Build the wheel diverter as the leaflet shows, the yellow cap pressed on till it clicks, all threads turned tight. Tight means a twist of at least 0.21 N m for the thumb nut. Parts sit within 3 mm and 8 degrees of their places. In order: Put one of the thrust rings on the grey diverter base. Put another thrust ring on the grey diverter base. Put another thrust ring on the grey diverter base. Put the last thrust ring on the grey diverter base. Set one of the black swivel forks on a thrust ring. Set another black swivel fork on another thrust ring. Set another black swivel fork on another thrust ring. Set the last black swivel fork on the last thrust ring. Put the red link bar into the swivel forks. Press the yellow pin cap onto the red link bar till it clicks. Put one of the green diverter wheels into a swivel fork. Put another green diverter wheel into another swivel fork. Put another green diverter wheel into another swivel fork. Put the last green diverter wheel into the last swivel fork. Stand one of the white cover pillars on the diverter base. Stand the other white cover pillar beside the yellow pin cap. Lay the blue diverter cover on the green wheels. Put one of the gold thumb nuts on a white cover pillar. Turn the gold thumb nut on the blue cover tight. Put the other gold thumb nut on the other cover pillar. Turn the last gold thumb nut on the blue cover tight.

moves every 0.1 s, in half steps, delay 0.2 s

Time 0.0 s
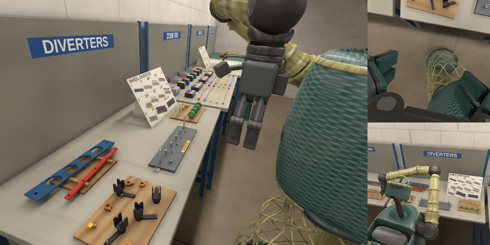C527 R535550340500600500543500590112e537483460

hold
B505500500
B518500500
B530500500
B534500500
B528500500
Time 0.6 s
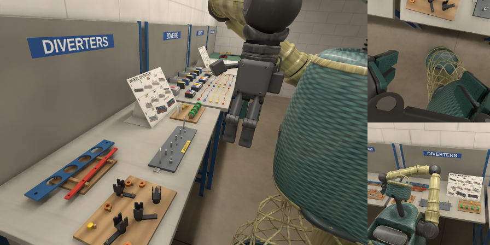C527 R531549342499600500543500590112e534483461

B515500500
hold
hold
hold
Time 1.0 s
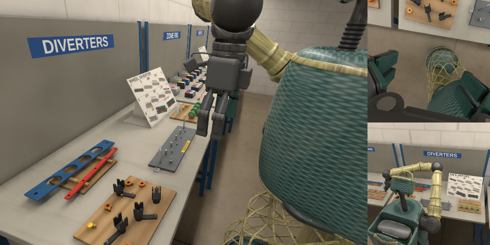C527 R521550347500600500543500590112e524484466

hold
hold
R500500496498500502500
R491502493496502504500
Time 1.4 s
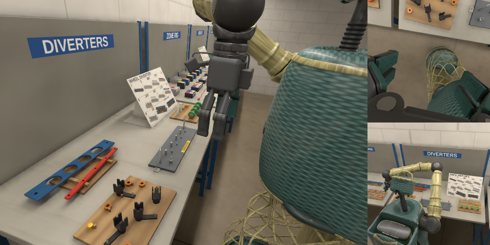C527 R521550347500600500543500590112e524483466

R481506492495506507500
R475508488493508509500
R468510483491508511500
R460510479489510515500e508488499
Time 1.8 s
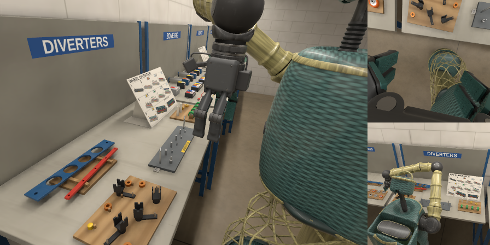C527 R519551345496600497545505589112e524483466

R452510478485510517500e510484501
R446508477482512520500e509488505
R441508473480512522500e508488503
R435506472478510524500e508488503
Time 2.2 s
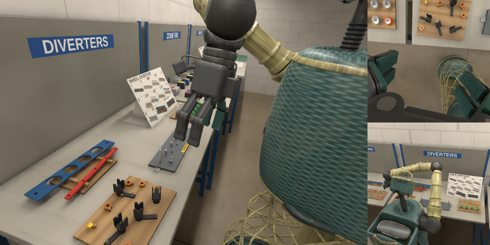C527 R509553340484598488551518584112e525482466

R431500470474508526500e510486505
R431496470472506527500e510486505
R433492470472504525500e510486505
R433490470470502525500e512484505
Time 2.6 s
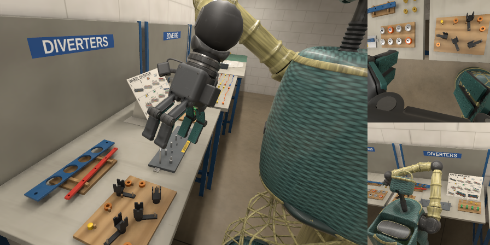C527 R495554334466590474551542575112e527479466

R437486471468498525500e514482505
R445482473470494525500e514482505
R454480474470488523500e514482505
R462480477472484521500e516480505
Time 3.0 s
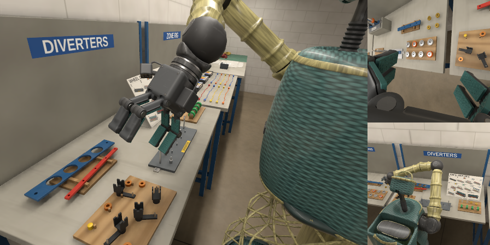C527 R480552327451575455541565563112e529476466

R474484480475480516500e516482505
R487490485479476514500e514484505
R495498490483472512500e514484503
R503508494489468509500e512484497
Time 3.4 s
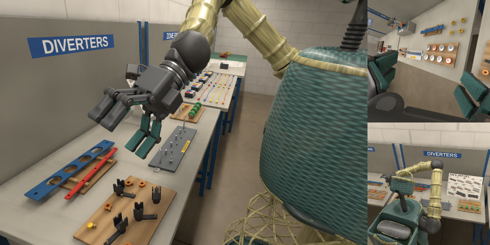C527 R473548322449557436524581553112e532472467

R508520495497468506500e509486489
R510530499504470504500e508486481
R511540507510470501500
R509546515514472501500e510484473
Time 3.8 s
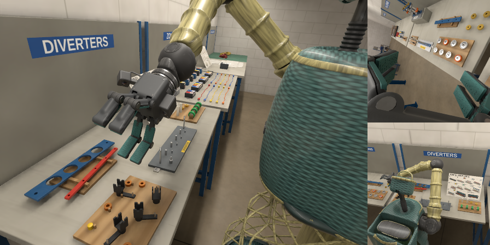C527 R474551321462550422506585552112e535468466

R510554525518474498500e506488475
R511562537524474496500e507486471
R510562545528476496500e509484471
R507562556532478495500e511484471
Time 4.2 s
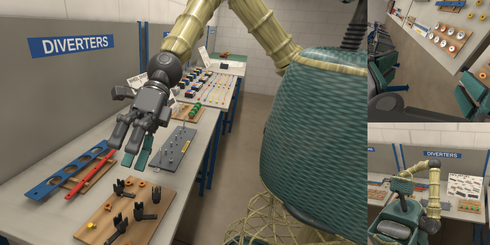C527 R476562325479559422494578562112e537465461

R504560564534482493500e511484471
R500558572536486493500e511486471
R497554579538488495500e510486473
R493548581538490497500e510488473
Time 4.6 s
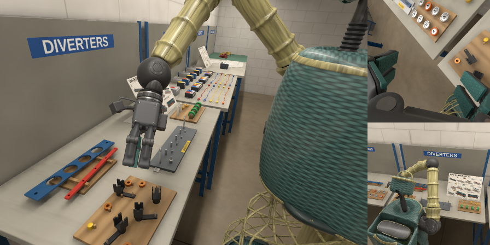C527 R478576339493577436487562577112e538462455

R489540583538494497500e510488473
R489534583538496497500e510490475
R487528581536498497500e508490477
R485522578532498499500e508490477
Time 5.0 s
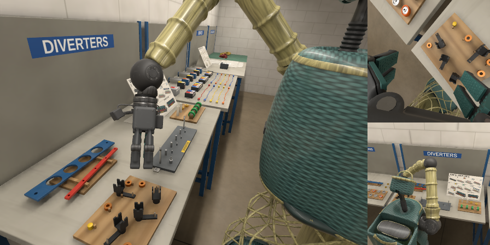C527 R476586357499592460483539590112e540460451

R484514572530500499500e508490479
R488510563528500500500e506494481
R487506555524500502500e507494483
R488504547520502502500e505494486
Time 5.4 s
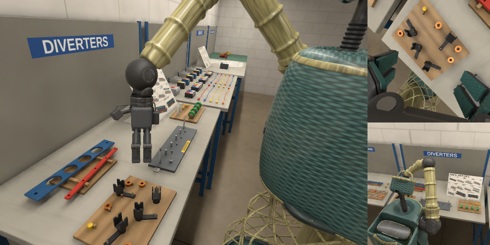C527 R473591374501599483483517597112e541459448

R491502539516502501500e503496488
R495500529512500501500e503498490
R496498518508500501500e503498494
R499500508e502500496
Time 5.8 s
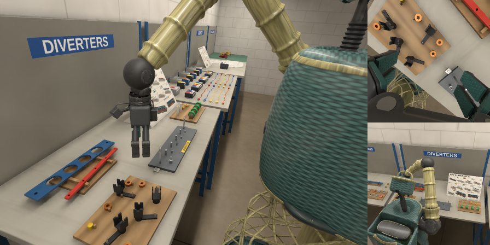C527 R471592385500600497483503599112e542458445

R500500502502500500500e500500496
R500500500e500500498
hold
hold
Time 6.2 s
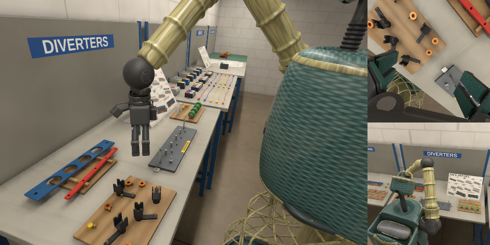C527 R470591386500600500483500599112e543457445

R500518500500500500460
R500540500500500500460e480520496
R498564500500500500460e461540512
R496580500500500500460e455548508
R498578500500500500460e461542491
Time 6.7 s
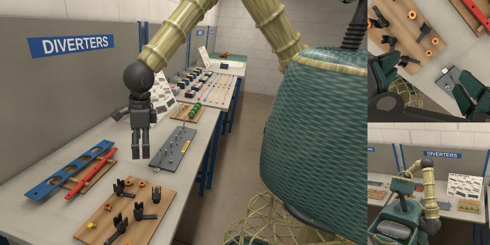C527 R470596386500600500483500599098e541460444

R500564498e473532484
R502544500e479524494
R500526500e484518505
R500514502e489514513
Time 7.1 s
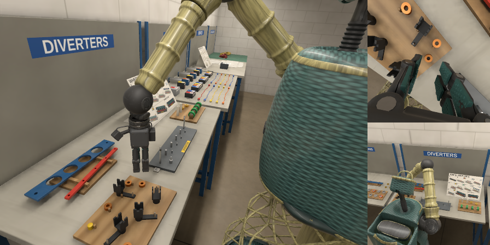C527 R469612386500600500483500599037e532469444

R500506500e493510515
Re497506510
hold
hold
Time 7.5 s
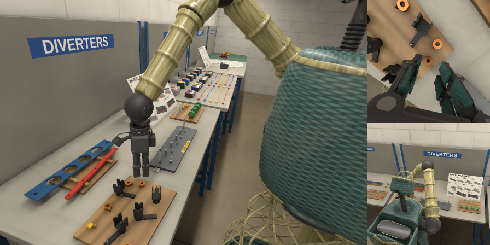C527 R469616387500600500483500599037e529473446

hold
R500516500
R502532500
R502540500e478528506
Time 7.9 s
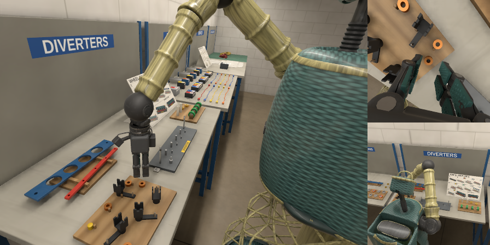C527 R469616387500600500483500599037e529473446

R500540500e474536518
R500542502e477534512
R502540500e481532510
R502530498e483528512
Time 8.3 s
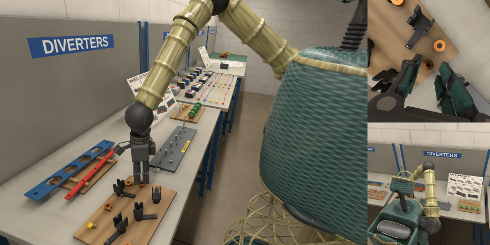C527 R469625387500600500483500599037e525479447

R500522500e487522511
R500512500e493510507
hold
hold
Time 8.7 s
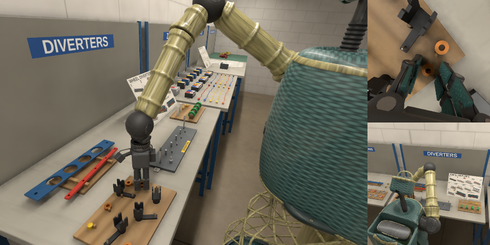C527 R470632387500600500483500599037e521485449

hold
R500498502500500500473
hold
R500500500
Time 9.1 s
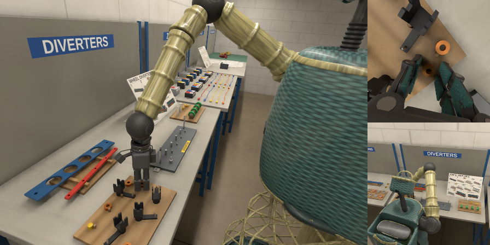C527 R470632387500600500483500599037e520485450

hold
hold
hold
R500476500
R502448504
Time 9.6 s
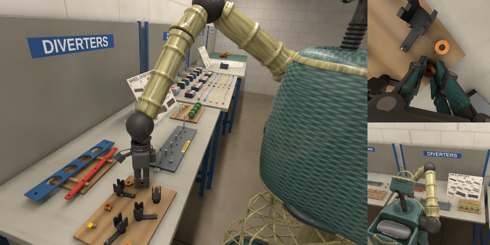C527 R470632387500600500483500599019e520485450

R508420519500498500500
R514406539e546444562
R522416568500496500500e549448582
R530440594500494498500
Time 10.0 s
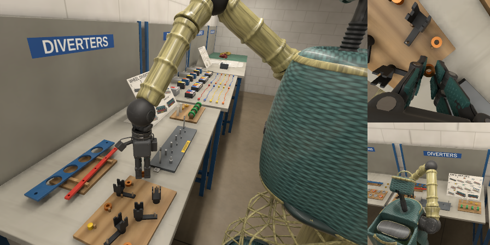C527 R471619390499600500483500598019e525478453

R536470607500492498500
R540494615500492498500e544480592
R539504619500494500500e544488592
R539508619502494500500e546492588
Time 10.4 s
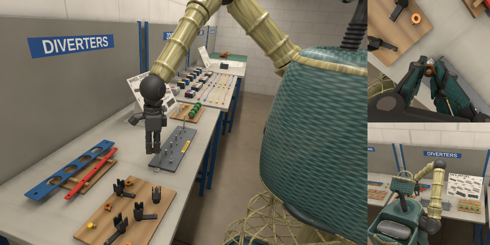C527 R478608410499600500478500597019e536468472

R541508617502492498500
R541506617502492498500
R539506617502494500500e554498584
R539508617502494500500e558504585
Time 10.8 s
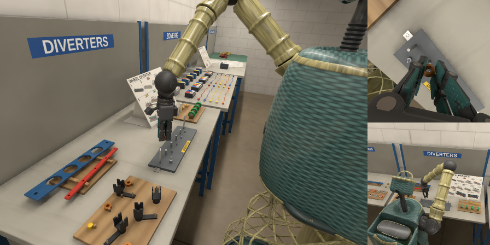C527 R487610437499600499472500596019e547466492

R541510619502492500500e562506583
R541508617500492500500
R538508613502494498500
R536512607502494498500e560516567
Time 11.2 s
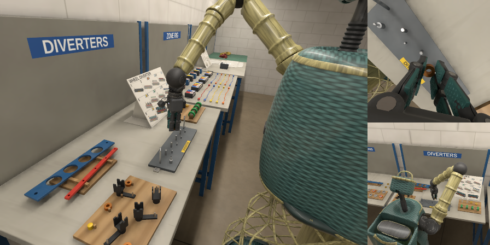C527 R496611463499600500467500594019e560467511

R528530584502494500500e537524555
R519546559
R507544530502498500500
R501532510
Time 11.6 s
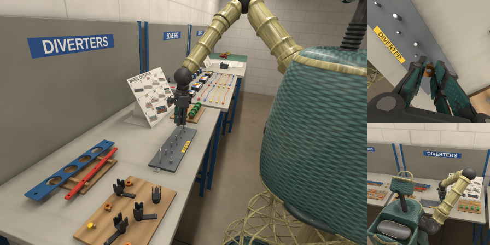C527 R503617484500600499463500593019e573471527

R500518500
R502506500
hold
R500500500
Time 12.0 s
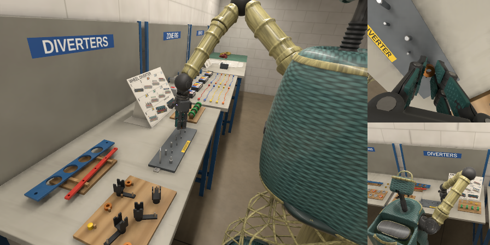C527 R504623486500600500462500593019e570474528

hold
hold
R500504496
R499510494
R499512494
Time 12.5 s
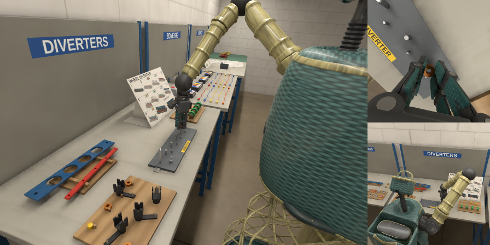C527 R504623486500600500462500593019e570474528

R500514496
R500524498e484514499
R500534500e478520500
R498530500e480516496
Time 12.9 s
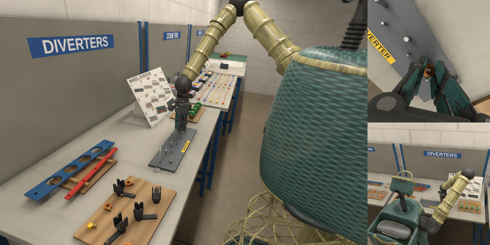C527 R504626486500600500462500593019e567475527

R500520498e484510495
R500510498e492506497
hold
hold
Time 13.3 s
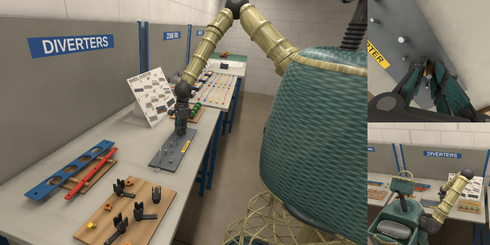C527 R504632485500600500462500593019e563478527

hold
R500502500500500498518
hold
hold
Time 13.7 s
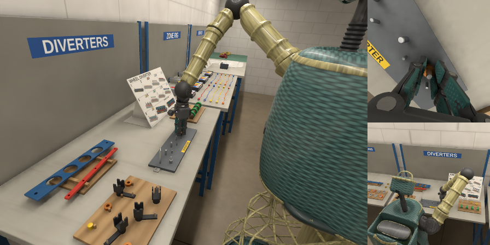C527 R504632485500600500462500593019e563478526

hold
hold
hold
Re503506510
Re513522531
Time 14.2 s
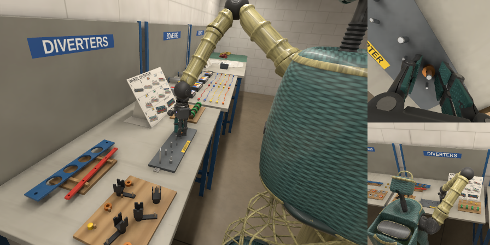C527 R504632485500600500462500593037e563479527

Re520536546
R500500500e523544550
Re525546550
Re524548548
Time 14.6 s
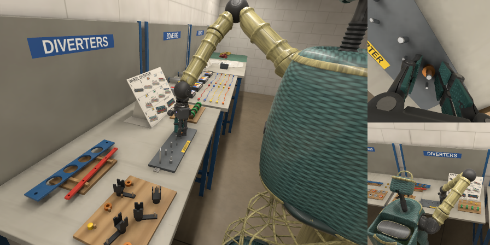C527 R504632486501600500462500593037e565483532

Re524548546
Re522550544
Re522552542
R500500498e522554540
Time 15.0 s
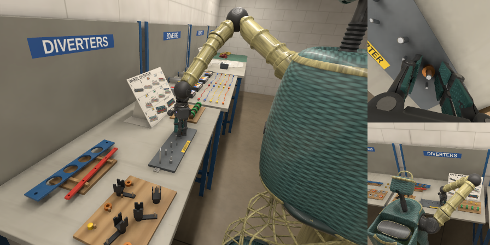C527 R504632486501600500463500593037e571493543

Re521554536
Re521554534
Re521558534
Re519556530
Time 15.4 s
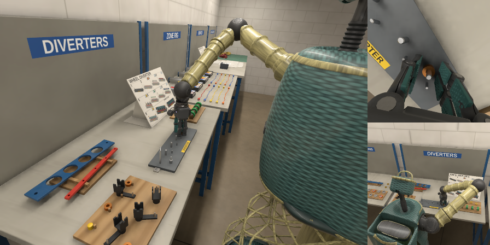C527 R504632486501600500463500593037e575505552

Re518554526
Re518554524
Re516556523
R500500498500500502500e516556521
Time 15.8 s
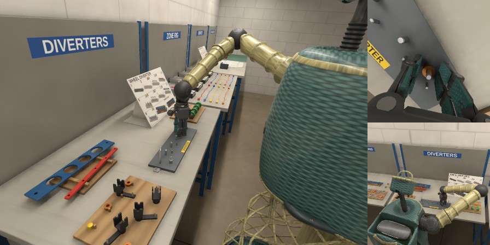C527 R504632486501600500463500593037e580517558

Re516558519
Re516558517
R500498500e513550513
R500480498e511522507
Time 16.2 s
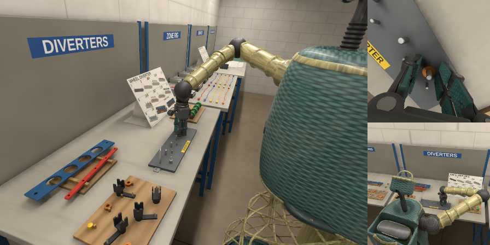C527 R504632485500600500463500593037e583530563

R499458494e508492501
R498436474500504500500e495468492
R498428450500508500500e476464484
R495446420500512500500e449466472
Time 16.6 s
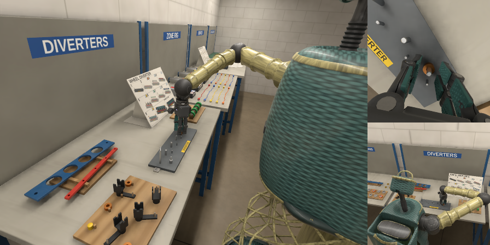C527 R504628485500600500463500593037e586535565

R495474398500516498500e422474459
R494490384500516498500e409484452
R491494380500518500500e402486440
R491498380500518500500e402490434
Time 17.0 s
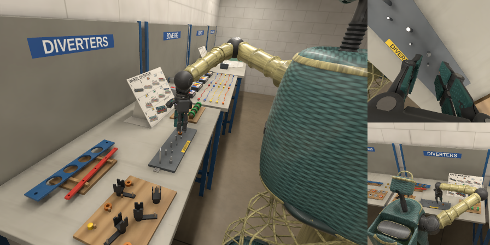C527 R503616469500600500471500596037e575528559

R489498380500518500500e403490428
R485498381498518500500e407494424
R483498381498518500500e411496420
R483500381498518500500e414498413
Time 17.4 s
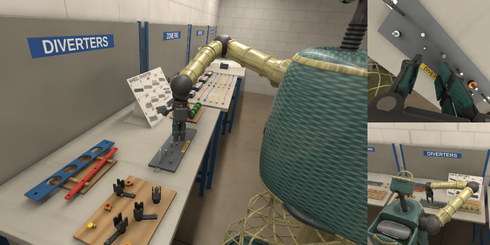C527 R501615442500600501485499599037e553525544

R481498381498518502500e420498409
R480498383498518502500e425500406
R478498384498518500500e429502400
R474496384500518500500e435500399
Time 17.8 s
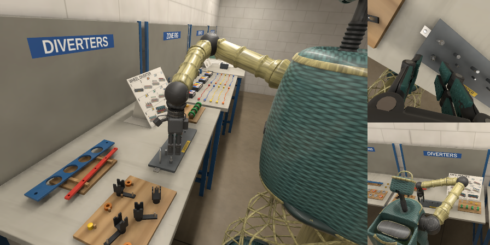C527 R497615416500600501499499600037e534524524

R472496384500518502500e441502397
R472498384498518502500e446506394
R470498384498518500500e453508396
R468498386498518500500e461504395
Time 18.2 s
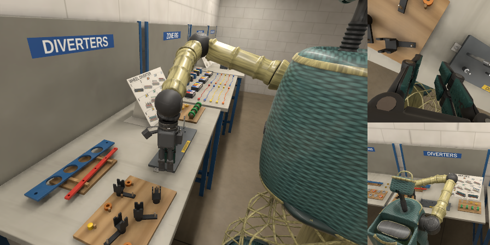C527 R491615390500600501513499599037e519524501

R466498387498518502500e467506395
R462498387498518502500e470510392
R460498387498518502500e474512392
R460498389498518502500e480512393
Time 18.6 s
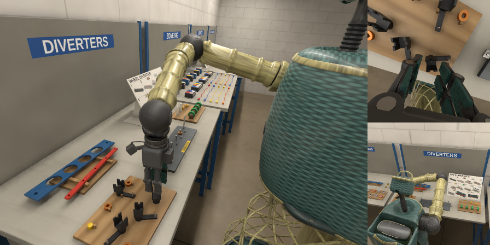C527 R484614364500600501527499596037e509525477

R461498395500516502500e487514395
R464498411500514502500e492514410
R472500428498512502500e496512430
R482508457
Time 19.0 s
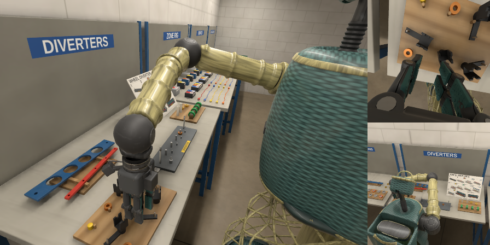C527 R475614340500600501540499592037e505528452

R490516483498502502500
R494512497
R496506500
hold
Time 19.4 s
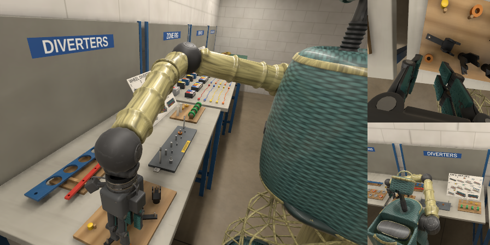C527 R471616328500600500545500589037e504531441

R500502500500500500500
hold
hold
R498514504
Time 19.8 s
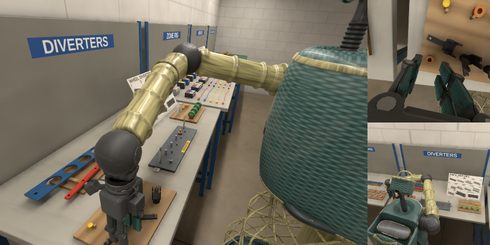C527 R471616328500600500545500589037e504531440

R499530506500502500500e496522502
R498538504
R498542502
R500542500
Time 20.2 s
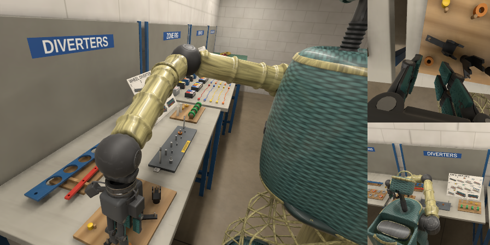C527 R470620329500600500546500589037e503533441

R502540498e497524494
R500532500e496536500
R500522502e497534506
R500510502
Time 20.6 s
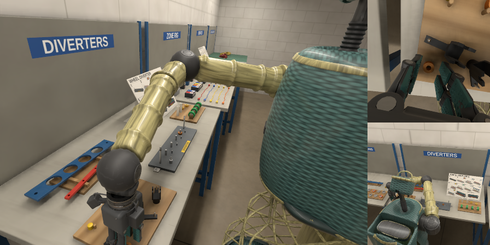C527 R470629329500600500546500589037e503538440

R500502500
hold
hold
R500500500500500500473
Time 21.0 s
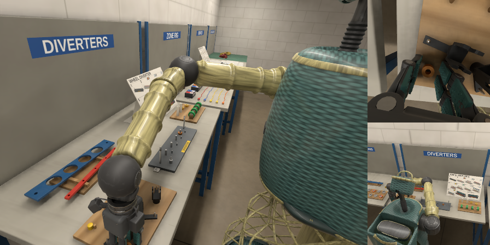C527 R470632329500600500546500589037e502542440

hold
hold
hold
hold
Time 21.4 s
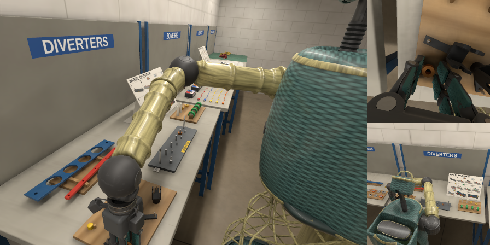C527 R470632329500600500546500589020e502542440

hold
R500474500
R502448502e503472510
R505424508500498500500e504462518
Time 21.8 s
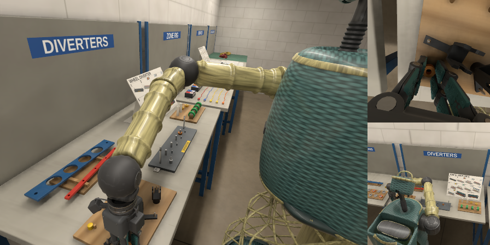C527 R470632329500600500546500589020e502542440

R508414519500496498500e504456528
R516432547500492498500e507458556
R529466574500486500500e507474580
R537488599500480500500e511482603
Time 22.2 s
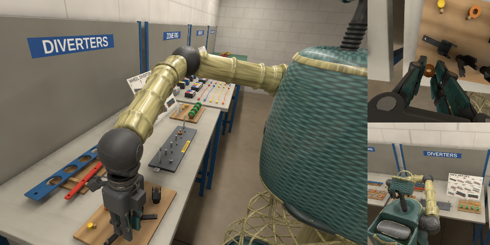C527 R471615332500600500544500590020e503534444

R542502615502478498500e516488615
R543510619502478498500e520498615
R541510619502478498500e526498616
R539510619502478498500e532500614
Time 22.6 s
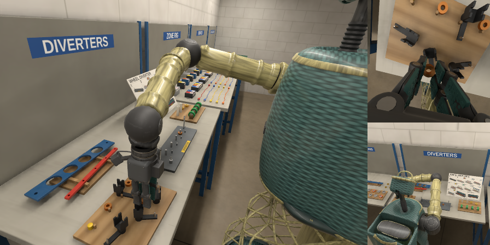C527 R480613355499600499530501595020e506529466

R535510621500478498500e540498615
R533510624500476498500e546500612
R531510624502476498500e552500612
R527510622502478498500e558502609
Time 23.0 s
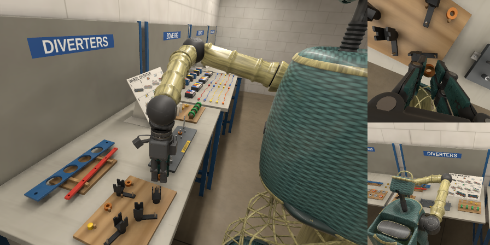C527 R488615381499600499514501599020e513528492

R523510622502478498500e564506607
R521510625502476500500e572504606
R519510627502476500500e577502600
R517510625502478500500e583506597
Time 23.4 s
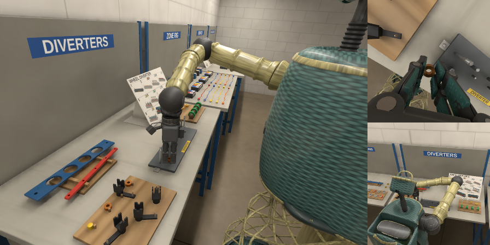C527 R494617408500600499496501600020e526529516

R515510623502478498500e587508593
R511508624500478498500e590508584
R507508624500478500500e593506578
R505508620502478500500e588508566
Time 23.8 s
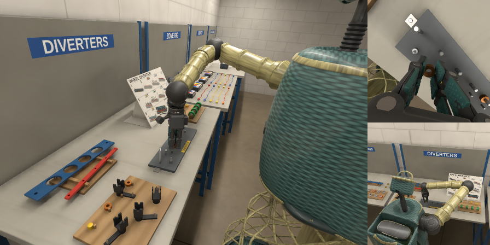C527 R497618436500600499479501598020e545530538

R504506612502480500500e583510557
R502506592502484500500e570510546
R500508570502488500500
R499514538502492500500
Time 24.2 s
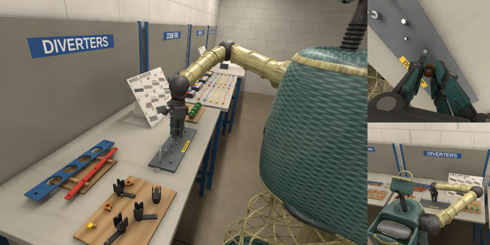C527 R498620462500600499463501593020e565532554

R499516512
R500512502
R500506500
hold
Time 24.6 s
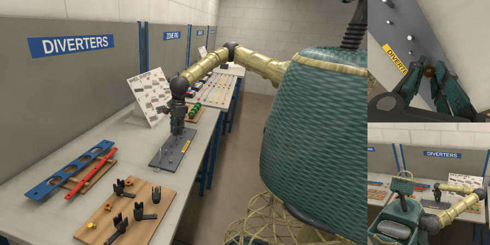C527 R499623469500600500459500591020e572534558

hold
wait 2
R500504500
R500510498
R500514498
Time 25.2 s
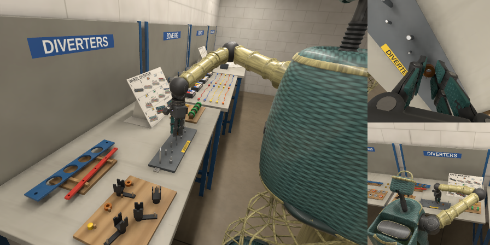C527 R499624469500600500459500591020e572534558

R500516498
R500522498
R500528500e496520500
R500526500e498520502
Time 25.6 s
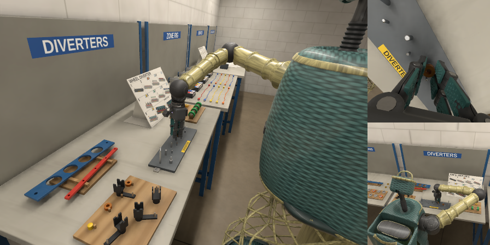C527 R499627469500600500459500591020e571535558

R500518500e498512500
R500508498
R500502498
hold
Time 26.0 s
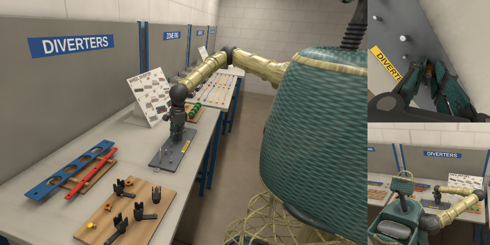C527 R498632469500600500459500591020e571539558

hold
R500500500500500500512
hold
hold
hold
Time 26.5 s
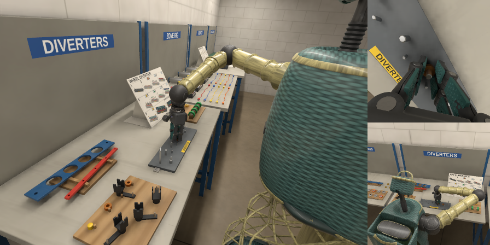C527 R498632469500600500459500591021e570539558

hold
hold
R500478498
R495454492500502500500
R484442475500512500500e480472484
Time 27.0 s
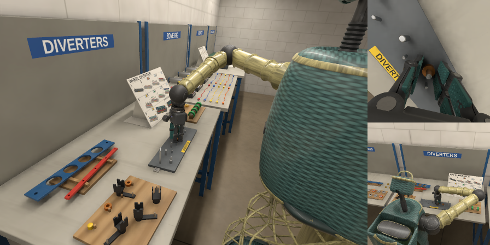C527 R499632469500600500459500591032e570539558

R468444455500520500500e457476470
R448464430500530498500e427484452
R434484413500540498500e408490436
R431494404500544500500e403494426
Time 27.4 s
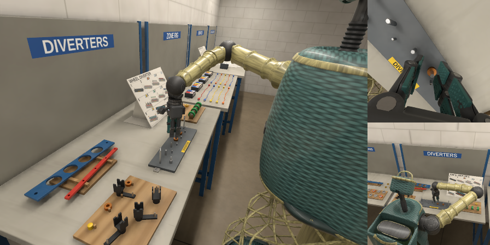C527 R493620462500600500469500595032e566533555

R433492400500544502500e407492420
R437492399500544502500e412494417
R441494397500544502500e418498415
R442494395500544502500e424498412
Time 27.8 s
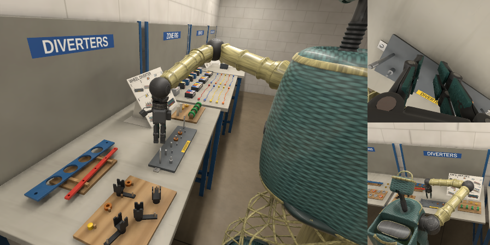C527 R478618441501600500502500600032e546531539

R446494394500546502500e430496410
R450494392498546502500e436498409
R452494390498544502500e439500405
R454494388500544500500e443500399
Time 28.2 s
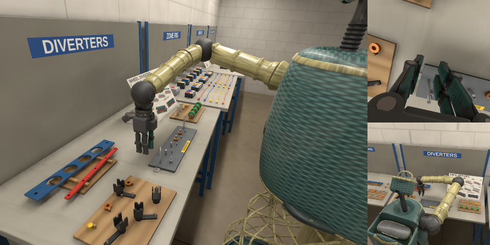C527 R466617418500600501537499593032e528530519

R458494387500546500500e449498396
R464494387500544502500e455502398
R468494386498544502500e461500397
R470494388498544502500e467498397
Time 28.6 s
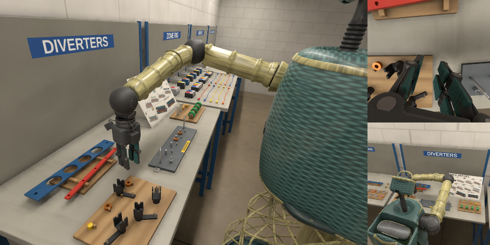C527 R456615393501600500566499575032e515530496

R473494394500540502500e473502402
R478496410500532502500e480504415
R484500433500526502500e486504433
R490508461498516502500e493506463
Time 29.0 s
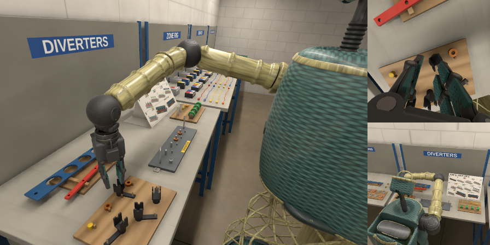C527 R449614368501600500586499551032e507530473

R496514482498508502500e497508486
R498512496
R498506498
hold
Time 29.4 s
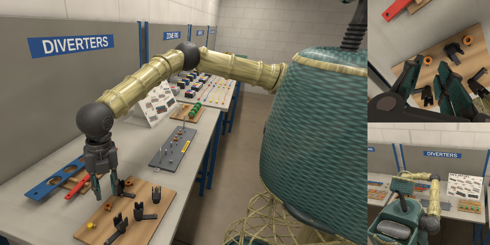C527 R447616361500600500591500541032e505531463

hold
hold
R500514500
R500530500
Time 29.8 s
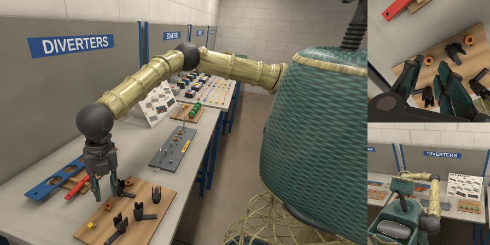C527 R447617360500600500591500541032e505532462

R502540500e496526498
R500542502
R500542502
R500538500
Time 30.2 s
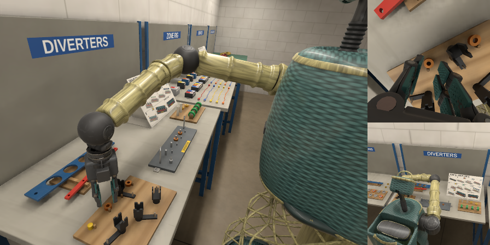C527 R447624360500600500591500541032e504535462

R502530498e498520498
R502522500
R500512502
hold
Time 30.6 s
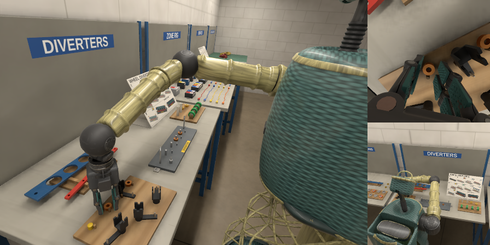C527 R447631360500600500591500541032e504539461

hold
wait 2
R500498500500500500478
hold
hold
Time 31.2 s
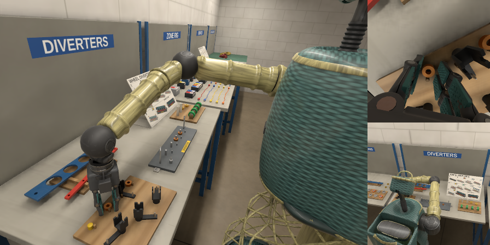C527 R447632361500600500591500541032e504540461

hold
hold
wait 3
R502478500
R502452500e505474510
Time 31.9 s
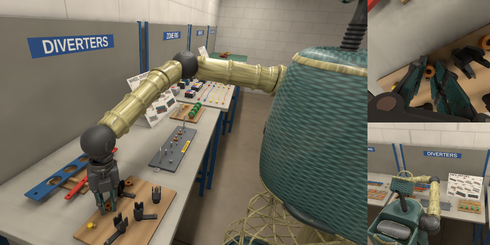C527 R447632361500600500591500541020e504540461

R502428504500498500500e507464515
R503418514500494500500e510454521
R507432536500486500500e512462539
R513460561500474500500e516476563
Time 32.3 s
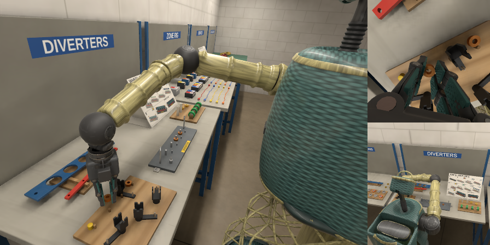C527 R448620361499600500591501542020e504535463

R520486587500464498500e522490586
R526502606500456498500e527502602
R530510612500452498500e531506604
R534512611502450500500e537504603
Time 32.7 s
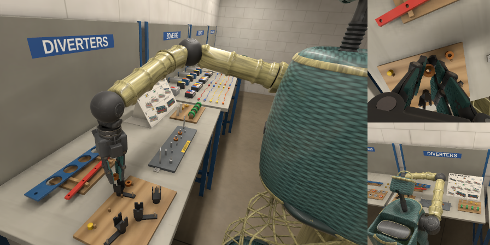C527 R451613377499600499579501561020e508529476

R540512611502450500500e543504603
R544512609502450498500e547508600
R548512606502450498500e553504598
R551512604502450498500e556504593
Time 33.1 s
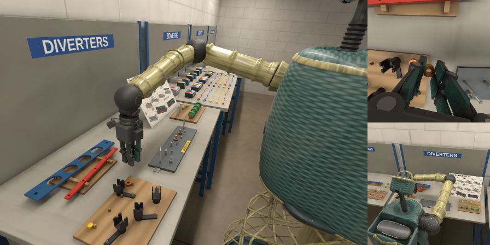C527 R459615401499600499550501586020e517530500

R557510601500450498500e565506597
R563512601500450500500e568506590
R567512598502450500500e574506590
R569512594502452498500e576504582
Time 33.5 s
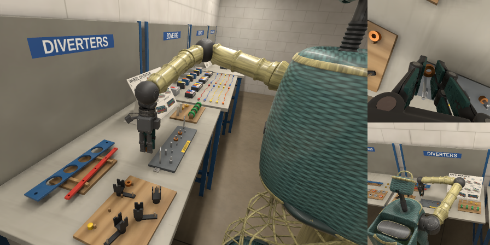C527 R471617424499600499514501599020e530531522

R566510585502456498500e575502574
R561508575502460498500e572506566
R549508560502466498500
R536510543500476498500
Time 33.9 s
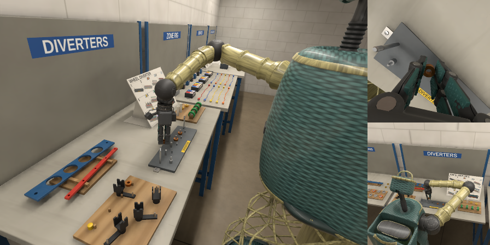C527 R486620444499600500479500598020e547532541

R520514522500488500500
R507516509502496500500
R502514502
R500508498500498500500
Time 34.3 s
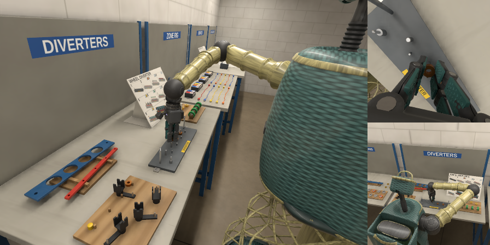C527 R493622452499600500464500593019e557533549

hold
R500498500500500500500
hold
R500500498
hold
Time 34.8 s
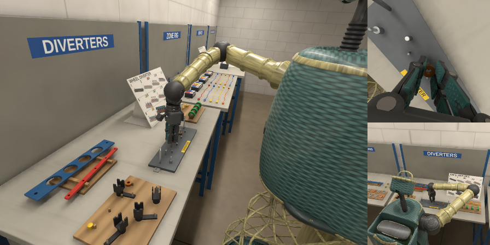C527 R493624453500600500463500593019e557533549

hold
R500504498e498512500
R500508498e498512500
R500512498
R500516500
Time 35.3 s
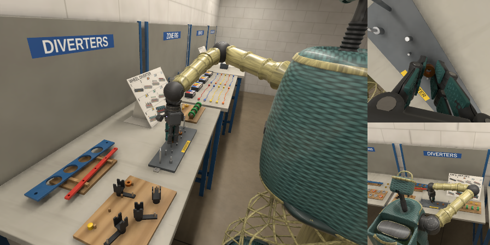C527 R493625452500600500463500593019e557534549

R500522500
R500528498
R500526498
R500518500e498516500
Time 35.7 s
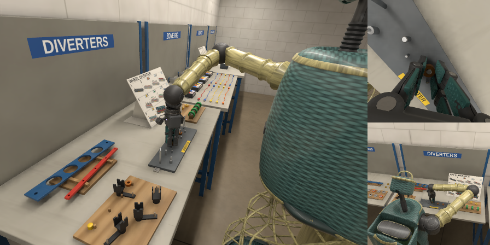C527 R493629452500600500463500593019e556536549

R500508500
hold
hold
R500502500500500500518
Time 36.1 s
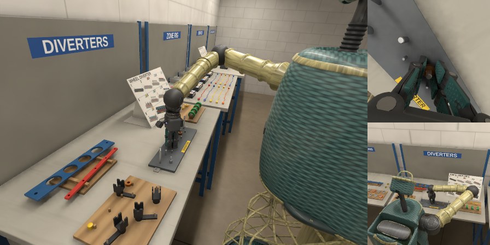C527 R493632452500600500463500593019e555539548

hold
hold
hold
hold
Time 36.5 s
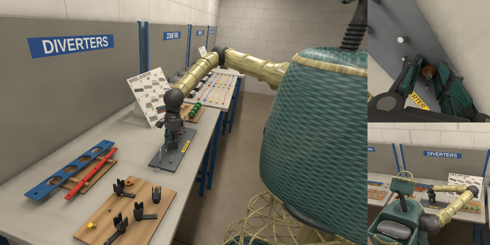C527 R493633452500600500463500593037e555539548

hold
R500478498
R495456494500498500500
R480444482502492500500e487474487
R465444465502484498500
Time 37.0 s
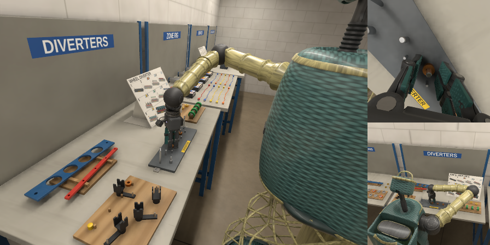C527 R493629452500600500463500593037e556537548

R443460445500472498500
R427478426500464500500e428494436
R424488414500462500500e421508427
R430492410500460500500e425508424
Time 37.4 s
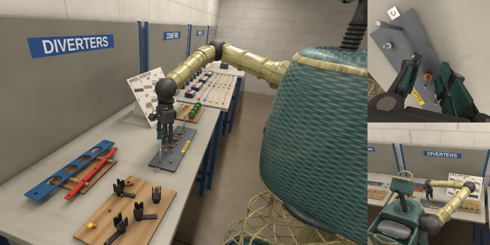C527 R483619443501600500448500586037e548531542

R437490405498458502500e428504418
R445490400498458502500e434504417
R451490396500458502500e438506415
R458492393500458502500e442506411
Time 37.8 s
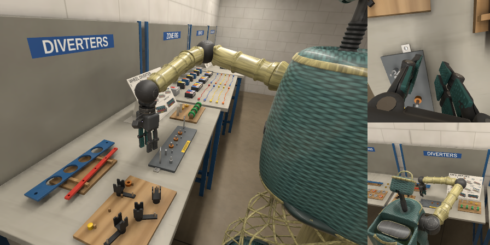C527 R468617423501600500425500566037e531533524

R469492394498462502500e448508412
R477492400498464502500e457508420
R485494417500470502500e466506431
R488498437500478502500e475506446
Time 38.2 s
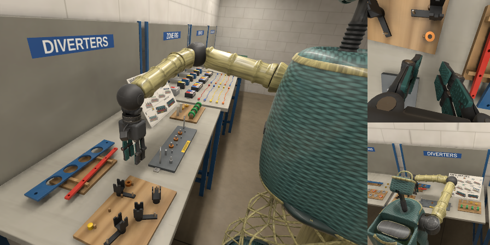C527 R459615399500600500408500540037e518534505

R493506463498486502500
R497514484
R500512496500498500500
R502506498
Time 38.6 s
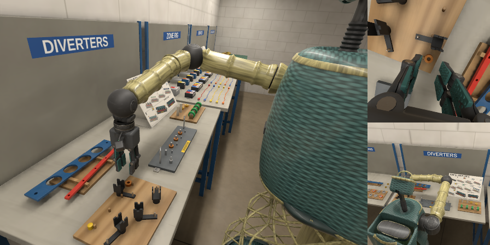C527 R457615388500600500403500526037e512536492

R502504498
hold
R500500500
hold
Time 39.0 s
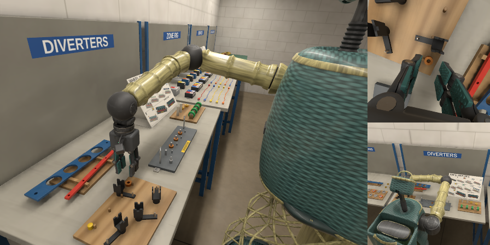C527 R457617387500600500403500525037e512536491

R500502500
R500514500
R500530500
R500538500e498526502
R500540500e498532504
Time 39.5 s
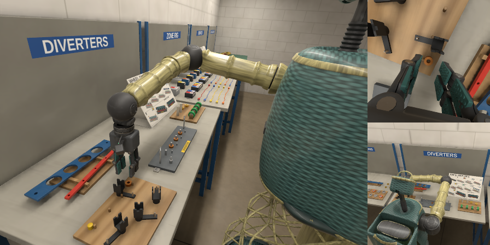C527 R457618387500600500403500525037e512537491

R500540500
R500538500498500500500
R500532500
R500522500
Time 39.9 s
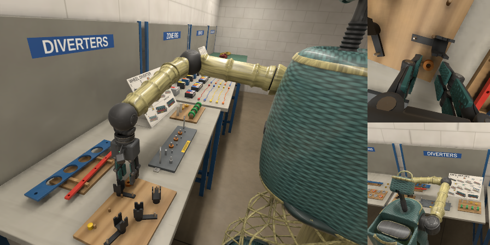C527 R457627387500600500403500525037e511542491

hold
R500502500
R500500500
hold
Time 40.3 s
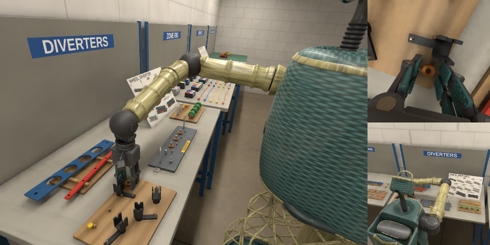C527 R457632387500600499403500525037e511545491

R500500500500500500473
hold
hold
hold
hold
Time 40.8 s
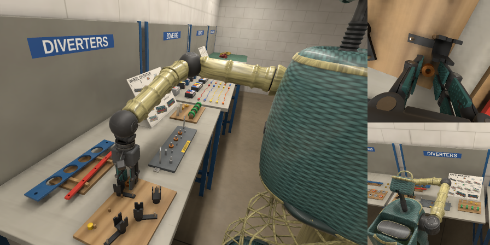C527 R457632387500600499403500525021e511545491

hold
R502474500e502488504
R504444504500502500500e507470511
R512414517500510500500e514452525
R521398534500518500500e524440540
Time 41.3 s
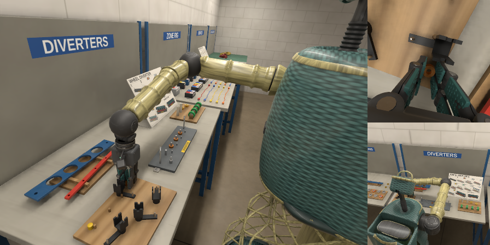C527 R457630387500600499403500525020e511544491

R538408561500532500500e538440565
R554432584500544500500e552450586
R563458601500554498500e563462599
R568480608500558498500e569474600
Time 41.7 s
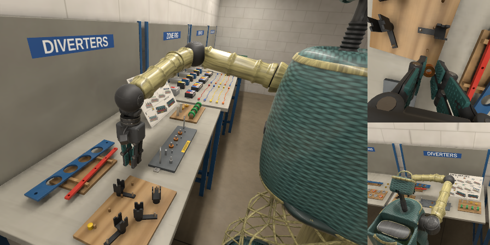C527 R462611395499600499408499539020e517532501

R568494608500558498500e575482600
R566504605500556498500e577488594
R558526593500550496500e567502578
R547548576502542498500e554516563
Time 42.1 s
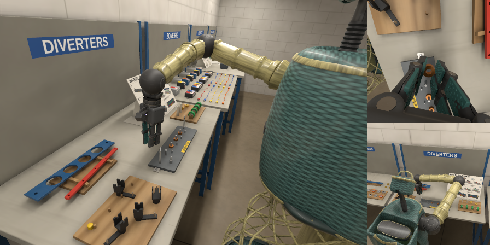C527 R476604418498600499432499573020e532525523

R532566549502528498500e529530538
R518570526500516498500e512538521
R507558511e501530508
R502538504e496520500
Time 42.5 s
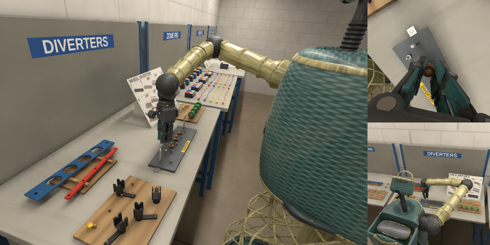C527 R487614434499600499457500590020e544528537

R502520500
R500508498
hold
hold
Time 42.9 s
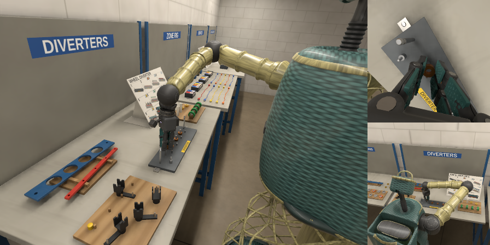C527 R488623436499600499460500592020e544533538

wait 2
R500504500502502500500
R500510500
R500514498
R500516500
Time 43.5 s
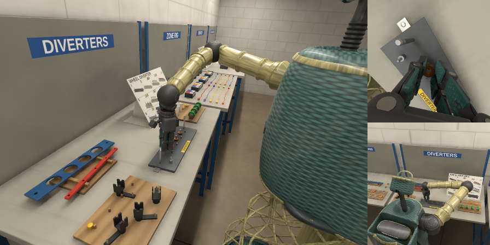C527 R488624436499600500461500592020e543533537

R500522500
R500528500e496518498
R500526500e496522498
R500518500
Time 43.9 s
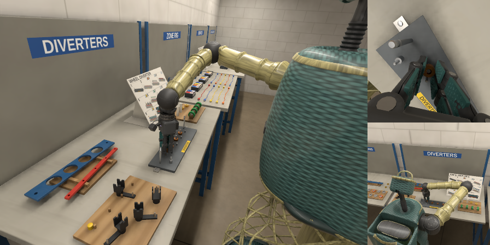C527 R488628436500600500461500592020e542535537

R500508500
hold
hold
R500500498500500498523
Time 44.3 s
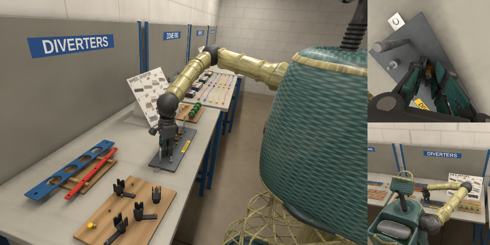C527 R488632436500600500461500592020e542538537

hold
hold
hold
hold
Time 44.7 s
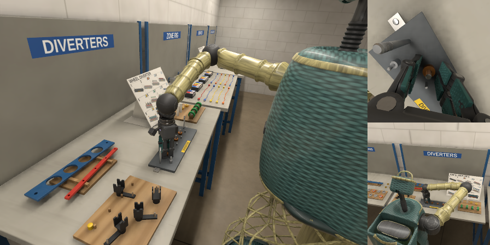C527 R488632436500600500461500592042e541538536

hold
R500478500
R500452500e508474503
R502422500e512460503
R500404498e514448503
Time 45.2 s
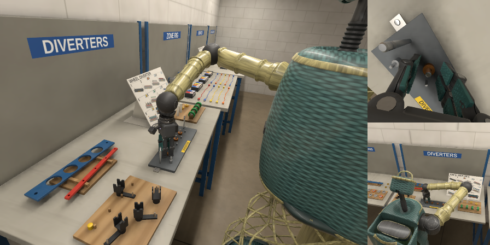C527 R488629436500600500461500592043e542537536

R491398487500504500500e505442490
R483410471502508500500e490452477
R469440447502514500500e466468455
R457470425500522500500e446480435
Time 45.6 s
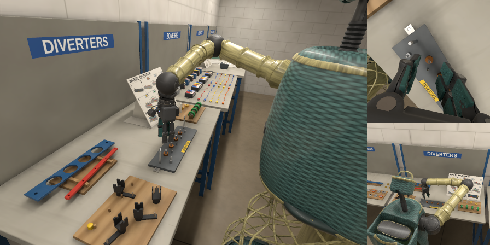C527 R487608434500600500463500593043e544526537

R448500410500526500500e433496422
R443516405500528500500e428506410
R445524400498530500500e432512408
R445526400498530502500e438516409
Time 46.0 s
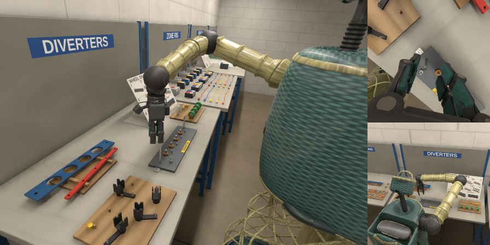C527 R477603417500600501479499598043e533521523

R443526403500528502500e441518405
R443526403500528502500e447518404
R445526404498528502500e453520406
R450524414498526502500e460520409
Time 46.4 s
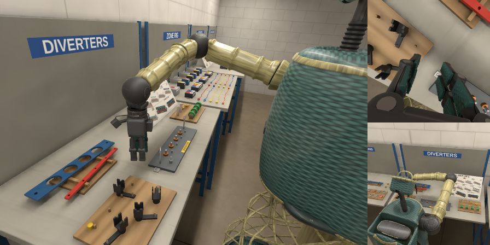C527 R464608396501600501501499600043e519524502

R460520431500522502500e472518428
R469516449500516502500
R483518471498508502500
R493520491
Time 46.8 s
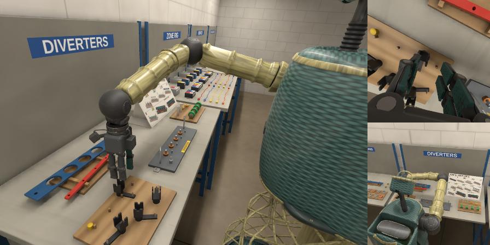C527 R454613378500600500519499598043e510528482

R500516498
R500508500
hold
hold
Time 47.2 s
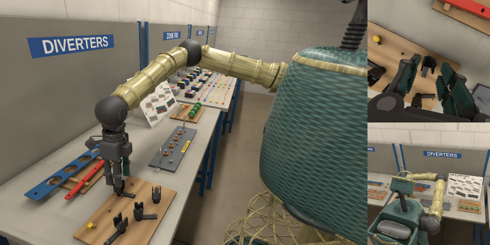C527 R453617375500600500521500598043e508530478

hold
R500518500e498512500
R500536500502502500500e496522496
R500538500e495520494
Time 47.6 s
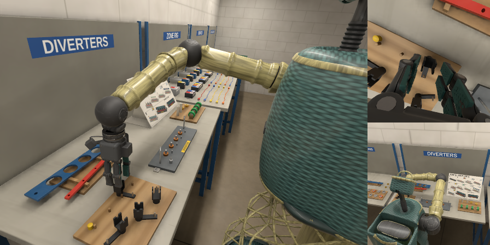C527 R452617376499600500521501598043e508530478

R500528500500500500500e498516500
R500514500
hold
hold
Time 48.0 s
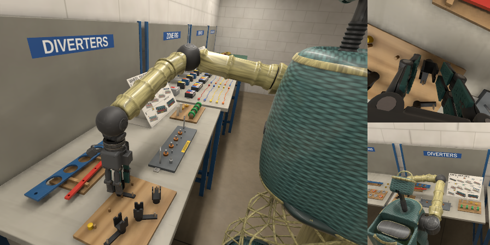C527 R453625376500600500522500598043e507534477

hold
R500498500500500500470
hold
hold
hold
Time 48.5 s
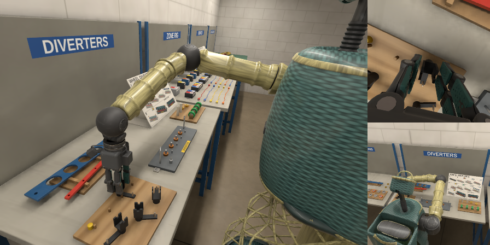C527 R452624376500600500522500598031e507535477

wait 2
R500478504
R501458512
R503458538500496500500e513478535
R506470568500492500500e522488562
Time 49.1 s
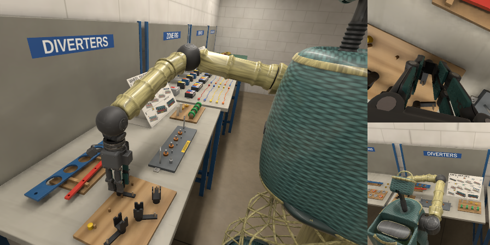C527 R452623376500600500522500598028e508533478

R505484598500490500500e532490586
R508494616500490498500e539494595
R513498619500490498500e545496598
R519498619502488498500e549494594
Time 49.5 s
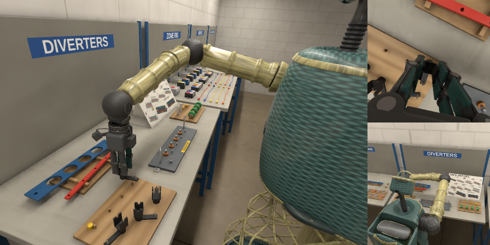C527 R453616390499600500517500599028e513529491

R524496616502488500500e554494594
R530496614500488500500e560494593
R536496613500488498500e564492589
R542494613502488498500e570494588
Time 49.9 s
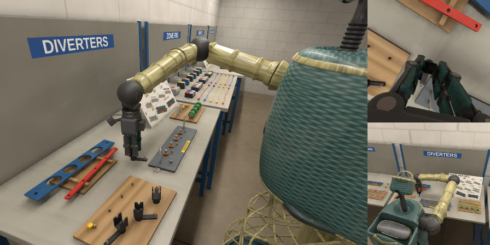C527 R457615416499600500508500600028e524528512

R550496610502488500500e576498588
R556498605500488500500e580496581
R561496603500488498500e585498579
R567496598502488498500e589500574
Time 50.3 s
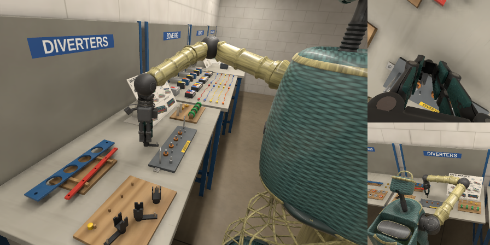C527 R467615442499600500499500600028e540527533

R573496594502488498500e595500572
R576496592502488498500e601502569
R580496587500488498500e604502563
R579496579500488500500e603500553
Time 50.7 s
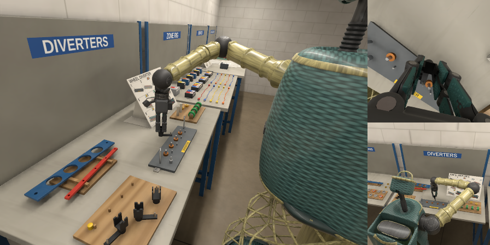C527 R482614464499600500489500599028e560527550

R570498564502490500500e592502544
R555500549502494498500e571508532
R531508529
R513516513500498498500
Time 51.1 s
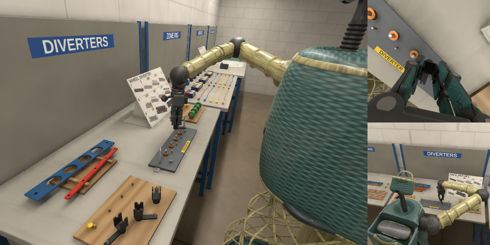C527 R499613481499600500481500598028e583528563

R504514504
R502506502
hold
hold
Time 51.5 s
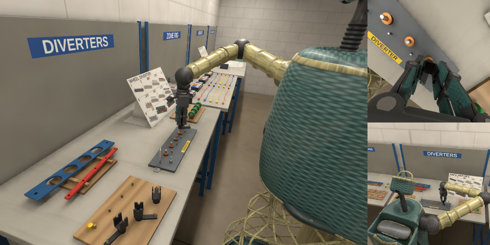C527 R504616486500600500479500598028e589530565

hold
hold
R500500498
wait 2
R500504496502500500500
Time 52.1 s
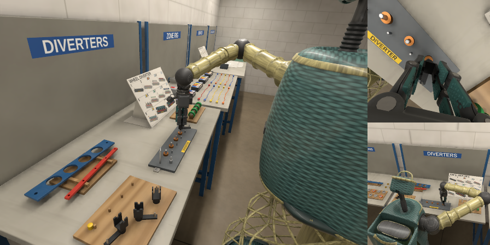C527 R504616486500600500479500598028e589530565

R500510496
R498516498
R498518500
R500522498
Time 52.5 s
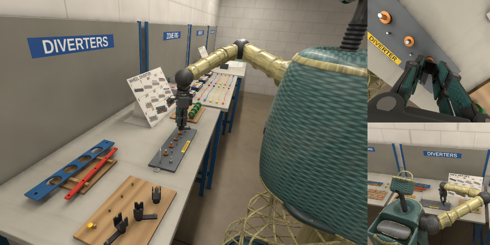C527 R504618485500600501479499598028e588530565

R500518498
R500510498
hold
hold
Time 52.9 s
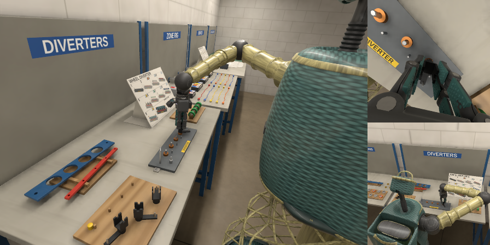C527 R504622486500600501479499598028e587531565

R500500498500498502515
Re502508502
R500500500500500500500
hold
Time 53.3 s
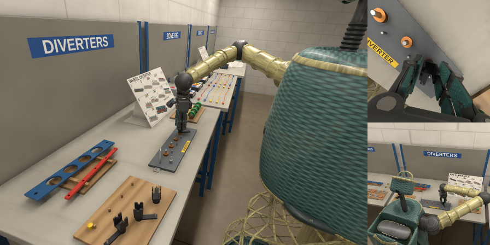C527 R504622485499600501478499598042e587531565

hold
hold
R500476496
R499452492
R496436474e491470491
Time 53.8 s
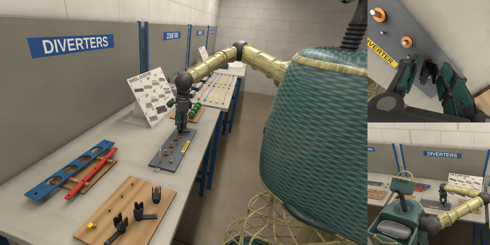C527 R504622486500600501479499598043e587532565

R492434451500502500500e472468482
R487454421e441472469
R483478397500504500500e416476455
R482496385e405484448
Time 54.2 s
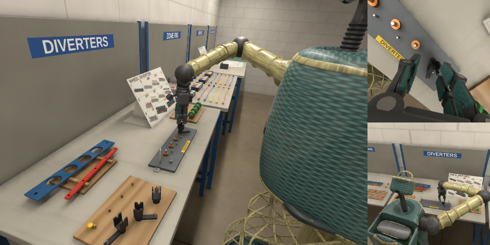C527 R503610480499600501479499598043e585526563

R482502383500502500500e400488439
R484504383500504498500e402490436
R483504381498504500500e405494430
R481504381498504500500e409494426
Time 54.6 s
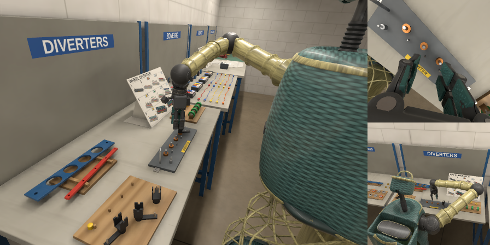C527 R499607456499600501481498598043e565522551

R482506383e411496420
R482506383498502500500e416498417
R482504383498504502500e422502415
R482504383e426502408
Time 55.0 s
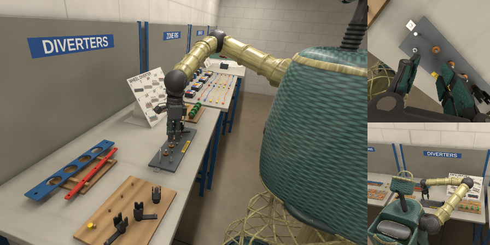C527 R495608430500600501484499599043e544520534

R482504383498504500500e431500406
R482504383e437504405
R482504383498502500500e441508401
R482504387498504502500e447510400
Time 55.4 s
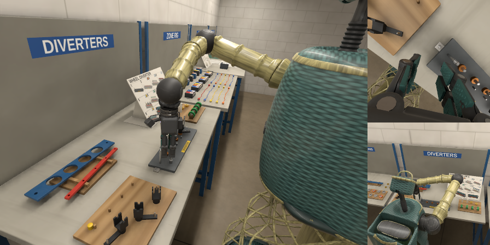C527 R490609404500600501487499599043e527520513

R482506393e455508404
R486514411498502500500e465514419
R488522435498502500500e475518440
R493526466e485518467
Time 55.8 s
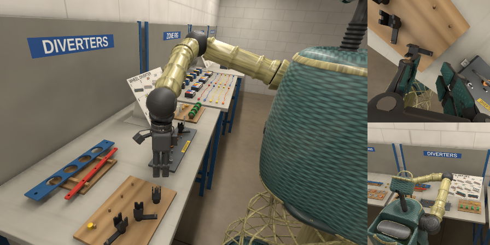C527 R486610378500600500489500599043e514521491

R497524488e493516489
R500516498e498508500
R500508502e500502500
Re500502502
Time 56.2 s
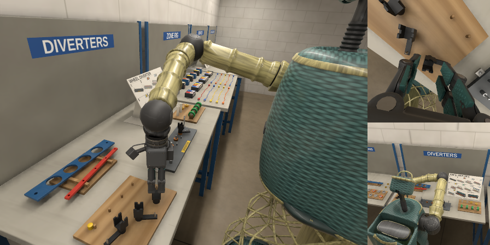C527 R485615369500600500490500600043e510525482

hold
R500500500
hold
hold
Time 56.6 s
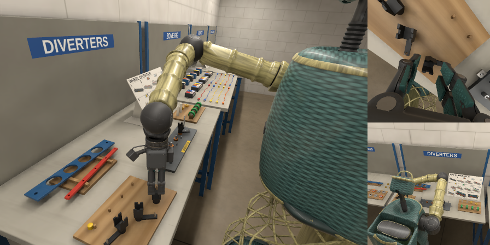C527 R485616369500600500490500600043e510526482

hold
hold
R502500502
hold
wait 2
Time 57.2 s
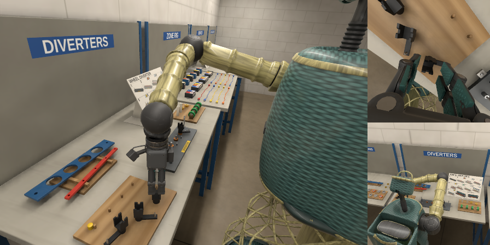C527 R485617369500600500490500600043e510526482

R500518500
R500536500502500500500e493522495
R500538500
R498528500
R500514502
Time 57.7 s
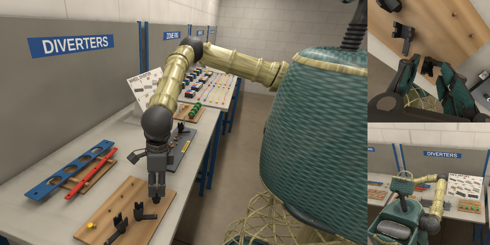C527 R485621369500600500490500600043e510528481

hold
hold
hold
R500500498500500500470
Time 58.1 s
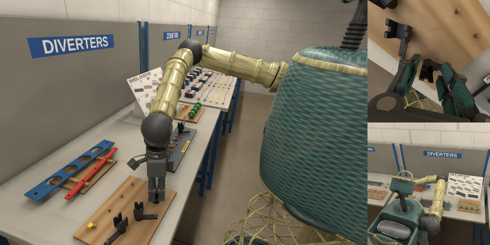C527 R485624370500600500490500600043e509530481

hold
hold
hold
hold
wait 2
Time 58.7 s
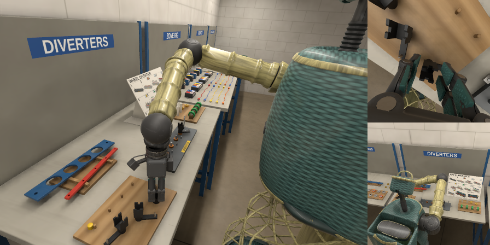C527 R485625369500600500490500600043e509530481

hold
hold
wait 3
R502476504500502500500
R505456514500506500500e512472521
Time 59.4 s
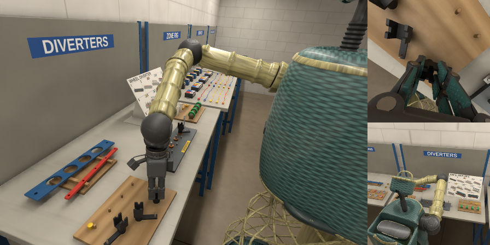C527 R485624369500600500490500600025e509530481

R515458539500516500500e520472544
R528472566500528500500e528478566
R534482591500540500500e540476587
R538492609500546500500e551476600
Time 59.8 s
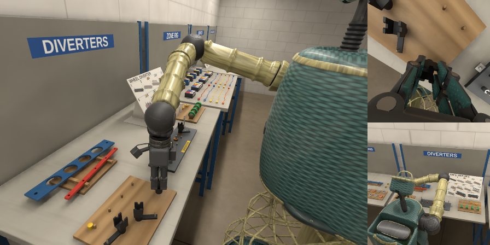C527 R487617375499600500499500600025e512525485

R539496617500550498500e560478605
R535496619500552498500e566482605
R529496622500552498500e573484604
R523496622502552498500e577488600
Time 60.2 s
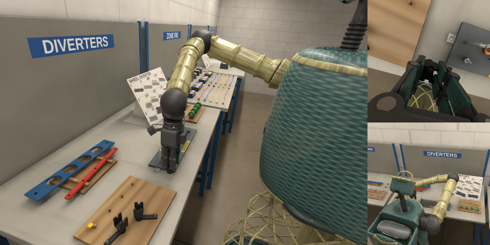C527 R496615399499600499535501594025e523520507

R517496623502552498500e583492597
R511496624500552498500e588492591
R505496624500552500500e592496586
R501496624502552500500e591500578
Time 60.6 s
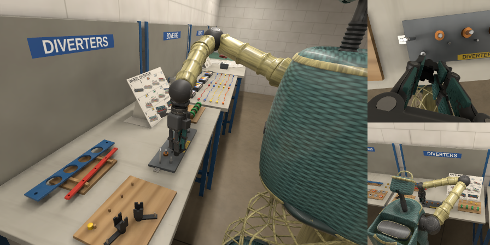C527 R500614427500600499568501573025e540517530

R495496621502550498500e588502568
R490496615502546498500e581502557
R489496597502540500500e566502542
R491500575502532500500e549506532
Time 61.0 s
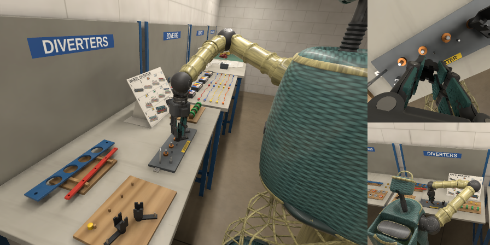C527 R500613454500600499591501541025e561517548

R494510545500520500500e528508518
R496516520500508500500e509506505
R499514506502502500500e498506500
R500506500
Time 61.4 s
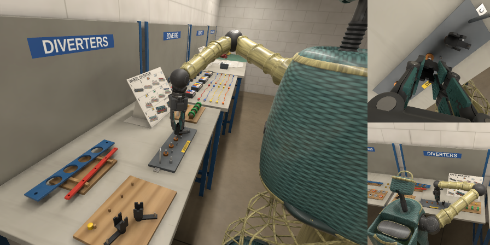C527 R499615468500600499598500522025e573519555

R500502500
hold
hold
hold
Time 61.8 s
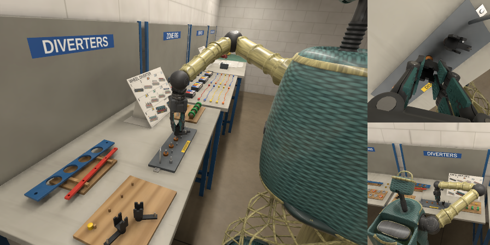C527 R499616469500600499598500521025e573520555

hold
R500504498
R500510498500502502500
R500516500
R500520500
R500522498
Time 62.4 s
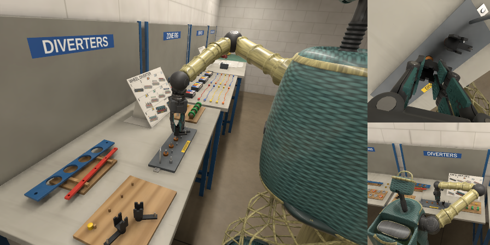C527 R498617469499600500598501521025e572520555

R500518498
R500510500
hold
hold
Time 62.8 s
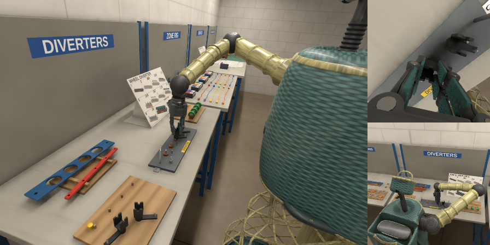C527 R498622469499600500598501521025e571522555

hold
R500500498500500500518
hold
hold
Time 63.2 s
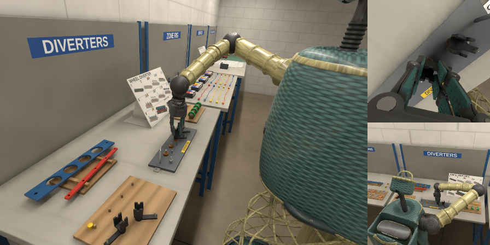C527 R498622469499600500598501521026e571522555

hold
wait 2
R500476498e506494501
R499452494e508484499
R496438476e495468486
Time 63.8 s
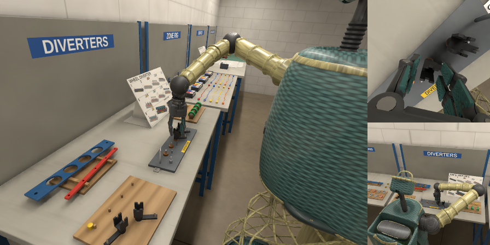C527 R498622469499600499598501521043e571522555

R490436451e476462474
R481456421500502498500e446470459
R477480400500504498500e420478441
R476500388e409486430
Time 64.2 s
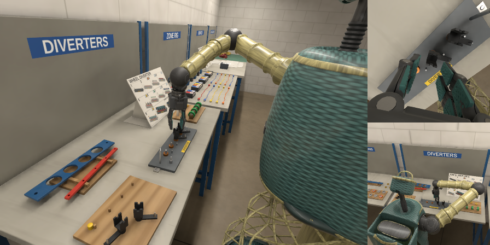C527 R498610463499600499598501521043e570516553

R476506386500502500500e409492424
R478506386500504502500e413494419
R478506384500504502500e416498417
R476508384498504500500e420504413
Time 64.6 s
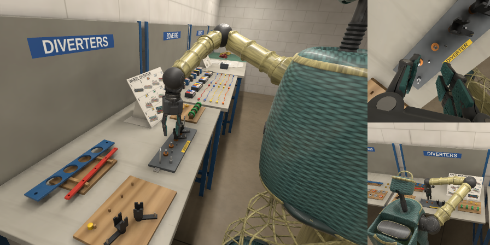C527 R492608440500600500598500518043e551512537

R476508384e426504410
R476508386500502500500e429506406
R476508386500504502500e435508403
R476508386498504502500e441508403
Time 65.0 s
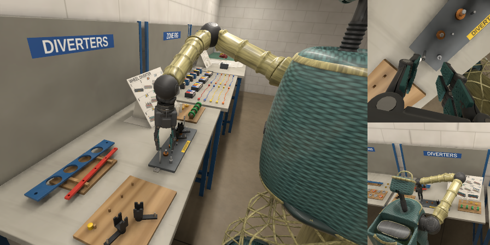C527 R487610414500600500599500516043e532512518

R476506386498504500500e447510402
R476506386e451514398
R476508386500504502500e457514397
R476508388e463514401
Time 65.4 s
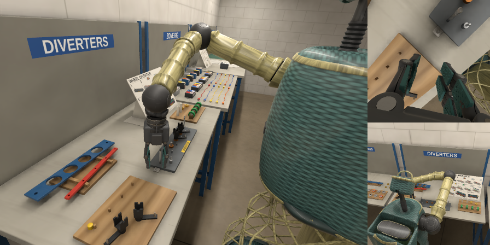C527 R481611388500600500599500513043e519514495

R478508391498502502500e469516404
R480506407498502500500e476516416
R483506427e482518433
R488512457498502502500
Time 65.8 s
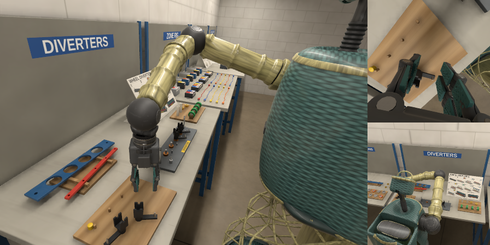C527 R476613363500600500599500511043e510517472

R494518482
R498514496
hold
R500500500500500500500
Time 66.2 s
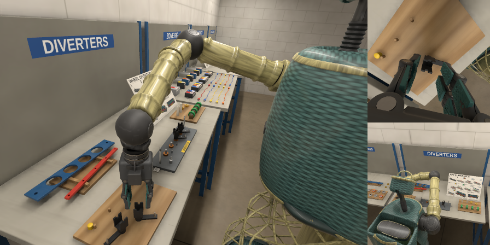C527 R474616352500600500600500509043e507520461

R500500500
hold
hold
R500518500
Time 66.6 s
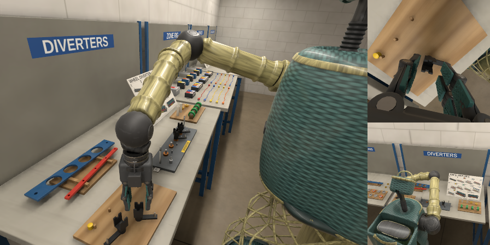C527 R474617352500600500600500509043e507521461

R500536500e496520500
R500536502e494526497
R500528502
R500514500
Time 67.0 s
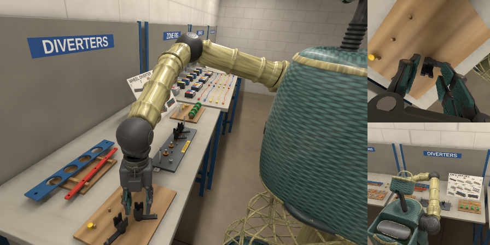C527 R473622352500600500600500509043e506523460

hold
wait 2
R500500500500500500470
hold
hold
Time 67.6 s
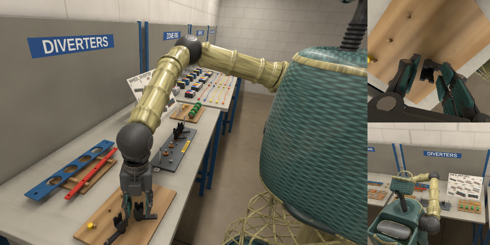C527 R473624352500600500600500509043e506525460

hold
hold
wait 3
R502478504
R507458511e508476519
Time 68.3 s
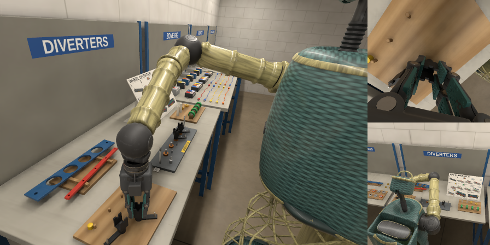C527 R473624352500600500600500509025e506525460

R517456535500498500500e512476541
R527466560e518472563
R536476583500498500500e526470584
R541484601500496498500e533472597
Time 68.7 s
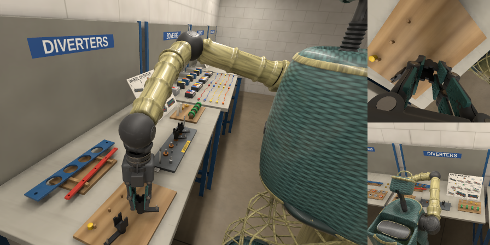C527 R475618356499600500600501510025e507521465

R542488609500496498500e537480603
R538488611502496498500e544480607
R534490611502496498500e547484602
R530490612502496498500e553486604
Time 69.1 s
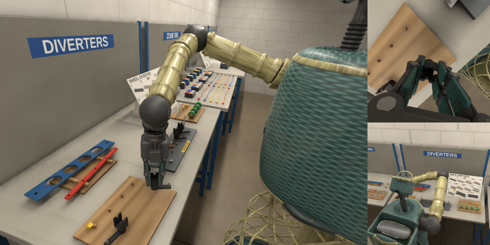C527 R484613376499600499599501512025e515515486

R526488614502496498500e559488603
R522488614502496500500e563492599
R516488615502496500500e569494596
R512488615e572496592
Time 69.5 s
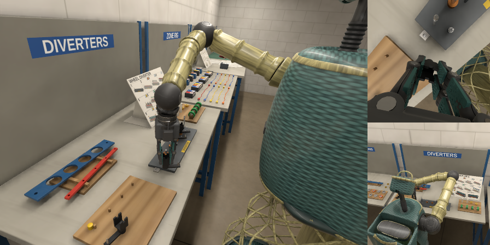C527 R491611401499600499599501515025e526512508

R506488616500496498500e576500588
R502490616e578502581
R500494612502496498500e575506574
R497498601502496500500e566510560
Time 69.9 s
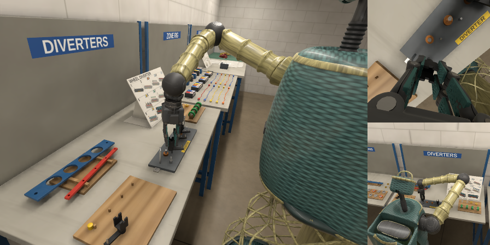C527 R493608427499600499598501518025e543511529

R495518577e544518542
R496538551502498500500e522522526
R496538526e505520512
R499528508e498512504
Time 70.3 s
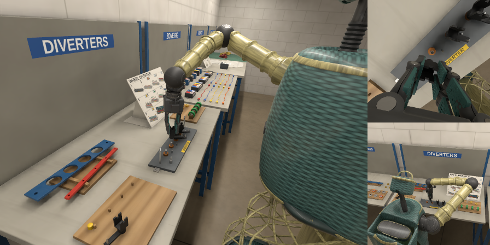C527 R493609449500600499598500520025e557514543

R500516500e496508500
R500508498
hold
hold
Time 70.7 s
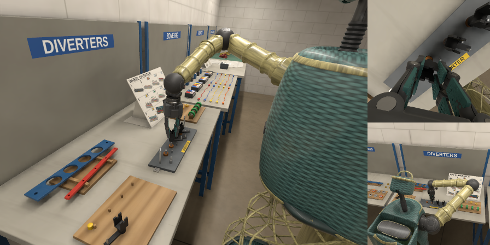C527 R493616452500600500598500521025e557517545

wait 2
R502504500
R502510498
R502516498
R500520500
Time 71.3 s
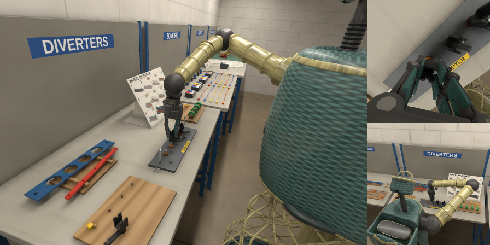C527 R493616452500600500598500521025e557517545

R500520500
R500518500
R500512498
hold
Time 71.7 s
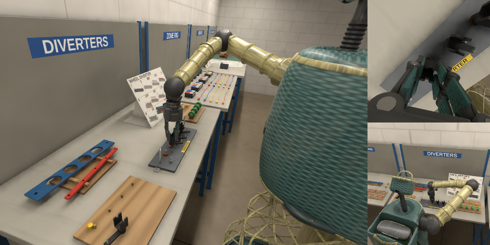C527 R493620452500600500598500521025e556519545

hold
hold
R500498500500500500518
Re502506504
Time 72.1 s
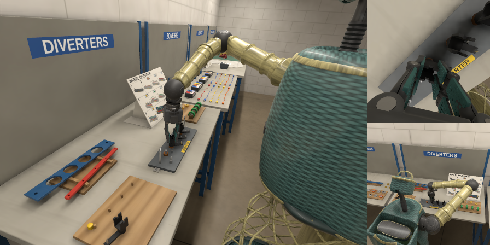C527 R493622452500600500598500521025e556520544

hold
hold
hold
hold
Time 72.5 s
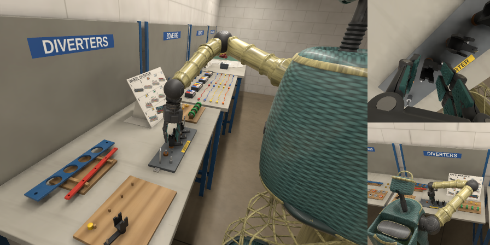C527 R493622452500600500598500521043e556520545

R500476496
R499452490500498500500
R493444464500494500500e488472483
R484450437500488500500e465480465
R474472408500482500500e436486439
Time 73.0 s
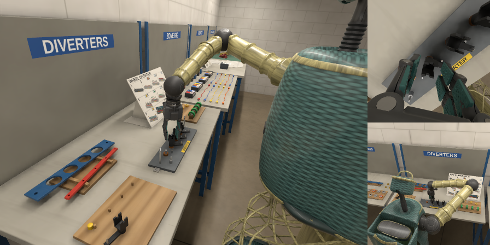C527 R493617451500600500598500522043e557517544

R468492386500478500500e417494419
R467500378500476500500e412504409
R467500378500476500500e418506409
R467502380500476500500e423508404
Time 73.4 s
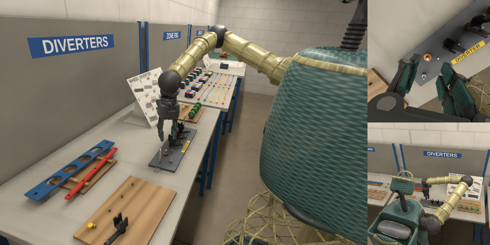C527 R488610432500600500594500534043e543514531

R467502378498476502500e429510400
R469502378498476502500e435514399
R469500378500476500500e441514399
R467500380500476500500e447516398
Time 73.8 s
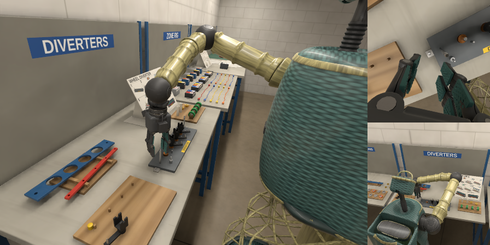C527 R481610405500600500586500551043e526515510

R467500378498476502500e453518396
R467502378498474502500e458518393
R467502380498474502500e462524391
R467500380498476502500e468524390
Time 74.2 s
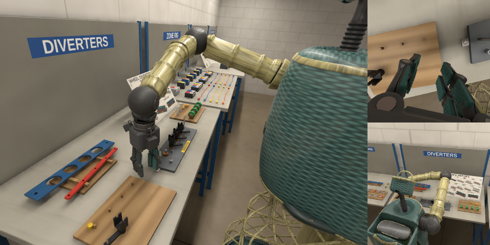C527 R473610378500600500575500566043e514519486

R468502386500478502500e474526392
R474510406500482502500e482526409
R480520430498486502500e488524431
R488526461498492502500e492522461
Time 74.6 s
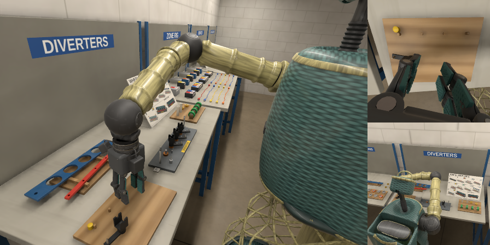C527 R466610352500600501561499579043e506524461

R495526486
R496518498
R498508502
hold
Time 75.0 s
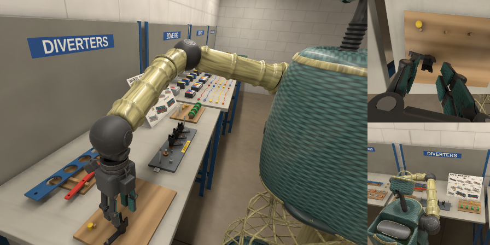C527 R463616342500600500556500583043e504529451

R500500500500498500500
R500500500
hold
R500502500
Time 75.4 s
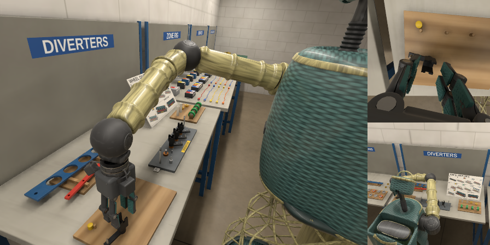C527 R463617342500600500555500583043e504529451

R500518500
R500534500
R500534500e496526500
R500526500e496524500
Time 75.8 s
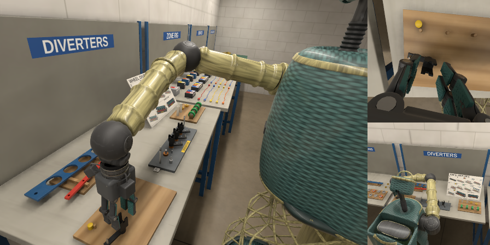C527 R463620342500600500555500583043e504530450

R500514502e498512500
hold
hold
R500500500
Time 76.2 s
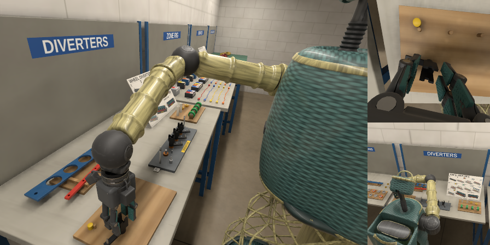C527 R463624342500600500555500583043e503534450

R500500500500500500470
hold
hold
hold
hold
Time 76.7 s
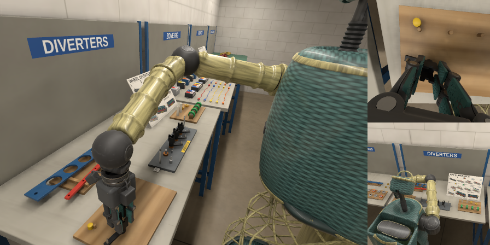C527 R463624342500600500555500583025e503534450

hold
R502478502500496500500
R503458510500492500500
R507452532500478500500
R515460553500462498500e509480561
R519468577500446498500e511492583
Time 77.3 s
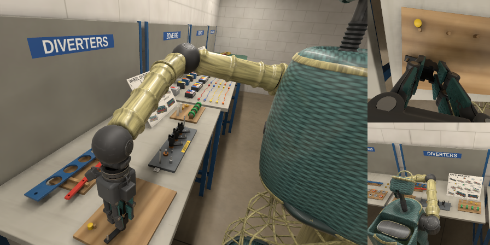C527 R463620343499600500553500585025e504531451

R522476594500434500500e517492599
R525476600500428500500e524490606
R527476600500428498500e527494604
R527478600502428498500e531496602
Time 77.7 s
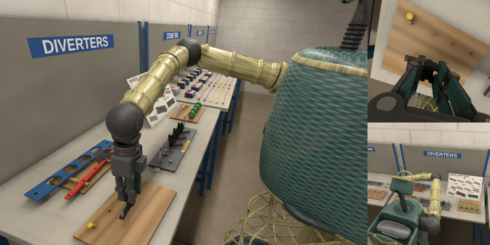C527 R467613358499600500516501599025e507527469

R525480602502426500500e535498599
R525480602502426500500e539500595
R527478600502428498500e545498596
R527478600502428498500e549500594
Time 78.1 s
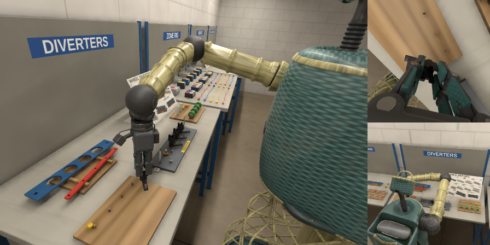C527 R473608381499600499461500592025e514526492

R525478600500426500500e552502590
R525478600500426500500e558502591
R527478602502428500500e562502587
R527484600502428500500e564506583
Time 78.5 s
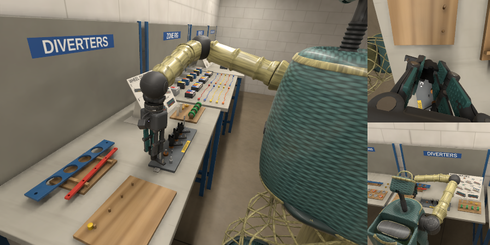C527 R479603403499600499418500557025e525526513

R525492596502430498500e563512577
R519516583502440498500e554524565
R516542565502452500500e540532549
R510560541500470500500e525536532
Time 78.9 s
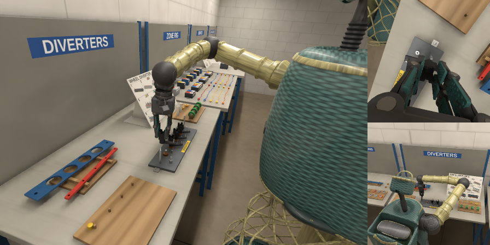C527 R485599425499600499400499506025e539528532

R506564522500484500500e509532513
R501550508e500524504
R500532502500498500500e498518500
R500516500e498514500
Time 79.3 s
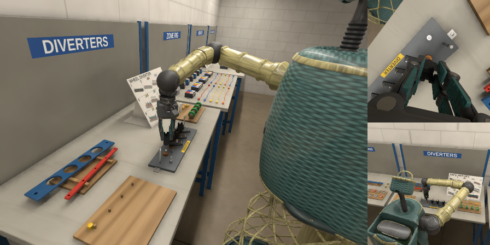C527 R488611435500600499402500480025e545535540

R500508500
hold
hold
hold
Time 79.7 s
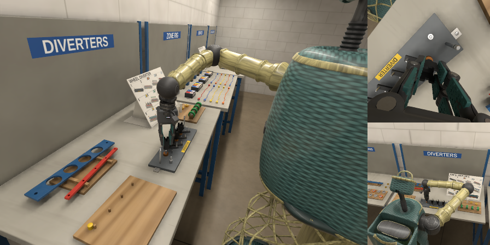C527 R488616436500600499402500479025e545539540

hold
R500504498502500502500
R502512498502498502500
R502518498
R500520500
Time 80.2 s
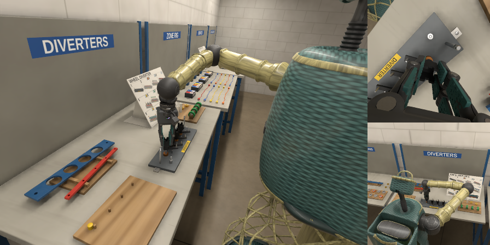C527 R488617436499600500402499479025e545539540

R500520500
R500516500
R500510500
hold
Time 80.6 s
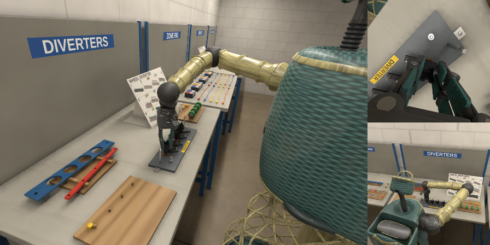C527 R488621436499600500402499478025e544540539

hold
R500500500500500500511
hold
hold
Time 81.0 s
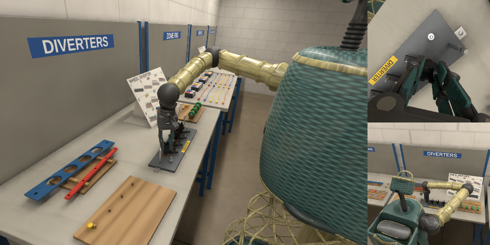C527 R488622436499600500402499478025e544541539

hold
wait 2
R500478498e502496502
R496454496500502500500e502484500
R483434491500504500500e495468490
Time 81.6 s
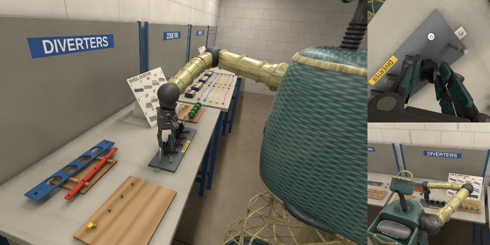C527 R488622436499600500402499478036e544541539

R468428483500506500500e484462477
R443446469500510500500e466472461
R422476457500516500500e449488444
R409506450500518500500e438504431
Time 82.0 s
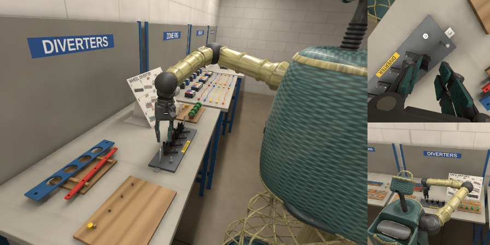C527 R484609434499600500402499481036e543535538

R403524448500520500500e435516425
R401532449500520500500e437526423
R401532449500520502500e441526421
R401532447500520502500e447524420
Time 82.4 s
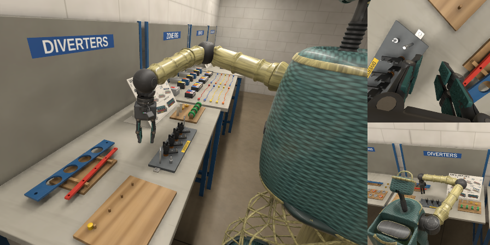C527 R465608424500600500400500495036e530535523

R401534447500520502500e448526414
R401534449500520502500e452528412
R405532450500518502500e456526410
R420530457500516504500e465524421
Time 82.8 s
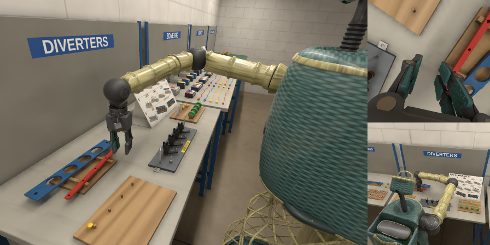C527 R443615412501600500400501510036e517540505

R437526465500514504500e474526436
R462524479
R481522492500504502500
R494516499
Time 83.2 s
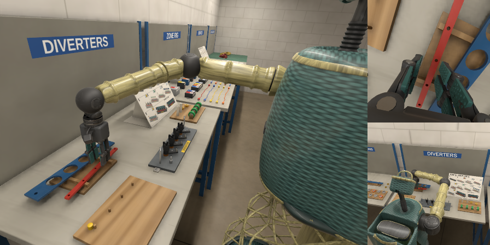C527 R425621403501600500403501522036e509546487

R498508498
hold
hold
hold
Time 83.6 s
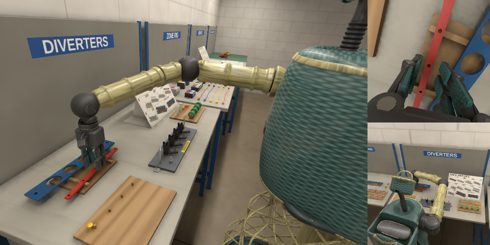C527 R422625402500600500403500524036e508548484

R502510502500500500492
R502520502
R502520500
R500516500
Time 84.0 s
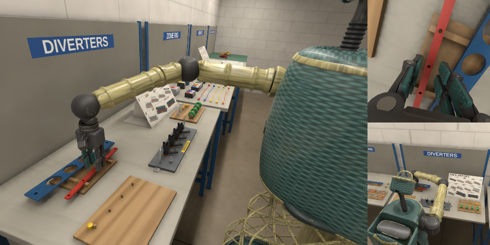C527 R423626402500600500403500524030e508549484

hold
R500502498
hold
hold
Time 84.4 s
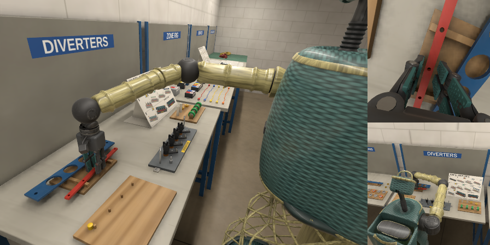C527 R423629402500600500403500524028e508550484

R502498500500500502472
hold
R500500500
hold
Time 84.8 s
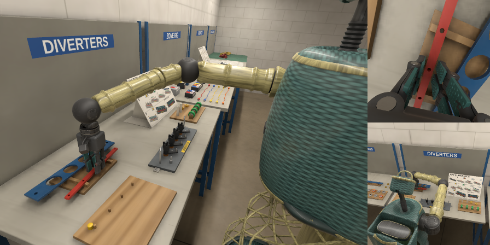C527 R423629402499600500403499524016e508550484

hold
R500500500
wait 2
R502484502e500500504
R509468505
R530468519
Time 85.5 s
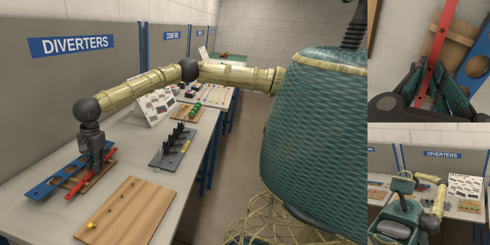C527 R423629402499600500403499524016e508550484

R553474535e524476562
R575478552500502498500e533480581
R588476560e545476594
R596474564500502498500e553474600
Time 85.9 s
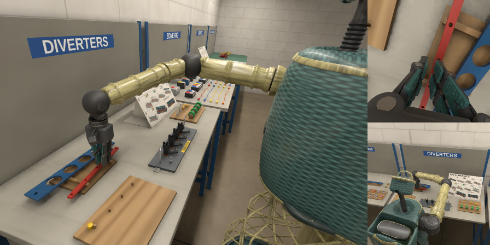C527 R431622407498600500403498524008e511546492

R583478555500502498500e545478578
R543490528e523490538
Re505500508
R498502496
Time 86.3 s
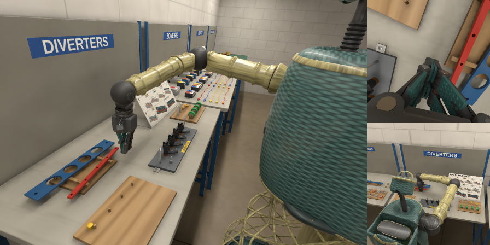C527 R449617420498600500403498526000e522540512

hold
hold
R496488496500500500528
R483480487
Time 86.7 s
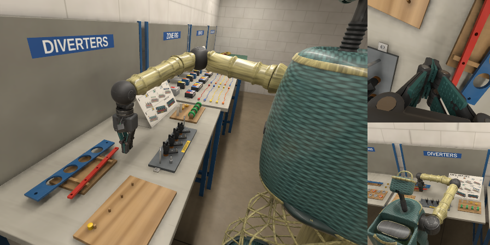C527 R449617419499600500403499526000e522540513

R464490475500498500500
R444510463e467516445
R427522452500498500500e459526427
R419526447500496500500e459528417
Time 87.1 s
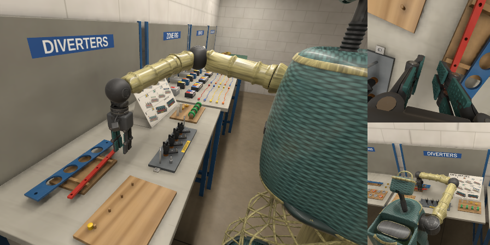C527 R444615416499600500403499525028e520539509

R427524450e465528423
R442522461500498502500e474522436
R466522477e487518463
R485520491
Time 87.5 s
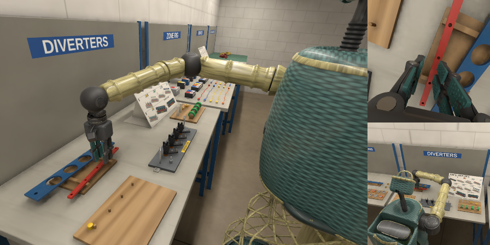C527 R428621405501600500403501523028e511545492

R494512499
R498508498
hold
hold
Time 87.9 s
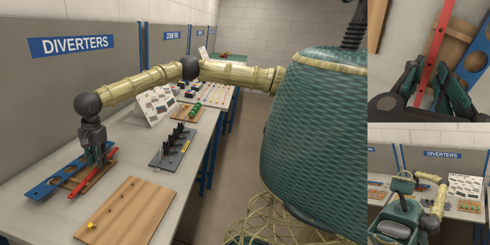C527 R424624403500600500403500523028e509548486

hold
R500510500
R500520500
R500520500
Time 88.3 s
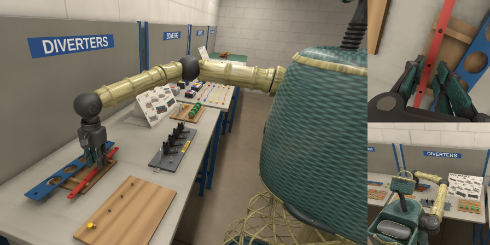C527 R424625403500600500403500523028e509548486

R500514500
R502508500
hold
hold
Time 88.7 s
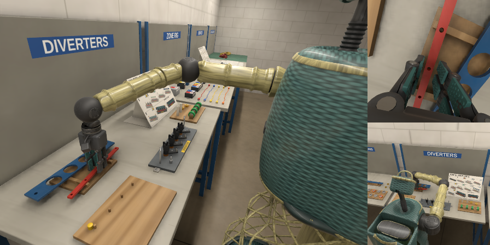C527 R424629403500600500403500523028e509550485

hold
R500498500500500500472
hold
hold
hold
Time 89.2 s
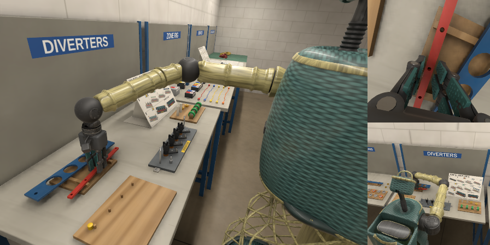C527 R424629403500600500403500523017e509550485

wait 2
R500476498e500490500
R502450502e505478510
R517440511e512468527
R538446525e518466545
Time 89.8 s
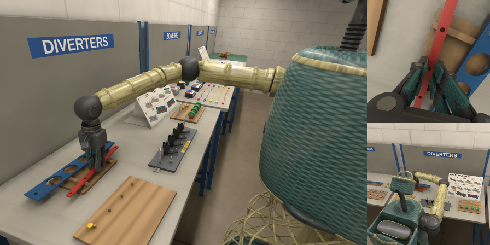C527 R424625403500600500403500523016e509549486

R564462542e530472572
R588480560500502498500e542476593
R601488569500504498500e553482604
R605488571500504498500e562482605
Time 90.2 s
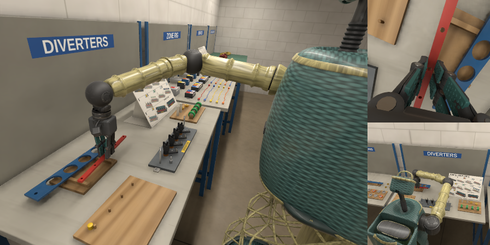C527 R435616410499600500403499523016e513542496

R607488569e565480599
R607488569500502496500e566482590
R607488571500504496500e572488590
R607488571500504498500e578488587
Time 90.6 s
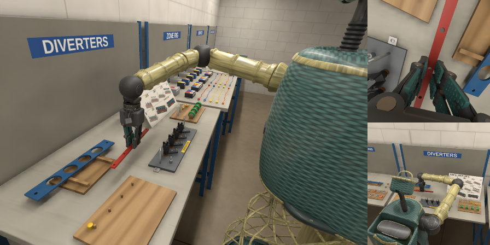C527 R458613425499600500403499525016e526537519

R607488571500504498500e582486581
R607488569e585490577
R605488569502502496500e589492574
R600492567502504496500e590492568
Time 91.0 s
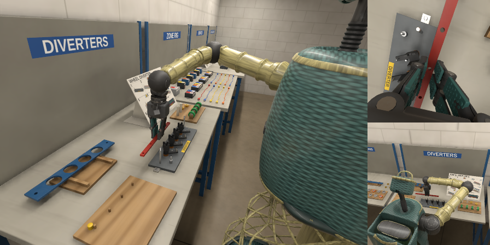C527 R481610441499600499404499528016e544534538

R585502557500504498500e581502557
R568520544e564514542
R541544527e532524521
R517558511e509530509
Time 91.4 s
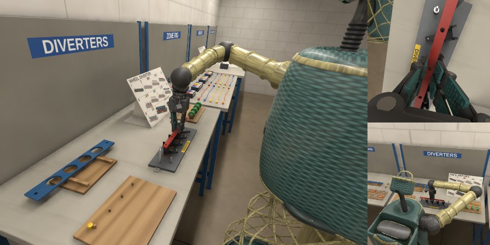C527 R501610454499600499405499530016e563533553

R502552502e498526504
R500536500e496520500
R502518500
R502508500
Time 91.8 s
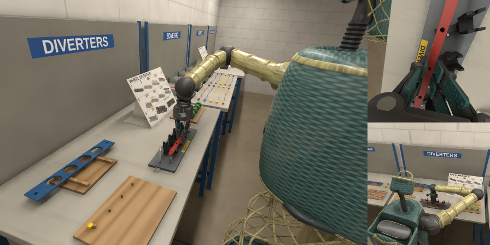C527 R505621456500600499405500530016e567539556

hold
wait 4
R498498498
hold
R500500498
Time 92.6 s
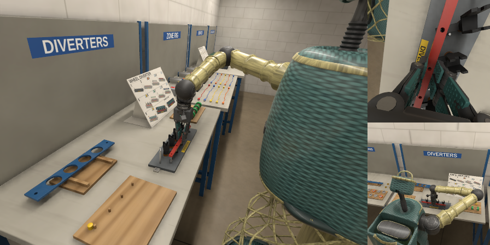C527 R505623456500600500405500530016e567540557

hold
hold
R502504500
R502510498500502502500
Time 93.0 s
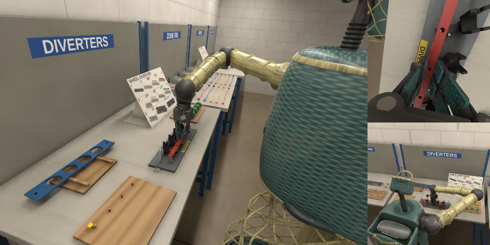C527 R505623456500600500405500530016e567540556

R502516498
R500518500
R500518500
R500516498
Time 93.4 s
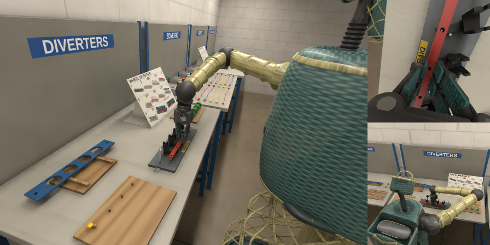C527 R506625456499600500405499531016e567541556

R500510498
R500502500e502508502
hold
hold
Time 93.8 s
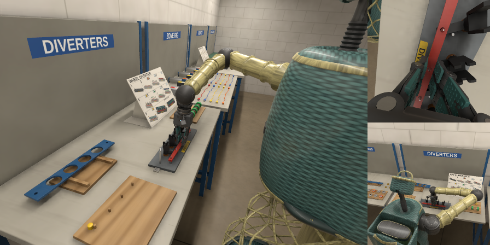C527 R505629456499600500405499531016e566543556

hold
R500500498500500500510
R500500498500500500506
R500500500
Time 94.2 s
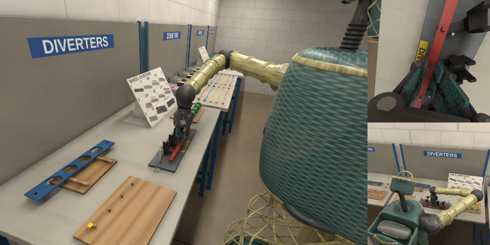C527 R505629456499600500405499531016e567544556

hold
hold
hold
R500476500
R500448498e506472501
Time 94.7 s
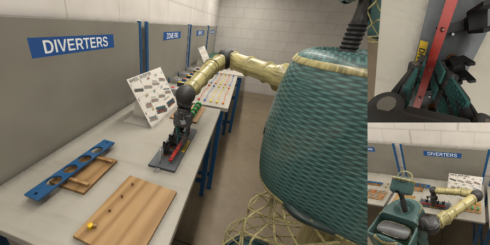C527 R505629456499600500405499531022e566544556

R500420496e506460497
R495404490500502500500e501448492
R483414471500508500500e480452480
R471442448500516498500e453468466
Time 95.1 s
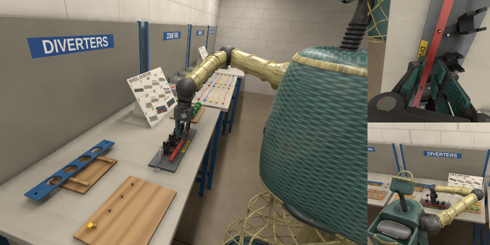C527 R505618456499600500405499531022e568538557

R457474424500524498500e420478441
R445500404500530500500e403488426
R441512397500532500500e398502417
R442516395500532500500e404506414
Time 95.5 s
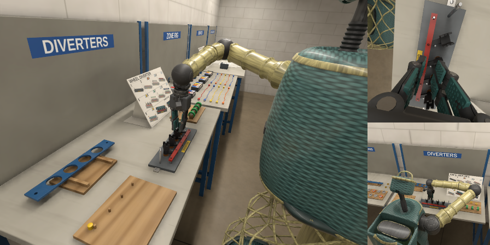C527 R499605445499600500409500542022e558530549

R442516395500534500500e410506410
R440516395500534502500e418506409
R440518393500534502500e423510406
R440518395498534502500e429510400
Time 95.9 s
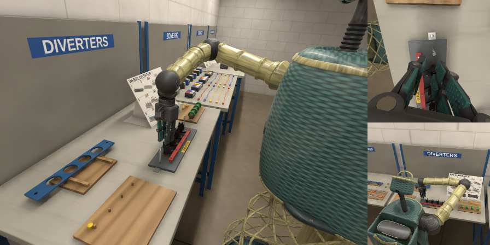C527 R486608423500600500423500563022e536530530

R440516395498532502500e437512403
R442516395498532502500e441514397
R442518395500534502500e446512394
R440518395500534502500e452512392
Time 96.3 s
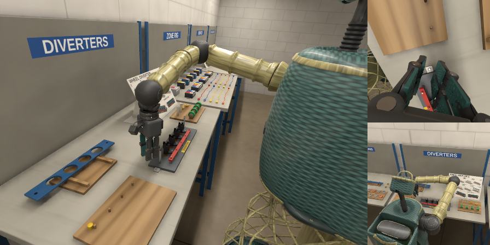C527 R473611399500600500441500581022e520532507

R440516395498532502500e458518393
R440516395498532502500e464518391
R440516395498534502500e468522384
R440516395498534502500e474524384
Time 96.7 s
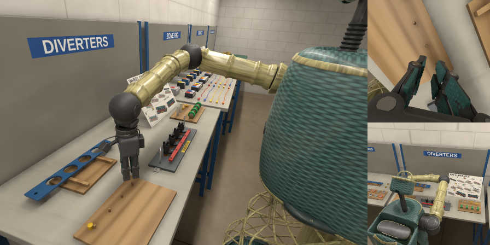C527 R460615376500600501463500593022e509535483

R443516403500532502500e482522389
R450516414500528502500e489520399
R462522433498520502500e493522418
R474528456498514504500e495522444
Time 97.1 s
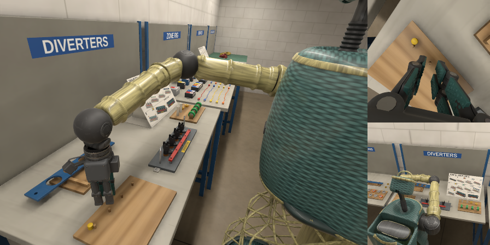C527 R447618354501600501488500599022e503540457

R486530481e498520476
R494528497500502502500
R498518502
R500508500
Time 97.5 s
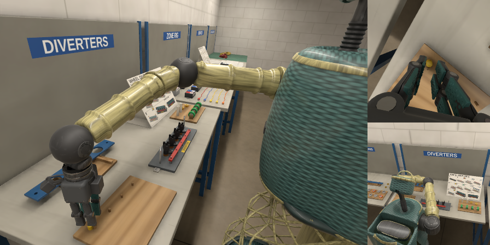C527 R441624343500600500499500600022e502545444

hold
hold
hold
hold
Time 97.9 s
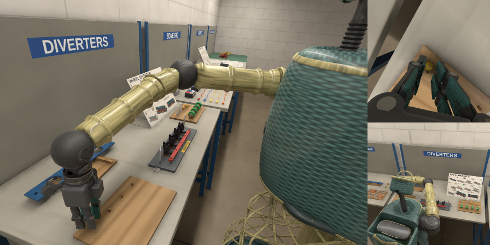C527 R441626343500600500499500600022e502546443

hold
R502500502
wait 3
R500514500500500500506
R500528500
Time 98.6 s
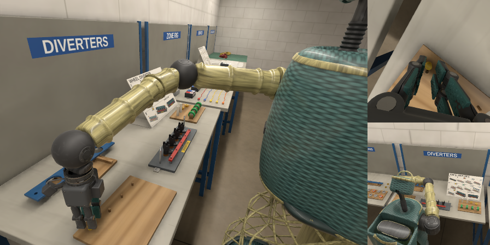C527 R441626343500600500499500600022e502546444

R500528500
R500520500e500518502
R500510500e500512502
hold
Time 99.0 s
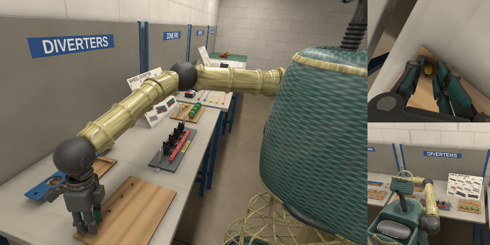C527 R441631343500600500499500600028e502548443

hold
hold
R500500500500500500472
hold
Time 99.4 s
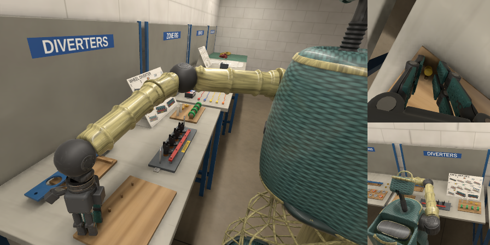C527 R441632343500600500499500600028e502549443

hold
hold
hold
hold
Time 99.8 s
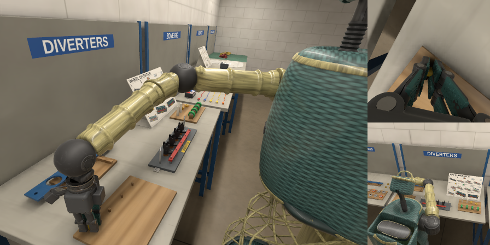C527 R441632343500600500499500600009e502549443

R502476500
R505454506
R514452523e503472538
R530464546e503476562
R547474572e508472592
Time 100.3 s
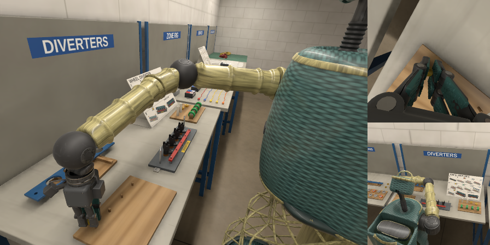C527 R442626344499600500499500600010e502546444

R560476591500502498500e514468609
R567478600e520472617
R569480602e529472620
R569480602e532474612
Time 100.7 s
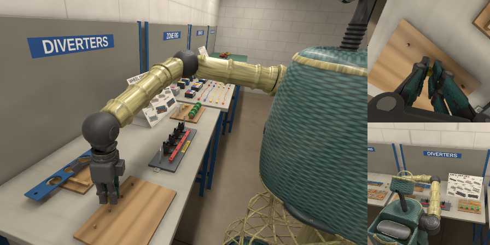C527 R453620361499600500500500600010e504539463

R569480602e538474609
R569478602e544474607
R569480602e550476606
R567480602500502498500e555476602
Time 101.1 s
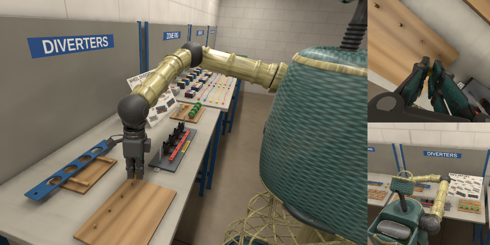C527 R468616383499600500500500600009e511533489

R567480602e561478599
R567480598e565482597
R565482595e566486588
R555498579e559494575
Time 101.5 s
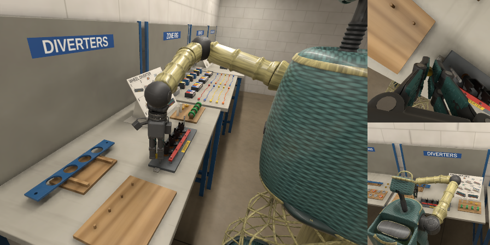C527 R483611405499600499501501600009e524528512

R542518561e543506552
R523542534e518522526
R507558513e499532506
R502550504e494528501
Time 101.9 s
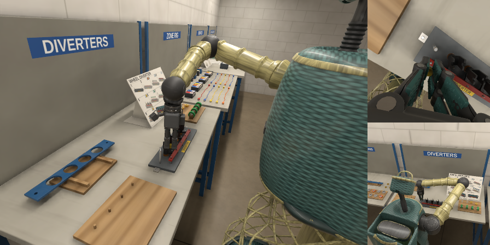C527 R494612421499600499501501600009e537526529

R500534502e496520500
R502518500e496514496
R500506498
R500502498
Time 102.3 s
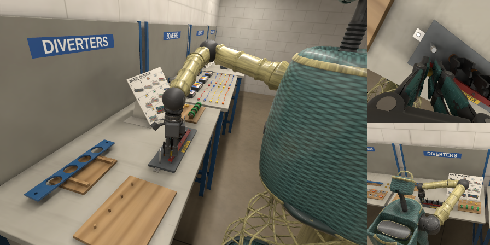C527 R494622422500600500501500600009e536532530

hold
hold
hold
R502504500500502504500
R502512500501502506500
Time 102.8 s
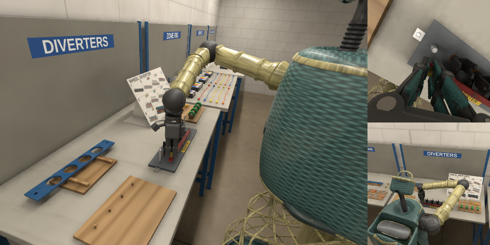C527 R495623422500600500501500600009e536533530

R502514500500500504500
R500514500
R500514500
hold
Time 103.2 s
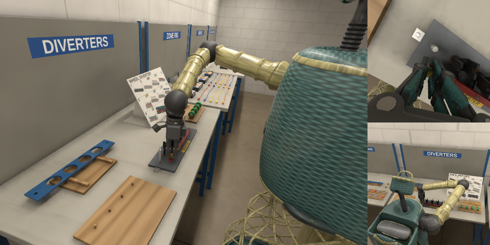C527 R495624422497600500502500600009e536533530

hold
R500502500
R500494500500500500500
R500490500e502500502
R500490500
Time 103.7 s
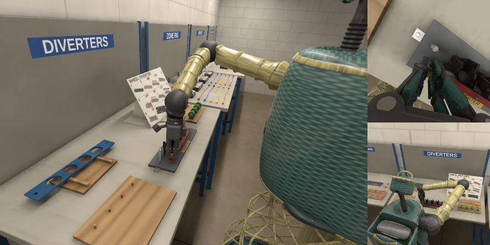C527 R495624422496600500501500600009e536533530

hold
hold
hold
hold
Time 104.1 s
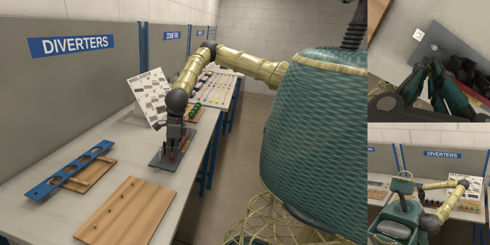C527 R495623422496600500501500600009e537532530

R500506500500500498500
R498512498500500496500
R498514498
R500514500
R500510500
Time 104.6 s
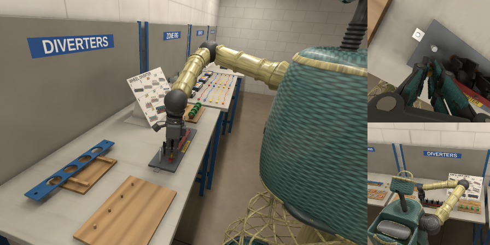C527 R495624422498600499501501600009e536533530

hold
hold
hold
R502506500
R502514500
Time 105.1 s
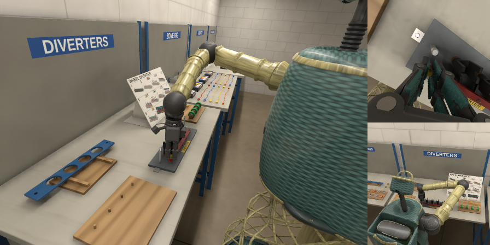C527 R494626422498600499501501600009e536534530

R502520500
R500524500e496520498
R500528500
hold
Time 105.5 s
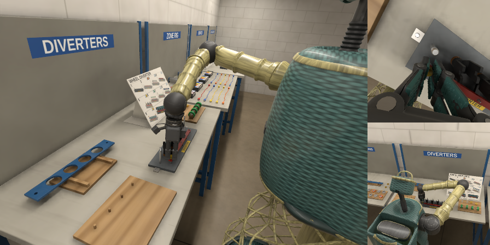C527 R494626422497600500502501600009e536534530

R500518500
R502510500
R502508500
hold
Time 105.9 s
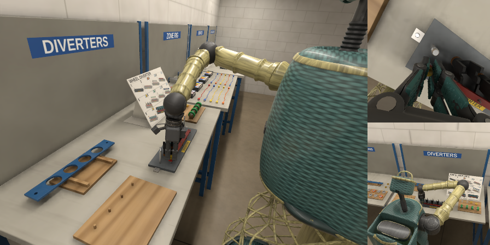C527 R494626422498600499502501600009e536535530

hold
R500502500
R500498500
R502496500
hold
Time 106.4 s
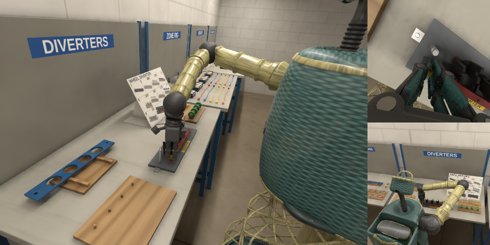C527 R494626422498600499502501600009e536534530

hold
R502496500500500500521
hold
hold
hold
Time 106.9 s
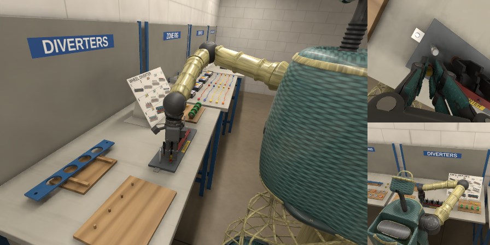C527 R495626422498600499502501600023e536534530

hold
hold
R500478502e504492502
R501452506e513478509
R506428522e528460518
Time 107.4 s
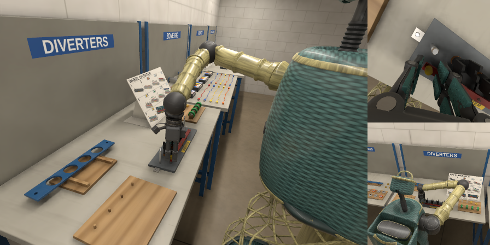C527 R495626422498600499502501600030e536534530

R510418541502502500500e545454536
R516432571500506500500e565468552
R523460596500508498500e585482571
R524484610500508498500e595496578
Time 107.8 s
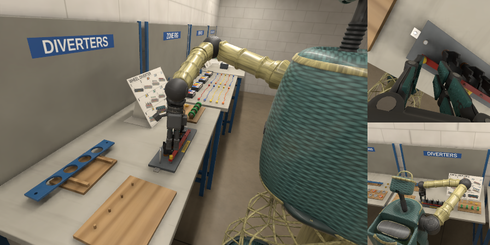C527 R496611427498600500502500600030e542526534

R526500614500508498500e597508572
R526506616502508498500e601514569
R526506616502508500500e604516563
R526506616500510500500e607516557
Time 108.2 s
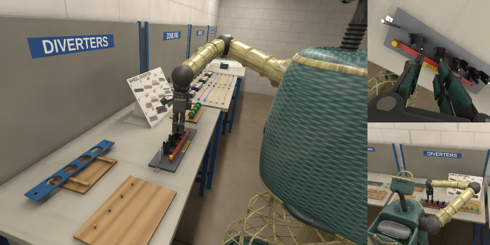C527 R501606450498600499508501600030e563525551

R526506616500510498500e607518551
R526506616502508498500e604516543
R526506614502508500500e604514535
R526506614502508500500e603518531
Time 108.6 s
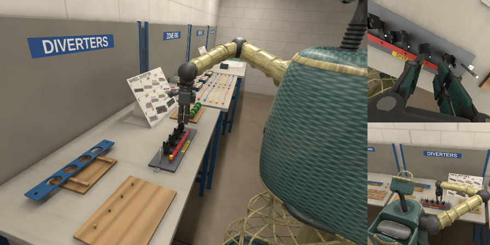C527 R507608476499600499515501599030e587529564

R526506614502508498500e597522526
R524506616502510498500e592520520
R524506614502510500500e588520514
R526506612502508500500e585516510
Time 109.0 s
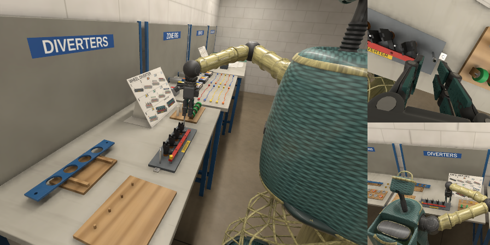C527 R513609502499600499521501598030e610533571

R526506608502508500500e573518506
R520506593502506498500e561516505
R515506573502504498500e542512502
R508510545502504500500
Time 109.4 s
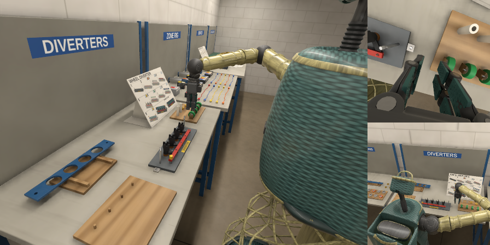C527 R519611527499600499528501596030e629538574

R502514518
R500512504
R500508500
R500502500
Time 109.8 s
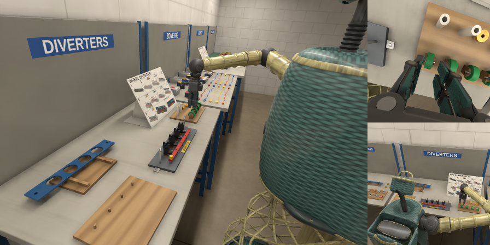C527 R522613538500600499531501595030e635540574

hold
hold
hold
hold
hold
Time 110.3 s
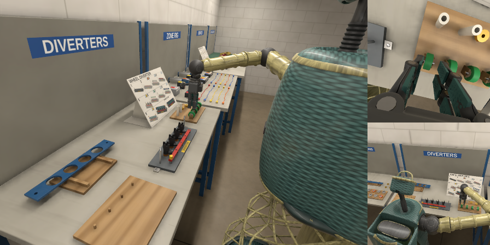C527 R522614539500600500531500595030e635540574

hold
R498500496
hold
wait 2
R500514500500500500503
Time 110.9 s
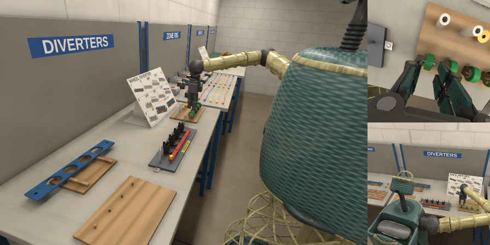C527 R521614538500600500531500595030e635540574

R500530498
R500536498
R500536498
R500530498
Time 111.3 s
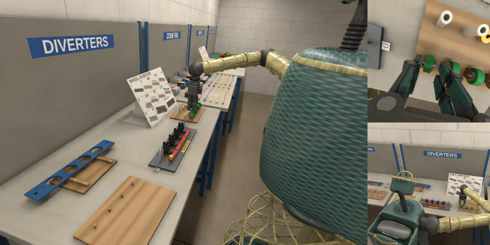C527 R521619538500600500531500595033e634541574

R500520498
R500510498
hold
hold
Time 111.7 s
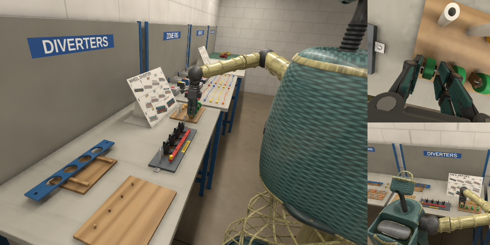C527 R522624538500600500531500595033e633542574

hold
R500498500500502500474
hold
hold
hold
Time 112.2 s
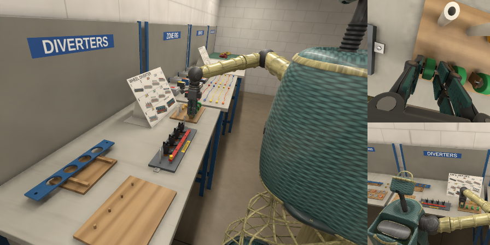C527 R522625539500600500531500595022e633542574

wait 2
R500480498
R500456498
R500426496e510486499
R497410488500498500500e502484498
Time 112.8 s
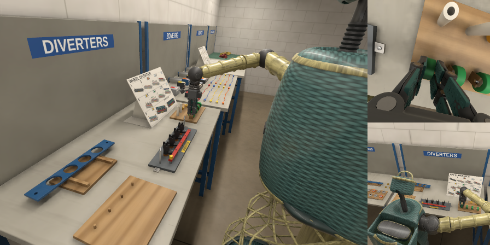C527 R522623539500600500531500595018e634541574

R491420467500494498500
R481440441500490498500
R470468412502488500500
R462488389500484500500e417480493
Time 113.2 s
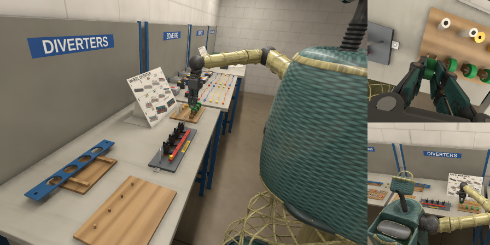C527 R521606535500600500529500596018e634537574

R461498381500482500500e405482488
R461502381498482500500e404478484
R461500381498484500500e400478479
R461498381498484500500e395482473
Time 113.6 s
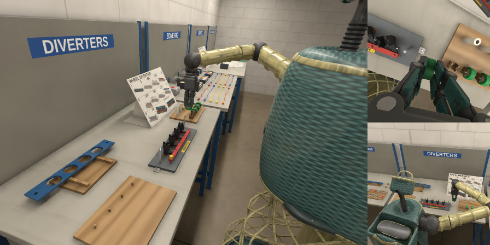C527 R513602513500600501518499598018e616532572

R461500381500482500500e393480467
R461500381500482500500e388486460
R461500381498482500500e392488455
R461500381498482502500e393486447
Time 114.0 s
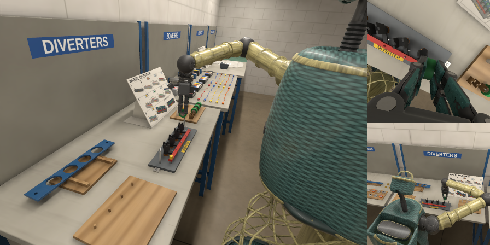C527 R505602487500600501505499600018e593527566

R461498381498482502500e394486441
R461498383498484500500e396490435
R464500389498484500500e406494436
R467502399498484502500e416498435
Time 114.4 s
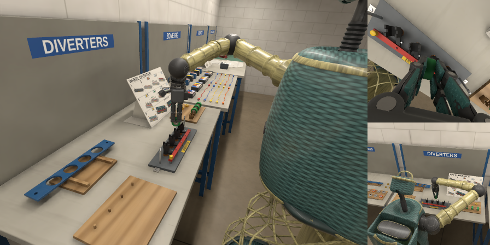C527 R496602461500600501491499600018e568523554

R475508422500488502500e435500448
R483516449500494500500e457508466
R490524477498496500500
R495526494
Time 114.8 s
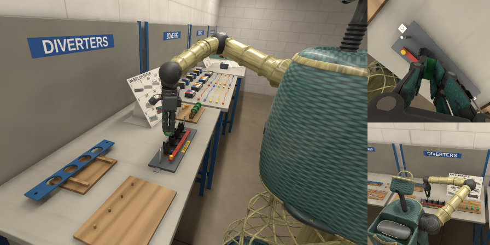C527 R489603439500600501480499598018e549522540

R500518500
R502508500
hold
hold
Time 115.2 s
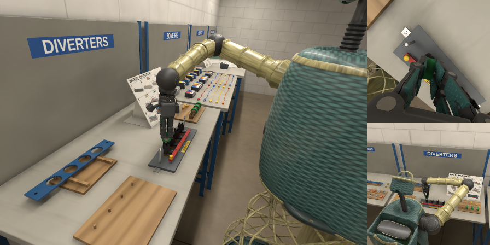C527 R488608436500600500478500598018e546525538

hold
hold
R498506498500502500500
R498514498
R500522500e496516500
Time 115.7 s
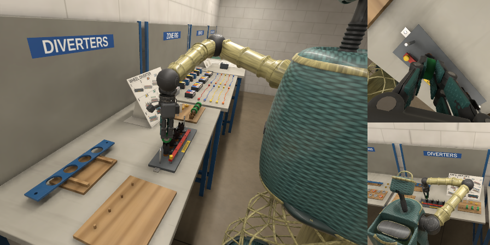C527 R488608436500600500478500598018e546525538

R500528500e496520502
R500530500e494518499
R500526500e496516500
R500516498
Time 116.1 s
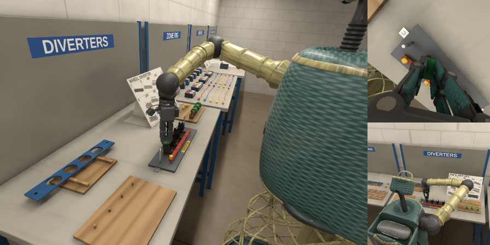C527 R487612436500600500479500598018e545528538

hold
hold
hold
R500500500500500500515
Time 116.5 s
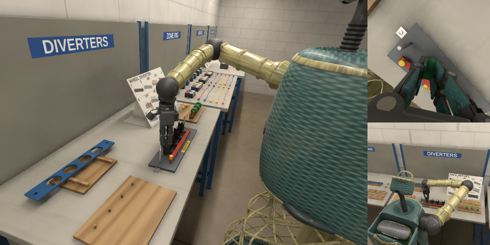C527 R487616436500600500479500598018e544530537

hold
hold
hold
hold
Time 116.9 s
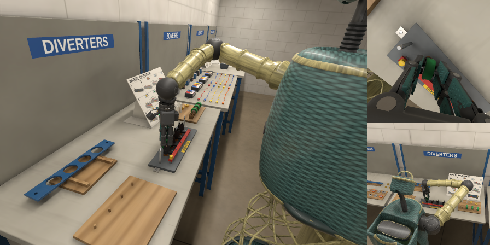C527 R487616436500600500479500598033e544530537

hold
R502478502
R505454508500502500500
R510446527500504500500e532474523
R517454553500508500500e552484542
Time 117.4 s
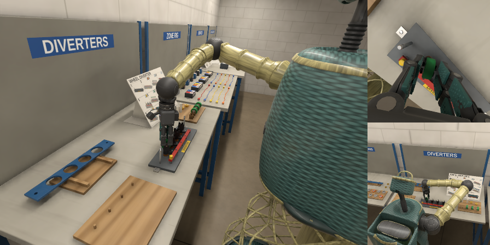C527 R487615436500600500479500598033e545529538

R526474584500510500500e573492558
R533494605500512500500e590502566
R538504613500514498500e598510568
R538506613500514498500e602514563
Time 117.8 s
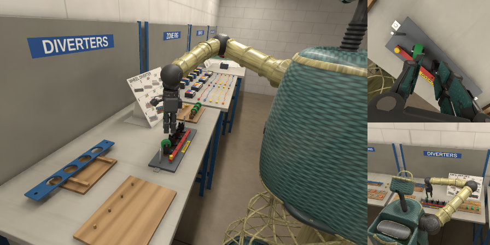C527 R491605447500600500485500599033e556524546

R536506613502514500500e603514557
R536506613502516500500e605514551
R538506613502516500500e606514545
R536508613502514500500e604520539
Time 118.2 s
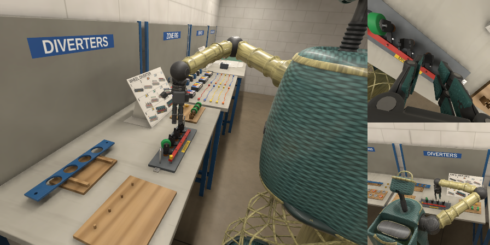C527 R500606473500600499495501600033e579527561

R536506611500514498500e603518533
R536506611500514498500e599518525
R536506613502514500500e596518520
R536506613502514500500e594520516
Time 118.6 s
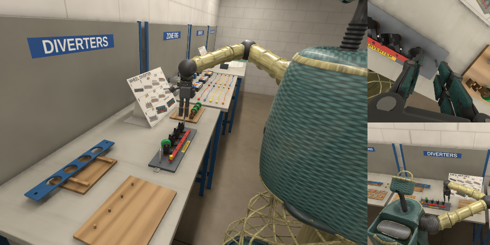C527 R508608498500600499507501600033e603531570

R536506611502514500500e589524512
R536506611502514500500e581524507
R536506611502514500500
R534506607502514500500
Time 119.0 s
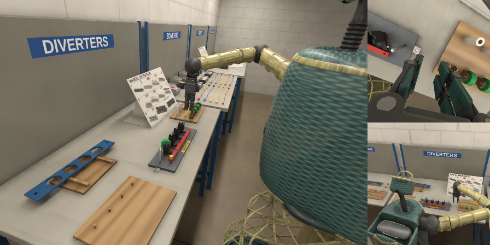C527 R516609524500600499518501598033e625536573

R528504590502512500500
R522506570502510500500
R514512543
R506516518502502500500
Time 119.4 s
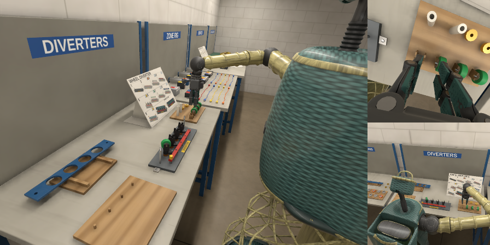C527 R524611547500600499528501596033e641540574

R501512506
R498506502
hold
hold
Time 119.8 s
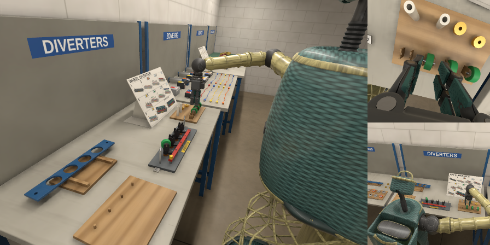C527 R526614553500600500530500595033e644541574

hold
R500514498e496510500
R500530498500502500500
R500538498
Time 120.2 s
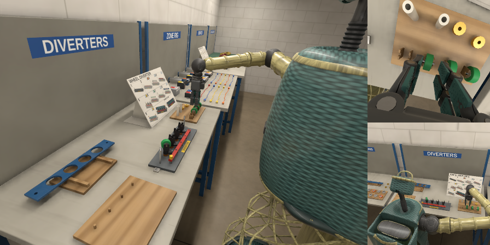C527 R526614554500600500530500595033e644541574

R500536498
R502530498
R500520498
R500508498
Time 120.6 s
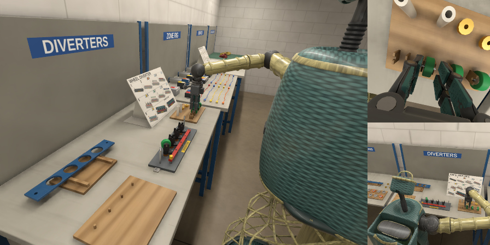C527 R526623553500600500531500595033e643543574

hold
hold
hold
R500500500500500500475
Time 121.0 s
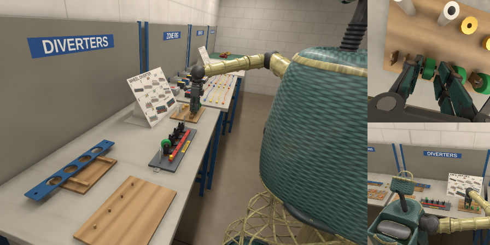C527 R526625553500600500531500595033e642544574

hold
hold
R500498498
hold
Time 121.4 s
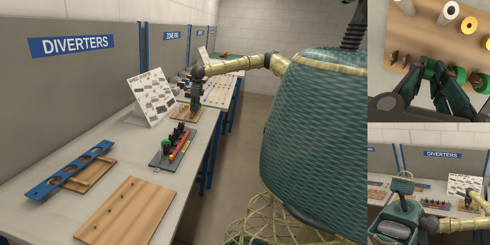C527 R526625554500600500531500595018e642544574

hold
R500480498
R500456498
R498428496
R497410490500498498500e500482498
R489418469500496498500e486482499
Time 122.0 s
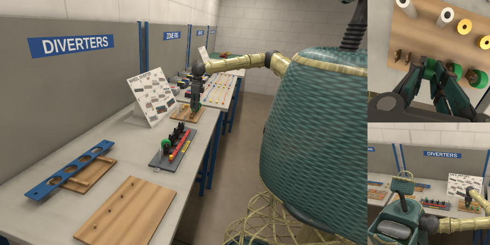C527 R526618553500600500531500595018e643542574

R481440443500492500500e474480500
R472468414500486500500e452480500
R464488391500484500500e432482500
R461498383500484500500
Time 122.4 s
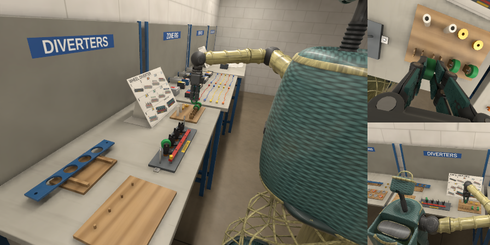C527 R523603545500600500527500596018e641538573

R461500381498482500500
R463500381498482500500e407478488
R463500383500482500500e404482486
R461500383500484500500e400480481
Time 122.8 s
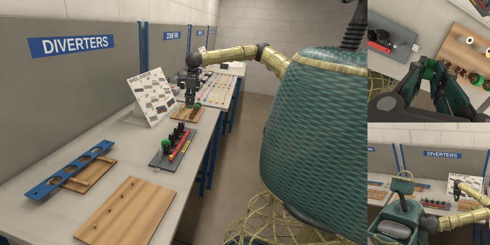C527 R515602519500600500513500599018e624533573

R461498381498484500500e397476475
R461498381498482500500e395480469
R461498383498482500500e392484463
R461500383498482500500e392486457
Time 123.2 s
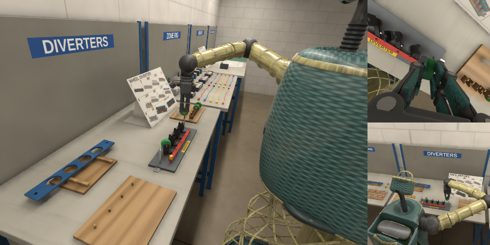C527 R507602493500600501501499600018e601528568

R461500383498482502500e393488451
R464500389498484502500e401488449
R469500400500486500500e411490450
R475508426500490500500e432500460
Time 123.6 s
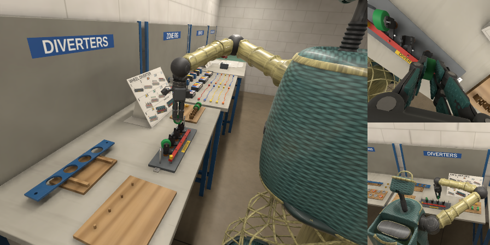C527 R498602467500600500487500599018e577524559

R484518451498492500500
R492526477
R497526492
R500516500
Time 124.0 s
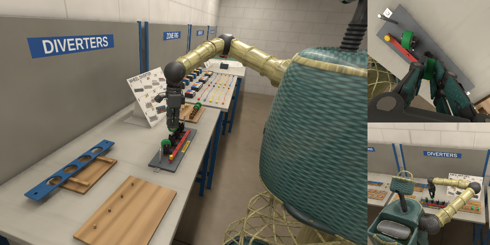C527 R493605452500600500479500598018e561524550

R500506500
R500502500
hold
hold
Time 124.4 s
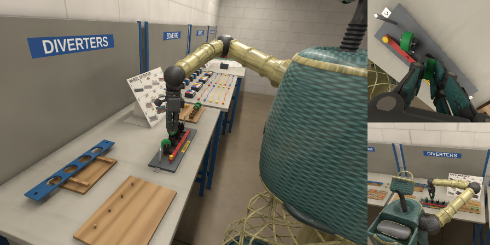C527 R493608452500600500479500598018e560525549

hold
R502506500
R502514500498500500500
R502522498e501518506
R500528500e494524501
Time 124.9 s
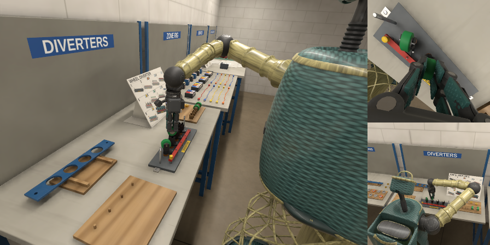C527 R493609452500600500479500598018e560525549

R498530500
R498526498
R500516498
R500504500
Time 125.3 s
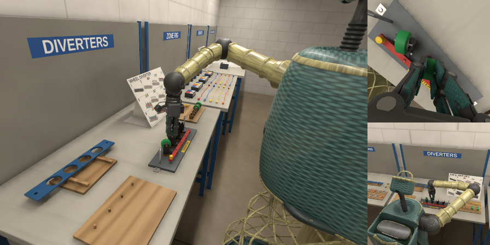C527 R493615452500600499479501598018e559530549

hold
hold
hold
hold
R500500498500500500515
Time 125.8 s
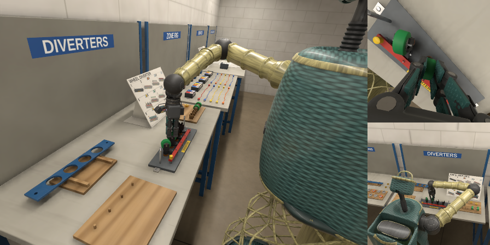C527 R493616452500600499479501598018e558530549

hold
hold
R500500500
hold
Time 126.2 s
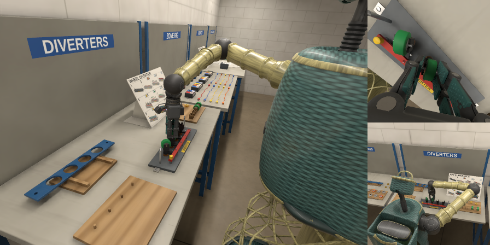C527 R493616452500600499479501598033e558530549

R500500500
hold
hold
R500476502
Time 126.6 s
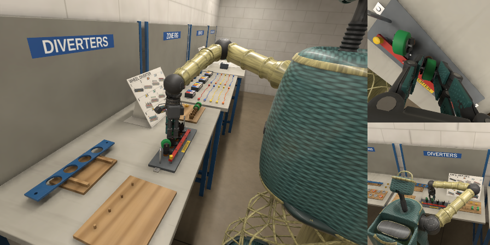C527 R493617452500600499479501598033e558530549

R503454508500502500500e514480505
R510448527500504500500e536484521
R519456553500506500500e555484531
R525476580500510500500e576492543
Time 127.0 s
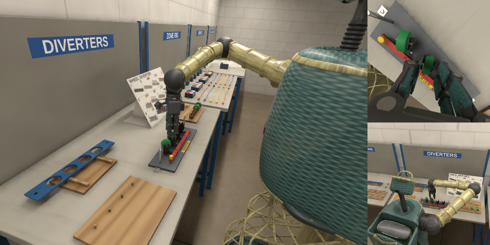C527 R494610454500600499480501598033e560528550

R533498601500514500500e595506552
R536508611500516500500e603514551
R536510611502516498500e601520547
R536512611502514498500e598524539
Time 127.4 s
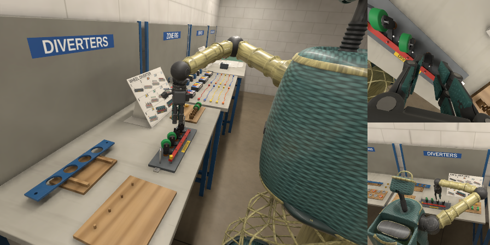C527 R500606473499600499489501599033e577527559

R534512611502514500500e602522535
R536510611502514500500e601518529
R536510611502516500500e598518523
R536510611502516500500e594520518
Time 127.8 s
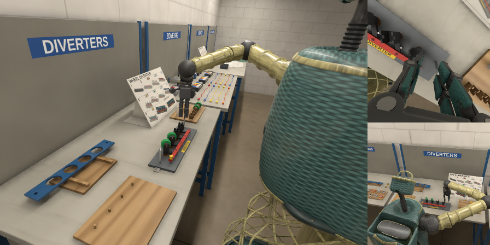C527 R508609498500600499500501600033e600531569

R536510611502514498500e590520514
R534510611502514498500e585518510
R534510611502516500500e583520507
R534510611502516500500e577518503
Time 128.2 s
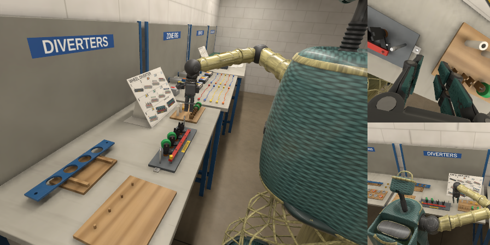C527 R516611523500600499512501599033e622536573

R536510611502514500500e568518500
R536510609502514500500e564516498
R533510605502514500500e554516497
R528508590502512500500e540512496
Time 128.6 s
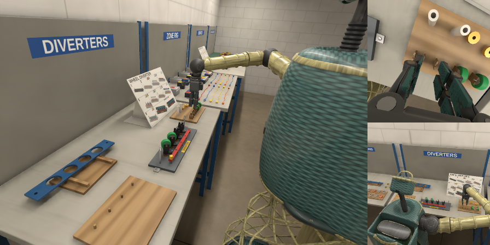C527 R524614549500600499523501597033e639540574

R520508570502510500500e528510498
R512512543502506500500
R506518518
R500512504
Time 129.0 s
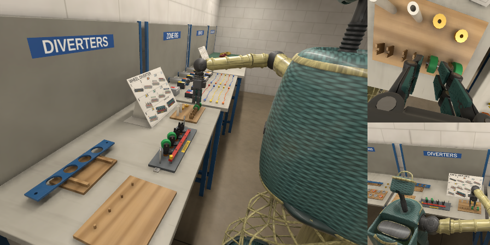C527 R530616567500600499532501595033e649543573

R500504500
hold
R500500498
hold
R500500498500502500500
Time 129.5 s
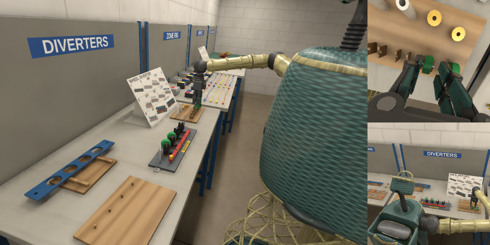C527 R531619569500600500532500595033e650544573

hold
hold
R500512496500498500500
R502526496
R502528496
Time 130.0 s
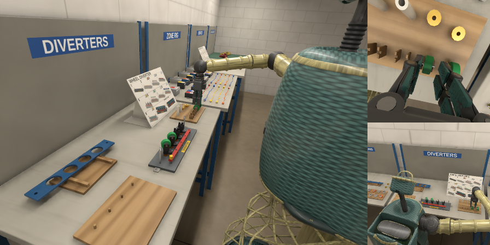C527 R531619569500600500533500595033e650544573

R500520498
R500508498
hold
R500498498
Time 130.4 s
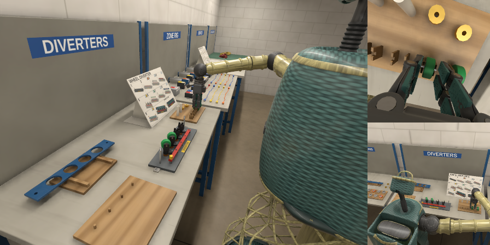C527 R531624568500600500532500595033e649545573

hold
R500500500500498500475
hold
R500498498
hold
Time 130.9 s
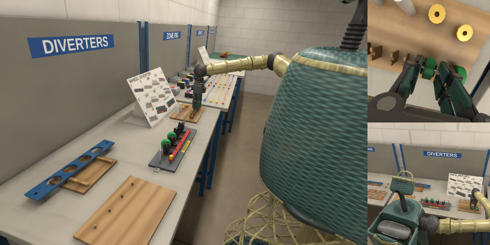C527 R531625568500600500531500595031e649545573

hold
hold
R500480498
R500456498
R500430496
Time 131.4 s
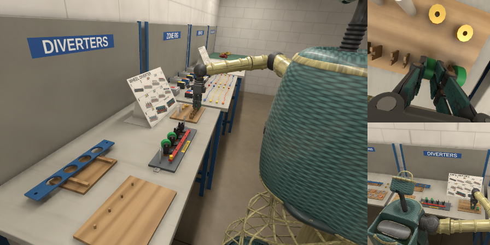C527 R531625568500600500531500595018e649545573

R497412490
R491418471500496498500e494488501
R483438445500492498500
R472468416500488498500
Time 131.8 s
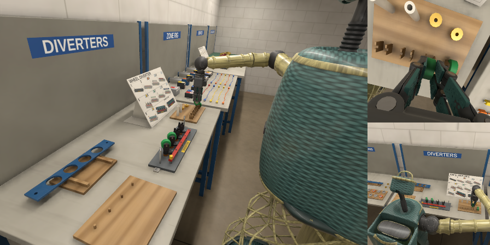C527 R531611567499600500531500595018e651542573

R465488395500484500500
R462498385500482500500
R463498383500482500500e430482500
R463498383498482500500e426484499
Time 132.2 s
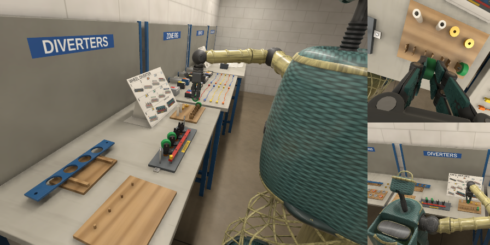C527 R525602551500600500522500597018e643538573

R463500383498482500500e417484495
R461500383498484500500e411480492
R461500383498484500500e409478488
R461498383498482500500e404474482
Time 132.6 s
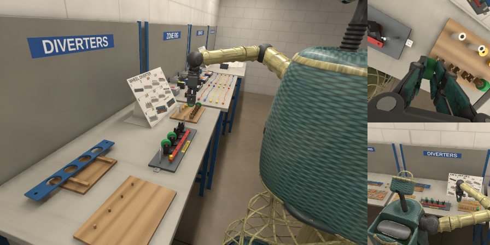C527 R517602525500600501509499600018e626534573

R461498383500482500500e400476479
R461498383500482502500e397482473
R464500385498482502500e399482467
R466500393498484500500e402486464
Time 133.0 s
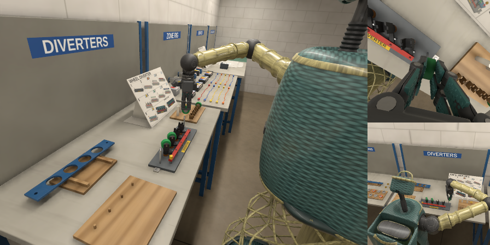C527 R509602499501600501496499600018e604528569

R467500403498486500500e410490464
R473508426498490500500e431496470
R484518451498492500500e454504480
R494524476e475512490
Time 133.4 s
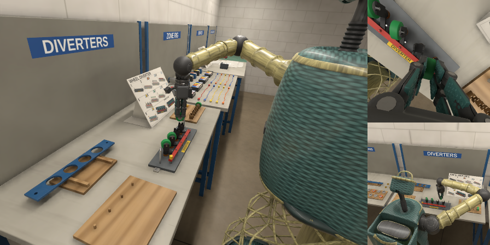C527 R501602476500600501483499599018e582525561

R497526494e492512499
R500518500e498510500
R500508500
hold
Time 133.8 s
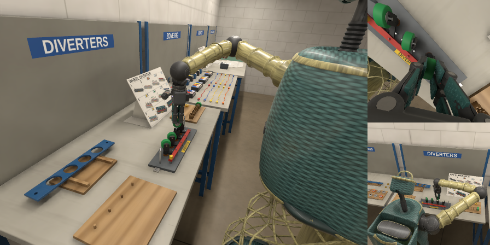C527 R499607469500600500480500598018e575527558

hold
hold
R502504500
R502508498498500500500
R502512498
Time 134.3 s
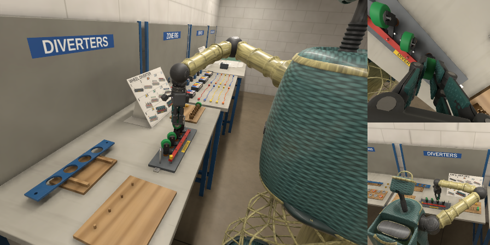C527 R499608469500600500480500598018e575527559

R500514500
R500522500
R500530498e494520501
R498526498
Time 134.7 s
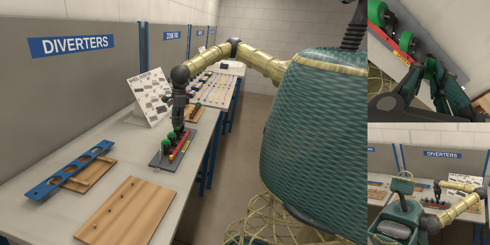C527 R499611469500600499480501598018e575528559

R496518500
hold
hold
hold
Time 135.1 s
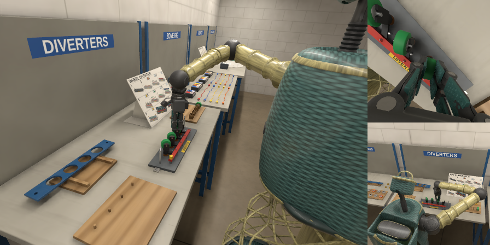C527 R498616469500600499480501598018e574532559

R500500500
hold
hold
hold
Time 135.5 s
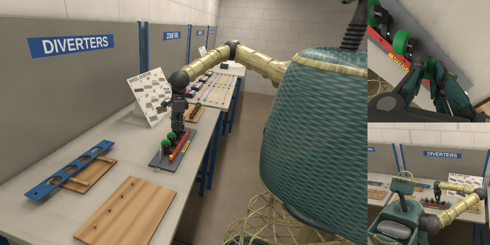C527 R498616469500600499480501598018e574532559

hold
hold
R500500500500500500515
hold
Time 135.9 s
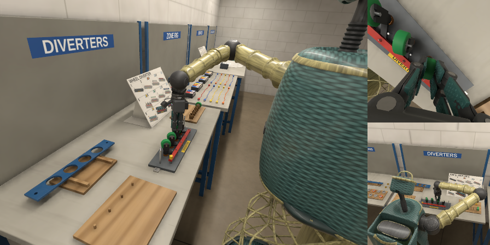C527 R498616469500600499480501598018e574532559

hold
hold
hold
hold
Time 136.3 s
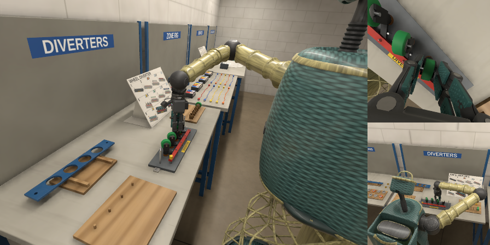C527 R498616469500600499480501598033e574532559

R502478500
R503456506
R508446525500504500500e533482513
R516454549500508500500e554492523
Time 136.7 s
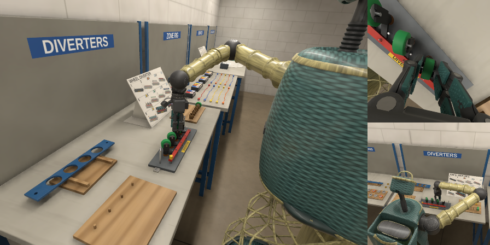C527 R499615469500600499480501598033e575531559

R525476580500510500500e577498531
R533498601500512498500e596508538
R536508609500514498500e602518537
R536510609502514500500e599522531
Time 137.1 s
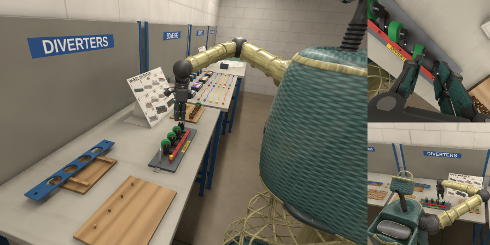C527 R502606480500600499485501599033e586528564

R536510609502514500500e597522526
R536510609502514500500e594520520
R536510609502516500500e592522516
R534510609502516500500e587524512
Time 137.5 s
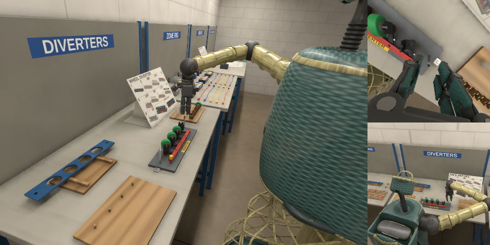C527 R510608505500600499495501600033e609533571

R534512609502514500500
R536512609502514500500
R536510609502514500500
R536508609502514500500e562522498
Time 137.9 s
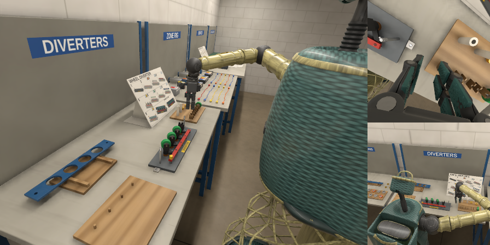C527 R518610529500600499507501600033e629537574

R536510609502514500500e556524497
R534512609502514500500e554520497
R534510607502514500500
R533510603502514500500
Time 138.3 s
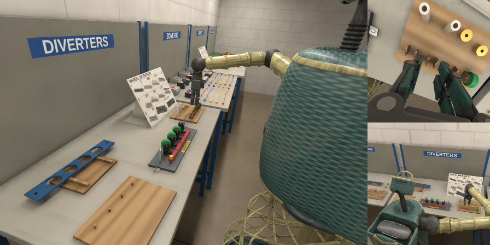C527 R527613554500600499518501598033e644542574

R528508588502512500500
R522508568502510500500
R512512541
R504516518502502500500
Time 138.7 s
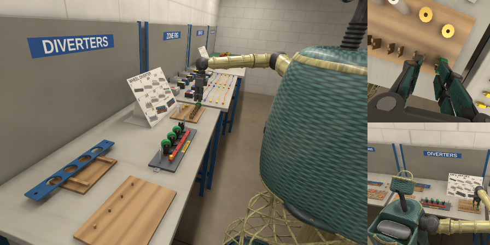C527 R534615577500600499528501596033e653544573

R500512504
R500506500
R500500498
hold
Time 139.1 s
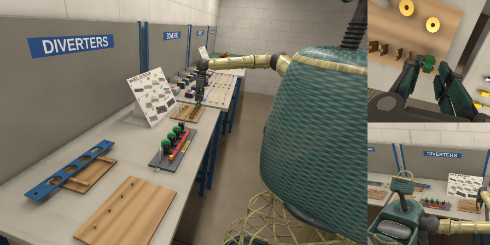C527 R536618583500600500530500595033e655545572

hold
R500514496502502500500
R500526496
R500526498
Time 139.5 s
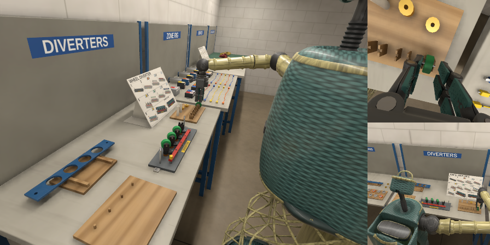C527 R536619583500600500530500595033e655545572

R498520500
R500510498
hold
hold
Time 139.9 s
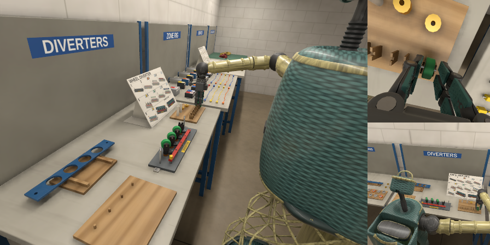C527 R536625583500600500531499595033e654546573

hold
R500498500500500500475
hold
hold
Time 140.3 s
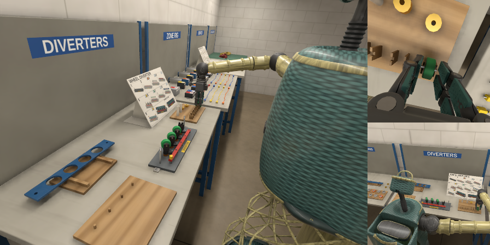C527 R536625583500600501531499595033e654546573

hold
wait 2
R500480498
R500460498
R497436494e504498500
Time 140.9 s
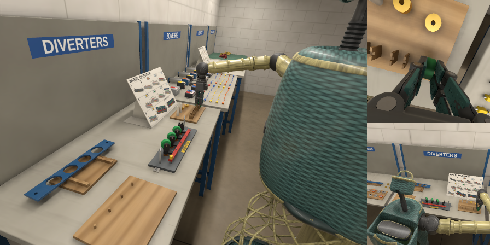C527 R536624583500600500531500595018e654546573

R495424486500498498500
R489438463500494498500
R480458437500490500500
R472476412500486500500
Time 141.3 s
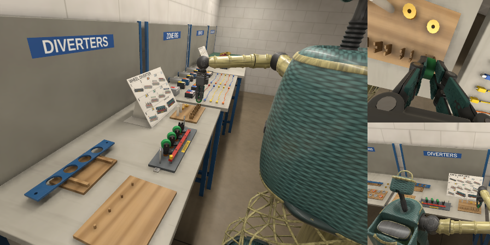C527 R536612582500600501531499595018e655545572

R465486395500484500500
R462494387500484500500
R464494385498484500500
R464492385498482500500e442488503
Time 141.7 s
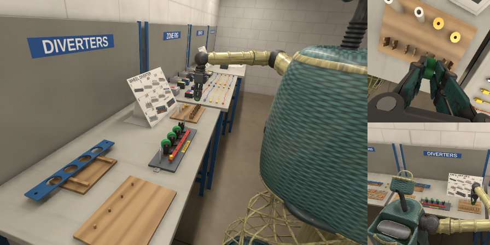C527 R530606564500600501521499598018e649541573

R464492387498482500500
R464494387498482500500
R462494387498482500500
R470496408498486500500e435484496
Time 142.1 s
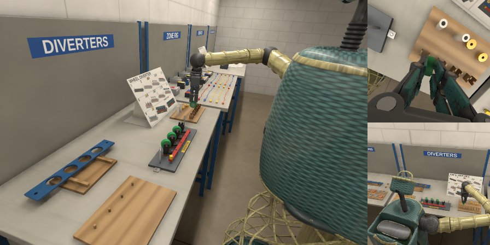C527 R522605539500600501508499600009e636537574

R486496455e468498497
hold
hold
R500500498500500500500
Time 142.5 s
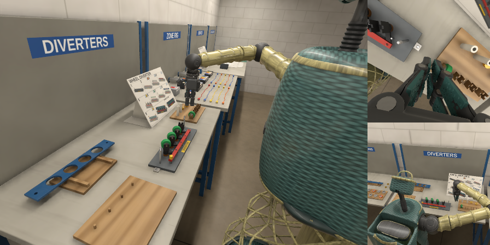C527 R515604521500600501498499600006e623534573

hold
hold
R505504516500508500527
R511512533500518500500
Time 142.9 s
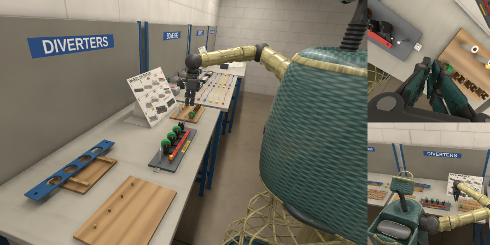C527 R515604521500600501498499600006e623534573

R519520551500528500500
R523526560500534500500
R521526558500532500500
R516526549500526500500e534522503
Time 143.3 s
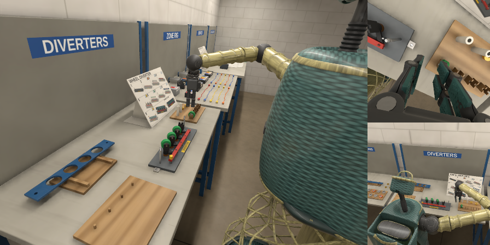C527 R518606527500600500511499599033e628535573

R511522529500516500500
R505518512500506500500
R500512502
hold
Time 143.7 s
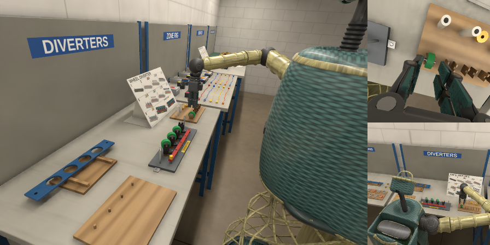C527 R522612538500600500530500595033e635539574

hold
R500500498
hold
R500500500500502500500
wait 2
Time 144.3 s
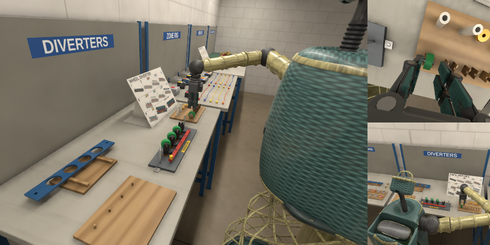C527 R522614539500600500531500595033e635540574

R500498498
hold
R500506498
R500522498
R500534496
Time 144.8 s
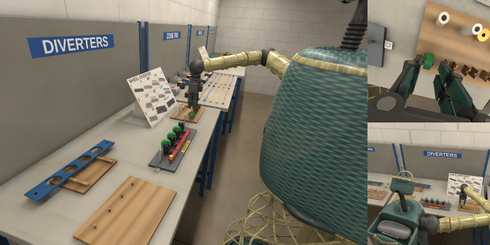C527 R522614539500600500531500595033e636540574

R500538496
R500534498
R500524498
R500514498
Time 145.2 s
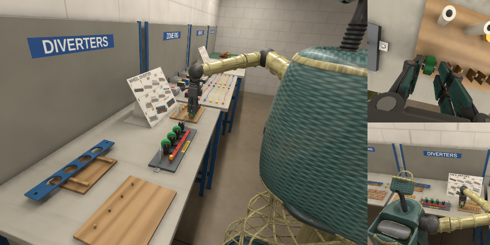C527 R522622538500600500531500595033e634541574

hold
hold
hold
hold
hold
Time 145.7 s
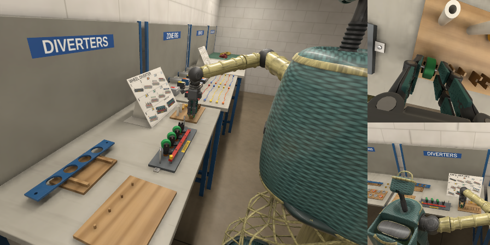C527 R522624538500600500531500595033e634542574

R500498500
hold
hold
hold
R500500498502500500475
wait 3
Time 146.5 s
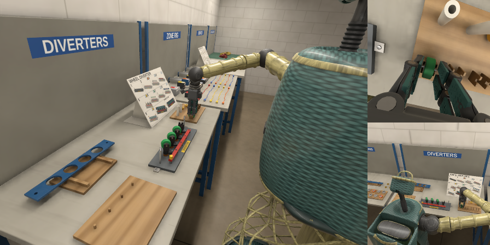C527 R522624538500600500531500595023e634542574

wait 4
R500478500
R500454498e508492499
R499424494500498500500e510490499
R497408488500496500500
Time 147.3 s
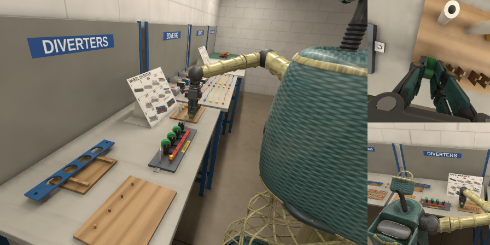C527 R522623538500600501531499595018e634541574

R489418465500490500500
R478442436500482500500
R469470404500474498500
R464490385500468498500e411478492
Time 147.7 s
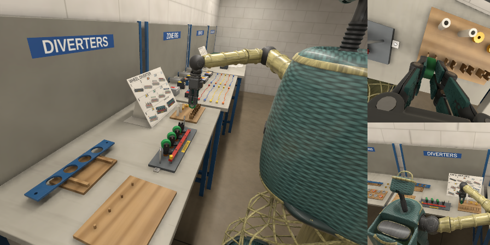C527 R521605535499600500528500596018e634537574

R461498377500466500500e403484489
R461500377498466500500e398480483
R464498385498466500500e402478479
R467500395498470500500e408484476
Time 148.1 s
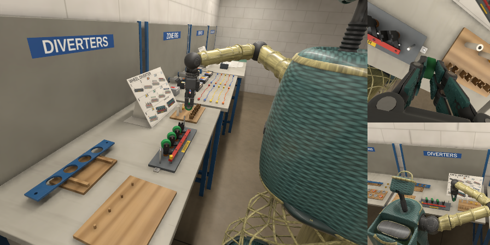C527 R513601511500600501505499600018e616531572

R475508418498478500500e426492478
R483516445500484500500e446502485
R492524475e471510493
R497528492498498502500e492510499
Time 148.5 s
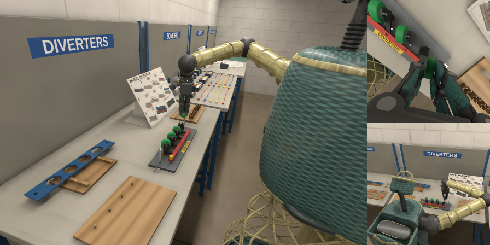C527 R506602489500600501483499599018e595527567

R500520498
R502508500
hold
hold
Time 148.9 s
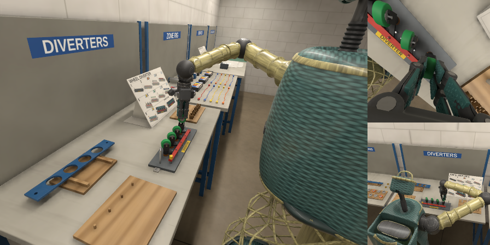C527 R505607485500600500479500598018e592529566

hold
R498504500500498498500
R496508500498498498500
R498512500
R500514500
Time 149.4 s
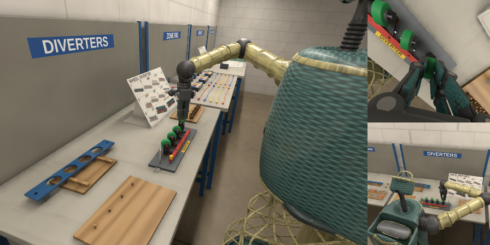C527 R505608486500600500479500598018e591529566

R500524500
R500532498
R496526498e494516501
R494516501e496512500
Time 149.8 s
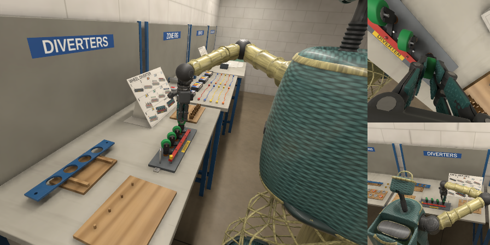C527 R505612486500600499479501598018e591531566

Re498508500
R500500498
hold
hold
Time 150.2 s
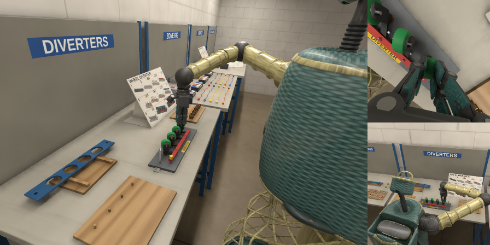C527 R504616486500600499479501598018e590533566

hold
hold
R500500498500500500513
hold
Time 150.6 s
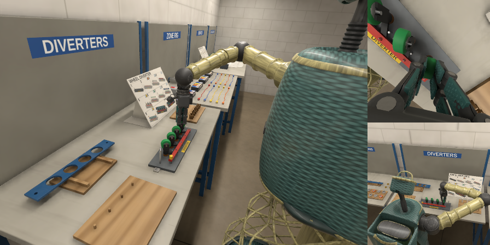C527 R504616486500600499479501598018e590533566

hold
hold
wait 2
R498474502
R499450510500504500500
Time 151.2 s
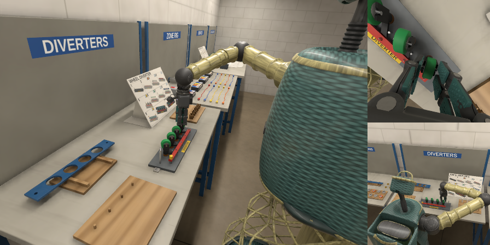C527 R504616486500600499479501598031e590533566

R499446532500512500500
R495458561500522500500e543492512
R492482591500532500500e552508515
R490506613500540498500e556514517
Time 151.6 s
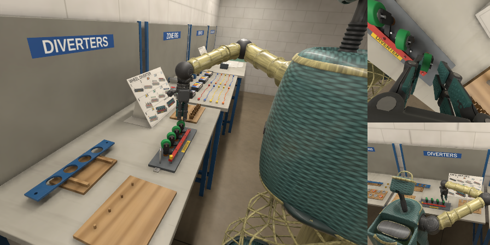C527 R504608489500600499483501599031e594529566

R489514621502544498500e556516517
R489514621502544500500e549518514
R489514619502542502500e543514510
R490514617502542500500e533512507
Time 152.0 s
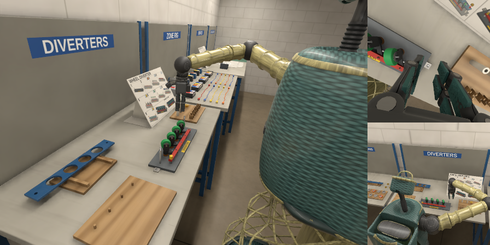C527 R502607513501600499512501599031e606532570

R491512603504538500500e527508506
R493512581504530500500e518510504
R494516549502518502500e506506501
R496520520502508502500e504506502
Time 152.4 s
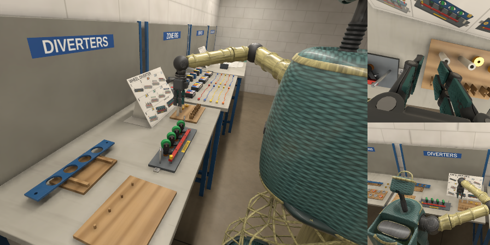C527 R500610538501600499542500591031e613535572

R499512506
R500506500
hold
R500500498
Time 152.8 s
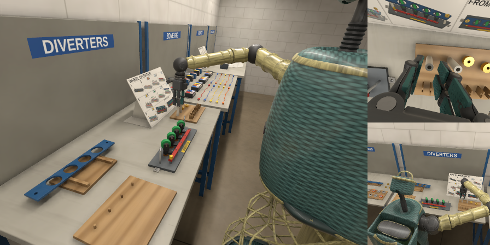C527 R499613546500600500550500587031e615536572

hold
hold
R500512500
R500526500500502500500
R500532500
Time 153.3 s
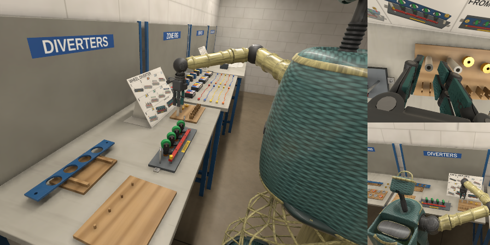C527 R499614546500600500550500587031e615536572

R500532498
R502526498
R500516498
R500508498
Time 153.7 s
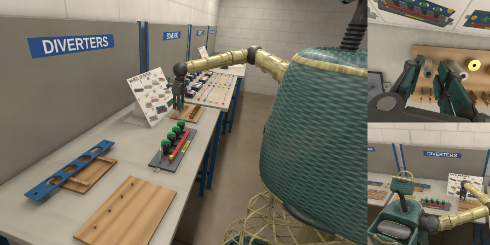C527 R499621546500600500550500586031e614538572

hold
hold
hold
R500498498500500500469
hold
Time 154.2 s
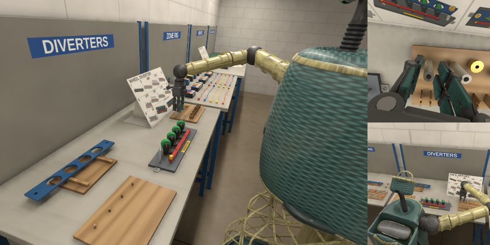C527 R499623546500600500550500586031e613539572

hold
hold
hold
hold
R500482500e502498500
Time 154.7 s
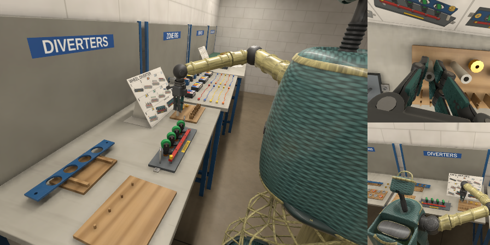C527 R499623546500600500550500586013e613539572

R500464498e504494500
R501450488e506488499
R506442475e508482499
R511446447e502480498
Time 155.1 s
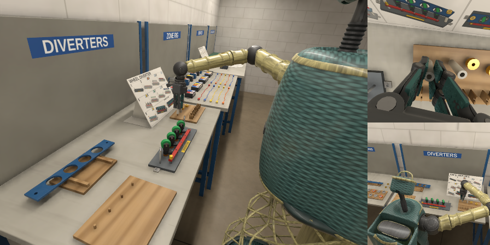C527 R499618545500600500550500586013e614538572

R519454416e496478496
R521464398e488480495
R522466392e481480494
R524468391e479480494
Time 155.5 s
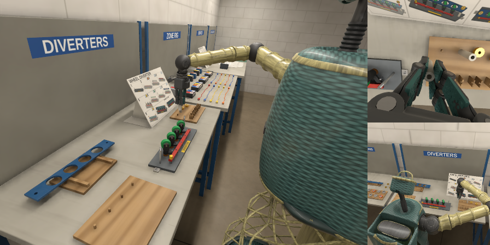C527 R502607532499600501550500586013e615534572

R523470398e473482492
R518476414
R512484433
R508498459
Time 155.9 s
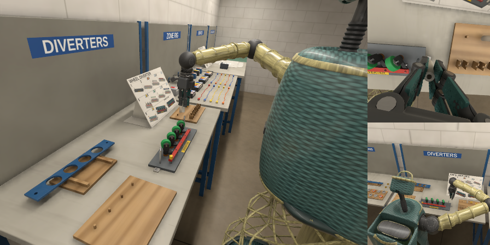C527 R507600509499600501550499586013e610529571

R504510482
R501512492
R500508496
hold
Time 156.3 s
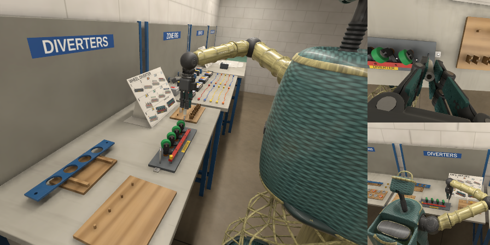C527 R509600501500600500550500586013e607527569

hold
hold
R500504500
R498510498502498498500
R498516498
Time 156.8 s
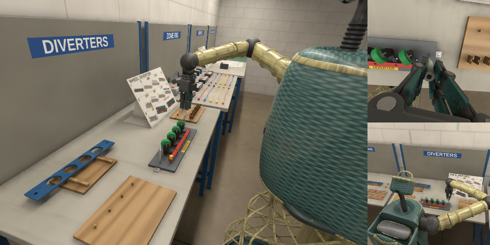C527 R509601501500600500550500586013e606527569

R500516498
hold
hold
hold
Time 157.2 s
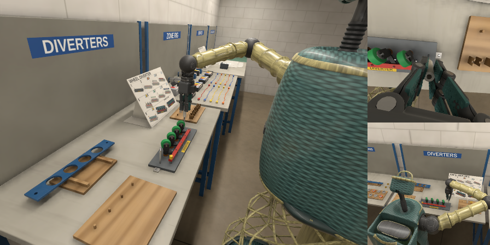C527 R509604501501600501549499587013e605528569

R500500498
R500504498e500510502
R500518498
R500536500
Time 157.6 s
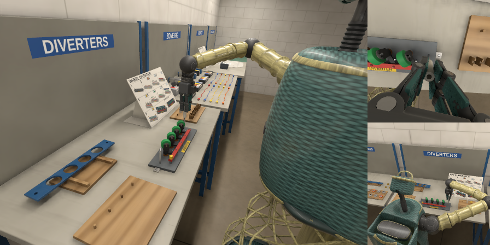C527 R509604501501600501550499587013e605528569

R500550500
R500558498e492526503
R500554498e492528503
R500546498
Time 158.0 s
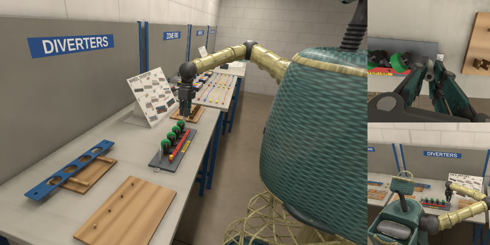C527 R509613501501600501550499587013e604531570

R500532498
R500520498
R500508498
hold
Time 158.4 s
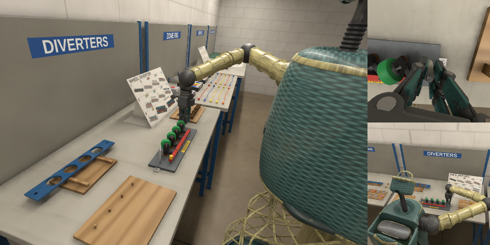C527 R509622501501600501550499587013e602536570

hold
R500500498500502500518
hold
hold
hold
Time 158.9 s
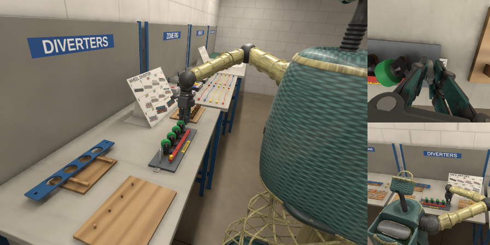C527 R509623501501600501550499587013e602536570

hold
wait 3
R500476500
R500450502
R499434508e518482502
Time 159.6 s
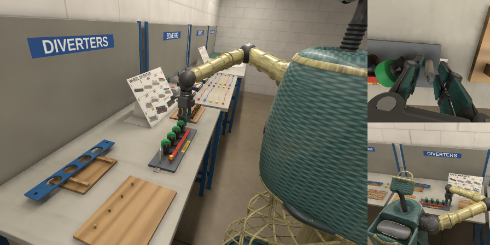C527 R509623501501600501550499586031e602536570

R498434522
R497456554
R493482583
R491500603e545516510
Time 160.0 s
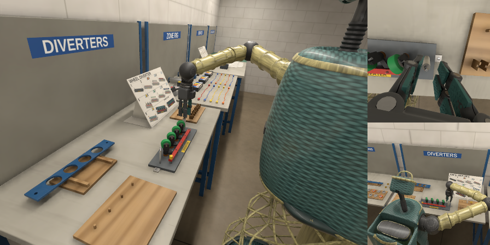C527 R509610503500600501550499586031e606532570

R488506616500498500500e545520510
R489508619e541518508
R488506617500500502500
R490506613
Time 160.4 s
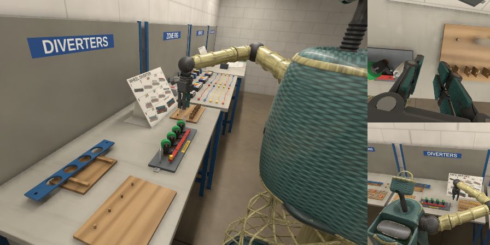C527 R507609525501600500550499587031e615534572

R491506607
R492506587e508508501
R492506563e504510502
R495510535
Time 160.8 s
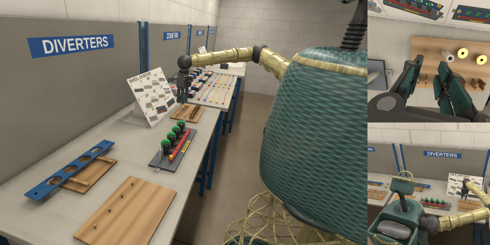C527 R505610551500600499550501587031e622536573

R499516512
R500514502
R500506500
hold
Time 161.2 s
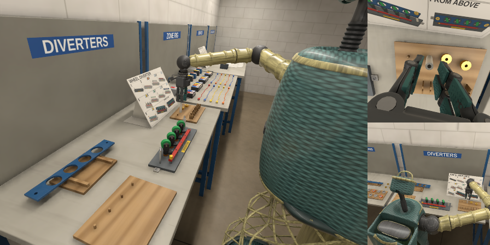C527 R504613560500600500550500587031e622537573

R500500498
hold
hold
R500512498
R500526498
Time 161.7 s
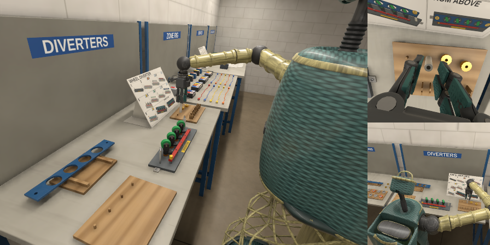C527 R504614561500600500550500587031e622538573

R500532498
R498532498
R500526498
R502518498
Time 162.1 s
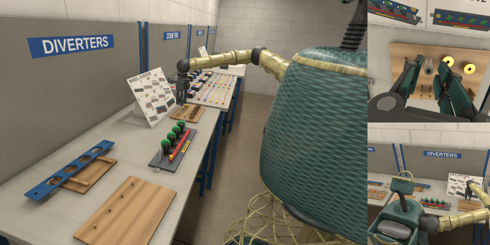C527 R504619560500600500550500587031e621539573

R500508498
hold
hold
hold
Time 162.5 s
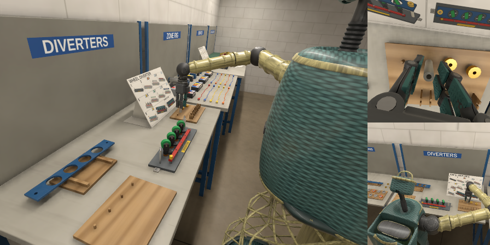C527 R504623560500600500550500587031e620540573

R500498498500500500469
hold
hold
hold
hold
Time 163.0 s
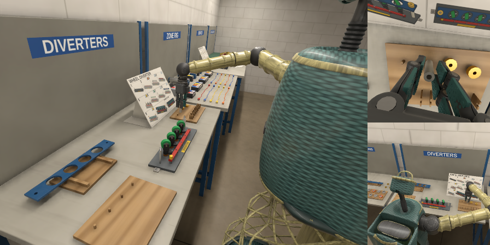C527 R504623560500600500550500587015e620540573

hold
hold
hold
R500482500e502500500
R500462498e504494500
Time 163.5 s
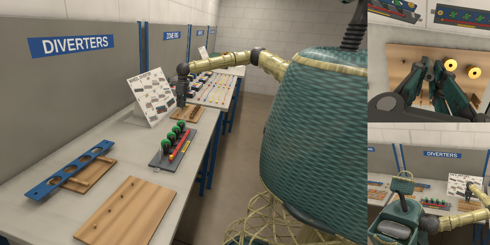C527 R504623560500600500550500587013e620540573

R499444490500498500500e506488499
R498436476500494500500e500482498
R493444448500488498500e490480497
R489458421500480498500e478482496
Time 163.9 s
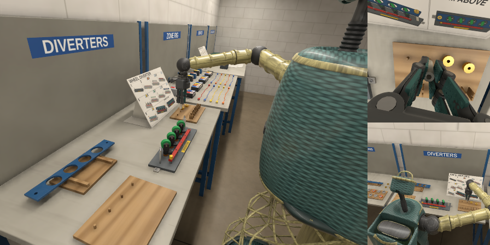C527 R504614559500600500549500587013e622538573

R485476397500474500500e463484493
R482486383500472500500e455484492
R483490379500472500500e445484489
R483492379500470500500e441484487
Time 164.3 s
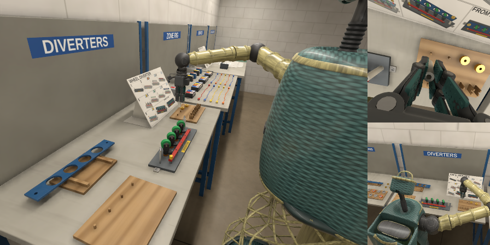C527 R501606540500600501534499594013e617534572

R483492379498470500500e438486485
R483492379498470500500e432488482
R483492381498470500500e430482478
R483492379498472498500e421482473
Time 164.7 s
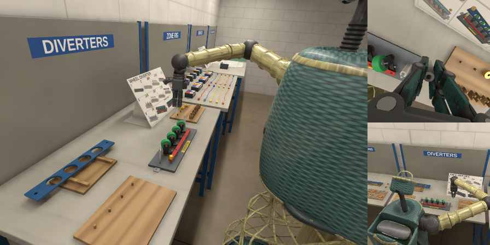C527 R497604514500600501512499599013e604530570

R483492379498472498500e419484469
R481492381500470500500e414488463
R481490381500470502500e416490461
R483492379498470500500e414486453
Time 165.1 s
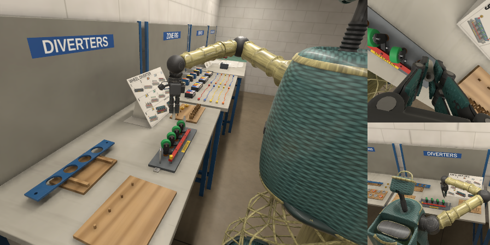C527 R493603487501600501489499599013e586527563

R483492379498472500500e413488449
R483492381498472500500e413488444
R483492381498470500500e412488436
R483492381500470500500e414488431
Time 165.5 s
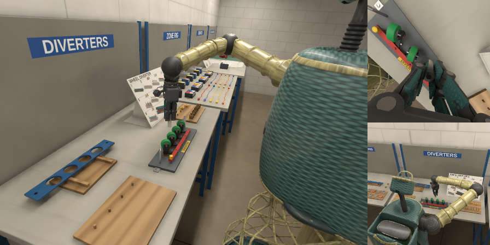C527 R489601460500600501467499594013e567524553

R484492383500472500500e417494429
R484492389498474500500e426496430
R488494407498476500500e438498437
R490498429498482500500e453500450
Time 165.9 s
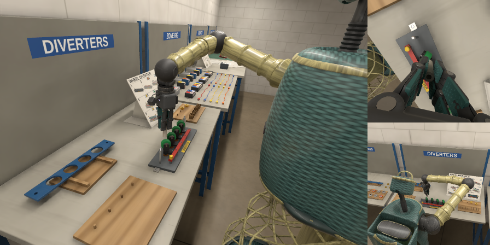C527 R485599434500600501447499585013e547521538

R494508456498490502500e471506468
R496514480498494502500
R499512494
R500506498500500500500
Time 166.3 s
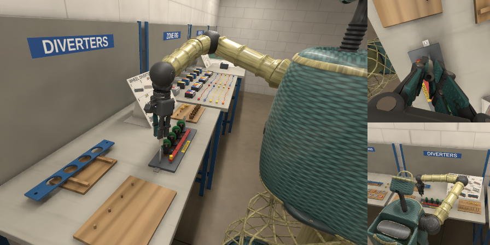C527 R483600420500600500437500578013e536521526

hold
hold
hold
hold
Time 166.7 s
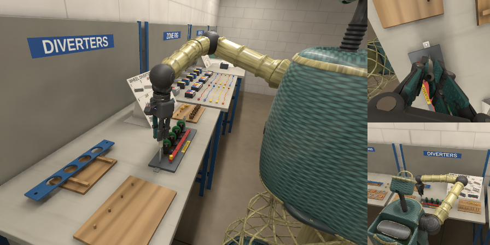C527 R483601420500600500437500577013e535522526

hold
hold
R500500500
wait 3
R500506500
R498512500500500498500
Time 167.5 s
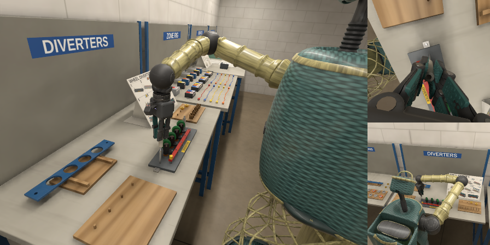C527 R483601420500600500437500577013e535522526

R498516500
R500516500
hold
hold
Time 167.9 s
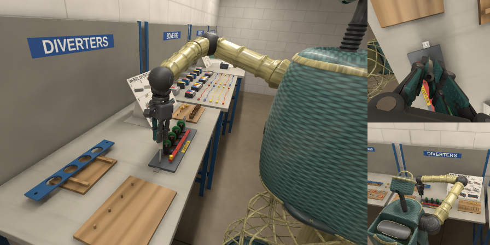C527 R483604420501600500437500577013e535523526

R500500500
hold
R500502498
R500518498e496518502
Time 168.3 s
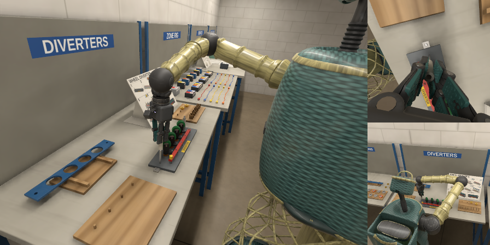C527 R483605420501600500437500577013e535523526

R502536500e494528503
R500552500e492532501
R500558500
R500554498
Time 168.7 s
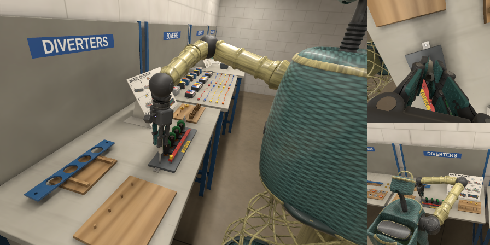C527 R483610420500600500437500577013e534526526

R500544498498500500500e494526499
R502532500e498524504
R500520500
R500510500
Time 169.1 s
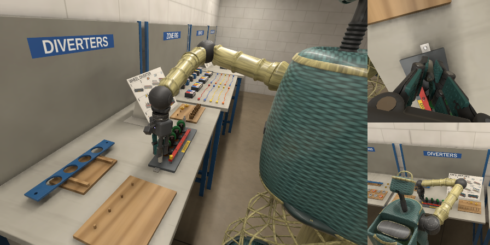C527 R483621420501600499437501578013e532533525

hold
hold
R500502500500500500540
R500502498500500500540
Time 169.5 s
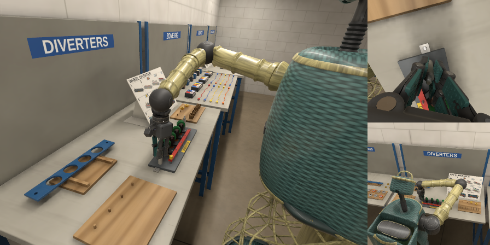C527 R483623420500600499437501577013e532534525

R502502498500500500540
R502500500500500500540
R500498500500500500523
hold
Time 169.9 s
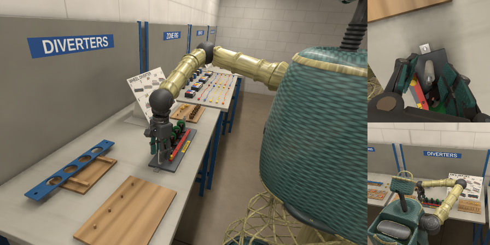C527 R483623420500600499437501577058e532534525

hold
hold
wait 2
R496480498
R490460497500498500500e502482498
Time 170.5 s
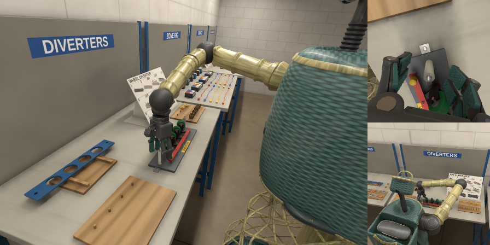C527 R483623420500600499437501577074e532534525

R469462495500494500500e493488487
R443476491502490500500e482494476
R412494486500484500500e468510461
R394508479500480500500e459518447
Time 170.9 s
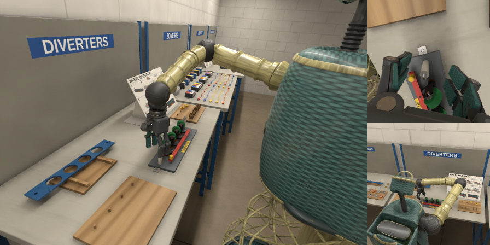C527 R478616419501600499434501575074e532531524

R388512480500480500500e457524442
R388512480500478502500e456528438
R386514480500478504500e458524433
R384514480500478504500e457522425
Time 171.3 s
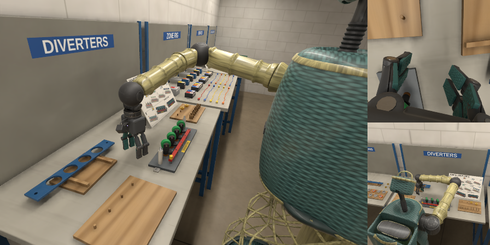C527 R455617415502600499424502565074e523535513

R386514480500478502500e459526421
R386512480500480502500e458530413
R388512480500480504500e462534411
R392512480500480504500e465532405
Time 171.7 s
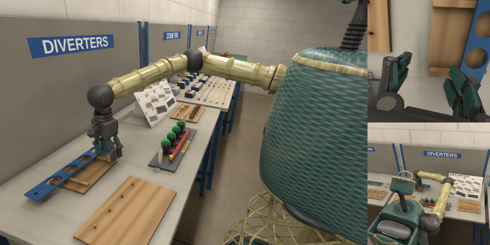C527 R430620411502600499414502551074e514541497

R408512482502482504500e472526408
R429512486502486504500e478522428
R455514494500492504500
R478518498500496504500
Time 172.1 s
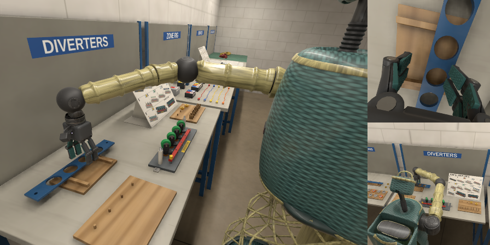C527 R408623407502600500408502538074e506548476

R492514501
R498508500
hold
hold
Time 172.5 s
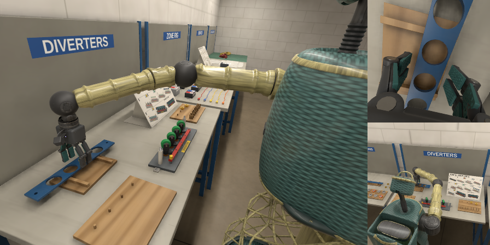C527 R403626407500600500407500536074e504551469

hold
R500510500
R500520500
R500520500
R500514500
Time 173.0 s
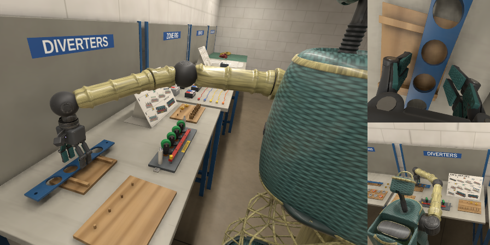C527 R403627407500600500407500536074e504552469

R502508500
hold
hold
hold
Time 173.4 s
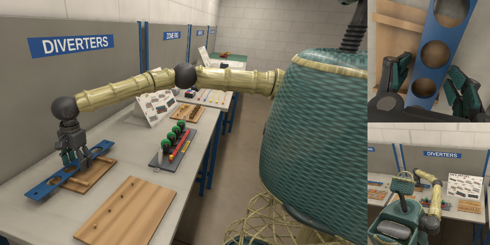C527 R403631407500600500407500536074e504553468

R500498500500500500472
hold
hold
hold
hold
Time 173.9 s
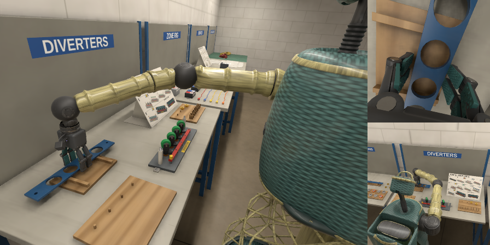C527 R403630407500600500407500536059e504553469

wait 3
R502478502
R508454503
R527438516e510464545
R551440530500498500500e521464578
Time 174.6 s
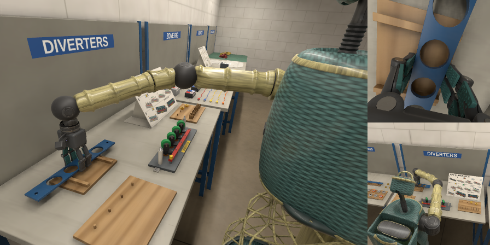C527 R403629407500600500407500536060e504552469

R572456546500498500500e531462602
R593476556e543468617
R602486559500498498500e548474616
R602486561e552476608
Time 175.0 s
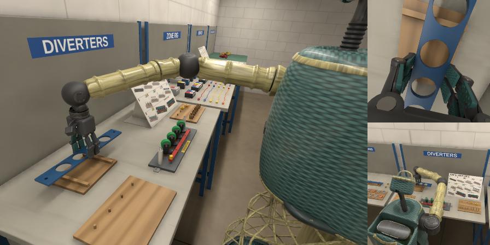C527 R414618413499600501406499535060e509543485

R604488559500498496500e555482602
R604488559e559478595
R602488559500498498500e562478591
R604488559e566484588
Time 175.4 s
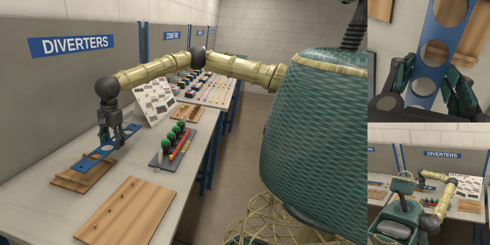C527 R436615426499600501406499534060e520538509

R604488559500498498500e570486584
R602488561e573486580
R602488561500498496500e577488577
R602488559e579486571
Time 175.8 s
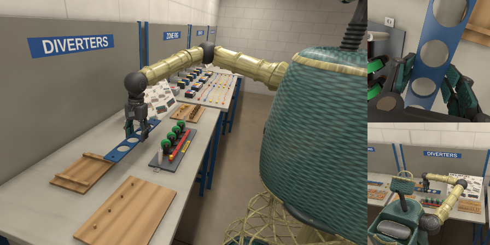C527 R459613439498600500406498533060e535534529

R599488557500498498500e585490571
R595490554e584494565
R582492547500498498500e575496554
R563496537e558498537
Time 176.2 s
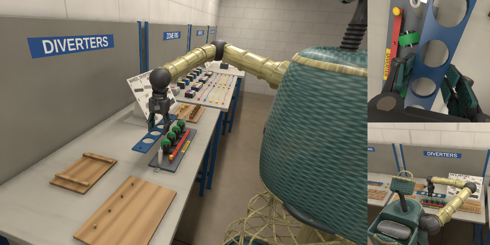C527 R481610452499600500405499531060e553531546

R538504521
R517512509
R506512503
hold
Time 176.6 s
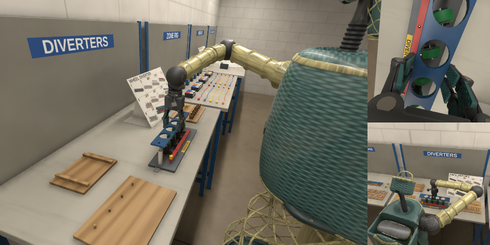C527 R495610460499600500405499531060e566531554

R502500500
hold
hold
hold
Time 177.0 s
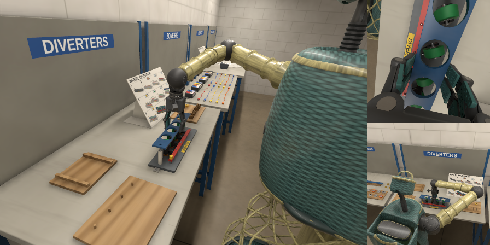C527 R496612461500600500405500531060e567532555

R500502500
R500508500502500500500
R500514500
R500516498
R500514498
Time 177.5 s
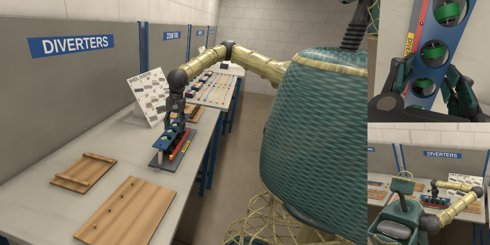C527 R496613461500600500405500531060e566532555

R500512500e498512500
R500508500e500512502
hold
hold
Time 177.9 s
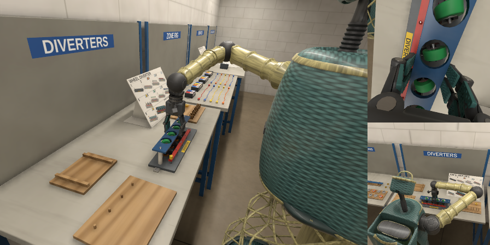C527 R496617461500600501405500531060e565534555

hold
R500500498500500500510
R500500498500500500508
hold
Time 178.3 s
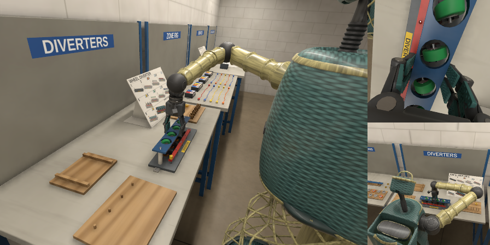C527 R496617461500600500405500531060e566535555

hold
hold
hold
R500474504
R501450510
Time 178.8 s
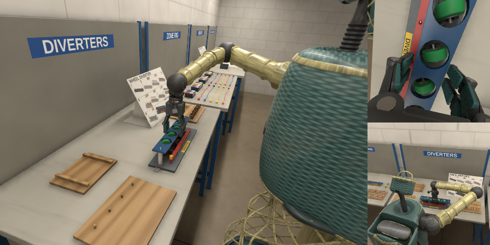C527 R496618461500600500405500531068e566535555

R505446534e538478519
R507458562500498500500e555490527
R508482594e576504539
R508502616e588512542
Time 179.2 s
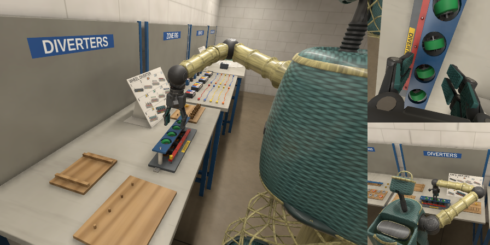C527 R496608466499600501405499530068e570530556

R511510624e592516540
R511510624e587518534
R511510624502498500500e583516529
R509512624e576516523
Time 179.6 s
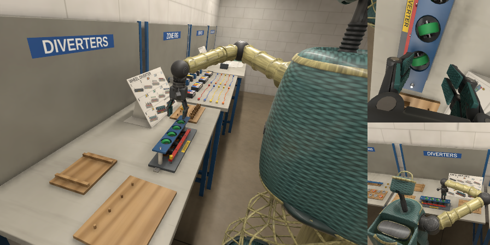C527 R499608491500600500404500530068e589533565

R509512624e572518520
R511512622e568514516
R511512622502498500500e561512513
R509510622e551516510
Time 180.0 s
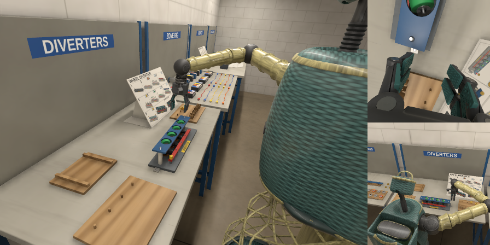C527 R501611519500600500404500529068e606537571

R509510624e547516508
R511512624e543514506
R511512622500500500500
R508516614
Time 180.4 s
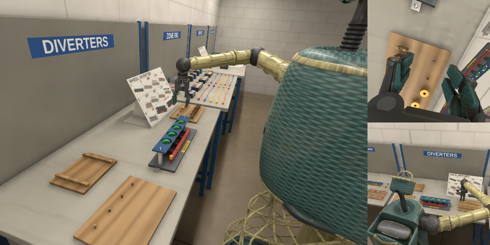C527 R504614547500600500404500528068e619540573

R506532590502498500500
R503546562
R501544532e502520502
R499532508
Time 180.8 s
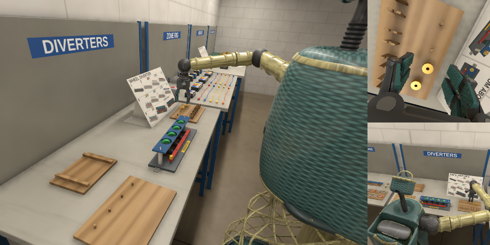C527 R506620570500600499404501527068e624542574

R498518498
R498508496
hold
hold
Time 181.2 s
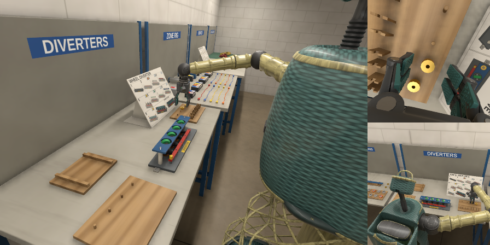C527 R506626573500600500404500527068e624545574

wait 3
R500498498
hold
R500498498
hold
hold
R502510498500500502475
R502522498
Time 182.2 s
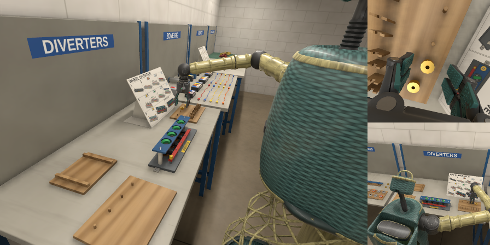C527 R506626573500600500404500527068e624545574

R502526498
R498520498
hold
R500500498
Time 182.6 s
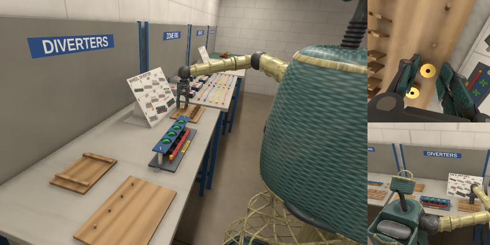C527 R506631573499600500404499527043e624546574

hold
hold
R500500498500500500469
hold
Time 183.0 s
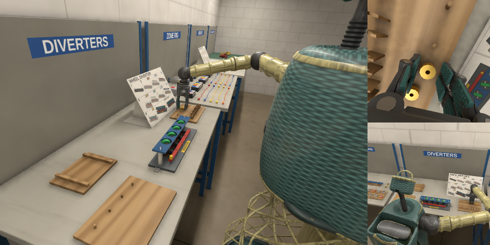C527 R506631572499600500404499527043e623546574

hold
R500498500
hold
hold
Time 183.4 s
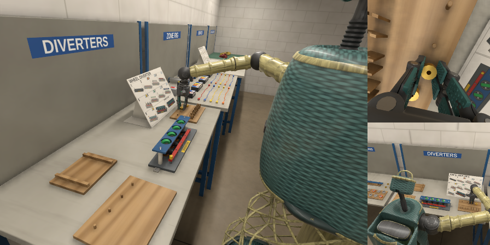C527 R506631572499600500404499527025e623546574

hold
R499474494502498500500
R501452484502492500500
R502448458500478500500e504488500
R502454430500460498500e502492500
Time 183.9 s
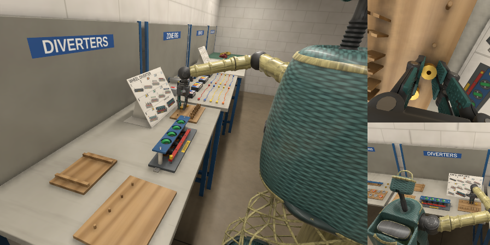C527 R506630572499600501404499526025e624545574

R503464403500444498500e494488499
R504470385498434498500e490490499
R505470377498430498500e480490498
R505470375498428498500e472484497
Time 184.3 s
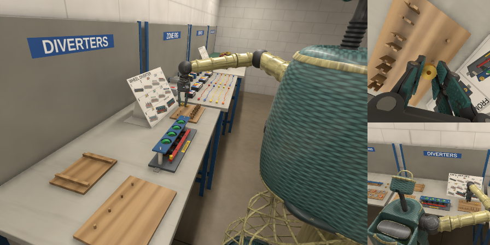C527 R507620558499600501400499498025e624543574

R505470375498428500500e467484495
R505470377498428500500e461484493
R503472381500432498500e453488494
R502474389500436498500
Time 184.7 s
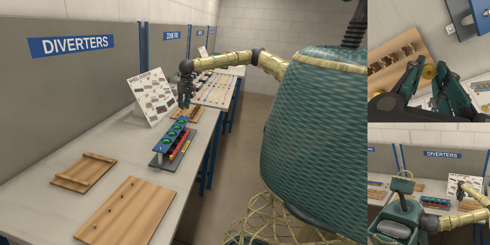C527 R508613531499600500416500446025e619540573

R502480407498448498500
R502486432498460500500
R502500458498476500500
R500512480498488500500
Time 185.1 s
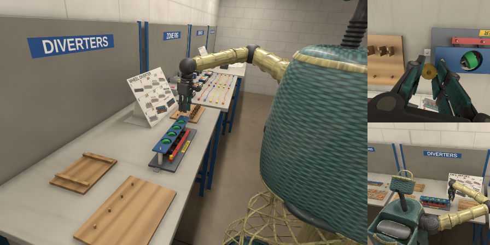C527 R508607507500600501450501414025e608536571

R499512492
R500506496
R502502498
hold
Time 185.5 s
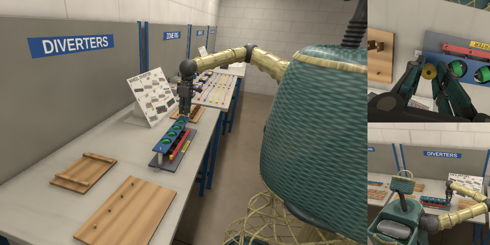C527 R508609502500600500461500408025e605536571

hold
hold
hold
R500504498500498498500
R500510500498498498500e498512500
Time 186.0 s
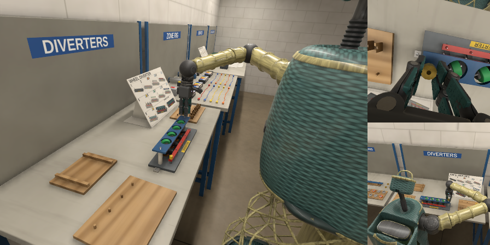C527 R509609501500600500461500408025e605536571

R500512500
R500510500
R500506498
hold
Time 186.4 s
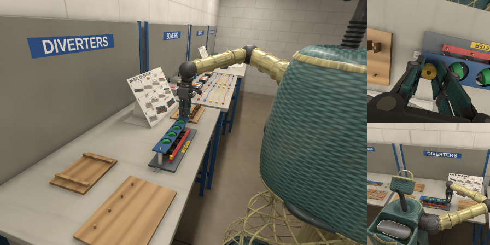C527 R509611501501600498461499408025e605537571

R498502500
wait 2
Re496484496
Re495466494
Re497460494
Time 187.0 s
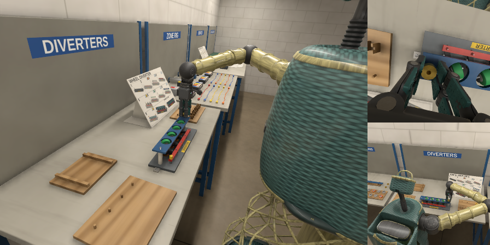C527 R509612501501600499461499408025e605538571

Re495458492
Re493456491
Re495452490
Re493454489
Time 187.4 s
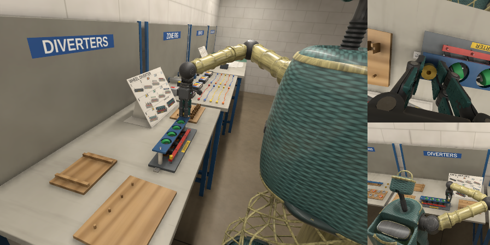C527 R509612501501600498461499408025e604529570

Re491454487
Re493452487
Re491454485
Re488454483
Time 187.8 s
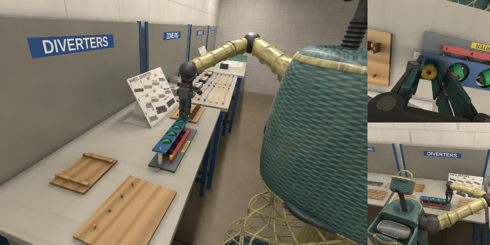C527 R509612501501600498461499408025e603519567

Re488452481
Re488450479
Re488450477
Re486450475
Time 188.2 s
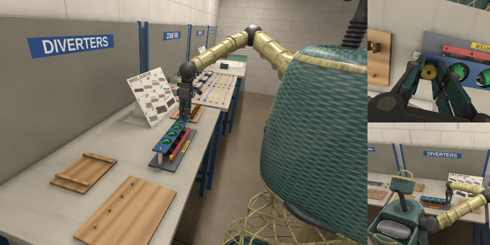C527 R509612501501600498461499408025e601509564

Re486450475
Re486452473
Re485450471
R498502500500502500500e483450469
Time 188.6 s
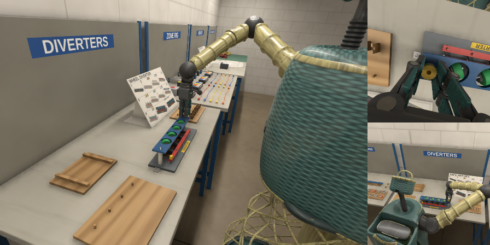C527 R509612501501600498461499408025e598498559

R498502500502518500500e486460473
R498502500502540500500
R498500500502568500500
R498500500504592500500e483462471
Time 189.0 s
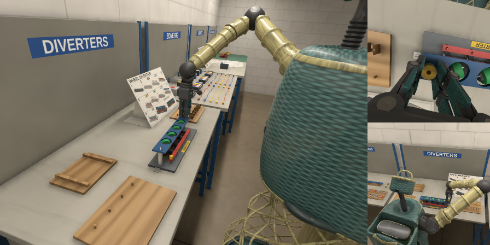C527 R509612501501600499456499410025e595488552

R498500500504602500500
R498500500504604500500e481456464
R500500500502606500500
R500500500502608500500
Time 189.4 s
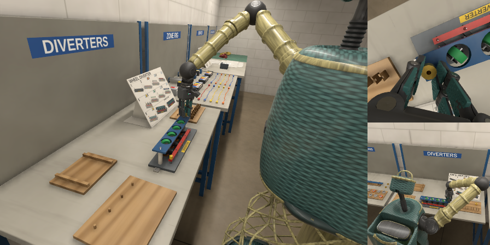C527 R509612501500600499412499453025e593481547

R500500500502610498500e471452450
R500500500502610498500
R500500500502610498500e469452441
R500500500502612498500
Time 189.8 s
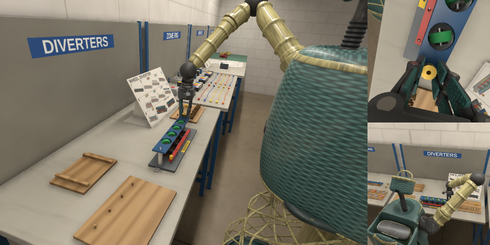C527 R509612501499600499406499533025e589472538

R500500500502614498500
R502500500502614498500e463454421
R502500500502614498500
R502500500500616498500
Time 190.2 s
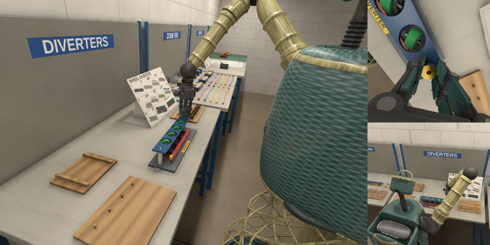C527 R509612501499600500463500593025e581461523

R502500500500616498500e459466417
R502500500502614498500
R502500500502614498500e461478419
R502500500502614498500
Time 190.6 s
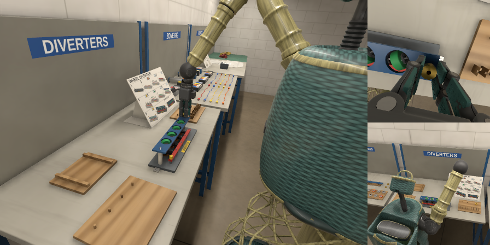C527 R509612501500600500549501587025e573452506

R502500500502614498500
R502500498502614498500
R502500498500614498500
R500500498500614498500e468498431
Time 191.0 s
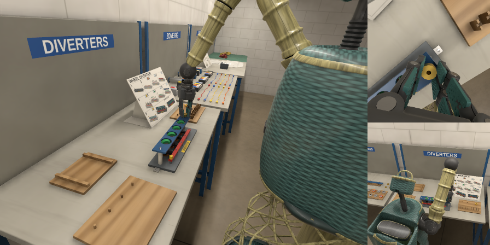C527 R509612501499600500598501518025e565448489

R500500498500610498500
R500500498500602498500
R500498498500596498500e475504446
R498498498502598498500
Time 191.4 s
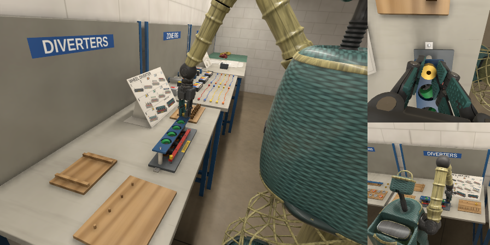C527 R509612501499600499577500437025e559448474

R498498498500606498500e468510433
R498498498500604498500
R498498498500594500500
R498498498500584500500e480512454
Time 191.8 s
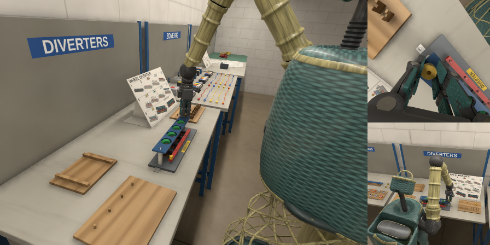C527 R509612501500600500510500401025e552449461

R498498498500570500500e492506483
R498498498500552500500e497502492
R498498498500528500500
hold
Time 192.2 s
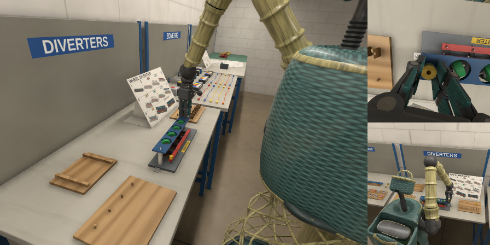C527 R509612501500600500448500415025e548452451

hold
R498498498500498500517
hold
hold
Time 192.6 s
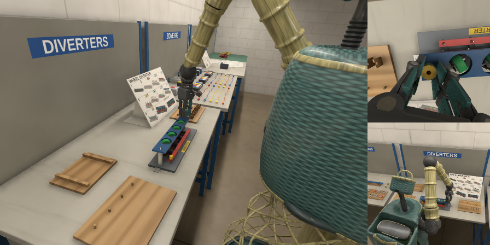C527 R509612501500600500437500422025e547452450

hold
hold
hold
hold
hold
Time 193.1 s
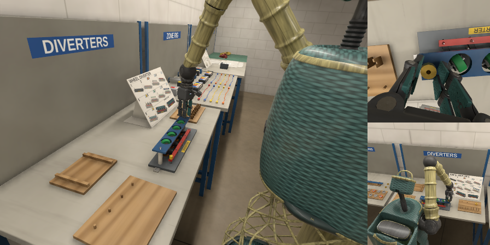C527 R508612501500600500437500422039e547452450

R500500498500496500500
R500500498500484500500
R500500500500464500500
R502500500500430500500e523486552
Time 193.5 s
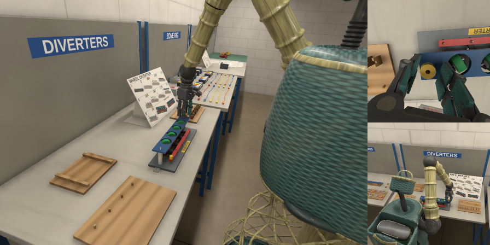C527 R508612501500600500440500420042e547452450

R502500500500400500500
R502500500500388500500
R500500500500386500500e535490575
R500500498500388500500
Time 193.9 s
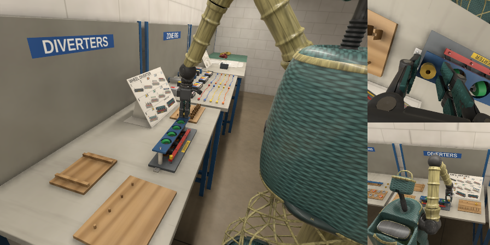C527 R509612501500600500495500400042e552449460

R500500500500388500500
R502498500500388500500e533498573
R502498500500388500500
R500500500500388500500
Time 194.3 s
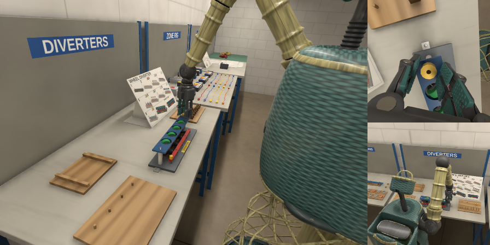C527 R509612501500600500574500432042e559448475

R500500500500388500500
R500500500500388498500e537514579
R502500500500388498500
R500500502498388500500
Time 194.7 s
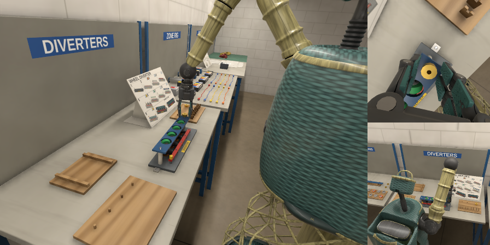C527 R509612501500600500599500513042e566449491

R500498500498386500500
R500498500500386500500e539532583
R500500500500388500500
R500500500500388500500e537544581
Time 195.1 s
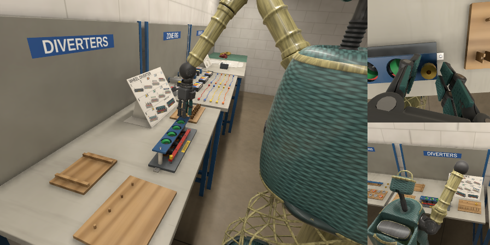C527 R509612501500600500553500585042e575454509

R500500500500388500500
R500500498500388500500e535550573
R500500498500388500500
R500500500500390500500
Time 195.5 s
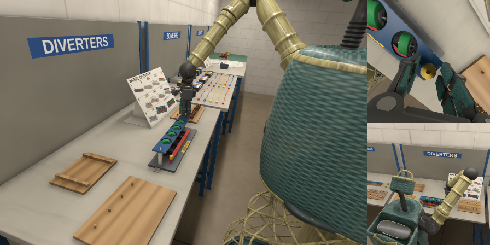C527 R509612501500600500470500595042e583463527

R500500500500392500500e525548554
R498500498500392500500
R500500498498392500500e520546542
R500500498498394500500
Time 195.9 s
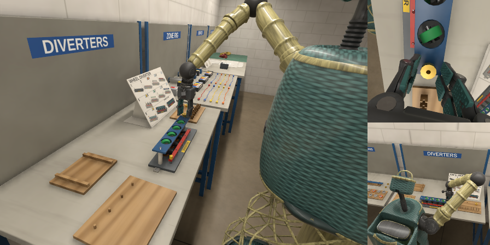C527 R509611501500600501409500541042e589474540

R500500498500396500500e517540533
R500498498500398500500
R500500498500398500500e512536527
R500500500500398500500
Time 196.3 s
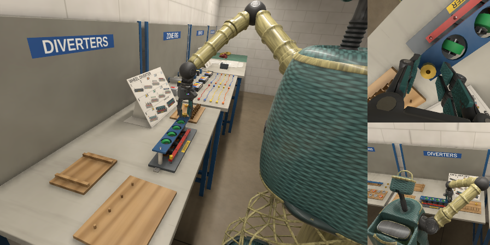C527 R508612501500600500408500461042e593483548

R500500498500398500500e508532521
R500498498500408500500
R502500498500434500500
R500500498500462500500
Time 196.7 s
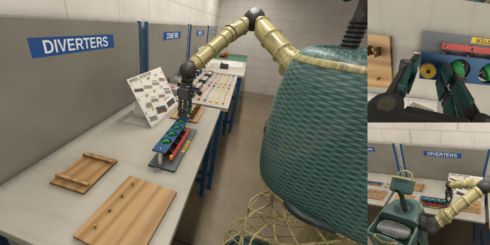C527 R508611501500600500461500408042e596490553

R500500498500484500500
hold
hold
hold
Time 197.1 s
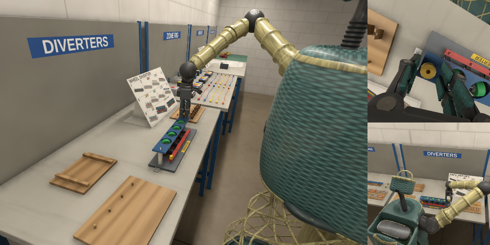C527 R509612501500600500486500401042e596492555

hold
R498498500500500500470
hold
R500500500
hold
R500500498500506500500
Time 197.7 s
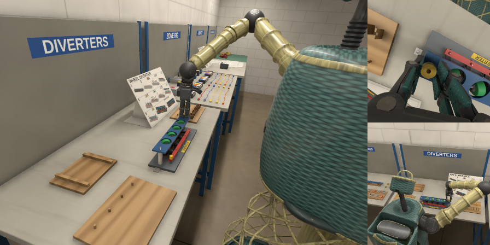C527 R508611501500600500485500401027e596492555

R500500498500520500500e500500500
R500500498500542500500
R500500498500572500500
R500500498500594500500e493476485
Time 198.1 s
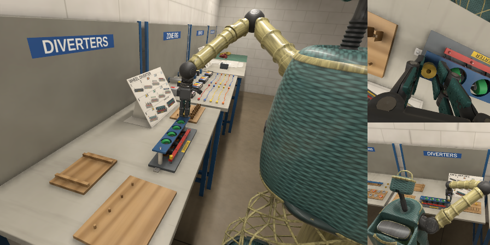C527 R508611501500600500479500402027e596492555

R500500498500602500500
R500500498500602500500e490470479
R500500498500602500500
R500500498500604500500e487464471
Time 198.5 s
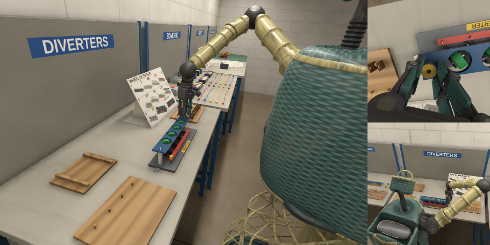C527 R508611501500600500423500436027e595487551

R500500498500604500500
R500500498500606500500e483460465
R500500498502608500500e479460462
R500500496502608500500
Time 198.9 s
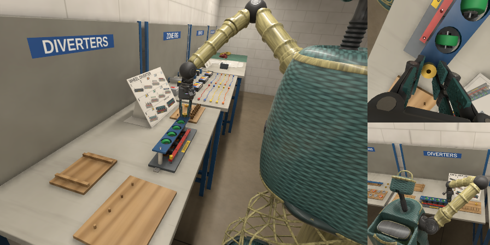C527 R509611501500600500400500509027e592479545

R500500496500610500500
R500500498500612500500e471454442
R500500498500612498500
R500500498500614498500
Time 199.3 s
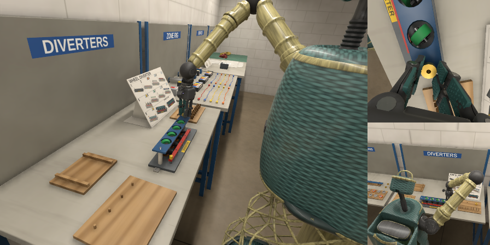C527 R509611501499600500440499580027e587469535

R500500498500614500500e463454423
R500500498502614500500
R500500498502614498500e458462415
R500500498502612498500
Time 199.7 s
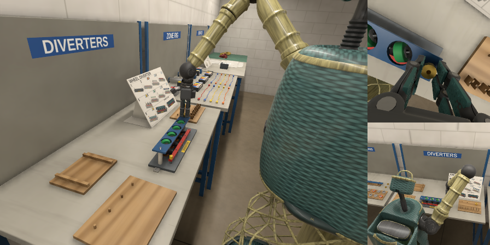C527 R509612501500600499523501597026e580459520

R500500498502612500500
R500500498502612500500e461476417
R500500496502612498500
R500500496500614498500
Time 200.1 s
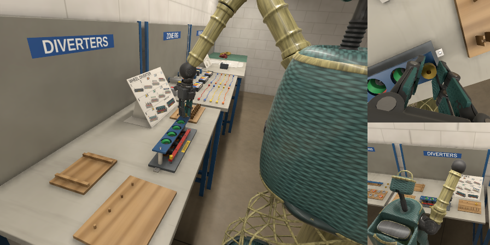C527 R509612501500600499589501545026e572451502

R500500496500614498500e465490425
R500500496502612498500
R500500496502612498500e466498429
R500500496500612498500
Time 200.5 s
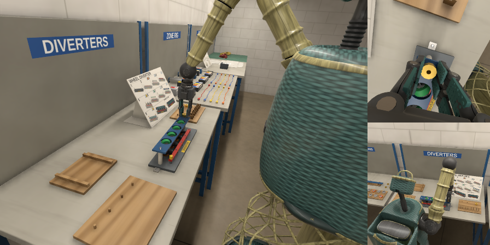C527 R509612501499600499592500460026e564448486

R500500496500612500500
R498500498500612500500
R498500496500612498500
R498500498500612498500e465514425
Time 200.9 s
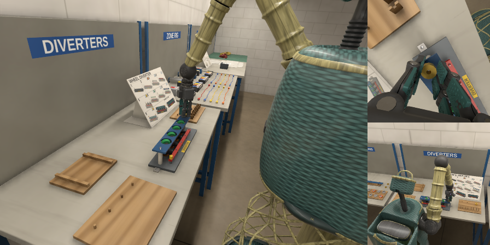C527 R509612501499600500529500404026e557448470

R498500498500594500500
R498500498500562500500
R498500498500532500500
R498500498500512500500
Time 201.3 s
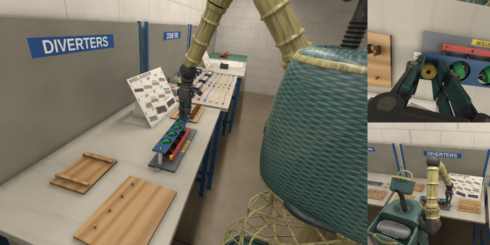C527 R509612501500600500450500413026e550451455

hold
hold
R498500498500498500516
hold
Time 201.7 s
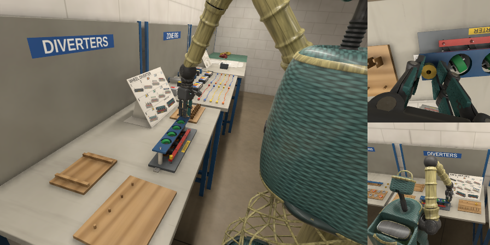C527 R509612501500600500437500422026e548452451

hold
hold
R500500498500490500500
R500502498500478500500
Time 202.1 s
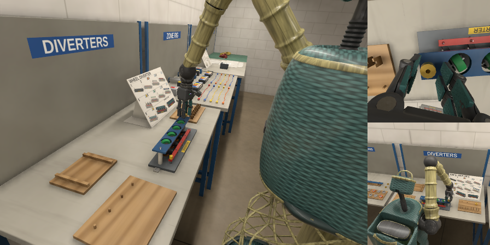C527 R508612501500600500437500422042e548452451

R500502500500450500500
R502500500500416500500e526486562
R502500500500394500500
R502500500500388500500
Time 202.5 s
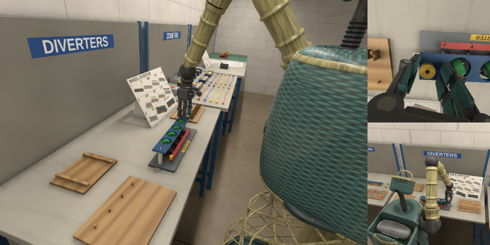C527 R508612501500600500455500411042e550451455

R502500498500386500500e535492575
R500500498500386500500
R500500502500388500500
R502500500500388500500e532502571
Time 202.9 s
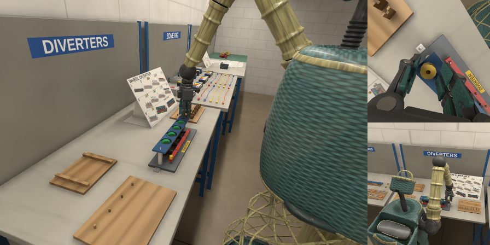C527 R509612501500600500537500407042e557448471

R502498498500388500500
R500498500500388498500
R500500502500388498500e533514575
R500500500498388500500
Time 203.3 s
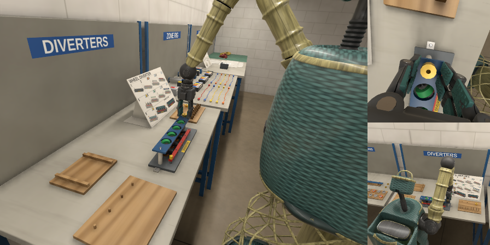C527 R509612501500600500595500468042e564448486

R500500500498388500500
R502500500500388500500e537526579
R500500500500388500500
R500498500500388500500
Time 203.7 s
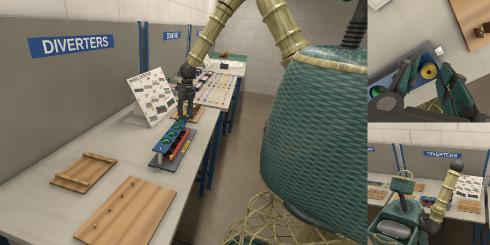C527 R509612501500600500585500552042e572452503

R500500500500388500500e537542583
R500500500500388500500
R500500500500388500500
R500500500500386500500e534552569
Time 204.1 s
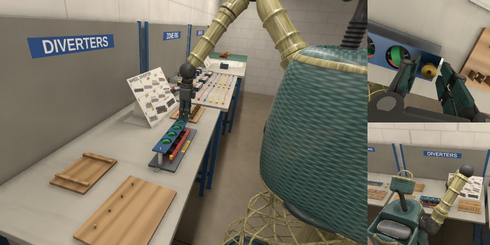C527 R509612501500600500515500599042e580460522

R498498498500388500500
R500500500498392500500
R500500500498392500500e525548550
R500500498500392500500e520548546
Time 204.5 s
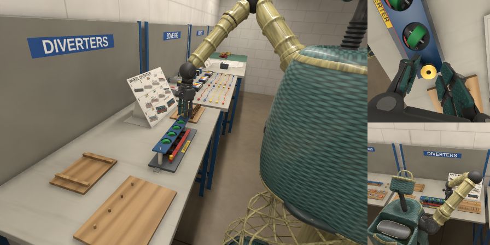C527 R509612501500600501434500575042e587471536

R500500498500394500500
R500500498500394500500e515538533
R498498498500396500500
R500500498500398500500e512536527
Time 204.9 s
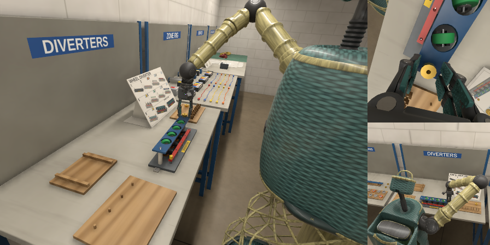C527 R509612501500600500400500503042e592480546

R500500498500398500500
R500500498498398500500e512532523
R500500498500398500500
R502500498500418500500e507524515
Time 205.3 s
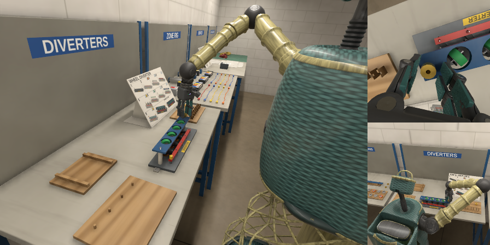C527 R509612501500600500428500430042e595488552

R500500498500446500500
R500500500500472500500
hold
hold
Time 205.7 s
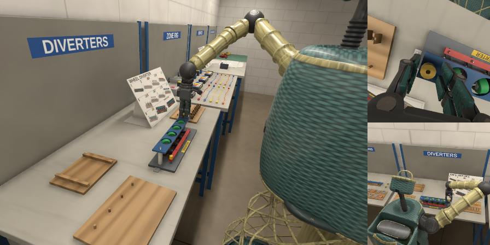C527 R509612501500600500481500402042e596493555

R500498498500500500470
hold
hold
hold
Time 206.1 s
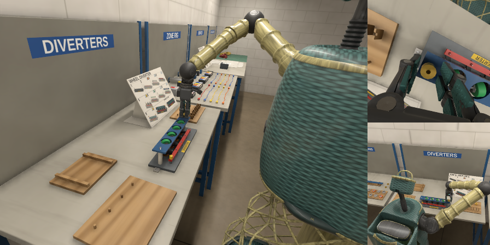C527 R509612501500600500486500401037e597493556

hold
R498500498500512500500
R498500498500526500500
R498500498500554500500e497490494
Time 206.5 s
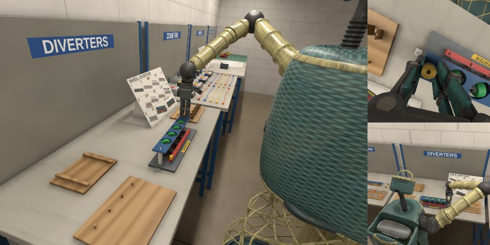C527 R509612501500600500484500401026e597493556

R498500498500584500500
R498500498500600500500e490472481
R498500498500604500500
R498500498500604500500e490468477
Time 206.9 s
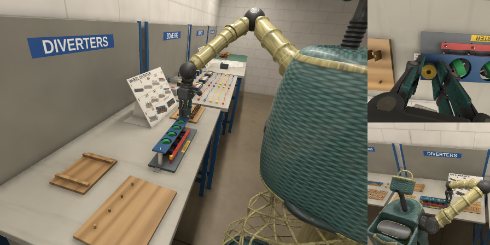C527 R509612501500600500440500420026e596490554

R500500498502604500500e488468477
R500500498502604500500
R500500500500606500500e485460467
R500500500500608500500e483460463
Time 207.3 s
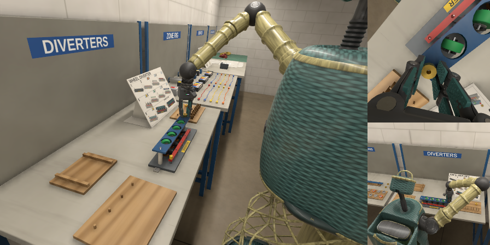C527 R509612501500600500401500487026e593484549

R500500500502608500500e480458458
R500500498502608500500
R500500498500610500500e475452448
R500500498500612498500
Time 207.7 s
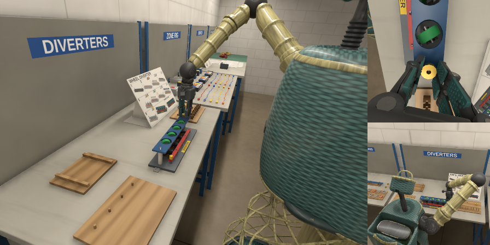C527 R509612501500600500423500564026e590475541

R500500498502614498500e466450435
R502500498502614498500
R502500498502614500500
R502500498502614500500e461456417
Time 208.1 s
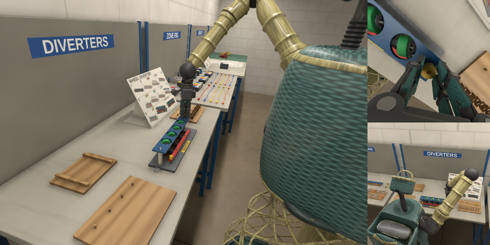C527 R509612501500600500499500600026e584464528

R502500498502612498500
R502500498500612498500
R502500498502614498500
R502500496502614498500e460476415
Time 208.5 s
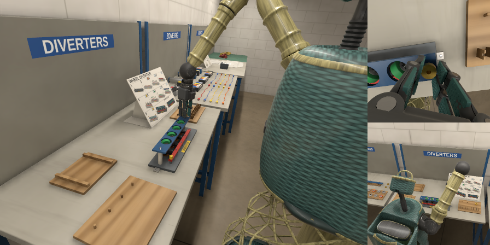C527 R509612501500600499576501566026e576455511

R502500496502612498500
R502500496500612498500
R500500496500614498500e463490427
R500500496502614498500
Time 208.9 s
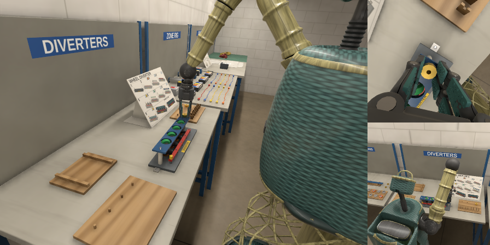C527 R509612501499600500599500484026e568449493

R500500496500612498500e466498429
R500500496500612500500
R500500496500612500500e468504431
R500500496500612498500
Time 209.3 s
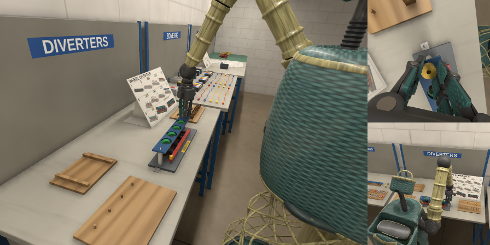C527 R509612501500600500551500414026e560448478

R500500496500614498500e465510425
R500500496502610498500
R500500498502582500500
R498500496502548500500e485510465
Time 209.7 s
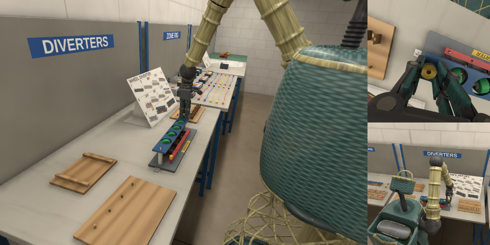C527 R509612501500600499467499406026e553449463

R498500498500522500500
hold
R498500498500500500500
hold
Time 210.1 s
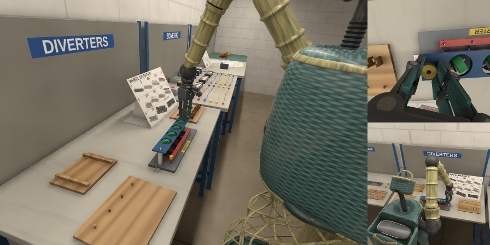C527 R509612501500600500438500422026e549451454

R498500498500498500516
hold
hold
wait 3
R500500498
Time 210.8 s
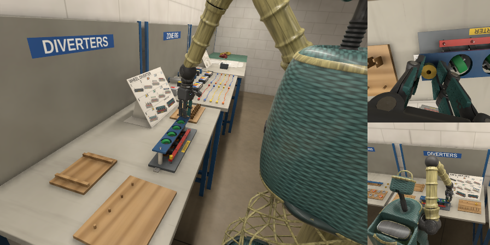C527 R509612501500600500438500422026e549451454

hold
R502500500500496500500
R502500500500472500500
R500500498500442500500
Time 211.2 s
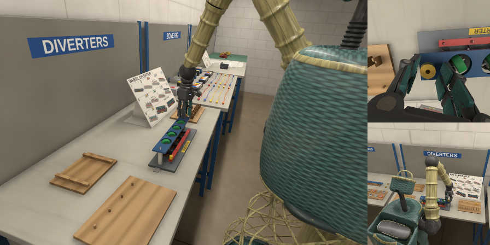C527 R508612501500600500438500421042e549451454

R500502498500414500500
R502502500500394500500
R502500500500388498500e533490577
R500500500500386500500
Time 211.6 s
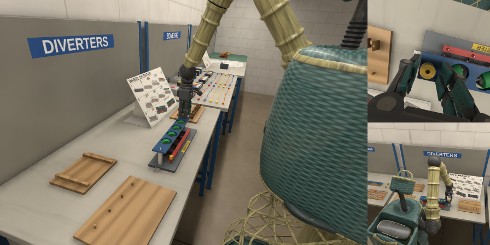C527 R508612501500600500475500403042e552450461

R500500500498386500500
R502500500498386500500
R500498500500386500500
R500500500500388500500e532506567
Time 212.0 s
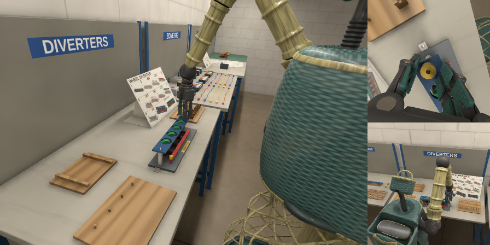C527 R509612501500600500558500419042e559448477

R500500498500388500500
R502500500500386500500e535514577
R502498500500386500500
R500498500500388500500e537524583
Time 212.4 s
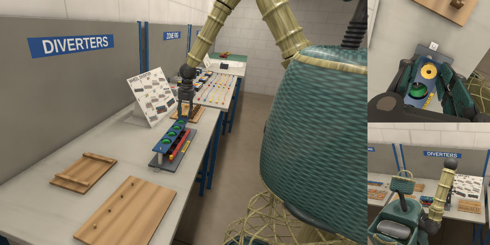C527 R509612501500600500600500493042e566449492

R500500500500388500500
R500500500500386500500
R500500500500386500500e540542585
R500500500500386500500
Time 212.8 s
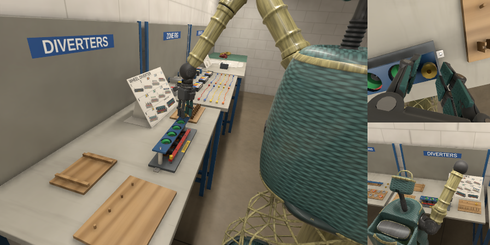C527 R509612501500600500569500572042e575454511

R500500502500386500500e537550577
R500500500500388500500
R498498498500390500500e530552564
R498498498500390500500
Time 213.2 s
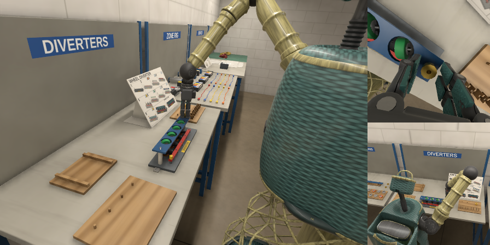C527 R509612501500600500488500599042e583464528

R500500498500390500500e525548550
R500500498500392500500
R500500498500394500500e518544541
R500500498500396500500
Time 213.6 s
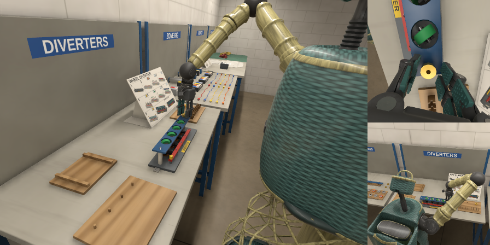C527 R509612501500600500417499556042e590475541

R500500500500396500500e515538531
R500500498500396498500
R500500498500402500500e512534525
R500500498500414500500
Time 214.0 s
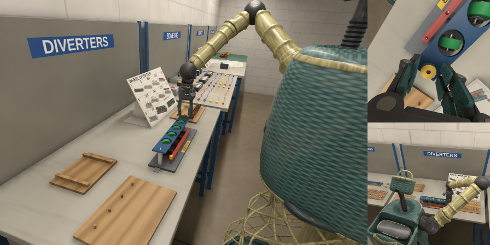C527 R509612501500600500402500479042e593484549

R500500500500434500500
R500498498500466500500
hold
R500500498
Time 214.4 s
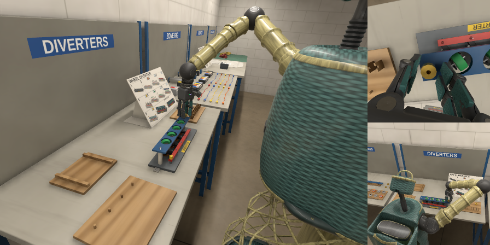C527 R509612501500600500435500424042e595489553

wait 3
R500500500
hold
hold
R500500500500500500470
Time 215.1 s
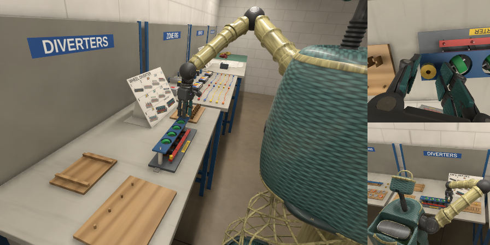C527 R509612501500600500438500422042e595489553

hold
hold
hold
R500500498500502500500
R500500498500520500500e500500500
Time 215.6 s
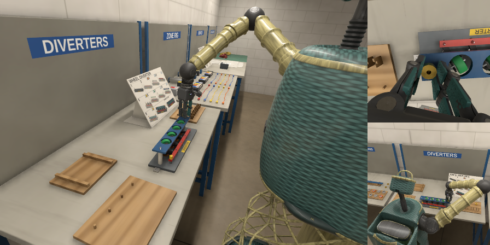C527 R509612501500600500438500422026e595489553

R500498498500544500500
R500498498500570500500
R500498500500592500500e492472481
R500498500500602500500
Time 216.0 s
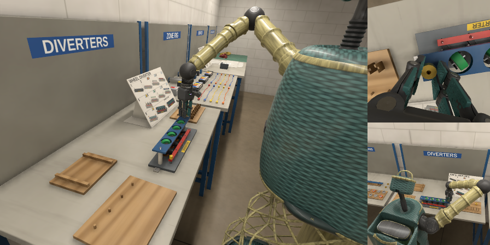C527 R509612501500600500426500433026e595489552

R500498500500604500500e488466473
R500498500500604500500
R500498500502604500500e485462465
R500498500502604500500
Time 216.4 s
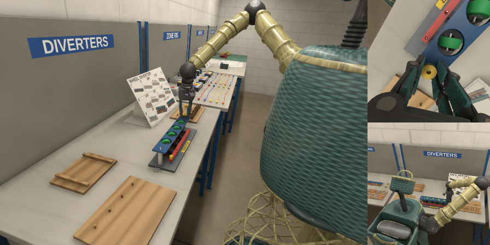C527 R509612501500600500400500501026e592482547

R500498500502606500500e478456456
R500498500502610500500
R500498500500612500500
R502498500500612500500e470450436
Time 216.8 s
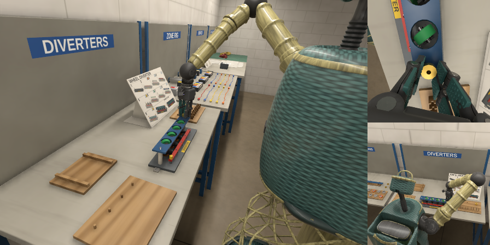C527 R509612501500600500432500573026e589473539

R502498500502614498500
R502498500502616498500e463452423
R502498500502614498500
R502498500502614498500
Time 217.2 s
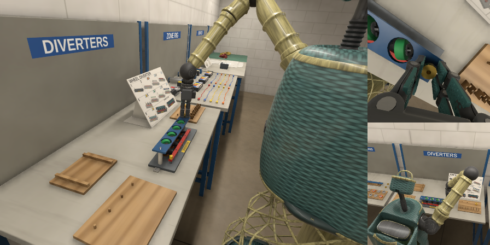C527 R509612501499600500512501599026e582462525

R502498498502614498500e460464413
R502498498502614498500
R502498498502614498500
R502498498502614498500e461478417
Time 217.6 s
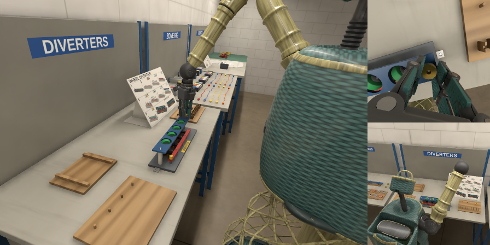C527 R509612501499600499584501554026e574454508

R502498498502614498500
R500498498500614498500
R500498498500614498500
R500498498502608498500e468496431
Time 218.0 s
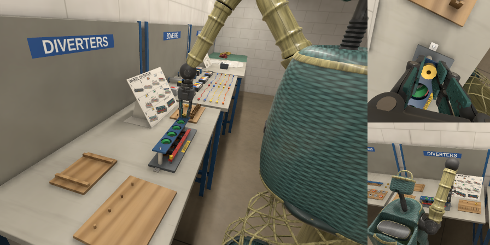C527 R509612501499600500595501470026e566449491

R500498498502588498500
R500498498500562500500
R500500498500532502500
R500500498500512500500
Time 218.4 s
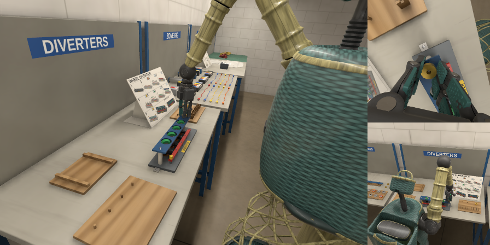C527 R509612501500600500546500411026e559448476

hold
R500500498500502500500
R500500498500504500500
R500498498500514500500
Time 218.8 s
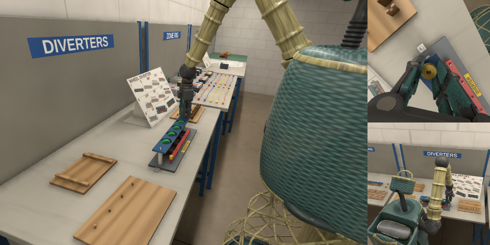C527 R509612501500600500533500406025e558448474

R498498498500524500500
R498498498500530500500
R498500498500530502500
hold
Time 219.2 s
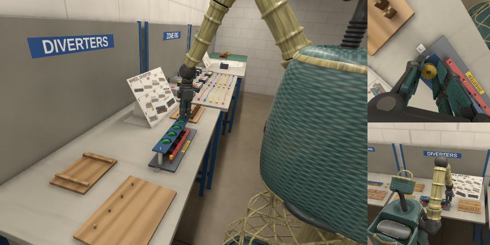C527 R509612501500600500525500403026e557448472

R500500498500508500500
hold
hold
R500500498500504500517
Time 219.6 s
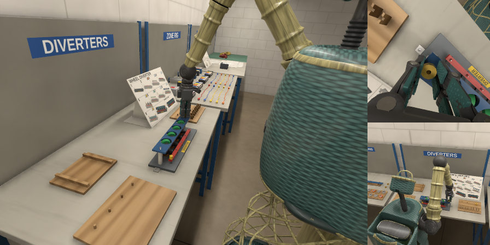C527 R509612501500600500514500401026e556448470

hold
hold
R500498500
hold
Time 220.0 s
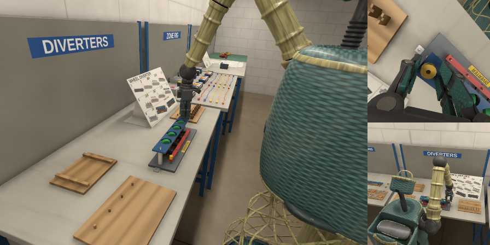C527 R509612501500600500513500401043e556448470

hold
R500498500
R500480502500498500500
R501462508500494500500
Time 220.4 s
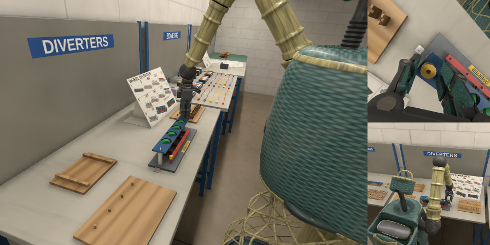C527 R509612501500600500512500401043e556448469

R502464526500482500500
R504480548500468500500
R505504574500452500500e528508588
R504518594500438500500e528522614
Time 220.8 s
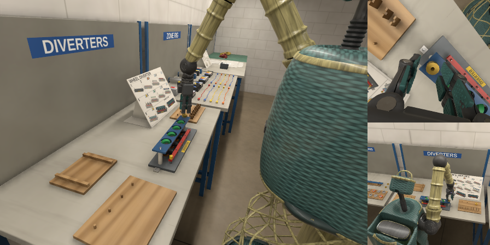C527 R509606505500600500522501402043e560445470

R507524604500430500500
R507522606500428500500
R507522606500428500500
R508524608502428500500
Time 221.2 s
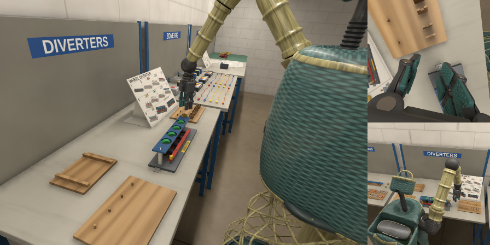C527 R510609526500600500565500424043e567449493

R508526608502428500500e546550608
R507524606500430500500e554554610
R507522606500430500500e555558602
R507522604502428502500e554562592
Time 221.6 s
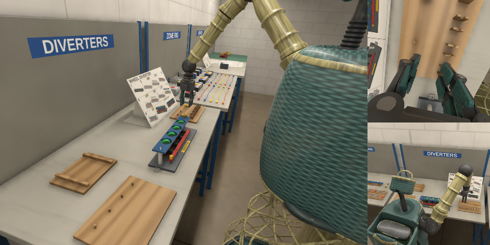C527 R512615550500600500595500470043e576459518

R505522602502430502500e554566584
R504520594502436500500e549566576
R505518580502446500500e539556559
R503518560500458500500
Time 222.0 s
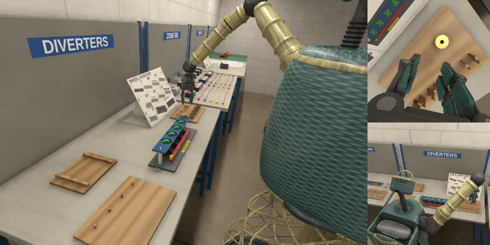C527 R514620574500600500597500523043e589473540

R501518532500474500500
R501516512502488502500
R500510502
R500506500
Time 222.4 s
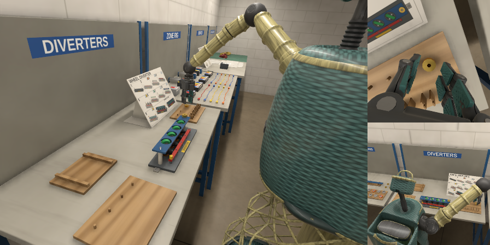C527 R515625585500600499587500548043e595484550

R500502500500500500500
hold
hold
hold
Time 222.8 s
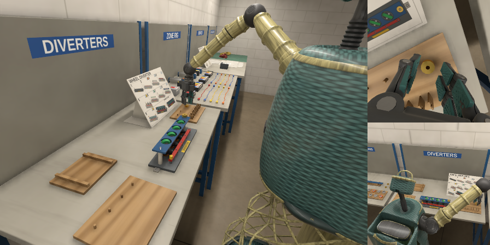C527 R515626586500600500587500549043e595486551

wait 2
R498498498
hold
R500498496
hold
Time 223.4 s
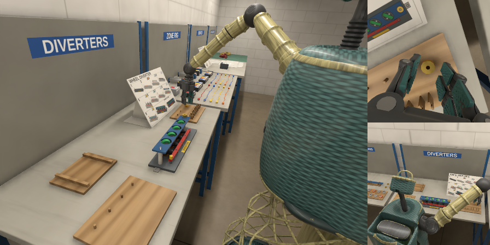C527 R515626586500600500587500549043e595485551

hold
R500512498
R500524498
R500526498
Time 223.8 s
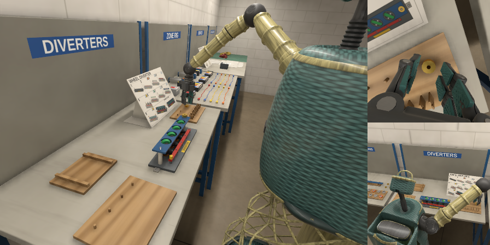C527 R515626585500600500587500549043e595485550

R500520498
R500510498
hold
hold
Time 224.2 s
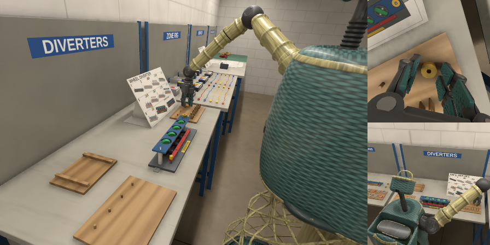C527 R515631585500600500587500549043e593488551

hold
R500498500500500500469
hold
hold
R502500498
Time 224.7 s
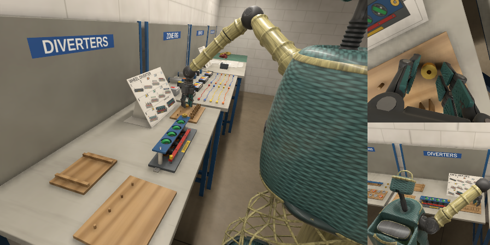C527 R515631585500600500587500549040e593488551

hold
hold
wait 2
R500474496500498500500
R497450488500492500500e519472490
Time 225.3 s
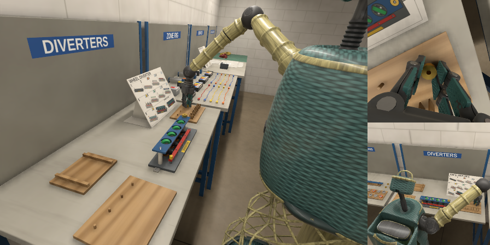C527 R515631585500600500587500549026e593488551

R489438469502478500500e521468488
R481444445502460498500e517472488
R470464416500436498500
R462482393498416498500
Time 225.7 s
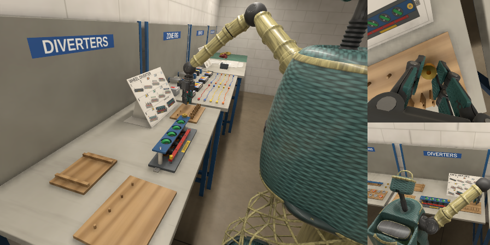C527 R514623582500600500583500556026e596483550

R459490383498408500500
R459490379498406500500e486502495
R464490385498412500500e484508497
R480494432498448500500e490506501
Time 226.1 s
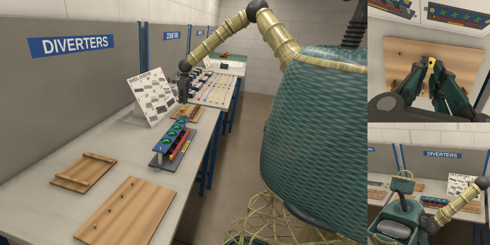C527 R506617561500600501537499593012e595480547

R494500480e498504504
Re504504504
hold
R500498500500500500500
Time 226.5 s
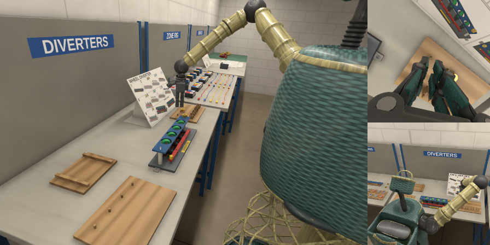C527 R501616545500600501496499600012e592480546

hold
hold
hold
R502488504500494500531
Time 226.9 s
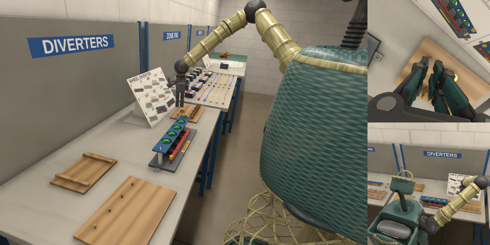C527 R501616545500600500496500600012e593481546

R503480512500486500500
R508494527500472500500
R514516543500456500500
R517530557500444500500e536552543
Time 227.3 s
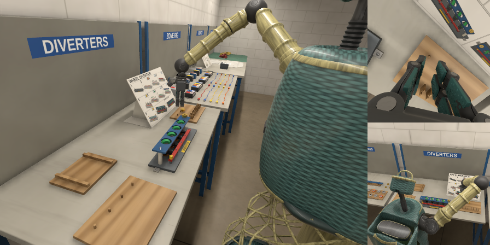C527 R501614547500600500491500600035e595480547

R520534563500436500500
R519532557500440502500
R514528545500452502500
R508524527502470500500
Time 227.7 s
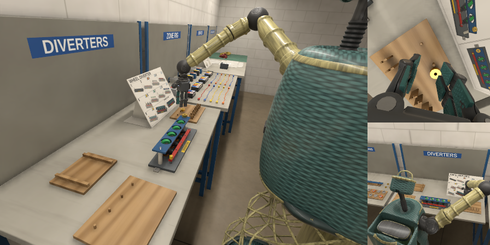C527 R505619558500600500452500588043e602491555

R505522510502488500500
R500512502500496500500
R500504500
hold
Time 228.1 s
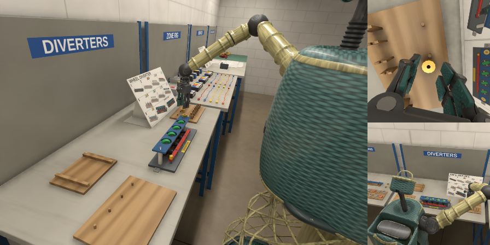C527 R507625565500600500432500573043e605497559

R500500498
hold
hold
R500512498e498508504
R500526498502500502500e492512505
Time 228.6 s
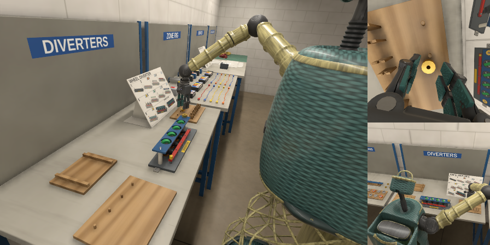C527 R508626565500600500431500573043e604497560

R500526498e490510503
R500518498e492508501
R500508498e496506500
hold
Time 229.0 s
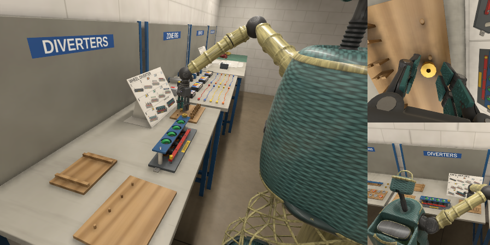C527 R507630565499600501431499573043e603499560

hold
hold
R500500498500500500469
hold
hold
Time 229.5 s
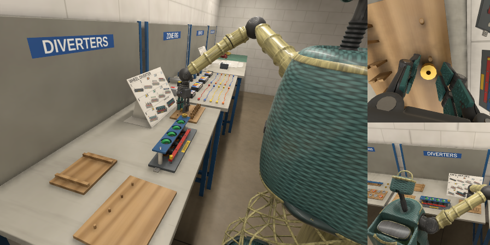C527 R507632565499600501431499573043e603500560

hold
hold
hold
R500474498
R497450492500496500500
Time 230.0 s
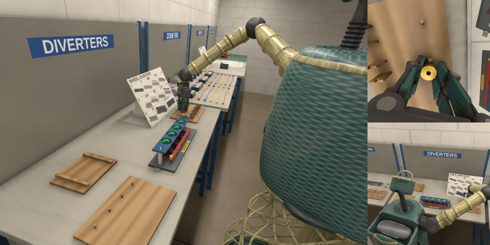C527 R507632565499600501431499573027e603500560

R492432473500488500500
R486428451500476498500e509470487
R473444422500460498500e491476487
R465470401500448498500e469484485
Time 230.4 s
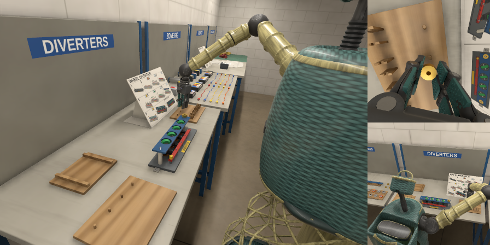C527 R507623563499600500429499570027e605495559

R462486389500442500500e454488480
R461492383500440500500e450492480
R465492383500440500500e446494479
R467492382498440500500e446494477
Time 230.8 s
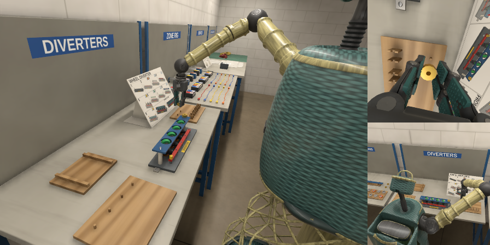C527 R500614543500600501408499539027e599491555

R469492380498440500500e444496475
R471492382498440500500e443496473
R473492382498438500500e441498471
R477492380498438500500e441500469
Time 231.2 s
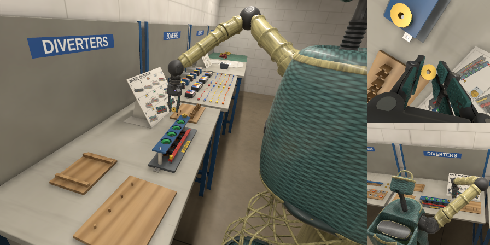C527 R492613517500600501400500494027e587489549

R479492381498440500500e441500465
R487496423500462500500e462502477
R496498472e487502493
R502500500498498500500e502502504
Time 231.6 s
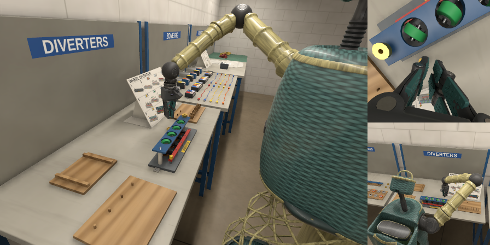C527 R487611490500600501414500449012e573488542

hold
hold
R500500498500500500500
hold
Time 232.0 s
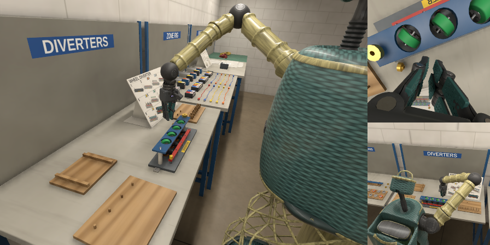C527 R486611487500600501418500443012e571488541

R500498500500500500519
R500486504
R501478510500498500500
R505488530500492500500
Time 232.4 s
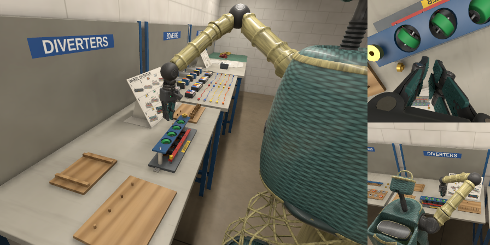C527 R486611487500600501418500443013e571488541

R509504553500488500500
R512516571500484500500e540528539
R515522577500482500500e542534542
R512528571500484500500e535534537
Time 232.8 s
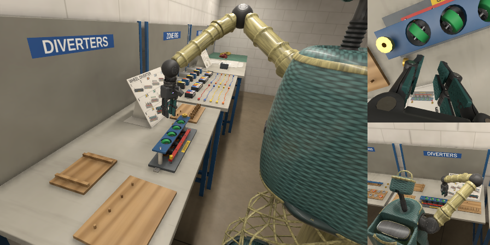C527 R487609494500600501421500439031e577489544

R509534559500486500500
R507540537500490500500
R502542518
R500536504
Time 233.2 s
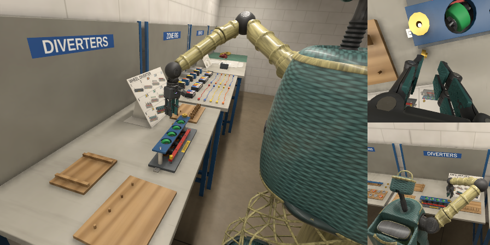C527 R490615509500600500429500430031e584496552

R500526500
R500512498
hold
R500500500500498500500
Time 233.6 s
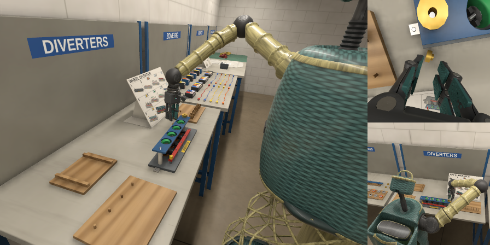C527 R491623512500600500430500428031e582500553

hold
hold
R502514500
R504530500
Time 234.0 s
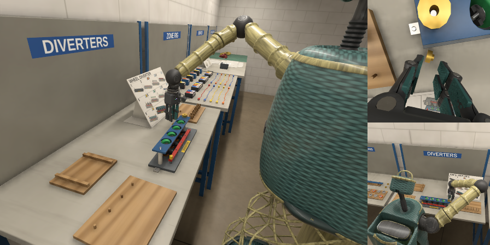C527 R491624512500600500431500428031e582500553

R502534500e490516503
R500528500e492518505
R500524500
R500522500
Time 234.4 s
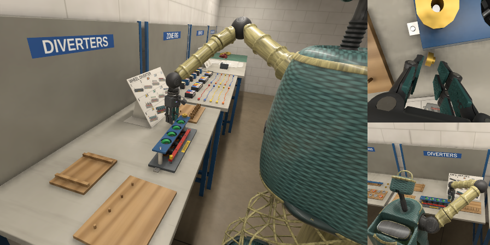C527 R491629512500600500431500428031e580502553

R500514498
hold
hold
hold
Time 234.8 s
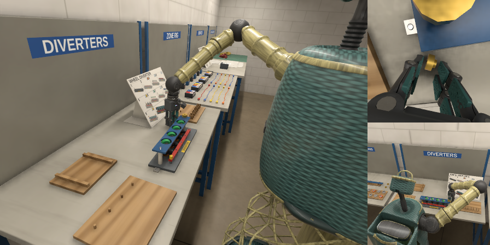C527 R491634512500600500431500428031e579505553

R500498500500500500469
hold
hold
hold
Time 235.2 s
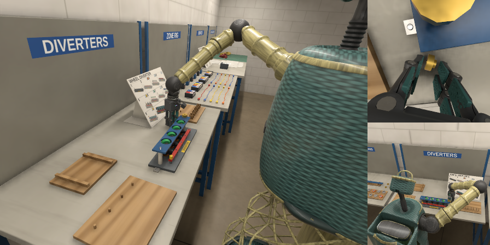C527 R491633512500600500431500428031e579505553

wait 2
R498492496
R495478490
R482474476
R464484453e460494475
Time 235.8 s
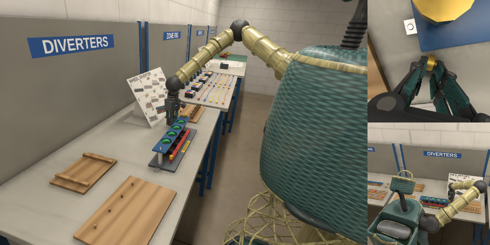C527 R491633512500600500431500428017e579504553

R450496436e439500465
R443498429e430500458
R441496427e430500454
R441496425e431502452
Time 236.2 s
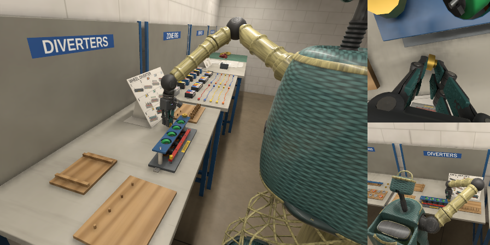C527 R484629503500600500431500428017e571503548

R445496429e440504455
R450496438e448504460
R464500453e461506469
R477504472500502502500e476506482
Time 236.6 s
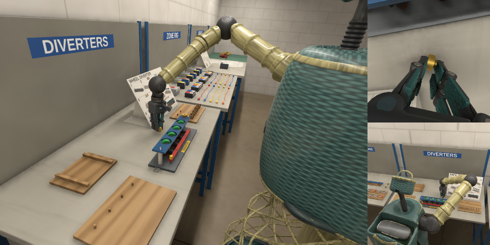C527 R471629487500600500431500428017e555503538

R491506487e489506493
Re496504498
hold
R500500500
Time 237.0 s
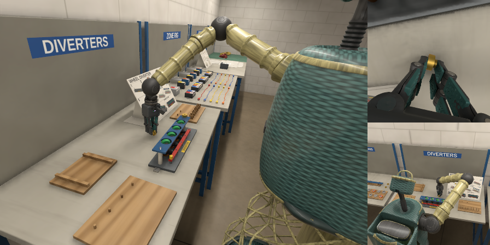C527 R465629480499600500430500428017e549504533

hold
hold
hold
hold
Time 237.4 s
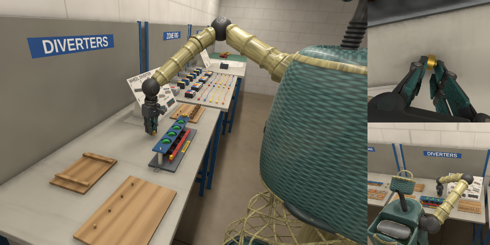C527 R465630480499600500430500428017e549504533

R500500500
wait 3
R500508500502498498500
R500516500506498495500
R500516500
R500510500502500498500
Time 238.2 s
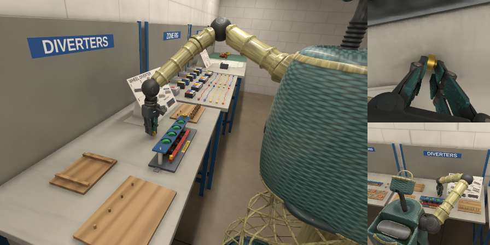C527 R465631480500600501431501428017e548505533

hold
hold
hold
hold
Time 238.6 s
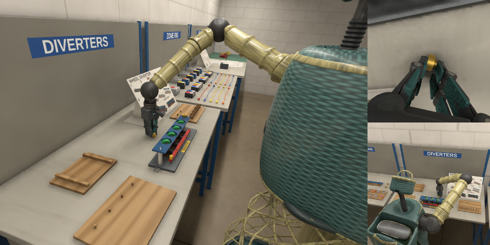C527 R465633480502600503431503428017e546506531

R500500500500500500515
hold
hold
hold
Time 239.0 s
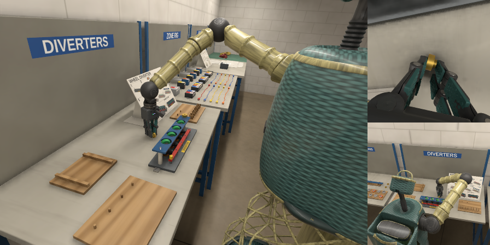C527 R465633480502600503431503428026e546506531

R500490498
R500470498
R500454498
R500448498
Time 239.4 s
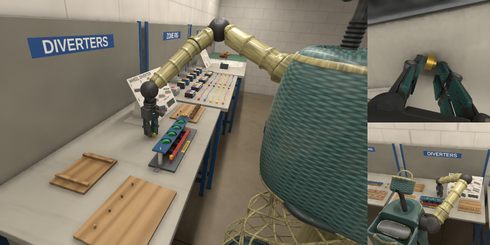C527 R465632480502600503431503428032e546505531

R500450496
R501452492e518478504
R507464485498500502500
R510482479494500505500
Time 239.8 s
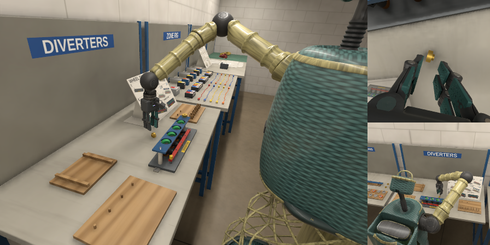C527 R465621479502600503431503428032e550499531

R508496481
R503500490
hold
hold
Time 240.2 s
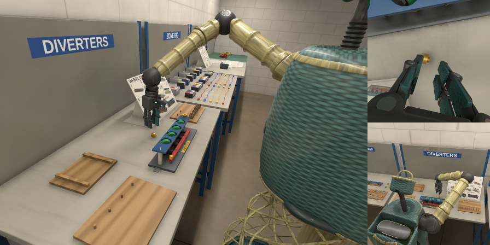C527 R466617476500600500431500428032e553497532

hold
R502486500498508500513
R502476502498516502500
R504486504498528502500
R507502505496540502500
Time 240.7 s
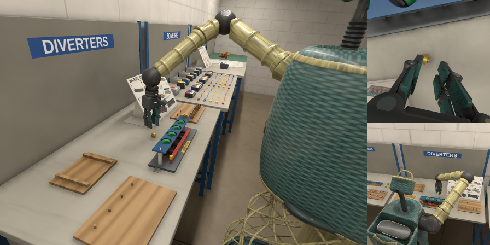C527 R466616476500600500429500429035e553496532

R507510507496546502500e509496505
R507510507494546503500e509496505
R507510507494546503500e508492501
R507508507494546501500
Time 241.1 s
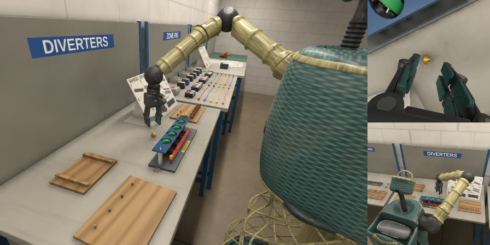C527 R468615477497600498413497452045e555493532

R507508505494546501500
R507510507494546501500
R509510505494546501500e506490499
R509510505494546501500e506492499
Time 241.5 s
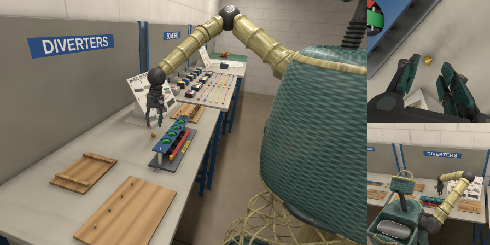C527 R469617479495600494401494486045e557491532

R507508507494546501500
R505508508494544499500
R507510505492544499500
R507512507492546499500
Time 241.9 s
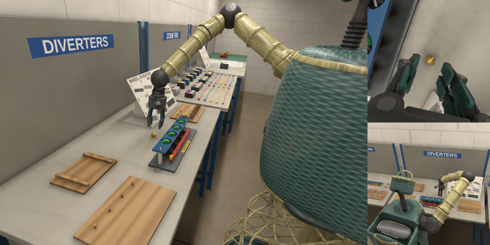C527 R471620480492599492403494522045e558489531

R507508507492546499500e504490496
R507508505492542499500e504492498
R506512503494534499500e500494496
R504514504496522498500
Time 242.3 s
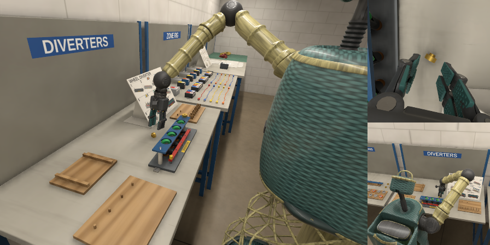C527 R472622482489599489416497554045e559486530

R500508502498510500500
R500502500
hold
hold
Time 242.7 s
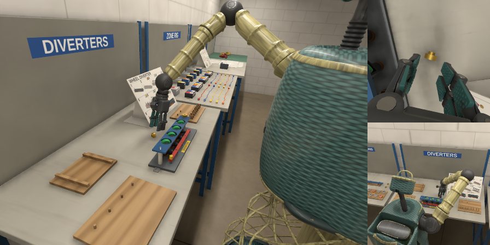C527 R473624483488598487428500569045e559486529

R498516498500500500500
R497532494
R495536494
R496528496
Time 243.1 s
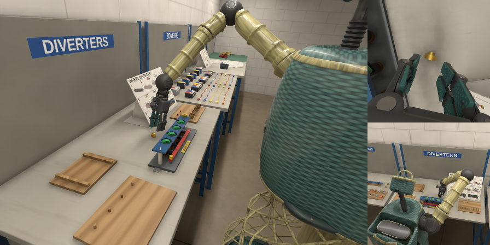C527 R473625482488598487428500569045e558486529

R498524496
R498522496
R498514496
hold
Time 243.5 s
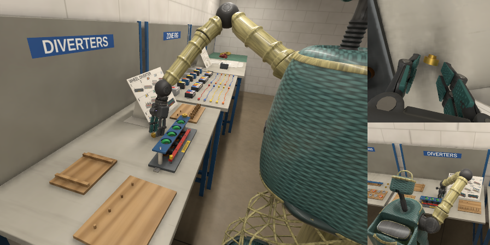C527 R472633482488598487428500569045e553489527

R502498500
hold
R500500500500502500460
R500500498500502500460
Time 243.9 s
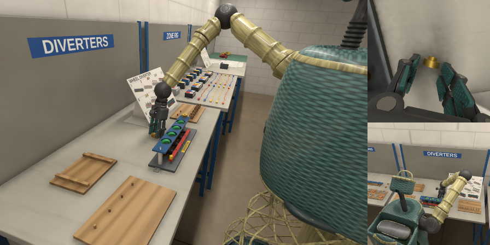C527 R472634481488598487428500569045e552490527

R500498498500500500460
hold
R500500500
R500500500500500500460
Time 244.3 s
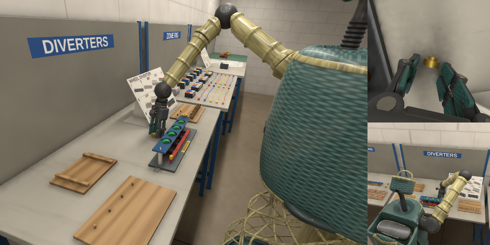C527 R472634481488598487428500569045e552490527

R500500500500500500473
hold
R500496500
R500478498502500498500
R500462498503502494500e512486501
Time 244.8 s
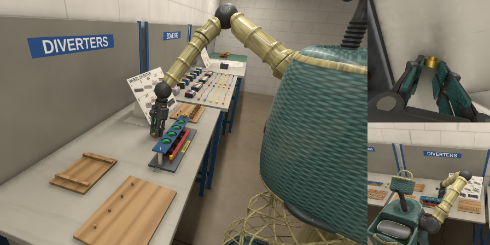C527 R472634481487598487428500569027e552490527

R498464496506508479500e493492487
R495478494511514467500e462500461
R491492493515516461500
R491498491516516458500
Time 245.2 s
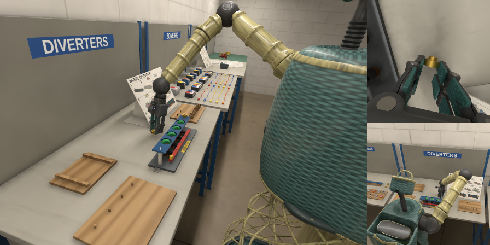C527 R472628481494599490430503571027e553488525

R493500491519516460500
R495500490521516460500
R493500493523516460500
R493500491523514462500
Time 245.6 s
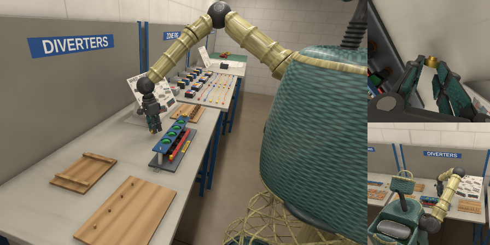C527 R470627480524597500442514581027e540490513

R493500491523514464500e440546433
R493500493525514464500
R493500493527512463500
R493500493527510463500
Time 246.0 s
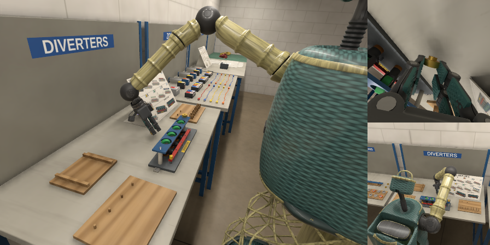C527 R469627478551585511457514589027e526498497

R493500491527510463500
R495500492527510465500
R495504494522506474500
R498508496515502483500
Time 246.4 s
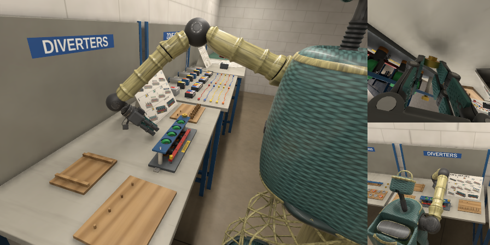C527 R467627476574564520468507595027e514511482

R500506498507502491500
hold
hold
hold
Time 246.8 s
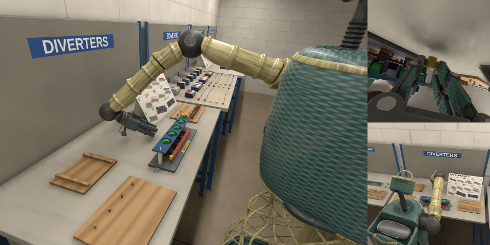C527 R467628475583550524472500596027e509520474

R502508500
R502518500
R502518500e499516510
R500512500e499512508
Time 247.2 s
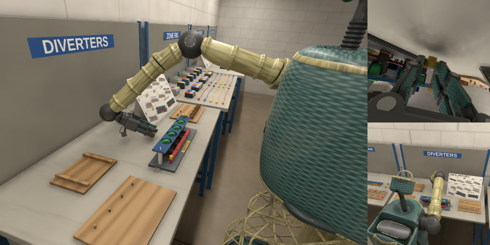C527 R467629475583550524472500596027e509521474

hold
hold
hold
R500500500500500500518
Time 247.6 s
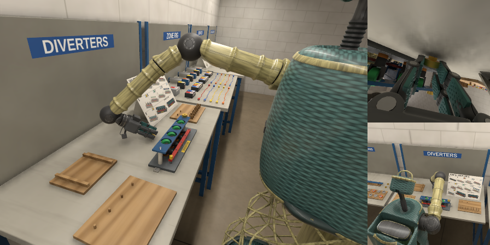C527 R467631476583550524472500596027e509523475

hold
hold
hold
R492494497
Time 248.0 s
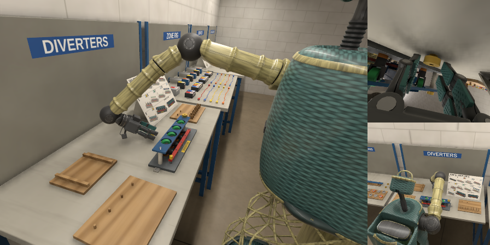C527 R467631476583550524472500596045e509523475

R477486492
R465476489
R459470488
R469466491498500502500
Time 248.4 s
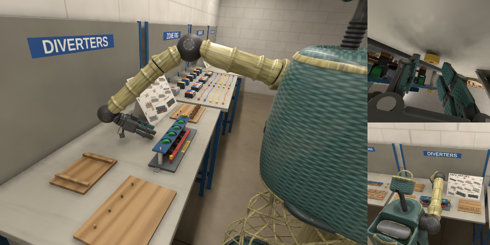C527 R464629475583550524472500596045e508524474

R486464495497500508500
R502468500494500521500
R512486503491500533500
R514498505490500541500
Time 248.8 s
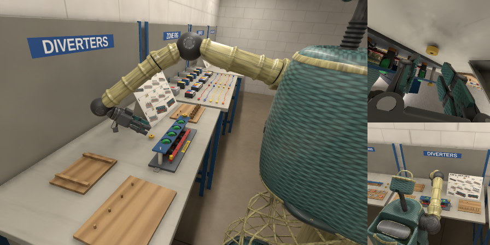C527 R458622473580555523472500596045e508522472

R512502505488500543500e549414558
R512500505486500543500e556416561
R514498505486500545500e559420559
R514498503486502545500
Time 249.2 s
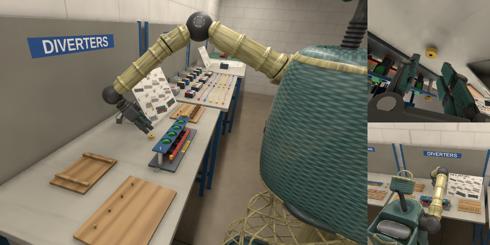C527 R461622474560578518472499596045e517503481

R512498503486502543500
R512500503486500543500
R512500503486500545500
R512498503488500541500
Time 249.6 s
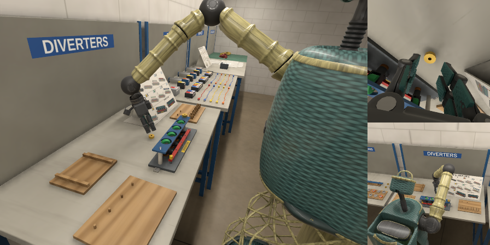C527 R464622475530595509472500596045e530487493

R510498503491500533500
R506500501494500523500
hold
R500498500498500502500
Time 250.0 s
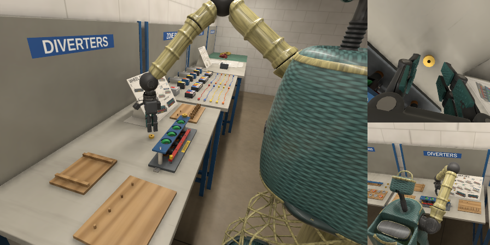C527 R467622475502600501472499596045e542477501

R498500500
hold
hold
R498516500500500500497
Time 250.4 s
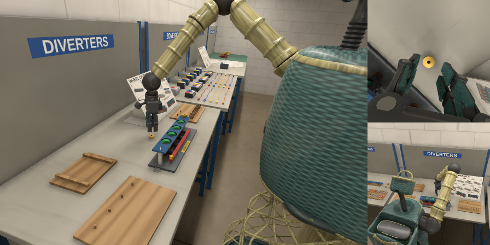C527 R466622476500600500472500596045e544476502

R498532500500498500497
R498532500
R500524500e488516503
R502514500
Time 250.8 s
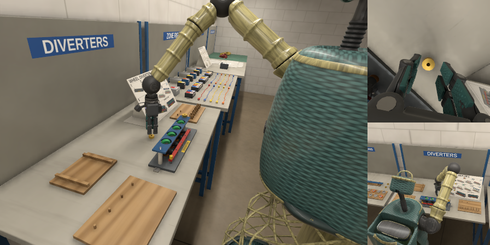C527 R466626476500600500471500596042e542478502

R500506500
hold
hold
hold
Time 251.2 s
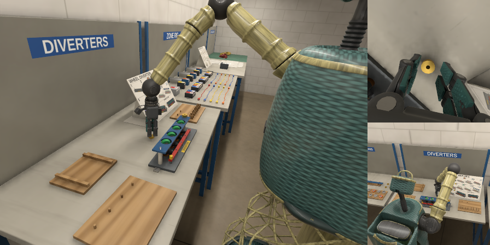C527 R466629476500600500471500596042e540480503

R500512498
R500526498
R500528498
R500520500
R502508500
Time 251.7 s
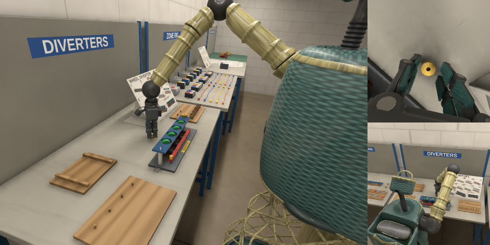C527 R466632475500600500471500596042e538482502

hold
R500500498
hold
hold
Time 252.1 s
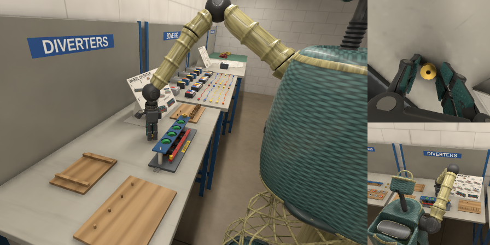C527 R466634475500600500471500596042e537483502

hold
R500498500500500500470
hold
hold
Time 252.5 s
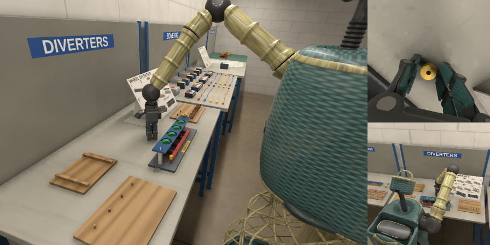C527 R466635475500600500471500596042e537483502

hold
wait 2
R500476498500498500500
R502450496500494500500
R505424488500482500500e537462513
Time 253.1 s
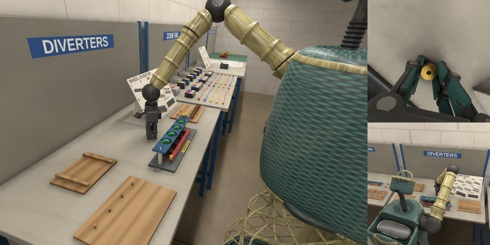C527 R466634475500600500471500596027e537483502

R508412477500466500500e544462520
R509426467500448500500e538474523
R514450457500432498500e524492524
R514474453500426498500e510508525
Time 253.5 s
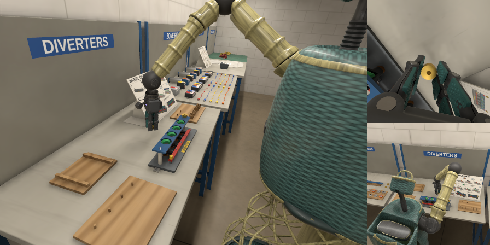C527 R467617472499600500453499588027e545475504

R512486453500426500500e502516522
R514494453500426500500e500518520
R516494452500424500500
R514494451498424500500
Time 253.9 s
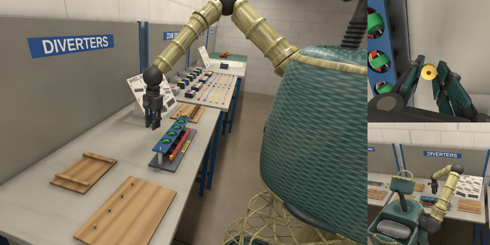C527 R470612462500600501413499549027e548475509

R514494451498426498500
R514494453500426498500e491522515
R516494454500426500500e491522513
R516494452498426500500e491522509
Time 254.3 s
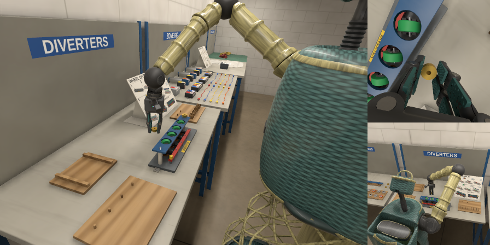C527 R473611451500600500400500493027e547479511

R514494453500426500500e489522507
R514492453500426500500
R514494453500424500500
R516494450498424500500e486522501
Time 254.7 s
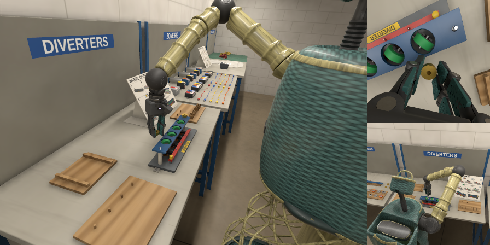C527 R476609441500600501420500440027e545484513

R516494450498426500500e484526501
R514494453500426500500e484524499
R514494455500426500500
R514496457500432498500
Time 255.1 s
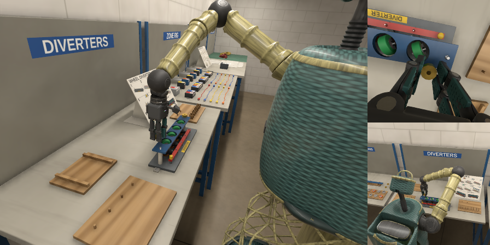C527 R480608430499600500466500406027e541488513

R511498463500442500500
R506506477498462500500e488518499
R505514490498482500500e490518503
R502514496500494500500e492512501
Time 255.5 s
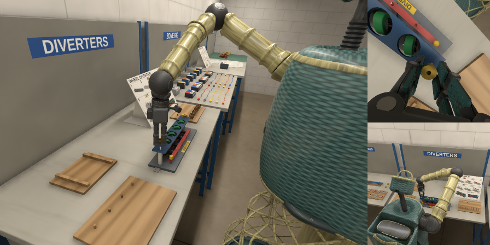C527 R482607421499600500514500401027e538492511

R500506498500498500500
hold
hold
hold
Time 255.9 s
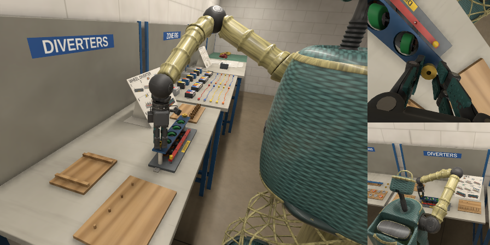C527 R482610420500600500519500402027e536495512

R502506500
R504510498502500498500
R504512498
R500512500
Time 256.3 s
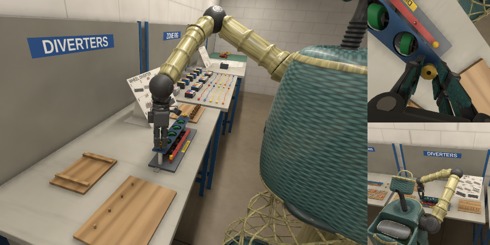C527 R483610420500600500519500402027e536495512

R502508500
hold
hold
R500504500500524500500
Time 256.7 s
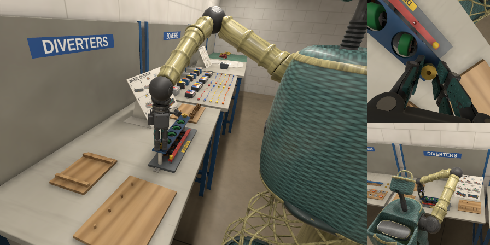C527 R483612420500600500519500402027e535495511

R500502500500550500500e501488490
R500500498500574500500
R498500500500594502500
R498500500500604502500e507456467
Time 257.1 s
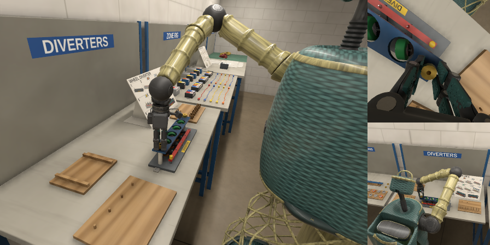C527 R483612420500600500494500400027e535494509

R498498500500606502500
R498498500500606502500e506454457
R498498500500608500500
R498498500500610500500
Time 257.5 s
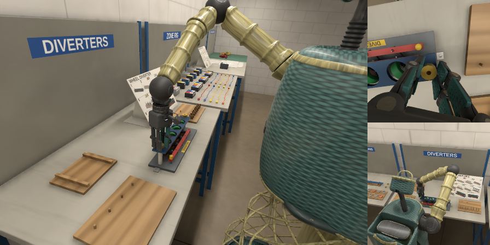C527 R483612420500600500425500434027e536485502

R498498500502612500500e510446435
R498498500502614500500
R498498500502614500500e511446423
R500498500502614500500
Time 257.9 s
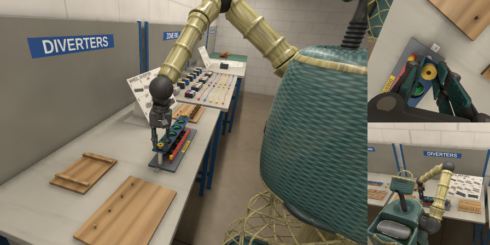C527 R483612420500600499401500513027e538474491

R500498500502614500500e512452411
R500498500502616500500
R500498500502616500500
R500498500502614500500e514470408
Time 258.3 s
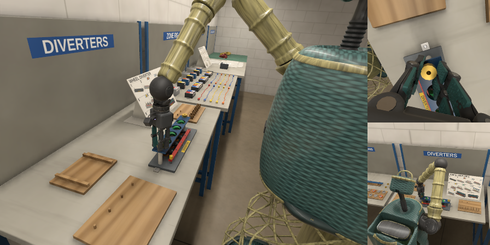C527 R483612420500600499447501585027e541463474

R500498500502614500500
R500498500502608498500
R500498500502596500500e508488437
R500498500502590500500e505494467
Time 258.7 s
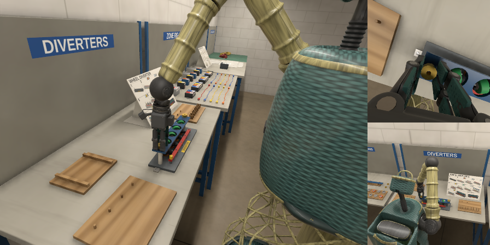C527 R483612420499600499531501595027e544456454

R500498500500588500500e501498492
R500498500500586500500e500500500
R500498500500588500500e500500496
R500498500500588500500e500500502
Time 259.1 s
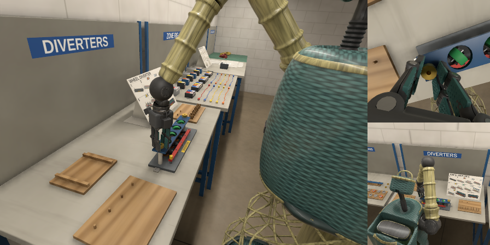C527 R483612420499600500585501553027e545454446

R500498500500588500500e500502502
R500498498500588500500e500500498
R500498498500588500500e498500502
R500498498500584500500e500500502
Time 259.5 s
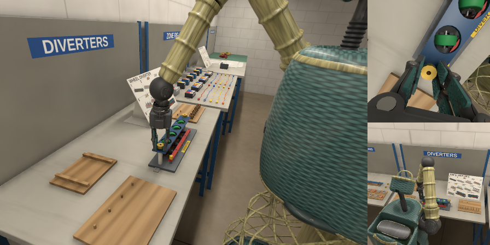C527 R483612420499600500599501488027e545454446

R500498498500572500500e500502504
R500498498500554500500e499502506
R500498498498530500500
hold
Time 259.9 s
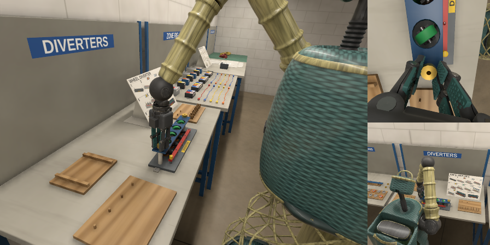C527 R483612420500600500576500435027e545454446

R500498498500500500500
hold
R500500498500500500515
hold
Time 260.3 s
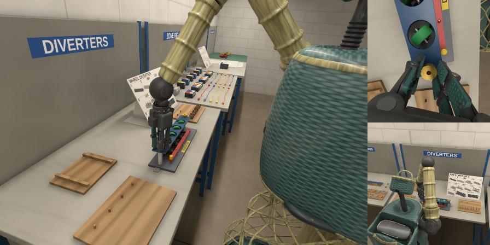C527 R483612420500600500570500429027e545454446

hold
hold
R500500502500494500500
R500500500500474500500
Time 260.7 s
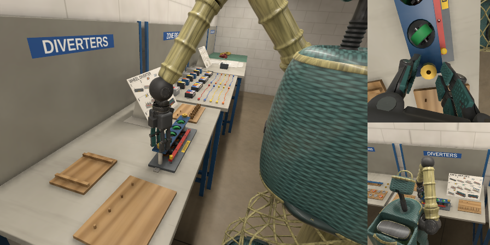C527 R483612420499600500570500428042e545454446

R502500500500450500500
R502500500500420500500e490514567
R500500502500396500500
R500500502500388500500e486530594
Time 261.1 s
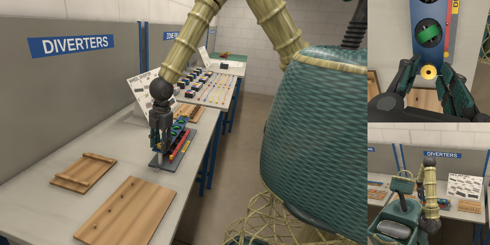C527 R483612420499600500587501451042e544455449

R500500500500388498500
R500500500500386498500e486542592
R500500500500386500500e486544588
R500500500500386500500
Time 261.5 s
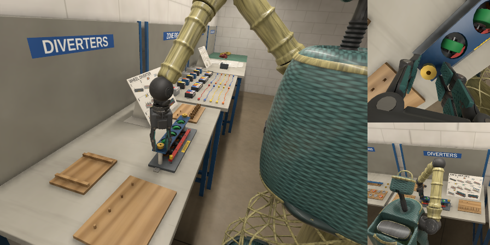C527 R483612420500600500594500534042e541461469

R500498500500386500500e489550577
R500500500500386500500
R500500500500388500500e490554567
R500500500500390500500
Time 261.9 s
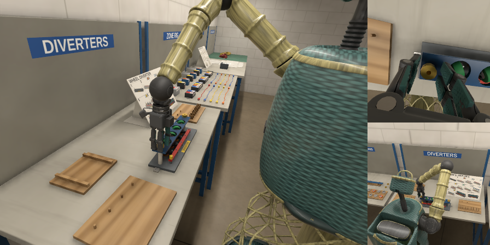C527 R483612420500600500533500594042e538472488

R500500500500390500500e493550553
R500500500500392500500
R500500500500396500500e496546543
R500500498500398500500
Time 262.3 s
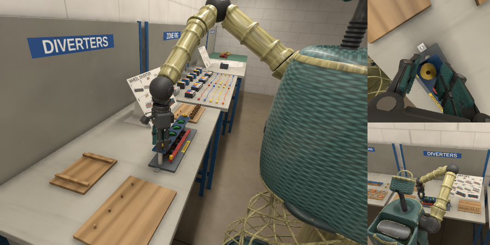C527 R483612420499600500451500587042e537483501

R500500498500396500500e495542531
R500500498500396500500
R500500500500396500500e496540526
R500500500500396500500e496540526
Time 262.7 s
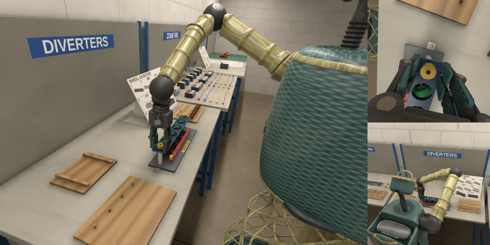C527 R483612420499600500403499526042e536493509

R500500500500398500500e496536522
R500498498500396500500e498532520
R500500498500396500500e497532516
R500500498500400500500e497530514
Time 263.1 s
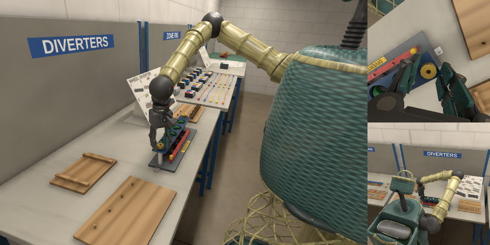C527 R483612420500600500414500449042e535501515

R502500500500418500500
R500500498500442500500e499516510
R500500498500470500500
hold
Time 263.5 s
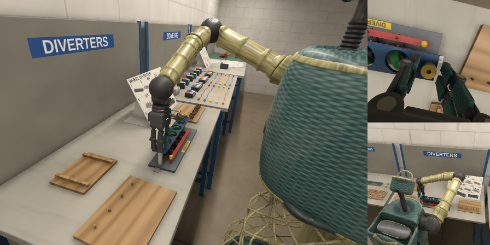C527 R483612420500600500465500406042e534507518

R500500500
hold
R500500500500500500470
hold
hold
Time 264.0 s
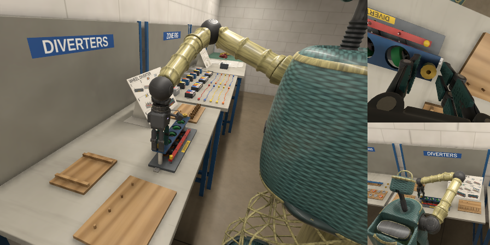C527 R483612420500600500473500404042e534508519

hold
R500498498500504500500
R500498498500522502500
R498498498500546502500e501486494
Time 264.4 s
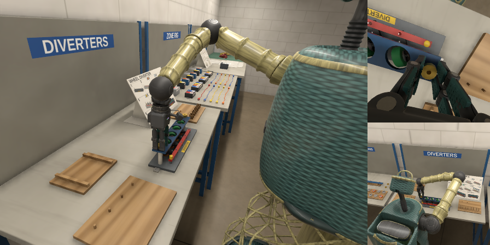C527 R483612420500600500473500404025e534508519

R498498498500572500500
R498498500500594500500e503474488
R498498500500604500500
R498498500500604500500e502468482
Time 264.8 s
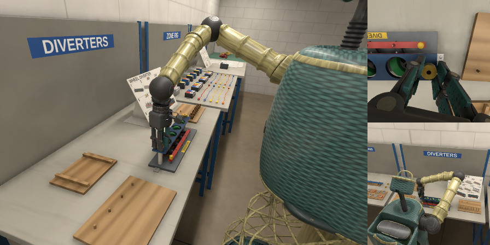C527 R483612420500600500436500423025e534505517

R498500500500604500500e502468480
R498500500500606500500e504466478
R498500500502606500500e502464472
R498500500502606500500
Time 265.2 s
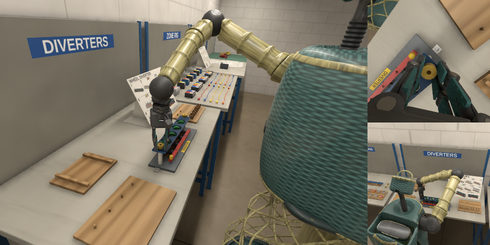C527 R483612420500600499400500492025e535499513

R498500500500606500500e503458468
R498500500500604500500e505462469
R500500500502604500500e505458463
R500500500502608500500
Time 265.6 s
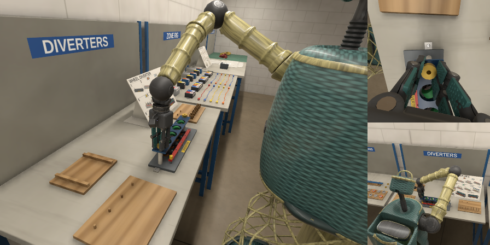C527 R483612420500600500425500567025e536490507

R500500500500610500500e506452451
R500500500500610500500
R500500500500608500500e507452439
R500500500502610500500e509452439
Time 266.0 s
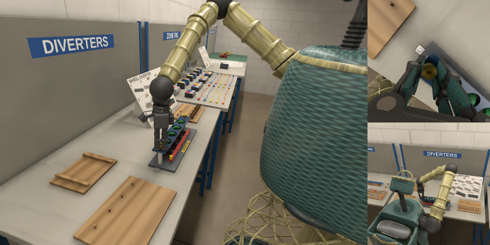C527 R483612420500600500498500600025e537480498

R500500500500614500500
R500500500500614500500e511450421
R500500500502614498500
R500500500502614500500e512456411
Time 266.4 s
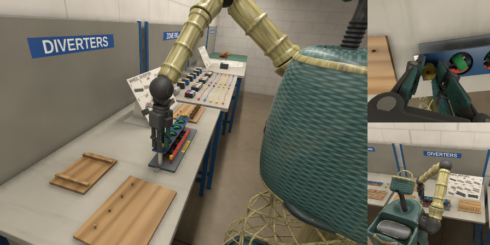C527 R483612420500600499575501567025e539469484

R500500498502614500500
R500500498502614500500e514466406
R500500498502612500500
R500500500500592500500
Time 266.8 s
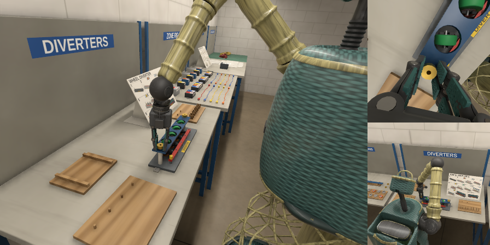C527 R483612420500600499599500485025e542460466

R500500500500566500500
R500500500502536500500
R500500498502512500500
hold
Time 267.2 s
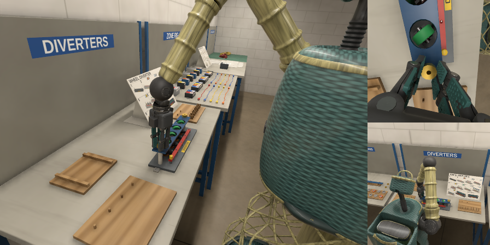C527 R483612420499600499572500430025e545455449

R500500498500500500500
R500500498500500500517
hold
hold
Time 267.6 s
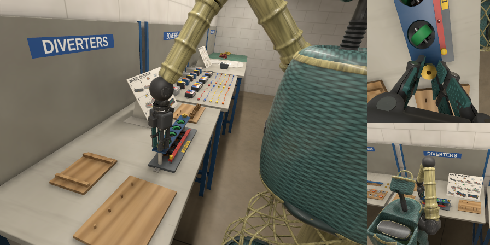C527 R483612420499600500569500428025e545455447

hold
R500500502500498500500
R500500500500482500500e496504524
R500500500500458500500
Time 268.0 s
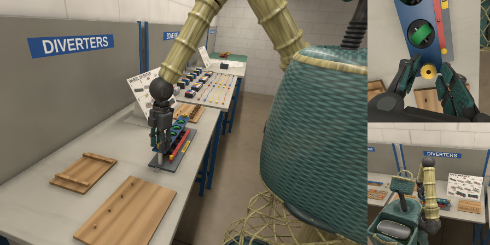C527 R483612420499600500570500428042e545455447

R500500502500428500500
R502500500500402500500e487522577
R502500500500390500500
R500502502500386498500e484538594
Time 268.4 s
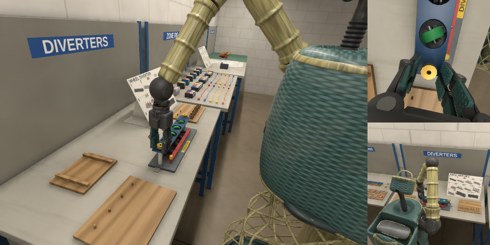C527 R483612420499600500593501463042e544456455

R500502500500386498500e484544594
R500500500500386500500e486546590
R500498500500386500500
R500500500500386500500e489552577
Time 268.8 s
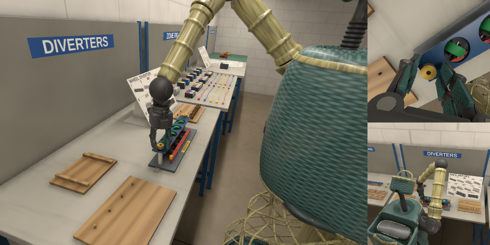C527 R483612420500600500588500548042e540464475

R500500500500388500500
R500500500500392500500e492552563
R500500498500392500500
R500500500500392500500e492550551
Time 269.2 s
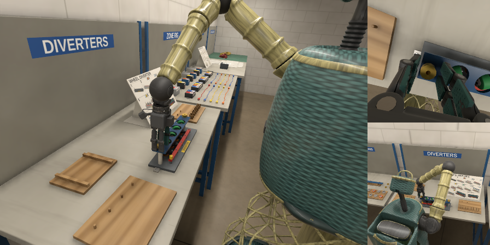C527 R483612420500600500520500598042e538475492

R500500500500392500500
R500500500500394500500e494546541
R500500498500396500500
R500500500500398500500e495542533
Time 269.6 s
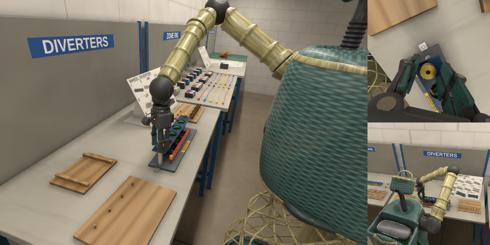C527 R483612420499600500441500581042e536486503

R500500500500396500500
R500500498500396500500e496540526
R500500498500396500500
R500500500500396500500e496536520
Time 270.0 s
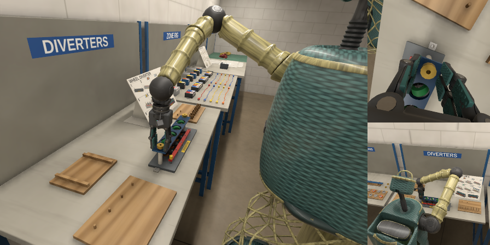C527 R483612420499600500401499514042e535495511

R498498498500396500500e496536522
R500502500500396500500
R500500498500398500500e497530516
R502500498500410500500
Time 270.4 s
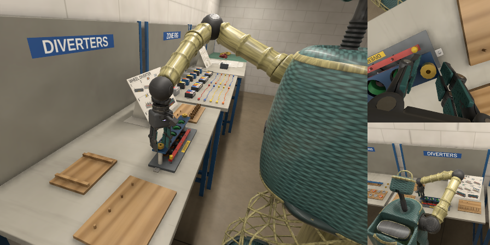C527 R482612420499600500421499439042e535503516

R500500498500432500500e499520510
R500500500500460500500
R500500500500484500500
hold
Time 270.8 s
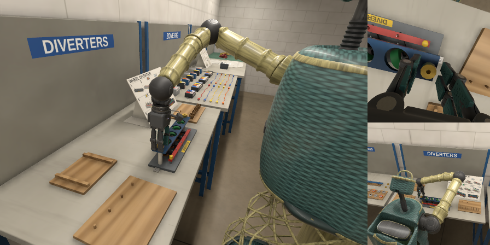C527 R483612420500600500470500405042e534508518

hold
R500498500500500500470
hold
hold
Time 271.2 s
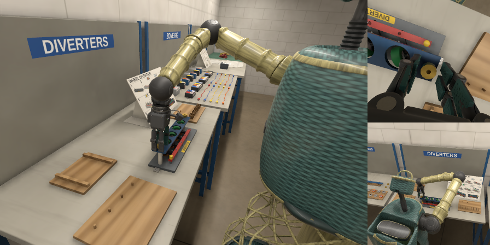C527 R483612420500600500473500404042e534509519

R500500498
hold
R498500498500512500500
R498500498500530502500
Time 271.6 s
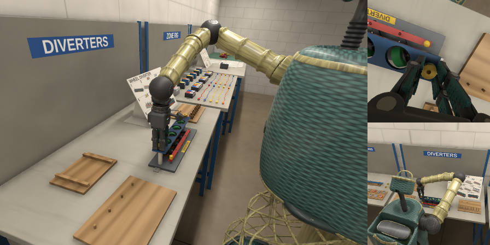C527 R483612420500600500473500404025e534509519

R498500498500558502500e501488494
R498500500500586500500
R498500500500600500500e501476486
R498500500500604500500
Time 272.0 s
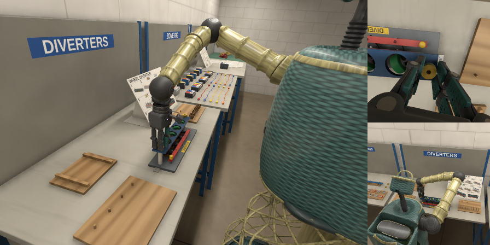C527 R483612420500600500444500417025e534507518

R498500500500606500500e502466480
R498500500500606500500e502466478
R498500500500606500500e502468478
R500500500502606500500
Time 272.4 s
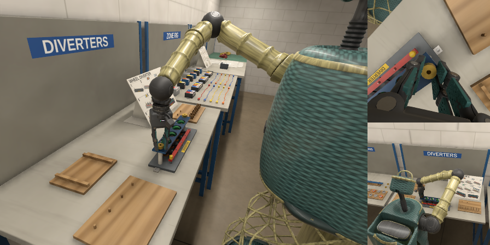C527 R483612420500600500402500482025e535501514

R500502500502606500500e503460470
R500502500502606500500
R500502500500604500500e503460466
R500502500502606500500e503460464
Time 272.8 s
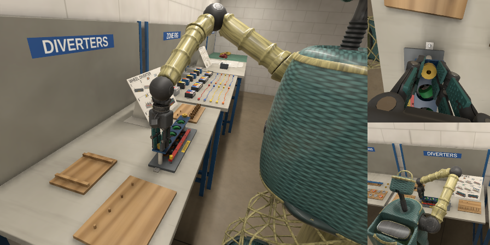C527 R483612420500600500419500558025e536492509

R500502500502608500500
R500502500500608500500e506452451
R500502500500608500500
R500502500500610500500e507452441
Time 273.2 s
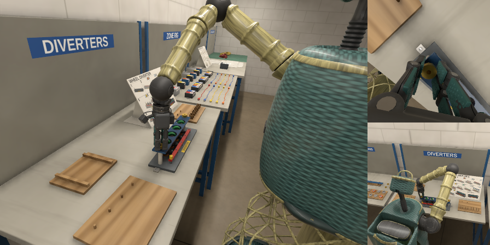C527 R483612420499600500487500599025e537483501

R500502500502612498500
R500502500500614498500e510450427
R500502500502614500500e511452421
R500502500502614500500
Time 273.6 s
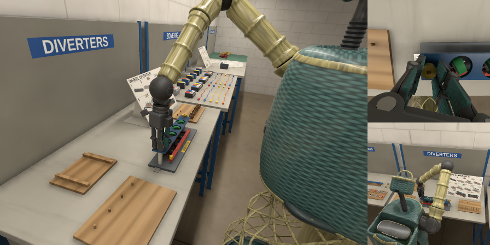C527 R483612420500600499566501575025e538472488

R500502500502614500500e512456409
R500502498502616500500
R500502498502616498500e512466405
R500502498502600498500
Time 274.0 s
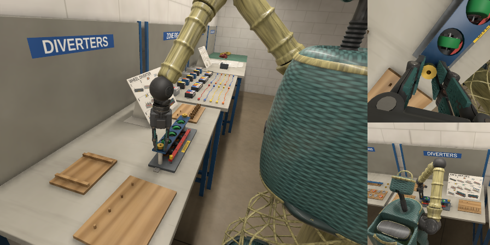C527 R483612420499600499600501497025e541462471

R500502500502572500500e507484441
R500500500502542500500
R500500500500518500500
hold
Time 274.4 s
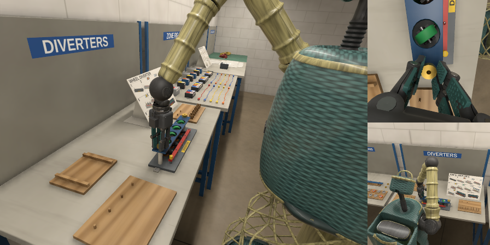C527 R483612420500600499577500436025e544456454

hold
R500500498500498500517
hold
hold
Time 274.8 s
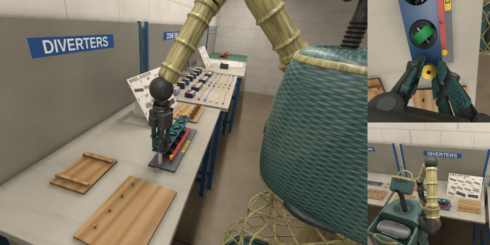C527 R483612420500600499574500432025e544456452

R500500500
R500500500500490500500
R500502500500470500500
R502502500500442500500
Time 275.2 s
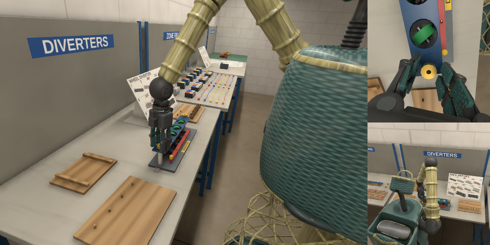C527 R483612420500600499575500434042e544456452

R502500500500412500500e490520567
R500500502500392500500e486532588
R498500502500386500500e486538592
R500500500500386500500e486544590
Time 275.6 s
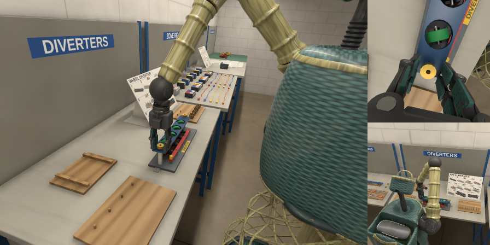C527 R483612420500600500598500481042e542458461

R500500500500386500500
R500500500500386500500e487550581
R500500500500388500500
R500502500500388500500e490552571
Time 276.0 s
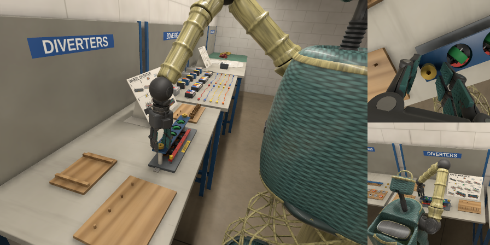C527 R483612420500600500577500564042e539467481

R500500500500390500500
R500500500500392500500e493552557
R500500498500390500500
R500500500500392500500e494548545
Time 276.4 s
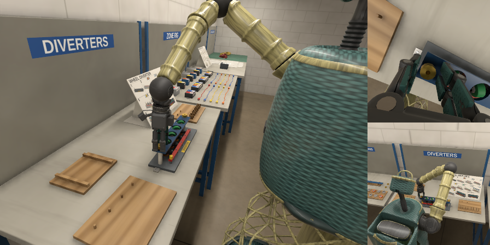C527 R483612420500600500502500600042e537479496

R500500500500394500500
R500500500500396500500e493544535
R500500498500396500500
R500500498500396500500e496538526
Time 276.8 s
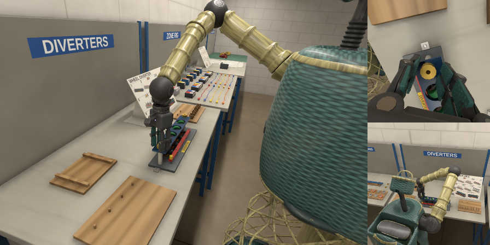C527 R483612420500600500428500569042e536489506

R500500498500396500500e496540526
R500500500500396500500
R500500500500396500500e498534520
R500500498500398500500
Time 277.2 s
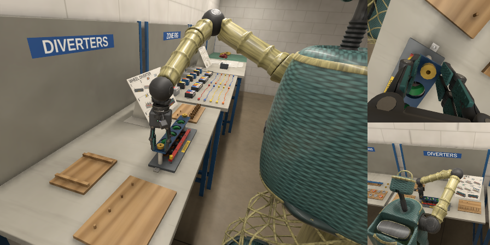C527 R483612420500600500400500497042e535498513

R500500500500398500500e498532518
R500498498500398500500e498532520
R500500498500404500500
R500500500500424500500e499520510
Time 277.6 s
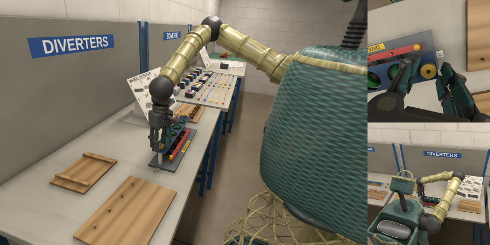C527 R483612420500600500432500426042e534505517

R502500500500446500500
R500500500500472500500
R500500498500492500500
hold
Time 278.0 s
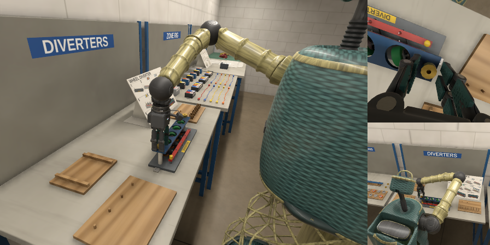C527 R483612420500600500478500403042e534510519

hold
R500500500500500500470
hold
R500500500
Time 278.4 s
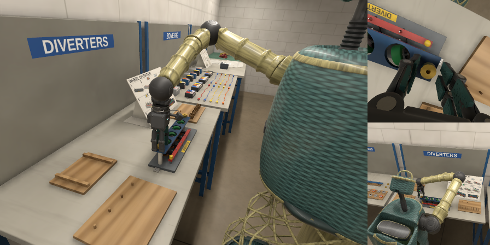C527 R483612420500600500479500402042e534510519

hold
R500500500500506500500
R500500500500528500500e502496500
R500500500500554500500
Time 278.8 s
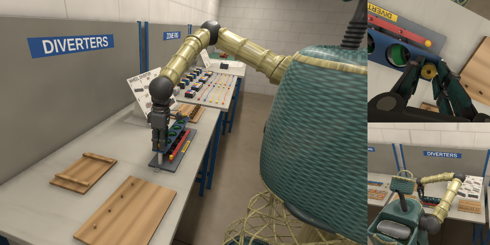C527 R483612420500600500478500402027e534510519

R500500500500580500500e501480492
R500500500500598500500e501478490
R500500500500602500500e503472486
R500500500500604500500e502470482
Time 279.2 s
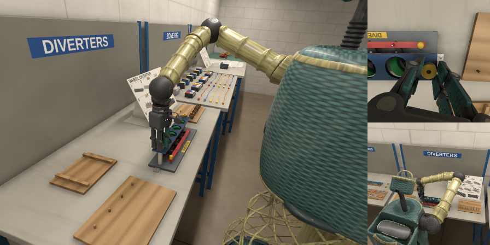C527 R483612420500600500436500424027e534507518

R500500500500604500500e502468480
R500500498502604500500e502466478
R500500498502604500500
R500500498500604500500e504460474
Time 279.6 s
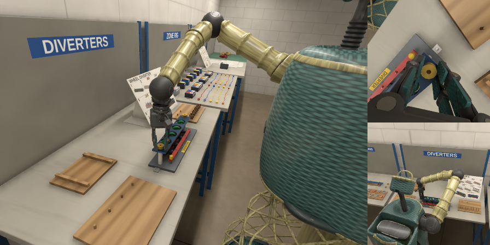C527 R483612420500600499400500492027e535501514

R500500500500604500500e502466476
R500500500500604500500e503464472
R498500500500604500500e503462464
R498500498502606500500e504456459
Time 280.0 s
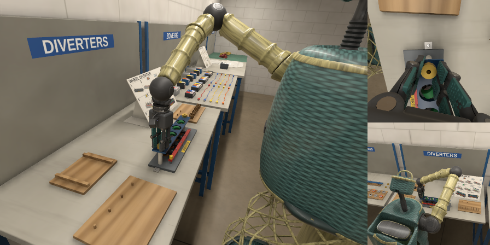C527 R483612420500600500425500566027e536492509

R498500498502608500500
R498500500500610500500e506450451
R498500500500610500500e508452449
R498500500502612500500e509450439
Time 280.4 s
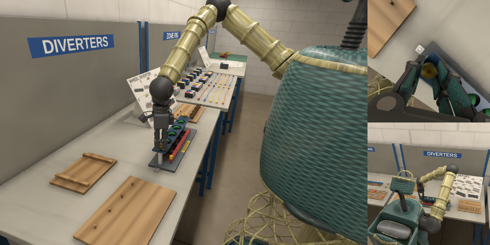C527 R483612420500600500497500600027e537483500

R498500500502614500500
R500500500502614500500e509446425
R500500500502614500500
R500500500502614500500e512452413
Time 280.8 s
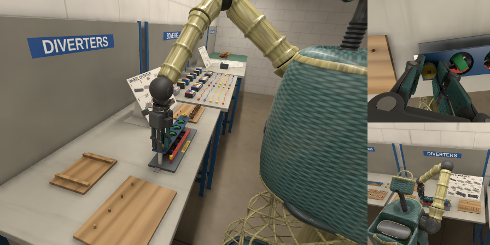C527 R483612420500600499574501567027e539472488

R500500500502614500500
R500500500502614498500e512462407
R500500500502612498500e512468409
R500500500502594498500
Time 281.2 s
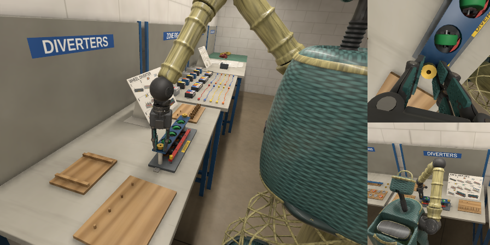C527 R483612420499600499599500486027e541462470

R500500500502568500500e512478415
R500500500502538500500
hold
hold
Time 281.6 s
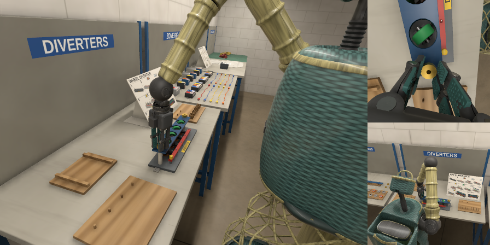C527 R483612420500600499571500430027e544456452

R500500500500500500515
hold
hold
hold
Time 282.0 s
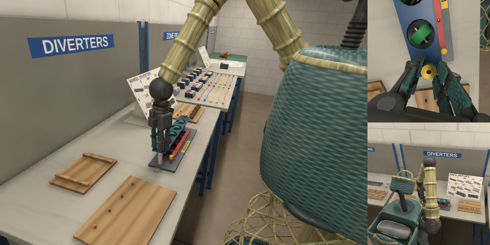C527 R483612420500600499569500428035e544455449

R500500500500496500500
R502500500500480500500
R502500500500458502500
R500500500500426502500e491514555
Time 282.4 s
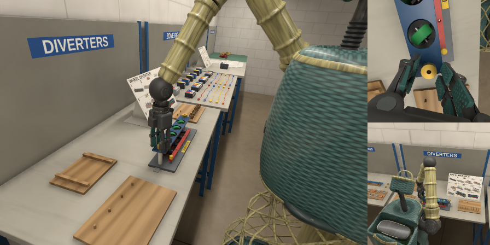C527 R483612420500600499572500430042e544455449

R500500500500398500500
R500502502500388498500e484532590
R500502500500388500500e484538592
R500500500500386500500
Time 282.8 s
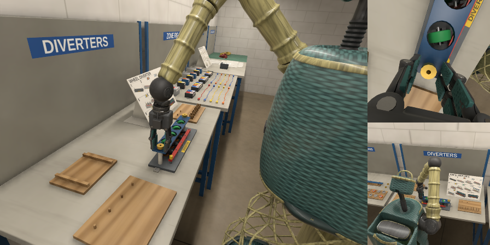C527 R483612420500600500599500486042e542458460

R500500500500386500500e488546587
R500500500500386500500
R500500500500386500500e489552577
R500500500500388500500
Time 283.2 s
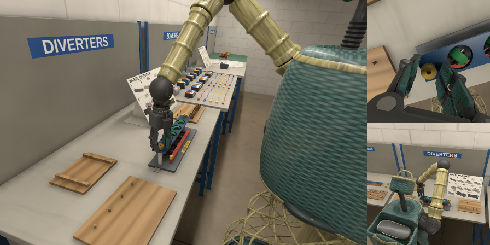C527 R483613420500600500574500567042e539467480

R500500500500392500500e492552563
R500500500500392500500
R500500500500392500500e492550551
R500500500500394500500
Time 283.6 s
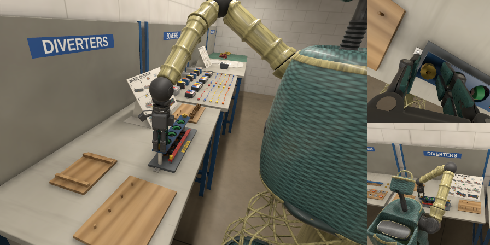C527 R483612420500600500498500600042e537479496

R500500500500394500500e494546541
R500500498500396500500
R500500498500396500500e497540532
R500500498500396500500e497542530
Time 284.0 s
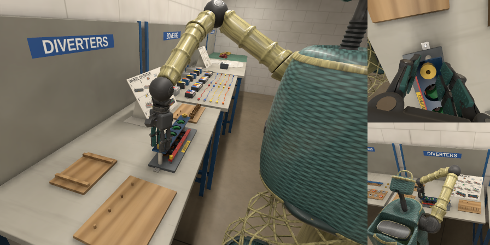C527 R483612420500600500425500567042e536489506

R500500500500396500500
R500498500500396500500e498534524
R500500498500396500500
R500500498500398500500e496536518
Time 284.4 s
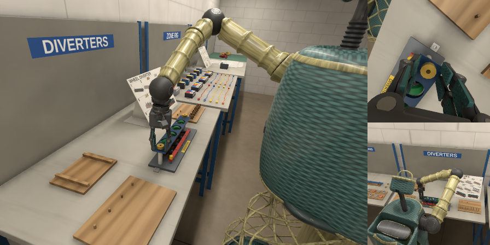C527 R483612420500600500400500493042e535497512

R500500500500398500500
R500500498500400500500e497530516
R500500498500414500500
R500500498500434500500e499520510
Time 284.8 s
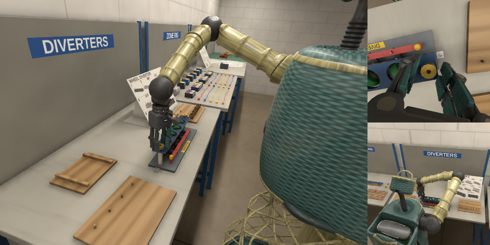C527 R483612420500600500435500424042e534505517

R502500500500458500500
hold
hold
R500500498500500500470
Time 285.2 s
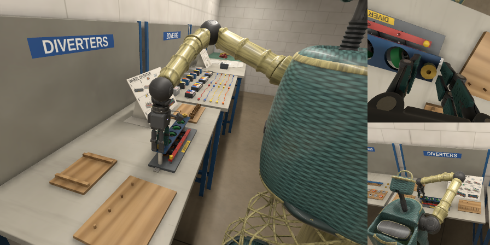C527 R483612420500600500473500404042e534509519

hold
hold
hold
hold
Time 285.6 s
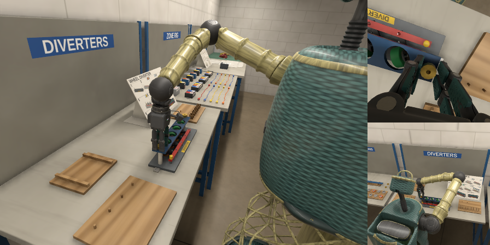C527 R483612420500600500473500404026e534509519

R498500498500518500500
R498500498500546500500e499488494
R498500498500572500500
R498500500500592502500e503474488
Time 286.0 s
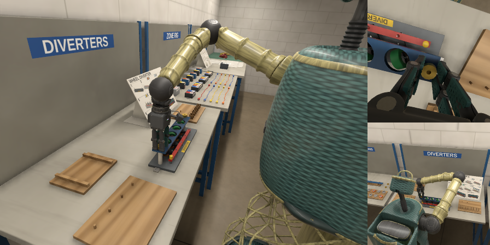C527 R483612420500600500463500407025e534509518

R498498500500602502500
R498498500500606500500e503470484
R498498500500606500500
R498498500500606500500e504466480
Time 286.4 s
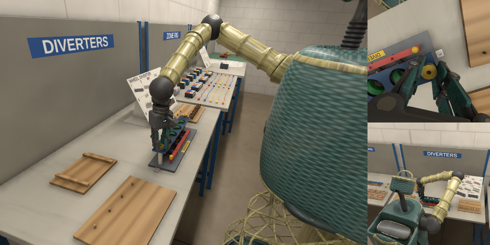C527 R483612420500600500412500453025e534503516

R498498500502606500500e504466478
R498498500502606500500
R498498500500606500500e503458470
R500498500500606500500e503462472
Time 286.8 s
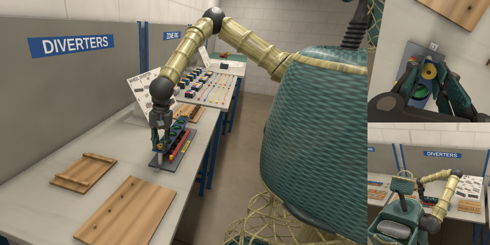C527 R483612420500600500405500530025e535496511

R500498500502606500500e505458465
R500498500502606500500
R500498500500608500500e506452455
R500498500500608500500e506454453
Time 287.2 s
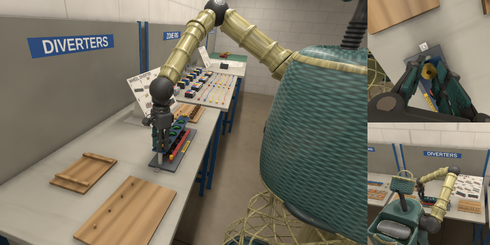C527 R483612420500600500456500590025e536487504

R500498500502608500500e507452447
R500498500502610500500
R500498500502612500500e510446431
R500498500502606500500
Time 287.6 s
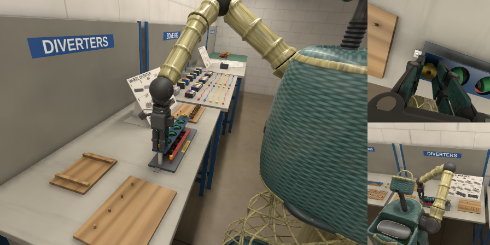C527 R483612420500600499537501593025e537477494

R500498500500588500500
R500498500500560500500e508476459
R500498500500528500500
hold
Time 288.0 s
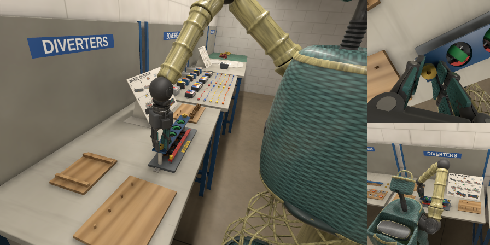C527 R483612420500600499589500546026e539467480

hold
R500498500500504500540
R500498500500504500540
R500498500502502500540
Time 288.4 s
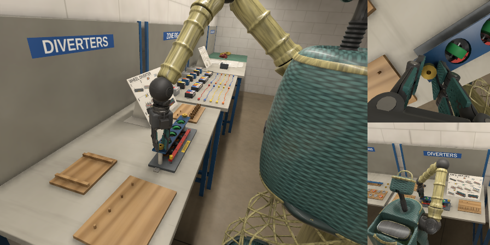C527 R483612420500600499591500541026e540466478

R500500500502502500536
hold
hold
R502500500
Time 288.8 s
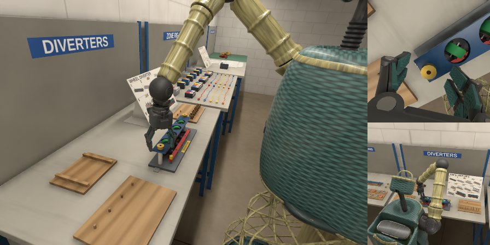C527 R483612420500600500592500539080e540465477

hold
hold
hold
R500476500500498500500
R504448498500494500500e526480526
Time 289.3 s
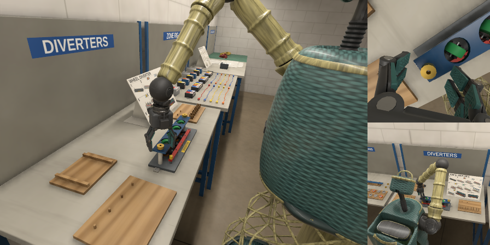C527 R483612420500600500592500539080e540465477

R514424495498478500500
R524414494498458500500
R531422491500442500500e543486554
R541442486500428500500e529502558
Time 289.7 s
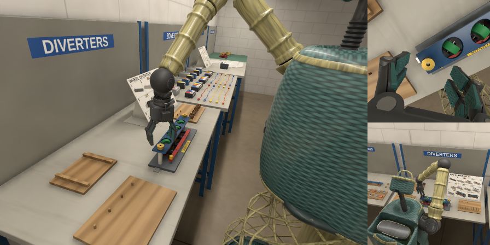C527 R484602419500600500589500546080e545462482

R543456484500422500500e521512556
R541464486500424498500e515516551
R537470489500434498500e510516543
R529476489500446500500e507514536
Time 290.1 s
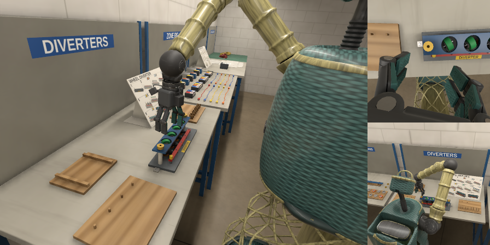C527 R492588417499600500554501584080e553460494

R517492492500464500500
R510510497500482498500
R504512498500494498500
R502506498500498500500
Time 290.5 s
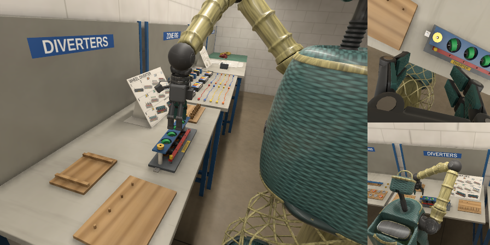C527 R499583415499600500515500599080e555463501

hold
hold
hold
hold
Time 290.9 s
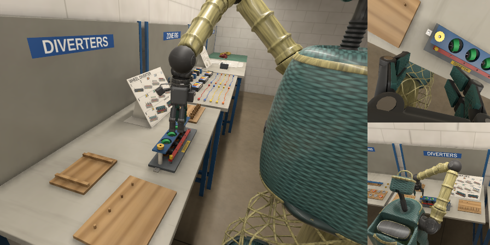C527 R500585415499600500512500599080e554464501

hold
R500500500
hold
hold
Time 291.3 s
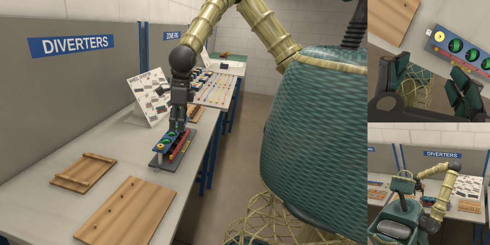C527 R500585415499600500512500599080e554464501

hold
hold
hold
hold
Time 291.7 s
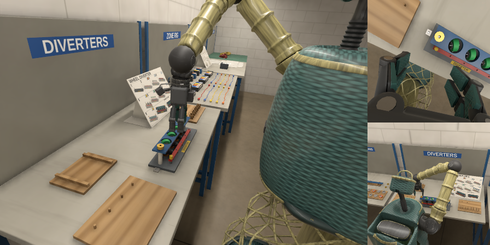C527 R499585415499600500512501599080e554464501

hold
hold
hold
hold
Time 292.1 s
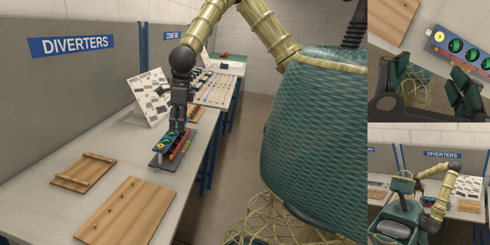C527 R500585415499600500512501599080e554464501

done
